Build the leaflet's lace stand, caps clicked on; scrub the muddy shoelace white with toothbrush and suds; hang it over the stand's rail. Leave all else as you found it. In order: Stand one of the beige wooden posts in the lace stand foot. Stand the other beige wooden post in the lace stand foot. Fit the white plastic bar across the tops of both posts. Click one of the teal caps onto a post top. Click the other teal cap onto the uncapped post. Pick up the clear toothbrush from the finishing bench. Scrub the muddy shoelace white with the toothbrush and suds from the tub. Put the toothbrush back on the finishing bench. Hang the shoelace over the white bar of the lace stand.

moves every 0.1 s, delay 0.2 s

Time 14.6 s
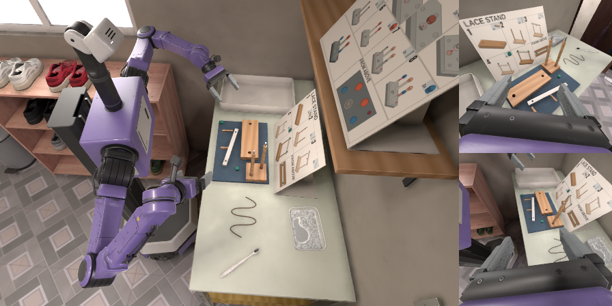C554 R473677359529561573595477481094e402702292 L501694473560552439425511435094e401672557

hold
R500497500 L500497500
R500490500e500491500 L500490500e500491500
R500481500e500481500 L500480500e500481500
R500472500e500472500 L500472500e500473500
R499468500e501468499 L500468500e500469500
R499468500e502470499 L500468500e500471500
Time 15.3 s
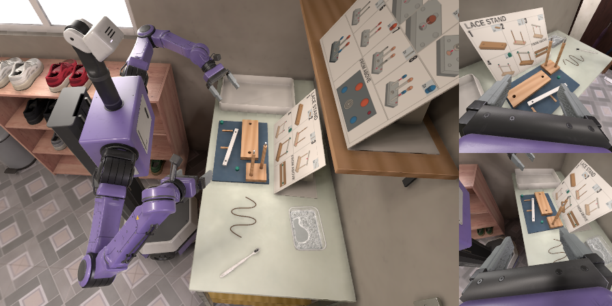C554 R473673359529561573595477481094e403697292 L502690473560552439425511435094e401668557

R500472500e501473500 L500472500e500473500
R501481500e498479501 L500481500e499477500
hold
hold
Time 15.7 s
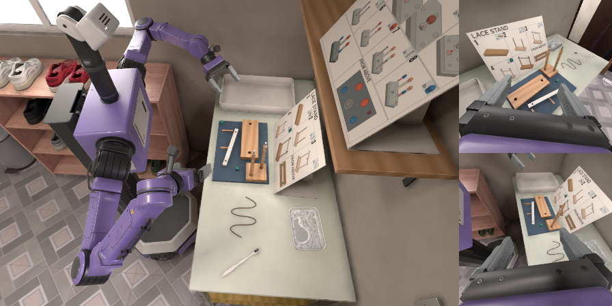C554 R473664359529561573595477481094e403690292 L502681473560552439425512435094e401661557

R499499500
hold
hold
hold
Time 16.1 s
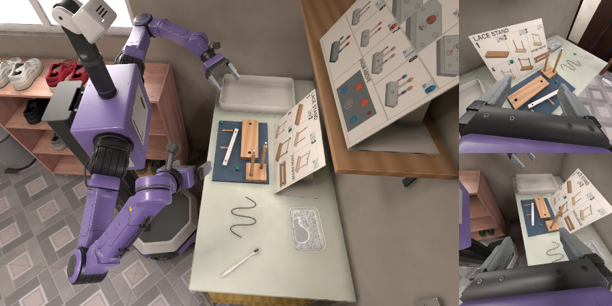C554 R473662359529561573595477481094e402687292 L502679473560552439425511435094e401657557

B498500497
B490500487
B479501472
B468501456
R494498497 L495497497 B459502444
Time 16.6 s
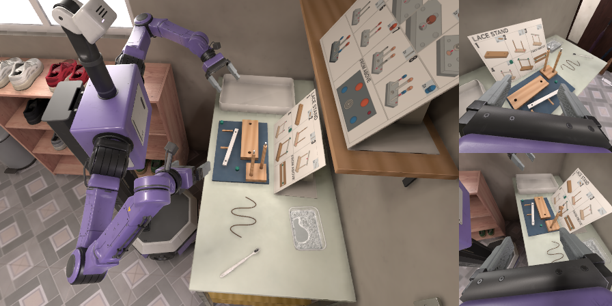C554 R470662357530562573595477479094e394687291 L501679471559552438423511437094e402657556

B451503434
B446504425
B443504422
B442504422
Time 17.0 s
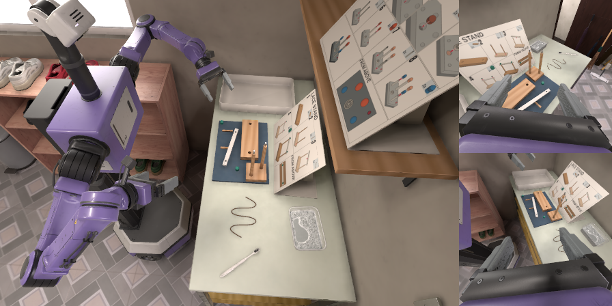C554 R445662345540561568591477466094e365687291 L492679454550552430415511448094e406657552

B443504424
B446504428
R500500501 B453503437
B461502448
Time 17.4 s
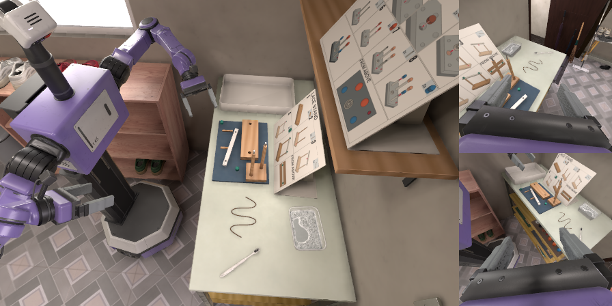C554 R404662334554561557582477447094e314687299 L473679430534552421406511468094e411657545

B471501462
R505501500 B481501475
L503501501 B493501488
R505501500 L503501501 B505500489
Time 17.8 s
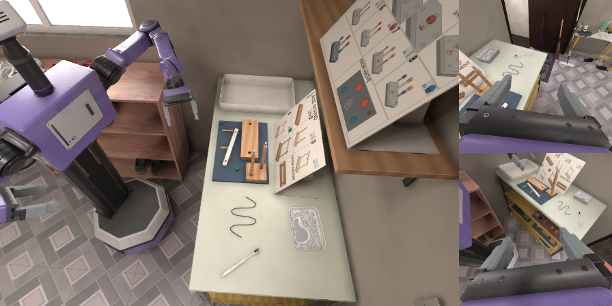C554 R372662332563561548572477435094e279687311 L456678416521552417402512482094e413657539

B517500479
R503501499 B529500462
L502502497 B540499447
L501501496 B549497434
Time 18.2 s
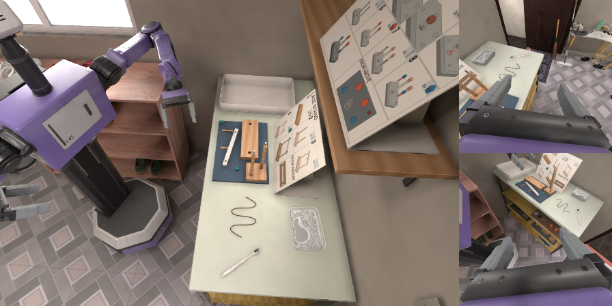C554 R370662330565561545569477432094e275687313 L457678410517551416402512487094e422657532

L501501496 B555496424
B559496421
R499500498 L500500498 B562495420
B562495419
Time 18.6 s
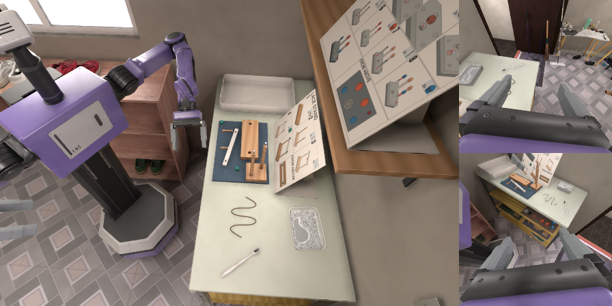C554 R368662313572561532556477420094e270687314 L468679375501552414401511505094e458657500

B559495422
B553496431
B546497441
B537498453
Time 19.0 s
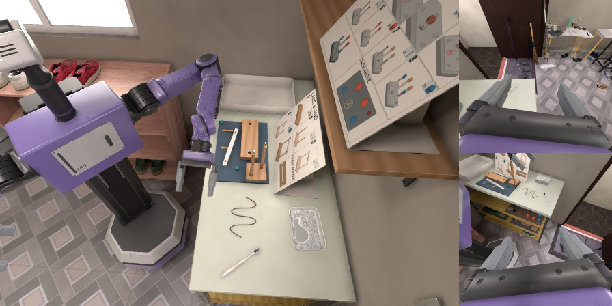C554 R361662293577562516537477410094e266687316 L473679332482552416404511527094e489657457

R499499503 B527498467
R500499503 B515499481
L500499504 B506499497
R500499503 B503499512
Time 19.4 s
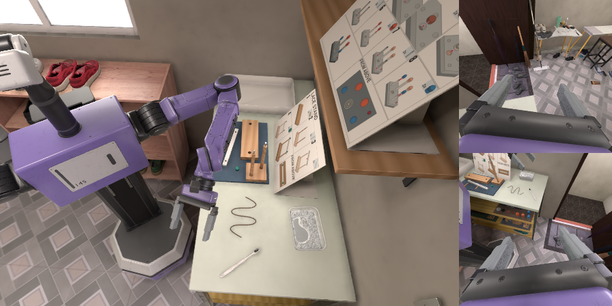C554 R355662283579561506525477406094e264687317 L471679307472552419409511539094e501656434

B505499524
R502500500 L502500501 B509500537
R504501498 B512500548
L503501499 B515500560
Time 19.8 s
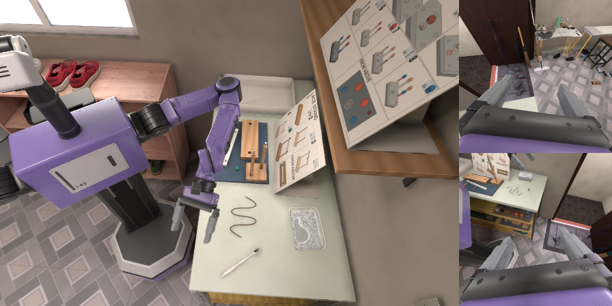C554 R358662282579561508527477407094e267687313 L473678310474551418408512536094e501657437

B517500568
R501499501 B519501576
R501499501 B520501582
B521501587
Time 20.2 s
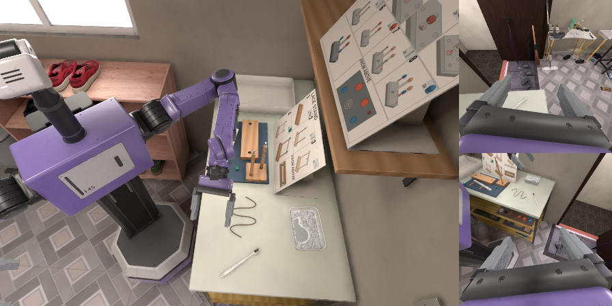C554 R382662276576561522543477413094e289686287 L490679323489552415403511520094e493658456

B521501588
L500500501 B521501588
B520501585
B519501580
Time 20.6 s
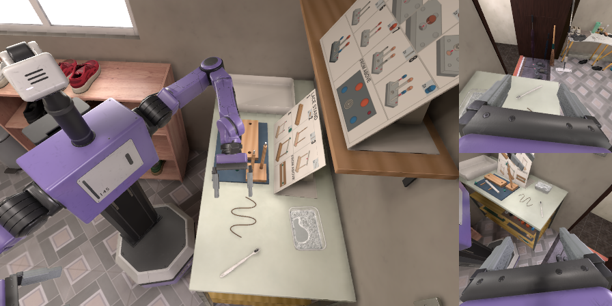C554 R413662274569561539562477425094e320686264 L507679345509552415401511497094e479658476

B518501573
B516501564
L500500499 B513501554
B510500542
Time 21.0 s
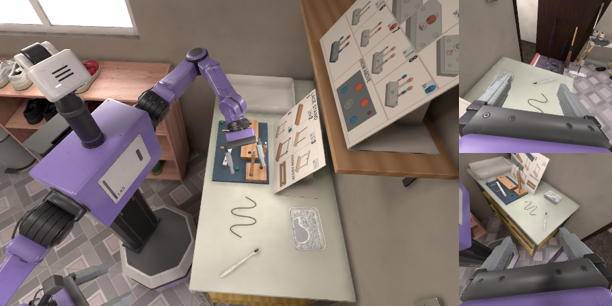C554 R441662279559561552577477440094e351686251 L518679369526552418404511476094e464658490

R498500500 B507500529
L499499499 B504500515
R498500498 L499499498
hold
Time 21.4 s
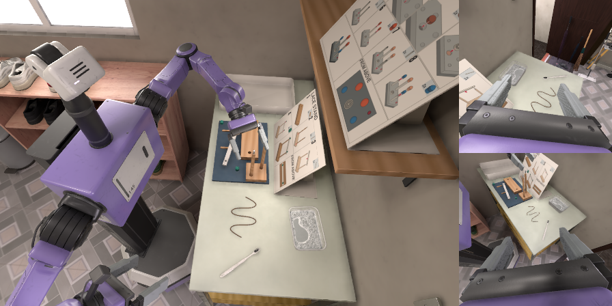C554 R454662284554562558582477448094e364686247 L522679381534552421406511466094e457658494

hold
R499500500
hold
hold
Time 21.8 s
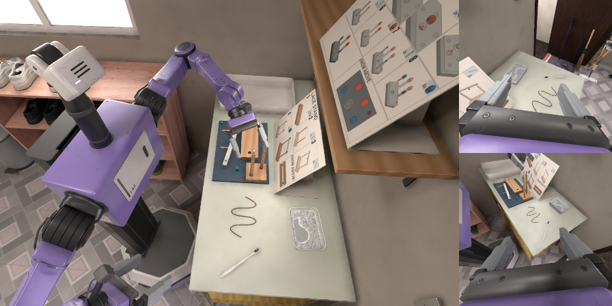C554 R455662284553561558583477449094e365686247 L521679382535552422407511465094e457657495

hold
L500500501
L499503505502497502500
L499507511503494504500
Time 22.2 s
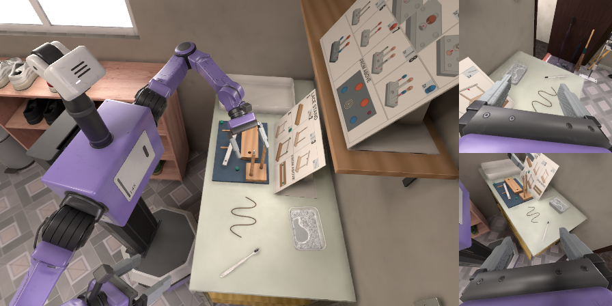C554 R454662284553561558583477449094e365687247 L522679381535552422407511466094e457657495

L498513519506489507500
L497517526508486510460
L497521530510483511460
L497524531510482512460
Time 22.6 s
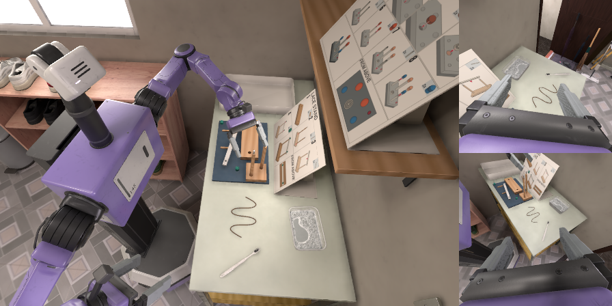C554 R454662284553561558583477449094e365687247 L521682386539558428410508458088e455661496

L497527529510481512483
L497529527511481512500
L497531525511481512500
L497533523511481513500
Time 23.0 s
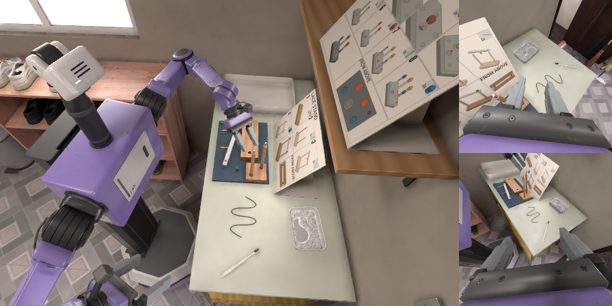C554 R454662284553561558583477449094e365687247 L520690396543570443419502441040e453666497

L497535522511482513500
L499536519510482512500
L505540513509484511500
L513542505508486509500e526465486
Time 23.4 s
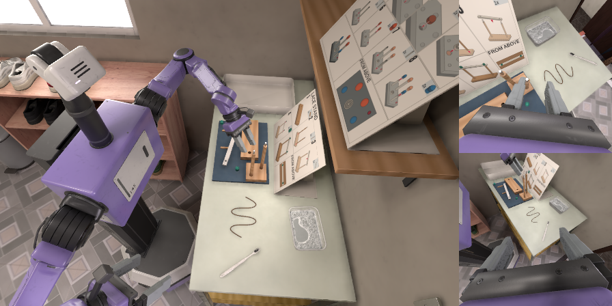C554 R454662284553561558583477449094e365687247 L519699402543580459431500428040e453665497

L519540496
L522534489503496503500
L520525487
L515517489
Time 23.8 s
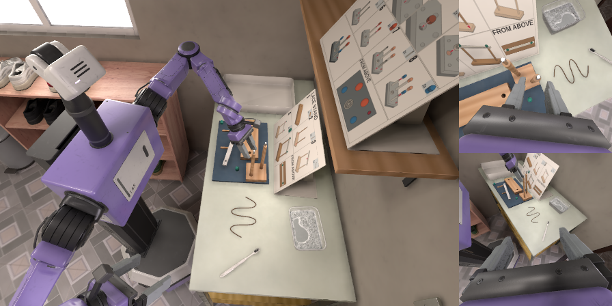C554 R454662284553561558583477449094e365687247 L524713403540587472442500418040e462653491

L509510493
hold
hold
hold
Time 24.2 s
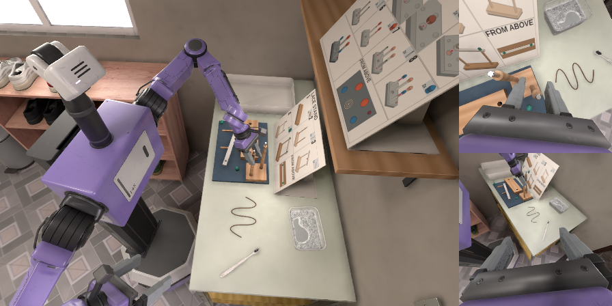C554 R454662284553561558583477449094e365687247 L528718400540588472442500418040e468650487

hold
L500499500500500500460
hold
hold
hold
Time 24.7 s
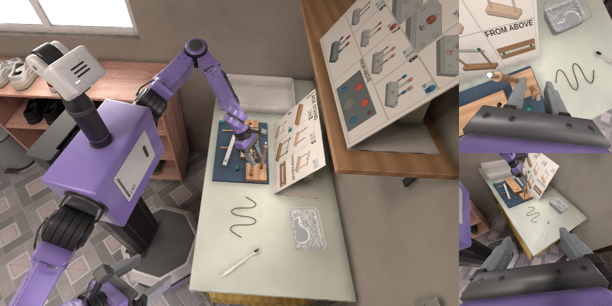C554 R454662284553561558583477449094e365687247 L528718400540587472442500418022e468650487

L500495500
L500486500
L500473500
L500462500
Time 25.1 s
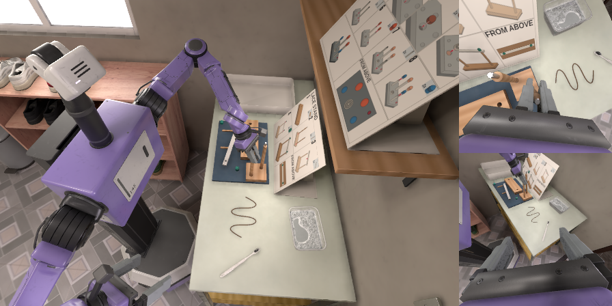C554 R454662284553561558583477449094e365687247 L528717400540587472442500418014e468649487

L500459506500498500500
L500462517500494500500
L502473535500489500500
L502484554500484500500
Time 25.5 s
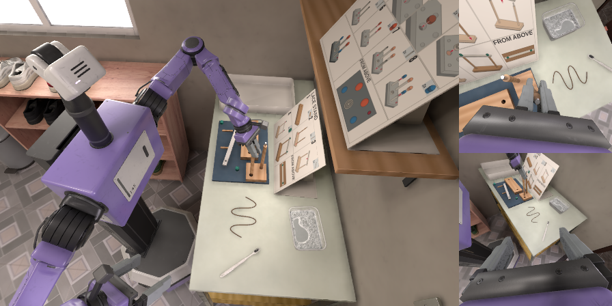C554 R454662284553561558583477449094e365687247 L529705402540587473444500417014e464648489

L503494568500480500500
L503499575500477500500
L503501578501475501500e462564513
L503501579501475501500e463554507
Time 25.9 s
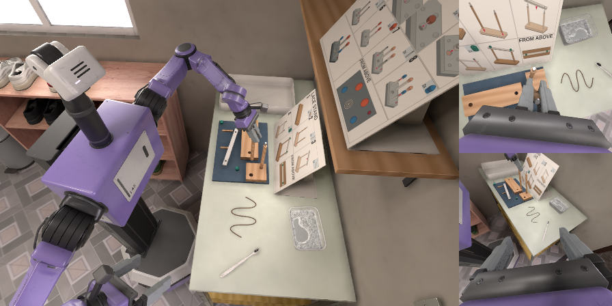C554 R454662284553561558583477449094e365687247 L530701420545587480460499408014e453665496

L503502580501475501500
L502502580501475500500
L502501581501475500500
L502501581501475500500
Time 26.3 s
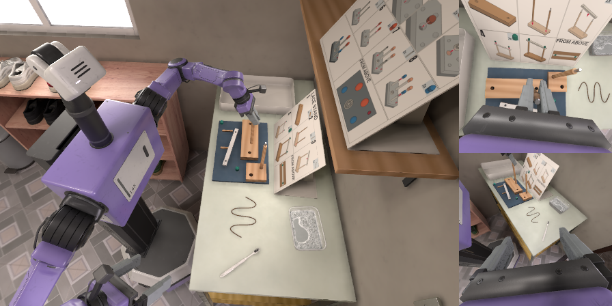C554 R454662284553561558583477449094e365687247 L531701444548587492485499401014e442681498

L502502580501475501500
L502505577501476501500
L501511564501480500500
L501520545501486500500
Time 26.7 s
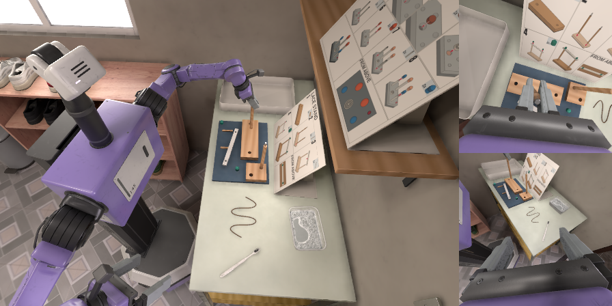C554 R454662284553561558583477449094e365687247 L532701466549587503508499400014e436686498

L500524525
L500523511
L500516504
L500509501
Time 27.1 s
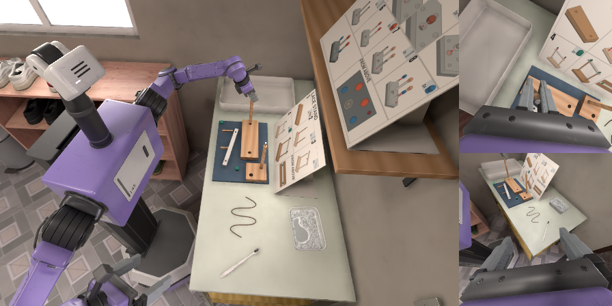C554 R454662284553561558583477449094e365687247 L532708481547587511523500403014e431690497

hold
hold
hold
L501500500501500501500
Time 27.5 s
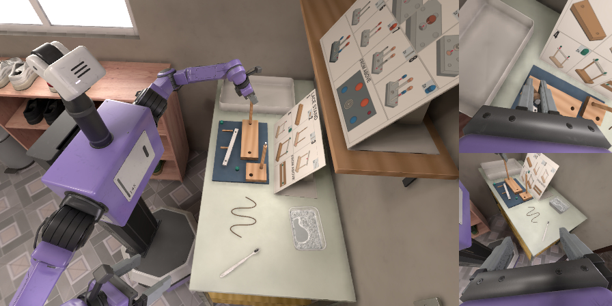C554 R454662284553561558583477449094e365687247 L532710481547587511523500403014e430690497

L502501499
L503502499
L502502500500500501500
L501501500
hold
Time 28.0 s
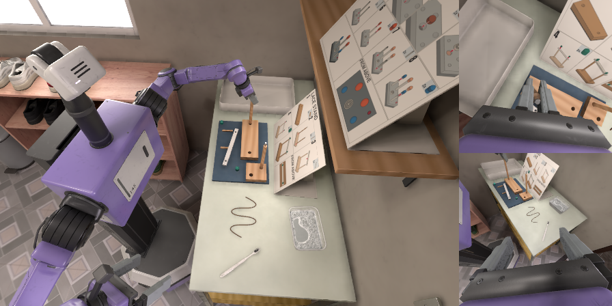C554 R454662284553561558583477449094e365687247 L533710481546588512523501403014e431690497

hold
L499501499
L499502499
L499505499
L500507500
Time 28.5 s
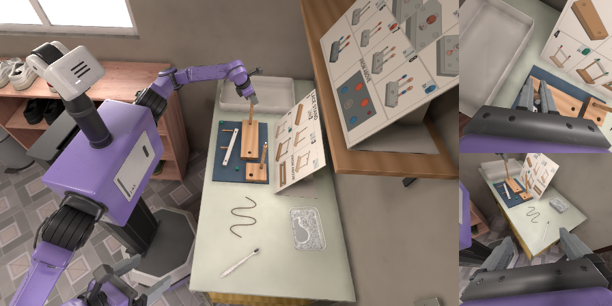C554 R454662284553561558583477449094e365687247 L533710481546588512523501403014e432689497

L500507500
hold
hold
hold
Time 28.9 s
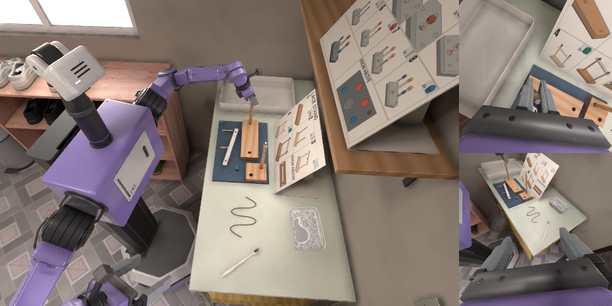C554 R454662284553561558583477449094e365687247 L533712480546588512523501403014e431690497

L501509501
L502516501
L502522502
L503525503
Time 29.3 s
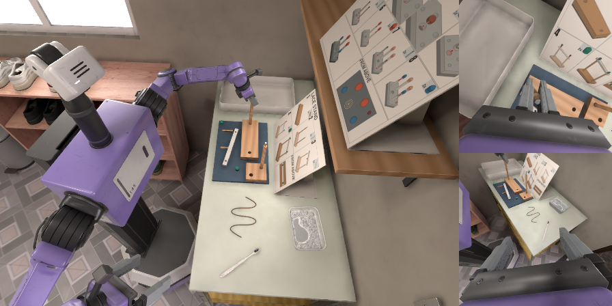C554 R454662284553561558583477449094e365687247 L533713480546588512523501403014e431690497

L504526503
L504524504
L504519503
L503518503
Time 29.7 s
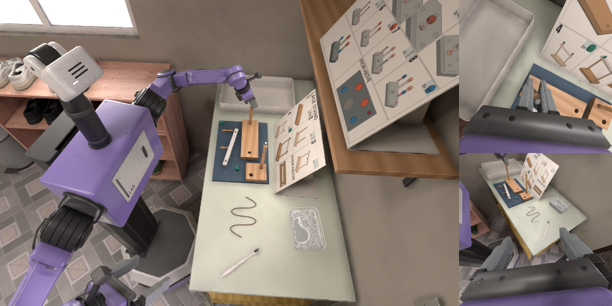C554 R454662283553561558583477449094e365687247 L533717480546588512523501403014e430691496

hold
hold
L502512503
L501507503
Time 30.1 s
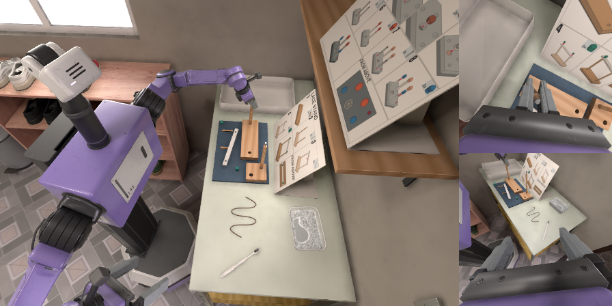C554 R453662283554561558583477449094e365687247 L533717480546588512523501403014e430691496

L500504503
L500501502
hold
L500501501500499500526
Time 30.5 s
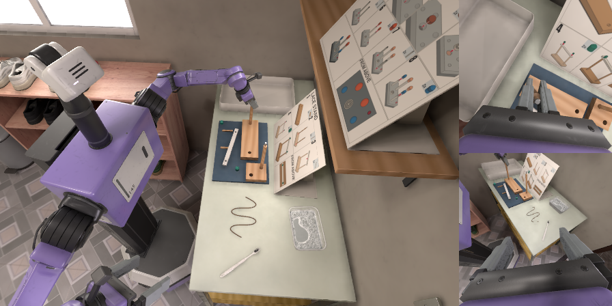C554 R454662284553561558583477449094e365687247 L533717480546588512523501403014e430692496

hold
hold
hold
hold
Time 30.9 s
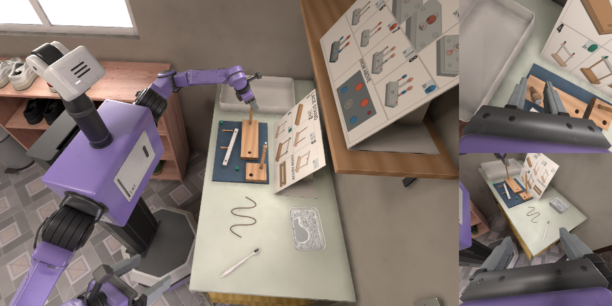C554 R454662284553561558583477449094e365687247 L533717481546588512524500403040e430692496

hold
L491492498
L482484495
L468473487500501500500
L459468477500503501500
L460473460500506501500
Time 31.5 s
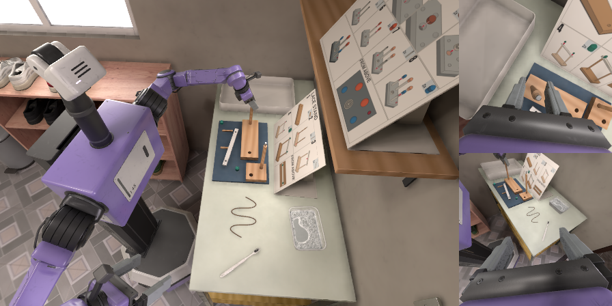C554 R455662284553561558583477449094e365687247 L531716480546588512524500403040e428692496

L468483445500508502500
L484493434500510502500e516493503
L499498428500511502500
L510500426499512502500
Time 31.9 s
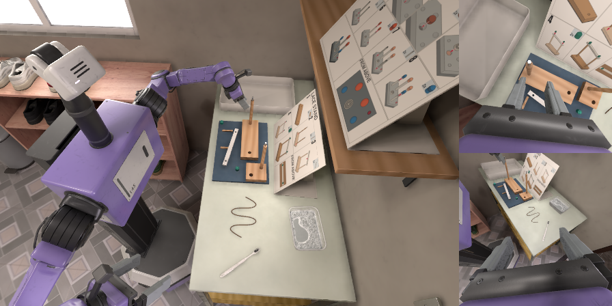C554 R454662284553561558583477449094e365687247 L519707471547588510520501402040e423692496

L516500425499512502500
L519500425499512502500
L521500426499511501500
L522501428499511501500
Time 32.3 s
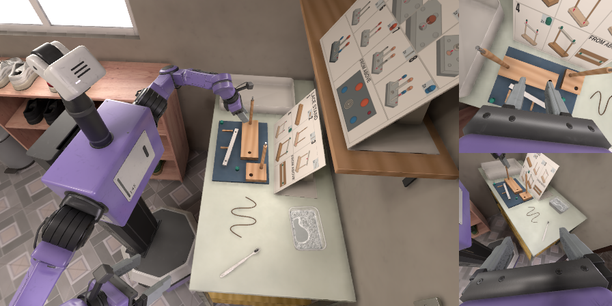C554 R454662284553561558583477449094e365687247 L520706445545589503506501400040e441681498

L523502431499510501500
L527510441499509501500
L531518452499507501500e548444464
L533526468
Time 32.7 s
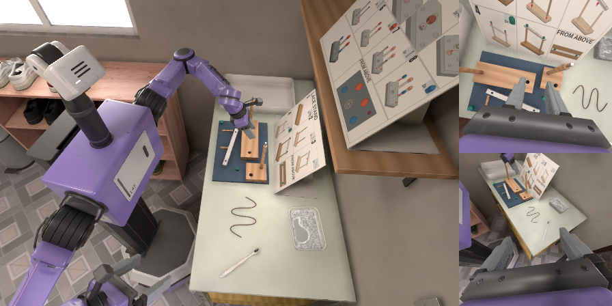C554 R454662284553561558583477449094e365687247 L526706425545590499496501400040e456661495

L532529481
L526526491
L519520496
L511512498
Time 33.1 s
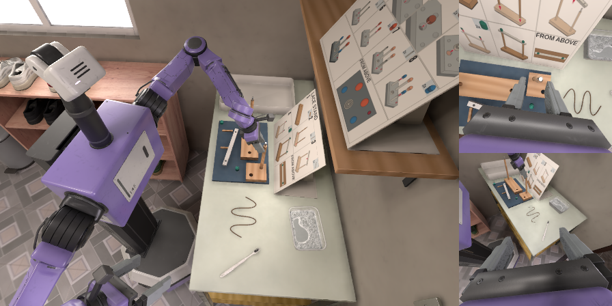C554 R454662284553561558583477449094e365687247 L536713412543590497490501401040e469646485

hold
hold
hold
L501500501
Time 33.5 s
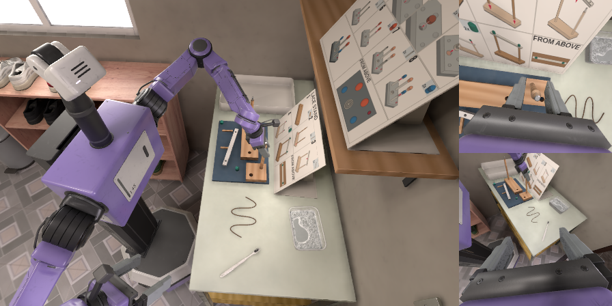C554 R454662284553561558583477449094e365687247 L541718411543590496489500401040e473646482

hold
L500500500500501500460
L500500500
hold
L500500500500500500500
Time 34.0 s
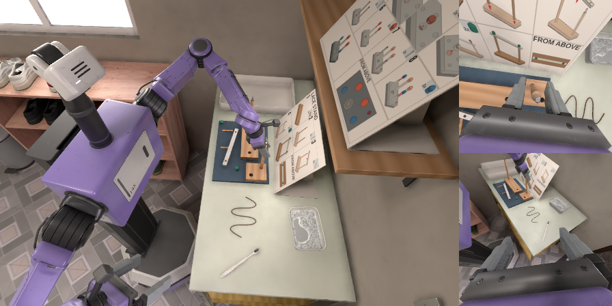C554 R454662284553561558583477449094e365687247 L541718411544590496489500401031e473646482

L500495500
L500485500
L500473500
L500462500
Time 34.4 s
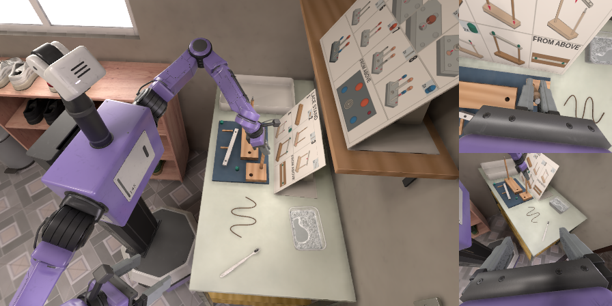C554 R454662284553561558583477449094e365687247 L541717411544590495489500401014e473646482

L497458504500501500500
L493462512500503500500
L485472524500506500500
L476485538500510500500
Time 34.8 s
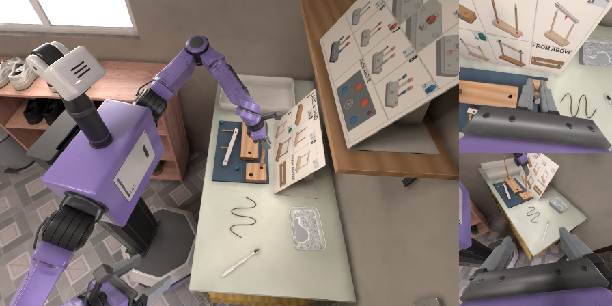C554 R454662284553561558583477449094e365687247 L541706412544590495488500401014e471644483

L470496546500513500500
L468506547500514500500
L473515538501511500500e458573519
L482522524501507501500
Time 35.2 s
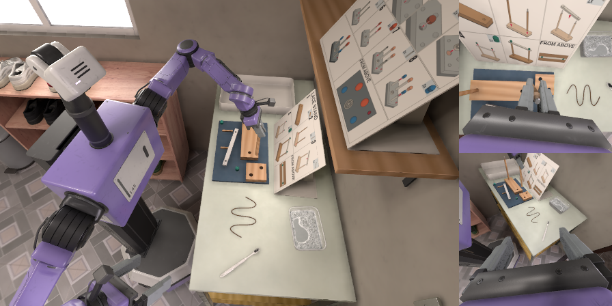C554 R454662284553561558583477449094e365687247 L533701425543590489476500403014e456661495

L491524512
L496521505
L499515502
hold
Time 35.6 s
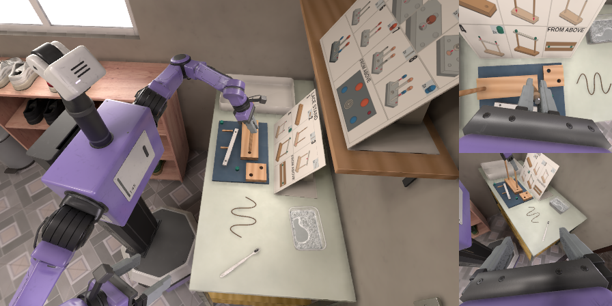C554 R454662284553561558583477449094e365687247 L528707431542590487470500405014e448673498

hold
hold
hold
L500502499
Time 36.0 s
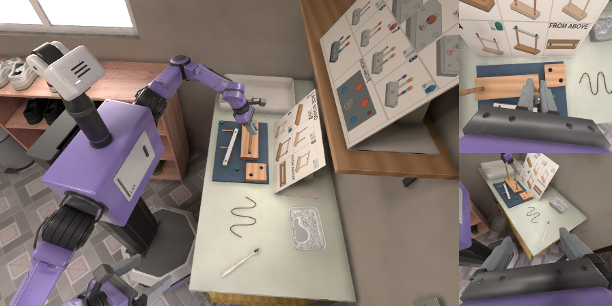C554 R454662284553561558583477449094e365687247 L528710432542590487470500405014e447674498

L500504499
L500507499
L500508500
L500507500
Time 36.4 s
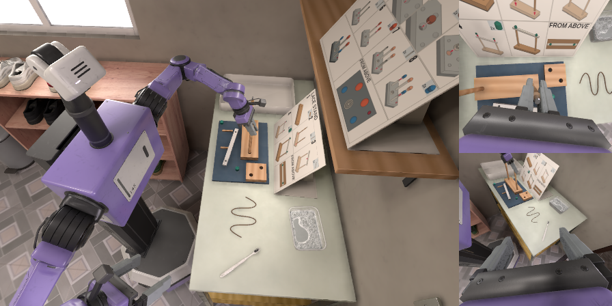C554 R454662284553561558583477449094e365687247 L528711432542590487470500405014e447674498

hold
L500503500
hold
hold
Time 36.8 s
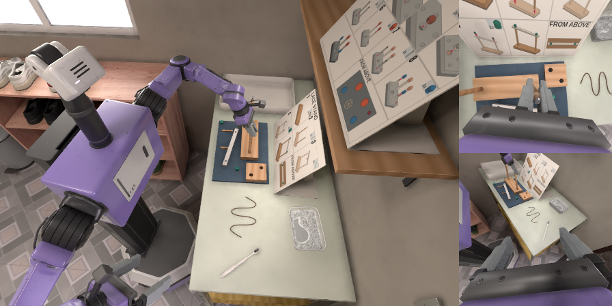C554 R454662284553561558583477449094e365687247 L528712431542590488470501405014e447675498

L501509501
L502516501
L503522501
L504526502
L504528502
L505527503
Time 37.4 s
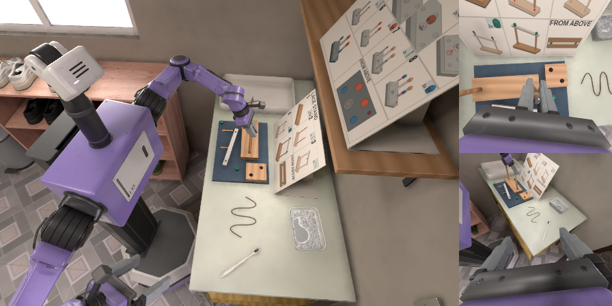C554 R454662284553561558583477449094e365687247 L528714431542590488470501405014e447675498

L504522502
hold
hold
L504518502
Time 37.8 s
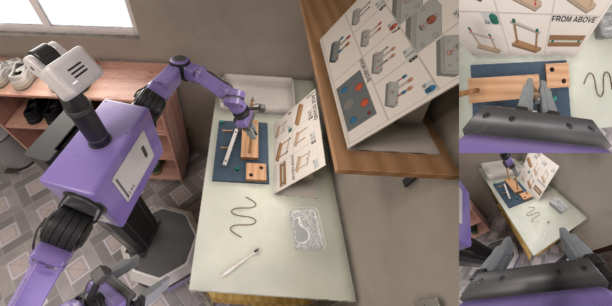C554 R453662284554561558583477449094e365687247 L528717432542590487470500405014e447675498

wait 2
L503512502
L502507501
L501504501
L501501501
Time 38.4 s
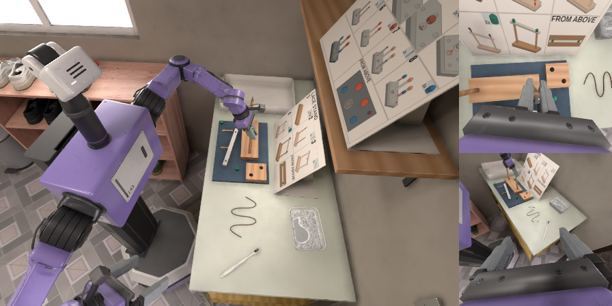C554 R453662284554561558583477449094e365687247 L528717431542590488470501405014e447675498

hold
L500501500500500500526
hold
hold
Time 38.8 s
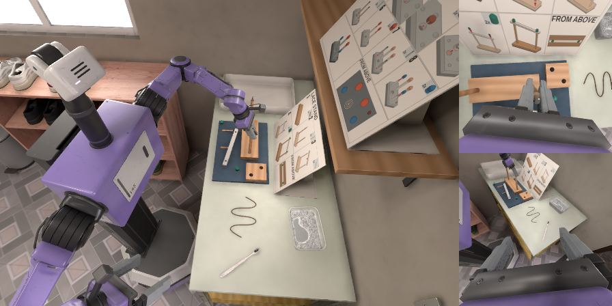C554 R454662284553561558583477449094e365687247 L529717432542590487470500405014e447675498

L500500500
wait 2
L492492503
L484482505
L474467509500496500500
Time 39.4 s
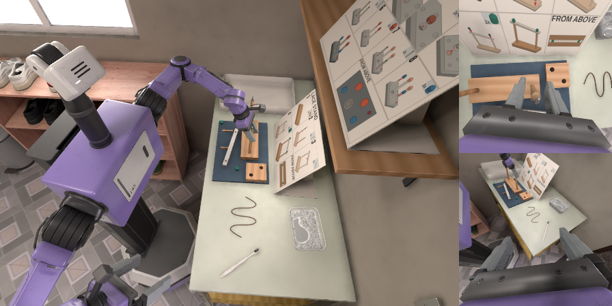C554 R454662284553561558583477449094e365687247 L529717432542590487470501405040e447675498

L469457511500491500500
L473455512500484500500
L481460511500478500500
L488470509500475500500
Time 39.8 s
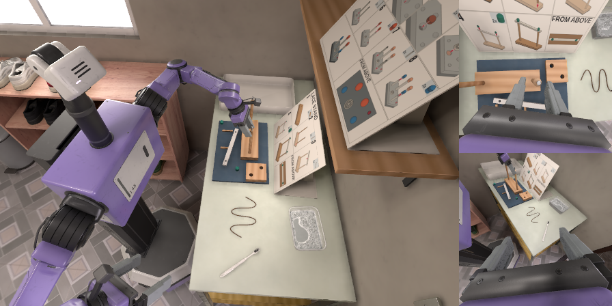C554 R454662284553561558583477449094e365687247 L522709434542590488473500404040e442680498

L493481509500474500500
L493492509500474500500
L493501509500474500500
L492509509500474500500
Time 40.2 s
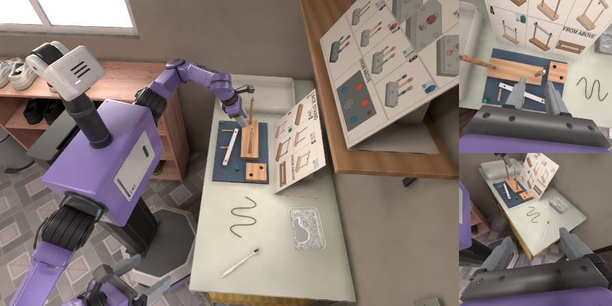C554 R454662284553561558583477449094e365687247 L517698437544590500501500400040e443677498

L492515509500474500500
L492519509500474500500
L492522510500474500500
L491525510501474501500
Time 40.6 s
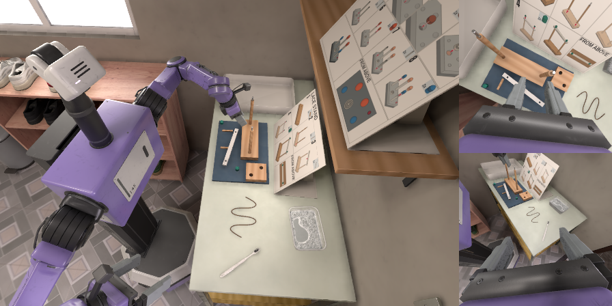C554 R454662284553561558583477449094e365687247 L515700440543590511526500403040e444676499

L491527510500474500500
L490529509500474500500
L491530509500474500500
L490530509500474500500
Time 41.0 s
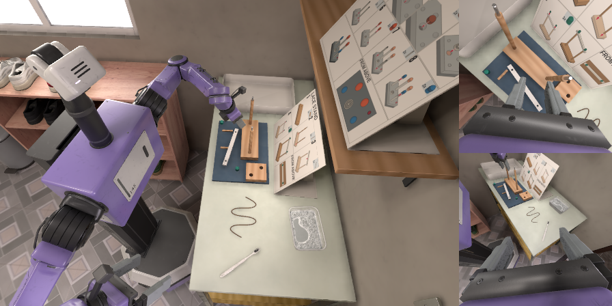C554 R454662284553561558583477449094e365687247 L512708444537590524555500417040e445674498

L490531509500474500500
L490531509500474500500
L490532509500474500500
L490533508500474500500
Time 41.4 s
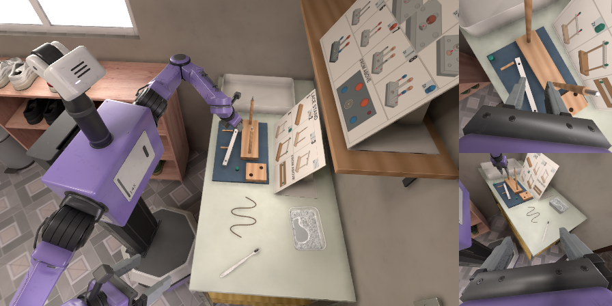C554 R454662284553561558583477449094e365687247 L509718446528590534577500436040e448672498

L490535508500474500500
L491539507500477500500
L492541505500482500500
L495537503500489500500
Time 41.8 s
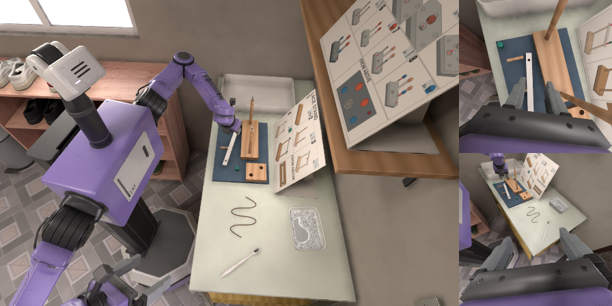C554 R454662284553561558583477449094e365687247 L506727449519590540590500457040e451670497

L497528501499494500500
L498517500
L499508500
hold
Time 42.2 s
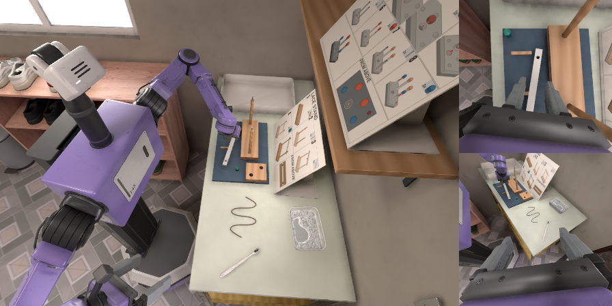C554 R454662284553561558583477449094e365687247 L504740450512590542596500472040e456665495

hold
hold
L501505500
L500512500
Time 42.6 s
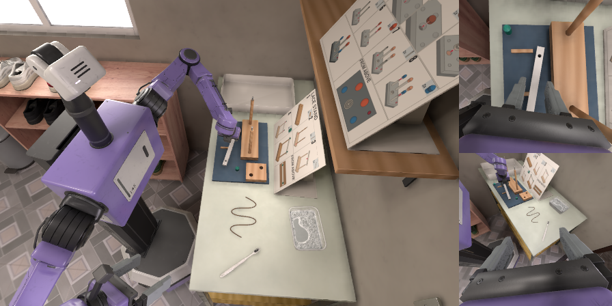C554 R454662284553561558583477449094e365687247 L504741450512590542596500473040e456665495

L500521501
L500526500
L500524500
L500518500
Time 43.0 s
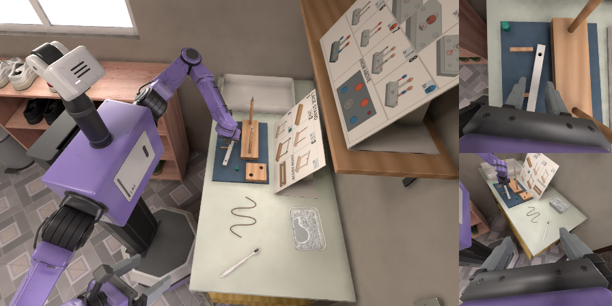C554 R454662284553561558583477449094e365687247 L504745450512590542596500473040e458664495

L500511500
hold
hold
hold
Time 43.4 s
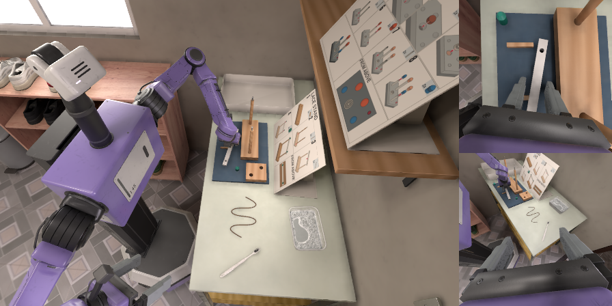C554 R454662284553561558583477449094e365687247 L504751450512590542596500473040e462662492

hold
L500500500500500500460
hold
hold
hold
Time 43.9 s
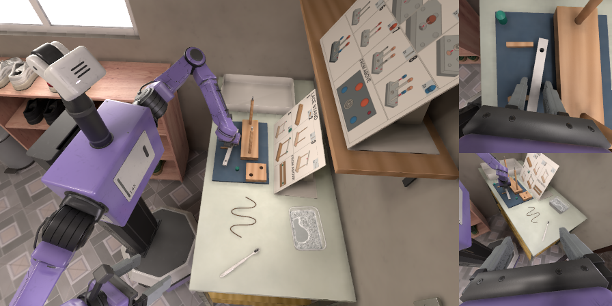C554 R454662284553561558583477449094e365687247 L504751450512590542596500473020e462662492

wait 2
L500488500
L500475501
L501455502
L501441504501499500500
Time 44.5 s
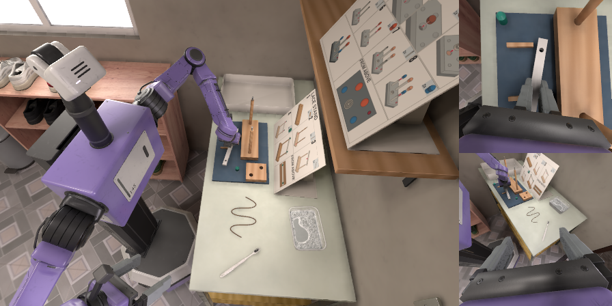C554 R454662284553561558583477449094e365687247 L504749450512590542596500473017e460663493

L502431509501497500500
L504428514501494500500
L510429517500492501500
L518431518500491501500
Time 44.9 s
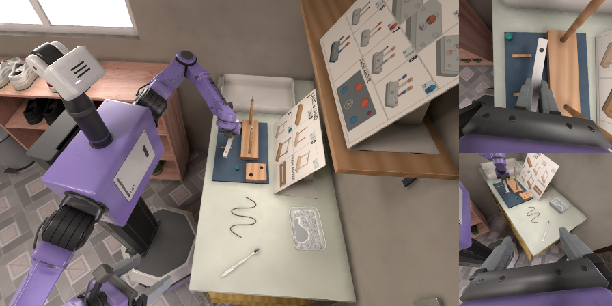C554 R454662284553561558583477449094e365687247 L505732452512590542596499474017e453668497

L528435517501491501500
L537437516501492500500
L543441514501492500500
L546447512500492500500
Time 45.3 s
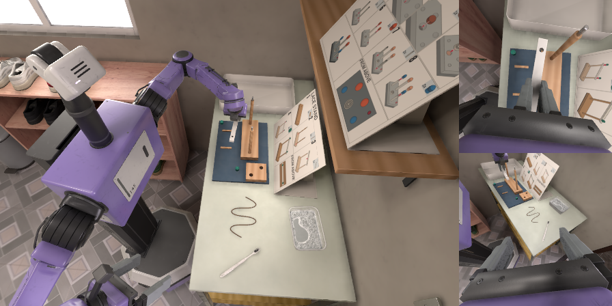C554 R454662284553561558583477449094e365687247 L512708458507590543599500484017e453666497

L539466509
L529487506500496499500
L517504504500498499500
L508511502
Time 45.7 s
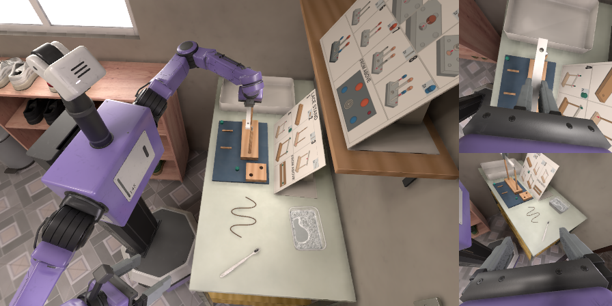C554 R454662284553561558583477449094e365687247 L525695461503590544600501491017e461654492

L502509501
L500506500
hold
hold
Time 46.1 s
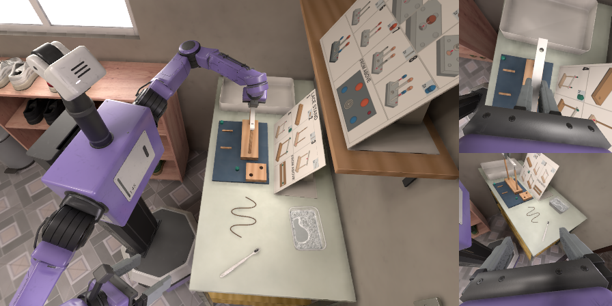C554 R454662284553561558583477449094e365687247 L527698462503590544600500492017e462654492

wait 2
L500501501
L500502501500499500500
L500504500
L500506500
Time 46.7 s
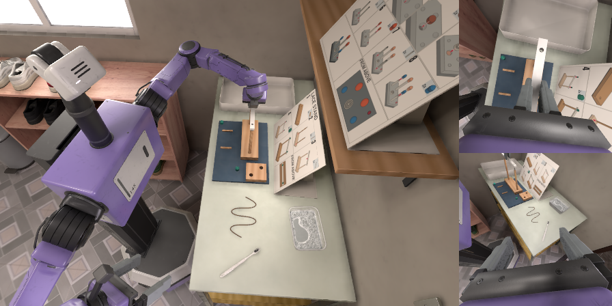C554 R454662284553561558583477449094e365687247 L527699462503590544600500492017e461655492

L500507500
L500507500
L500507500
L500508500
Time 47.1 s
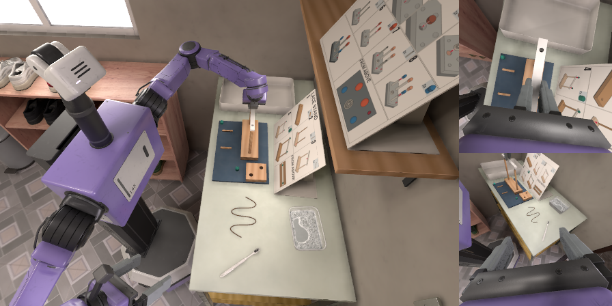C554 R454662284553561558583477449094e365687247 L527701462503590544600500493017e462655492

L500508500
L500508500
L500508500
L500508500
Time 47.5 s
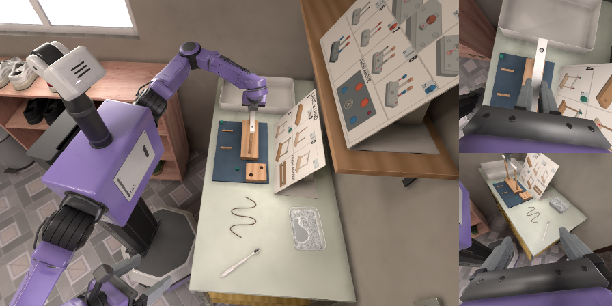C554 R454662284553561558583477449094e365687247 L527703462503590544600500493017e462656492

L500507500
L500504500
hold
hold
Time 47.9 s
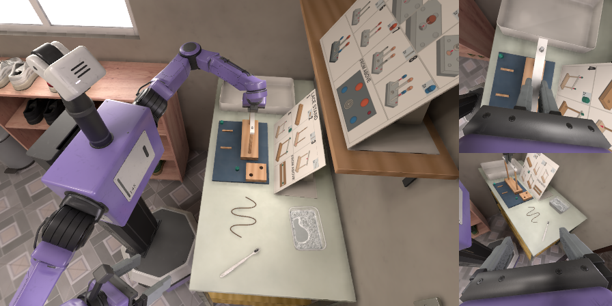C554 R454662284553561558583477449094e365687247 L527705462503590544600500493017e462656492

L500500500
hold
hold
hold
L500500500500500500523
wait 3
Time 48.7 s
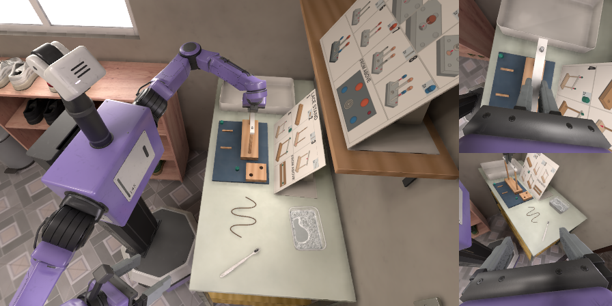C554 R454662284553561558583477449094e365687247 L527705462503590544600500493038e462656492

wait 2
L500490498
L497481497
L488472502500501500500
L476474510500503500496
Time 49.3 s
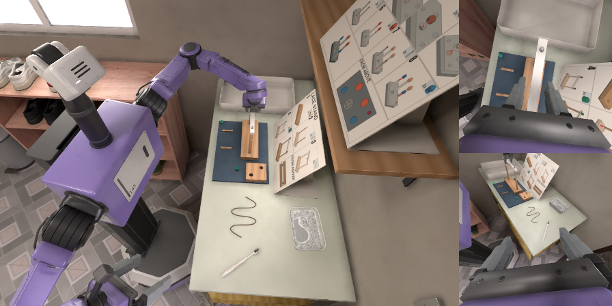C554 R454662284553561558583477449094e365687247 L527703462503590544600500493040e462655492

L466492519500505500500
L460515524500506500500
L459536527500506501500e452560515
L459545528500506501500e443555511
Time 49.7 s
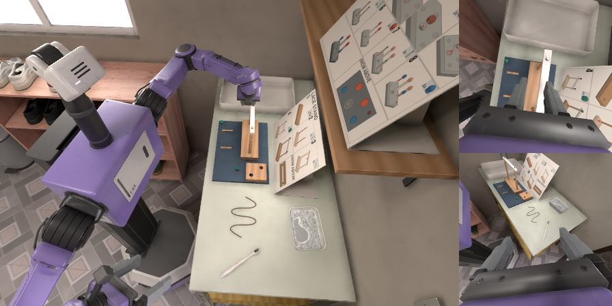C554 R454662284553561558583477449094e365687247 L519698466505590543599499489036e454664496

L460548529501505501500e439545506
L460548529501505500500e434543500
L460549528501505500500
L461550527501506500500
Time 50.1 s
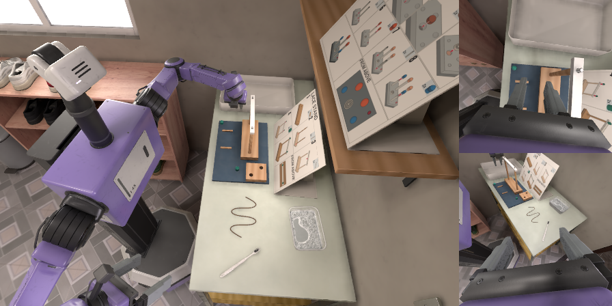C554 R454662284553561558583477449094e365687247 L506713475508590543598500482036e435681499

L464550526500506500500
L468549524500505500500
L476547520500504500500
L484543514e468514483
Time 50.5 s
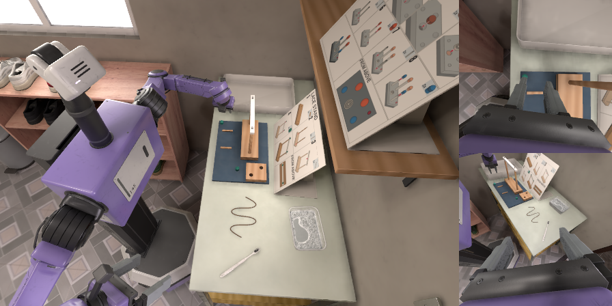C554 R454662284553561558583477449094e365687247 L495729484511590542597500476036e413694494

L492535509e482504492
L497526506e492496499
L500515503e497498500
hold
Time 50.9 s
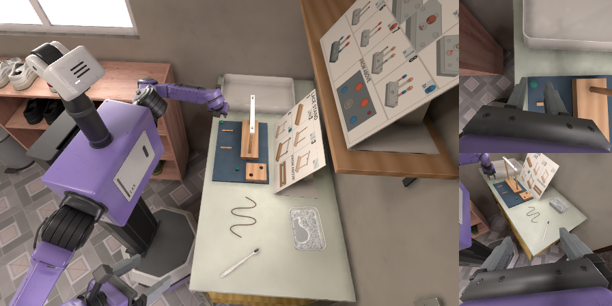C554 R454662284553561558583477449094e365687247 L491740487511590542597500474036e405698490

hold
hold
L500511501e500498501
L501522503e500496502
L500528503e502493504
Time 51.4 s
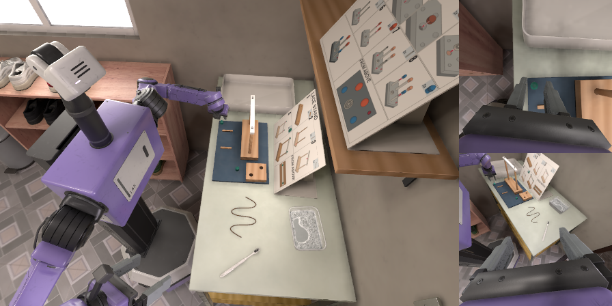C554 R454662284553561558583477449094e365687247 L491743488512590542597500474036e405697490

L501526502e503492505
L500517501e502494504
hold
L500503500
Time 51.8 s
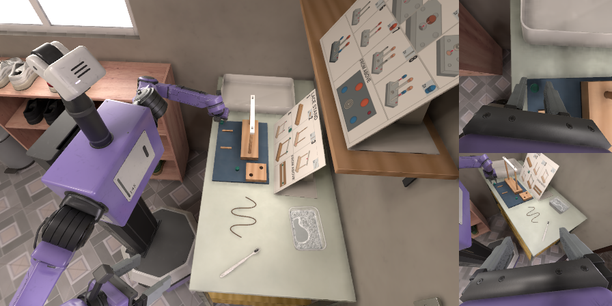C554 R454662284553561558583477449094e365687247 L491751489511590542597500474036e405695491

hold
hold
L500500500500500500464
hold
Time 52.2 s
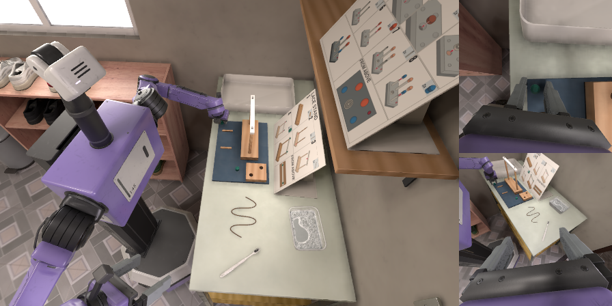C554 R454662284553561558583477449094e365687247 L491752489512590542597500474036e405695492

hold
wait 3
L500489499
L500476497
L504458495500503500500
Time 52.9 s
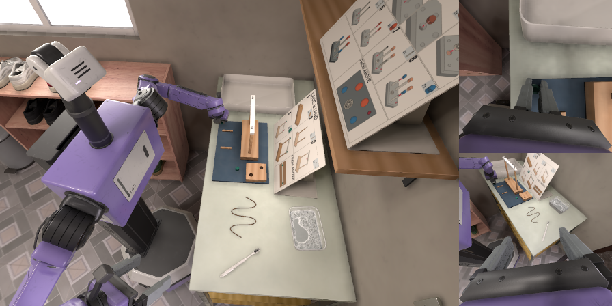C554 R454662284553561558583477449094e365687247 L491752489511590542597500474017e405695492

L509446493500505500500
L521440492500511500500
L532440492500516501500
L540442493500520501500
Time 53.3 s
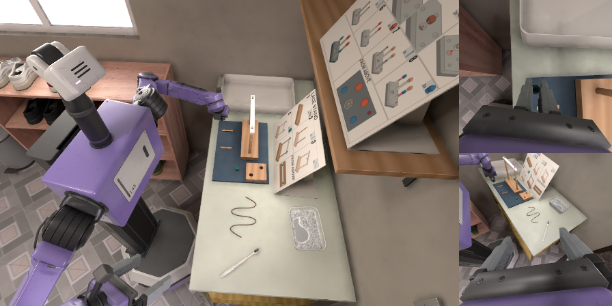C554 R454662284553561558583477449094e365687247 L492742488513590542596500472017e406691493

L544443494500521500500
L545443494500522500500
L545443493500522499500
L545442492500522499500
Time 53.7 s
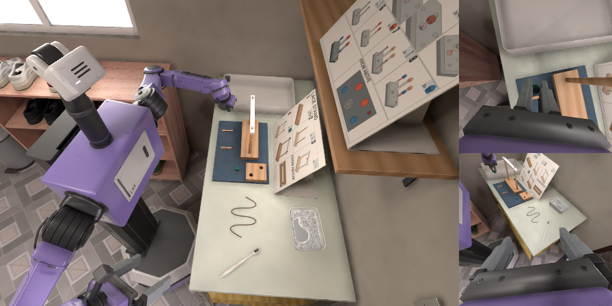C554 R454662284553561558583477449094e365687247 L505721485521590538588500452017e419684499

L545443492500522499500
L545444493501522500500
L543450493500521500500
L533471494500516499500
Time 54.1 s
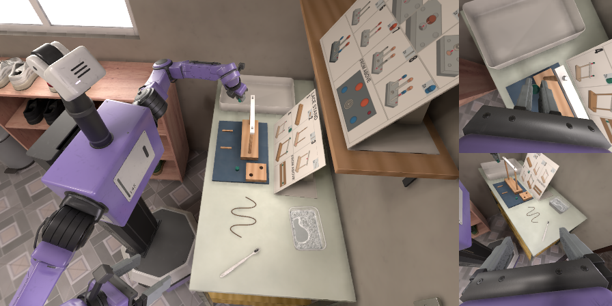C554 R454662284553561558583477449094e365687247 L517705483529590533575500434017e429679500

L521495496500511499500
L510511498
L504515500
L501511500
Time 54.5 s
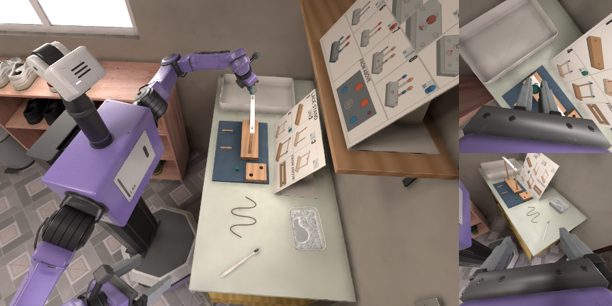C554 R454662284553561558583477449094e365687247 L529694481534590527561500421017e439674500

hold
hold
hold
hold
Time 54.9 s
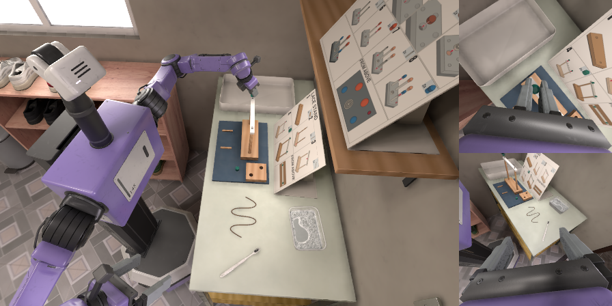C554 R454662284553561558583477449094e365687247 L530698481535590526560500420017e438675500

L500502501
L501504502
L501508501
L501512501
L501516501
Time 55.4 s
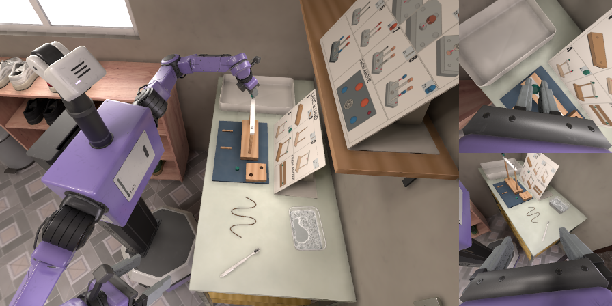C554 R454662284553561558583477449094e365687247 L530698481535590526560500420017e438675500

L502518502
L503516502
L503517503
hold
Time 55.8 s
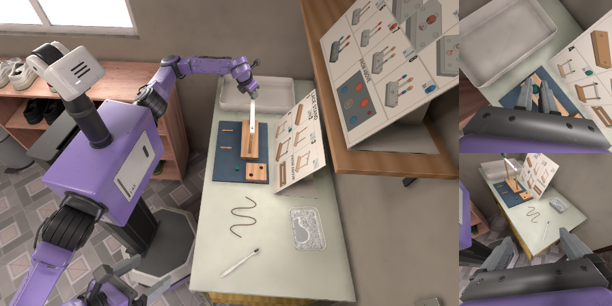C554 R454662284553561558583477449094e365687247 L530702481536589526560500420017e437676500

hold
hold
hold
L503518504
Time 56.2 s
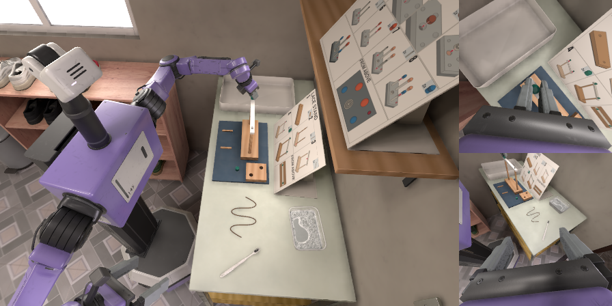C554 R453662283554561558583477449094e365687247 L530702481537589527560500420017e437676500

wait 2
L502512503
L501507502
L500504502
L500502502
L499501501
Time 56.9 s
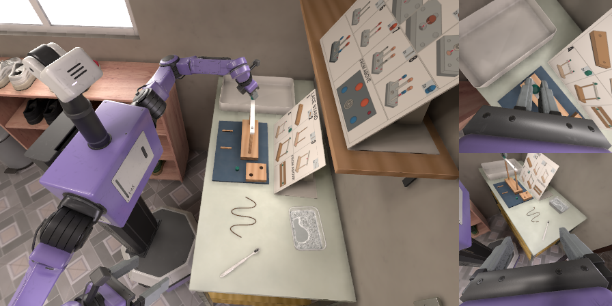C554 R453662283553561558583477449094e365687247 L530702481537589527560500420017e437676500

L499501500500500501519
hold
hold
hold
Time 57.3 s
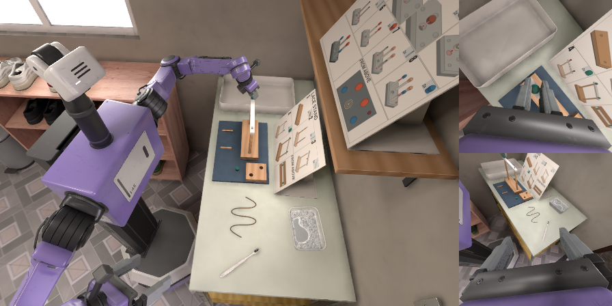C554 R454662284553561558583477449094e365687247 L530702481536590526560500420035e437676500

L500500500
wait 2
L498490499
L496479494500501500500
L491469481500505500500
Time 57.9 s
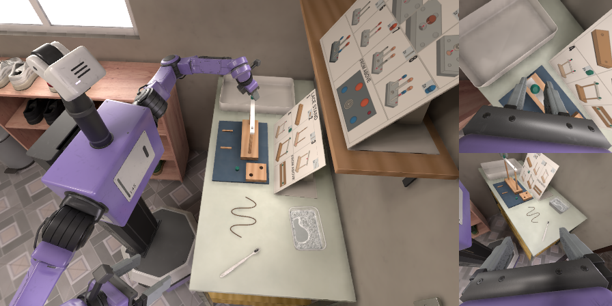C554 R454662284553561558583477449094e365687247 L530702481535590527560500420036e437675500

L486468465500511501500
L482476449500517501500
L481488438500521502500
L482502434499523502500
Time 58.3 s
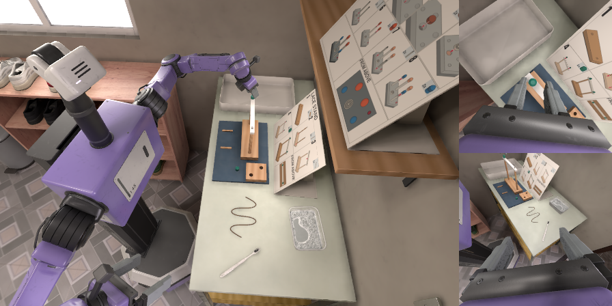C554 R454662284553561558583477449094e365687247 L528694477536590525556500417036e439674500

L483512435499524502500
L483522439499525502500
L484529442499525502500
L484537445499525502500
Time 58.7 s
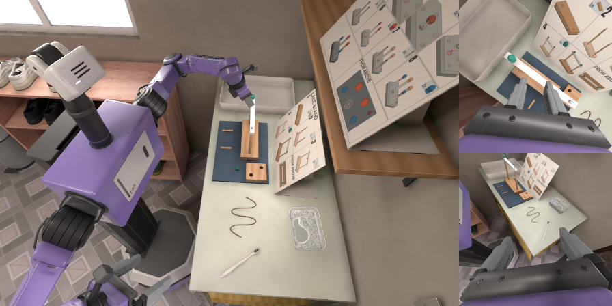C554 R454662284553561558583477449094e365687247 L521693455540591515532501405036e442672500

L485543448499525502500
L486548451499525502500
L486552452499525502500
L486555454499525502500
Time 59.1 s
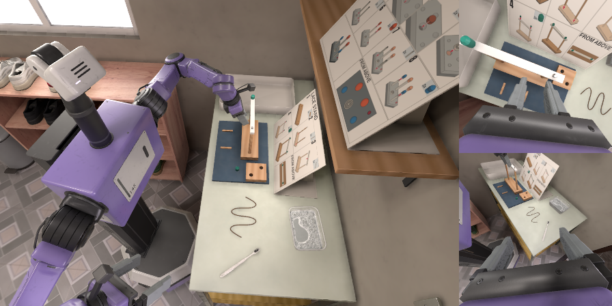C554 R454662284553561558583477449094e365687247 L517704438541591504506502400036e443672499

L486557454499525502500
L487558456499524502500
L488557460498522502500
L492553468498517502500
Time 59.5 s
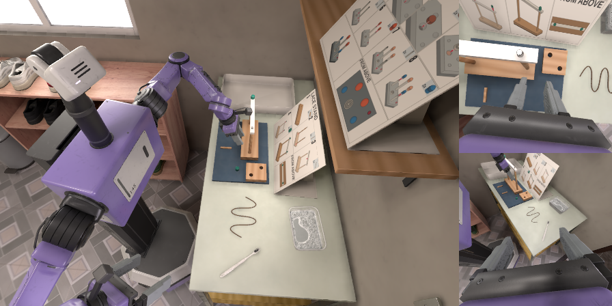C554 R454662284553561558583477449094e365687247 L512721423538592494479502402036e449669498

L496548478498512501500
L500539488
L501529494
L501517498
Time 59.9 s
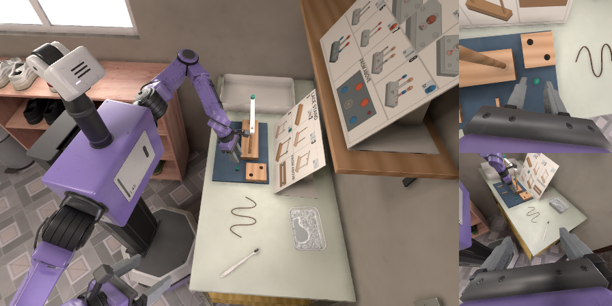C554 R454662284553561558583477449094e365687247 L510736414535593486462501407036e456666495

hold
L500503500
L500501500
hold
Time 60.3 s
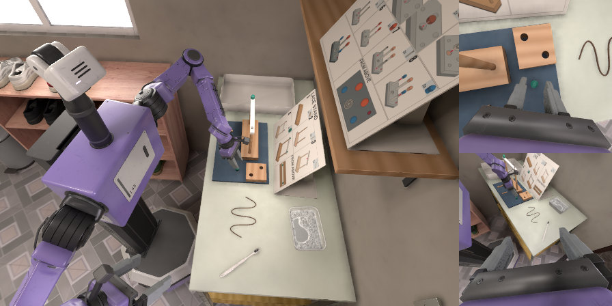C554 R454662284553561558583477449094e365687247 L510743412535593485460500408036e460665494

hold
L501511499
L502522499
L502528499
L502526499
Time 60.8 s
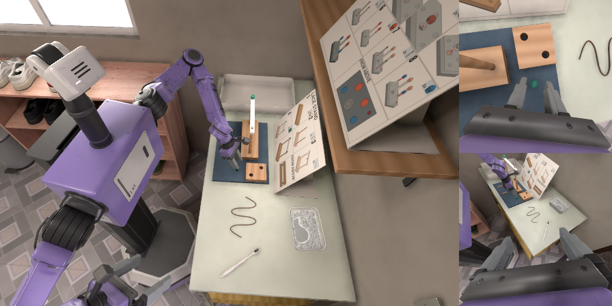C554 R454662284553561558583477449094e365687247 L511744412535593485460500408036e460665493

L501518500
hold
hold
hold
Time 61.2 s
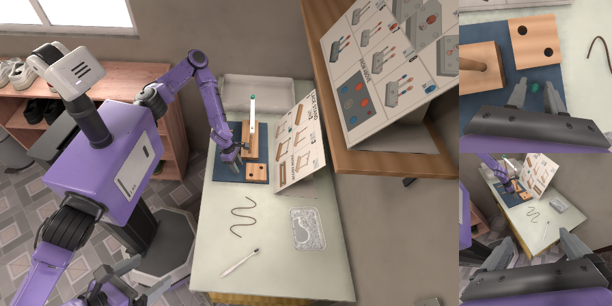C554 R454662284553561558583477449094e365687247 L511752412535593485460500408036e465664491

hold
L500500500500500500464
hold
hold
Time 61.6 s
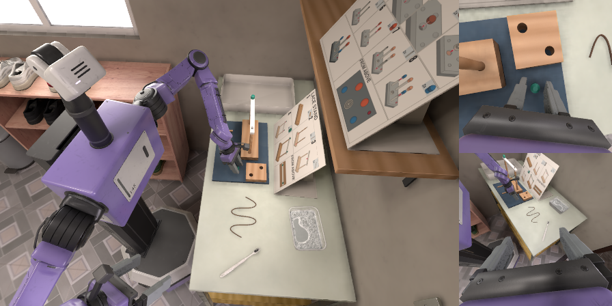C554 R454662284553561558583477449094e365687247 L511753412535593485460500408036e465664490

hold
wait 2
L499489500
L498476501
L497456503500498500500
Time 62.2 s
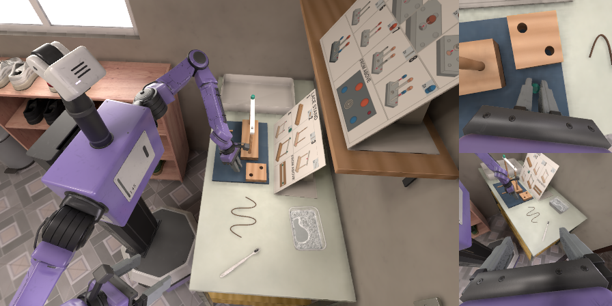C554 R454662284553561558583477449094e365687247 L511752412535593485460500408017e465664491

L498442506501496500500
L502433509501492500500
L506430512501489500500
L510430514500486501500
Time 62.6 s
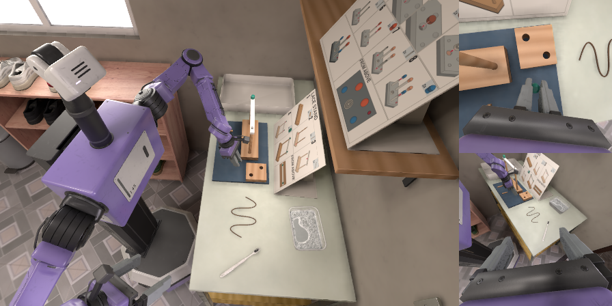C554 R454662284553561558583477449094e365687247 L511739413535592486462500407017e459665494

L511430515500484501500
L513430516500483500500
L513430517500483500500
L516431519500483500500
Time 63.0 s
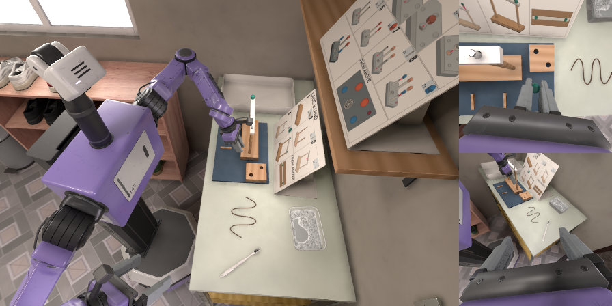C554 R454662284553561558583477449094e365687247 L513717417536593491476500403017e454666496

L519435523500482500500
L526452531501482500500
L530473536501484500500
L525498530500488500500
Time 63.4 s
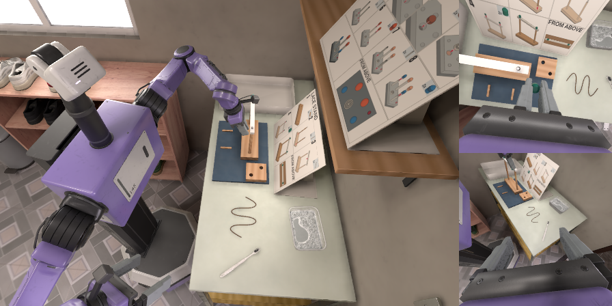C554 R454662284553561558583477449094e365687247 L520694425538593499497500400017e456661495

L517514520500493500500
L507520509
L502518503
L500511500
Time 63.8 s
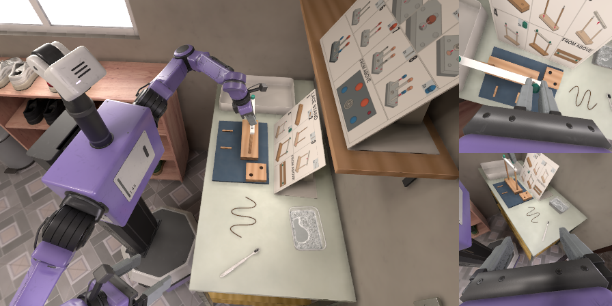C554 R454662284553561558583477449094e365687247 L526694432537593503508500400017e455661496

hold
hold
hold
hold
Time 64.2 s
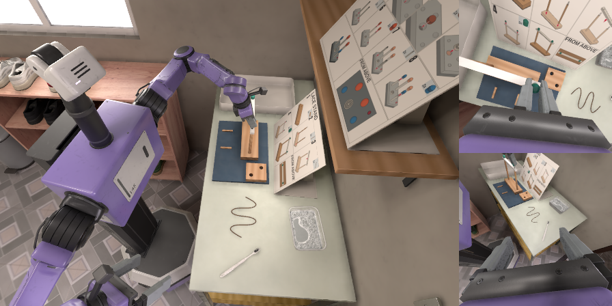C554 R454662284553561558583477449094e365687247 L526698433537593503508500400017e455662496

L500502500
L501504500
L501509500
L501513500
L501516501
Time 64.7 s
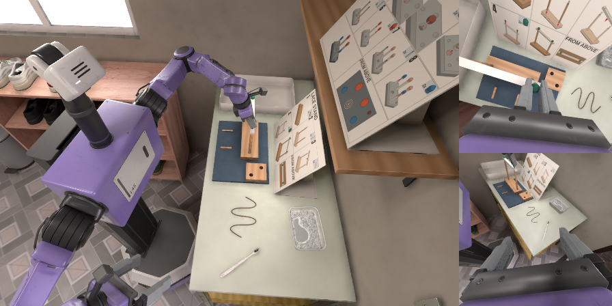C554 R454662284553561558583477449094e365687247 L527699433537593503508500400017e455663496

L502517502
L503516502
L503517502
L504518502
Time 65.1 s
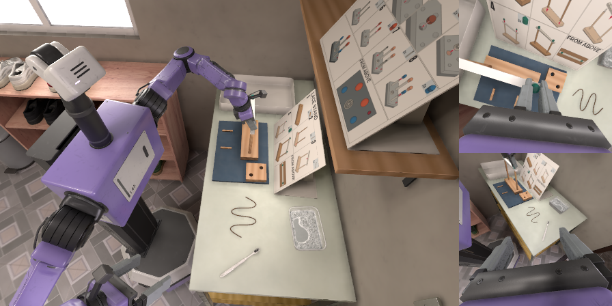C554 R454662284553561558583477449094e365687247 L527702433538592503508500400017e454663496

hold
hold
hold
hold
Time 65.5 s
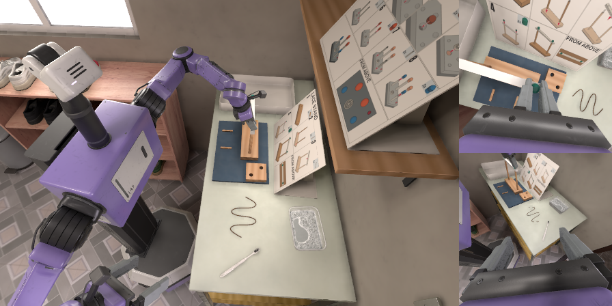C554 R453662283554561558583477449094e365687247 L527702433539592503508500400017e454663496

L501512502
L500507502
L500504502
L500502501
hold
L499502500500500501519
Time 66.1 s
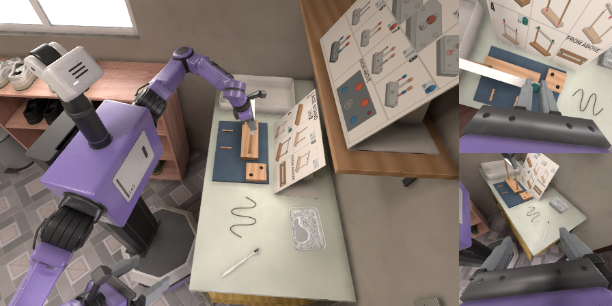C554 R454662284553561558583477449094e365687247 L527702433539592503508500400017e454664496

hold
hold
hold
hold
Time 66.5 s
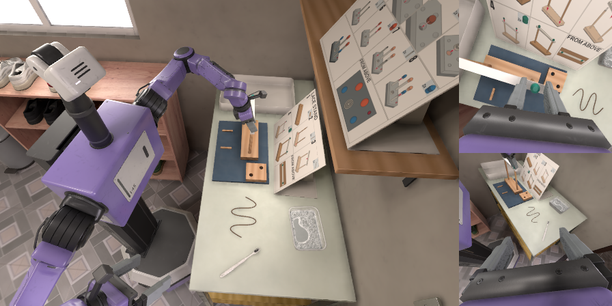C554 R454662284553561558583477449094e365687247 L527702433538593503508500400036e454664496

hold
R506510502500502501500 L498488500
R513522505499504503460 L496478497499499500500
R522538509498507506460 L495474488493497499500
R529551512498509508460 L495481477486495499500
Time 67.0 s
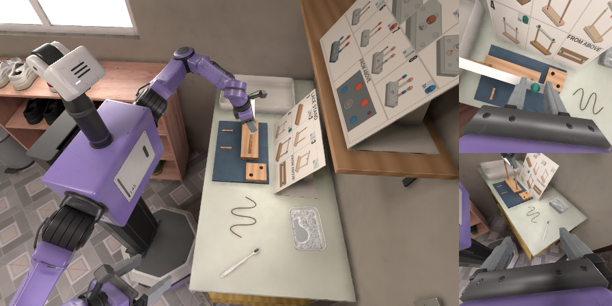C554 R456664285554562557582478448082e365687247 L526700433537593503508500400036e454663496

R534559513498510510480 L498496467480493499500
R537563514498511510500 L501508463477492499500
R537564515497512510500 L503517461476491499500
R537565515497512510500 L504520460475491498497
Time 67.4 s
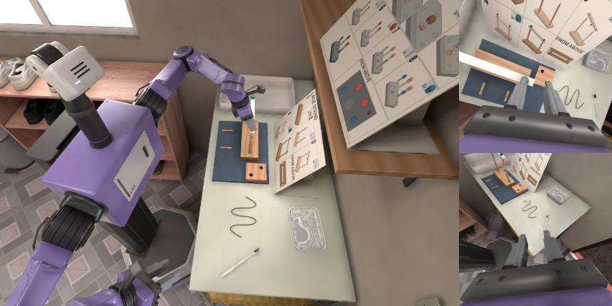C554 R466681288552568551579485440034e365685246 L525696424539592489515483403036e455662496

R536564515497512510500 L503521460475491498500
R536564514497512510500 L503521460474491498500
R536564514497512509500 L503521461474492498500
R537565514497512509500 L504521461474491498500
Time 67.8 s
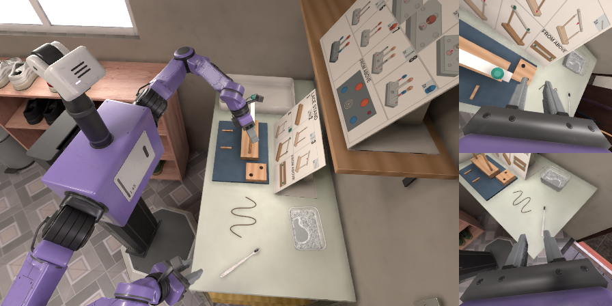C554 R476699292550575543573491432034e370678243 L526701413542587472522461411033e454663496

R537565514497512509500 L504521462475491498500
R536564514497512510500 L504520462475491498500
R535564514498512509500 L504518464476492498500
R533562514498510508500 L503517467478493498500
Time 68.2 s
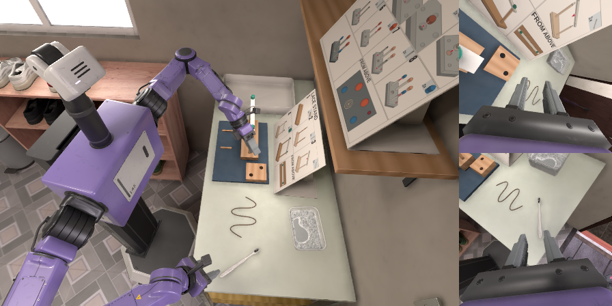C554 R488719296547581534564496423034e387659238 L527708401547576455530438427033e455665496

R526558513499508506500 L502513473482494499500
R519551510499505504500 L500510480487496499500
R511539506 L499506488492498499500
R506528504 L499503494
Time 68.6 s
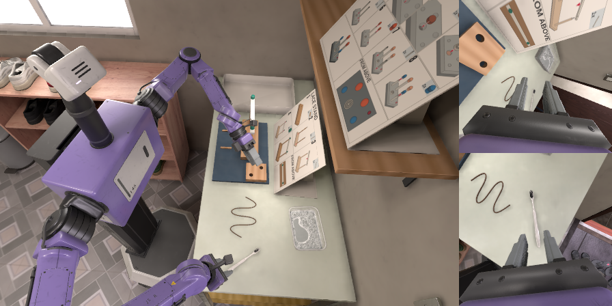C554 R498739300542586528556500417034e413649242 L529713391552563443534423446033e458663494

R503516502 L499501498498500500500
hold
hold
hold
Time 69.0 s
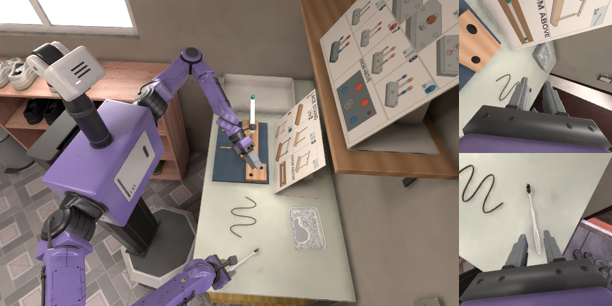C554 R500748302542587527555500416034e422652245 L528714389553560440534420450033e460663494

L500500500
hold
R500502500
R501507501
R502514502500501500500
R502520502
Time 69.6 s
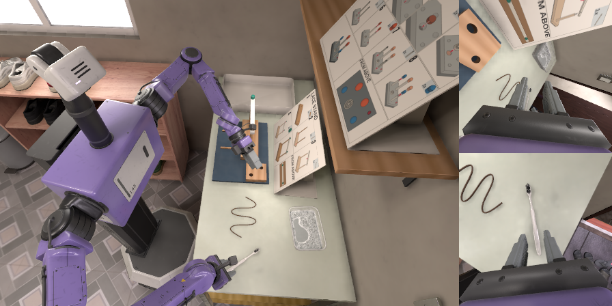C554 R500748302542587527554500416034e422652245 L528714389553560440534420451033e460663494

R502520502
R501516501
R501510501
R500505500
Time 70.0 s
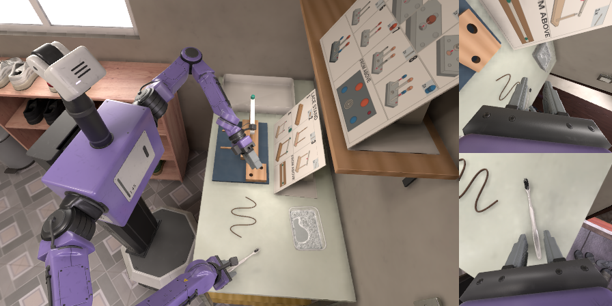C554 R501754302542587527554500416034e425655246 L528714389553560440534420451033e460663494

hold
hold
R500500500500500500466
hold
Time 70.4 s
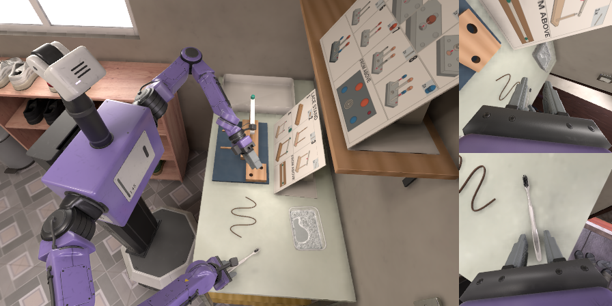C554 R501756303542587527554500416034e426657246 L528714389553560440534420451033e460663494

hold
hold
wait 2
R500489500
R501478501501501501500
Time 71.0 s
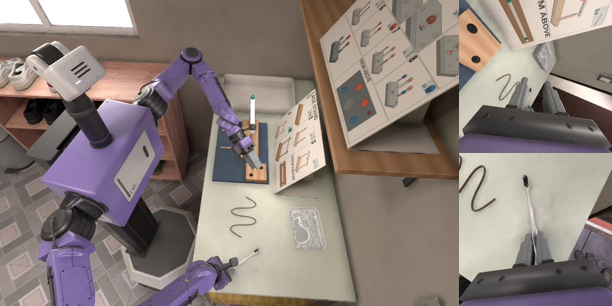C554 R501756303542587527554500416011e426657246 L528714389553560440534420451033e460663494

R505467506506502505500e494487499
R509463512511504509500
R513467517515505512500
R515474520518506514500
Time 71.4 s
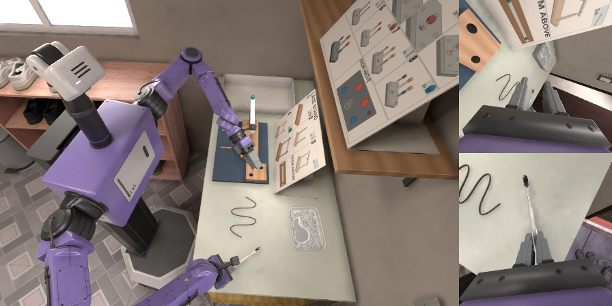C554 R501749303541587528553503415011e424654246 L528714389553560440534420451033e460663494

R516481521519506514500
R517485521519507515500
R516487521519507514500
R517487521519507514500
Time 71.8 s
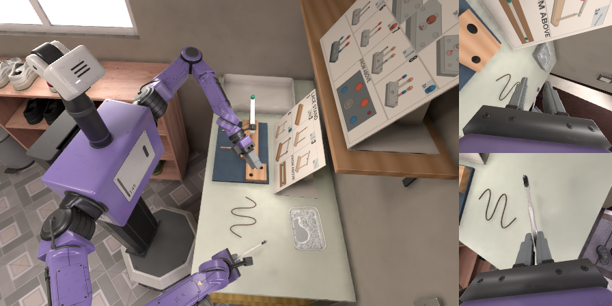C554 R506741309530586542545526415011e426654246 L529714389553560440534420451033e460662494

R516487521519507514500
R517486521519507515500
R517486520520507515500
R517486520520507515500
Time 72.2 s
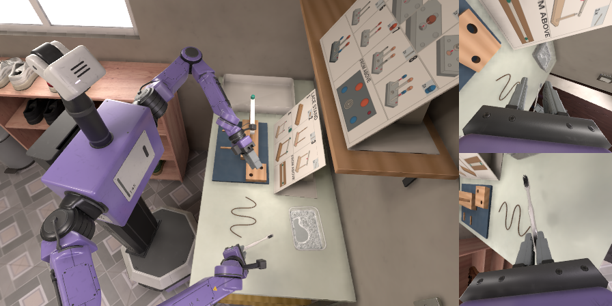C554 R512736316520578559530552420011e432660249 L528714389553560440534420451033e460662494

R517486520519507514500
R517486520519507514500 L500500499
R518485520518507514500 L502501493497499499500e506502499
R518485520519507515500 L504503486492497499500
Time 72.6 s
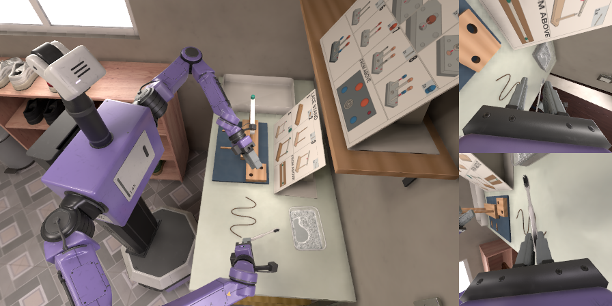C554 R518732323513567573515572432011e437666253 L528714389553560440534420451033e460662494

R518485519519507515500 L506506475486495499500
R518486519519506514500 L507508467482493499500
R515488515516506512500 L506508467482494499500
R513490513513505510500 L504506470484495499500
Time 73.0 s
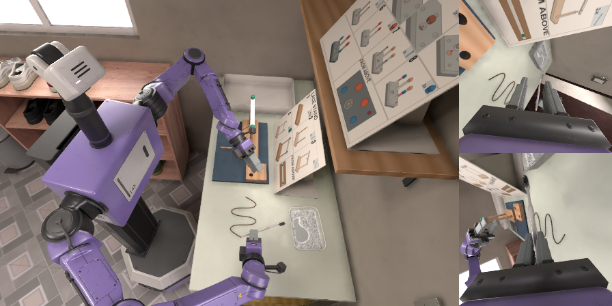C554 R523728328509554584499584446011e441670256 L530715385556554437535416459033e463663492

R510491510510504508500e505507508 L503504475486496499500e516519489
R509492510509503507500e507509509 L502503478487496499500e509530490
R508493509508503506500e505511509 L503504479488496499500e505541494
R509493509509503507500e505513509 L504504480488496499500e499548493
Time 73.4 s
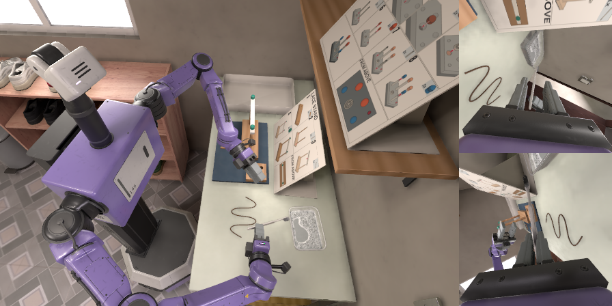C554 R527725332509542590487590459011e445674261 L532717375560542432536410476033e471665487

R509493509509503507500e504514509 L505505481488495499500e496552491
R509493509509503507500e504514509 L505504481488495499500e493553489
R510491510510504508500e505515511 L508505476485494499500e492563481
R512490511512505509500e505518513 L513507467482494498500e488576469
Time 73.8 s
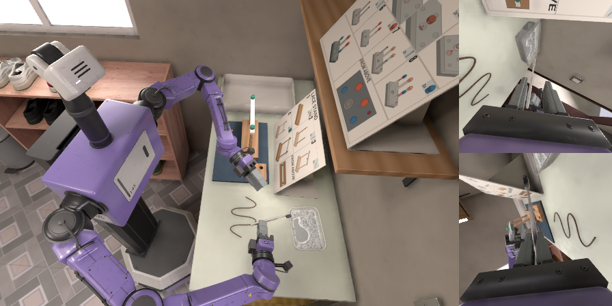C554 R530722336509533594478593470011e447679264 L533719367564532430536407491033e471683483

R513490511512505509500e505518514 L518509462482493499500e487579459
R511492509511504508500e504516512 L524510463486494499500e489570453
R508495506507503506500e503512509 L524509469e493550458
L520506477e498532467
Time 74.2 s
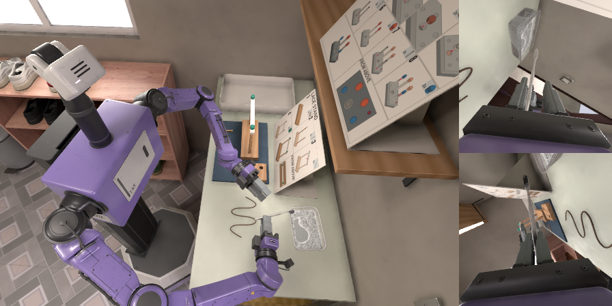C554 R534719339511522597468593482011e449684268 L538721356568518429535407510033e468706473

L513503484e501517479
Le502508489
hold
hold
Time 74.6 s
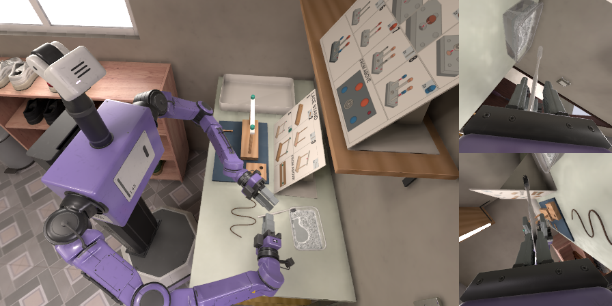C554 R535718340512519597465593486011e449686269 L543723350570516430535407513033e468714464

hold
L505501494
L510502488
L513503486
L511503487
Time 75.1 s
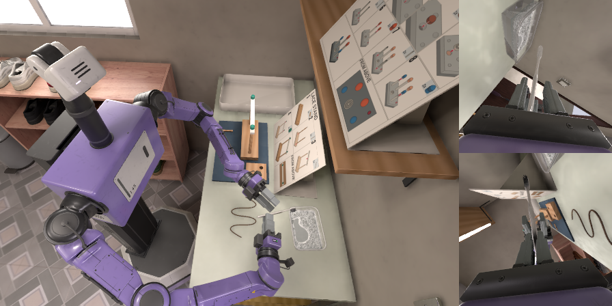C554 R535718340512519597465593486011e449686269 L543723350570516430535407513033e468714463

hold
hold
hold
hold
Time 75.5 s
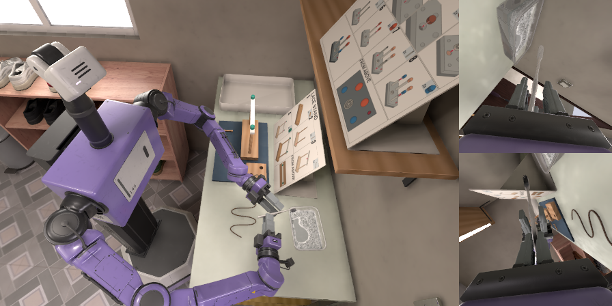C554 R535718340512519597465593486011e449686269 L547724345570516430535407513033e471715459

L500500500499500500467
hold
hold
L500499500
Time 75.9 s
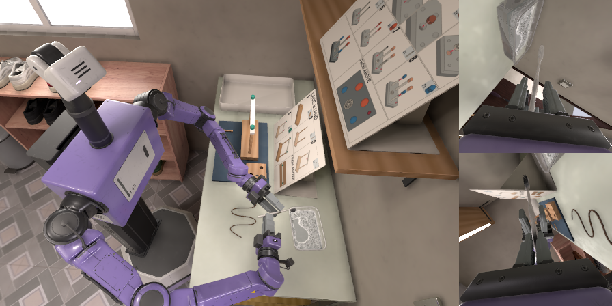C554 R535718340512519597465593486011e449686269 L547724345570516430535407514010e470715458

R500499500501500500500
hold
R500500500
L500500500
hold
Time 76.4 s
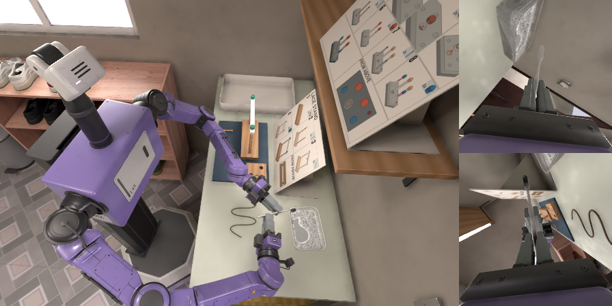C554 R535718340512519597465593486011e449686269 L547724345570516430535407514008e471715458

hold
R500500500500500500523
hold
hold
hold
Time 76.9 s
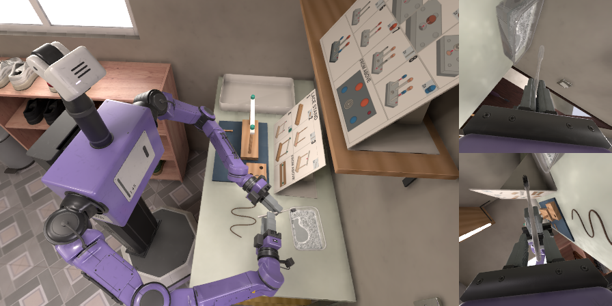C554 R535718340512519598465593486034e449686269 L547724345570515430535407514008e470715458

R499498494 L498499502501500501500
R498496484 L496498505502500503500
R496494467500501500500 L499498503505500506500
R495491449500503500500 L508500497509501511500
R495491435500507500500 L517501491512501515500
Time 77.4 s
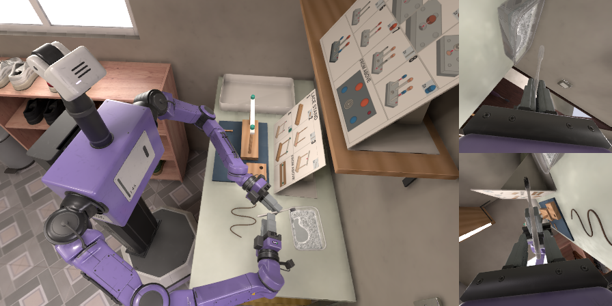C554 R535718336512519597465593486034e448686268 L547723346569518430537408513008e471713460

R497491428500511500500 L523503487514501518500
R498493426500514500500 L524503486515500519500
R498493425501516500500 L524502485516500519500
R498494428500517500500 L524501486516500519500
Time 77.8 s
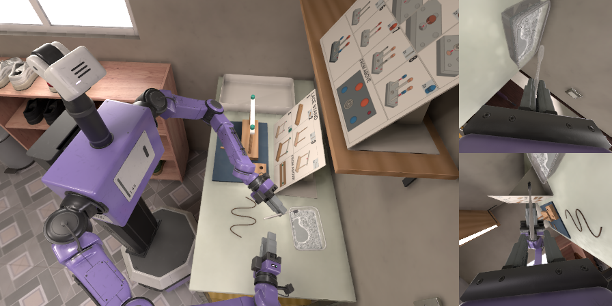C554 R533715315521519596464593490034e440683258 L553724343564539434552415500008e484701456

R498495432500516500500 L524501486515501519500
R498496442500514500500 L524501486515501519500
R499497454500511500500 L523501486515501519500
R499498469500507500500 L523503486515501519500
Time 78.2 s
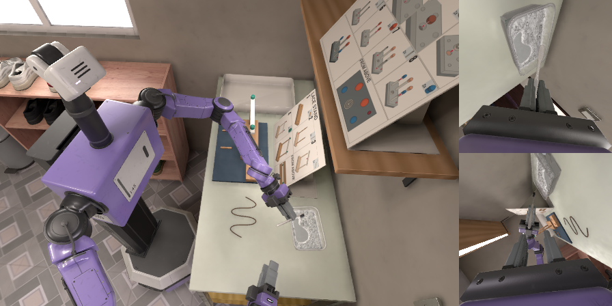C554 R532713293538519590463593496034e430682250 L561725338554562442568428486009e493690445

R500499484500504500500 L524507487515500519500
R500499494 L522516491512500517500
L518527497509500512500
L514536503505500507500
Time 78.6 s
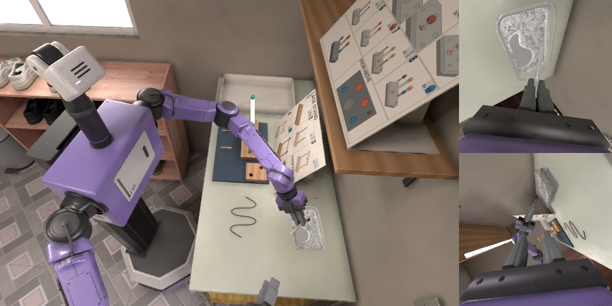C554 R532713285544519588462593499034e427682248 L568727334538580454581447476009e498681427

L510539507
L507535508
L505527506
L502519507
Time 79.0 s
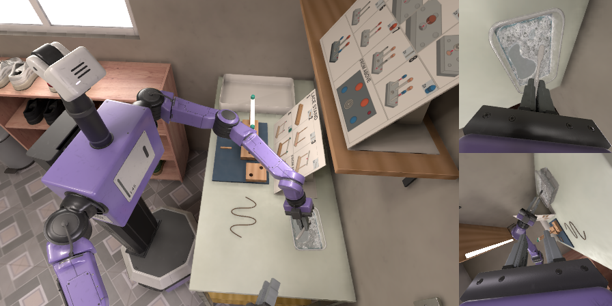C554 R532713285544519588462593499034e427682248 L572737335533584457584453473009e497683420

L499510510
L498504508
L500502502
L503501493
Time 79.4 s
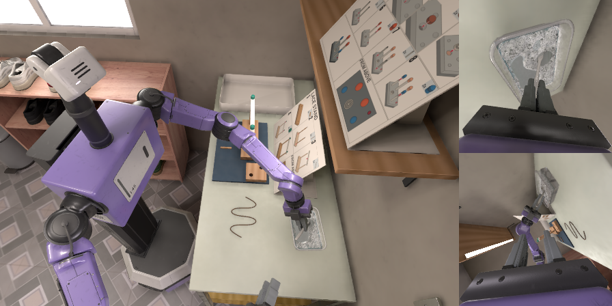C554 R532713285544519588462593499034e427682248 L572743337534584457584453473009e496686421

L505501487
hold
L501501497
L499500505
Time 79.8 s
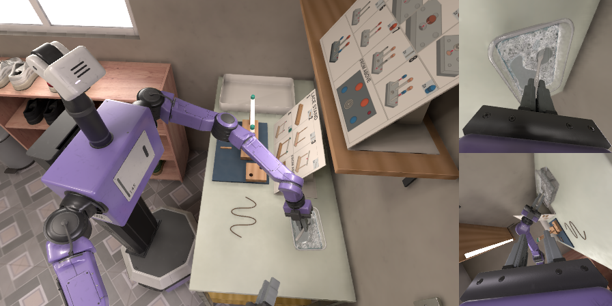C554 R532713285544519588462593499034e427682248 L573743335533584458584453473009e496686418

L498500507
hold
R500500500
hold
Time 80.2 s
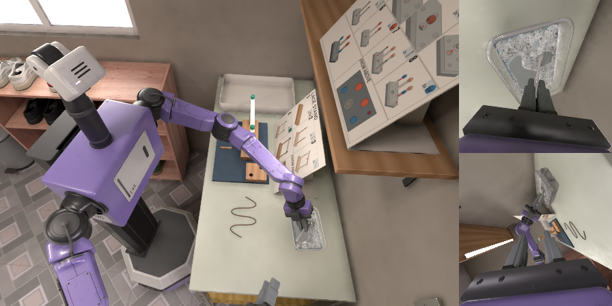C554 R532713285544519588462593499034e427682248 L573743336534584457584453473008e496686418

hold
L498489498
L495477495
L489458493501501500500
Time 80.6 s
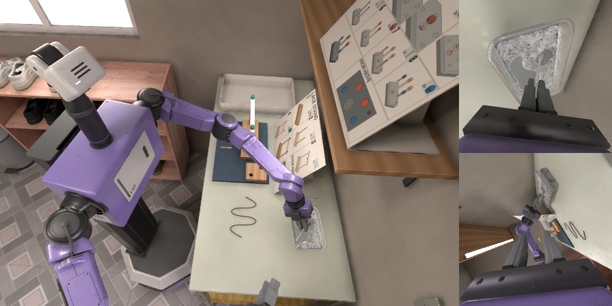C554 R532713285544519588462593499034e427682248 L573743336534584458584453473008e496686419

L481450494504503500500
L468459501510506499500
L456479510515510499500
L448499518519512499500
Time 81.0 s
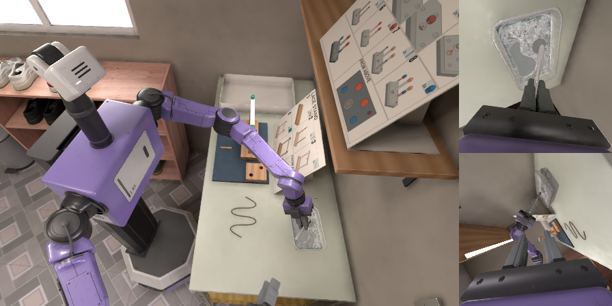C554 R532713285544519588462593499034e427682248 L568729334533585459583453470008e498679423

L446510523521513499500
L445515525522514499500
L445516526522514499500
L446516527523514499500
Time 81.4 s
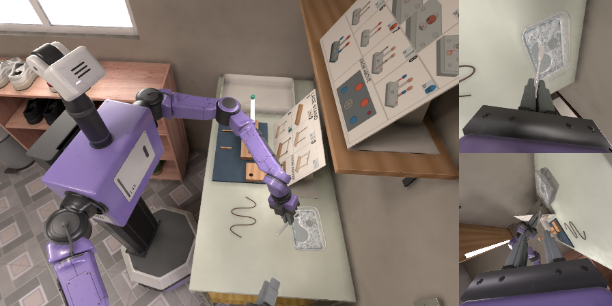C554 R532713285544519588462593499034e427682248 L552730340531591474577460450008e499674430

L446516527523514500500
L447517528523514500500
L448517528522514499500
L449519530522514499500
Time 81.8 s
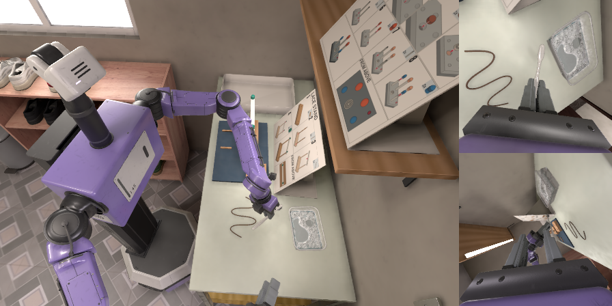C554 R532713285544519588462593499034e427682248 L537734348530595489569471433008e499670433

L451519532522514499500
L453520533522514499500
L455521533522513499500
L460524530520512499500
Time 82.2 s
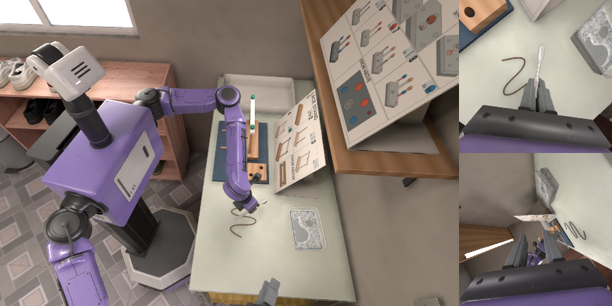C554 R532713285544519588462593499034e427682248 L521740357531595507557487419008e500666434

L467526525516510499500
L479525517511507500500
L488521509
L496514504502501500500
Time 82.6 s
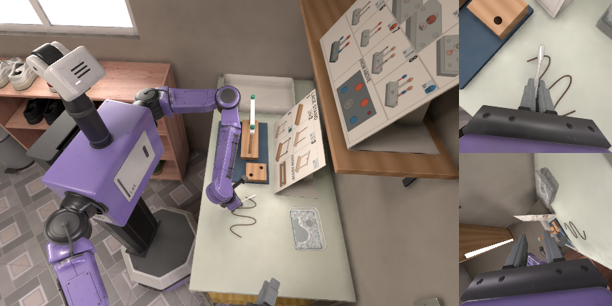C554 R532713285544519588462593499034e427682248 L509748367535591523545505411008e500664430

hold
hold
hold
hold
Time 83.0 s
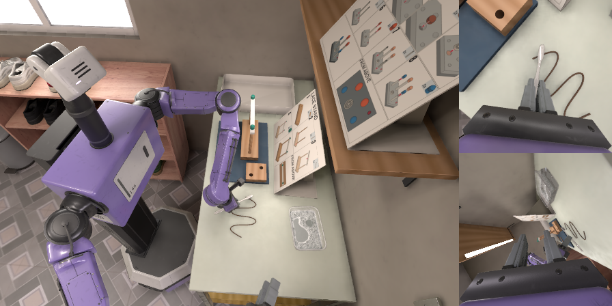C554 R532713285544519588462593499034e427682248 L508752368535590524544507411008e500665429

L500504499500499500500
L501508499500498500500
L501510499
L501509500500498500500
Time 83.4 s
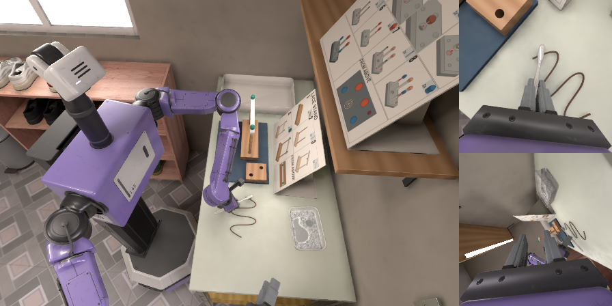C554 R532713285544519588462593499034e427682248 L508753368535590525545507411008e500666429

hold
L500502500
hold
hold
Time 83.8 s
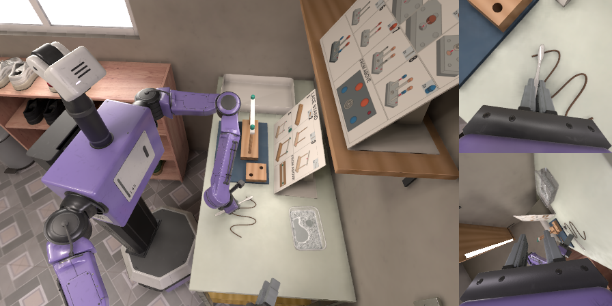C554 R532713285544519588462593499034e427682248 L508755367534590525546507412008e500667428

L494500504
L492500506
L504500497
L518500489
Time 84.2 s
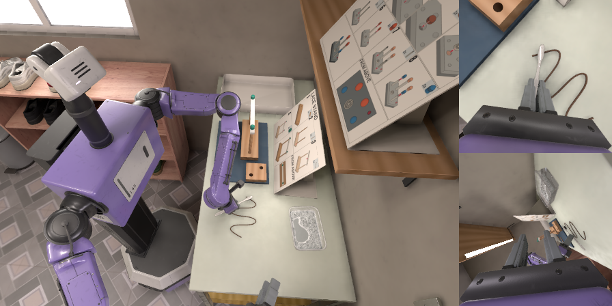C554 R532713285544519588462593499034e427682248 L507755368535590525546507412008e500667428

L505500496
L486500509
L491500505
L510499494
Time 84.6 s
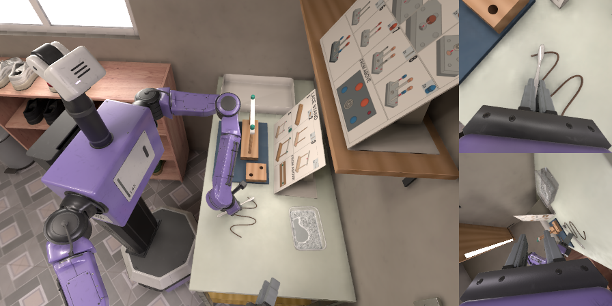C554 R532713285544519588462593499034e427682248 L508755367534590525546507412008e500667428

L506500497
L489500507
L494501503
L511500493
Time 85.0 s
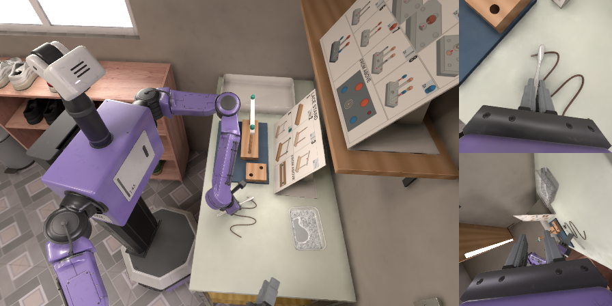C554 R532713285544519588462593499034e427682248 L508755367534590525547507412008e500667428

L506500497
L489500508
L494500504
L511500493
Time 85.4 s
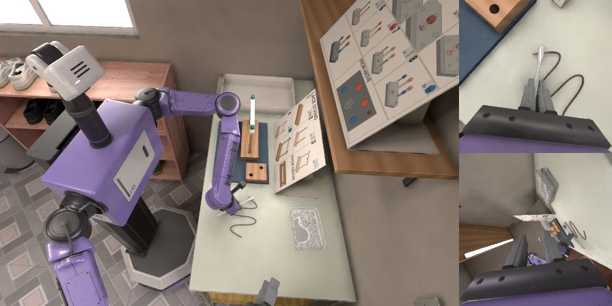C554 R532713285544519588462593499034e427682248 L508755367534590525547507412008e500667428

L506500496
L489500507
L494500504
L511500493
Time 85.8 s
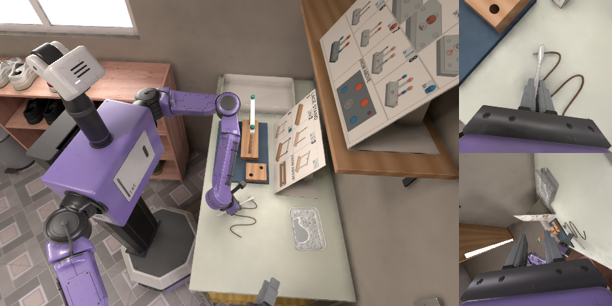C554 R532713285544519588462593499034e427682248 L508755367534590525547507412008e500667428

L506500497
L488500508
L490500506
L506500496
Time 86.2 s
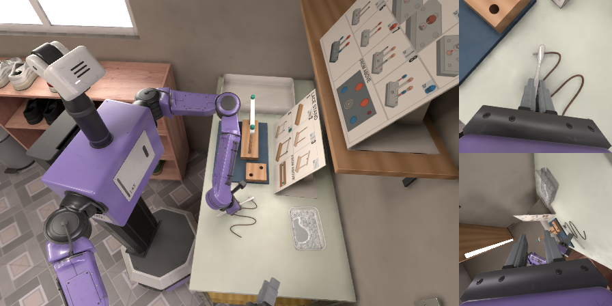C554 R532713285544519588462593499034e427682248 L509755367534590525547507412008e500668427

L512500492
L505500497
L497500502
hold
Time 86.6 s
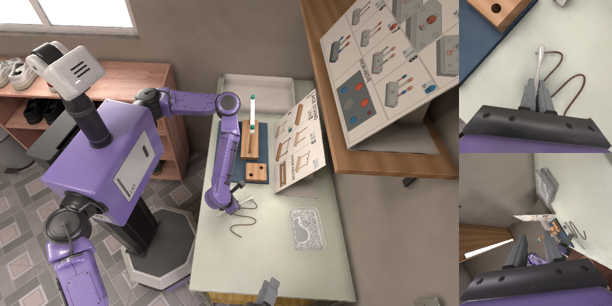C554 R532713285544519588462593499034e427682248 L509755367534590525547507412008e500667427

hold
L499500501
hold
hold
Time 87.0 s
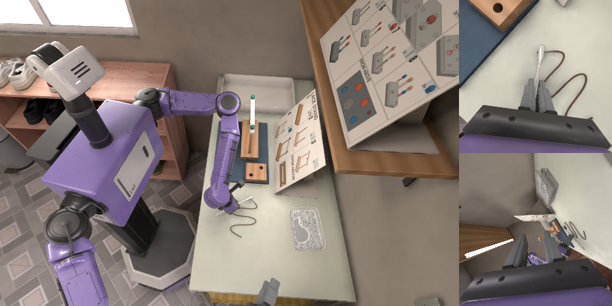C554 R532713285544519588462593499034e427682248 L508754368534590525546507412008e500667428

L502493502500507500500
L504488504500514500500
L506487506500520500500
L505492506500522500500
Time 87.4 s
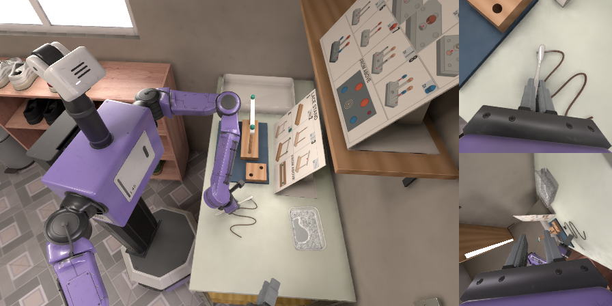C554 R532713285544519588462593499034e427682248 L508753368536590523542507409008e500666429

L506496506500522500500
L505499506500522500500
L506500506500522500500
L506500506500522500500
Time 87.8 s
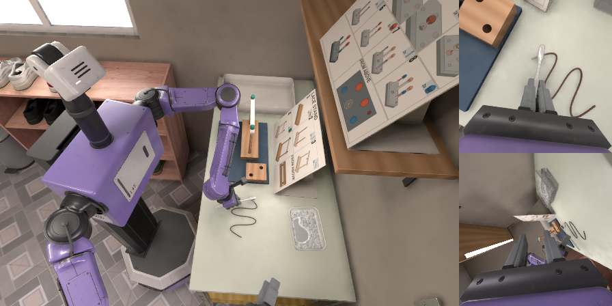C554 R532713285544519588462593499034e427682248 L510751369540590515522507403008e499663434

L505500506499522500500
L505500506499522500500
L505499506499523500500
L505500506500523500500
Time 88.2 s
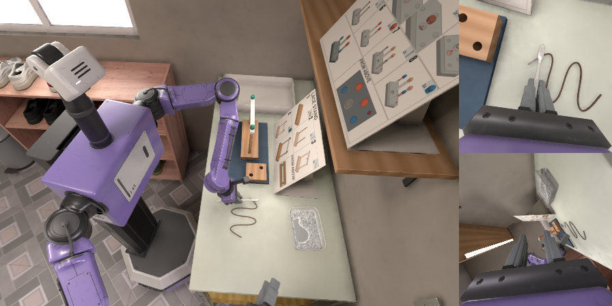C554 R532713285544519588462593499034e427682248 L512751371542591504494507400008e498661443

L504500506500523500500
L504501506500521500500
L504506505500518500500
L504512505500513500500
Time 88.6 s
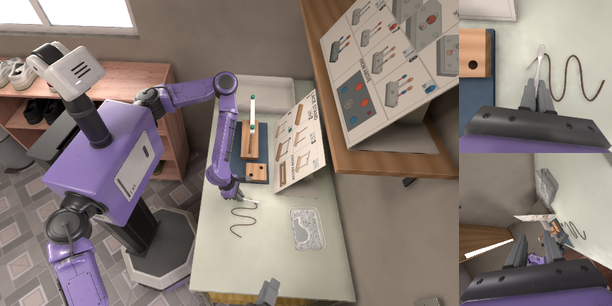C554 R532713285544519588462593499034e427682248 L513751373542591494473507404008e497660448

L505512508500508500500
L505508509
L498503494
L490501481
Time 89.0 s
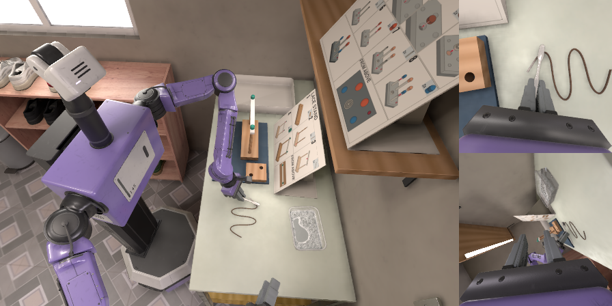C554 R532713285544519588462593499034e427682248 L515754375541591488459507409008e495661454

L496500494
L507500515
L504500509
L494500490
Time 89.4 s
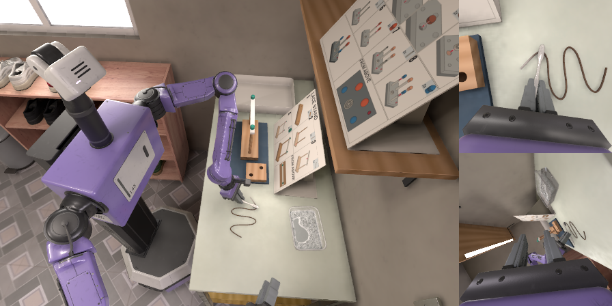C554 R532713285544519588462593499034e427682248 L514755373541590488458507409008e496661450

L496500494
L506500511
L503500505
L494500489
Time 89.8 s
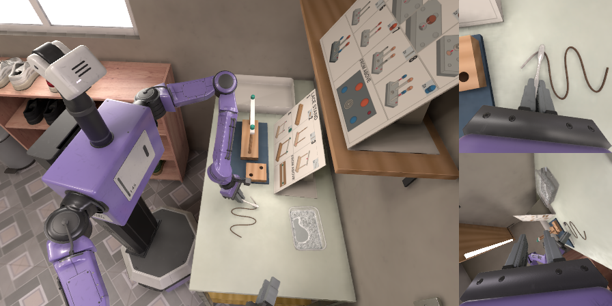C554 R532713285544519588462593499034e427682248 L514755374541590488458507409008e496661452

L496500495
L506500512
L503500505
L494500488
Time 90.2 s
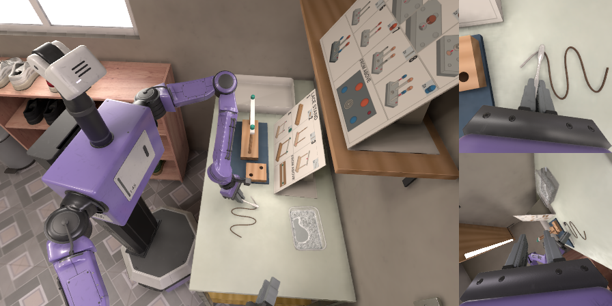C554 R532713285544519588462593499034e427682248 L514755373541590488459507409008e496661451

L496500495
L506500513
L503500506
L494500488
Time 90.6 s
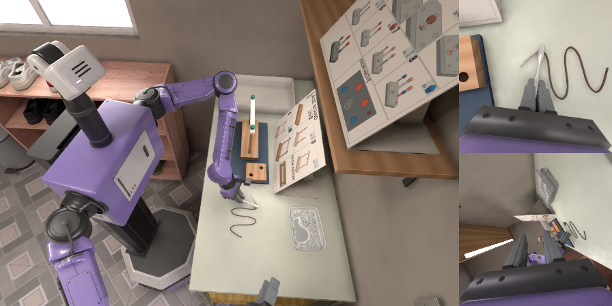C554 R532713285544519588462593499034e427682248 L514755374541590488458507409008e496661452

L496500494
L506500512
L503500506
L494500488
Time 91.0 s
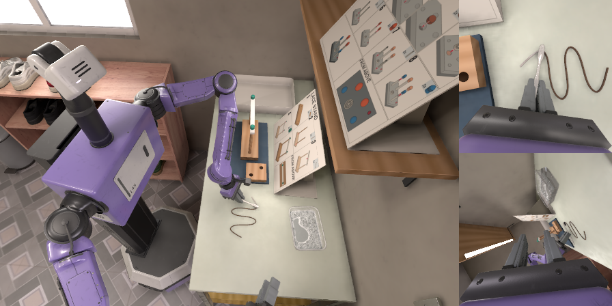C554 R532713285544519588462593499034e427682248 L514755374541590488458507409008e496661452

L496500494
L507500512
L506500510
L496500494
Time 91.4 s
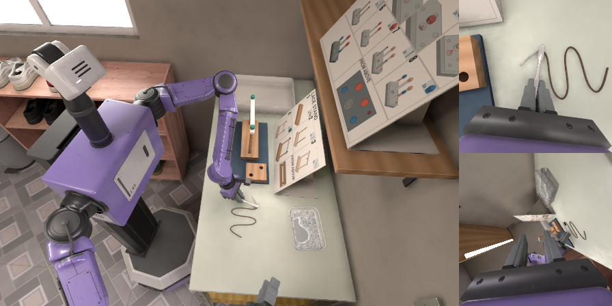C554 R532713285544519588462593499034e427682248 L514755374541590488458507409008e496661452

L493500488
L497500494
L502500502
hold
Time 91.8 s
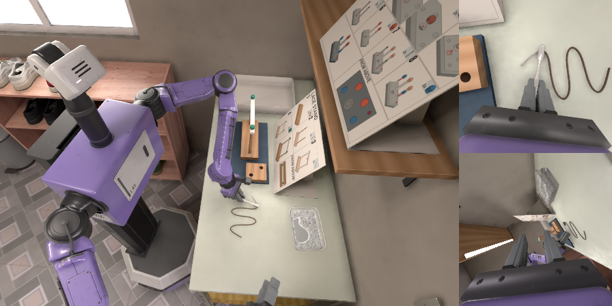C554 R532713285544519588462593499034e427682248 L514755373541590488459507409008e496661451

hold
hold
hold
hold
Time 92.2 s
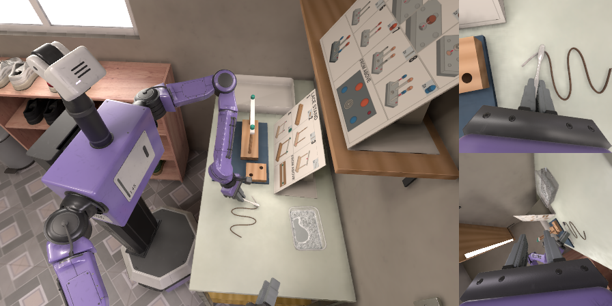C554 R532713285544519588462593499034e427682248 L514755374541590488459507409008e496661452

L497493501500507500500
L494487503500513500500
L491487504500519500500
L490492504500520500500
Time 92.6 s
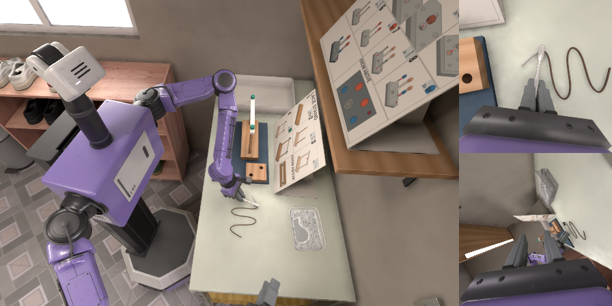C554 R532713285544519588462593499034e427682248 L514754374540591487456507411008e496661452

L490497503500521500500
L490500503500520500500
L492507503500517500500
L492512503500513501500
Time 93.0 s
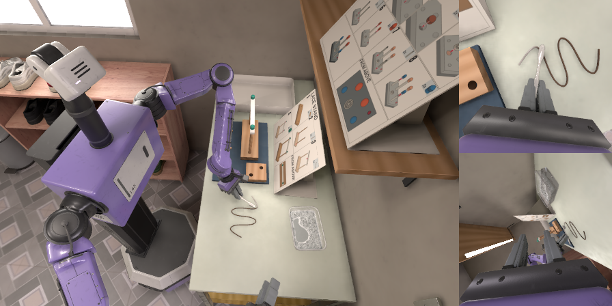C554 R532713285544519588462593499034e427682248 L511751376536590477435507424008e492658460

L489512503
L489508502
L505503499499501500500
L522501497
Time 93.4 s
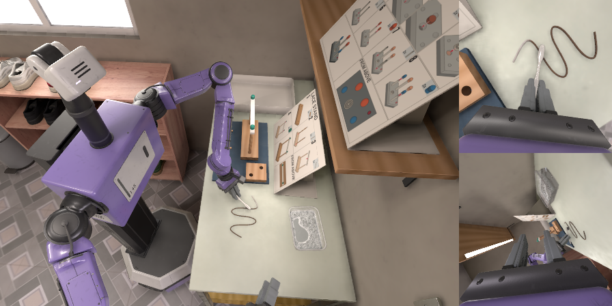C554 R532713285544519588462593499034e427682248 L508754377533591474427506432008e492659461

L507500499
L483500502
L490500501
L512500499
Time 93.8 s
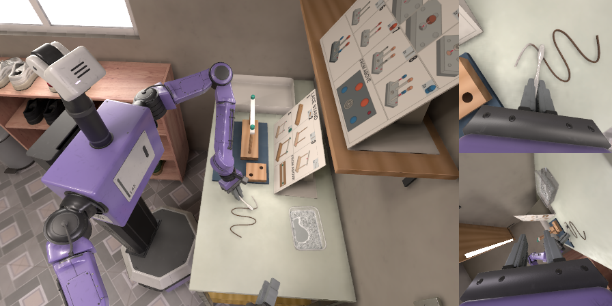C554 R532713285544519588462593499034e427682248 L510755376533590473427506432008e492659461

L508500499
L487500501
L493500501
L513500499e501501498
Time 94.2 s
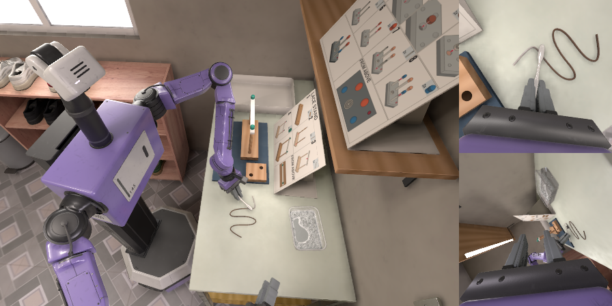C554 R532713285544519588462593499034e427682248 L509755376533590473427506432008e492659461

L507500500e500502501
L486500501
L492500500
L513500499
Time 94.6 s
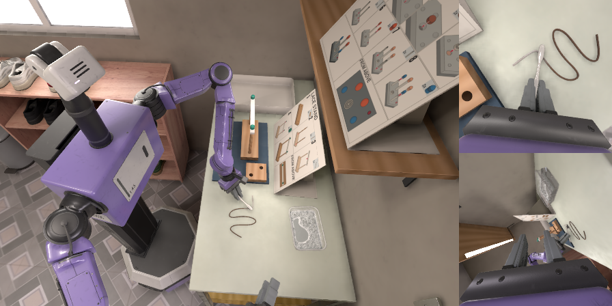C554 R532713285544519588462593499034e427681248 L509755376533590473427506432008e492659462

L508500500
L487500502
L493500501
L514500499
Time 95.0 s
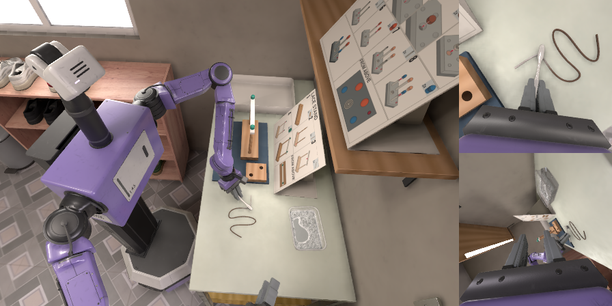C554 R532713285544519588462593499034e427681248 L510755376533591473427506432008e492659461

L512500499
L492500500
L485500501
L493500501
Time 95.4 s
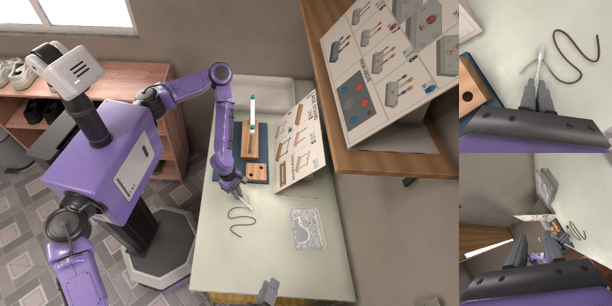C554 R532713285544519588462593499034e427681248 L511755376533590473427506432008e492659461

L503500500
hold
hold
hold
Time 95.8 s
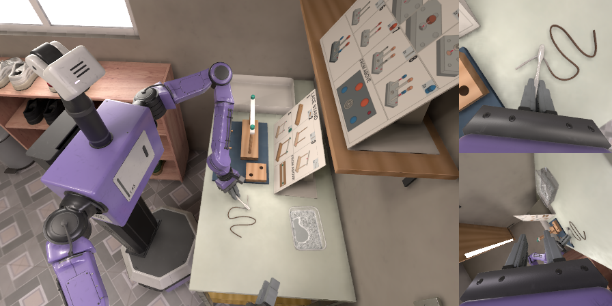C554 R532713285544519588462593499034e427681248 L508755376533590473427506432008e492659462

hold
hold
L492493502
L485489503500500501500
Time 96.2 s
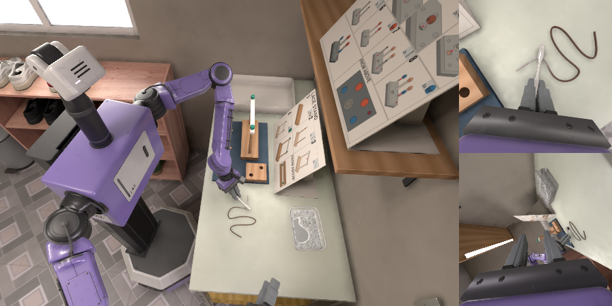C554 R532713285544519588462593499034e427681248 L509755376533590473427506432008e492659462

L481494503
L483504502
L483509501500500501500
L486507499
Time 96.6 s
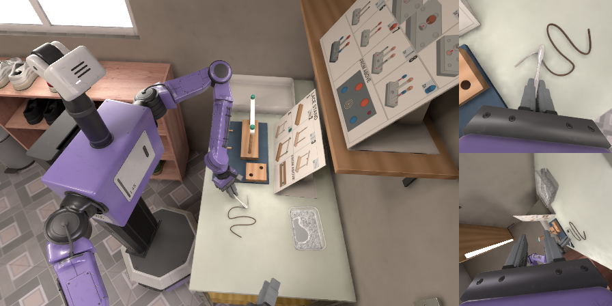C554 R532713285544519588462593499034e427681248 L504753377532591473427505432008e491659463

L505503501
L520501503
L506500502
L483500498
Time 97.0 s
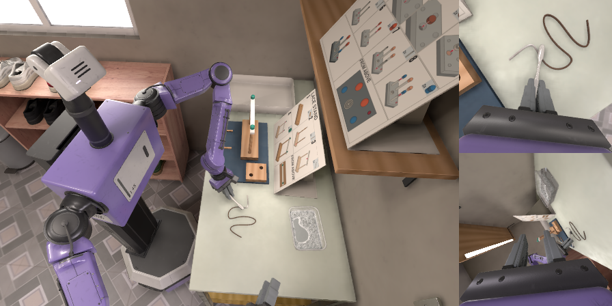C554 R532713285544519588462593499034e427681248 L502755377532591473427505432008e491660463

L491500499
L513500502
L507500501
L486500498
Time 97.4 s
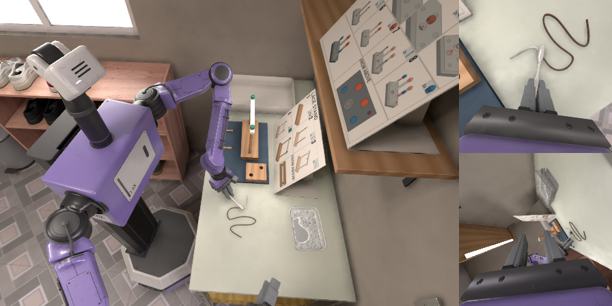C554 R532713285544519588462593499034e427681248 L503754377532591473427505432008e491659463

L488500498
L507500501
L515500502
L506500501
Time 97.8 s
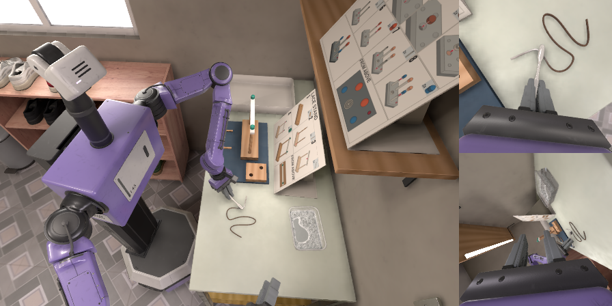C554 R532713285544519588462593499034e427681248 L502755377532591473427505432008e491659462

L496500500
hold
hold
hold
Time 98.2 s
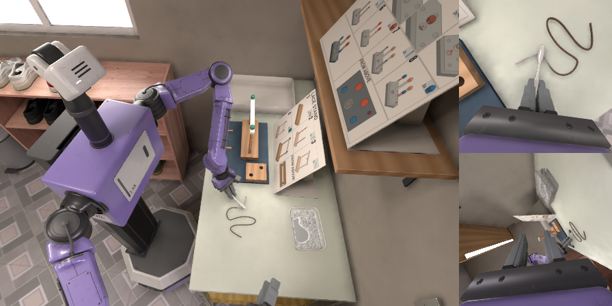C554 R532713285544519588462593499034e427681248 L503755377532591472427505432008e491659463

hold
hold
L482493499
L466489497499500501500
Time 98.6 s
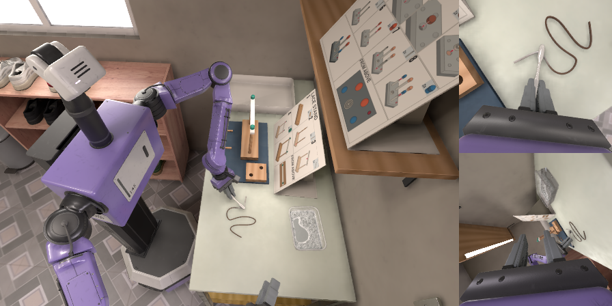C554 R532713285544519588462593499034e427681248 L503755377532591473427505432008e491659463

L459494497
L464504497
L472509495
L481508494
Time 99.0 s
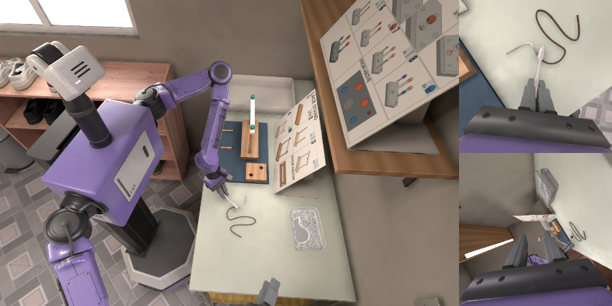C554 R532713285544519588462593499034e427681248 L494752377531591472427504432008e491659463

L501503502
L517501511
L505500504
L485500492
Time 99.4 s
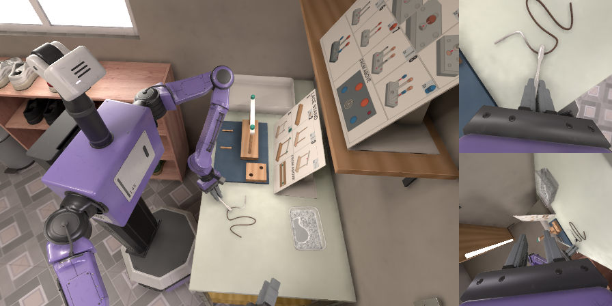C554 R532713285544519588462593499034e427681248 L490755376531591472427504432008e492661461

L492500496
L512500506
L507500503
L488500494
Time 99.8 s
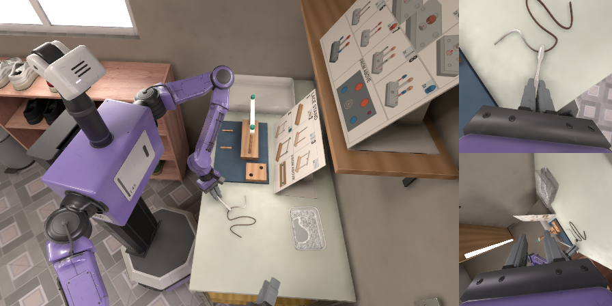C554 R532713285544519588462593499034e427681248 L488755376531591472427504432008e493661459

L493500497
L512500507
L507500503
L487500493
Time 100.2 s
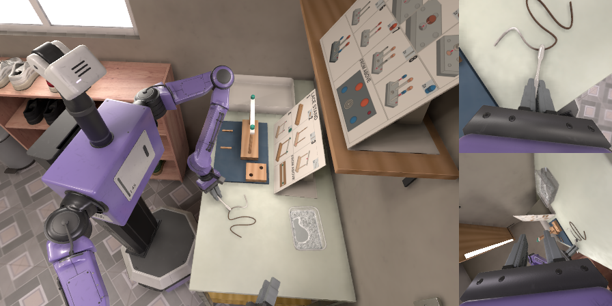C554 R532713285544519588462593499034e427681248 L489755376531591472427504432008e493661459

L489500495
L506500504
L514500507
L505500503
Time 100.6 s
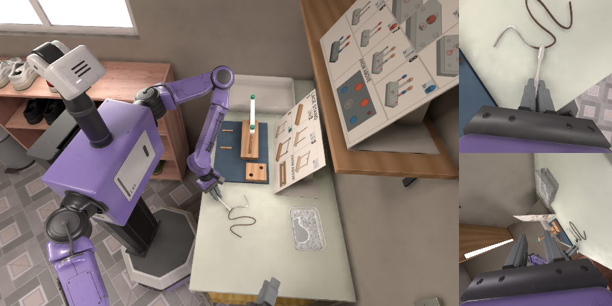C554 R532713285544519588462593499034e427681248 L489755376531591472427504432008e493661460

L496500499
hold
hold
hold
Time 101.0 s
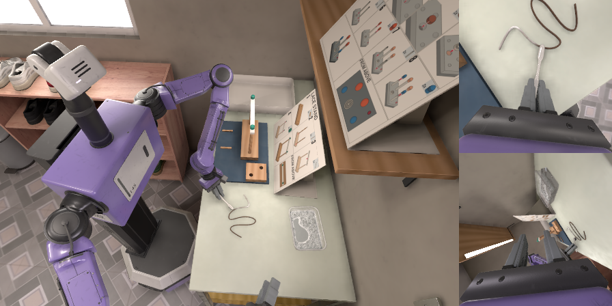C554 R532713285544519588462593499034e427681248 L490755377531591472427504432008e492661461

hold
hold
L501493494
L503488489500500499500
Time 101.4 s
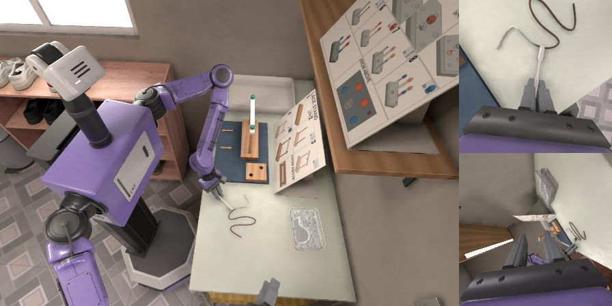C554 R532713285544519588462593499034e427681248 L490755377531591472427504432008e492661461

L504494487
L503504488
L497509489
L495507490
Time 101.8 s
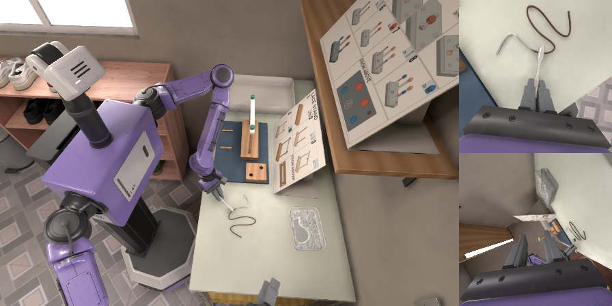C554 R532713285544519588462593499034e427681248 L491753373531591472427504432008e493660458

L504503504
L514500516
L504500505
L488500488
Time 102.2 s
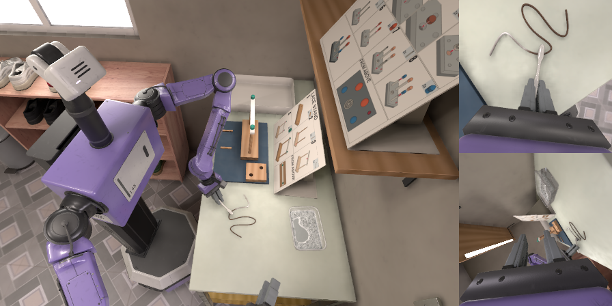C554 R532713285544519588462593499034e427681248 L491755372532591472427504432008e495661455

L493500493
L508500508
L505500505
L490500491500500500500
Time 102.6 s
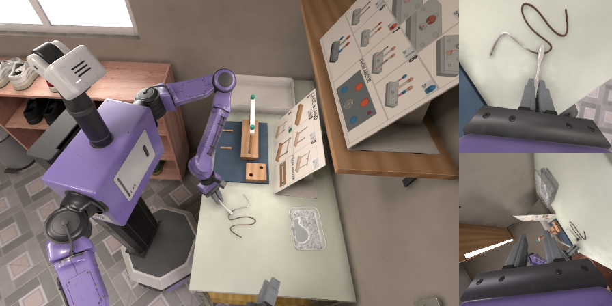C554 R532713285544519588462593499034e427681248 L490755371532591472427505432008e495661454

L492500493
L505500505
L510500510
L504500505
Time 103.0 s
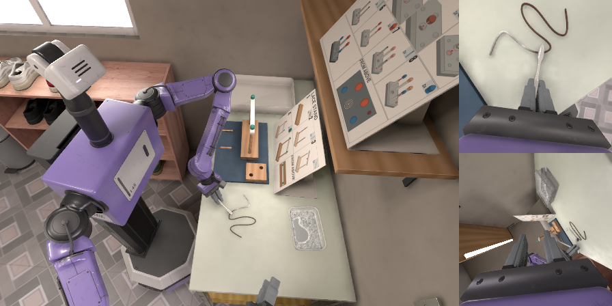C554 R532713285544519588462593499034e427681248 L490755371532590472427505432008e495661454

L497500499
L496500496
hold
hold
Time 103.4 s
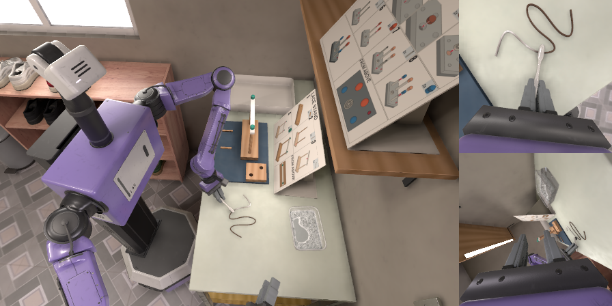C554 R532713285544519588462593499034e427681248 L491755373532590472427505432008e494661457

hold
hold
hold
L501489500
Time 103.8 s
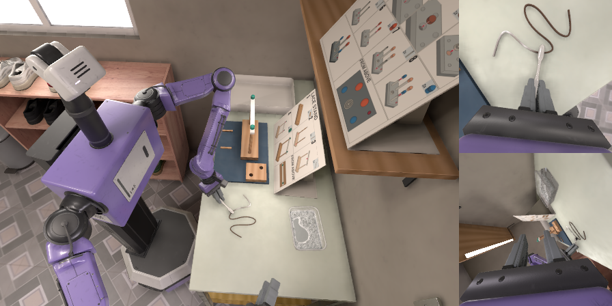C554 R532713285544519588462593499034e427681248 L491755372532591472427505432008e494661456

L504478499501501499500e496489507
L518467496505505497500
L533465493509510494500
L548471489512514492500
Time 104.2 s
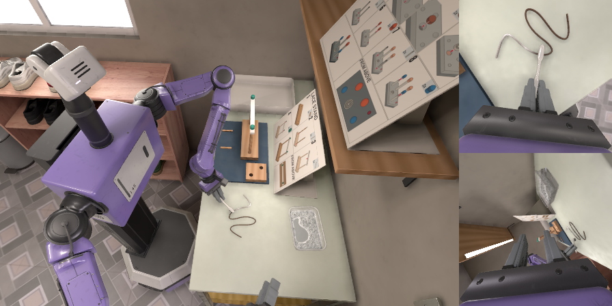C554 R532713285544519588462593499034e427681248 L492751372532591472427505432008e494660457

L556478487514517491500
L559484486514517491500
L560486486515518490500
L560487486515518490500
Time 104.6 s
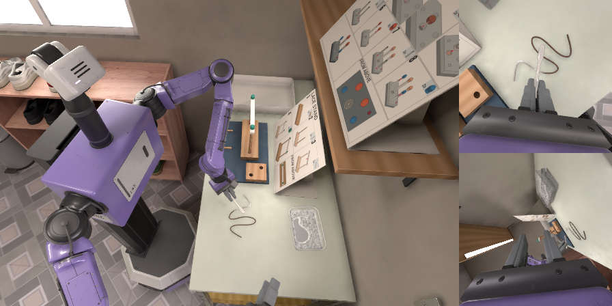C554 R532713285544519588462593499034e427681248 L506742369536591479418519446008e494651454

L560487486515518490500
L560487486515518490500
L560487485514518490500
L561487486514518489500
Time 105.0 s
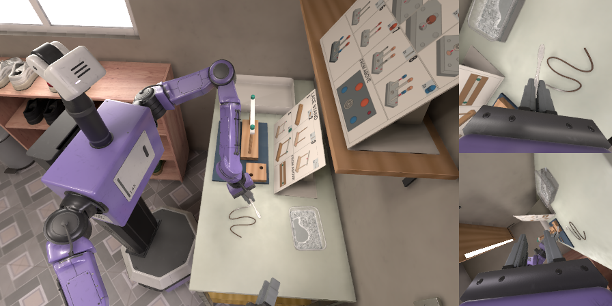C554 R532713285544519588462593499034e427681248 L527738364543590487412537470008e495644441

L560487486514518489500
L560487486515518489500
L560487486515518490500
L561487485515518490500
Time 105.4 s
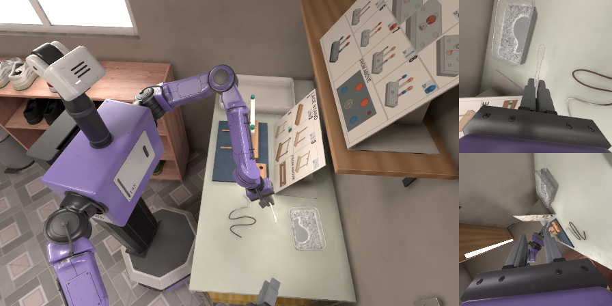C554 R532713285544519588462593499034e427681248 L546734359550586491414550494009e496642431

L561487485515518490500
L560490484515518489500
L557495484514517490500
L544511483511513492500
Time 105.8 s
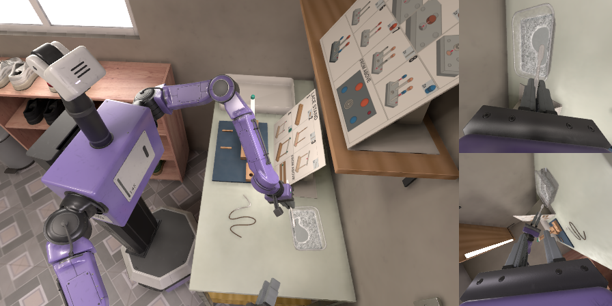C554 R532713285544519588462593499034e427681248 L566730354558581495421558520009e497645421

L529526484507509494500
L514538485
L506540488
L501534491
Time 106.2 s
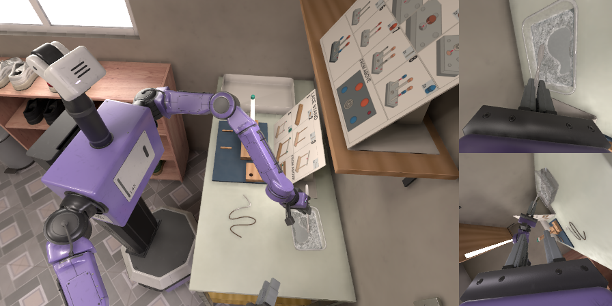C554 R532713285544519588462593499034e427681248 L577735348563577495428561535009e497655411

L500526494
L504515496
L508508498
L504503499
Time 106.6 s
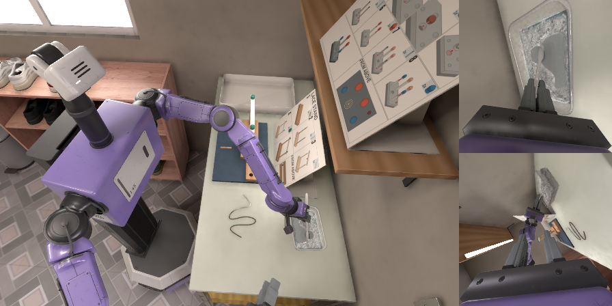C554 R532713285544519588462593499034e427681248 L578744346564577495429561535008e496663406

L496501500
L487501500
L485500501
L492500500
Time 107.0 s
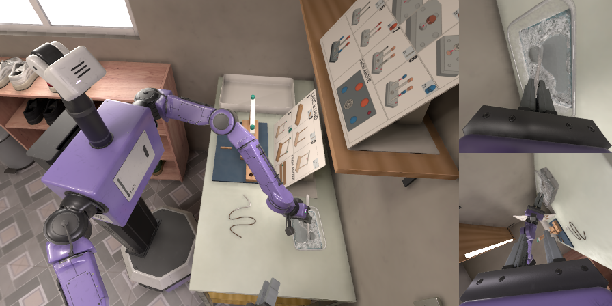C554 R532713285544519588462593499034e427681248 L579745346564577495429562535008e496665406

L502500501
L507500501
hold
hold
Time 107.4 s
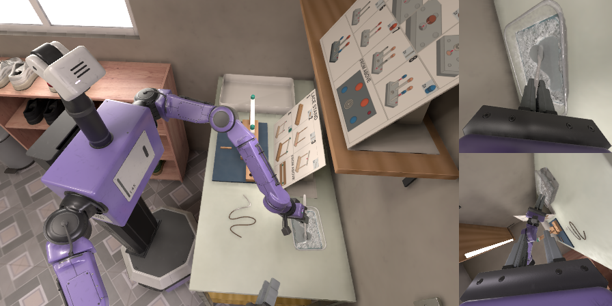C554 R532713285544519588462593499034e427681248 L577745346564577495429561535008e496663406

hold
hold
L500490503
L500478506
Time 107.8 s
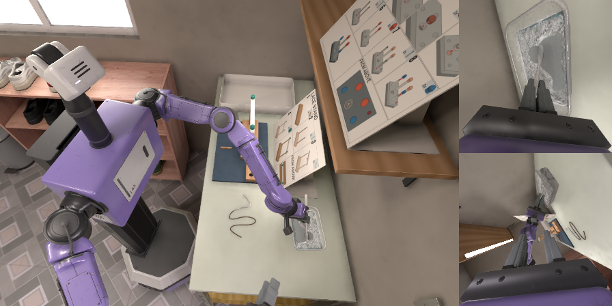C554 R532713285544519588462593499034e427681248 L578745346564577495429561535008e496663406

L498460512500500501500
L492451517499498502500
L475459519495495506500
L456477520491492509500
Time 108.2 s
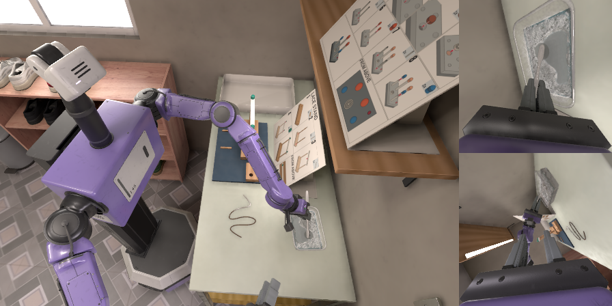C554 R532713285544519588462593499034e427681248 L577735349563577495429561535008e497655411

L441496519488490513500
L434508518486488514500
L432513517485487515500
L431515516485487515500
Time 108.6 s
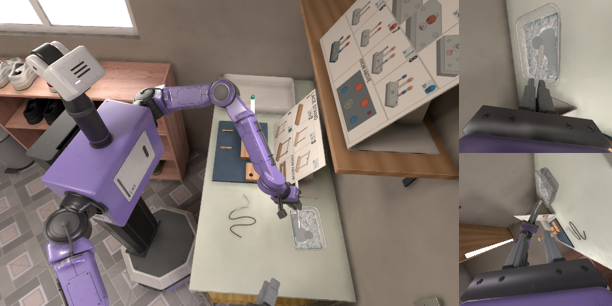C554 R532713285544519588462593499034e427681248 L565730354557582492421557524008e497646421

L430515516485487515500
L430516516485488516500
L430515516485488516500
L430515515485488516500
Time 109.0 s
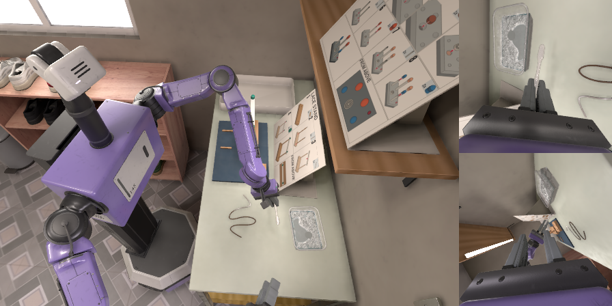C554 R532713285544519588462593499034e427681248 L543735359545588486411546503008e496643434

L430515515486487515500
L430515515486487515500
L431514515486487515500
L432515515485488515500
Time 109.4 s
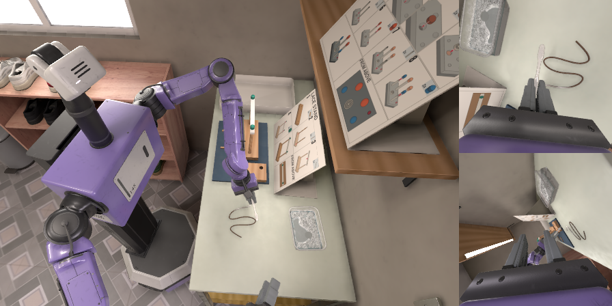C554 R532713285544519588462593499034e427681248 L519740365531592475405528483008e494646450

L439519513487489514500
L449523511489491512500
L466527507493494508500
L482528503
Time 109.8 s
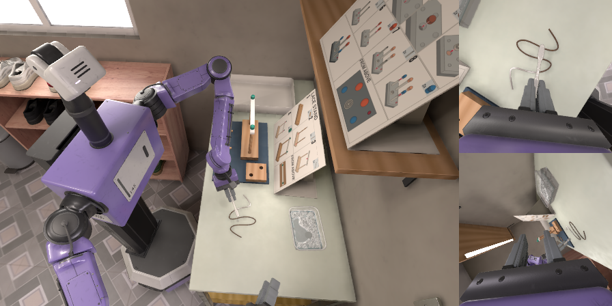C554 R532713285544519588462593499034e427681248 L499745370521591465406510468008e491653461

L493524501
L497519500
L493511499
L491505499
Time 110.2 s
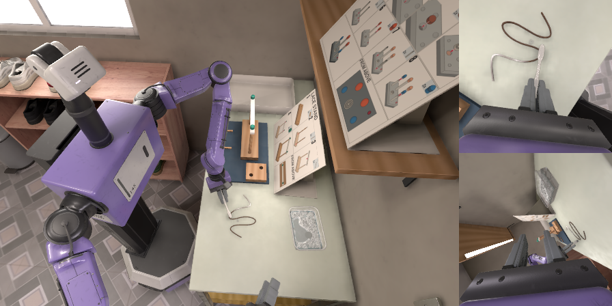C554 R532713285544519588462593499034e427681248 L495753370519591463406505465008e491658462

L506501501
L521500503
L507500501
L483500498
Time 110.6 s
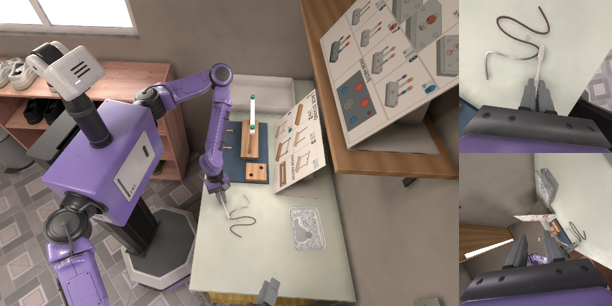C554 R532713285544519588462593499034e427681248 L494755370519591463406505465008e492660461

L490500499
L512500502
L508499501
L487500498
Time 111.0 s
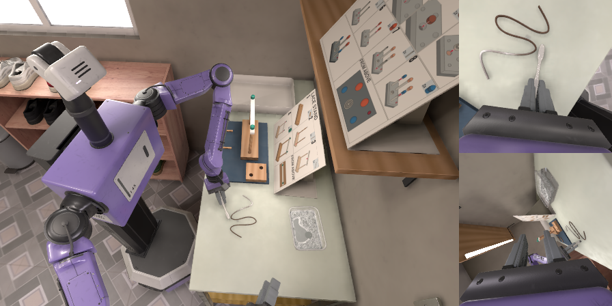C554 R532713285544519588462593499034e427681248 L494755370519591463406505465008e492660461

L492500499
L513500502
L507499501
L487500498
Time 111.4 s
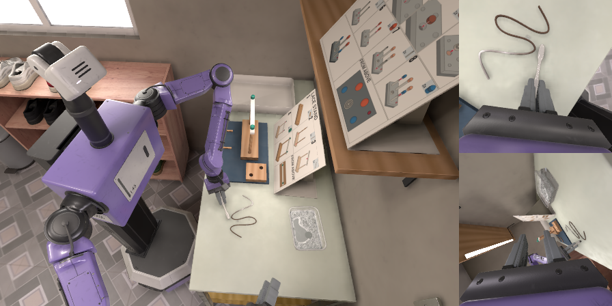C554 R532713285544519588462593499034e427681248 L493755370519591463406505465008e492660461

L492500499
L513499502
L507499501e498502505
L486500498e500507502
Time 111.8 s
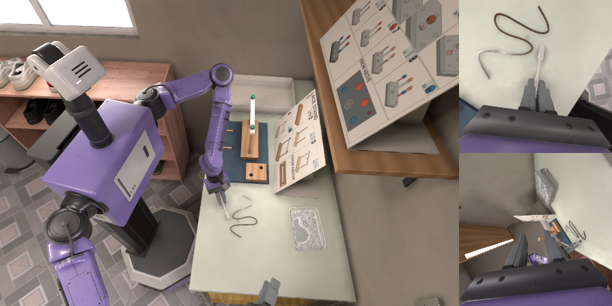C554 R532713285544519588462593499034e427681248 L494755370519591463406505465008e492659461

L488500498e500506502
L508500501e499500503
L516499502e499495502
L506500501
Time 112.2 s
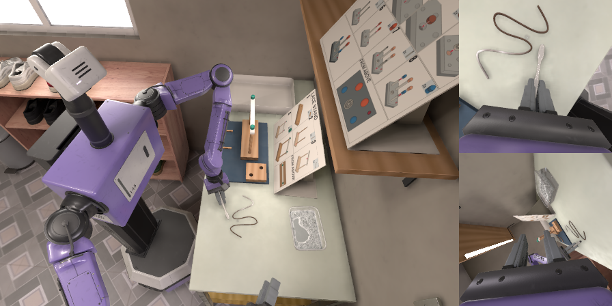C554 R532713285544519588462593499034e427682248 L493755370519591463406505465008e492661462

L496500500
hold
hold
hold
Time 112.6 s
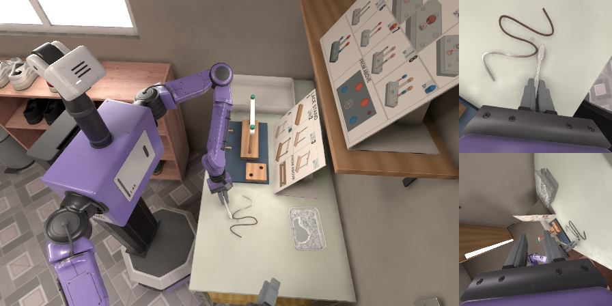C554 R532713285544519588462593499034e427681248 L495755371519591463406505465008e492660462

hold
hold
L502493500499493500500
L504487500499486500500
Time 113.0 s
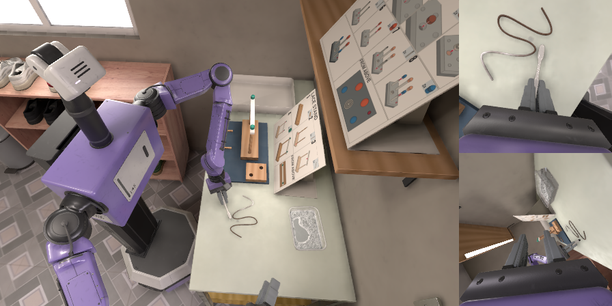C554 R532713285544519588462593499034e427681248 L495755371519591463406505465008e492660462

L506487500500480500500
L506492501500478500500
L506497501500477500500
L506500501500477500500
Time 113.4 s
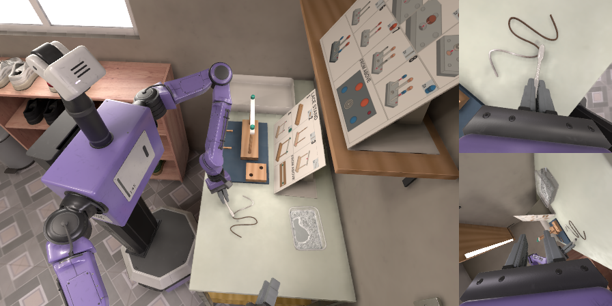C554 R532713285544519588462593499034e427681248 L496751371524591465412505452008e491660462

L506500501500477500500
L506500501500477500500
L506500501500477499500
L506500501501477500500
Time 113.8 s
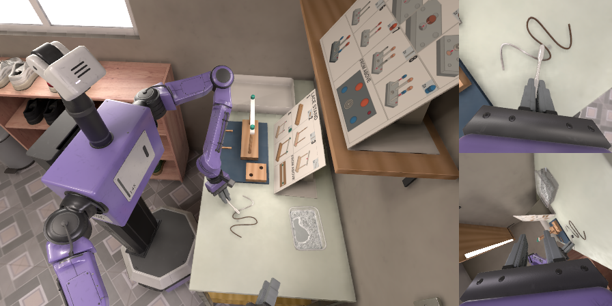C554 R532713285544519588462593499034e427681248 L498751371532591473429505430009e493662459

L506500501501477500500
L506500501501477500500
L505500501500477500500
L505500502500477500500
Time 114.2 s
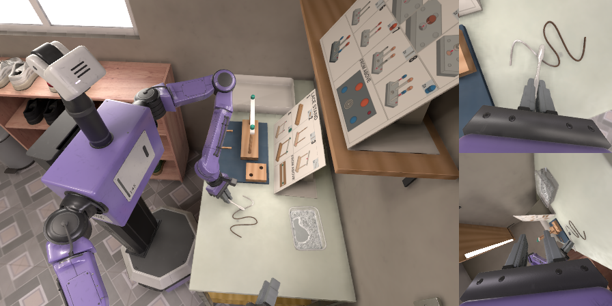C554 R532713285544519588462593499034e427681248 L500751371538591483449505414009e495663453

L504500502500478500500
L505500502500478500500
L504500502500478500500
L505500501500477500500
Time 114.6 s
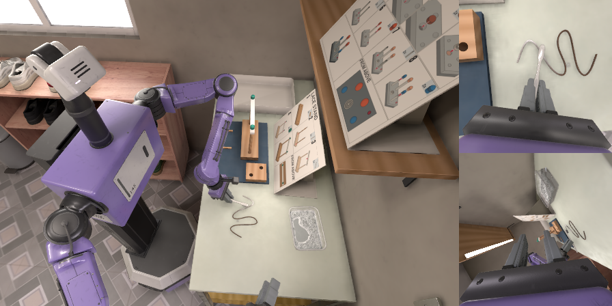C554 R532713285544519588462593499034e427681248 L501751372541591491469505405009e497664450

L504500501500477500500
L504500501501477500500
L504500502500477500500
L504501502500478500500
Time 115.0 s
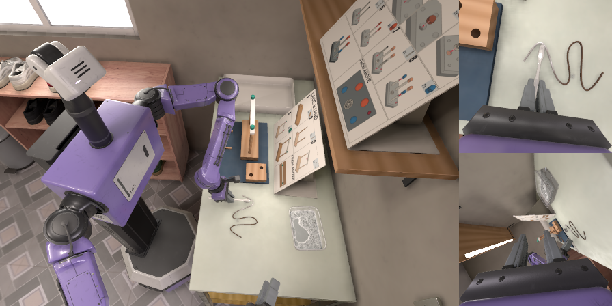C554 R532713285544519588462593499034e427681248 L503751372542591503497505400009e498666444

L503507502500481500500
L503512500500486500500
L507512497
L508508495500496500500
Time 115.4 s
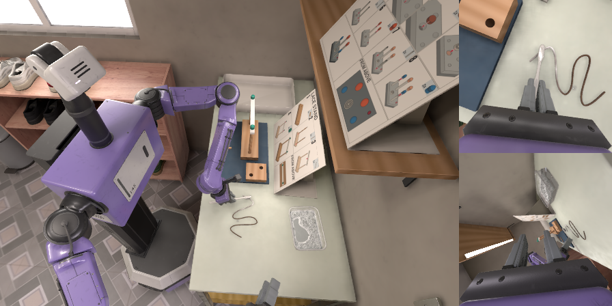C554 R532713285544519588462593499034e427681248 L504753373540591512519505402009e499668440

L495503504
L482501512
L495501504
L514500491
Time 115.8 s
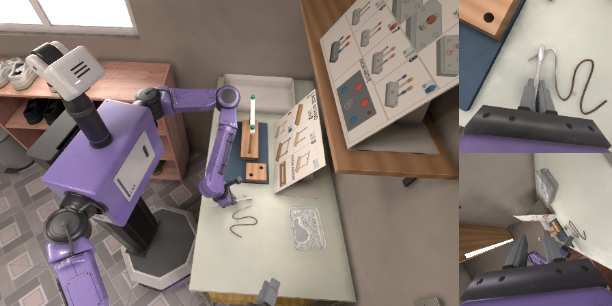C554 R532713285544519588462593499034e427681248 L504755373540591514522505403009e499669439

L508500495
L489500507
L494501504
L510500494
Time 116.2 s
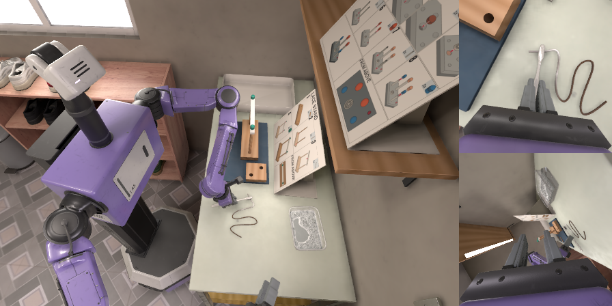C554 R532713285544519588462593499034e427681248 L505755372540591514522505403009e499669439

L505500497
L488500507
L494501503
L512500493
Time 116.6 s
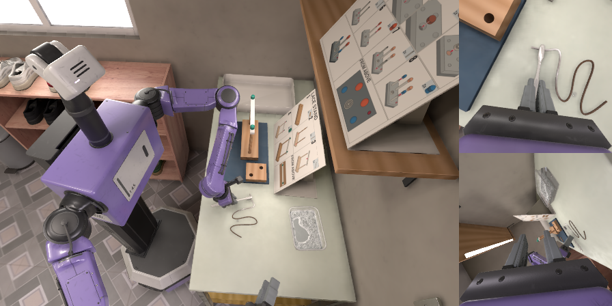C554 R532713285544519588462593499034e427681248 L505755372540591514522505403009e499669439

L510500495
L493500505
L487500508
L494499503
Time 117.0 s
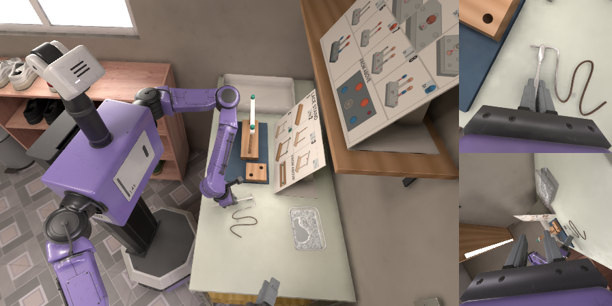C554 R532713285544519588462593499034e427681248 L506755372539591514522505403009e499669438

L503499498
hold
hold
hold
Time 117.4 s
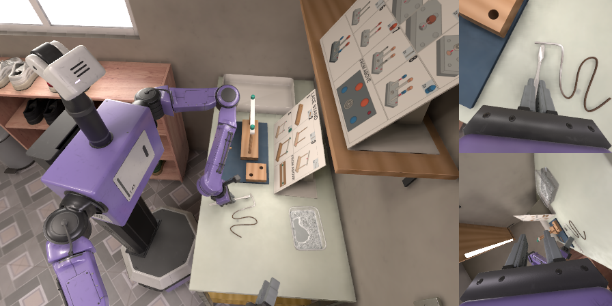C554 R532713285544519588462593499034e427681248 L504755373539591514522505403009e499669439

hold
hold
L509493497500505500500
L517488494500509500500
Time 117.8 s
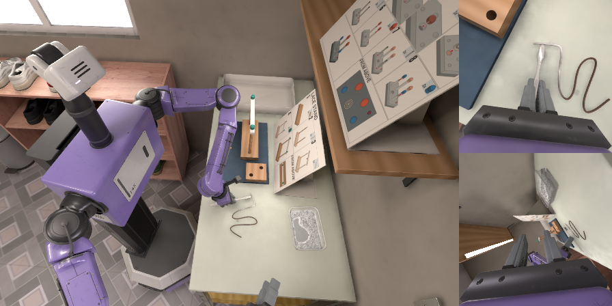C554 R532713285544519588462593499034e427681248 L504755373539591514522505403009e499669439

L521493493500511500500
L517503493500509500500
L511508490
L507507489500503499500
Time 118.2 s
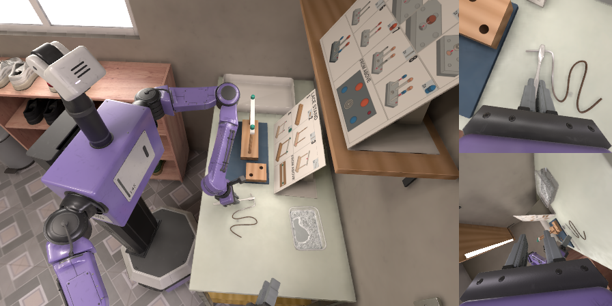C554 R532713285544519588462593499034e427681248 L509753371540591510513506401009e499667440

L501503505
L498501521
L499500507
L502500484
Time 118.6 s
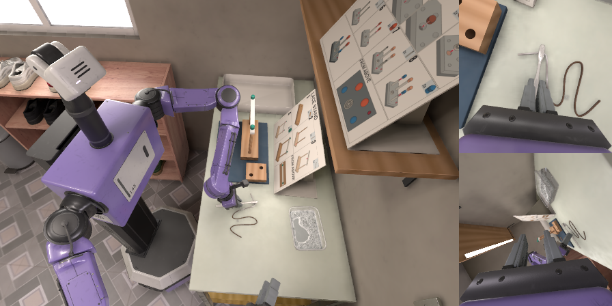C554 R532713285544519588462593499034e427681248 L511755369541591509510506401009e499668438

L501500491
L498500511
L498500506
L501500487
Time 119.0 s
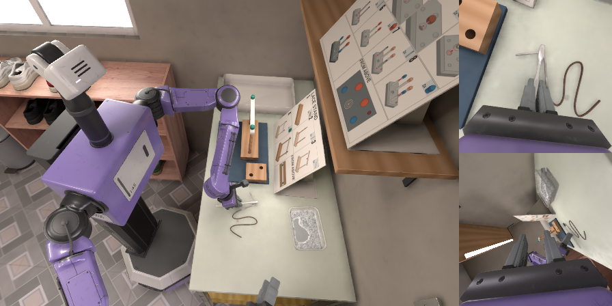C554 R532713285544519588462593499034e427681248 L511755370542590509510506401009e499668440

L501500490
L499500507
L498500514
L499500506
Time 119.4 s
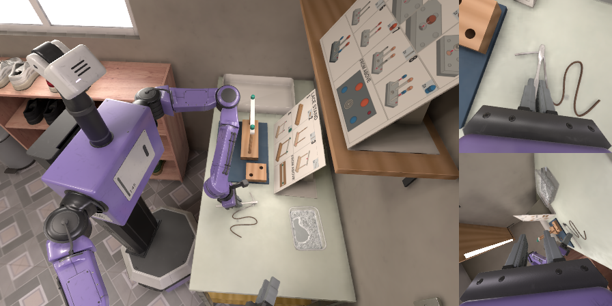C554 R532712285544519588462593499034e427681248 L511755368541591509510506401009e499668438

L500500498
hold
L500500496
hold
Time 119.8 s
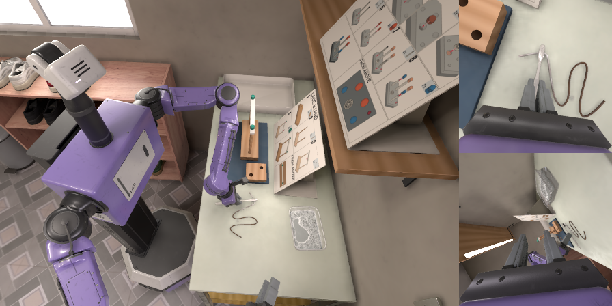C554 R532712285544519588462593499034e427681248 L511755371541591509510505401009e499668440

hold
hold
hold
L500493502500507500500
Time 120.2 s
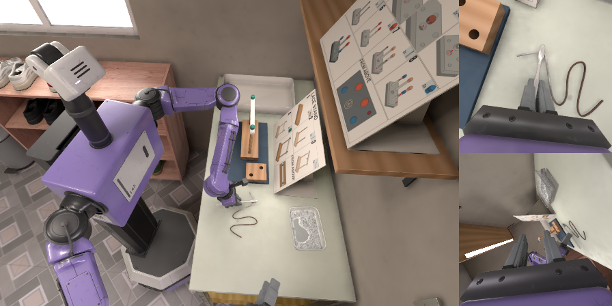C554 R532713285544519588462593499034e427681248 L511755370541591509510505401009e499668440

L500488504500514500500
L500487507500520500500
L500492508500521500500
L499497508500522500500
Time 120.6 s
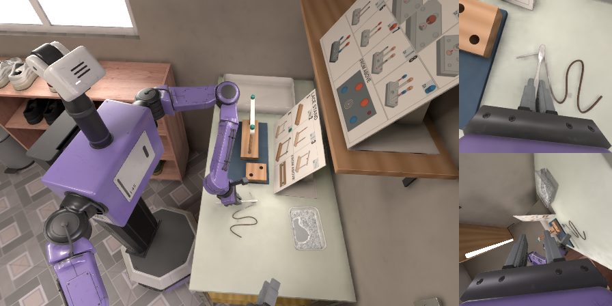C554 R532713285544519588462593499034e427681248 L511752371542591504499505400009e498666444

L499499507500522500500
L499500507500522500500e492500526
L499500508500522500500
L499500508500522500500
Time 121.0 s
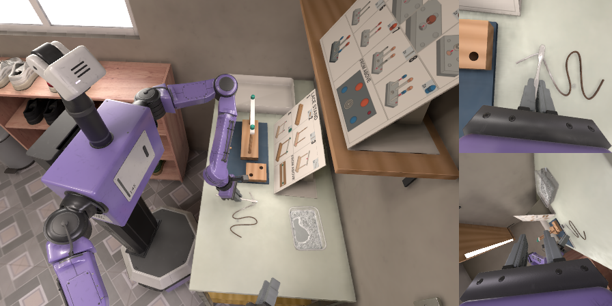C554 R532713285544519588462593499034e427681248 L511751373542591494475506403009e496664451

L499500508500522500500
L499500507500522500500
L499501507500521500500
L499507506500518500500
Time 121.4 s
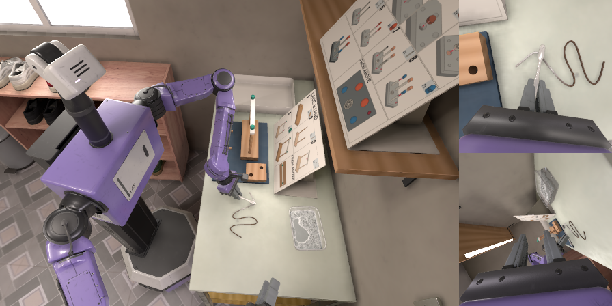C554 R532713285544519588462593499034e428681249 L510751376540591486455506411010e494664457

L499512506500514500500
L505512507
L508508506500504500500
L495503498
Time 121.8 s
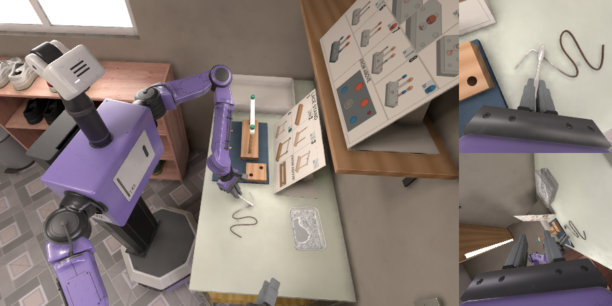C554 R532713285544519588462593499034e428681249 L510753378536591478439506421010e491663463

L481501490
L494500497
L515500507
L509500505
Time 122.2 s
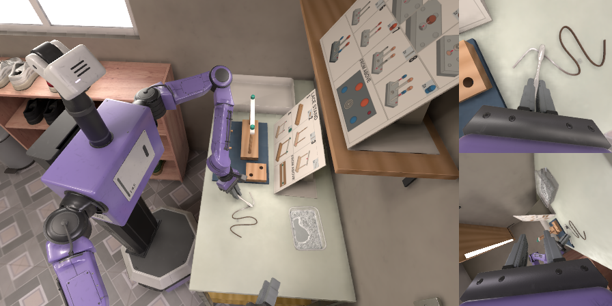C554 R532713285544519588462593499034e428681249 L508755377536591478437506423010e491664462

L488500495
L493500498
L512500506
L511500505
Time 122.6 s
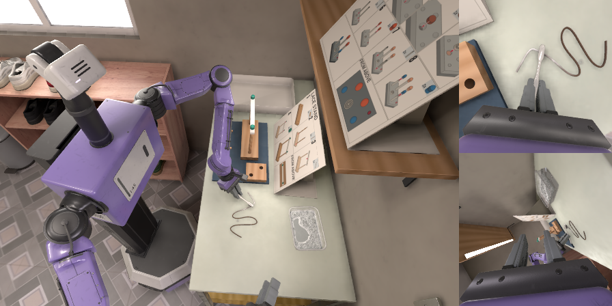C554 R532713285544519588462593499034e428681249 L508755377536591477437506423010e491664463

L493501496
L486501494
L494500497
L503500501
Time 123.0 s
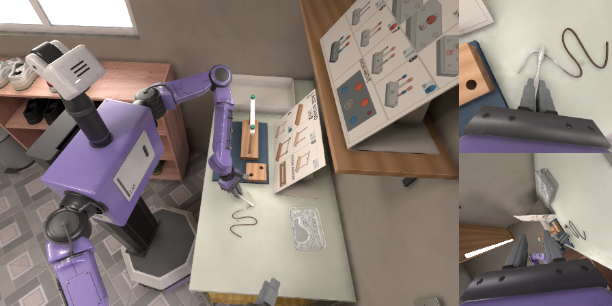C554 R532713285544519588462593499034e428681249 L509755378536591478437506422010e491664463

hold
hold
hold
hold
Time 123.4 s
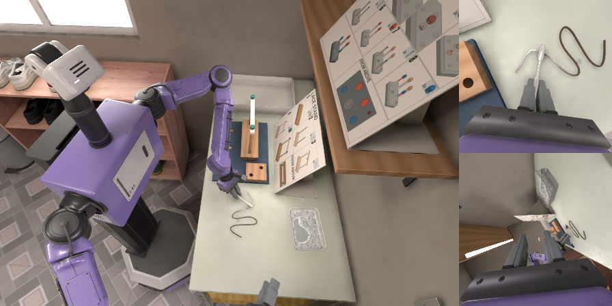C554 R532713285544519588462593499034e428681249 L510755378536591478437506423010e491664463

hold
L493493497501506500500
L485488495501512501500
L479487492501518501500
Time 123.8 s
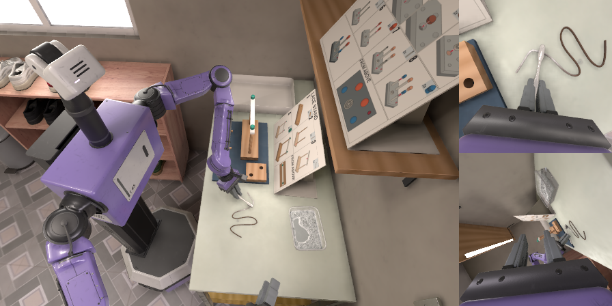C554 R532713285544519588462593499034e428681249 L510754378536591478436506423010e491664463

L477492491500519501500
L480503492500517501500
L482511493500512500500
L472512488500507500500
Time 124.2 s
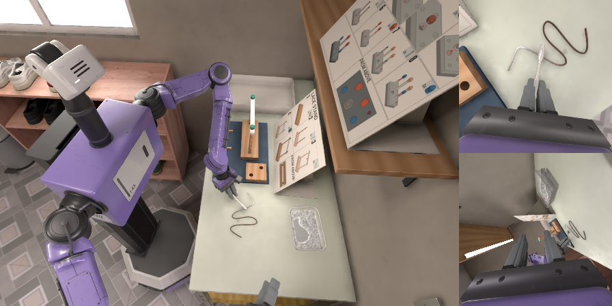C554 R532713285544519588462593499034e428681249 L503752375530591472423506437010e490661464

L463508484
L482503492
L515501507
L545500520e487497524
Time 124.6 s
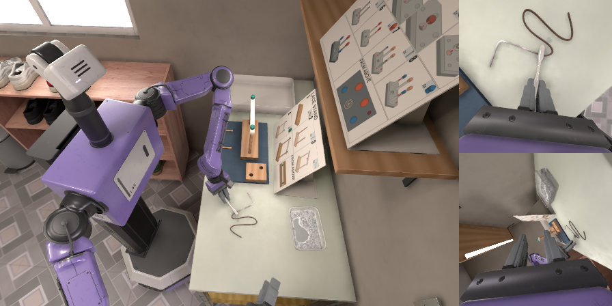C554 R532713285544519588462593499034e428681249 L494755371529591470419506441010e493664460

L554500525500500501500e486494525
L525500512
L487500495
L455501479
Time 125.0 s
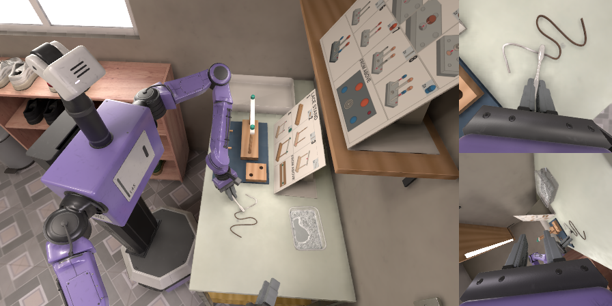C554 R532713285544519588462593499034e427681248 L506755377528591470419506442010e490663465

L446500475
L475500488
L513500506
L545501521
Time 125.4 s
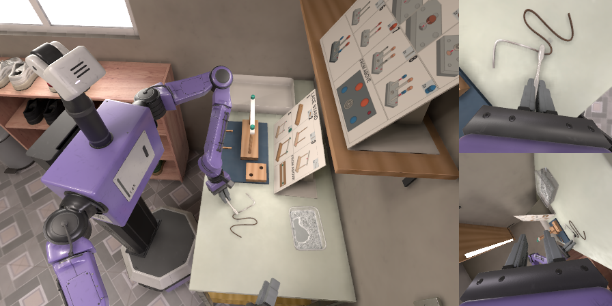C554 R532713285544519588462593499034e427681248 L495754372529591470419506441009e492664462

L553501525
L524500512
L490500496
L475500488
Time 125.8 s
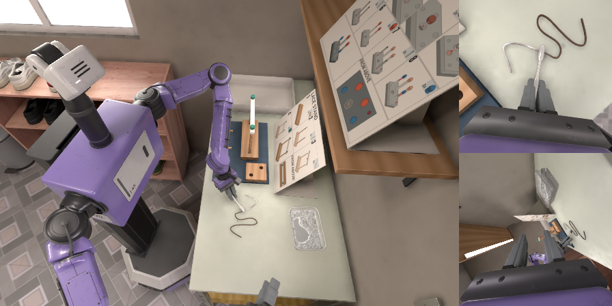C554 R532713285544519588462593499034e427681248 L507755377528591469419505442009e489662466

L479500490
hold
hold
hold
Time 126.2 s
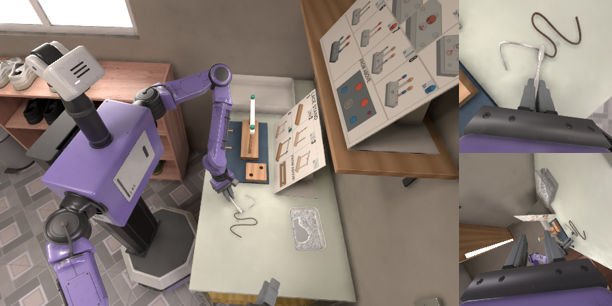C554 R532713285544519588462593499034e427681248 L501754374528591470419506442009e491662463

hold
L500494496500506500500
L501489493500512499500
L501488490499518499500
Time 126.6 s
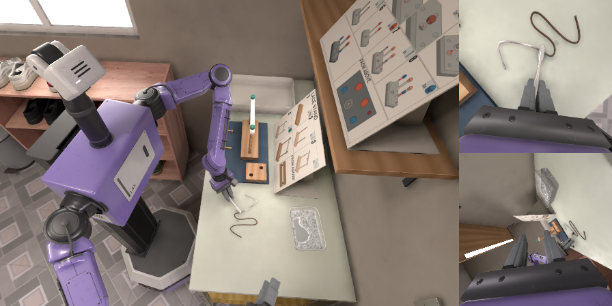C554 R532713285544519588462593499034e427681248 L501754374528591470419506442009e491662463

L502493489499519499500
L501504491499516500500
L500512493499512500500
L494512492499507500500
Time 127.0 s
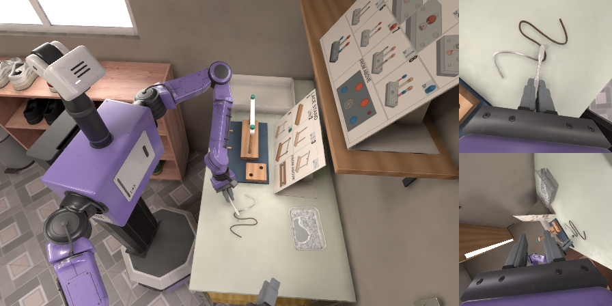C554 R532713285544519588462593499034e427681248 L501751371523591465410506457009e491660464

L492508493
L505502503
L517501512
L506501504
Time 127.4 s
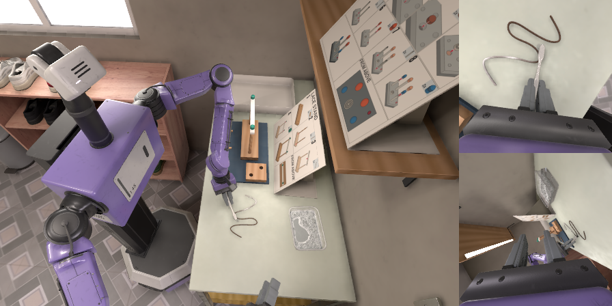C554 R532713285544519588462593499034e427681248 L500755369520590462407506464009e492661461

L486501491
L492500495e502504496
L510500507
L506500504
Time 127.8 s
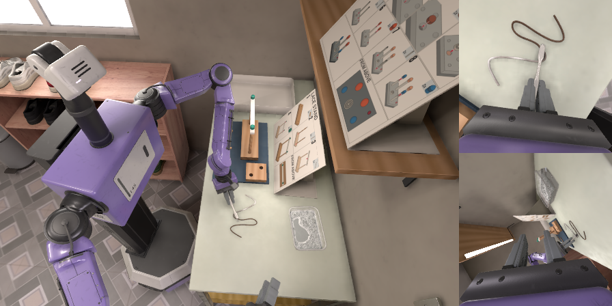C554 R532713285544519588462593499034e427681248 L500755369520590462407506464009e492661461

L489500493
L494500496
L511500507
L507500503
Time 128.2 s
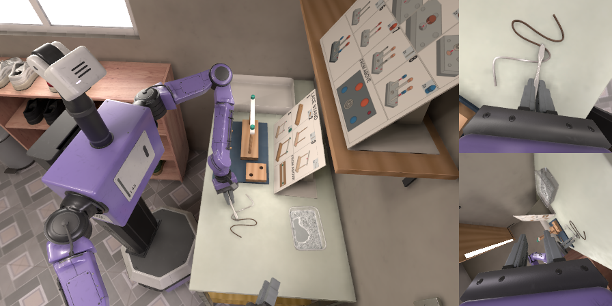C554 R532713285544519588462593499034e427682248 L500755370520590462407506464009e491661463

L489500492
L493500496
L511499508
L506499504
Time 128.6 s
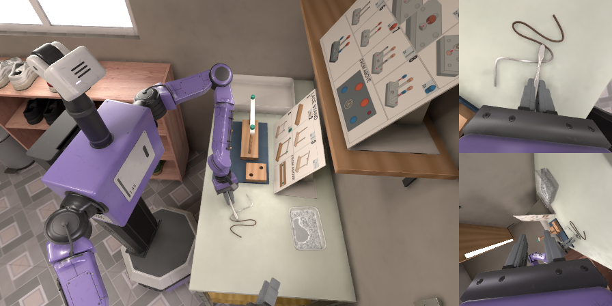C554 R532713285544519588462593499034e427682248 L500755369520590462407506464009e492661461

L489499493
L493500496
L511500508
L506500504
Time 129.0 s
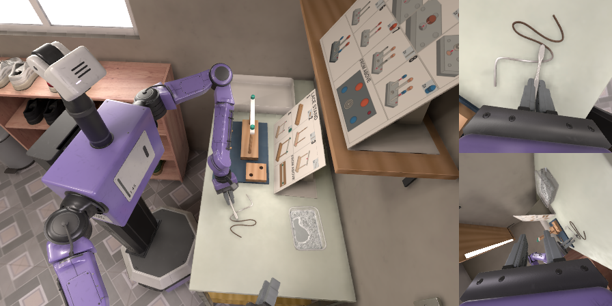C554 R532713285544519588462593499034e427682248 L500755370520590462407506464009e491661462

L488500492
L490500494
L507500504
L513499508
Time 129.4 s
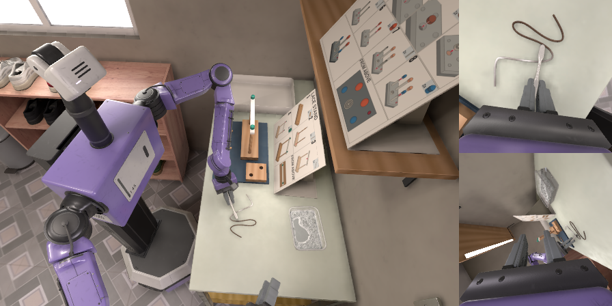C554 R532713285544519588462593499034e427682248 L499755369520590462407506464010e492661461

L505500504
L496500499
L495500497
hold
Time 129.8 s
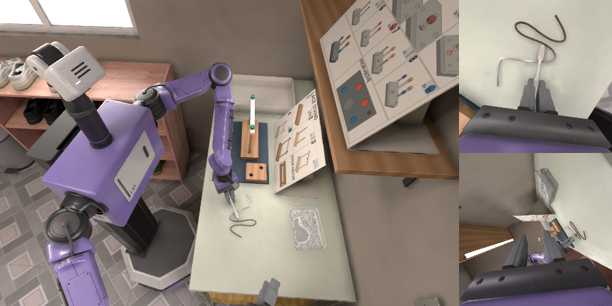C554 R532713285544519588462593499034e427682248 L502755371520590462407506464010e491660463

hold
hold
hold
L493493497
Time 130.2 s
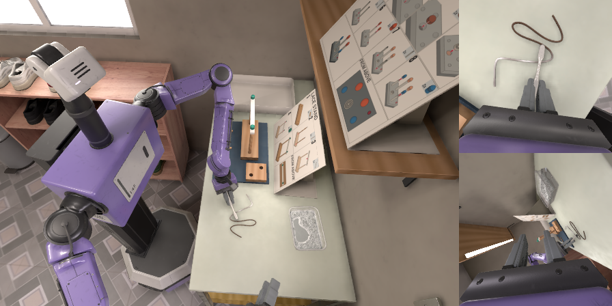C554 R532713285544519588462593499034e427682248 L501755370520590462407506464010e492661462

L487489493
L485494491
L486504492
L486509491
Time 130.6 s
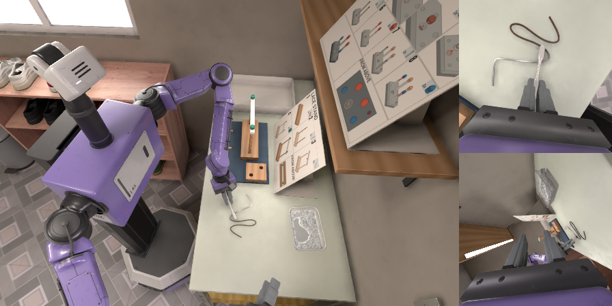C554 R532713285544519588462593499034e427682248 L498753369520590462407506464010e492660461

L488507492
L504503503
L517501513
L506501505
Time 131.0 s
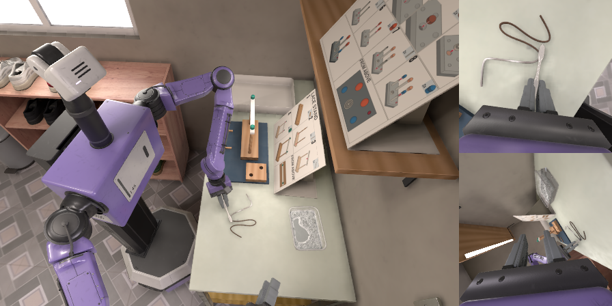C554 R532713285544519588462593499034e427682248 L495755366520590462407506464010e493662458

L487501491
L492501495
L510500507
L506499503e497502507
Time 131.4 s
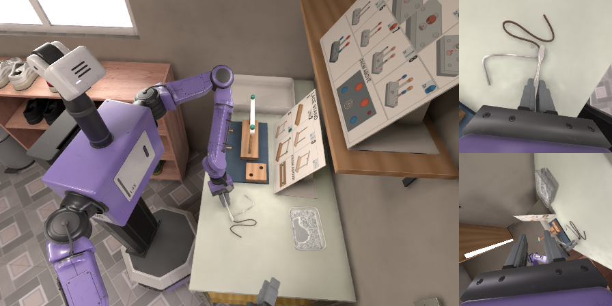C554 R532713285544519588462593499034e427682248 L496755367520590462407506464010e493661460

L489499492e503506495
L493500496e502503498
L511500508
L506500504
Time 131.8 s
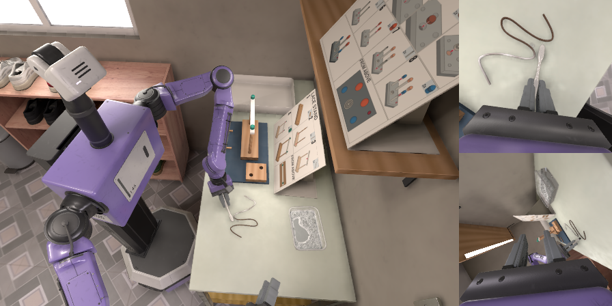C554 R532713285544519588462593499034e427682248 L495755367520590462407506464010e493662460

L488500492
L490500494
L506499504
L513500508
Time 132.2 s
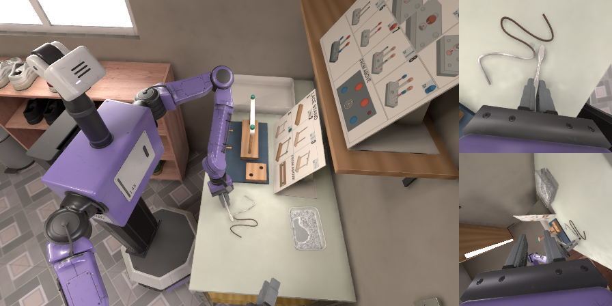C554 R532713285544519588462593499034e427682248 L495755366520590462407506464010e493662458

L505500504
L497500499
hold
hold
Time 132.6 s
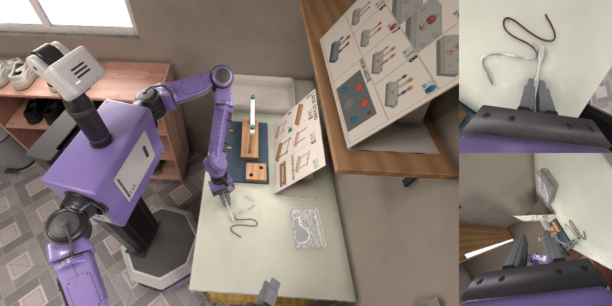C554 R532713285544519588462593499034e427682248 L497755368520590462407506464010e493662460

hold
hold
hold
L521493500
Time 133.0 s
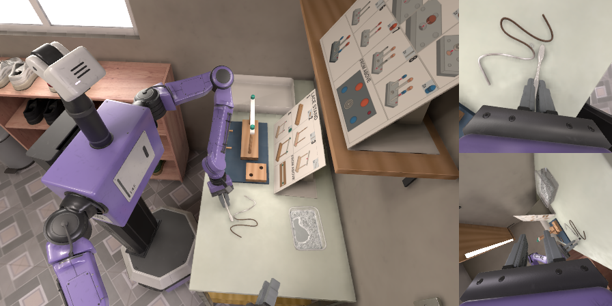C554 R532713285544519588462593499034e427681248 L497755368520590462407506464010e493662460

L541488500
L549493500
L545504500
L547509501500500499500
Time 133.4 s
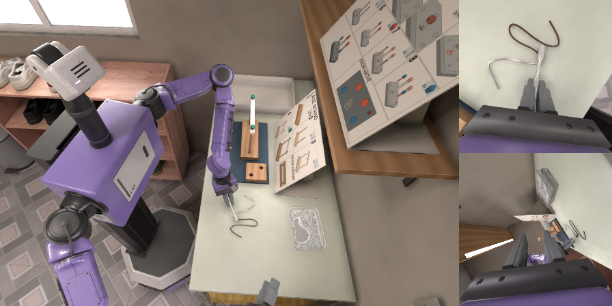C554 R532713285544519588462593499034e427681248 L503753367520590462407506464010e493660460

L548507501
L521502501
L484501500
L450501499
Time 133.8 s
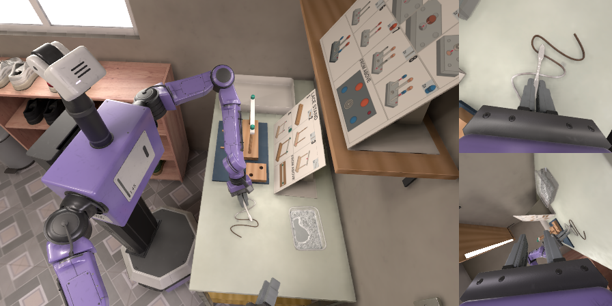C554 R532713285544519588462593499034e427681248 L518755368520590462407506465010e494659457

L442500499
L472500500
L514500500
L549500500e503497493
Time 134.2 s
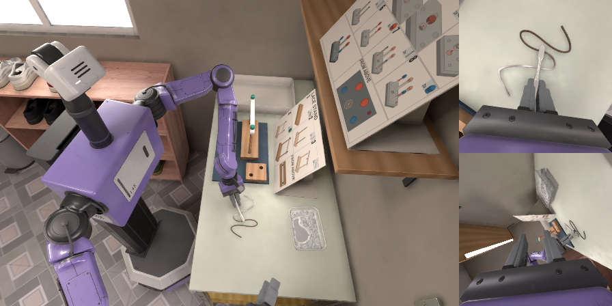C554 R532713285544519588462593499034e427682248 L505755368521590462407507464010e493660459

L558500501
L527500501
L485500500
L450500499
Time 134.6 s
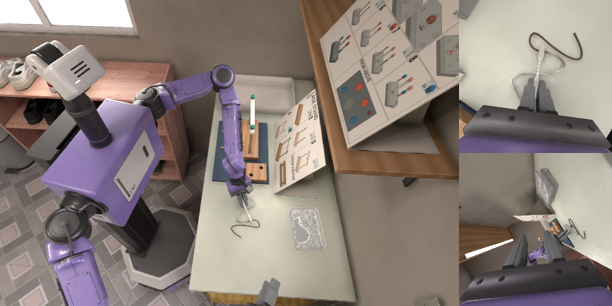C554 R532713285544519588462593499034e428681249 L519755367520590462407506465010e494659457

L441500499
L473500500
L515500500
L550500501
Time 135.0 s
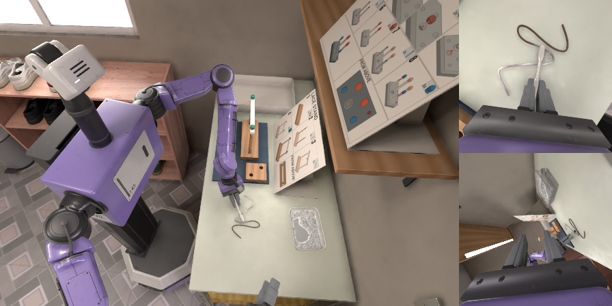C554 R532713285544519588462593499034e428681249 L505755367521590462407507464010e493660459

L559500501
L527499500
L485499499
L450499499
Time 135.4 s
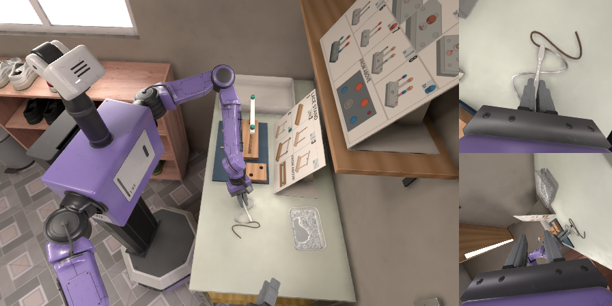C554 R532713285544519588462593499034e428681249 L518755368520590463407506465010e494658457

L442499500
L473499500
L515500501e500500499
L550500501e502497494
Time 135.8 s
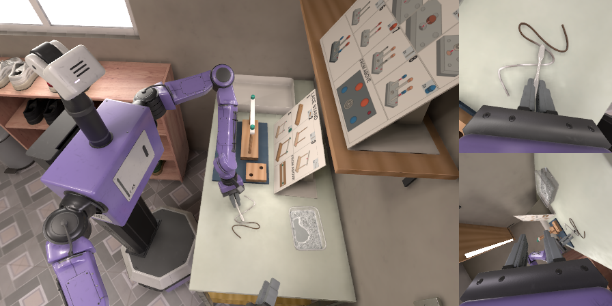C554 R532713285544519588462593499034e428681249 L506755367521590462407507464010e493659458

L558500501e503497492
L527499500
L489499500
L472499500
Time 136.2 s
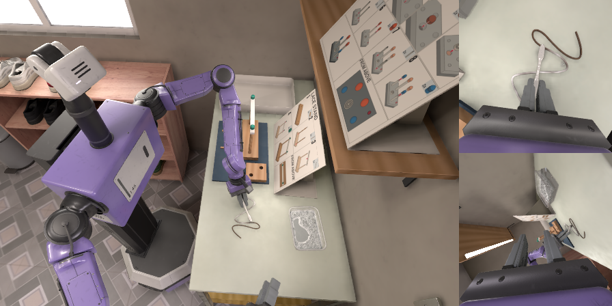C554 R532713285544519588462593499034e427681248 L519755367520590462407506465010e494658456

L477499500
hold
hold
hold
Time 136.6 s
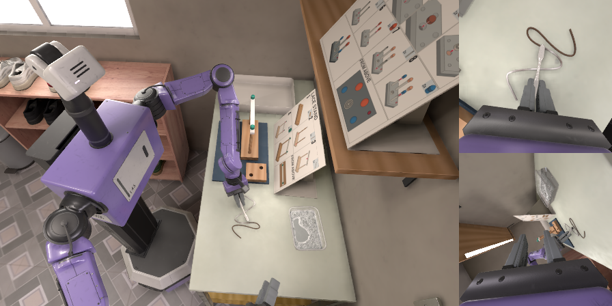C554 R532712285544519588462593499034e427681248 L512755368521590462407507464010e493658457

hold
L506493495
L512488491
L515494489
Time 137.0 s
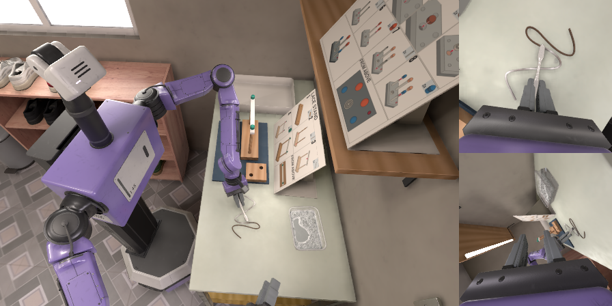C554 R532713285544519588462593499034e427681248 L512755367521590462407507464010e494658457

L514504491
L515509495
L514507497
L496502500
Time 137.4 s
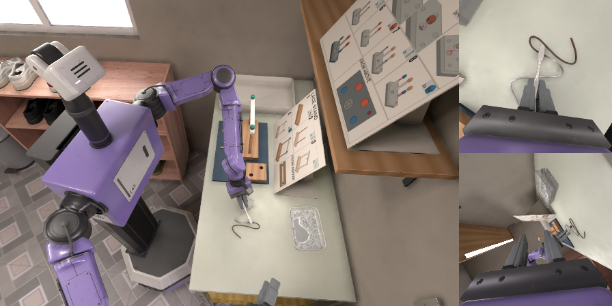C554 R532713285544519588462593499034e427681248 L517754364521590463407507464010e495658454

L479501501
L493500501
L516500500
L509500500
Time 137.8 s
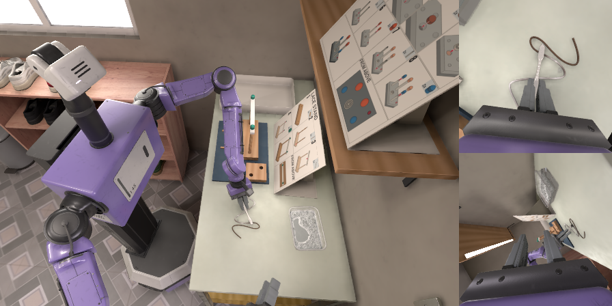C554 R532713285544519588462593499034e427681248 L515755364521590462407507464010e495658454

L487501500
L492501500
L513500500
L507500500
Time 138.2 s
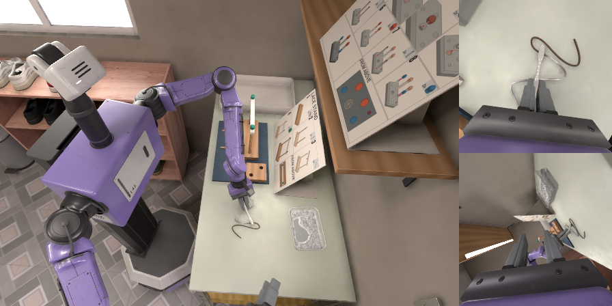C554 R532713285544519588462593499034e427681248 L515755364521590462407507464010e495658454

L487500500
L493500500
L514500500
L507500500
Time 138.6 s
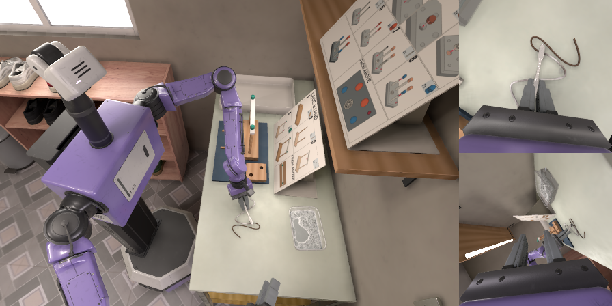C554 R532713285544519588462593499034e427681248 L516755364521590462407507464010e495658453

L486500500
L492500500
L514500500
L512500500
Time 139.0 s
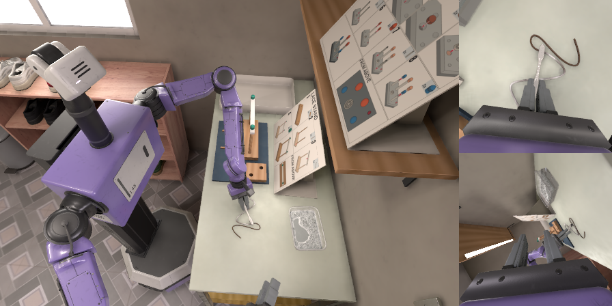C554 R532713285544519588462593499034e427681248 L515755364521590462407507464010e495657453

L492500500
L485500500
L494500500
L503500500
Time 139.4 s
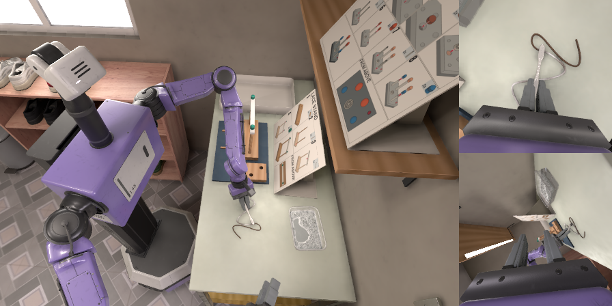C554 R532713285544519588462593499034e427681248 L516755364521590462407507464010e495657453

hold
L503500500
hold
hold
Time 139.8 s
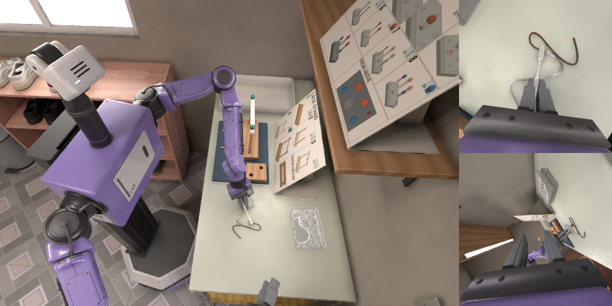C554 R532713285544519588462593499034e427681248 L517755364521590462407507464010e495657453

L500500500
L508497496500503500500
L522491490501508500500
L531491486500511500500
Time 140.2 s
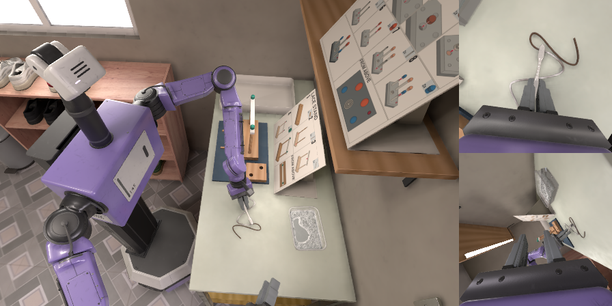C554 R532713285544519588462593499034e427681248 L517755364521590462407507465010e495657452

L531499486500511500500
L526506490499508500500
L523508495
L509504499
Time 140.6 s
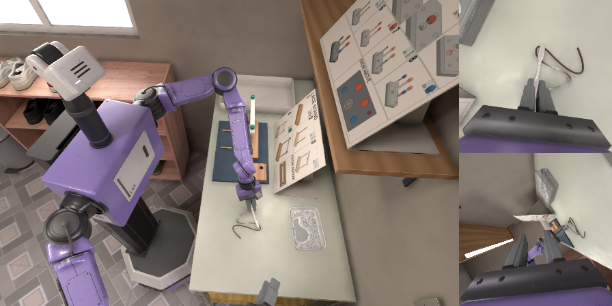C554 R532713285544519588462593499034e427681248 L526754360516591461403506476010e497656447

L484501499
L482501500
L507500500
L517500501
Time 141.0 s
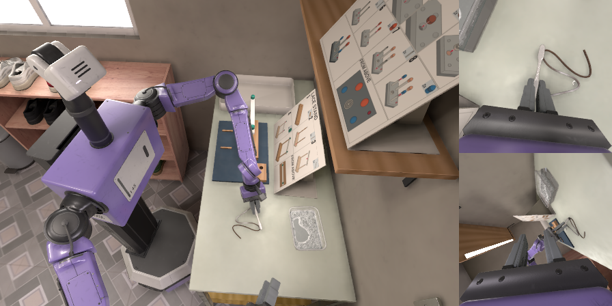C554 R532713285544519588462593499034e427681248 L527755359516590460403506477010e497657447

L496500500
L486501500
L505500500
L514499500
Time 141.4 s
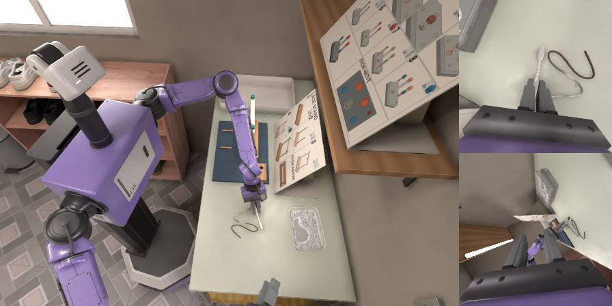C554 R533713285544519588462593499034e427681248 L526755359515590460403506477010e497657447

L495499500
L486501500
L505500500
L514499500
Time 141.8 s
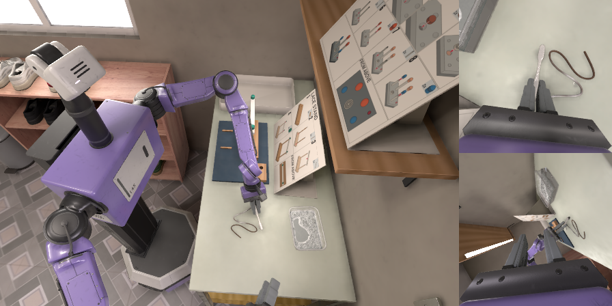C554 R532713285544519588462593499034e427681248 L526755359515590460403506477010e497656446

L494499500
L486500500
L505500500
L514499500
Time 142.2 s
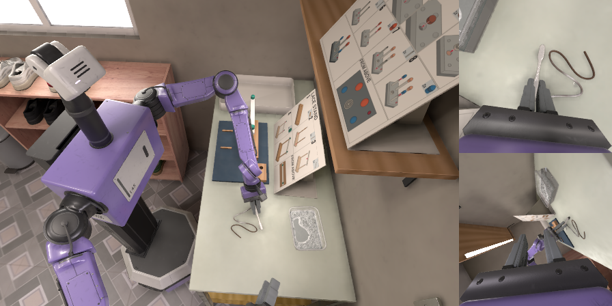C554 R532713285544519588462593499034e427681248 L527755359515590460403506477010e497657446

L494500500
L486500500
L505500500
L514499501
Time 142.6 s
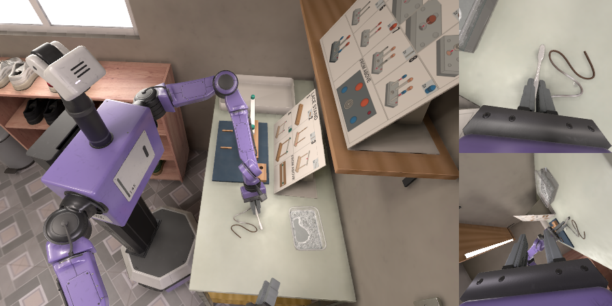C554 R532713285544519588462593499034e427681248 L527755359515590460403506477010e497656445

L494500500e500494496
L486500500e499490498
L505500500e501497494
L516499500
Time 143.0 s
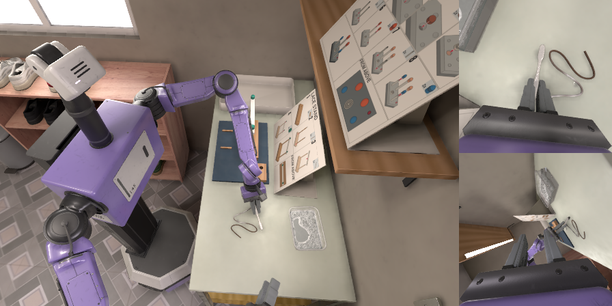C554 R532713285544519588462593499034e427681248 L526755359515590460403506477010e497654445

L501500500
L486500500
L489500500
L499499501
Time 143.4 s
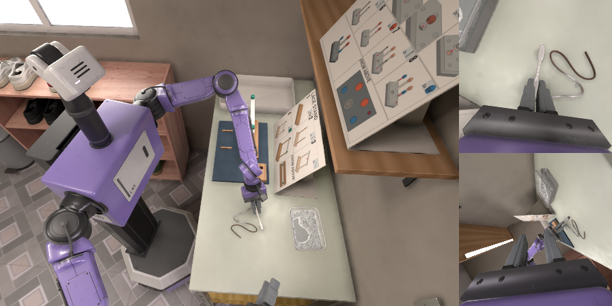C554 R532713285544519588462593499034e427681248 L527755359515590460403506477010e497654444

L505500500
hold
hold
hold
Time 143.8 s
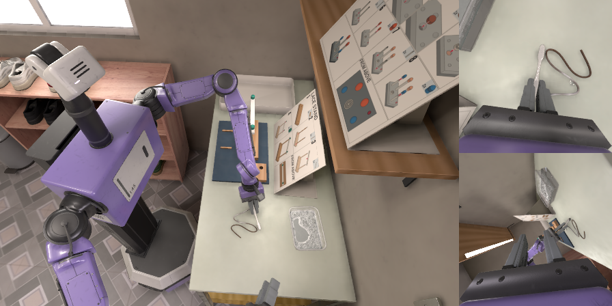C554 R532713285544519588462593499034e427681248 L527755359516590460403506477010e497654444

hold
L500492501500507500500
L501487502500514500500
L502487503500519500500
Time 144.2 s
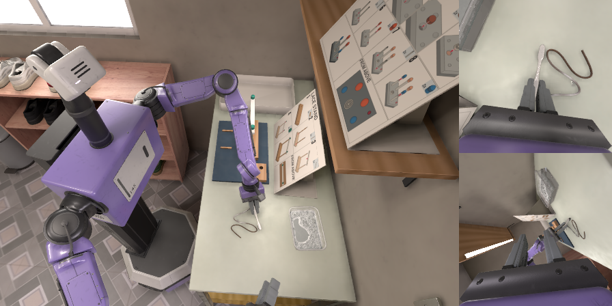C554 R532713285544519588462593499034e427681248 L527755359516590460403507477010e497654444

L501492503500521500500
L501497504500521500500
L501498503500522500500
L502499504499522500500
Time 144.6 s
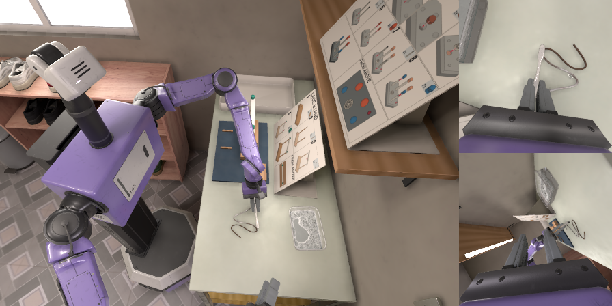C554 R532713285544519588462593499034e427681248 L528752360506590458400507499010e497656448

L501501503499521500500
L501507503499518500500
L503512502500513500500
L512512496500508500500
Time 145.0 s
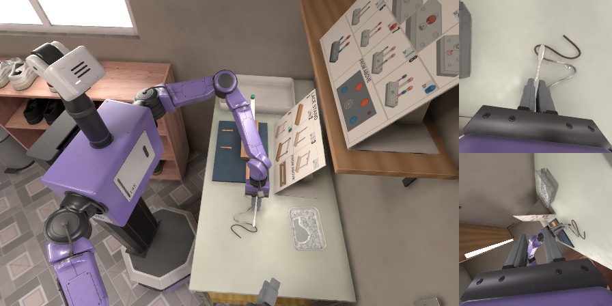C554 R532713285544519588462593499034e427681248 L528752361496590457403507522010e497660449

L519508491
L509503496
L490501505
L473500514
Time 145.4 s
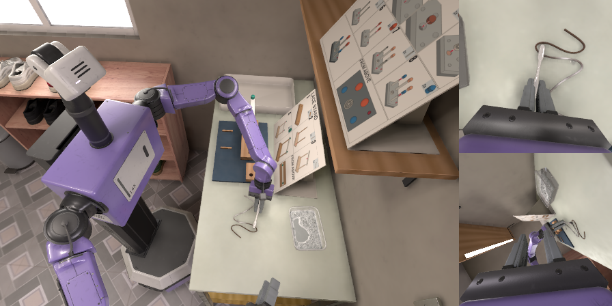C554 R532713285544519588462593499034e427681248 L532755360493590457404506529010e498664446

L468500516
L485500507
L508500496
L527500486
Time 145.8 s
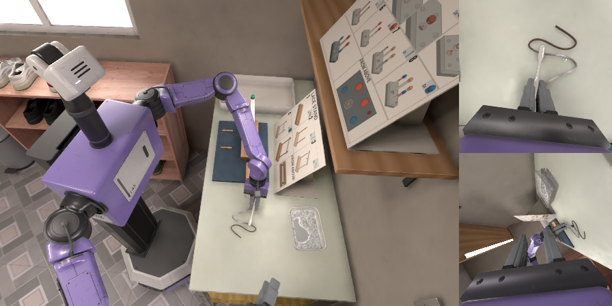C554 R532712285544519588462593499034e427681248 L524755364494590457404507528010e496662452

L532500484
L514500493
L492500504
L473500514e495489517
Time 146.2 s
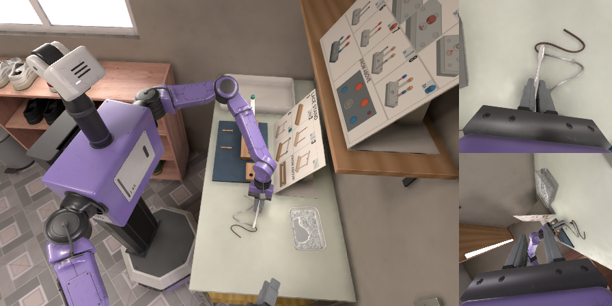C554 R532713285544519588462593499034e427681248 L532755360493590457404506529010e498665446

L468500516
L485500507
L507500496
L527500487
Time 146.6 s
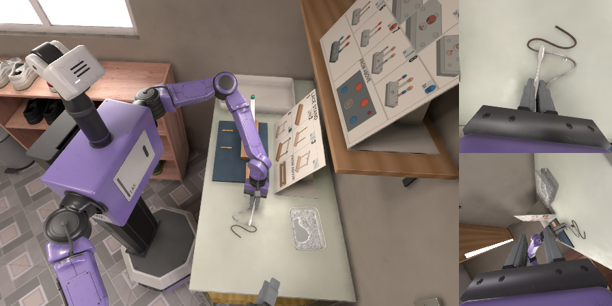C554 R532712285544519588462593499034e428681249 L524755364494590457404507528010e496662451

L531500484
L514500492
L494500503
L485500508
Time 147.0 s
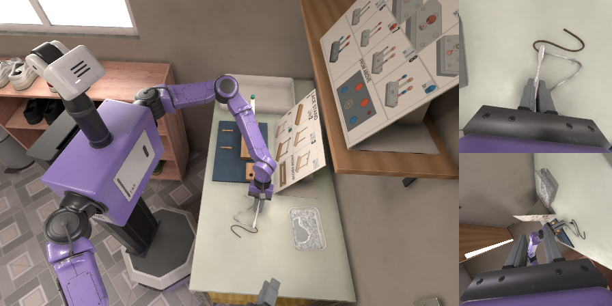C554 R532713285544519588462593499034e428681248 L532755360493590457404506529010e498664446

L487500507
hold
hold
hold
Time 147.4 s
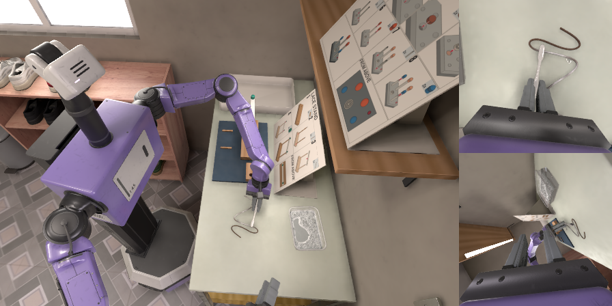C554 R532712285544519588462593499034e428681249 L528755362494590457404507528010e497663448

hold
L499493491
L498489482
L498493477
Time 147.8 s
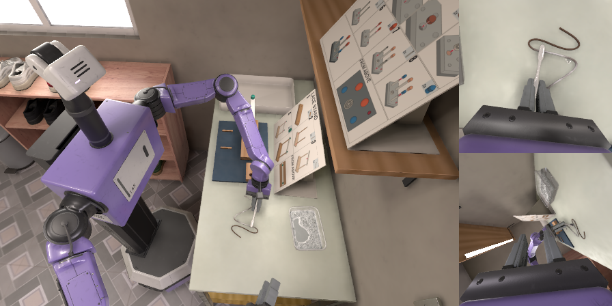C554 R532713285544519588462593499034e428681249 L528755361493590457404506528010e497663448

L500504479
L511508484
L520507488
L510502496
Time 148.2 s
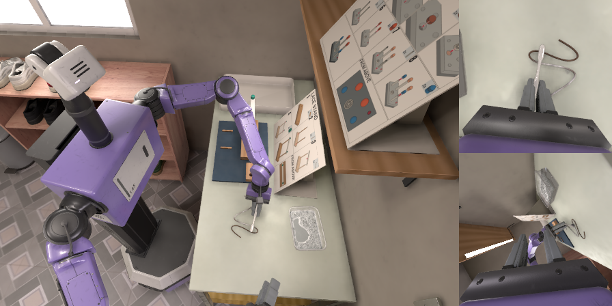C554 R532713285544519588462593499034e428681249 L528754355493590457404506529010e498663443

L490501503
L471500509
L466500510
L484500505
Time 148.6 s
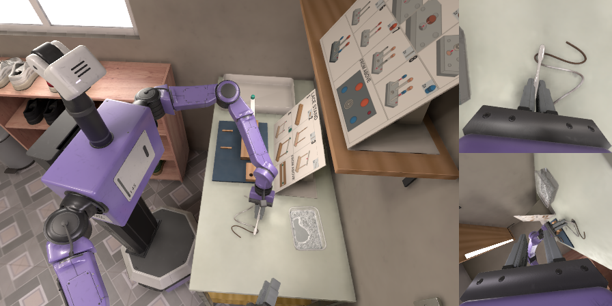C554 R532713285544519588462593499034e428681249 L528755354494590457404507528010e498664443

L508500498
L529500491
L533501490
L516500495e503502490
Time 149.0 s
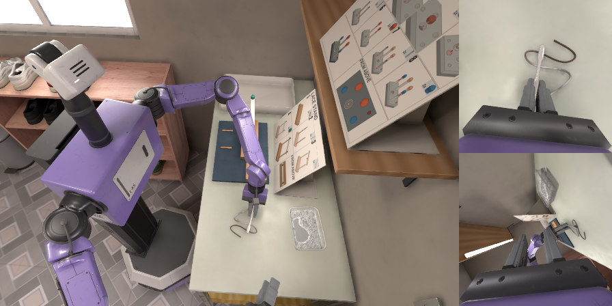C554 R532713285544519588462593499034e428681249 L527755355493590457404506529010e498664443

L491500503
L471500509
L466500511
L484500505
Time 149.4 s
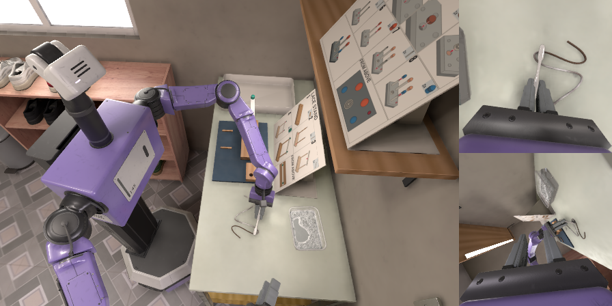C554 R532713285544519588462593499034e428681249 L530755354493590457404507528010e499665441

L508500497
L528500491
L533500489
L516500495
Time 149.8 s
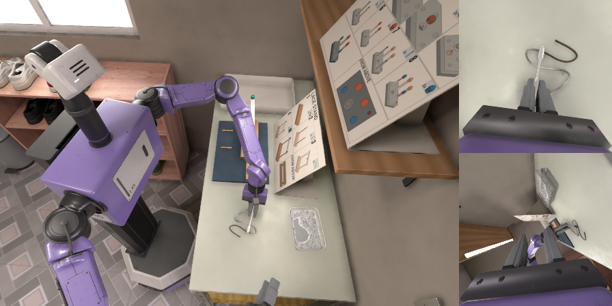C554 R532713285544519588462593499034e428681249 L527755355493590457404506529010e498663443

L492500503
L472500509
L466499511
L484500505
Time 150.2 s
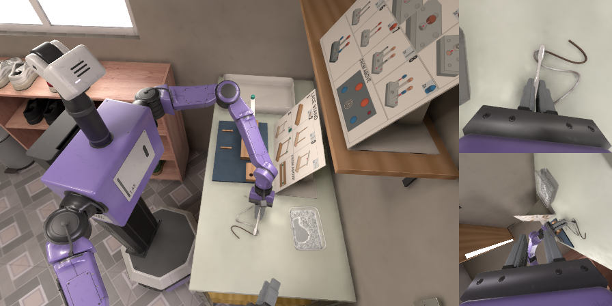C554 R532713285544519588462593499034e428681249 L530755354493590457404506528010e499665441

L508500497
L528500491
L533500490
L515500495
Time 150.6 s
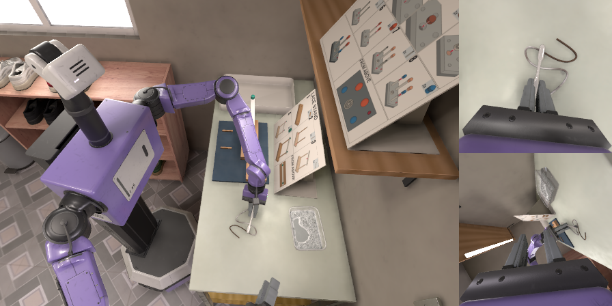C554 R532713285544519588462593499034e428681249 L527755355493590457404506529010e498664443

L494500502
L484500505
L487499505
hold
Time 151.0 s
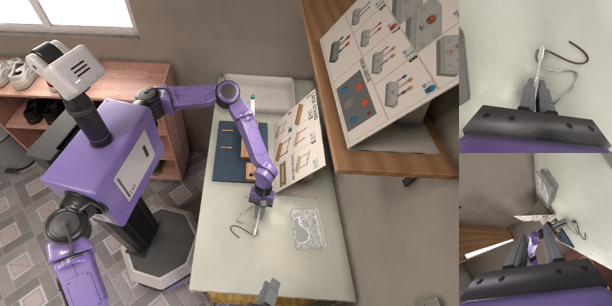C554 R532713285544519588462593499034e428681249 L530755354493590457404507529010e499665441

hold
hold
hold
L486493504500502500500e498489506
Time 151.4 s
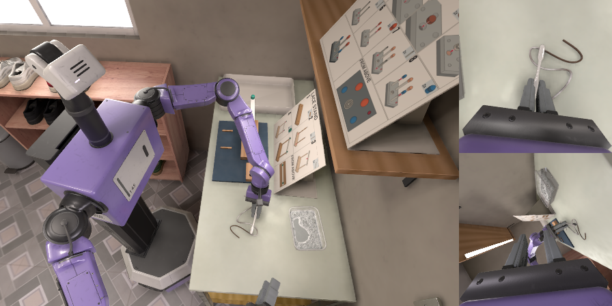C554 R532713285544519588462593499034e428681249 L528755355493590457404507529010e498664443

L474489507500503500500
L469494508500503500500
L470504508500503500500
L466509513
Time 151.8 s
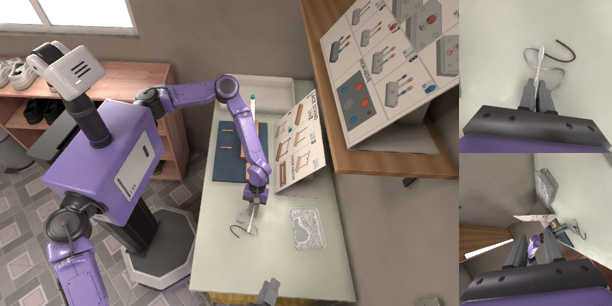C554 R532713285544519588462593499034e427681248 L523753356493590457405507530010e498662444

L463507517
L484503508
L513501493
L540501478
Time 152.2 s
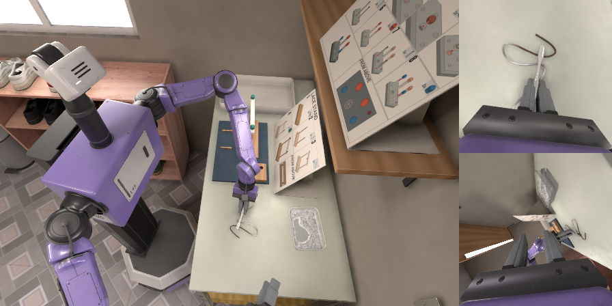C554 R532713285544519588462593499034e427681248 L512755360492590457406507532010e496658450

L547500474
L522500487
L488500506
L459500522
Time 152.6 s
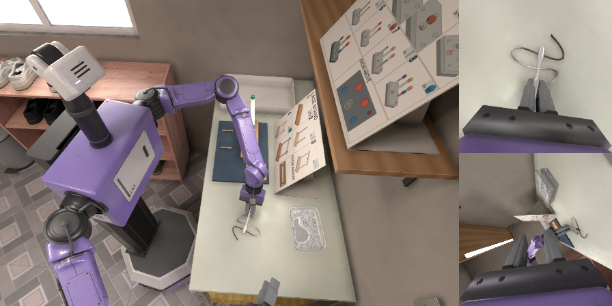C554 R532713285544519588462593499034e427681248 L524755354491590457406506533010e498663443

L451500527e491480527
L477500513
L512500493
L541500477501500501500
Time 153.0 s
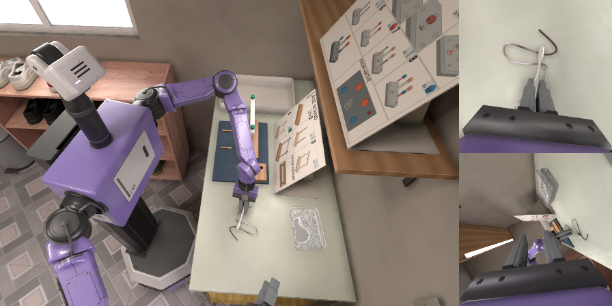C554 R532712285544519588462593499034e427682248 L513755360493590457406508532010e497660449

L548501474
L521500488
L488500507
L459500522
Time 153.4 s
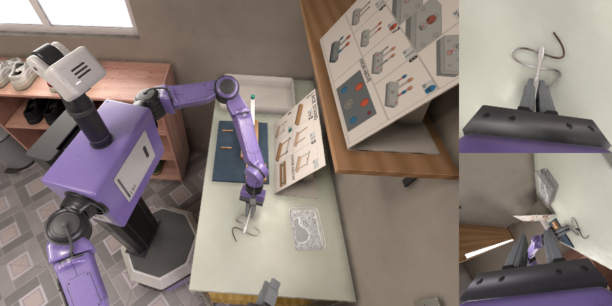C554 R532713285544519588462593499034e427682248 L524755354491590458406506532010e498663443

L452500526
L477500512
L511500493
L541500478
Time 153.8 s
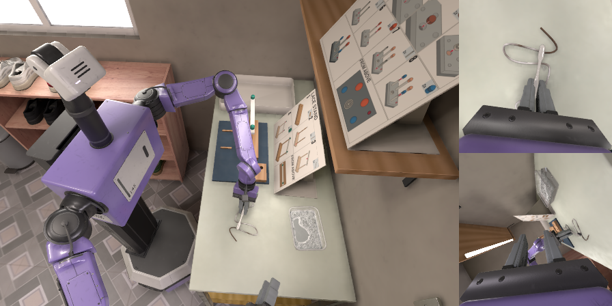C554 R532712285544519588462593499034e427682248 L512755360492590457405507532010e496658450

L548500474
L522500488
L487500507e498494507
L459500522e493482523
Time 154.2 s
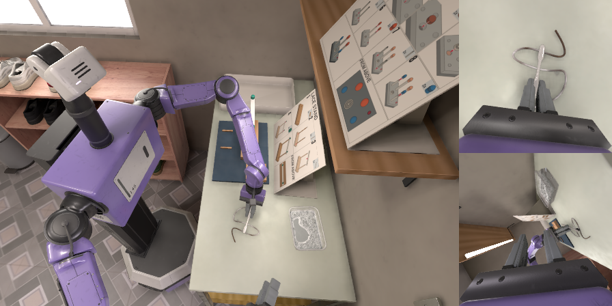C554 R532713285544519588462593499034e427682248 L524755354491590458406506532010e498663443

L451500526
L477500512
L509500495
L523500487
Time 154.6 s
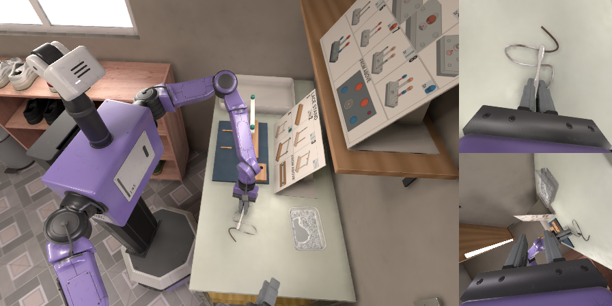C554 R532713285544519588462593499034e427682248 L513755360492590457405507532010e497659448

hold
L508500496
L502500500
hold
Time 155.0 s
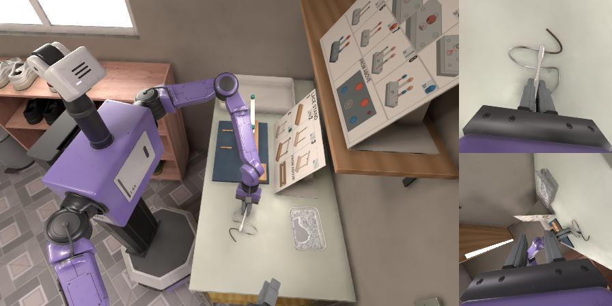C554 R532713285544519588462593499034e427682248 L518755357491590458406506532010e497660447

hold
L502489499
L504477499501500498500
L517463498503499493500
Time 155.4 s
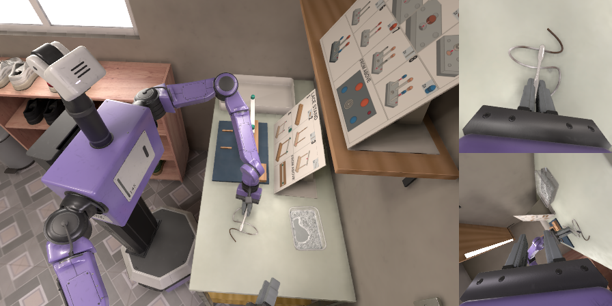C554 R532713285544519588462593499034e427682248 L518755357492590458406506532010e497660447

L531458496506498488500
L546461494509497483500
L554469493511497480500
L560476493511496478500
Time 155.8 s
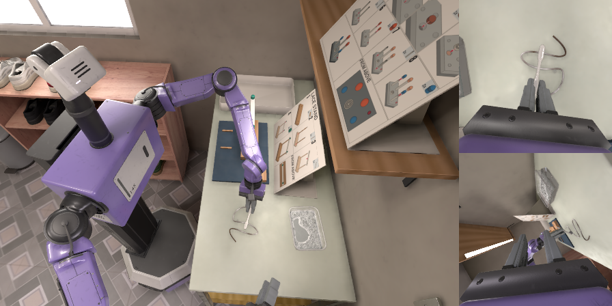C554 R532713285544519588462593499034e427682248 L525743356502592462406515531010e497651445

L562479494511496477500
L563481495511496476500
L563482495511496476500e498486458
L563483495511496476500e498491456
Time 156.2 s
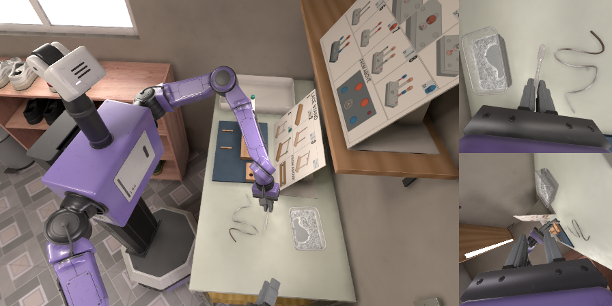C554 R532713285544519588462593499034e427682248 L542737354522593472410530530010e497646437

L564484495511496476500e497496456
L564486494512497477500
L561492494511497478500
L548507491509498482500
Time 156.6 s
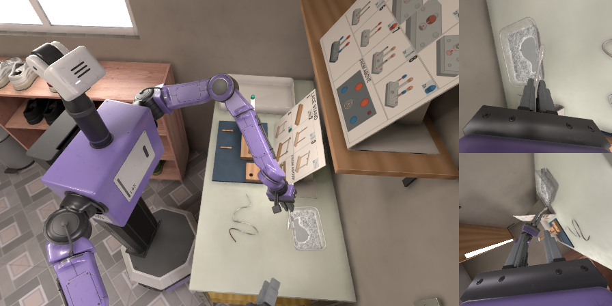C554 R532713285544519588462593499034e427681248 L565731352549586486420551532010e496643420

L532524488506498487500
L516536487
L507540488
L502534490
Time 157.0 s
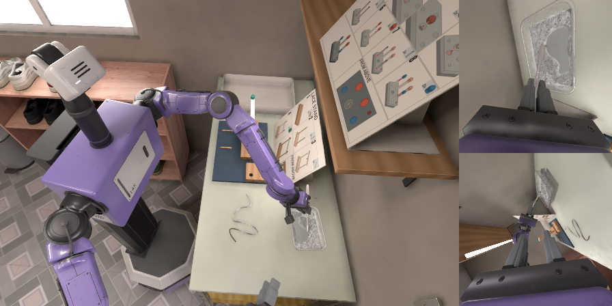C554 R532713285544519588462593499034e427681248 L577735349562578494428560535010e495652408

L500527493
L505516496
L508508498
L504503499
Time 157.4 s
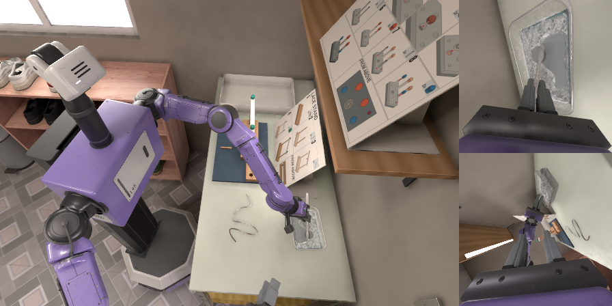C554 R532713285544519588462593499034e427681248 L578744346563577494429561535010e495659404

L495501500
L487501500
L485500501
L492500501
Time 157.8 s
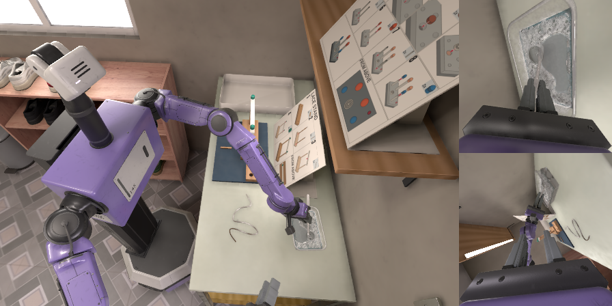C554 R532713285544519588462593499034e427681248 L579745346564577494429561534010e495662403

L502500501
L507501500
L506501500
hold
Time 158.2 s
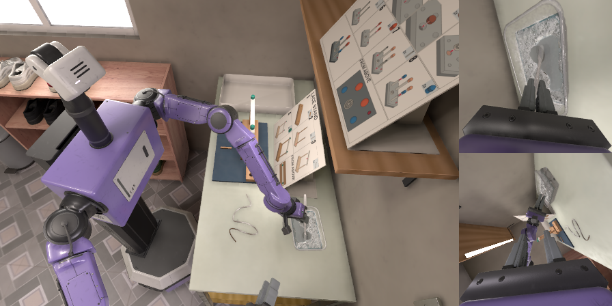C554 R532713285544519588462593499034e427681248 L577745346563577494429561535009e495660404

hold
hold
L500490503
L500478507
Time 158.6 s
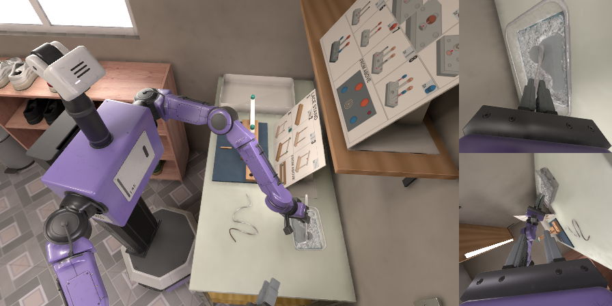C554 R532713285544519588462593499034e427681248 L578745346563577494429561535009e495660404

L500459512
L496449516499501502500
L486456517498503508500
L475473515495506514500
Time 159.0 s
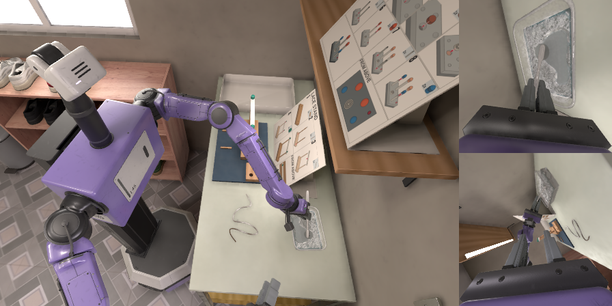C554 R532713285544519588462593499034e427681248 L578735349563577494429561535009e496652408

L467494510494508519500
L463507506493509521500
L462514503492509522500
L461518502492509522500
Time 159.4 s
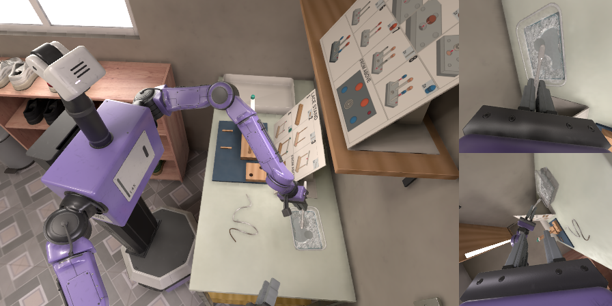C554 R532713285544519588462593499034e427681248 L569730353549586486422550537009e496645420

L461519501492509522500
L460519501492509522500
L461519502492509522500
L461518502492509522500
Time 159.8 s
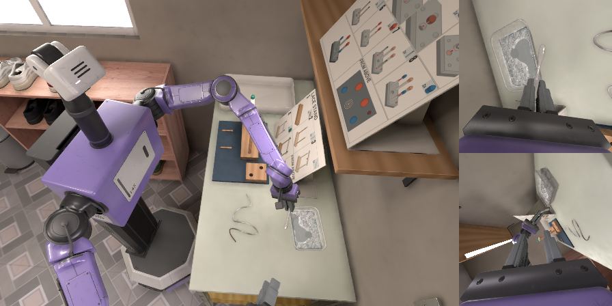C554 R532713285544519588462593499034e427681248 L559735353529593477416536541010e498648427

L461518502492509521500
L461518502492509521500
L464522502493509520500
L468527502494508518500e501525504
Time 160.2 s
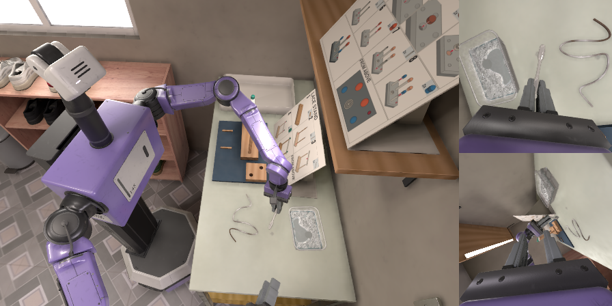C554 R532713285544519588462593499034e427681248 L546740354504594467414520547010e499655434

L478530501496506513500e501524499
L487530501e501519495
L494525500499501503500
L497519501
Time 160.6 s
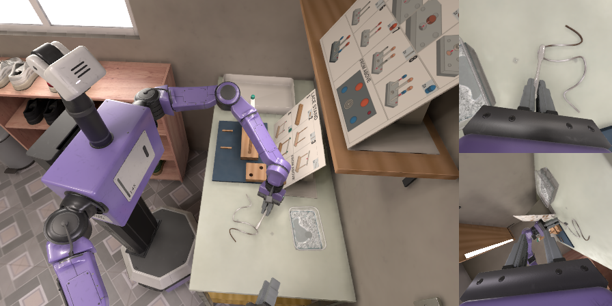C554 R532713285544519588462593499034e427681248 L537750355483591462416507553010e499664436

L496511507
L494505512
L498501506
L503500495
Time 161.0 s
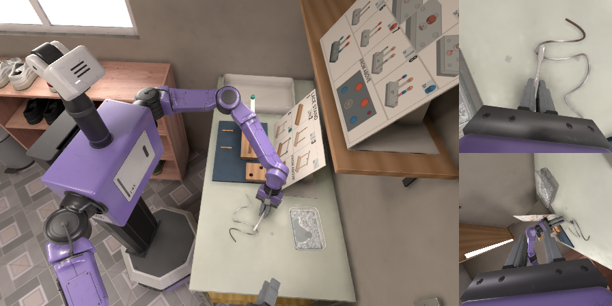C554 R532713285544519588462593499034e427681248 L535755356482591461416506553010e499667437

L509500484
L510500481
L505500491
L497500505
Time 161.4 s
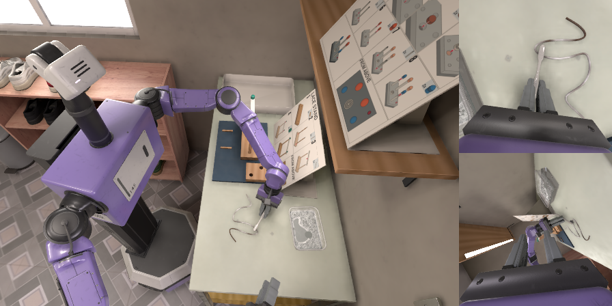C554 R532713285544519588462593499034e428681248 L536755354482591462416506554010e499667435

L491500516
L489500520
L495500509
L503500495
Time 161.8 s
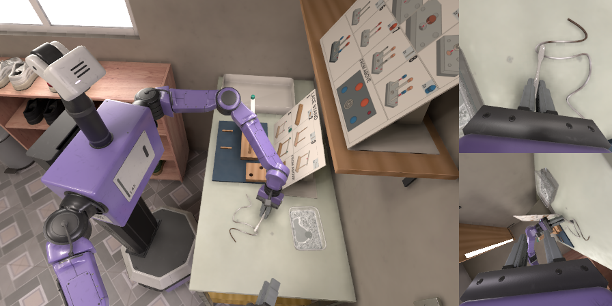C554 R532713285544519588462593499034e427681248 L536755355483591461416506553010e499667435

L509500484
L511500481
L505500491
L497500505
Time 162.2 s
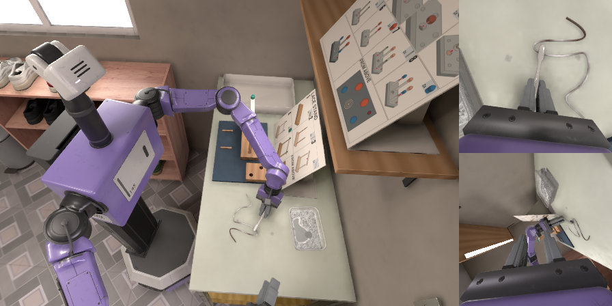C554 R532713285544519588462593499034e427681248 L537755354482591462416506554010e499668433

L491500516
L489500519
L495500509
L502500495
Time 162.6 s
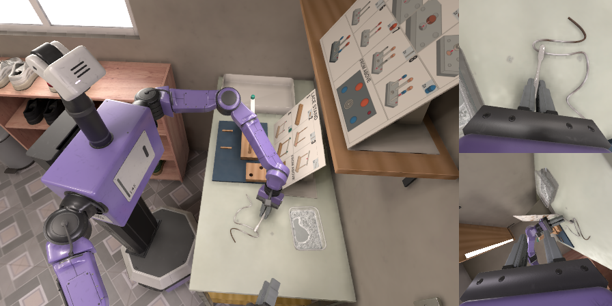C554 R532713285544519588462593499034e427681248 L536755355483591461416506553010e499668435

L509500484
L510500481
L505500491
L498499504
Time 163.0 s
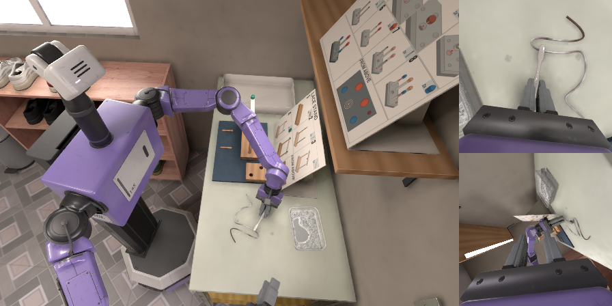C554 R532713285544519588462593499034e427681248 L537755354482591462416506554010e499668433

L495499510
hold
hold
hold
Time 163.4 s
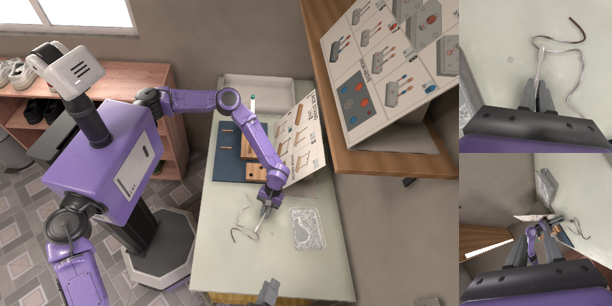C554 R532713285544519588462593499034e427681248 L536755355483591461416506553010e499668434

hold
L490493489
L482489480500500499500
L478494475
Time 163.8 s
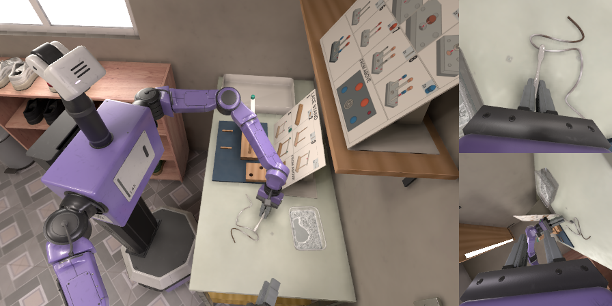C554 R532713285544519588462593499034e427681248 L536755354482591462416506553010e499667435

L480504480
L480509492
L482507503e500496508
L493503503e500496503
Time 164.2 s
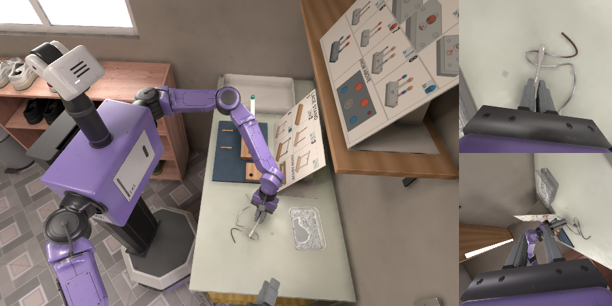C554 R532713285544519588462593499034e428681248 L530754348483591462416507553010e500666433

L506500496
L517500488
L520500485
L509500493
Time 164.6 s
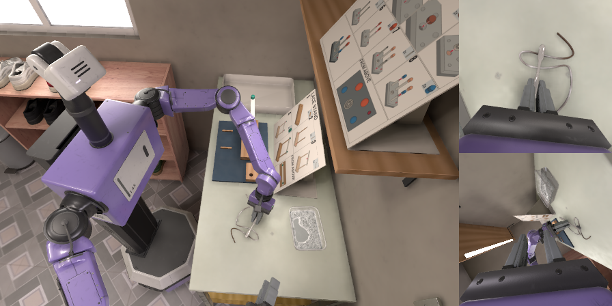C554 R532712285544519588462593499034e427682248 L529755348483591462416507553010e500666432

L495500504
L483500513
L479500515
L490500507
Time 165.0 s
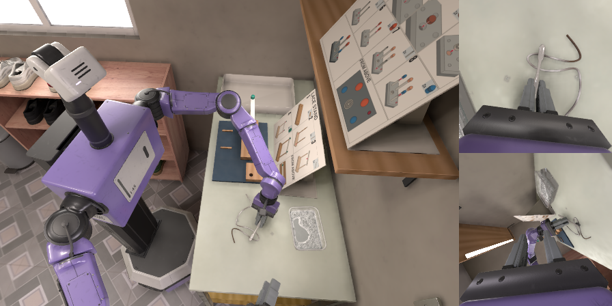C554 R532713285544519588462593499034e427682248 L530755346483591462416507553010e500667430

L505500496
L518500487
L521500485
L509500494
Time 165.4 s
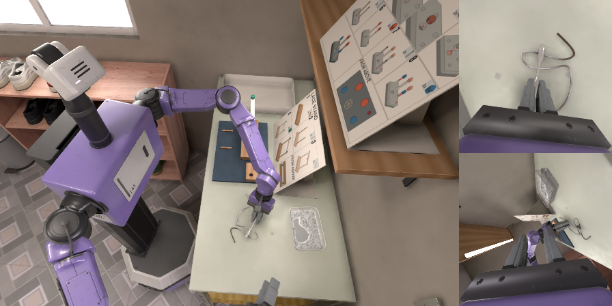C554 R532713285544519588462593499034e427682248 L529755347483591462416507554010e500666432

L494500504
L482500513
L479500515
L491500507
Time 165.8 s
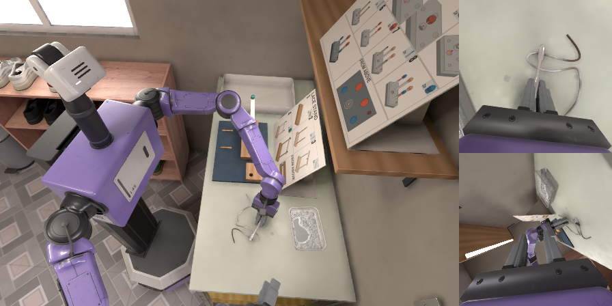C554 R532713285544519588462593499034e427682248 L529755347483591461416507553010e500667432

L505500496
L518500487
L520500485
L509501494
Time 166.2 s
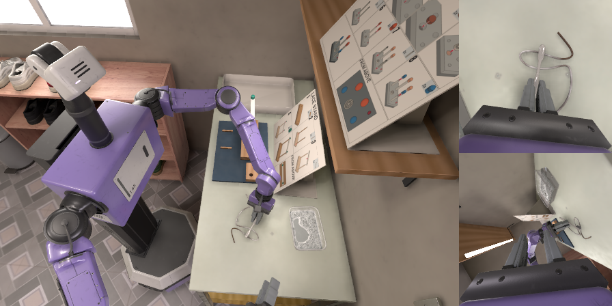C554 R532713285544519588462593499034e427682248 L529755347483591462416507553010e500666432

L495500504
L483500513
L479500515e499488520
L490500507
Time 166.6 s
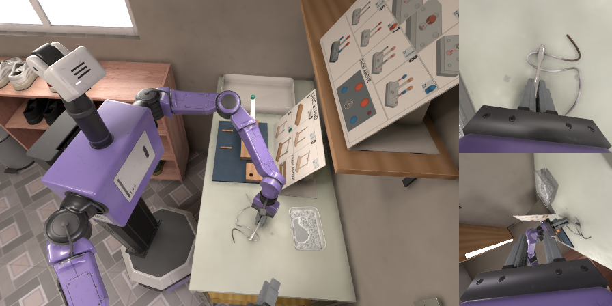C554 R532713285544519588462593499034e427682248 L530755347483591461416507553010e500667432

L503500497
L510500493
hold
L504500498
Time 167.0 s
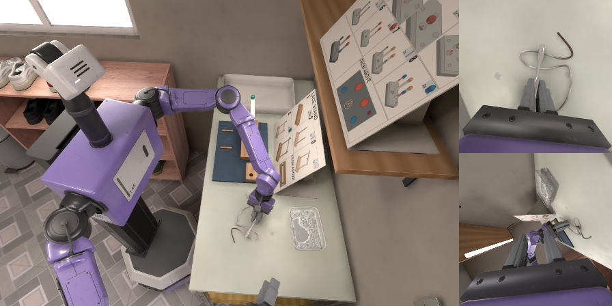C554 R532713285544519588462593499034e428681248 L528755348483591462416507553010e500665434

hold
L500500500
hold
L500494500
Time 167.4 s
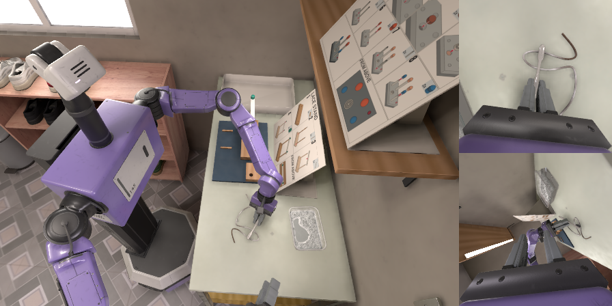C554 R532713285544519588462593499034e428681248 L529755347483591462416507553010e500666432

L499484502500498500500
L496477507500494499500
L491477515500487500500
L487482522500481500500
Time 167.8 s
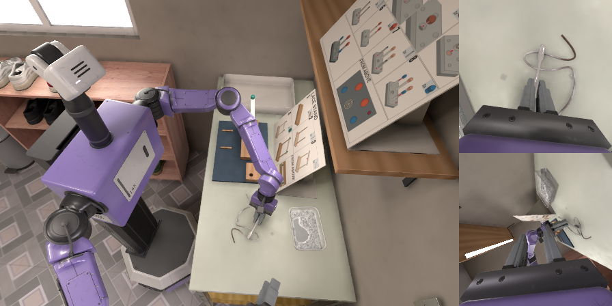C554 R532713285544519588462593499034e428681248 L529752347484591461415507553010e500665432

L485489526500477500500
L484494527500475500500
L484497527500475500500e490474525
L483497527500475501500
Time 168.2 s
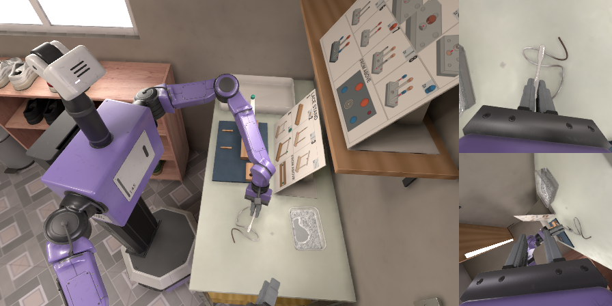C554 R532713285544519588462593499034e428681249 L525747354492591459407508535010e498658442

L483498528500475501500
L483498528500475501500
L483498528501475501500
L483498529501475501500
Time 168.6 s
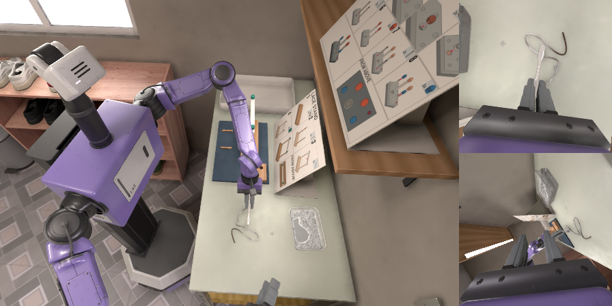C554 R532713285544519588462593499034e427681248 L520746364505591458400508505010e494647451

L483498529501475501500
L483501528500475500500
L484507527500476500500
L487514523500480500500
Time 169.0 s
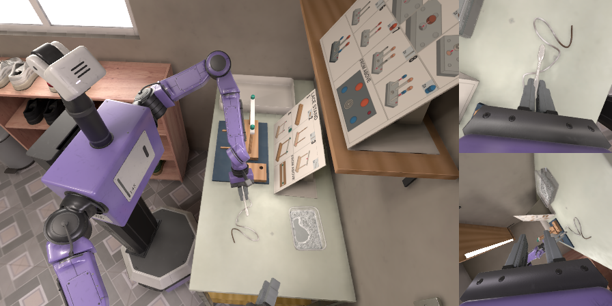C554 R532713285544519588462593499034e427681248 L515746372514591461402507481010e491641454

L492522515500487500500
L497524507500493500500
L499521502
L495514497
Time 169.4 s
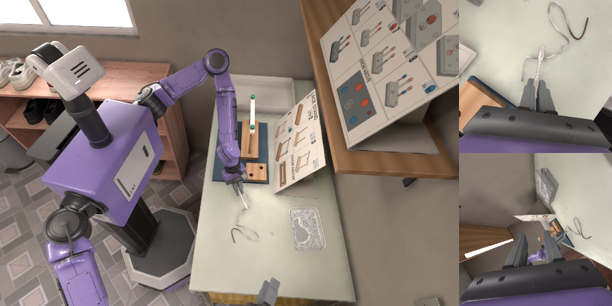C554 R532713285544519588462593499034e427681248 L511751379522591465408507461010e490644459

L486508492
L487503493
L499502500
L514502509
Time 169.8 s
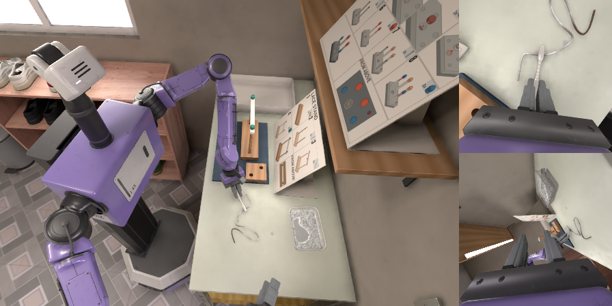C554 R532713285544519588462593499034e427681248 L509754378523591465408508460010e491647458

L526502515
L521501512
L505501503
L487501492
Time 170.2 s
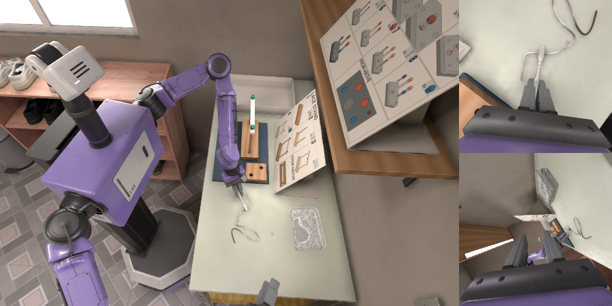C554 R532713285544519588462593499034e427681248 L514754380522591464408507461009e490647459

L475502485
hold
L496501498
L513502509
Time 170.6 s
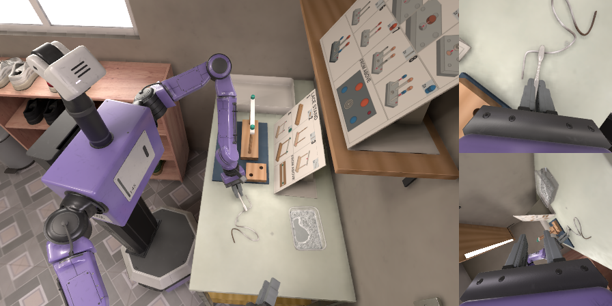C554 R532713285544519588462593499034e427681248 L509754377523591465409508460009e491648458

L525501516
L520501512
L504501502
L491501495
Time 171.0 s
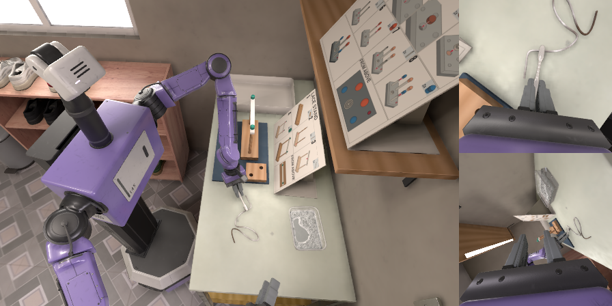C554 R532713285544519588462593499034e427681248 L514754380522591464408507461009e490647459

hold
L493501496
hold
hold
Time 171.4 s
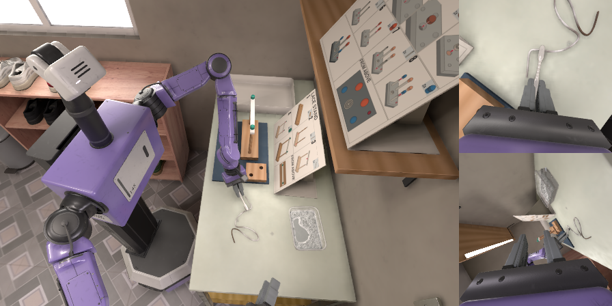C554 R532713285544519588462593499034e427681248 L512754379523591465409508460009e491647459

hold
L499495486500508500500
L498489472499515500500
L499489460499522500500
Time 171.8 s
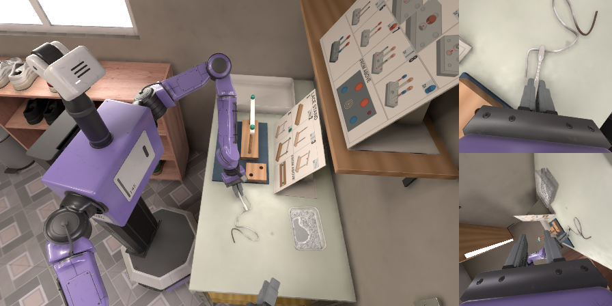C554 R532713285544519588462593499034e427681248 L511754379523591465409507460009e491647459

L499493456498523500500
L499503459498522500500
L500510465497519499500
L508511476498513499500
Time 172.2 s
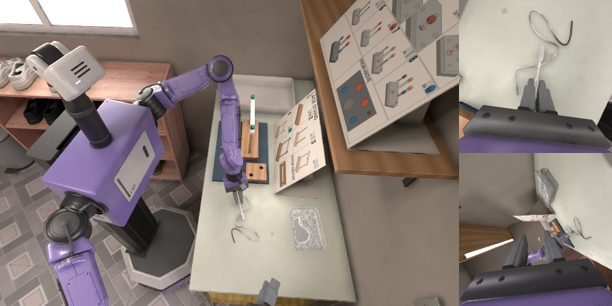C554 R532713285544519588462593499034e427681248 L511752366513590459402507484009e494642446

L514507486
L507503495e502501491
L493501500e499494493
L480501503e498490494
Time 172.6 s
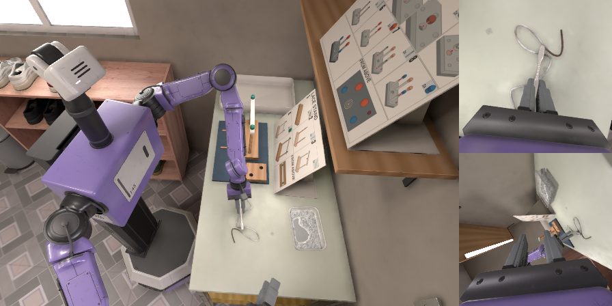C554 R532713285544519588462593499034e427681248 L513755359509590456400507495010e496644440

L476500503
L488500502
L505501500
L520501498
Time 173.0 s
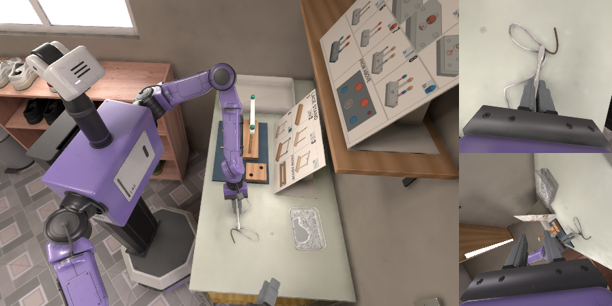C554 R532713285544519588462593499034e427681248 L508755360509589456400508495010e495642439

L524501497
L511500498e500497492
L494500501e498491490
L481500503e496487490
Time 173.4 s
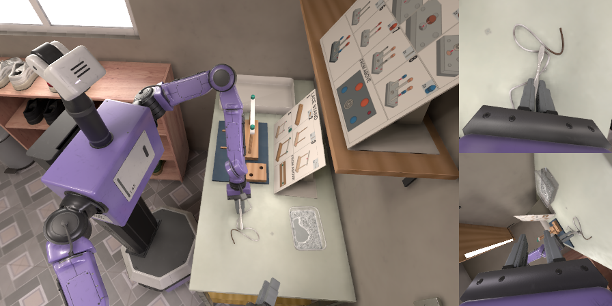C554 R532713285544519588462593499034e427681248 L513755359509589456400507495010e496642436

L476500503
L488500501
L505500499e499496492
L520500498e501500493
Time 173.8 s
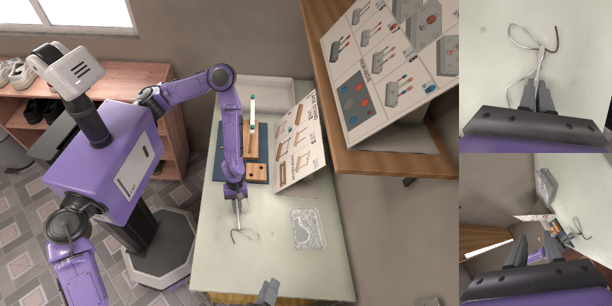C554 R532713285544519588462593499034e427682248 L508755360509590456400508495010e495639435

L524500497e503507499
L511500498e501502499
L494501501e499496496
L480500503e498494498
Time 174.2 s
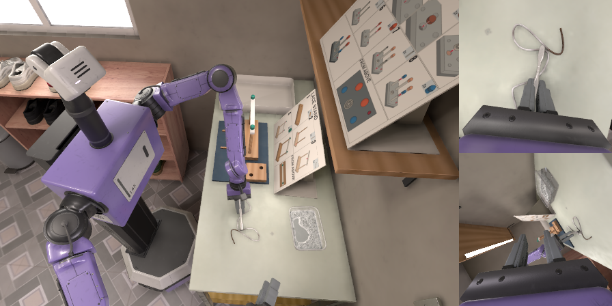C554 R532713285544519588462593499034e427681248 L513755359509590456400507495010e495639433

L476500503e499499505
L488500501e499499501
L504500500e499498494
L512500499e499496491
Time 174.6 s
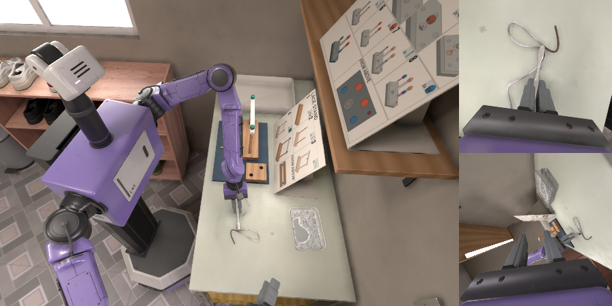C554 R532713285544519588462593499034e427681248 L508755360509590456400508495010e495639434

Le500498494
hold
hold
hold
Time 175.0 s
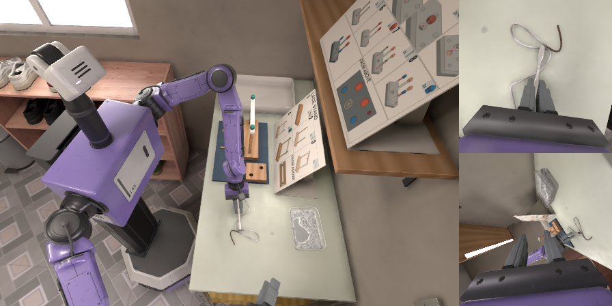C554 R532713285544519588462593499034e427681248 L510755360509590456400507495010e494638432

hold
L497494495500493501500
L493488490500486501500
L491487486500480500500
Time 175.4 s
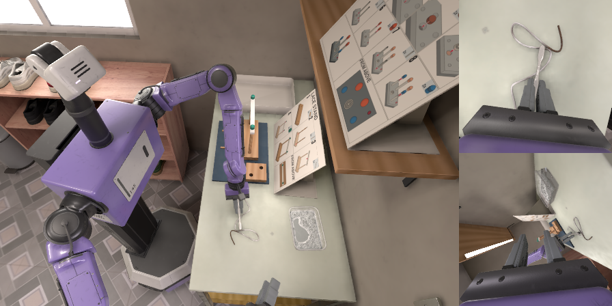C554 R532713285544519588462593499034e427681248 L510755360509590457400507494010e494638432

L491491484500477499500
L492496484499476499500
L492499484499476499500
L491499484499476499500
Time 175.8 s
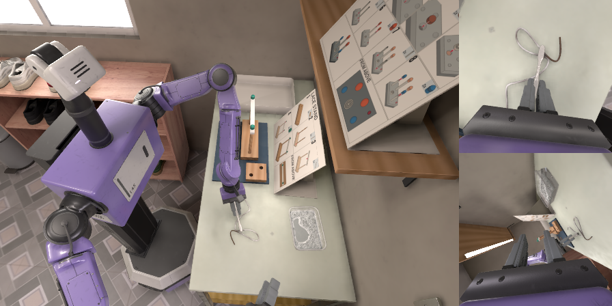C554 R532713285544519588462593499034e427681248 L508752356517590460404507475010e495640435

L490499484499476499500
L489499484499476500500
L489500484499477500500
L489500485500477500500
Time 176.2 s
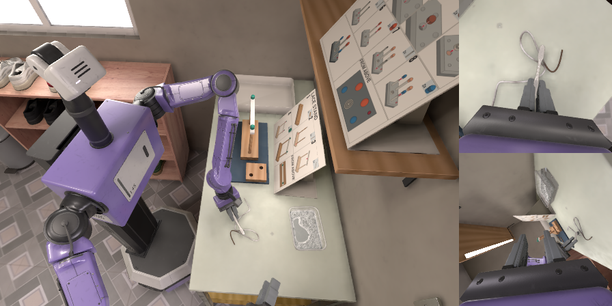C554 R532713285544519588462593499034e427681248 L505751351528589465414508450010e497646433

L489500485500477500500
L489500485500477500500
L489500485500476500500
L489500485500476499500
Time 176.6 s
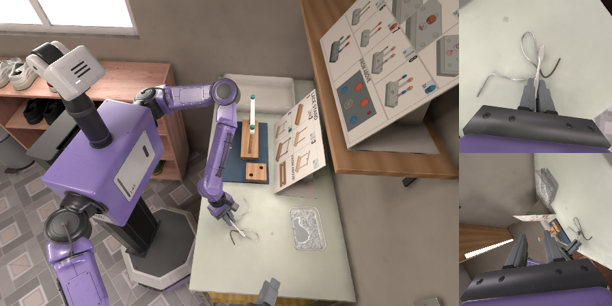C554 R532713285544519588462593499034e427681248 L501752345537589474431507428010e498650423

L488500486500476499500
L488500486500477499500
L488500486500477500500e493506467
L488500486500477500500e492506468
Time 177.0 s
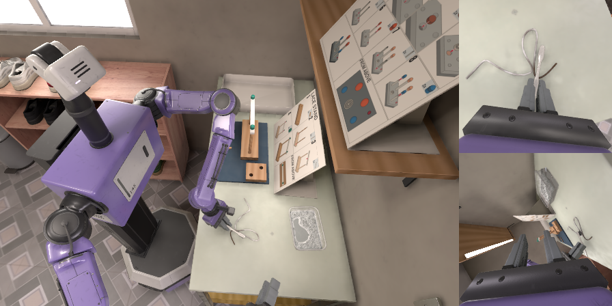C554 R532713285544519588462593499034e427681248 L498752341543589484453507412010e497653413

L489500486500477500500e491506469
L488500485499477500500
L488500485499477500500
L487500485499476500500e491514475
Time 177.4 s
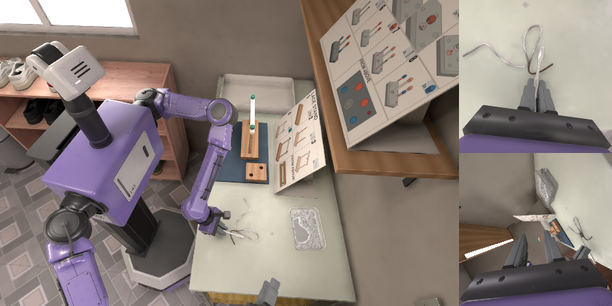C554 R532713285544519588462593499034e427681248 L494752336546589496477507403010e494655403

L487500486500476500500e490515475
L487500486500476500500
L487501486500478500500
L489507489500481500500
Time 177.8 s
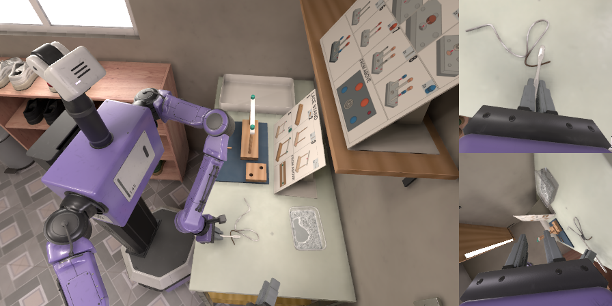C554 R532713285544519588462593499034e427682248 L490752332545589506499507400010e492658397

L492512491500486499500
L495512495
L498507498500496500500
hold
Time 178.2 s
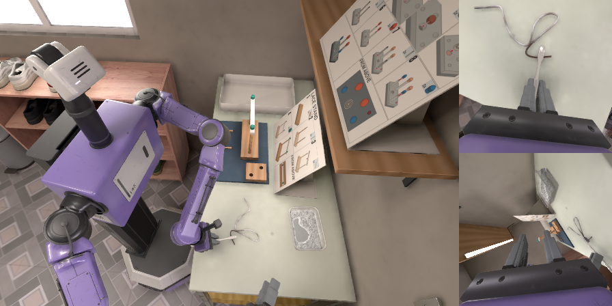C554 R532713285544519588462593499034e427681248 L487754328544589515521507402010e487664388

hold
hold
L495501514
L492501523
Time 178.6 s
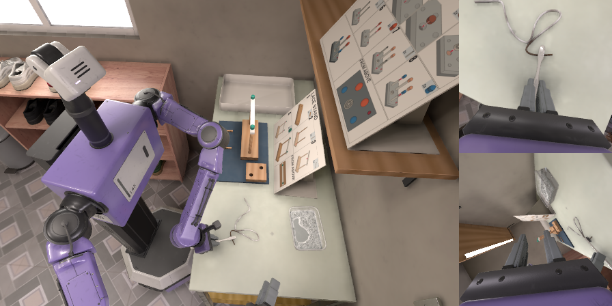C554 R532713285544519588462593499034e427681248 L487755328543589516522507403010e487664388

L496501512
L504500490
L511500469
L513500463
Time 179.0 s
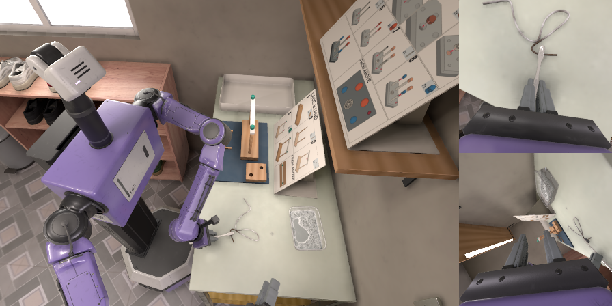C554 R532713285544519588462593499034e427681248 L485755332544589515522506403010e489663391

L506501483
L497500509
L489500532
L487500538
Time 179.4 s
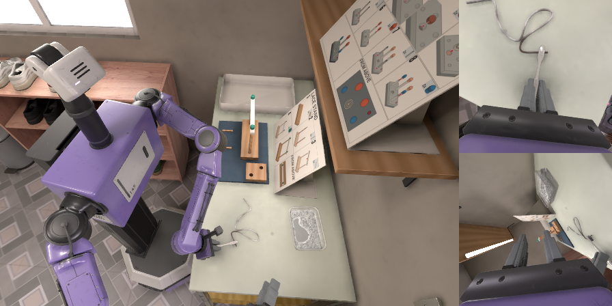C554 R532713284544519588462593499034e427681248 L488755324543589516522507403010e486665386

L494500518
L503501491
L511500468
L512500463
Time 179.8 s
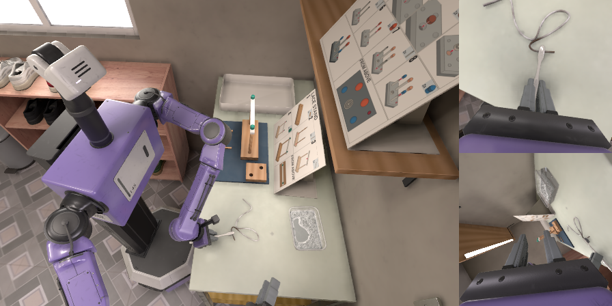C554 R532713285544519588462593499034e427681248 L486755332543589516522506403010e489664390

L506500483
L497500510
L489500532
L487500537
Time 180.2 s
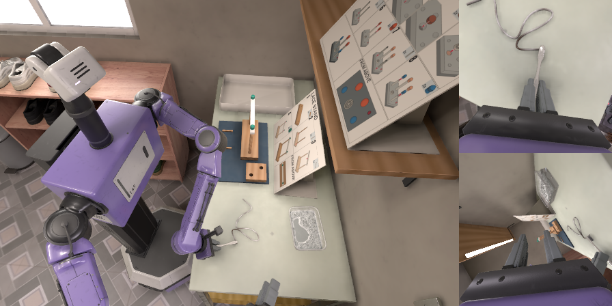C554 R532713285544519588462593499034e427681248 L488755324543589516522507403010e486666386

L494500517
L503500491
L511500469
L512500463
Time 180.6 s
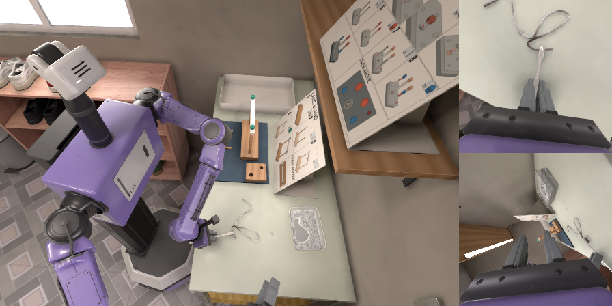C554 R532713285544519588462593499034e427681248 L486755332543589516522507403010e489664390

L506500483
L497500509
L489500532
L488500538
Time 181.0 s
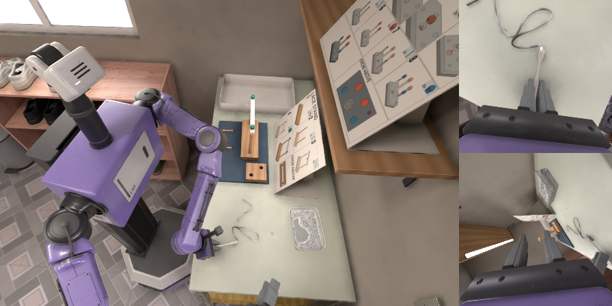C554 R532713285544519588462593499034e427681248 L488755324543589516522507403010e486666386

L494500517
L502500493
L506500482
hold
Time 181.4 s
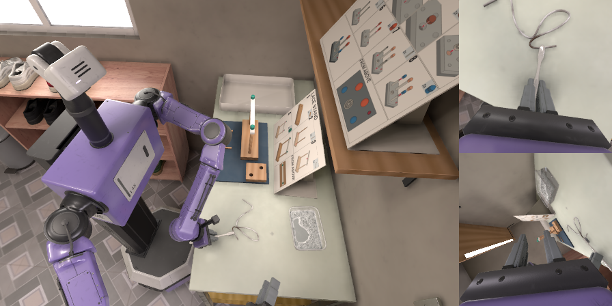C554 R532713285544519588462593499034e427681248 L486755332543589516522507403010e489664390

L502499494
hold
hold
hold
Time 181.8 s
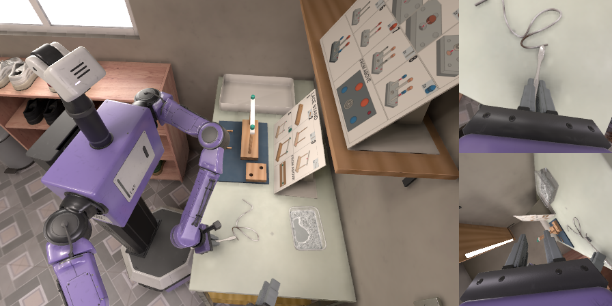C554 R532713285544519588462593499034e427681248 L487755328543589516522507403010e487665388

L506492500499493502500
L511486501498486505500
L514490502498483506500
L512501502498485506500
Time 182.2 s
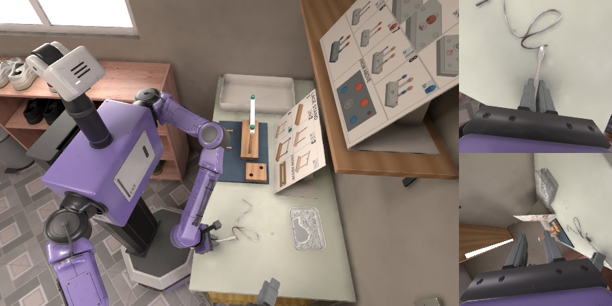C554 R532713285544519588462593499034e427681248 L488753328541590517527506404010e488665389

L508507501499490504500
L504506500
L501502500500498500500
hold
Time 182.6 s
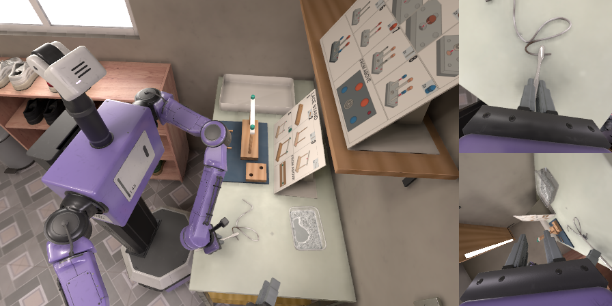C554 R532713285544519588462593499034e427681248 L491754329533592521539507408010e489666391

hold
hold
L507501488
L511501480
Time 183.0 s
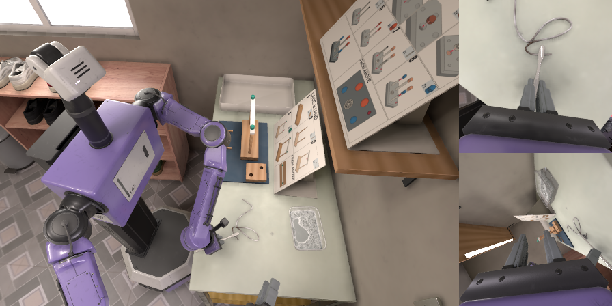C554 R532713285544519588462593499034e427681248 L491754329534592521540507408010e489667391

L506501489
L495500509
L485500527e512490519
L482500533
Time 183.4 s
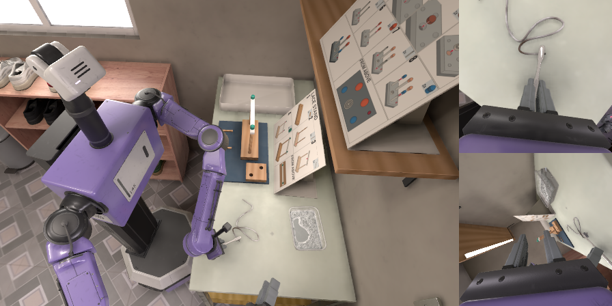C554 R532713285544519588462593499034e427681248 L493754325534592522540507408010e487668388

L492500516
L504501493
L515501473
L518501467
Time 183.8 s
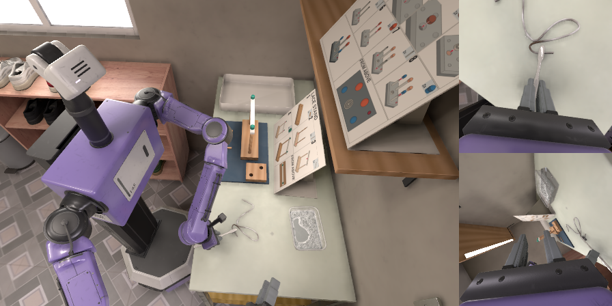C554 R532712285544519588462593499034e428681248 L490754332534592521540506408010e490665392

L508500485
L496500508
L485500528
L482500533
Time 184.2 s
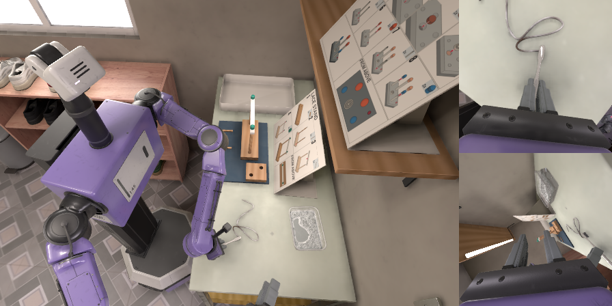C554 R532713285544519588462593499034e427681248 L493754325534592522540507409010e487667388

L491500515
L504500492
L515500473
L518500468500500501500
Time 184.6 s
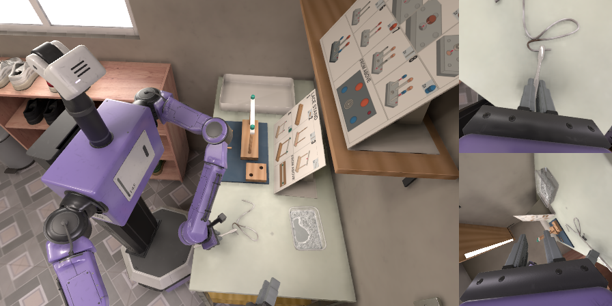C554 R532713285544519588462593499034e428681248 L489754332534592521540506408010e490665393

L509500485
L497500506
L491500516
hold
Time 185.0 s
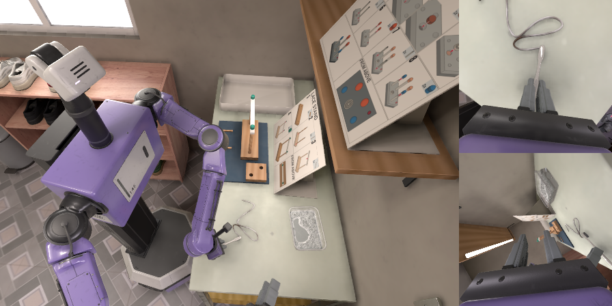C554 R532713285544519588462593499034e427681248 L493754324533592522540507409010e487668388

hold
hold
L500500500
hold
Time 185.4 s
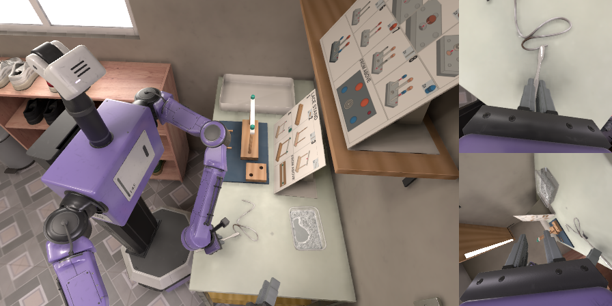C554 R532713285544519588462593499034e427681248 L491754328533592521540507408010e489667390

L501496503500504500500
L503489507500510500500
L505487511500517500500
L507489514500520500500
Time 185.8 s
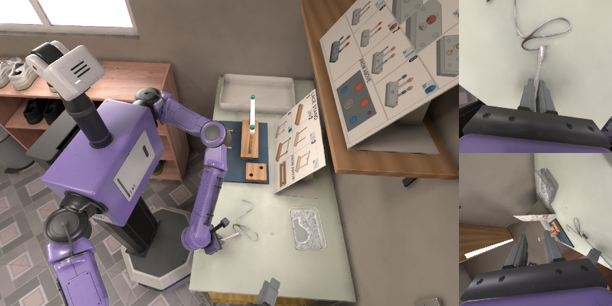C554 R532713285544519588462593499034e427681248 L491753329534592520536507407010e489666391

L507495515500522500500
L507498515500523500500
L506500514500523500500
L506500514500523500500
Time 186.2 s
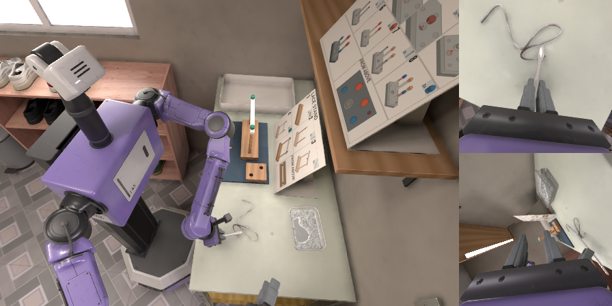C554 R532713285544519588462593499034e427681248 L493751333537592513517507402010e492662397

L506500514500522500500
L506500515500522500500
L506500515501522500500
L506500515501523500500
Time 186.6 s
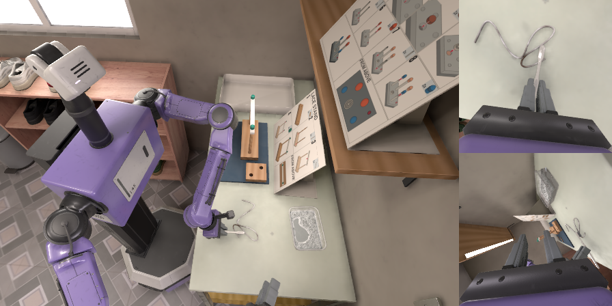C554 R532713285544519588462593499034e427681248 L496751338539592502489507401010e496658406

L506499514500523500500
L506500514500523500500
L505500514500522500500e503490525
L505500514500522500500
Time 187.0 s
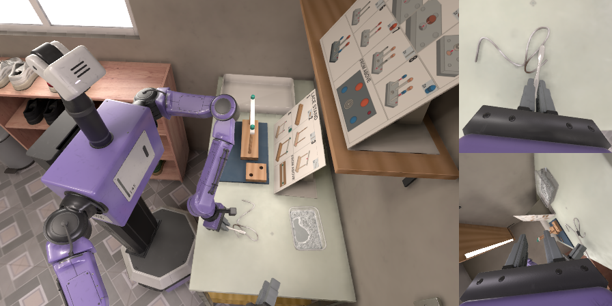C554 R532713285544519588462593499034e427681248 L498751342539592493465507407010e498656414

L505500514500522500500
L505500514500523500500
L505500515500523500500
L505499515500523500500
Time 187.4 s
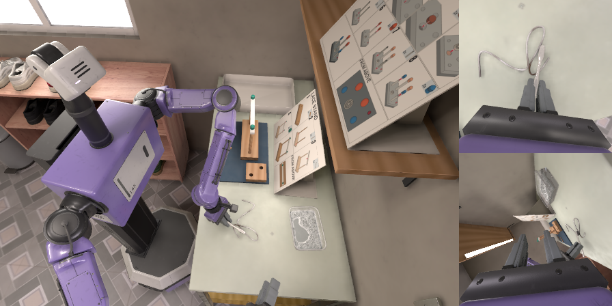C554 R532713285544519588462593499034e427681248 L499751347536592484443508418010e498653423

L504500515500522500500
L504499515500522500500
L504500515500522500500
L504500515500523500500
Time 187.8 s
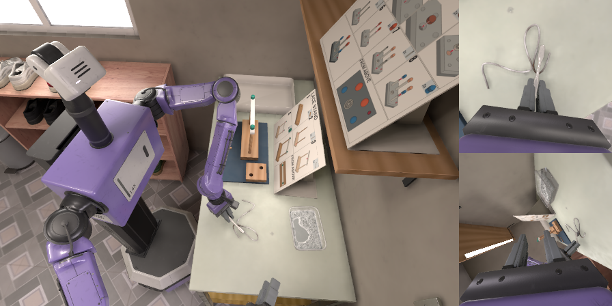C554 R532713285544519588462593499034e427681248 L501751351531592476427508433010e498652429

L505500515500523500500
L505500515500523500500
L504500515500522500500
L504500515500522500500
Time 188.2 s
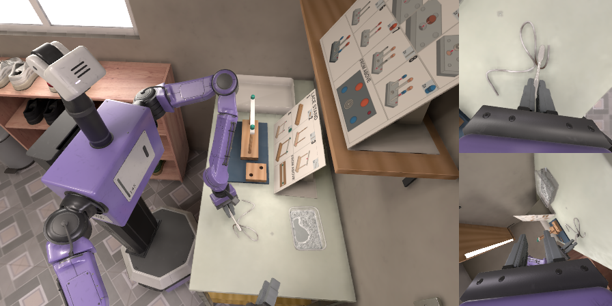C554 R532713285544519588462593499034e427681248 L502751356525592469412508453010e498650438

L503503514500520501500
L503510511500517501500
L502513508500511500500
L501510504500506500500
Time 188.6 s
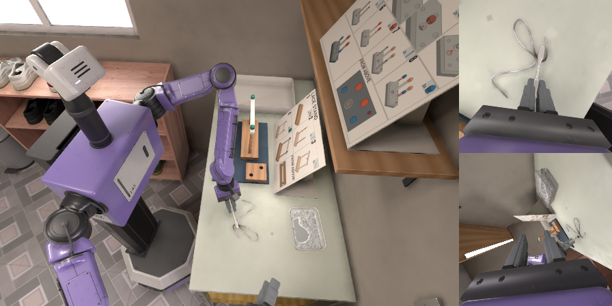C554 R532713285544519588462593499034e427681248 L503752361515592464403507477010e496647445

hold
hold
hold
hold
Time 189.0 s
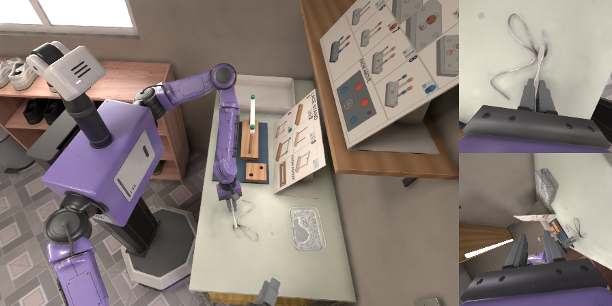C554 R532713285544519588462593499034e427681248 L504754362513592463402507482010e496648445

L493500500
L490500499
L505500501
L521500501
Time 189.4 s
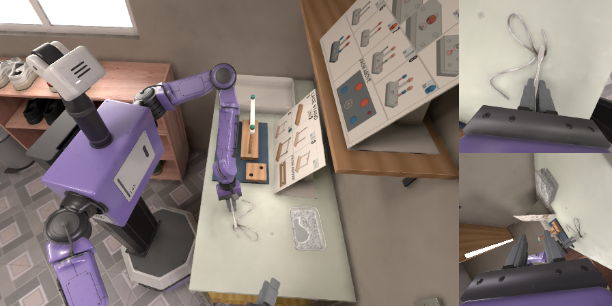C554 R532713285544519588462593499034e427681248 L502754362513592463402507482010e496648445

L507500501
L484500499
L491500500
L512500501
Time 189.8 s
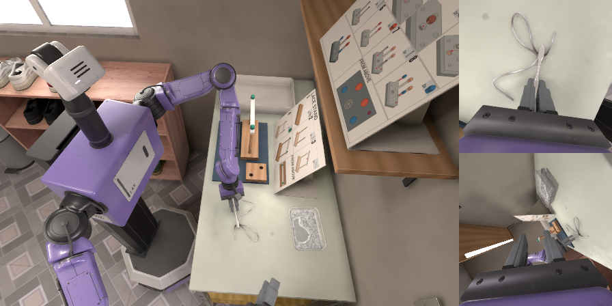C554 R532713285544519588462593499034e427681248 L505754362513592463402507482010e496648445

L507500500
L487500499
L493501499
L513500501
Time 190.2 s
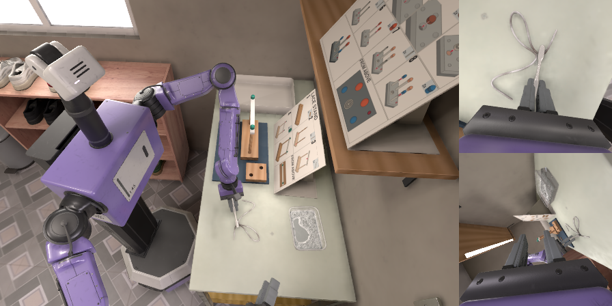C554 R532713285544519588462593499034e427681248 L504754362513592463402507482010e496647444

L507500501
L487500499
L493501500
L514500501e500496495
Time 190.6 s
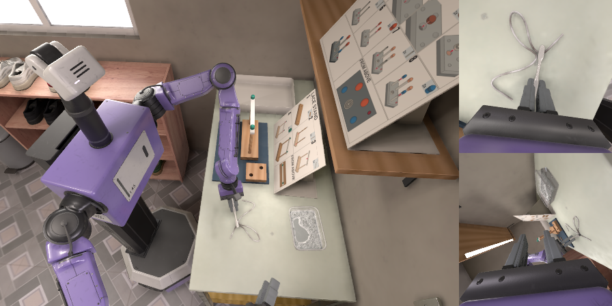C554 R532713285544519588462593499034e427681248 L504754362513592463402507482010e496647444

L507500501e500495494
L487500499
L492500499
L513500501
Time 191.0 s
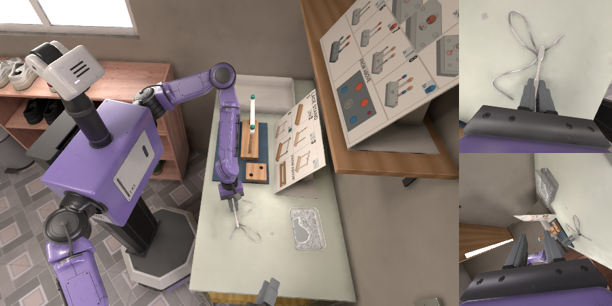C554 R532713285544519588462593499034e427681248 L505754362513592463402507482010e496646443

L507500501
L487500499
L493500499
L514500501
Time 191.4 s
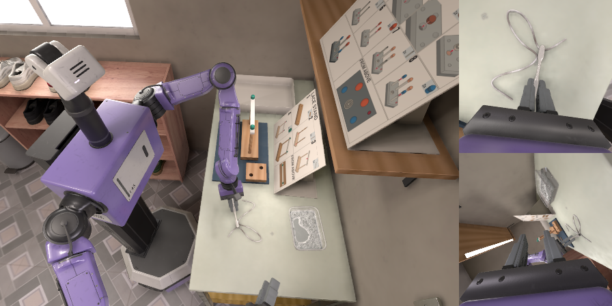C554 R532713285544519588462593499034e427681248 L504754362513592463402507482010e496646443

L507500501
L486500499
L488500499
L508500501
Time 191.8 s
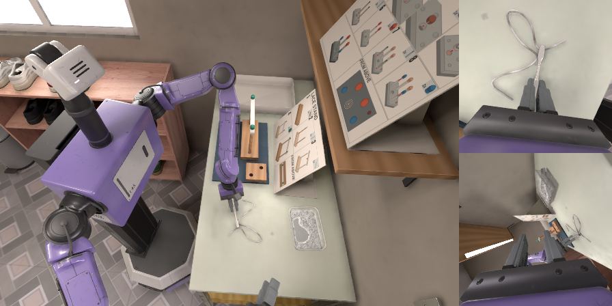C554 R532713285544519588462593499034e427681248 L505754362513592463402507482010e496645442

L515500501
L506500500
L496500500
hold
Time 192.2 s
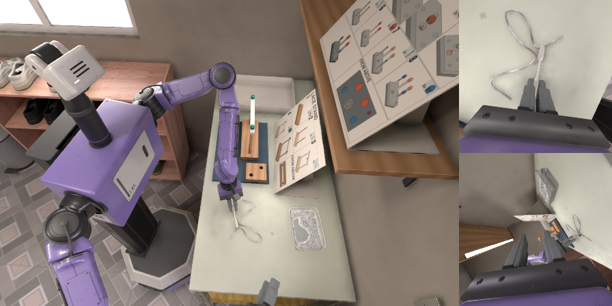C554 R532713285544519588462593499034e427681248 L505754362513592463402507482010e496645442

hold
hold
hold
hold
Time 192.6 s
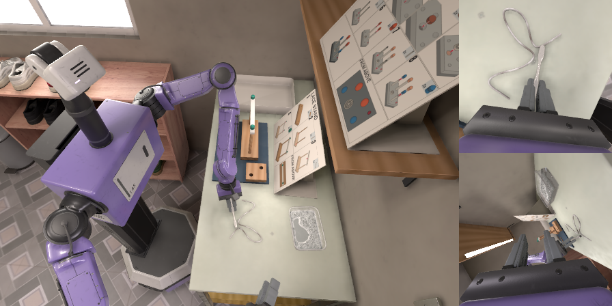C554 R532713285544519588462593499034e428681248 L504754362513592463402507482010e496645442

L506494497501508500500
L512488494501515499500
L519487491501522499500
L521491490500524499500
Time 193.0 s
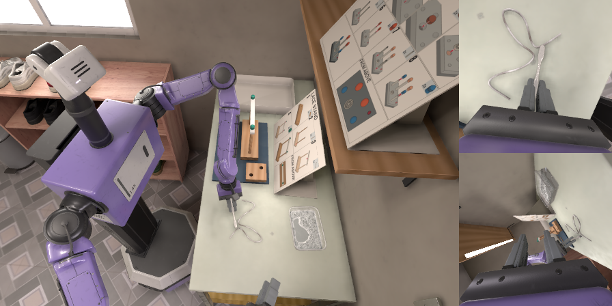C554 R532713285544519588462593499034e428681248 L505753361511592463401507488010e495643441

L522496490500524500500
L521498491500524500500
L521499492500525500500
L521499492500525499500
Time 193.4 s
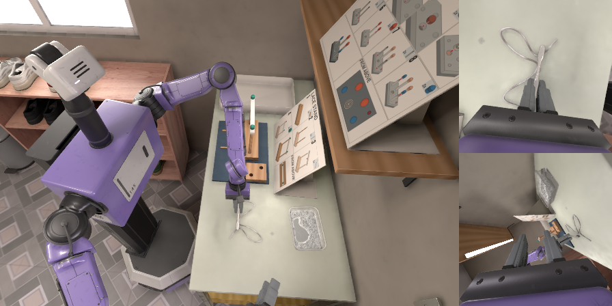C554 R532713285544519588462593499034e427681248 L512751358502593462401508514010e496645440

L520499491500525499500
L520500491500524499500
L517506492500521500500
L513512494500517500500
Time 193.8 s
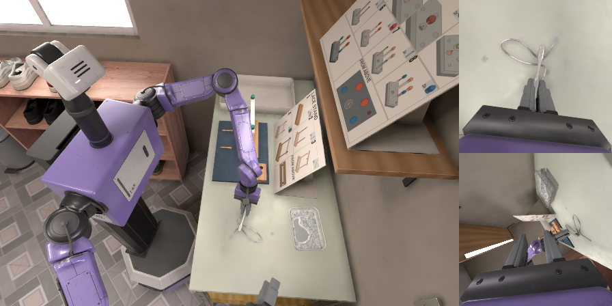C554 R532713285544519588462593499034e427681248 L518750355492593463409508540010e498653441

L508512497500511500500
hold
hold
hold
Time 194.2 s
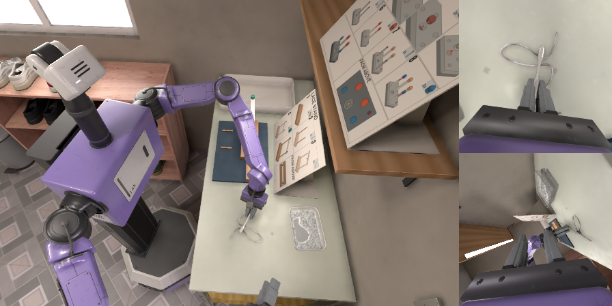C554 R532713285544519588462593499034e427681248 L522754354487593465416508553010e499658438

hold
L500501500
L497501503
L490501508
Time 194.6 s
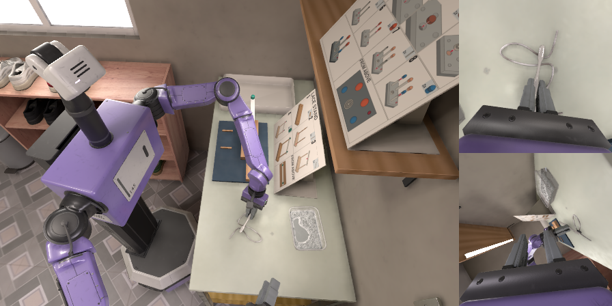C554 R532713285544519588462593499034e427681248 L522754354487593465416508553010e499658438

hold
L499500501
L511500491
L519500484
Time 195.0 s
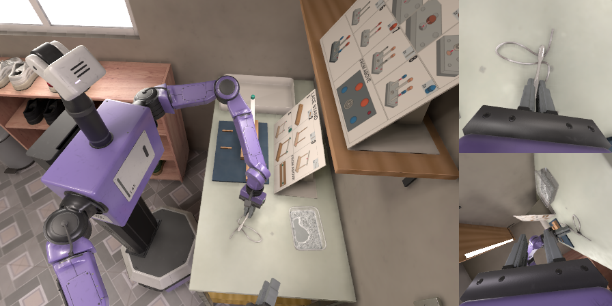C554 R532713285544519588462593499034e428681248 L519754356487593465416508553010e499658439

L514501487
L502500498
L489500509e498492509
L481500516e497489515
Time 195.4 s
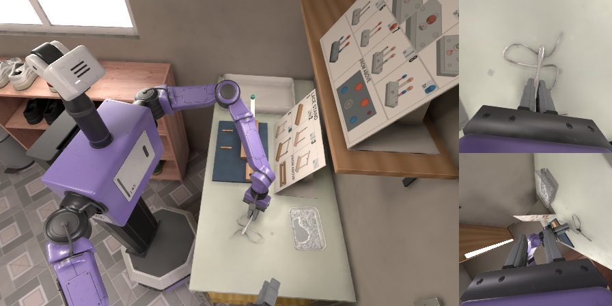C554 R532713285544519588462593499034e427681248 L524754352486593465416508554010e499660435

L486500512e497491512
L498501502e500498499
L511500491
L518501485
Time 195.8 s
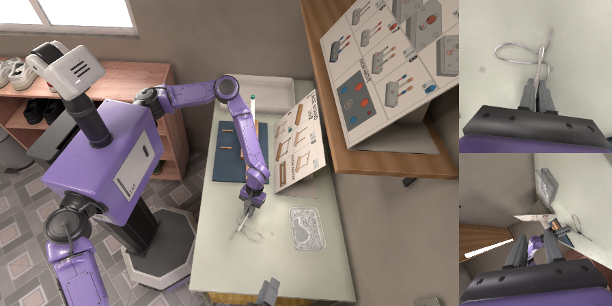C554 R532713285544519588462593499034e427681248 L520754355487593465416508553010e499657439

hold
L502500498
L490500509
L482500515
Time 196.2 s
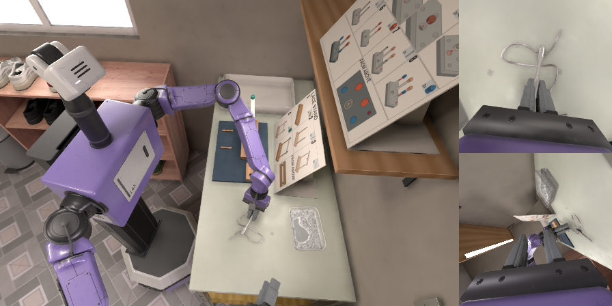C554 R532713285544519588462593499034e427681248 L524754352486593465416508554010e499659435

hold
L497500502
L510500492
L518500485
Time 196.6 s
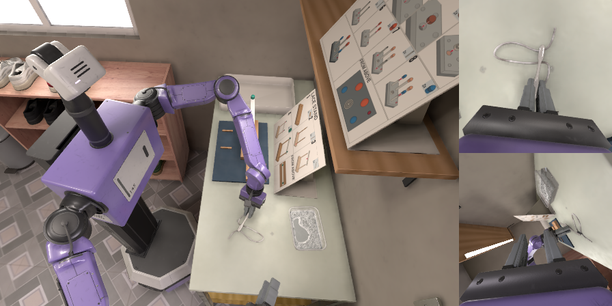C554 R532713285544519588462593499034e427681248 L520754355487593465416508553010e499657439

hold
L502501498
L490500509
L482500515
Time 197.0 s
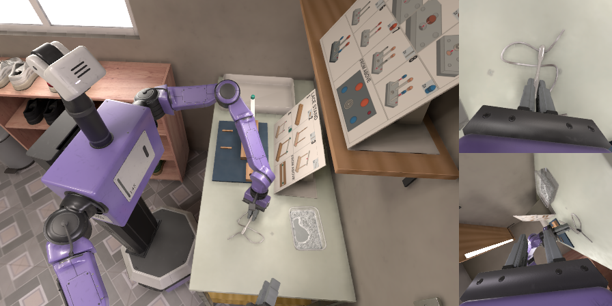C554 R532713285544519588462593499034e427681248 L524754352486593465416508554010e499659435

hold
L497501502
L510500491
L518500484
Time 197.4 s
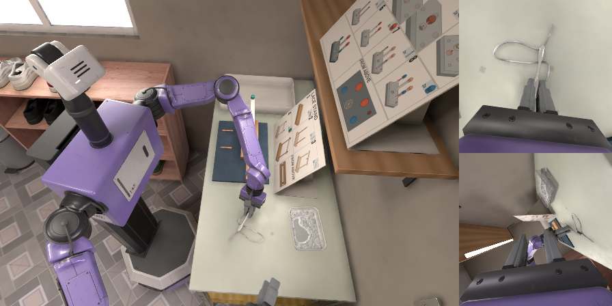C554 R532713285544519588462593499034e427681248 L520754356487593465416508553010e499658439

L514500488
L502501499
L493500506
hold
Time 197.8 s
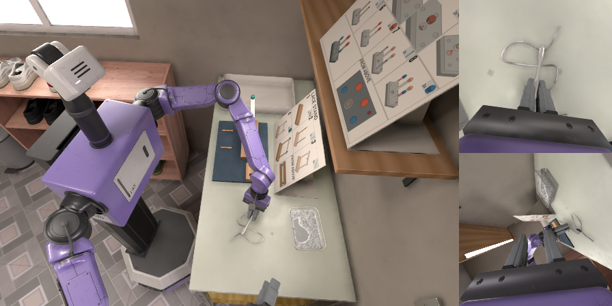C554 R532713285544519588462593499034e427681248 L524754352486593465416508554010e499659436

L495500504
hold
hold
L499494508500496499500
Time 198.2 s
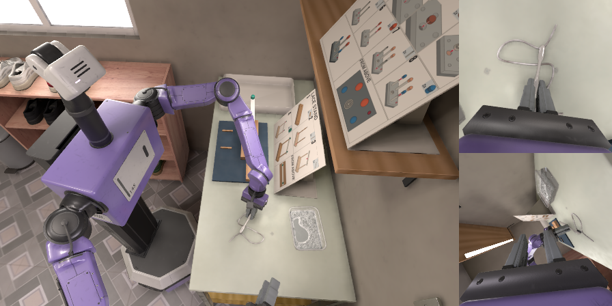C554 R532713285544519588462593499034e427681248 L522754353487593465416508553010e499659437

L499489515500491499500
L499494518500489499500e496486515
L498503515500491499500
L492509511501495500500
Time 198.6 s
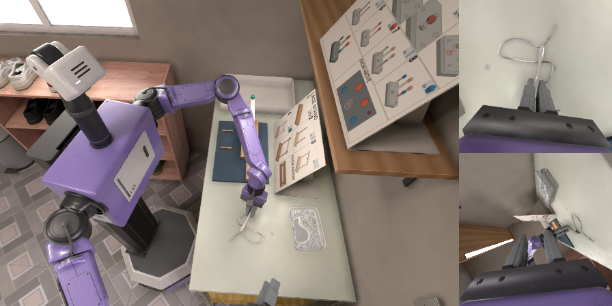C554 R532713285544519588462593499034e427681248 L522752357490593464412509547010e498656441

L490507507
L506503499
L520500493
L506500498
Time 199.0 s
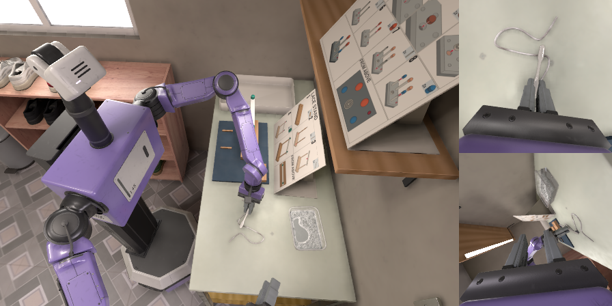C554 R532713285544519588462593499034e427681248 L520754359492593464410509544010e498655442

L484501505
L491500503
L512500497
L506500498500500500500
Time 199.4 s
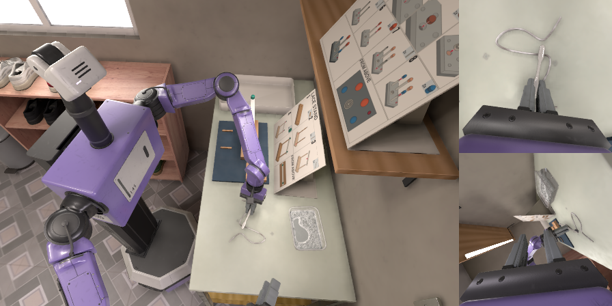C554 R532713285544519588462593499034e427681248 L520754359492593464410509543010e498655443

L487501504e498493504
L493501502e499494502
L512500496
L506500499
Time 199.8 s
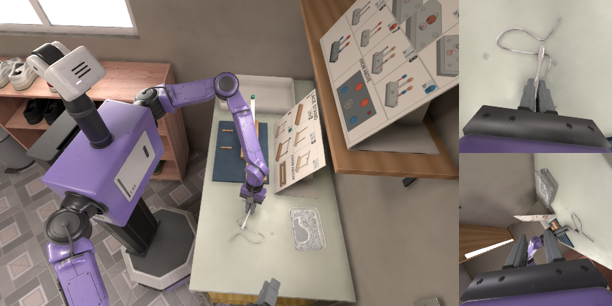C554 R533713285544519588462593499034e427681248 L521754359492593464410509543010e498656442

L487500504
L494500502
L513500496
L506500498
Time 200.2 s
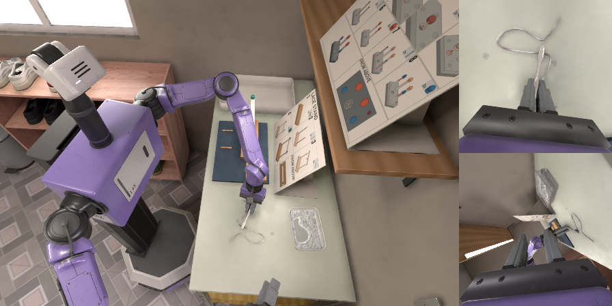C554 R532713285544519588462593499034e428681248 L520754359492593464410509543010e498654443

L487501504
L493500502
L513500496
L511500497
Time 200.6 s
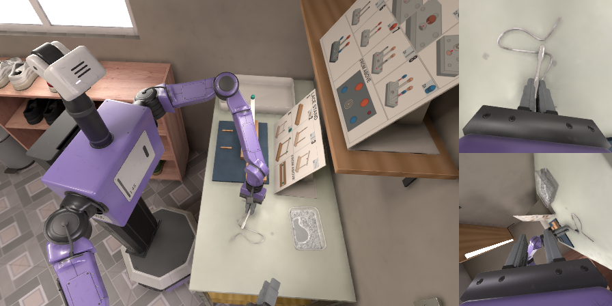C554 R532713285544519588462593499034e427681248 L521754359492593464410509543010e498656442

L492501502e499494500
L486500504
L494500502
L503499500
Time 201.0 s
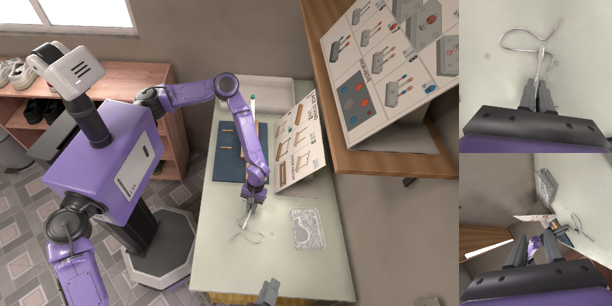C554 R532713285544519588462593499034e427681248 L522754359492593464410509543010e498656442

hold
hold
hold
L500500500
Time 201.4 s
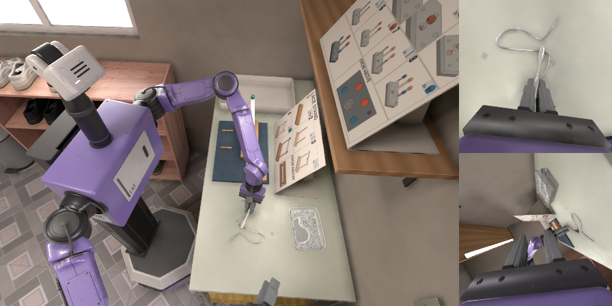C554 R532713285544519588462593499034e427681248 L521754359492593464410509544010e498655442

hold
L510497494
L529490484501500500500
L544491476501500499500
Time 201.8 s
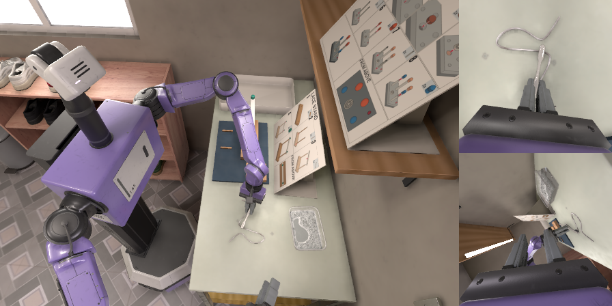C554 R532713285544519588462593499034e427681248 L522754359492593464410509543010e498655442

L551499474
L545507476501499499500
L535508482
L515504492
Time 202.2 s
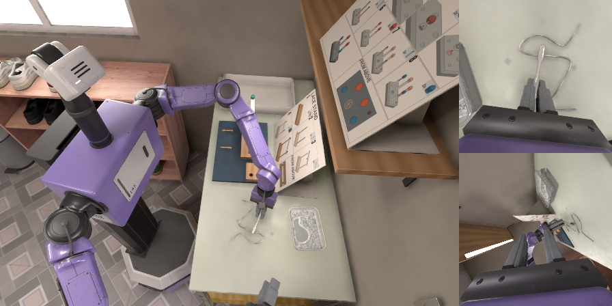C554 R532713285544519588462593499034e427681248 L534752352492593465410509544010e499658435

L489501507500500499500
L486500508
L507500497
L514501492
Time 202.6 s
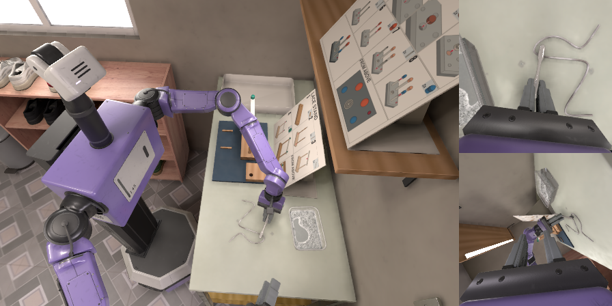C554 R532713285544519588462593499034e427681248 L538754350493594465410509543010e500663428

L497501502
L488501506
L505500498
L511500495e500504485
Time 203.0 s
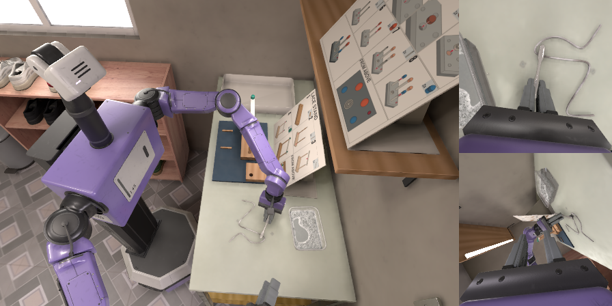C554 R532713284544519588462593499034e427681248 L538754350493594465410509543009e500662430

L495500503
L487501505
L504500497
L511500495
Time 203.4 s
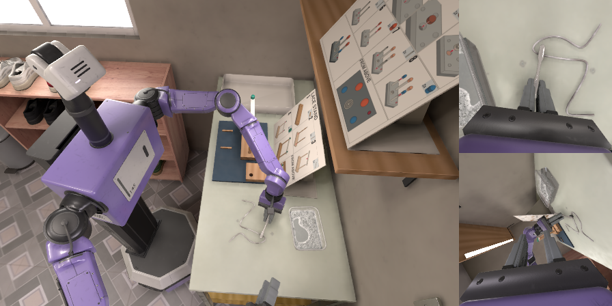C554 R532713285544519588462593499034e427681248 L539754350493594465410509543010e500663427

L495500503
L486501507
L499500500
L511500494
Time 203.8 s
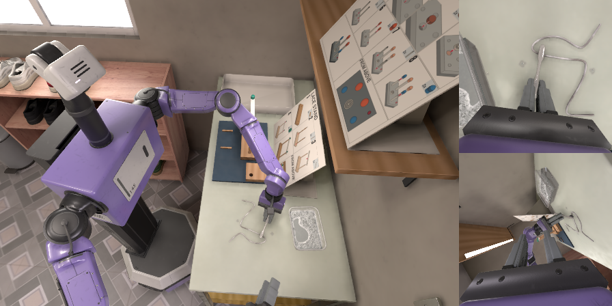C554 R532713285544519588462593499034e427681248 L539754350493594465410509543010e500663427

L509500495
L500501499
hold
L496499503
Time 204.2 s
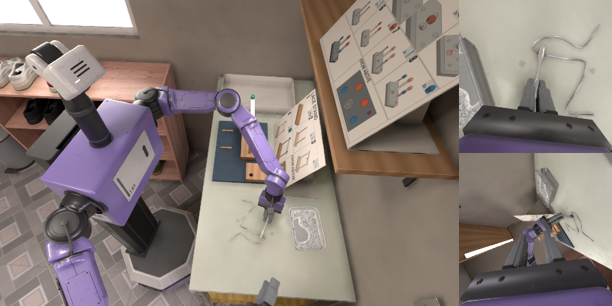C554 R532713285544519588462593499034e427681248 L540754349493594466410509543010e500663428

hold
hold
hold
L479494501500496500500
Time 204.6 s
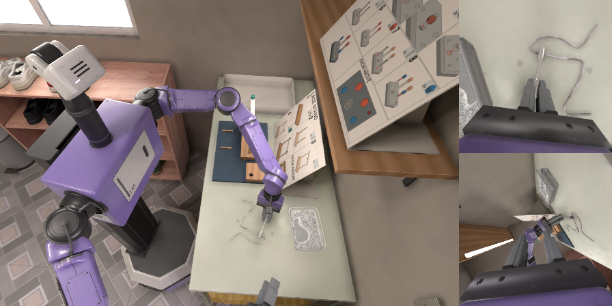C554 R532713285544519588462593499034e427681248 L539754350493594466410509543010e500662429

L458489502500493500500e497471516
L441494503501490499500
L439503503501490500500
L449509505
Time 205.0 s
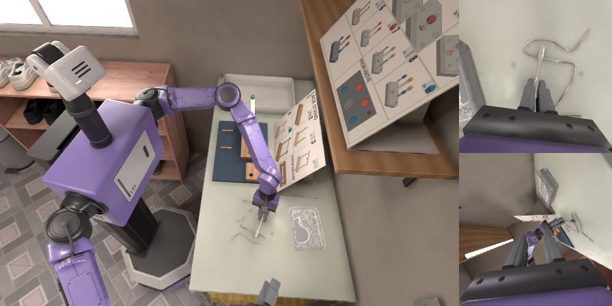C554 R532713285544519588462593499034e427681248 L532752350495594465409510539010e499659431

L464508506500496501500
L486504504
L503501499
L515501494
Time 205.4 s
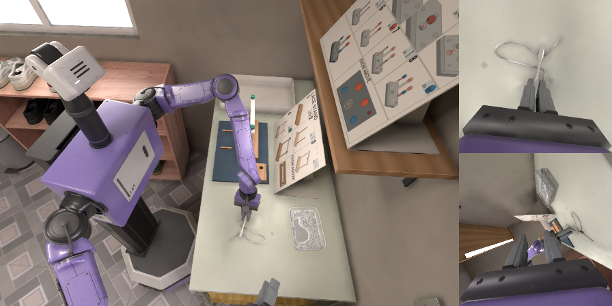C554 R532713285544519588462593499034e427681248 L516754352498594465406510532010e498650434

L519501491
L510500495
L496500501
L484500508
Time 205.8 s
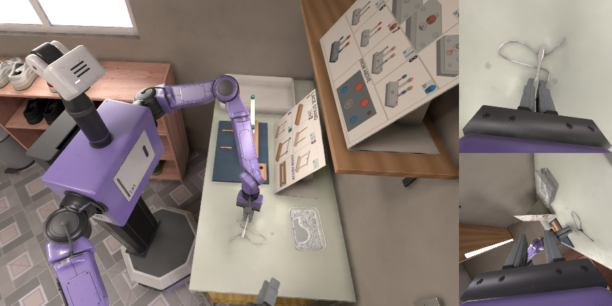C554 R532713285544519588462593499034e427681248 L521754350497594465406509532010e499653433

L480500510
L490500505
L505500498
L517501492
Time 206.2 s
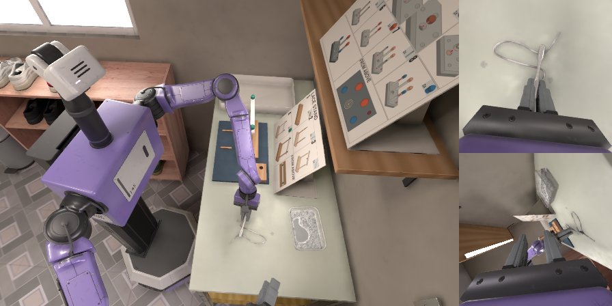C554 R532713285544519588462593499034e427681248 L516754352498594465406510532010e498651434

L520501490
L509500496e501502493
L495500502
L484500508
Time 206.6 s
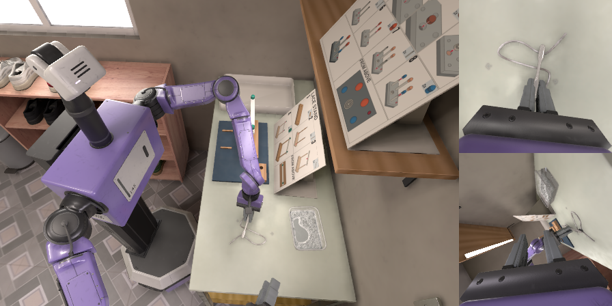C554 R532713285544519588462593499034e427681248 L520754350497594465406509532010e499653433

L480500509
L491500504
L505501498
L517501493
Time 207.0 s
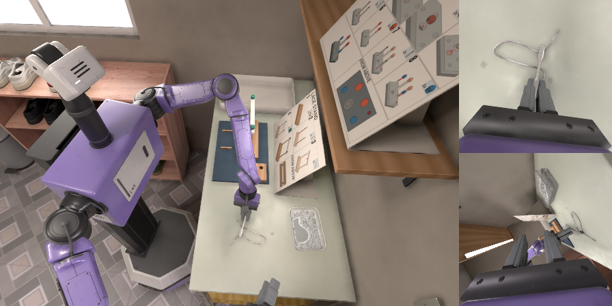C554 R532713285544519588462593499034e427681248 L516754352498594465406510532010e498651434

L519501491
L509500496
L495500502
L484500508
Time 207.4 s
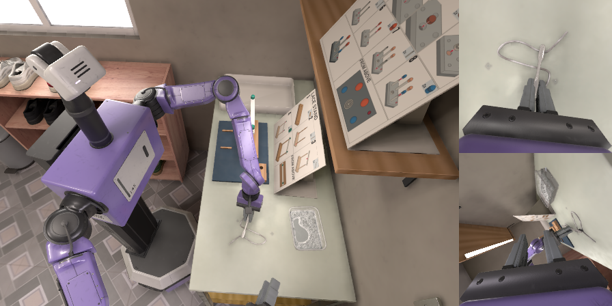C554 R532713285544519588462593499034e427681248 L520754350497594465406509532010e498652433

L481500509
L491500504
L505500498
L516501493
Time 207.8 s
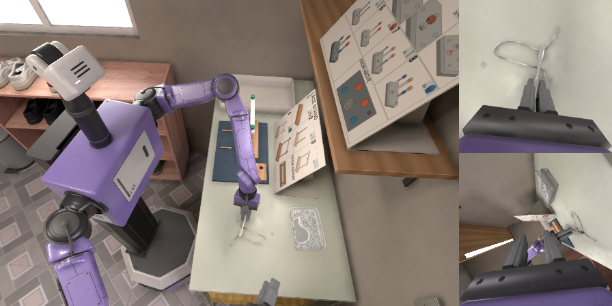C554 R532713285544519588462593499034e427681248 L516754352498594465406510532010e498651434

L519501491
L509500496
L496500502e499494498
L491500504e498491501
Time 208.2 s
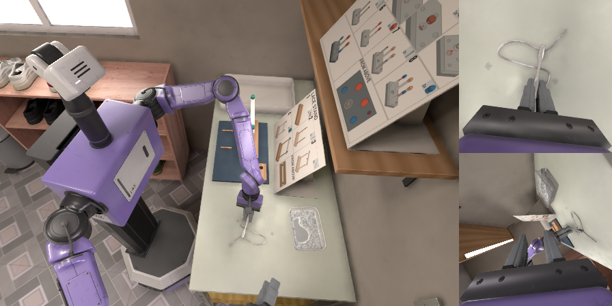C554 R532713285544519588462593499034e427681248 L520754350497594465406509532010e499653433

hold
hold
hold
hold
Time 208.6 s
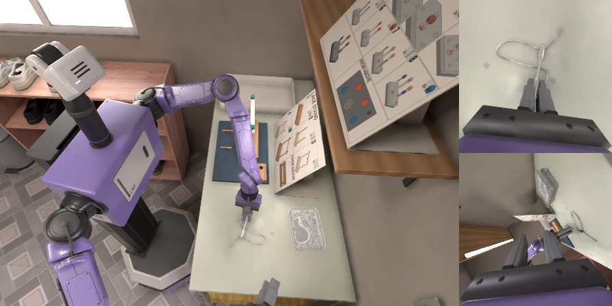C554 R532713285544519588462593499034e427682248 L518754351498594465406510532010e498651433

L495494499501493500500
L490488497501487500500
L485487495501481500500
L483491494500479500500
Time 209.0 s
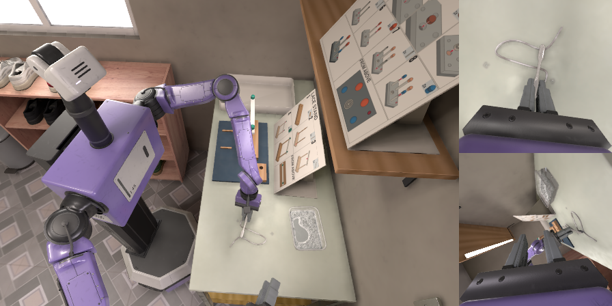C554 R532713285544519588462593499034e427682248 L518753351498594466405509529010e498651433

L483497494500478500500
L484499495500478500500
L484500495500478500500
L483500495500478500500
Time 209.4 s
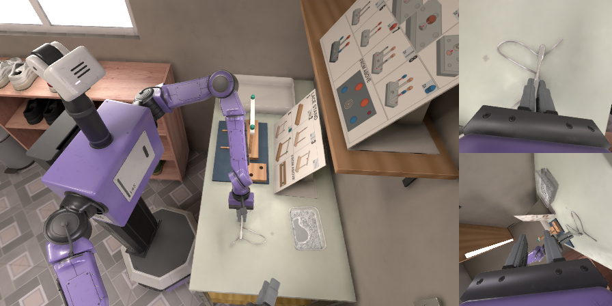C554 R532713285544519588462593499034e427682248 L512750349508594467401509504010e495640426

L483500495500478500500e484476464
L483500495500478500500e485480467
L483500495500478500500
L484501496500478500500
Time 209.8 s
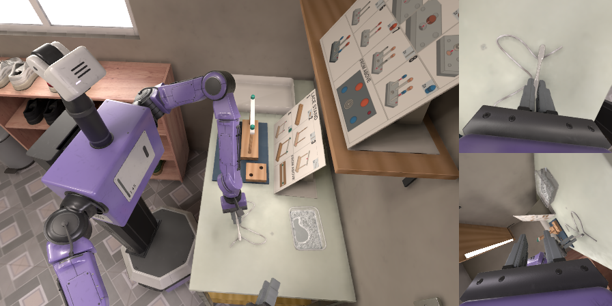C554 R532713285544519588462593499034e427682248 L507750347514594469402510484010e492634418

L486506496500481500500
L489512497500486500500
L493512498500491500500
hold
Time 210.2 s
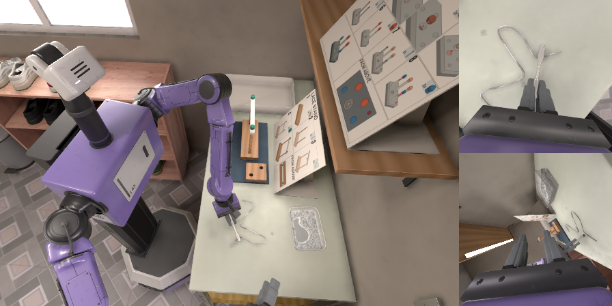C554 R532713285544519588462593499034e427681248 L503751346521594473408510462010e489631410

L499503500
hold
hold
hold
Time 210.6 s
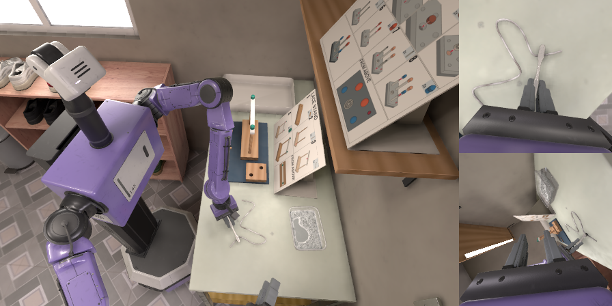C554 R532713285544519588462593499034e427681248 L501754345523594474410510457010e489634408

L494500496
L492500495
L504500503
L517501513
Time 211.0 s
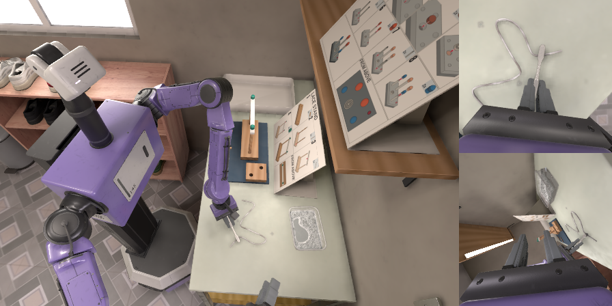C554 R532713285544519588462593499034e427681248 L500754345523594474410510457010e489634408

L506501504
L487501491e496500489
L492500495
L509500507
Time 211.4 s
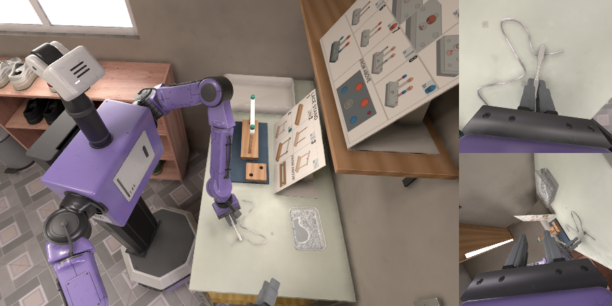C554 R532713285544519588462593499034e427681248 L503754347523594474410510457010e490634410

L505500504
L490501493
L494501497
L511500508
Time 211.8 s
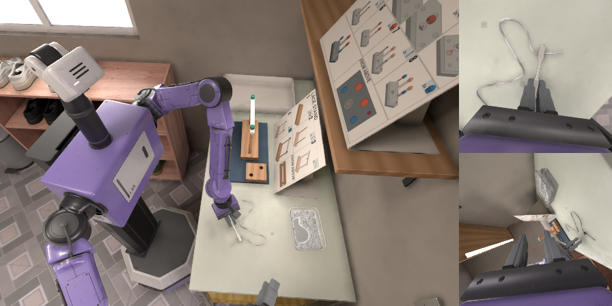C554 R532713285544519588462593499034e427682248 L502754346523594474410510457010e489634408

L505500504
L489500492
L494501496e498499493
L511500508
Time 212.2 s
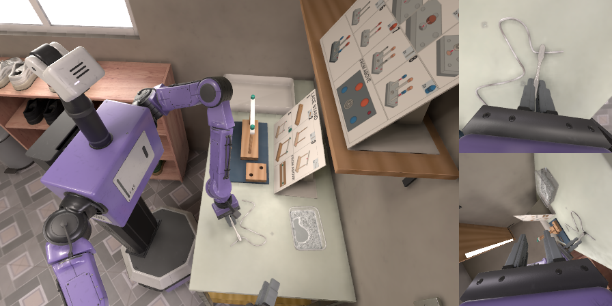C554 R532713285544519588462593499034e427681248 L503754346523594474410510457010e490634410

L510500507
L494501496
L488501492
L494500497
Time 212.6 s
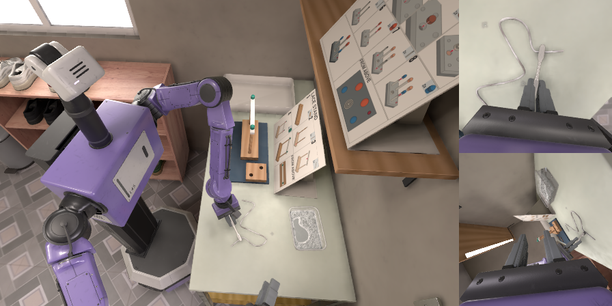C554 R532713285544519588462593499034e427681248 L503754346523594474410510457010e490633409

L502500502
hold
hold
hold
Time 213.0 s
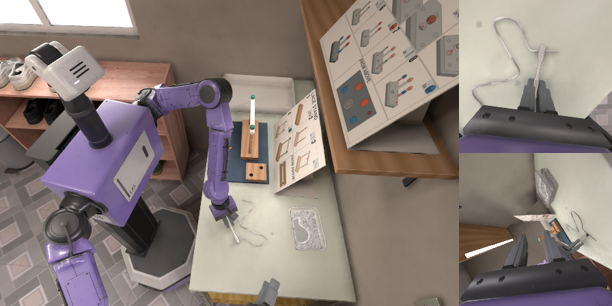C554 R532713285544519588462593499034e427681248 L501754345523594474410510457010e489634408

hold
hold
L506493519501494500500
L512488539501487500500
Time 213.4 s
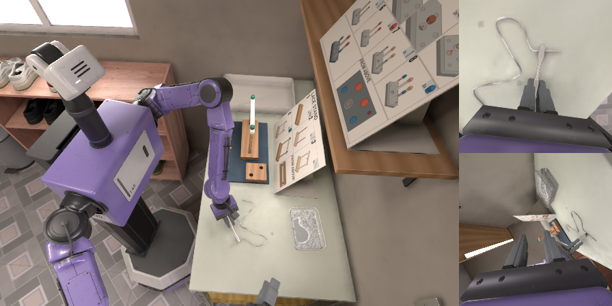C554 R532713285544519588462593499034e427681248 L501754346523594474410510457010e489634408

L518487556501482500500e499483539
L518493560501480501500e500488540
L515504551501483501500e503498532
L513512541501487500500e506506524
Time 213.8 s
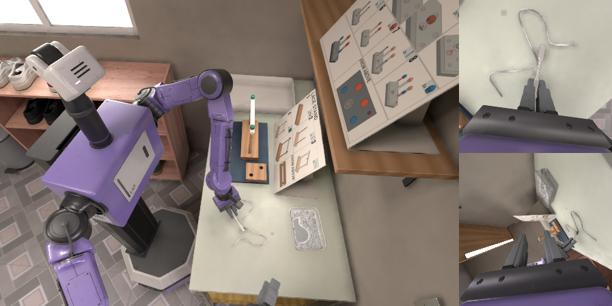C554 R532713285544519588462593499034e427681248 L505751357526594478416510446010e490630415

L520513538501492500500e505506523
L527508537e502502523
L513503516e501501511
L489501489e501502491
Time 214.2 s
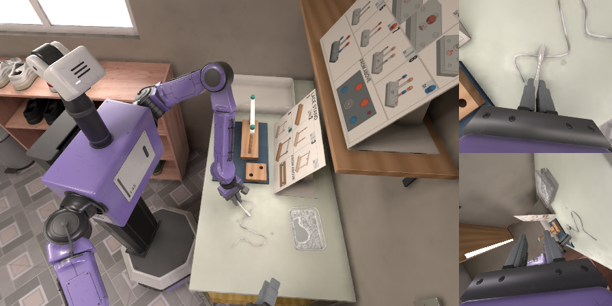C554 R532713285544519588462593499034e427682248 L512754372528594482425510435010e491631427

L466501464e502505473
L460500456e500505466
L481500479e500502484
L509501510e500498508
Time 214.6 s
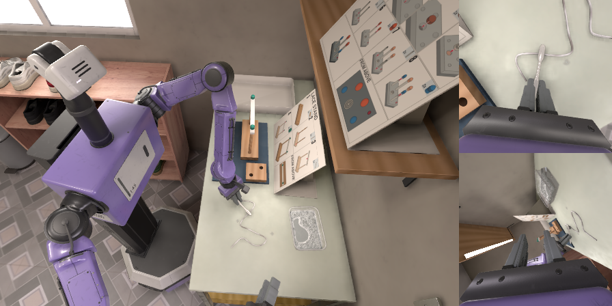C554 R532713285544519588462593499034e427681248 L507754366529594483426511434010e491632422

L533501538e500495529
L539501545e499495532
L518501522e499497515
L490500489e500501491
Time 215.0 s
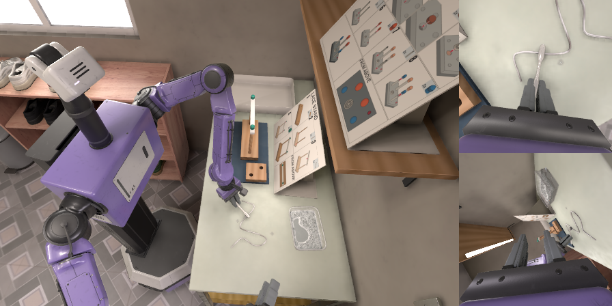C554 R532713285544519588462593499034e427681248 L512754372528594482425510435010e491631427

L467500462e501504471
L460500455e501505465
L482500480e500502484
L509501512e500499509
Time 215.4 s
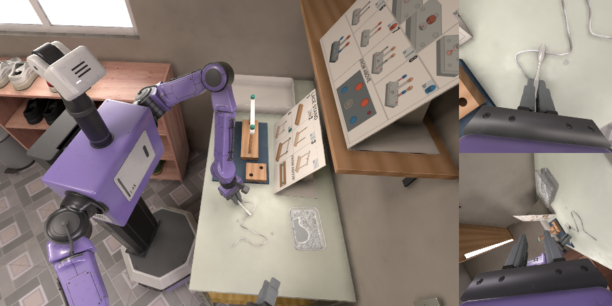C554 R532713285544519588462593499034e427681248 L506754366529594483426511434010e491632422

L533501538e500496529
L539501545e499495532
L518500521e499498514
L492500492e500501493
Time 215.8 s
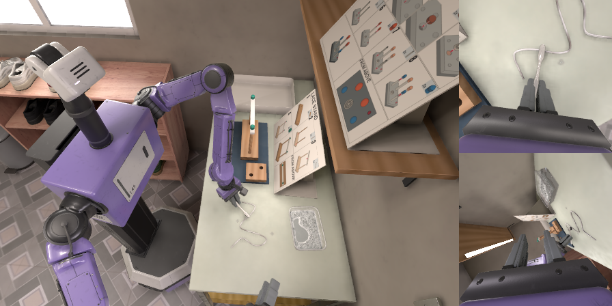C554 R532713285544519588462593499034e427681248 L512754372528594482425510435010e491631427

L480500478e501502484
Le501502487
hold
hold
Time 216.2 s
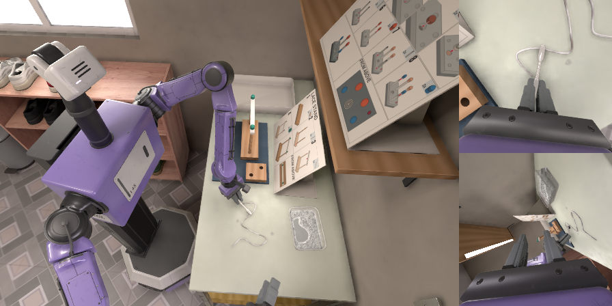C554 R532713285544519588462593499034e427681248 L509754370529594483425511434010e491631425

hold
hold
L503494512500507500500
L507488524500514500500
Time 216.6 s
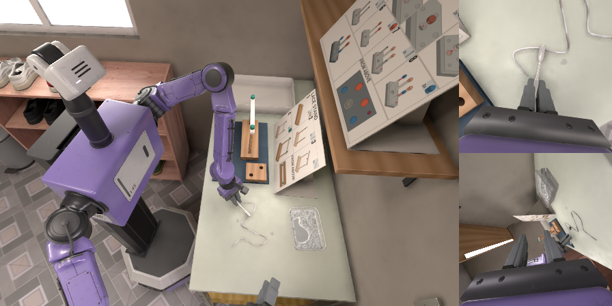C554 R532713285544519588462593499034e427681248 L509754369528594482425510434010e491631425

L511487536500521500500e487477524
L511493540500522501500e487480520
L509503535501519501500e494491514
L508511526501514500500e501503511
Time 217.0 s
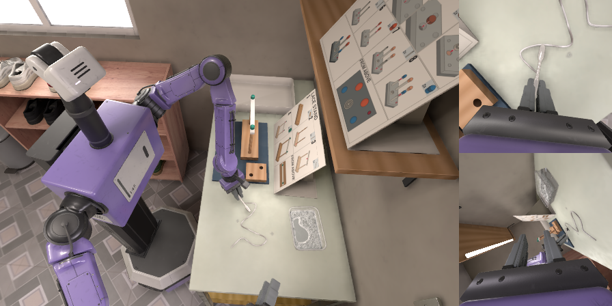C554 R532713285544519588462593499034e427681248 L511751376526594478416510446010e489628430

L511512515501509500500
L511508507
R500500500 L494504502
L478501500
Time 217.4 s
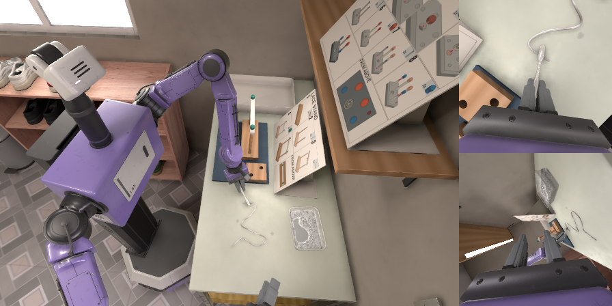C554 R532713285544519588462593499034e427681248 L514753385521595475409510460010e488626434

L492501500
L517500501
L509501501
L488500499
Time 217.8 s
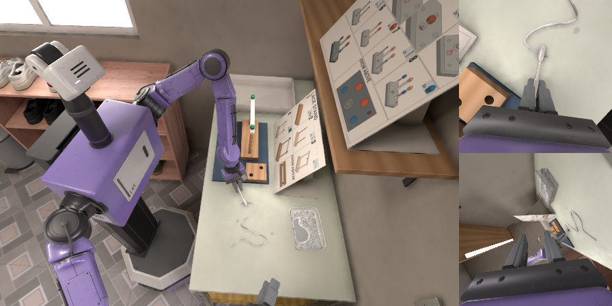C554 R532712285544519588462593499034e427681248 L513754385521594475409510461010e489627435

L492500499
L513500501
L507500501
L487500499
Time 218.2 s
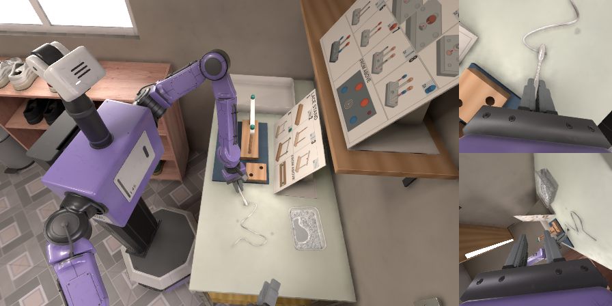C554 R532713285544519588462593499034e428681248 L513754385521595475409510461010e489628436

L493500498
L513500501
L507500501
L486500499
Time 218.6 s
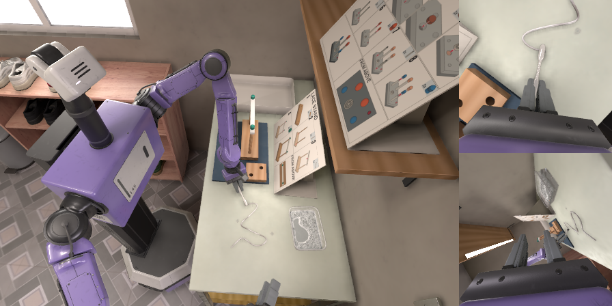C554 R532713285544519588462593499034e428681248 L513754385521595475409510461010e489628436

L492500499
L514500501
L507500501
L487500499
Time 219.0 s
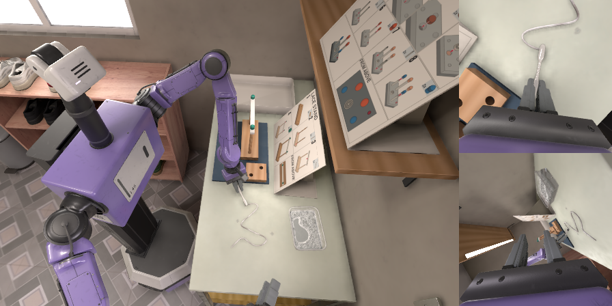C554 R532713285544519588462593499034e428681248 L513754385521595475409510461010e489628437

L492500498
L514500501
L507500501
L486500499
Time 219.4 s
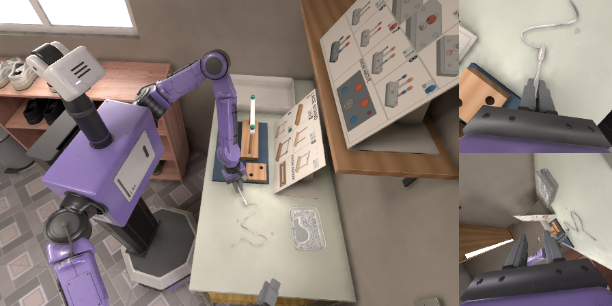C554 R532713285544519588462593499034e428681248 L513754385521595475409510461010e489628437

L488500498
L509500500
L516500501
L507500500
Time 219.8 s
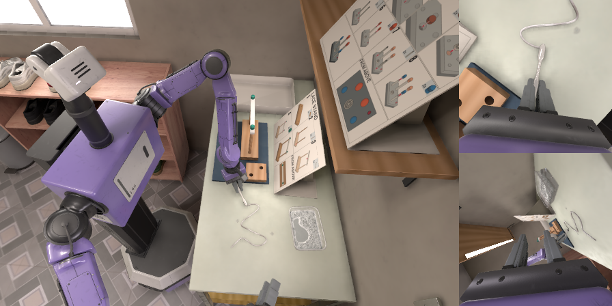C554 R532713285544519588462593499034e428681248 L512754385521595475409510461010e489629439

L497500499
hold
hold
hold
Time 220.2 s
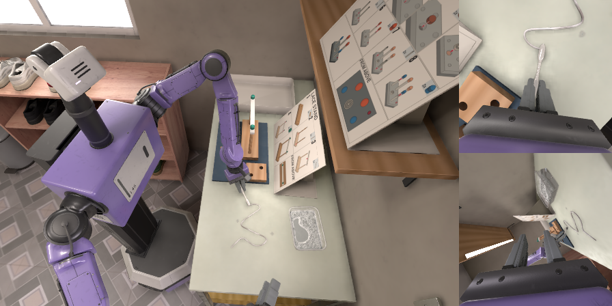C554 R532713285544519588462593499034e427681248 L514754385521595475409510461010e489628437

hold
hold
L500488500
L503477498501501499500
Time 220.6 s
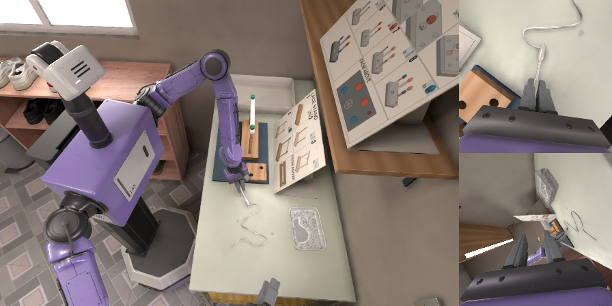C554 R532713285544519588462593499034e427681248 L514754385521595475409510461010e489629437

L513466490505504496500e476463461
L526463480509507492500e477467456
L538467470512510489500e485481458
L546473465514513488500e495496465
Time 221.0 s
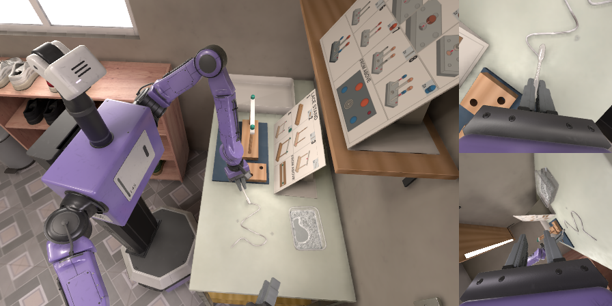C554 R532713285544519588462593499034e427681248 L517745383524595478408515464010e484620429

L550480465515514487500e501506467
L553483466516515486500e504511466
L555484468516515486500e504515465
L557484468516515485500
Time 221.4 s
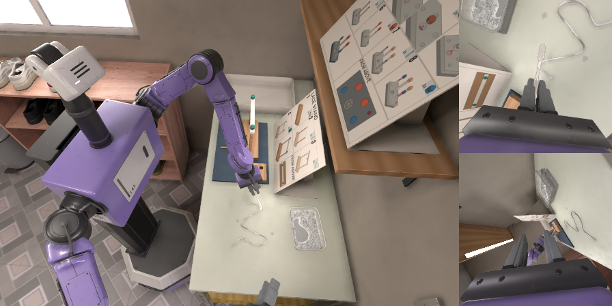C554 R532713285544519588462593499034e427681248 L530738373533594488407530479010e483619421

L558485471516514485500
L560486472516514485500
L561486473516514485500
L562487474516515485500
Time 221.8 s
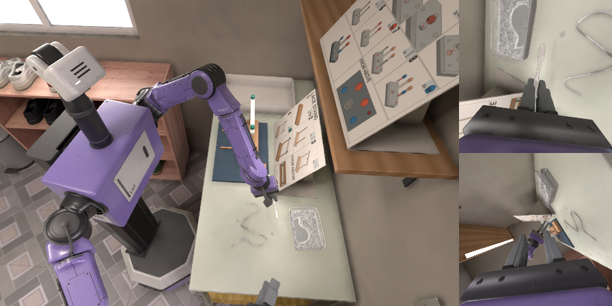C554 R532713285544519588462593499034e427682248 L550733362547588499412547503010e484626408

L561489473516515485500
L560493473516515485500
L548507474513512488500
L533524478509508491500
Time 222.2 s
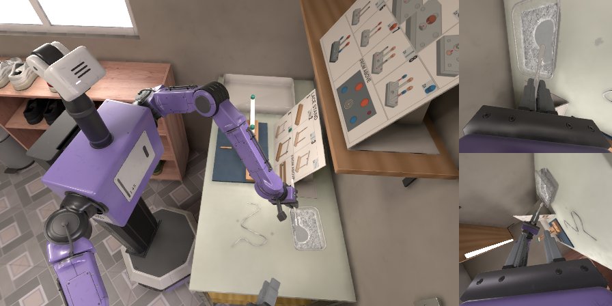C554 R532713285544519588462593499034e427682248 L567730354559581504421557522010e486634401

L517536482
L508539486
L503534490
L501526494
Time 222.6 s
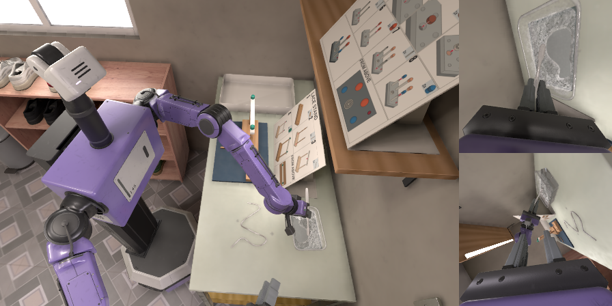C554 R532713285544519588462593499034e427682248 L577738346566574507429561535010e488653392

L505516496
L509508498
L505504499
L497504501
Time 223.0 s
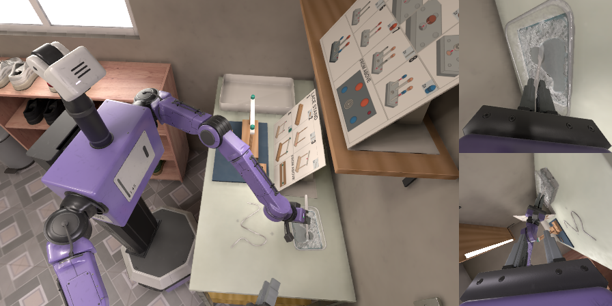C554 R532713285544519588462593499034e427682248 L578744345567574506429561535010e488660390

L490503502
L485503501
L490503501
L499503501
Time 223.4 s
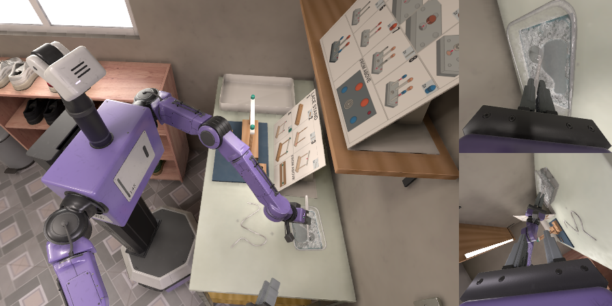C554 R532713285544519588462593499034e427682248 L578744344568573506430563534009e488661390

L505503502501501502500
hold
hold
hold
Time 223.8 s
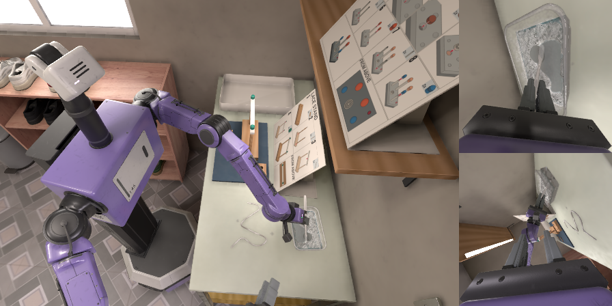C554 R532712285544519588463593499034e427682248 L577744344567574506429562535009e488659390

hold
hold
L500491504
L500478507
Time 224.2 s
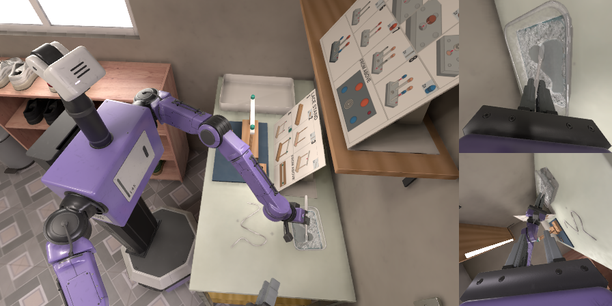C554 R532713285544519588462593499034e427682248 L577745345567574506429562535010e489660391

L497460512500500501500
L490450515498501504500
L474460513496502510500
L458478507493503516500
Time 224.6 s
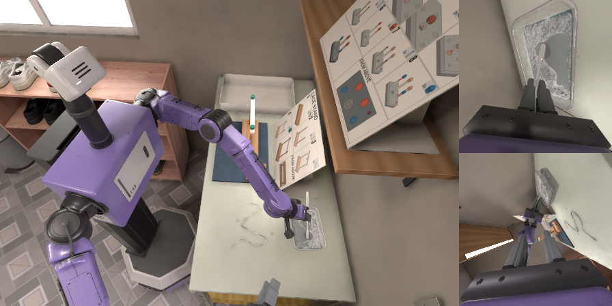C554 R532713285544519588462593499034e427682248 L577738347567574506429561535010e489654392

L446498501491504520500
L441508497489504522500
L439513495489505523500
L438514494489505523500
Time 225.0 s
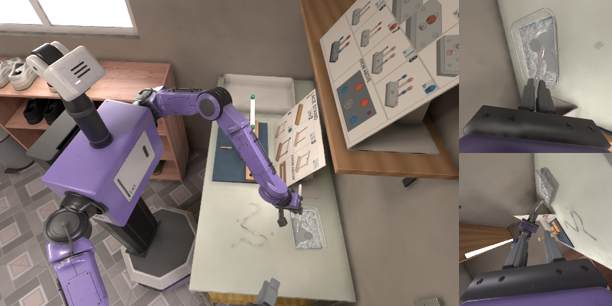C554 R532713285544519588462593499034e427682248 L563731349552585497420550533010e489637404

L438515494489505523500
L439516493488505523500e509504533
L440518493488505523500
L442520492489504523500
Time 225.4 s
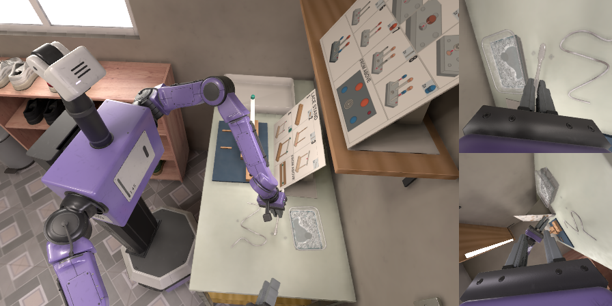C554 R532713285544519588462593499034e427682248 L546735348533593486412536533010e491635413

L446525492490504521500
L453531492491504519500
L468533495493503513500
L482532497
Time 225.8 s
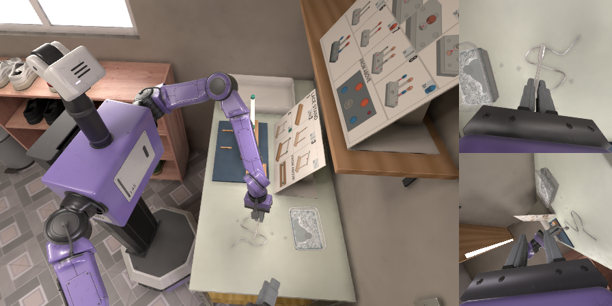C554 R532713285544519588462593499034e427682248 L528742345509596474408518534010e495639421

L493526499
L498519499
L499511500
hold
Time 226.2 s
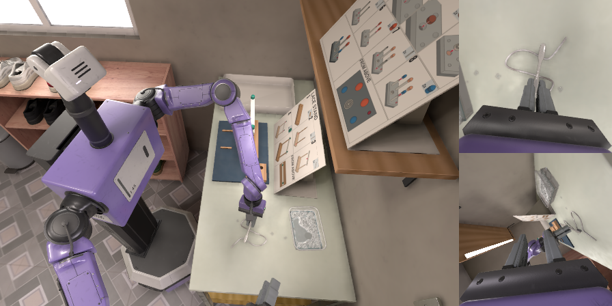C554 R532713285544519588462593499034e427682248 L522751344500595469407511535010e497648424

L500502501
hold
hold
hold
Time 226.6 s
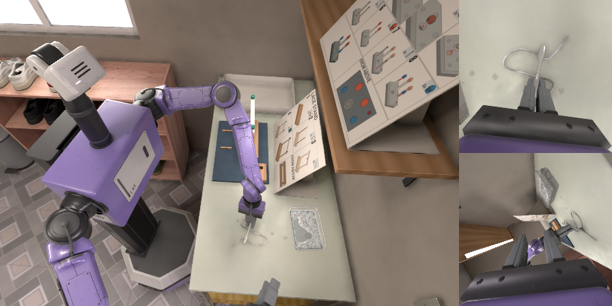C554 R532713285544519588462593499034e427682248 L522753344500595469407511535010e498650423

L500501500503500499500
L500501500505499498500
L500501500505499498500
hold
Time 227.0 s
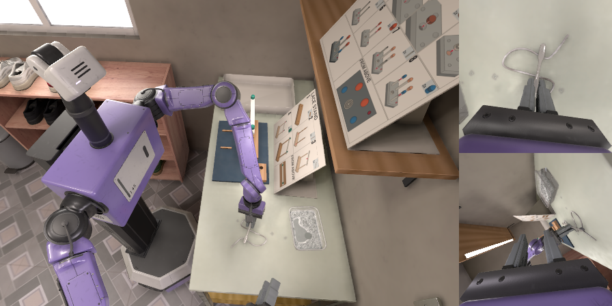C554 R532713285544519588462593499034e427682248 L522754344501596471407511535010e498649422

hold
hold
L510500495
L516500491
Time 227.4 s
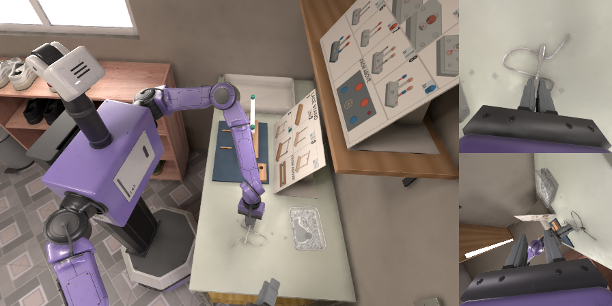C554 R532713285544519588462593499034e427682248 L522754344502596473407511534010e497648420

L508500495
L492500504e499494500
L477500512e497483505
L472500515
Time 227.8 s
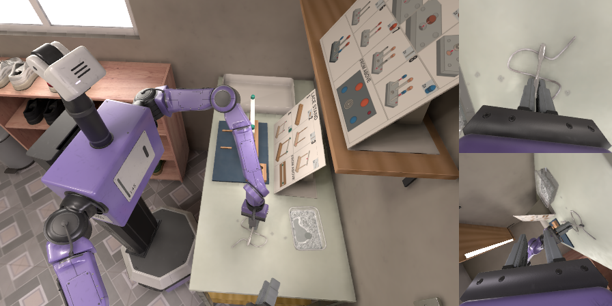C554 R532713285544519588462593499034e427682248 L524754343502596474407511534010e497650419

L487500507
L507500497
L524500488
L528501485
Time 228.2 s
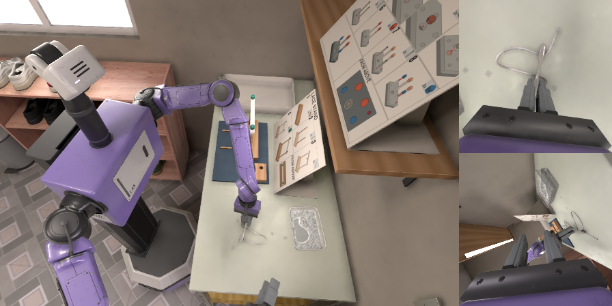C554 R532712285544519588462593499034e428681248 L518753346502596474407512534010e497646421

L512501494
L493500504
L477500513
L472500515e496481506
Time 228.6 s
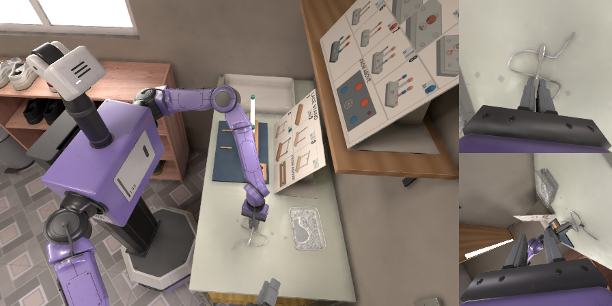C554 R532713285544519588462593499034e427681248 L524754343502596474407511535010e498650419

L487500507
L506500496
L523500487
L527501485
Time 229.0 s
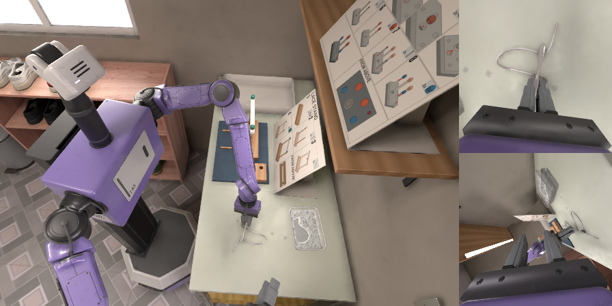C554 R532713285544519588462593499034e428681248 L518754346502596474407512534010e497646421

L513501494
L493500504
L477500513
L472500515
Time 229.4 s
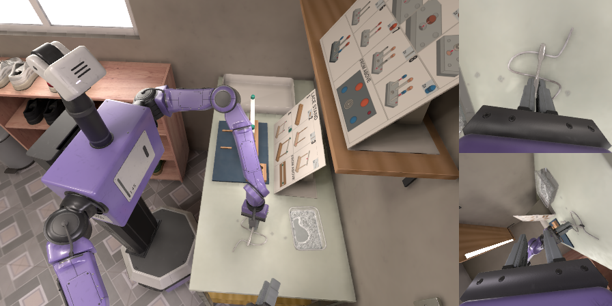C554 R532713285544519588462593499034e427681248 L524754343502596474407511535010e497650419

L487500507
L507500497
L524500488e502513490
L528500486
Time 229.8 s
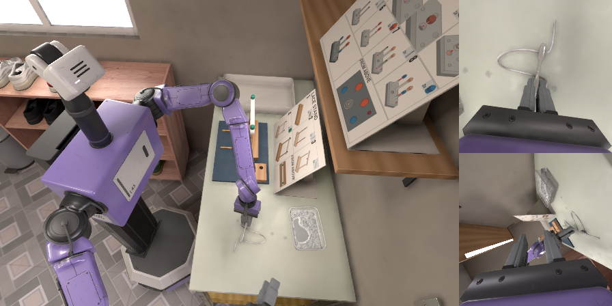C554 R532713285544519588462593499034e428681248 L519754346502596474407512535010e497647421

L512500493
L494500503
L486500507
hold
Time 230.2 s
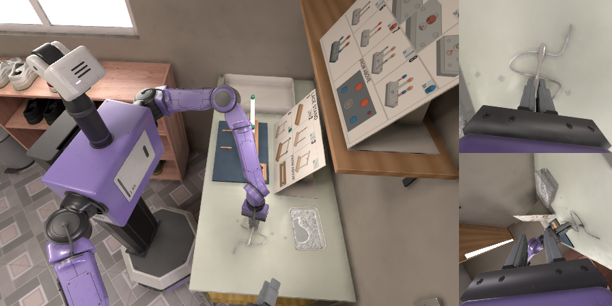C554 R532713285544519588462593499034e427681248 L525754343501597474407511535010e497650419

hold
hold
hold
L494493500501493500500
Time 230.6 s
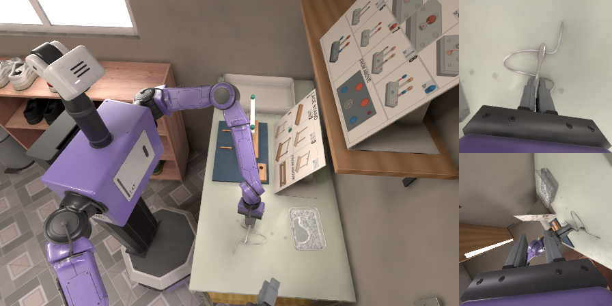C554 R532713285544519588462593499034e427681248 L522754344502596474407511535010e497648420

L488488500501487500500
L482487499501481500500
L481492499500479500500
L480496499500478500500e486473479
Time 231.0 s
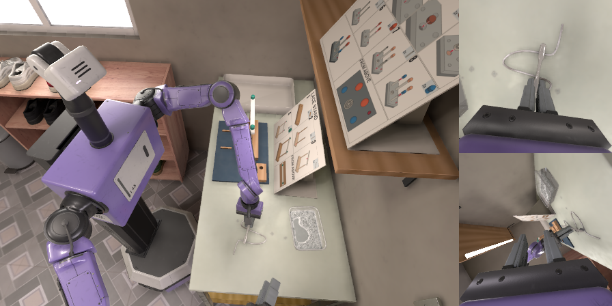C554 R532713285544519588462593499034e427681248 L520752344504597474404511527010e496646419

L480499500500477500500
L480500500501477500500
L480501500501478500500
L484507500500482500500
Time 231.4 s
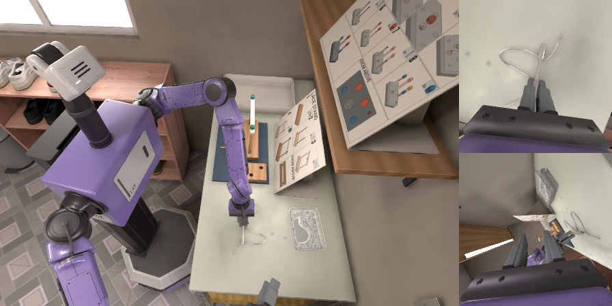C554 R532713285544519588462593499034e427681248 L514750344510597476401511504010e492637414

L487512500500486500500
L485512499
L484508498
L493503499
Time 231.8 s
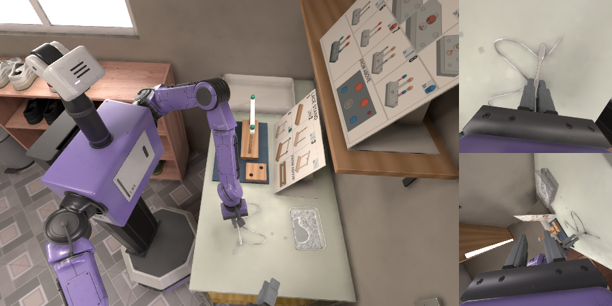C554 R532713285544519588462593499034e427681248 L508752344515597479402511484010e487632405

L505501502
L517501505
L521501505
L511500503
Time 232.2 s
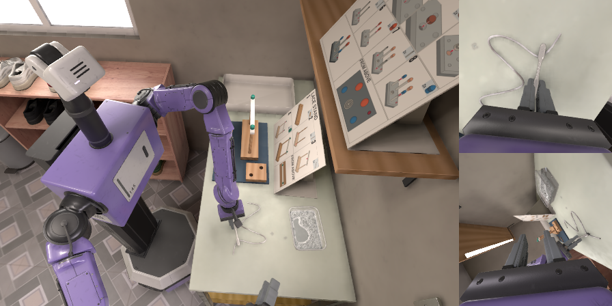C554 R532713285544519588462593499034e427681248 L507753344515597479402511482010e485631401

L495500499
L482500496
L478500494
L490500498
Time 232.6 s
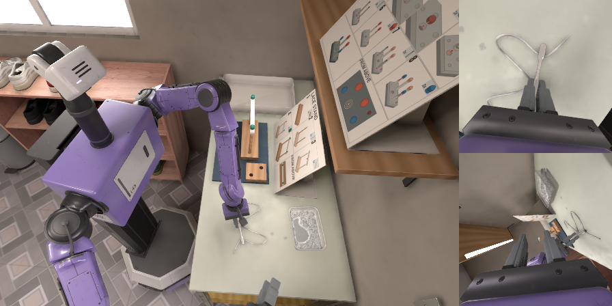C554 R532713285544519588462593499034e427681248 L509754344515597479402511482010e487633403

L505501501e502502502
L518501505e508507510
L521501505
L510500503
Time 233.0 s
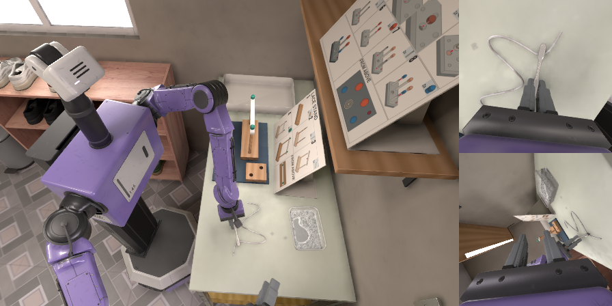C554 R532713285544519588462593499034e427681248 L507754344515597479402511482010e486632402

L495500499
L482500496
L479500495
L490500498
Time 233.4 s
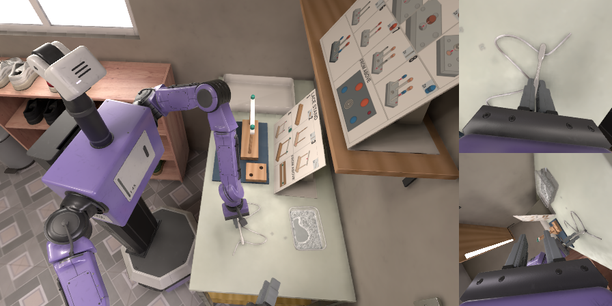C554 R532713285544519588462593499034e427681248 L509754344515597479402511482010e487632403

L505501502
L517501505
L521501505
L510500503
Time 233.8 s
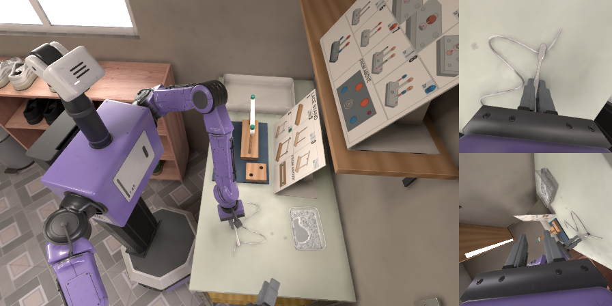C554 R532713285544519588462593499034e427681248 L507753344515597479402511482010e485631401

L495500499
L482500496
L479500495
L490501498
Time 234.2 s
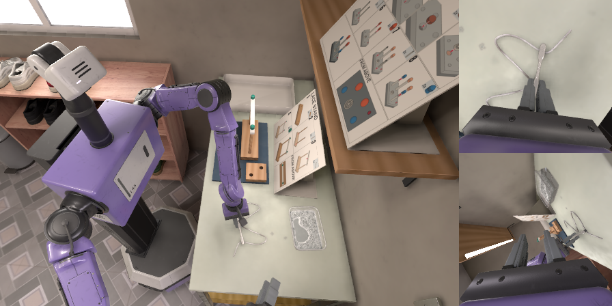C554 R532713285544519588462593499034e427681248 L509754344515597479402511482010e487633403

L505501501
L517501504
L521501505
L510500503e503503504
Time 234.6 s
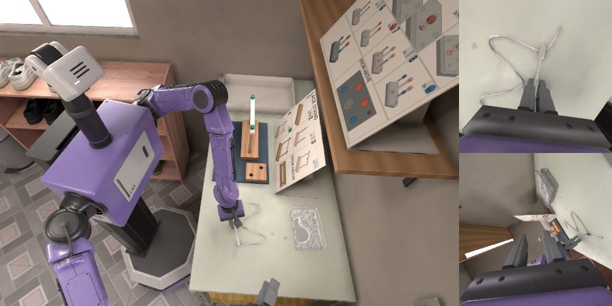C554 R532713285544519588462593499034e427681248 L507754344515597479402511482010e487632403

L496500499e496497494
L490500498
hold
hold
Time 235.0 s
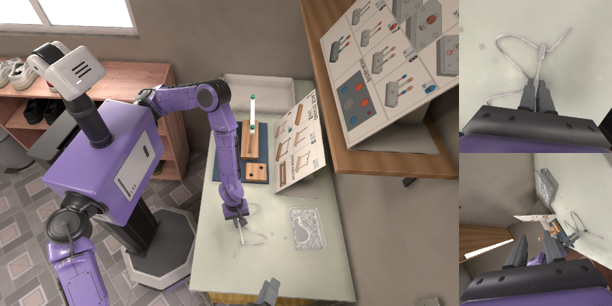C554 R532713285544519588462593499034e427681248 L509754344515597479402511482010e487633403

hold
hold
L505494504500507500500
L509488509501514500500
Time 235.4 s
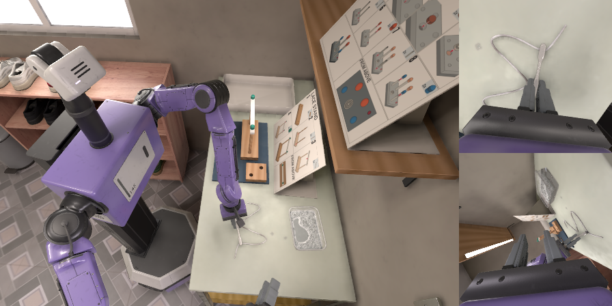C554 R532713285544519588462593499034e427681248 L508754344515597479402511482010e486632403

L514487513501520500500
L516492515500522501500
L517497516500523501500
L517499515500523501500
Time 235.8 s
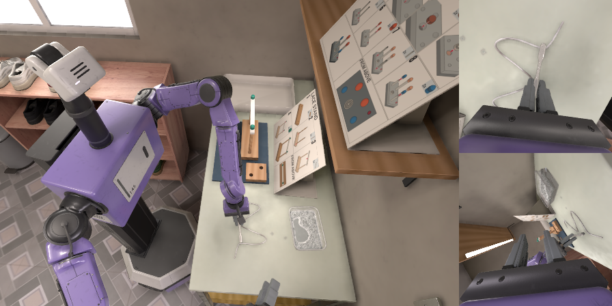C554 R532713285544519588462593499034e427681248 L512750347511597478401511499010e491634413

L517500515500524500500
L516500515500524500500
L516500515500524500500
L516501515500523500500
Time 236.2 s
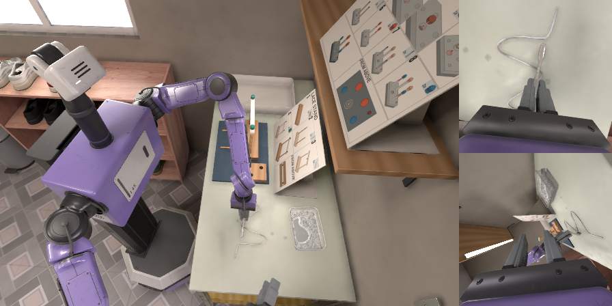C554 R532713285544519588462593499034e427681248 L516750351505597476403511522010e494638421

L514506512500519500500
L511512509500514500500
L511512501500509500500
L510508497
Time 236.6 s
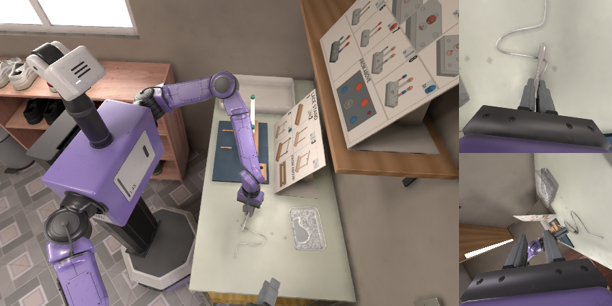C554 R532713285544519588462593499034e427681248 L521752356499597475411510545010e497646430

L496503505e499496501
L483501514500500499500
L495500504
L512500489
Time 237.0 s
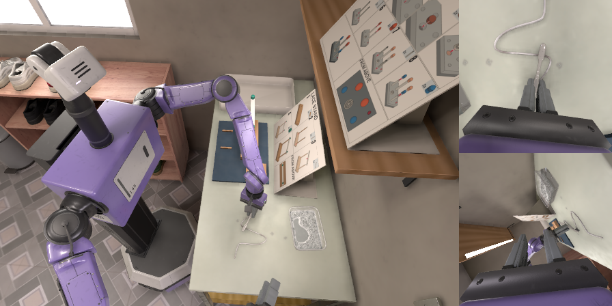C554 R532713285544519588462593499034e427681248 L522754357498597475413511549010e497647430

L507500494
L490501508
L495501505
L509500492
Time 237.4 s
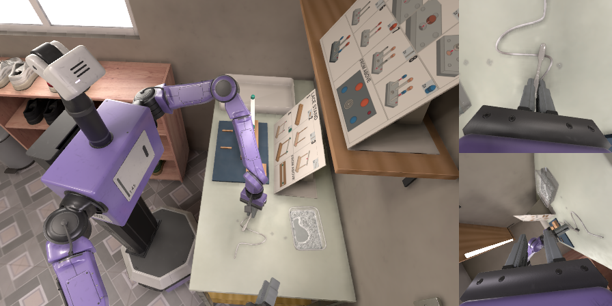C554 R532713285544519588462593499034e427681248 L523754356498597475413511549010e497647430

L505500497
L490500508e498493506
L495501504e499496503
L509500492e501504491
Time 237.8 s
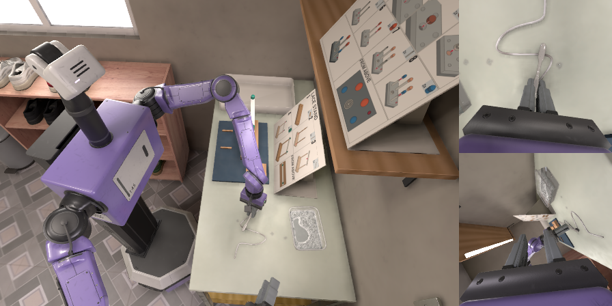C554 R532713285544519588462593499034e427681248 L523754356498597476413511549010e498648429

L504500496
L489500509
L495501504
L510500492
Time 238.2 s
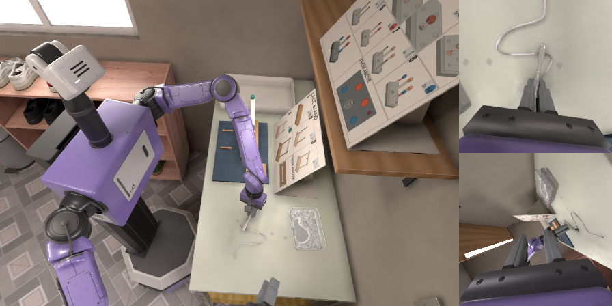C554 R532713285544519588462593499034e427681248 L523754356498597476413511549010e498648429

L505500496
L490500509
L495500504
L510500491e501505492
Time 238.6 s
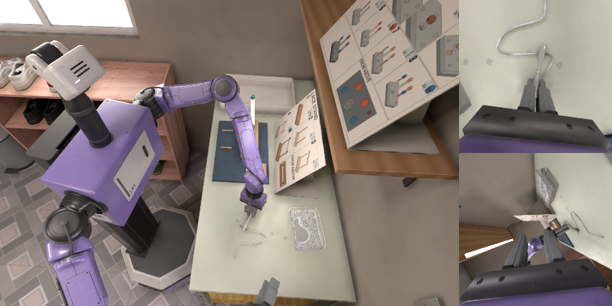C554 R532713285544519588462593499034e427681248 L523754356498597476413511549010e498648429

L508500493e502506491
L494500505e499496502
L489500509e498492508
L495500505e499497502
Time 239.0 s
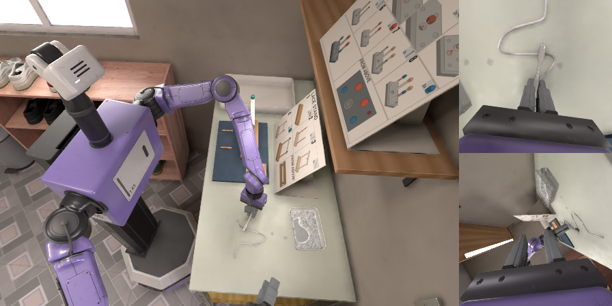C554 R532713285544519588462593499034e427681248 L523754356498597475413511549010e498648429

L502500498e501503496
Le501503496
hold
L501500499
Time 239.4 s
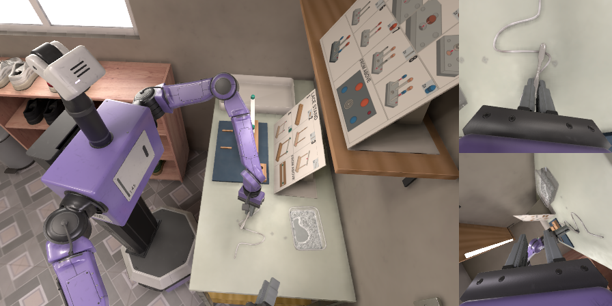C554 R532712285544519588462593499034e427681248 L522754357499597475413511549010e498647430

hold
hold
hold
L520493492501493500500
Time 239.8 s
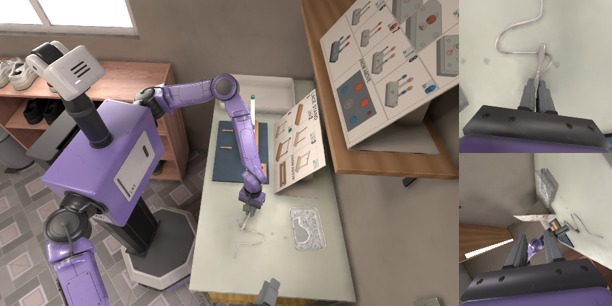C554 R532713285544519588462593499034e428681248 L522754357499597475413511549010e498647430

L539488485501487500500
L546493481501485500500
L540504484501487500500
L530509487500492500500
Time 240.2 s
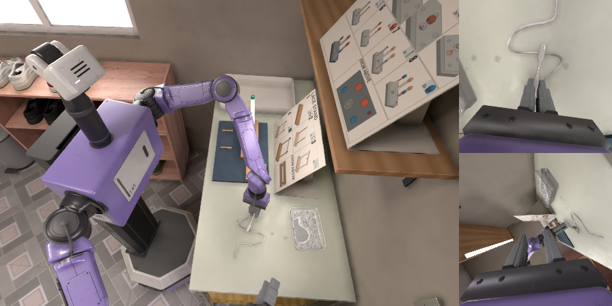C554 R532713285544519588462593499034e427681248 L531751353501597476409510540010e498649426

L521507492
L498503501e499497498
L481501508e498487508
L493500503e499494502
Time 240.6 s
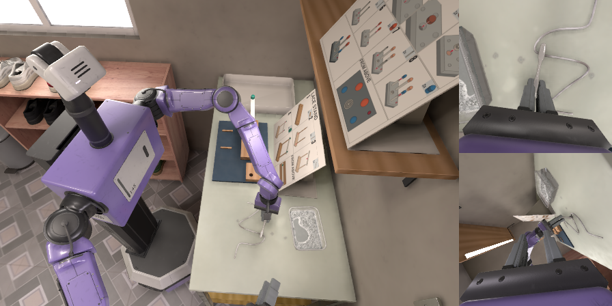C554 R532713285544519588462593499034e427681248 L538754350502597477406510533010e499654422

L515500494e501510489
L509500497
L488501505
L493500503
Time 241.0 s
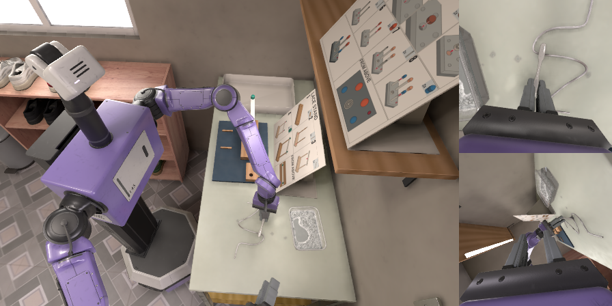C554 R532712285544519588462593499034e427681248 L538753350502597477406510533010e498653422

L511499496
L506500498
L487501505
L493501502
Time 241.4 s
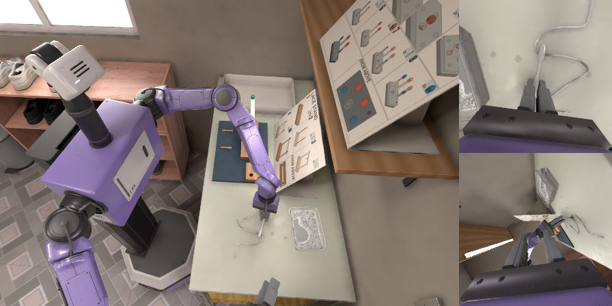C554 R532712285544519588463593499034e428681248 L538753351502597476406510533010e498653422

L512499495
L506500498
L488500505e498489503
L493501502e499493502
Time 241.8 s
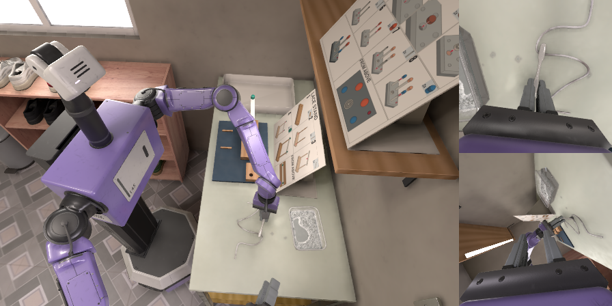C554 R532712285544519588462593499034e427681248 L538753350502597477406510533010e499655422

L513499495
L510500496
L492500503
L486501506
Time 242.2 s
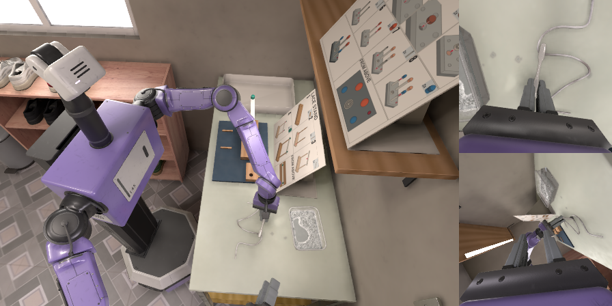C554 R532712285544519588462593499034e427682248 L538753350502597477406510533010e498653422

L494500503
L503500500
L505500498
hold
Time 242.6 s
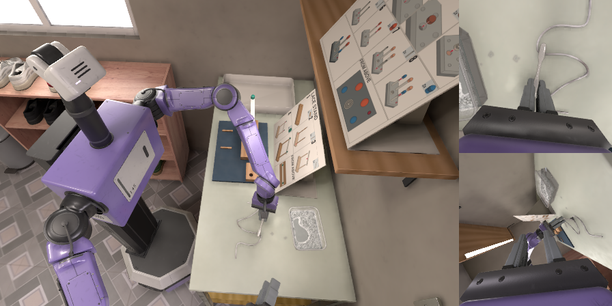C554 R532712285544519588462593499034e427682248 L536754351502597476406510533010e498653423

hold
hold
hold
L489493493500492500500
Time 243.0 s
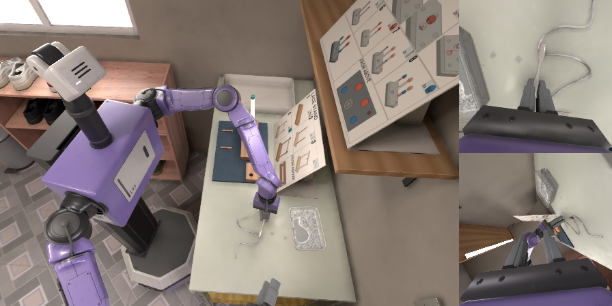C554 R532713285544519588462593499034e427682248 L537754351502597476406510533010e498653423

L478488485500485500500
L468487478501479500500
L464493477501477500500e489472473
L469503480501480501500e490481472
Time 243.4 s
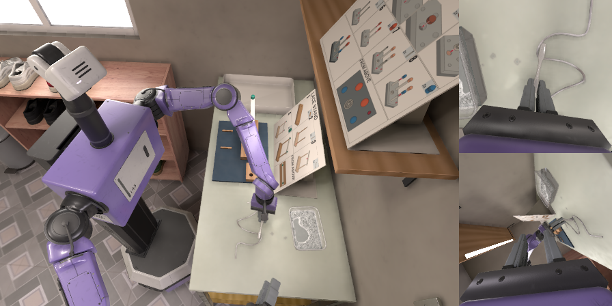C554 R532713285544519588462593499034e427682248 L532751347505597477403510522010e497648420

L473512485500484501500
L465512488500490501500
L458508491
L481502497
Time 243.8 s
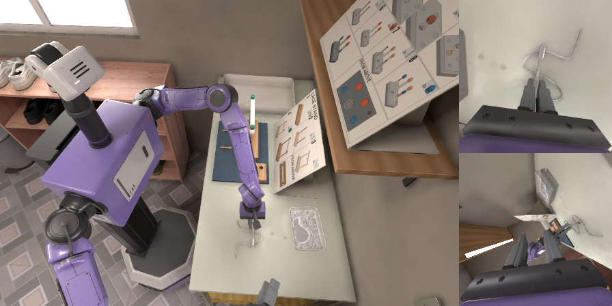C554 R532713285544519588462593499034e427681248 L522753342509597479400509503010e494643411

L516500503
L549500508
L558501509
L527501505
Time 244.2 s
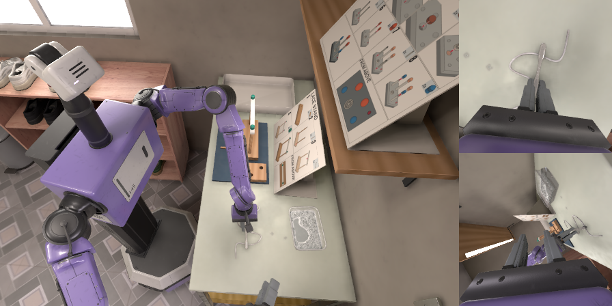C554 R532712285544519588463593499034e427681248 L521753341509597479400510501010e494644411

L485500498e496491494
L450500493
L441500492
L473500497
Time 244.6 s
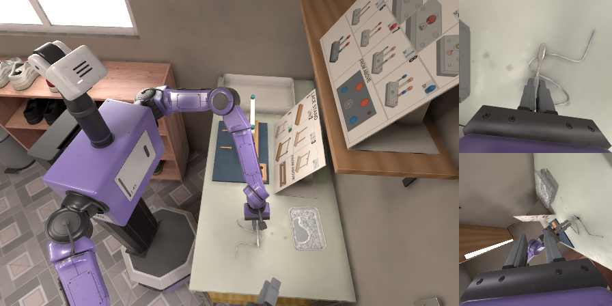C554 R533713285544519588462593499034e427681248 L526754342509597478400509501010e496647413

L515500503
L550500508
L558501510
L526501505e504510505
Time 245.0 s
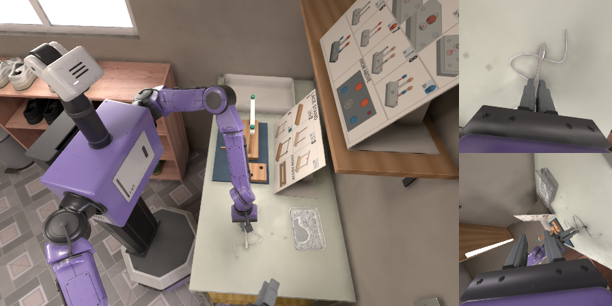C554 R532713285544519588463593499034e427681248 L519753341509597479400510501010e493642409

L488500499
L471500496
hold
hold
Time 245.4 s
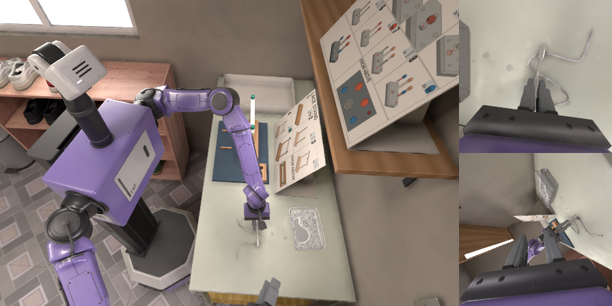C554 R532713285544519588462593499034e428681248 L525754342509597479400510501010e495645412

hold
hold
hold
L494493495500493500500
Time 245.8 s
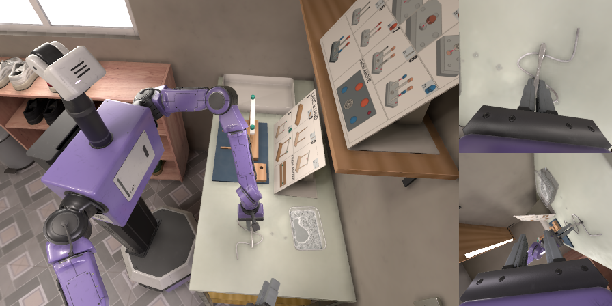C554 R532713285544519588462593499034e427681248 L523754342509597479400509501010e494644411

L489487492500485500500
L484487489500479500500
L482492489501477500500
L482497488501476500500
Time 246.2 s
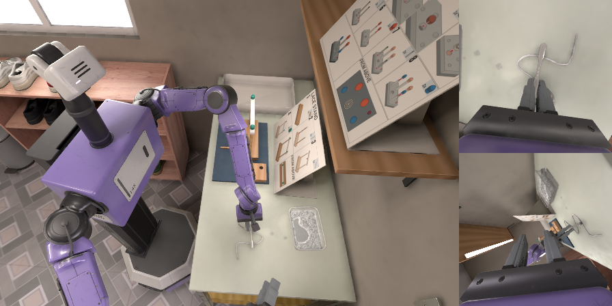C554 R532713285544519588462593499034e427681248 L520751340511597480401509489010e492640408

L482499488501476500500
L483500488500476499500
L482500488500476499500e479489470
L482500488500476499500e479490471
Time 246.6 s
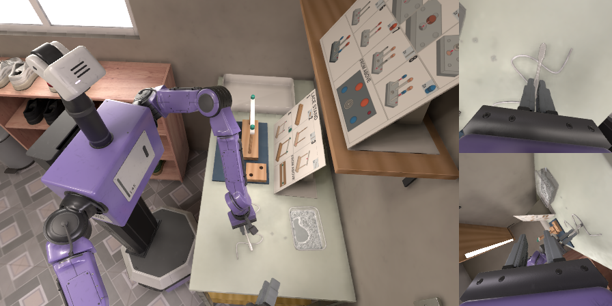C554 R532713285544519588462593499034e427681248 L515750336516597484407510464010e487636400

L481500489500476500500e482494475
L481500489500476500500e486497481
L481500489500476500500e490501485
L482500489500476500500e493504487
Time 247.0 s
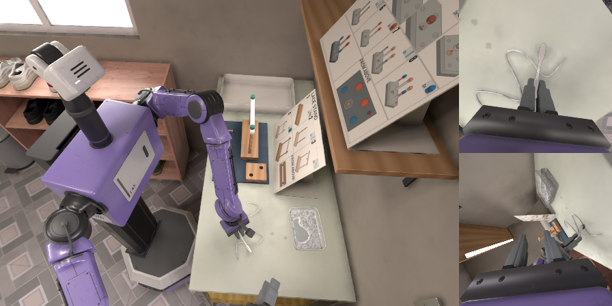C554 R532713285544519588462593499034e428681248 L509750332520597489420510441010e481634391

L481500488500476500500e495505490
L481500488500476500500e496507490
L481500488500476500500e497508491
L482500489500476500500e497509490
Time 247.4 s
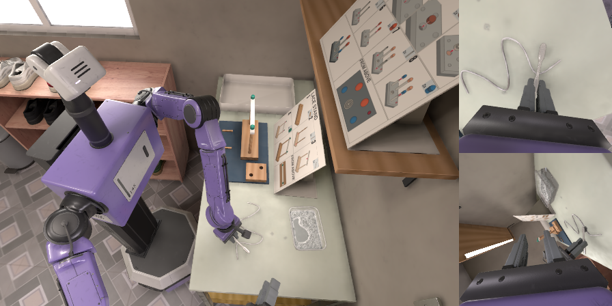C554 R532713285544519588462593499034e427681248 L503750329522597495438510422010e479635388

L481499489500476500500e498510491
L481500489500476500500e499511492
L481501489500477500500e500514492
L485506490500480500500e503518494
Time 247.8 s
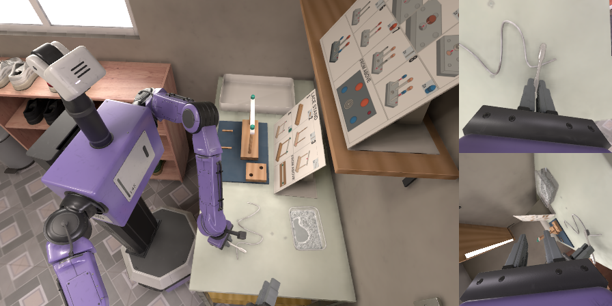C554 R532713285544519588462593499034e427681248 L498750325523597500458510410010e478637385

L488512493500485500500e505521495
L493512495
L496508498499496500500
hold
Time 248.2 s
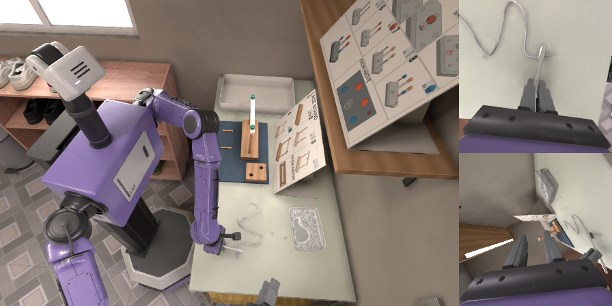C554 R532713285544519588462593499034e427681248 L493753322522597505479510403010e479644383

hold
hold
hold
L500500515e509499511
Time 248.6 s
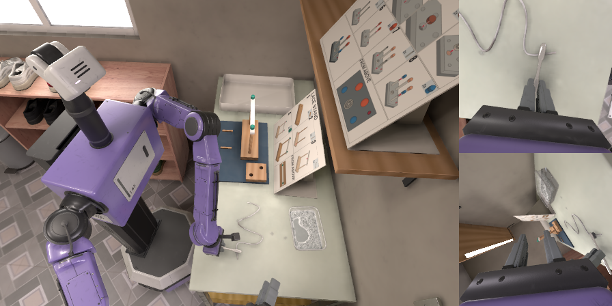C554 R532713285544519588462593499034e427681248 L492753322523597505480509402010e480645383

L500500524e517500522
L500500513e518510519
L500500490e512523506
L501500467e503534490
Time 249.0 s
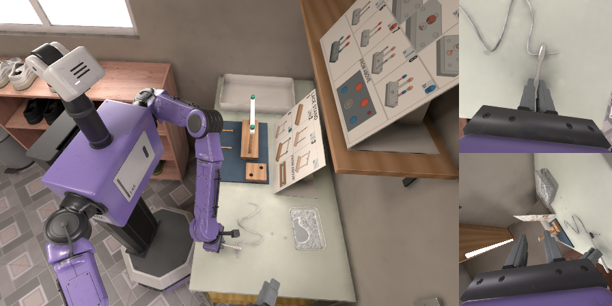C554 R532713285544519588462593499034e427682248 L492753327523597505480509402010e483645387

L501501461e499535487
L500501482e505525499
L499501510e512509515
L500500534
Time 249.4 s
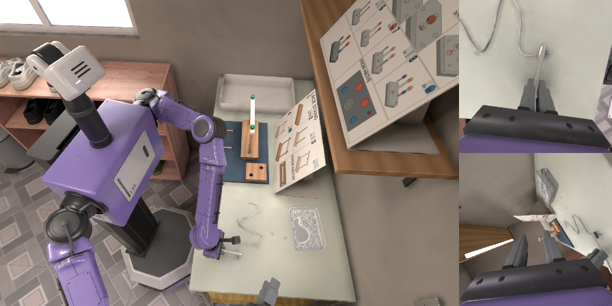C554 R532713284544519588462593499034e427681248 L492754317522597506480510402010e484655385

L500500540
L500500519
L500500490
L500500467
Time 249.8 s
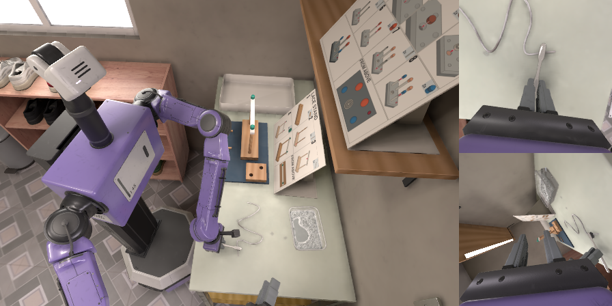C554 R532713285544519588462593499034e427682248 L492754327523597504480509402010e489653393

L500500461
L500500482500500500500
L499500510
L499500534
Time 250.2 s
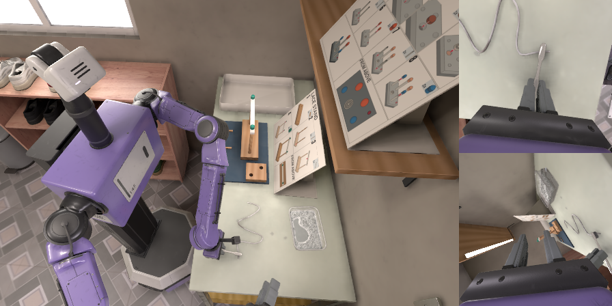C554 R532713285544519588462593499034e427682248 L492754317522597506480510402010e485657386

L499500540
L500500519
L500500493
L500500481
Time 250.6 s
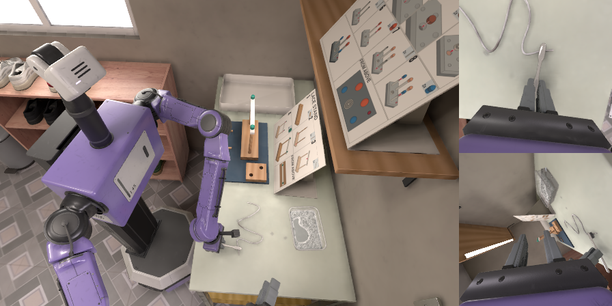C554 R532713285544519588462593499034e427682248 L492754326523597504480509402010e489654392

L499500484
hold
hold
hold
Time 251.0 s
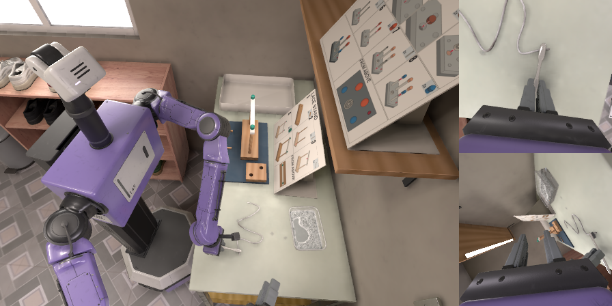C554 R532713285544519588462593499034e427682248 L492754322523597506480510402010e488655390

hold
L508494516500507500500
L516488532500515500500
L524487547500521500500
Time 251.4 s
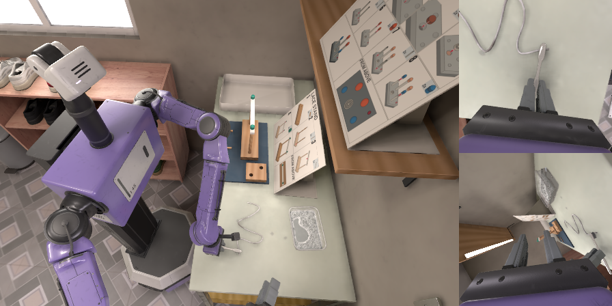C554 R532713285544519588462593499034e427682248 L492753323523597505479510403010e488654390

L525492553500524500500e516475550
L525497554501524500500e513479550
L525499553501524500500
L524500553501524500500
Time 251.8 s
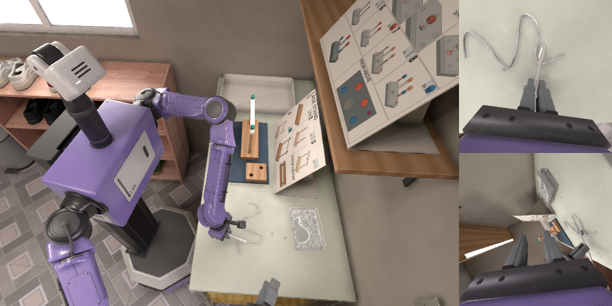C554 R532713285544519588462593499034e427682248 L499750336523597499459509409010e493649402

L525500553501525500500
L525500554500525500500
L524501553500524500500
L521506546500521500500
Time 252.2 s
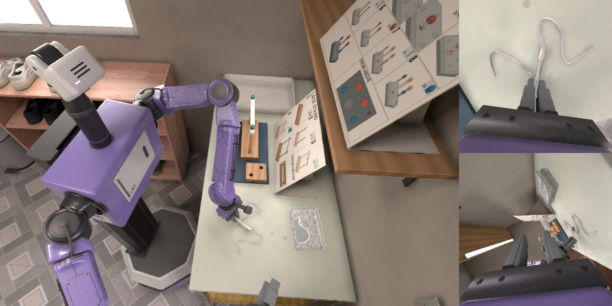C554 R532713285544519588462593499034e427681248 L507750353523597494436510423010e496644418

L520512539501517500500
L529512534
L536508530
L517503513
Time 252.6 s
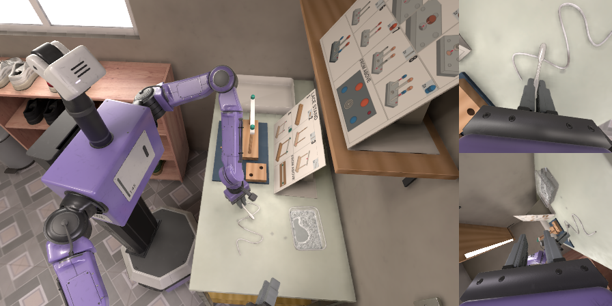C554 R532713285544519588462593499034e427681248 L516753368520597489420510441010e496643436

L485501493
L456500475
L449500470
L476500486
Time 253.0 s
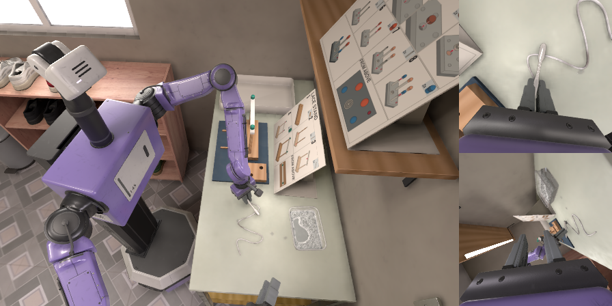C554 R532713285544519588462593499034e428681248 L516754370521597489419510442010e496643437

L513500507
L543500526
L551500531
L523500515
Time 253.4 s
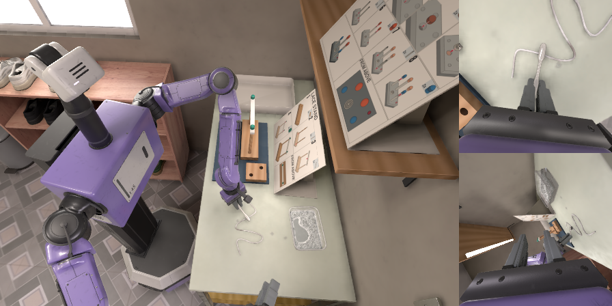C554 R532713285544519588462593499034e427681248 L514754368520597489419511442010e496643435

L487500493
L457500474
L449500470e501494470
L477500487e500496485
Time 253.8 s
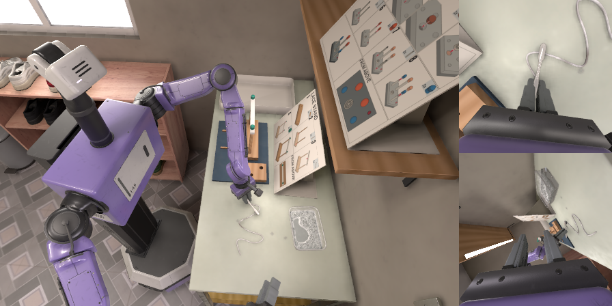C554 R532713285544519588462593499034e428681248 L516754369521597489419510442010e496643437

L509500506
L525500515
hold
hold
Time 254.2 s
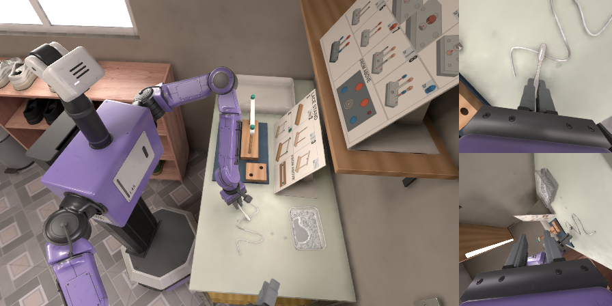C554 R532713285544519588462593499034e427681248 L511753367521597490419511442010e496642433

hold
L500500500
hold
L502497511500505500500
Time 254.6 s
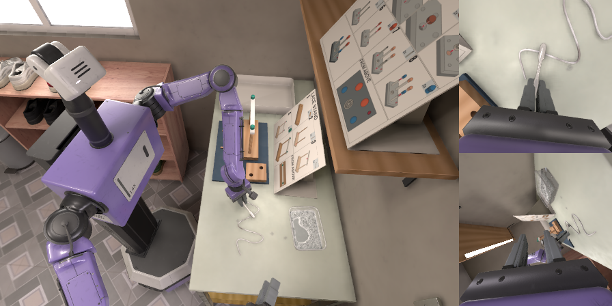C554 R532713285544519588462593499034e427681248 L515753369520597489419511442010e496643436

L505490528500512500500
L507491540500517501500
L507499543500517501500
L501508536500513501500
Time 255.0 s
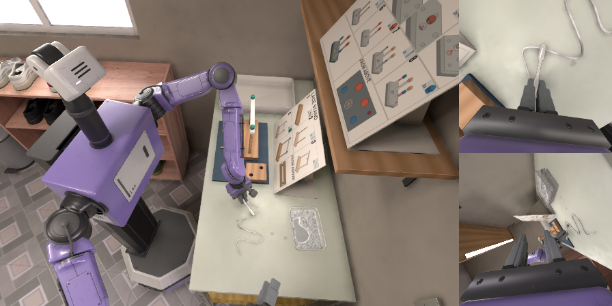C554 R532713285544519588462593499034e427681248 L516752373520597488416511447010e495642438

L494509525500508500500
L499505510
L516501493
L514500492
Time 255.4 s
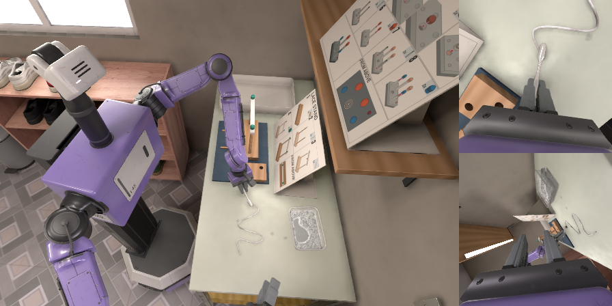C554 R532713285544519588462593499034e427681248 L516754384517597485409510460010e492641450

L493500504
L485500508
L503500498
L511500494
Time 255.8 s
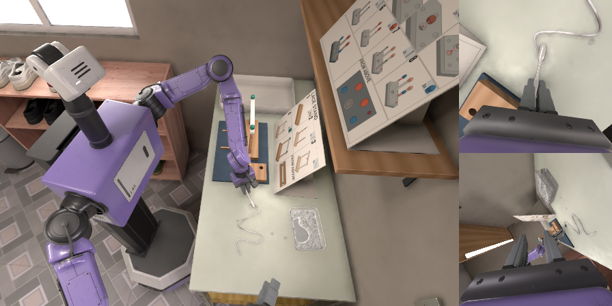C554 R532713285544519588462593499034e427681248 L518754383517597485409510460010e493642449

L495500502
L488500506e497495503
L504500497
L511500494
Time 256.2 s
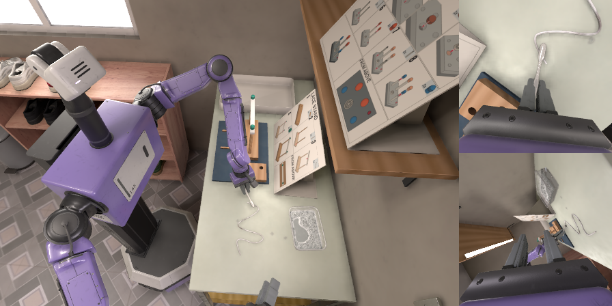C554 R533713284544519588462593499034e427681248 L517754384517597485409510460010e492641450

L495500503
L488500506
L505500498
L512500494
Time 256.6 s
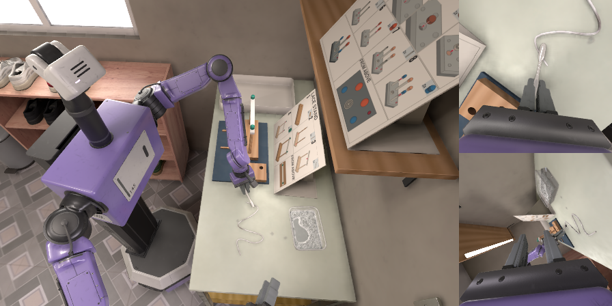C554 R532713285544519588462593499034e427681248 L517754384517597485409510460010e492640450

L495500503
L488500506
L504500497
L512500493
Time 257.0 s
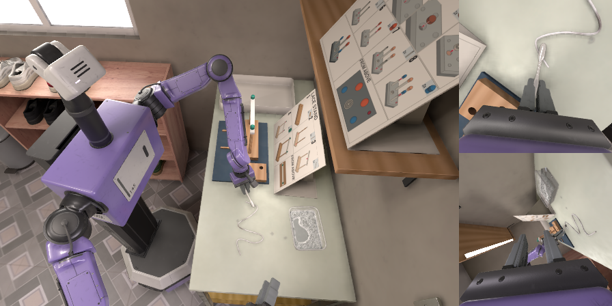C554 R532713285544519588462593499034e427681248 L517754384517597485409510460010e492640450

L495500503
L486500508e496494504
L498500501
L511500494
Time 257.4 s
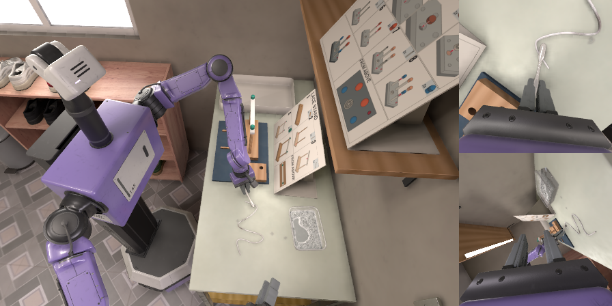C554 R532713285544519588462593499034e427681248 L517754384517597485409510460010e492640449

L510500494
L501501499
L496500502
hold
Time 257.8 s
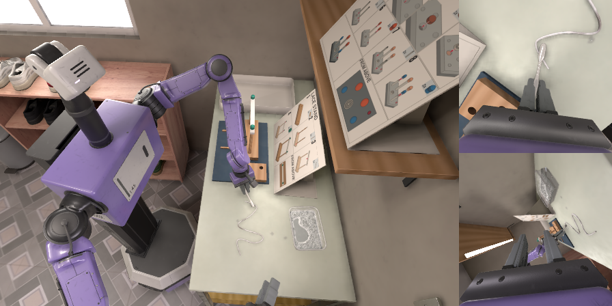C554 R532713285544519588462593499034e427681248 L519754383517597485409510460010e493640447

hold
hold
hold
L495494479500504500500
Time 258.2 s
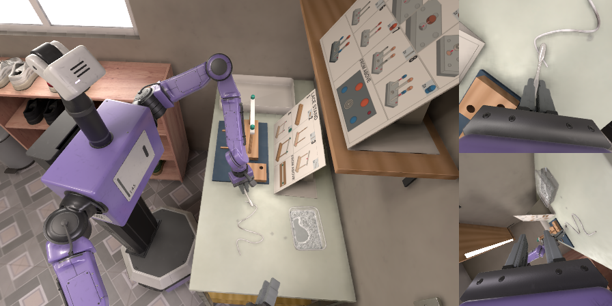C554 R532713285544519588462593499034e427681248 L518754384517597485409510460010e492640448

L490488457500508500500
L485488438500511500500
L484492430500512500500
L484497429500512500500
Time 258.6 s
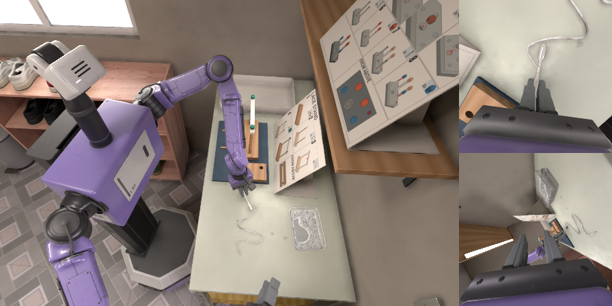C554 R532713285544519588462593499034e427681248 L515751374516597484407510466010e494639441

L484501431499512500500
L486507443499510500500
L487512456498507500500
L481512472499504500500
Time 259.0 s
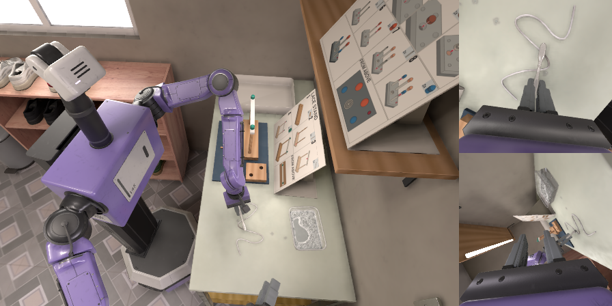C554 R532713285544519588462593499034e427681248 L510751352514597483403510478010e496642425

L477507484
L490503495
L510501502e500501500
L529501505
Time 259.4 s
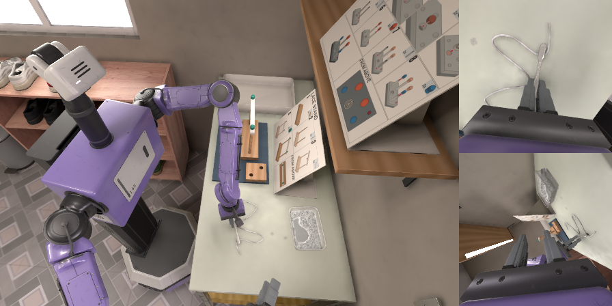C554 R532713285544519588462593499034e427681248 L505754345514597481402510481010e496645419

L535501506
L517501503
L492501500
L470500496
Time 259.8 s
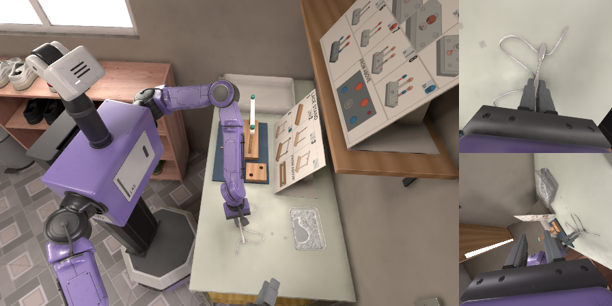C554 R532713285544519588462593499034e427681248 L513754346513597481402510482010e497647420

L464500494
L483500497
L508500501
L530501506
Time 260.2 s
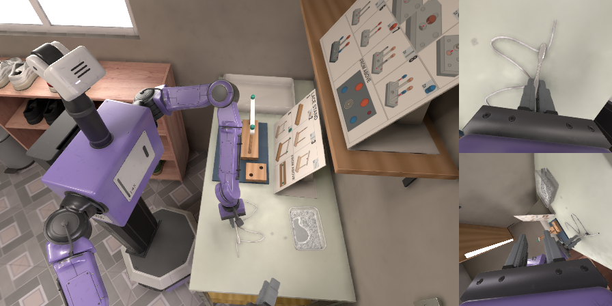C554 R532713285544519588462593499034e427681248 L504754345514597481402510481010e496644418

L535501507
L516501504
L491500499
L470500495
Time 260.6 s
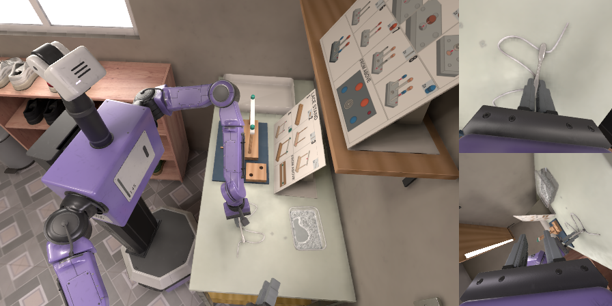C554 R532713285544519588462593499034e427681248 L513754346513597481402510482010e497647421

L465500493
L484500497
L509500502
L529500506e502504507
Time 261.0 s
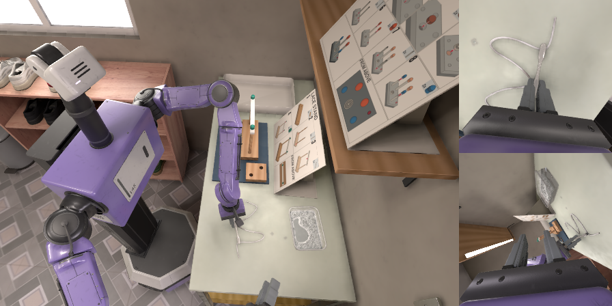C554 R532713285544519588462593499034e427681248 L504754345514597481402510481010e496645418

L535501507
L516501503
L491500498
L470500494
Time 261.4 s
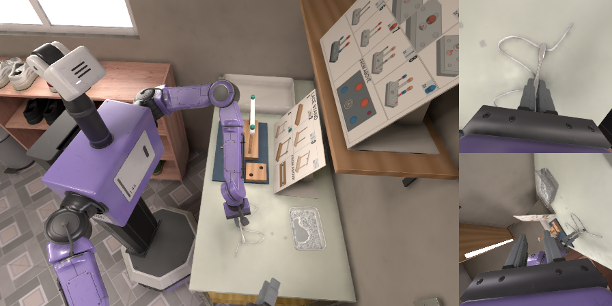C554 R532713285544519588462593499034e427682248 L513754346513597481402510482010e497646420

L465500494
L484500498
L509500502
L529500505
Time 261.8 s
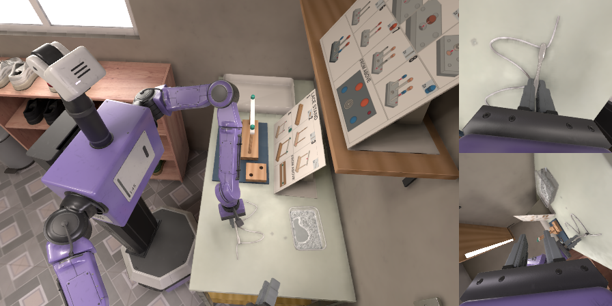C554 R532713285544519588462593499034e427682248 L504754345514597481402510482010e496644417

L534501506
L516501503
L493500500
L483500498
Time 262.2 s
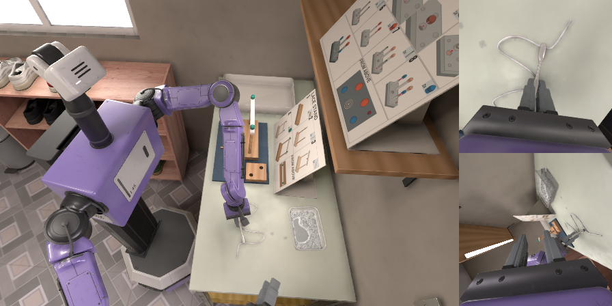C554 R532713285544519588462593499034e427682248 L512754346513597481402510482010e496646420

L486500498
hold
hold
hold
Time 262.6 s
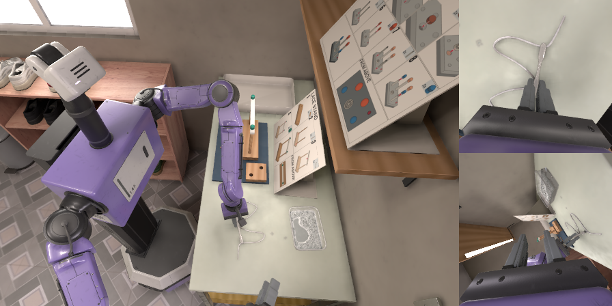C554 R532713285544519588462593499034e427682248 L509754346514597481402510482010e496645419

hold
hold
hold
hold
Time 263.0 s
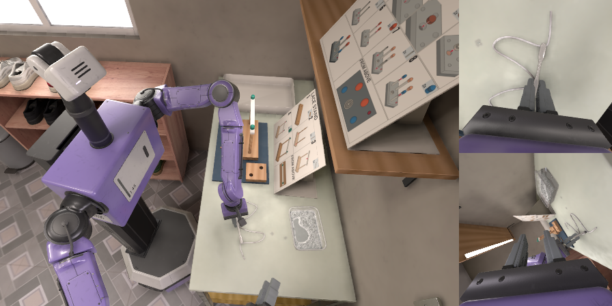C554 R532713285544519588462593499034e427682248 L509754346513597481402510482010e496645419

L500488499500500501500
L501477498499498503500
L503467495495494507500
L505465491492490512500
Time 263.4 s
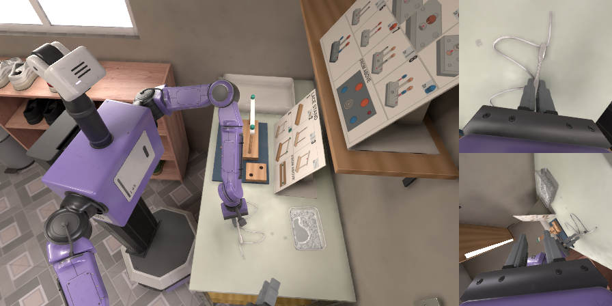C554 R532713285544519588462593499034e427682248 L509751345513597481402509481010e496644420

L507469488489487515500
L509473487488486517500
L509476486488485518500
L509477486488485518500
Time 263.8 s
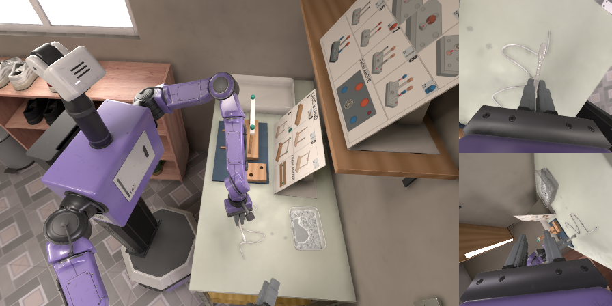C554 R532713285544519588462593499034e427682248 L510741342502596473405493469010e497645428

L509477486488485518500
L509477486488485518500
L510476486488485518500
L510476486488484517500
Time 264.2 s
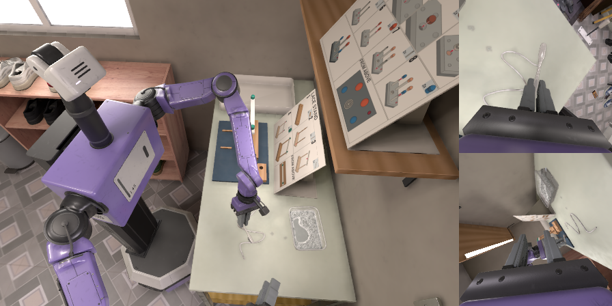C554 R532713285544519588462593499034e427682248 L513735338490592462413473458010e498649433

L510476486488484517500
L510476486488484517500
L510476486487485518500
L511476486487485518500
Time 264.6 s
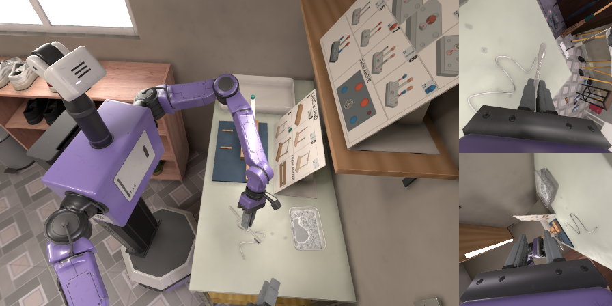C554 R532713285544519588462593499034e427682248 L516726333480582446431449448010e499656437

L511476486487485518500
L512475486488485517500
L511475486488485517500
L512475486488485517500e499510505
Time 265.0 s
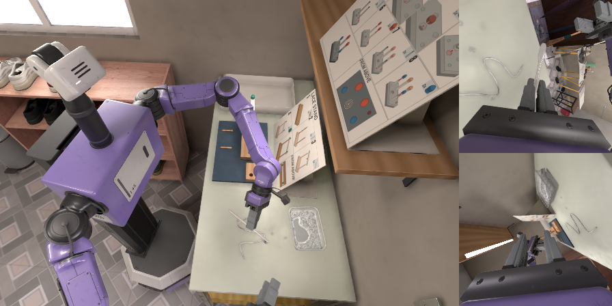C554 R532713285544519588462593499034e427682248 L520719329475569432452430447010e499661440

L512475486488485518500
R499498501 L512475487488484518500
R494492503500502500500 L513475487488484518500
R487482506500504500500 L513475487488484518500
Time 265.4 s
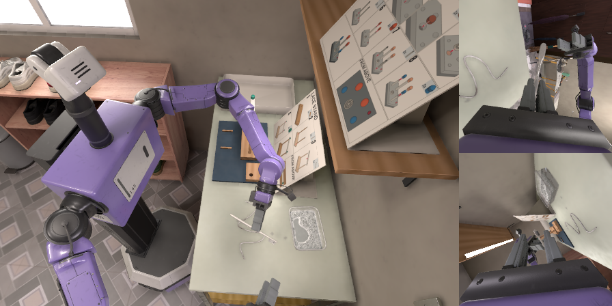C554 R532713285544519588462593499034e427681248 L524711324475555420476417450010e499664441

R476468510500506500500 L513475487487485517500
R467456514500508500500 L512475487487485517500
R461448517500509500500 L513475488487485517500e497521505
R459447519500510500500 L513475488488485518500e497523503
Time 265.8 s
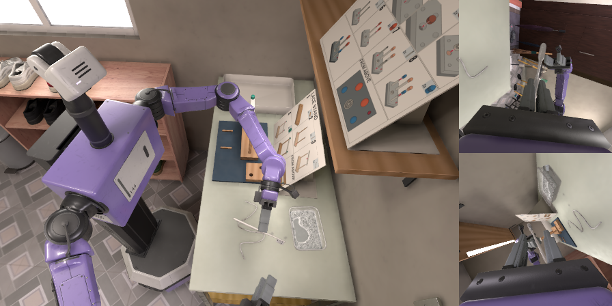C554 R527705287549519585462593501034e417678243 L528703320481539410500408460010e498669442

R463448522501510500500 L514475488488485518500e497524501
R470454526501509500500 L514476486488485518500e497523498
R485467530501507500500 L513479480489486516500e498521491
R499483530 L511484475491488513500
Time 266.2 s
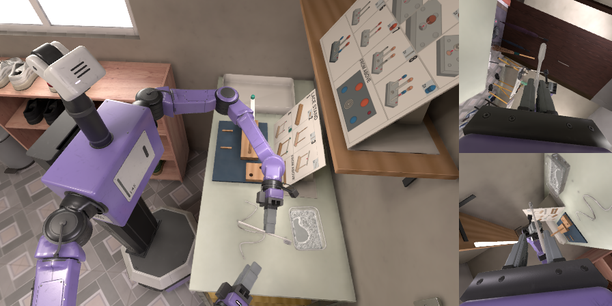C554 R516690293557519580462593505034e403672239 L531696316488526404522407472010e498674442

R509495526 L508491474494492509500
R512501519 L505497477
L502500485
R504501505 L500500492499499500500
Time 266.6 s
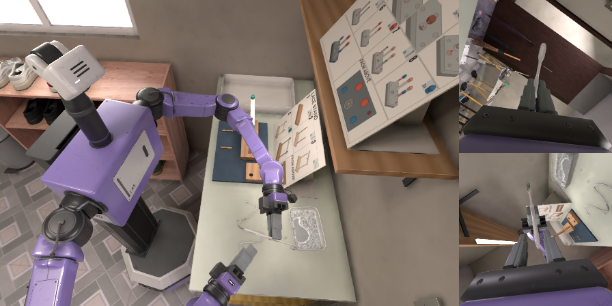C554 R516684302561519577463593507034e401669238 L535691308497516401538409484010e498680437

hold
hold
hold
R500500500
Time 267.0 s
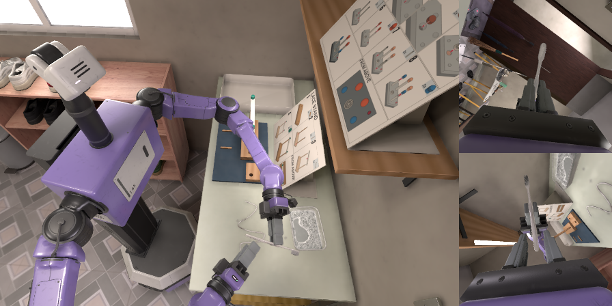C554 R517685304561519577463593507034e402670238 L535691306498515401538409485010e498680435

R503501504499500500500
R508501510498500500500
R511502514497499501500
R512502514 L500500501
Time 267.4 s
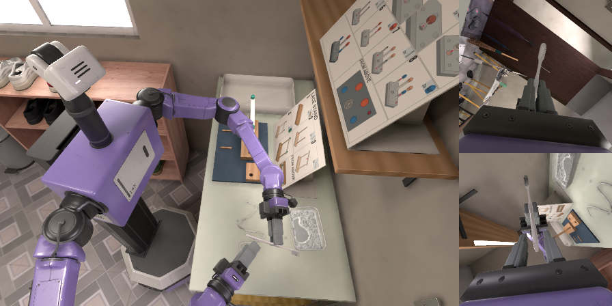C554 R517685304561519577463593507034e402670238 L535691306498515401538409485010e498680435

R509502510
hold
R501500502
hold
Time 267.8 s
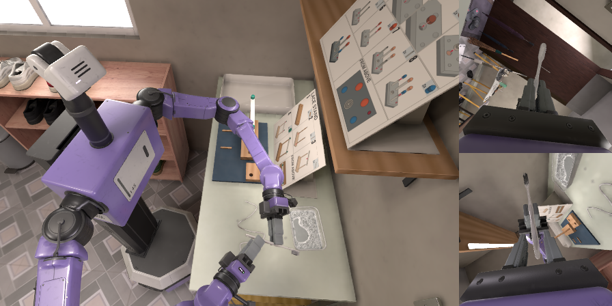C554 R521686308560521577462592504034e408669239 L535692306498515401538409485010e498680435

hold
hold
R500500500500500500466
hold
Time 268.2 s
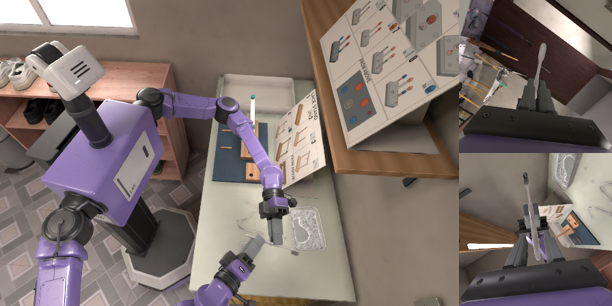C554 R521685308560521577462592504034e408669239 L535691306498515401538409485010e498680435

hold
hold
hold
hold
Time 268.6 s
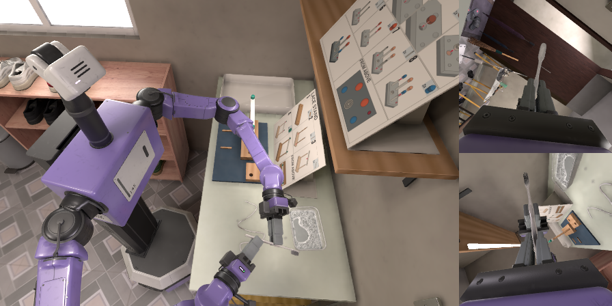C554 R521685308560521577462592504011e408669239 L535692306498515401538409485010e498680435

L500500500500500500524
hold
hold
hold
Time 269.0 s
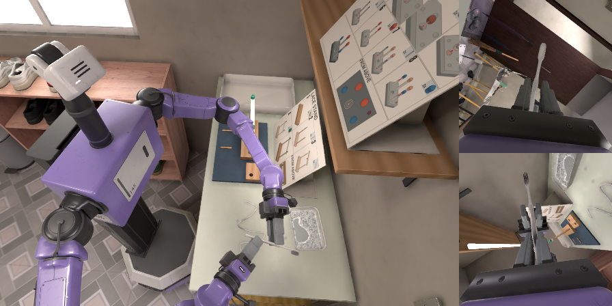C554 R521686308560521577462592504011e408669239 L535691306498515401538409485034e498680435

R498500497499500500500 L500499507
R493501493497499499500 L500497518
R489506490493496497500 L500496532500502498500
R487514492488492495500 L498498545500505494500
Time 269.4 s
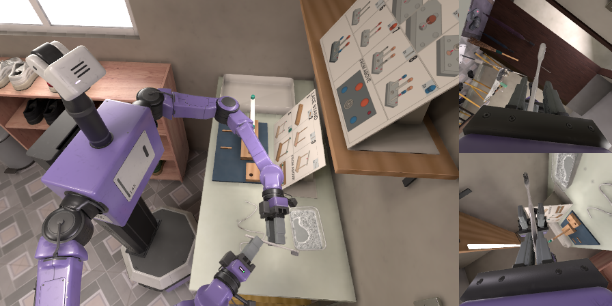C554 R520686307560522577462592503011e407669239 L535691308498515401538409485034e498680437

R487522495484489493500 L496502547499510490490
R489528497481488492500 L494507540499514486500
R490530498480488492500 L494511528499517483500
R490531498479488492500 L493514519500518481500
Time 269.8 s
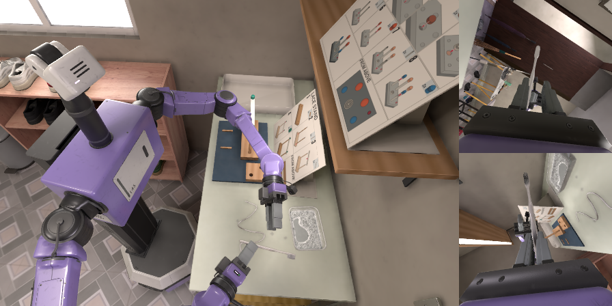C554 R516690305555528578467594489011e406669239 L534691320494515401531406483024e496681445

R490530497479487492500 L493516514500518481500
R490530497479487492500 L492516512500518481500
R490530497479487492500 L493517511500518481500
R490530498479487492500 L493518511500518481500
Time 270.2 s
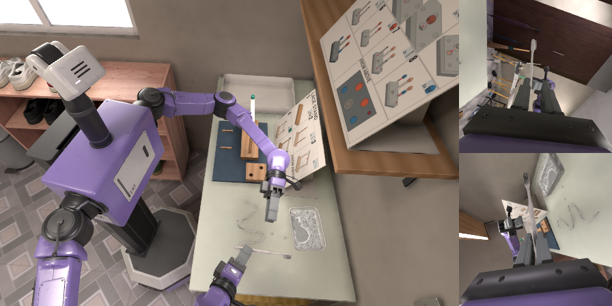C554 R513701305547543577480590461011e407669239 L532696327477518405505402480024e495684447

R490530497479487491500 L493518511500518481500
R491529497480487491500 L493517511500519481500
R491529496480488491500 L494517512500519481500
R491529497480488492500 L494517512500518481500
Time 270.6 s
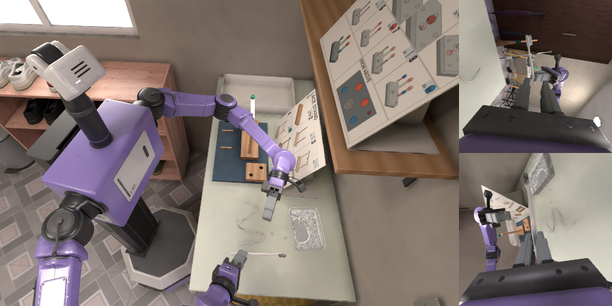C554 R510710304541556572496580440011e408668239 L530702330463524411481404482024e496684443

R490529496479488492500 L494518512500518481500
R491529496479487492500 L494518512499518481500
R491529496479487492500 L494518512499518481500
R491529496479487492500 L495518512500518480500
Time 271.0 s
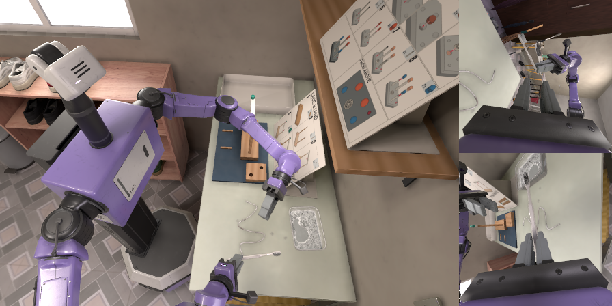C554 R507719303538567564509566426011e409668239 L528707334453532418461409487024e497682440

R491529496479488491500 L495518512500518480500
R492529496479488491500 L496518512500518480500
R491529496480488491500 L496518512500518481500
R492528495480487492500 L495518512500518481500
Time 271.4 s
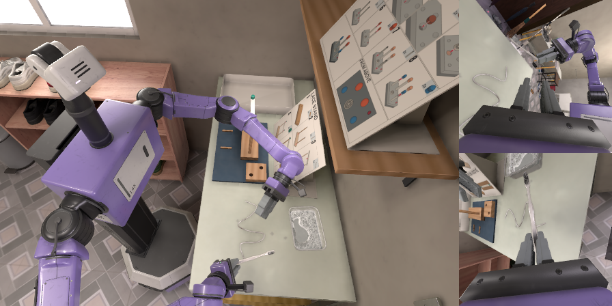C554 R504729301536578551528543414011e410667240 L527713338445544429438421499024e498680436

R492528495480487492500 L496518512500518481500
R492528495479487492500 L496519513500518481500
R493531495480488492500 L497519513500518481500
R493536496481489492500 L497518513500518481500
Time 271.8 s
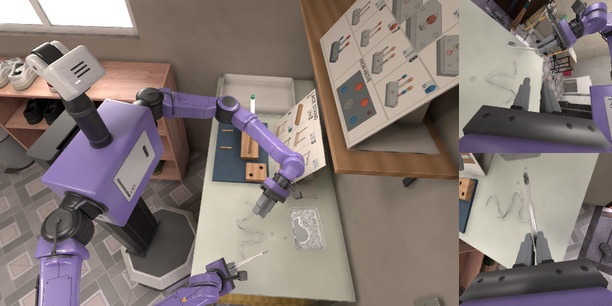C554 R502737300537584540541524412011e411667240 L525718341442554439426434511024e498678434

R495538497485491494500 L497518512500518481500
R496536498 L497518512500518481500
R498529499495497498500 L498518512500518481500
R499521499 L498518512500518481500
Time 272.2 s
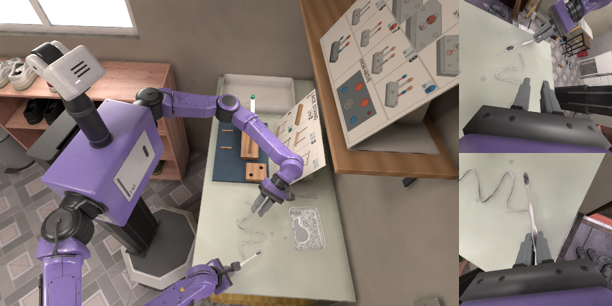C554 R500750299540588527553502415011e414669241 L524725346444567451417453529024e499675434

R499513500 L498518512500518481500
R500507500 L499518512500518481500
R499503501500500500523 L499518513500518480500
R500501500 L499519512500518480500
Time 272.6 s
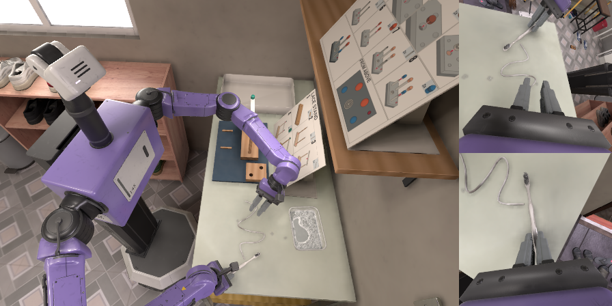C554 R500755298540588525554500416011e415670241 L524730349450577460416468544024e499674435

L499520512500518480500
L499522512500518481500
L499525510500517482500
L499530508500515484500
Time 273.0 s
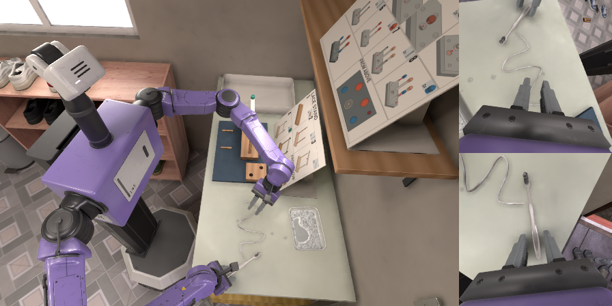C554 R500756298540588525554500416034e416671241 L524736353461587469422486560024e499673438

L499531506500511488500
L498528503500507493500
L498520501
L499512500
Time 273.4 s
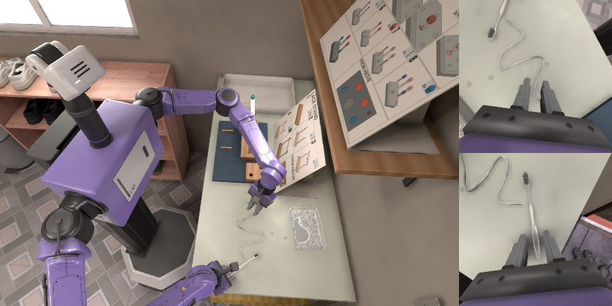C554 R500756298540588525554500416034e416671241 L523746356472592474431499573024e498674440

L500505500
hold
hold
hold
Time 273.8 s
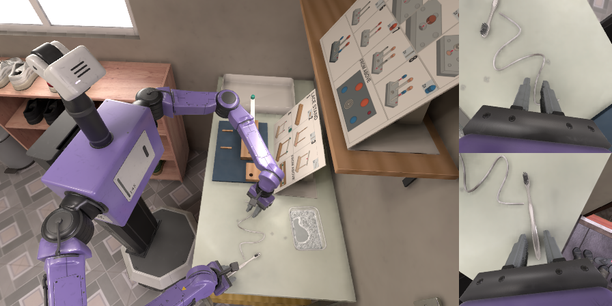C554 R500756298540588525554500416034e416671241 L523749356472593475432500574024e498675439

R498491500 L498504500
R497481498 L497509500
R494467493 L496515501
R491458486 L497518501
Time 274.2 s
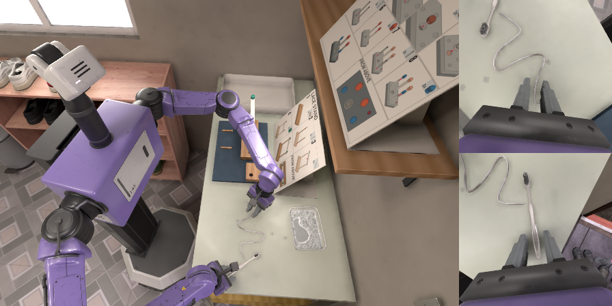C554 R500755298540588525554500416034e415670241 L523750356472593475432500574024e498675439

R487458475 L498516501
R485462466 L499512500
R484470461501500500500 L499507500
R485475461 L499503500500500500476
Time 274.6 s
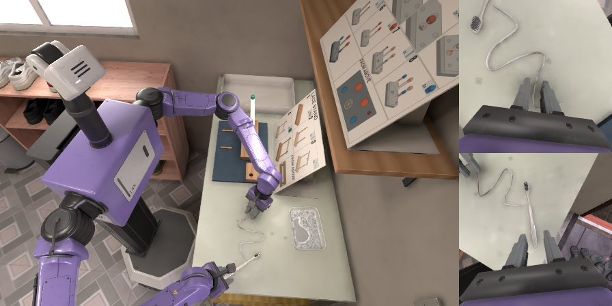C554 R496741292540588525554500416034e405665239 L522755356472593475432500574024e498678439

R487482467 L500501500
R490486475
R494492485
hold
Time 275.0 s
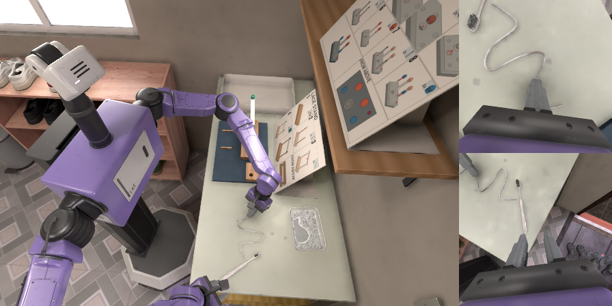C554 R491734281540588526554500416034e393665238 L522756356472593475432500574000e498679439

hold
hold
hold
hold
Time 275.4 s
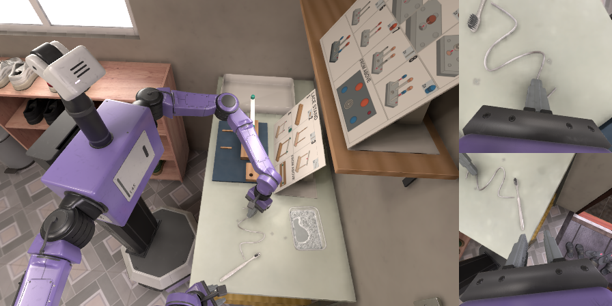C554 R491733279540588526554500416034e392665238 L522756356472593475432500574000e498679439

hold
L500490500
L500477501
L501457502500498500500
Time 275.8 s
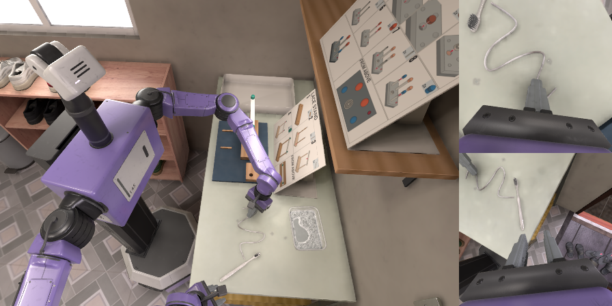C554 R491733279540588526554500416034e392665238 L522756356472593475432500574000e498679439

L501442505500496500500
L504433510499492500500
L506431517499487500500
L508436523498482500500
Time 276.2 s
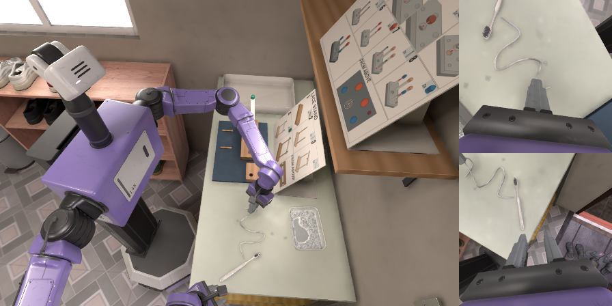C554 R491733279540588526554500416034e392665238 L523740357473593473430500571000e498671443

L509442528498479501500
L511450531498477501500
L511456532498476501500
L512460533498475501500
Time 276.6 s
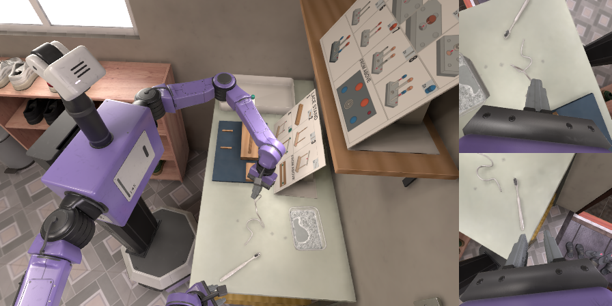C554 R491733279540588526554500416034e392665238 L525721365480592466416502555000e495663456

L512462532497475501500
L512462533497475501500
L512463533497475500500
L512462533498475500500
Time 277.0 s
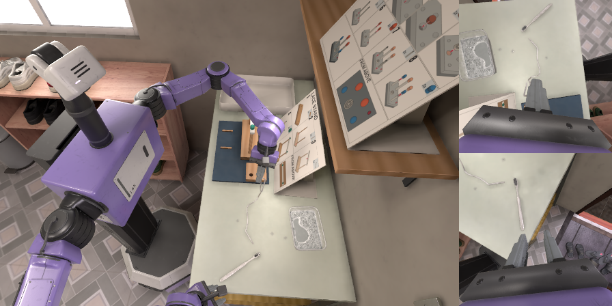C554 R491733279540588526554500416034e392665238 L529709375489591459405502530000e488660467

L512463533498475500500
L512462533498476501500
L512462534497476501500
L512462534497476501500
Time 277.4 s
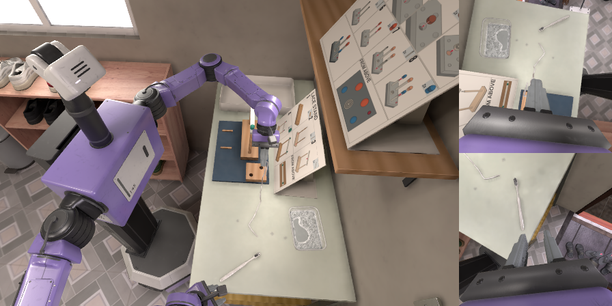C554 R491733279540588526554500416034e392665238 L533698384500590456400503506000e483658474

L512462535497475500500
L512463537498475500500
L512463540498475500500
L512464546498476500500
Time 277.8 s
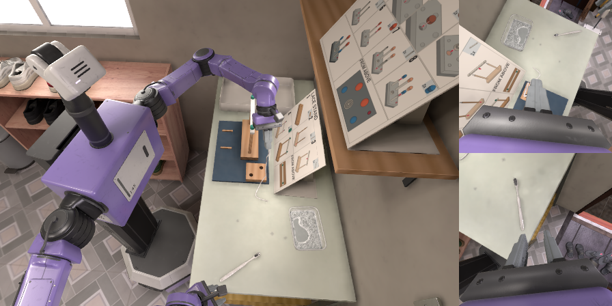C554 R491733279540588526554500416034e392665238 L537686395511588454402502479000e477656481

L511466552498478500500
L509472557498482500500
L507478560499486500500
L504486561499490501500
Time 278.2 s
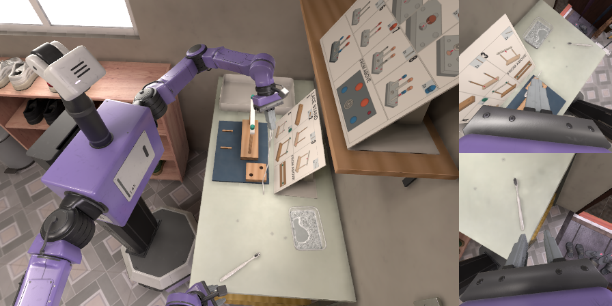C554 R491733279540588526554500416034e392665238 L541675410523587457411501454000e470655486

L502492560
L501496560
L500499559500499500500
L500499556
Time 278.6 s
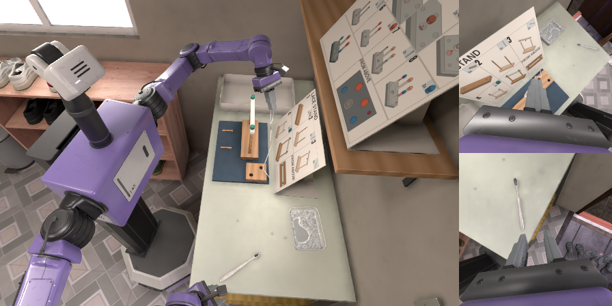C554 R491733279540588526554500416034e392665238 L542670431527587458417499445000e461657492

L499500551
L499500541
L499500531
L499500518
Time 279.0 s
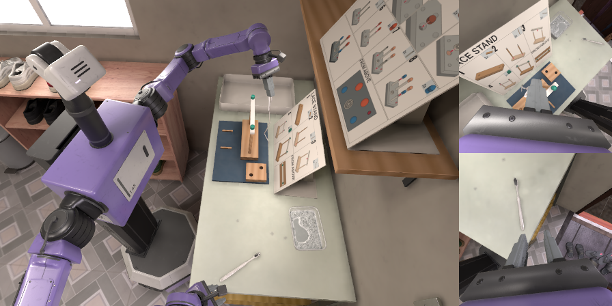C554 R491733279540588526554500416034e392665238 L542670447528586458417499444000e457659495

hold
hold
hold
hold
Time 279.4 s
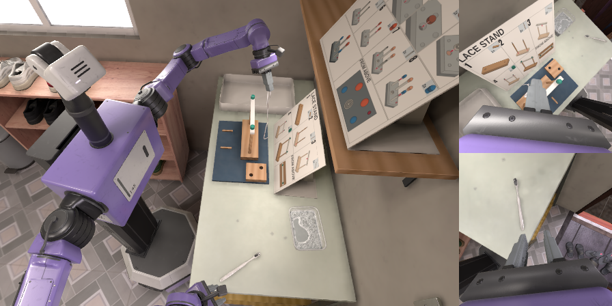C554 R491733279540588526554500416034e392665238 L542670453528586458417500444000e455660496

hold
hold
hold
L491501500
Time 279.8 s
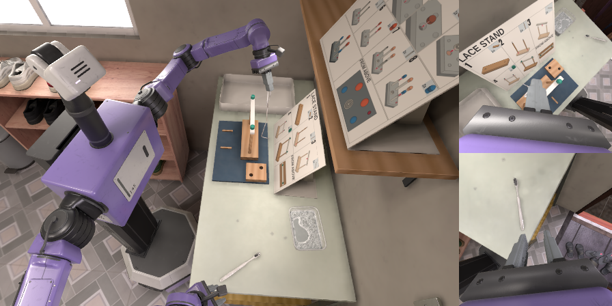C554 R491733279540588526554500416034e392665238 L542670453528587458417500444000e455660496

L480501501500499500500
L464501503500498500500
L451501504500497500500
L442502504500497500500e456521512
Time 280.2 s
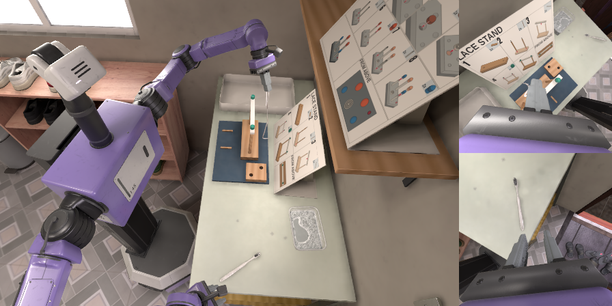C554 R491733279540588526554500416034e392665238 L538670453528587459417500444000e451662497

L439505504500497500500
L440513504500497501500
L444521504500497501500
L449531503500497501500
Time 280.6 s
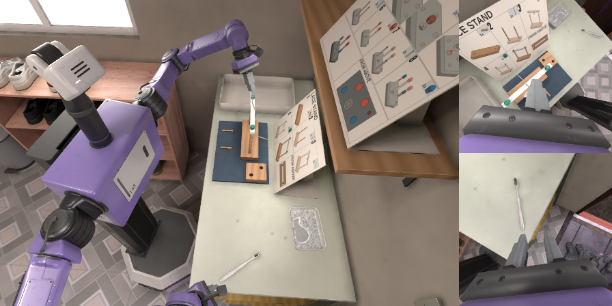C554 R491733279540588526554500416034e392665238 L519671454530586460420500441000e437670501

L455539503500496501500
L461547502500496501500
L467551502500496501500
L475555501
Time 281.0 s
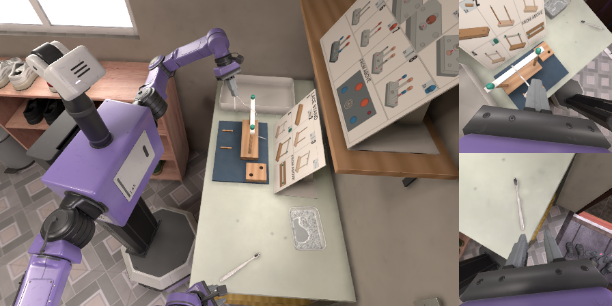C554 R491733279540588526554500416034e392665238 L506681456531586461422500438000e424677500

L484557501500498500500
L495559500500498500500
L505560500
L515558499
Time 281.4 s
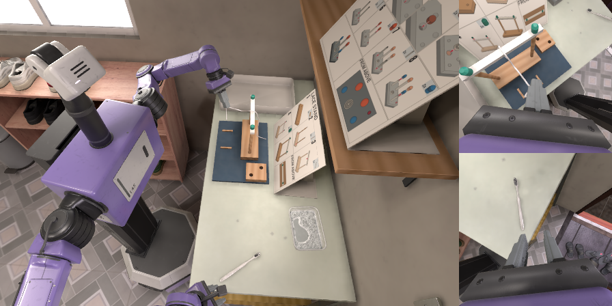C554 R491733279540588526554500416034e392665238 L498698456532587462424500435000e408686496

L522555499
L529548498
L532540498
L529530498
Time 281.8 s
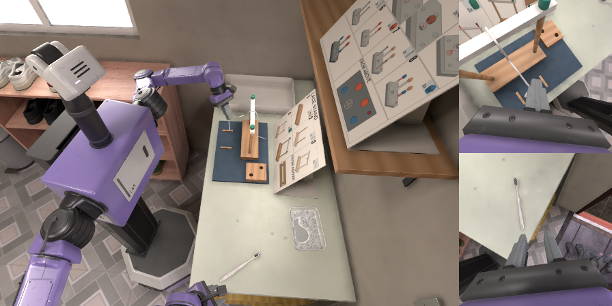C554 R491733279540588526554500416034e392665238 L504718456532587462424499435000e406689494

L524520499
L515511500
hold
hold
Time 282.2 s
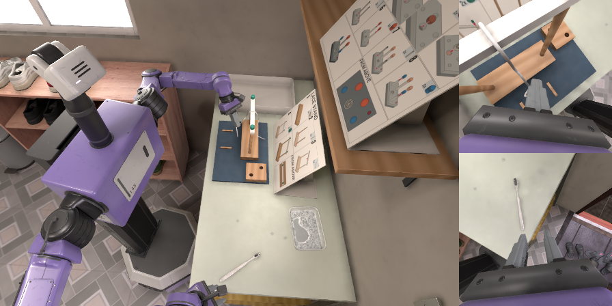C554 R491733279540588526554500416034e392665238 L512727455532587462424499435000e413689496

L500500500500499500500
hold
hold
hold
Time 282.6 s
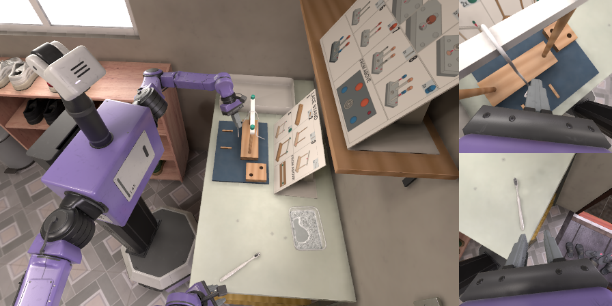C554 R491733279540588526554500416034e392665238 L512727455533587462425500434000e414689496

L500500500500500500540
hold
hold
hold
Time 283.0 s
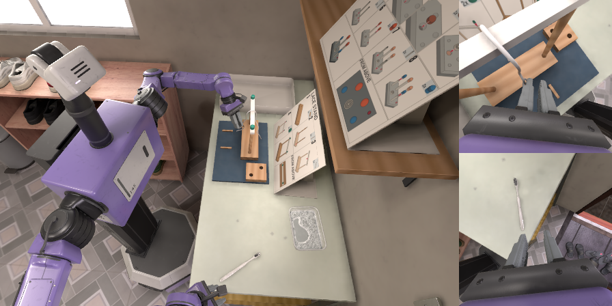C554 R491733279540588526554500416034e392665238 L512727455533587462425500434029e414690496

hold
L496495504
L491488510
L483478519
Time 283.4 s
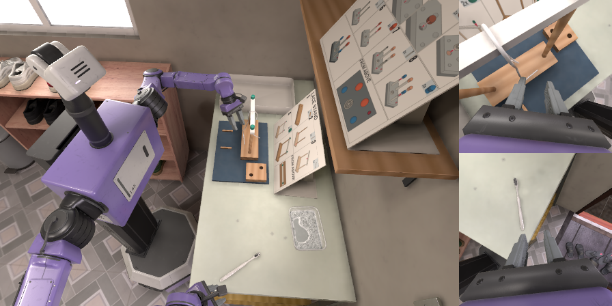C554 R491733279540588526554500416034e392665238 L513727455533587462425500434040e414690496

L476468527
L472463531
L471463531
L475469526
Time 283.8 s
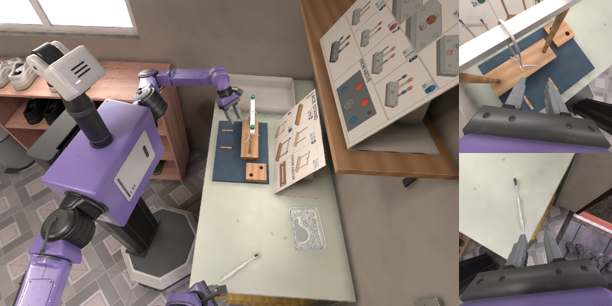C554 R491733279540588526554500416034e392665238 L506718462533586462425500434040e407689494

L481476521
L488484513
hold
hold
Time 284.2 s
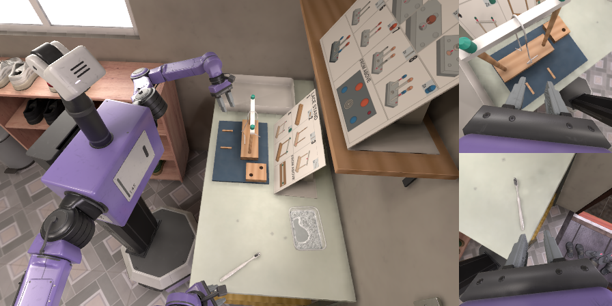C554 R491733279540588526554500416034e392665238 L500710469533586462425500434040e402687493

hold
hold
hold
hold
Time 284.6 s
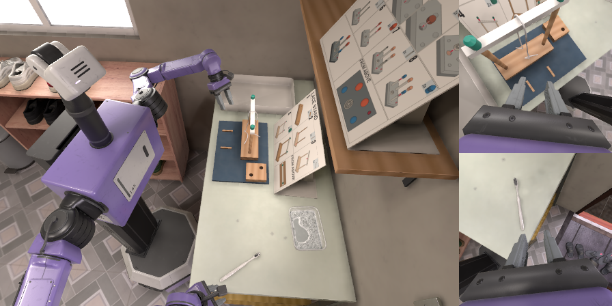C554 R491733279540588526554500416034e392665238 L499709470533587462425500434040e401687493

hold
hold
hold
hold
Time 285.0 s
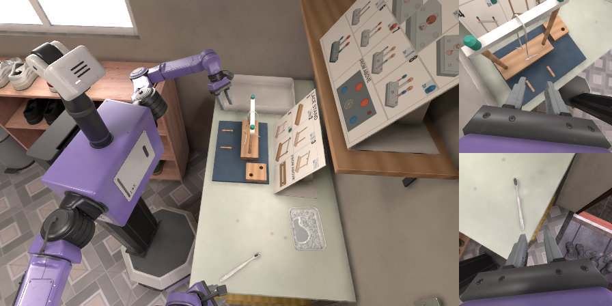C554 R491733279540588526554500416034e392665238 L499709470533587462425500434040e401687493

hold
hold
hold
hold
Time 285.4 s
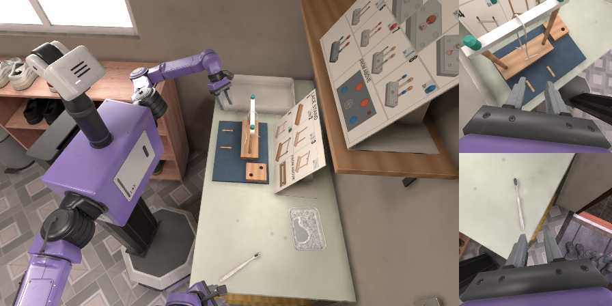C554 R491733279540588526554500416034e392665238 L499709470533587462425500434040e401687493

hold
hold
hold
hold
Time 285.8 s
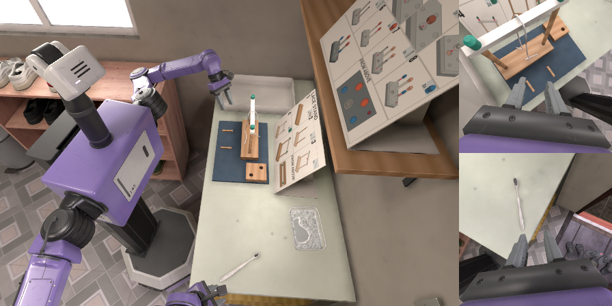C554 R491733279540588526554500416034e392665238 L499709470533587462425500434040e401687493

hold
hold
hold
hold
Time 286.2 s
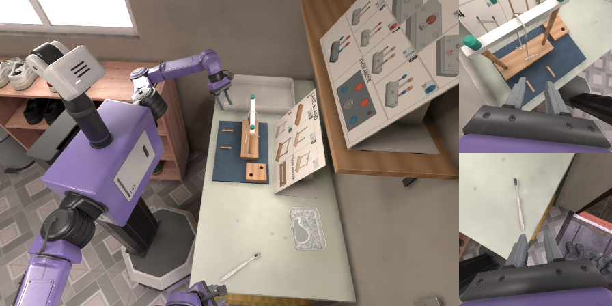C554 R491733279540588526554500416034e392665238 L499709470533587462425500434040e401687493

hold
hold
hold
hold
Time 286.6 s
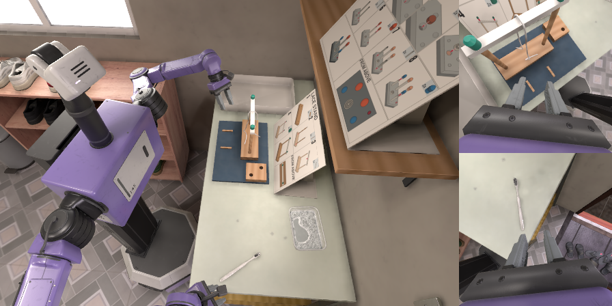C554 R491733279540588526554500416034e392665238 L499709470533587462425500434040e401687493

hold
hold
hold
hold
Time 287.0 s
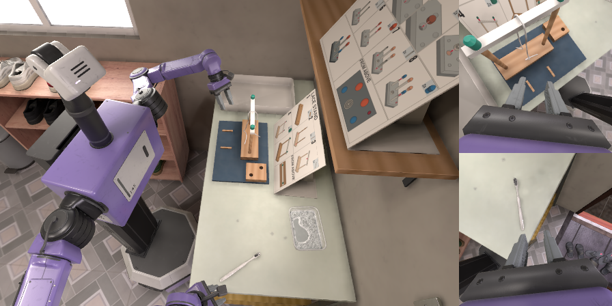C554 R491733279540588526554500416034e392665238 L499709470533587462425500434040e401687493

done
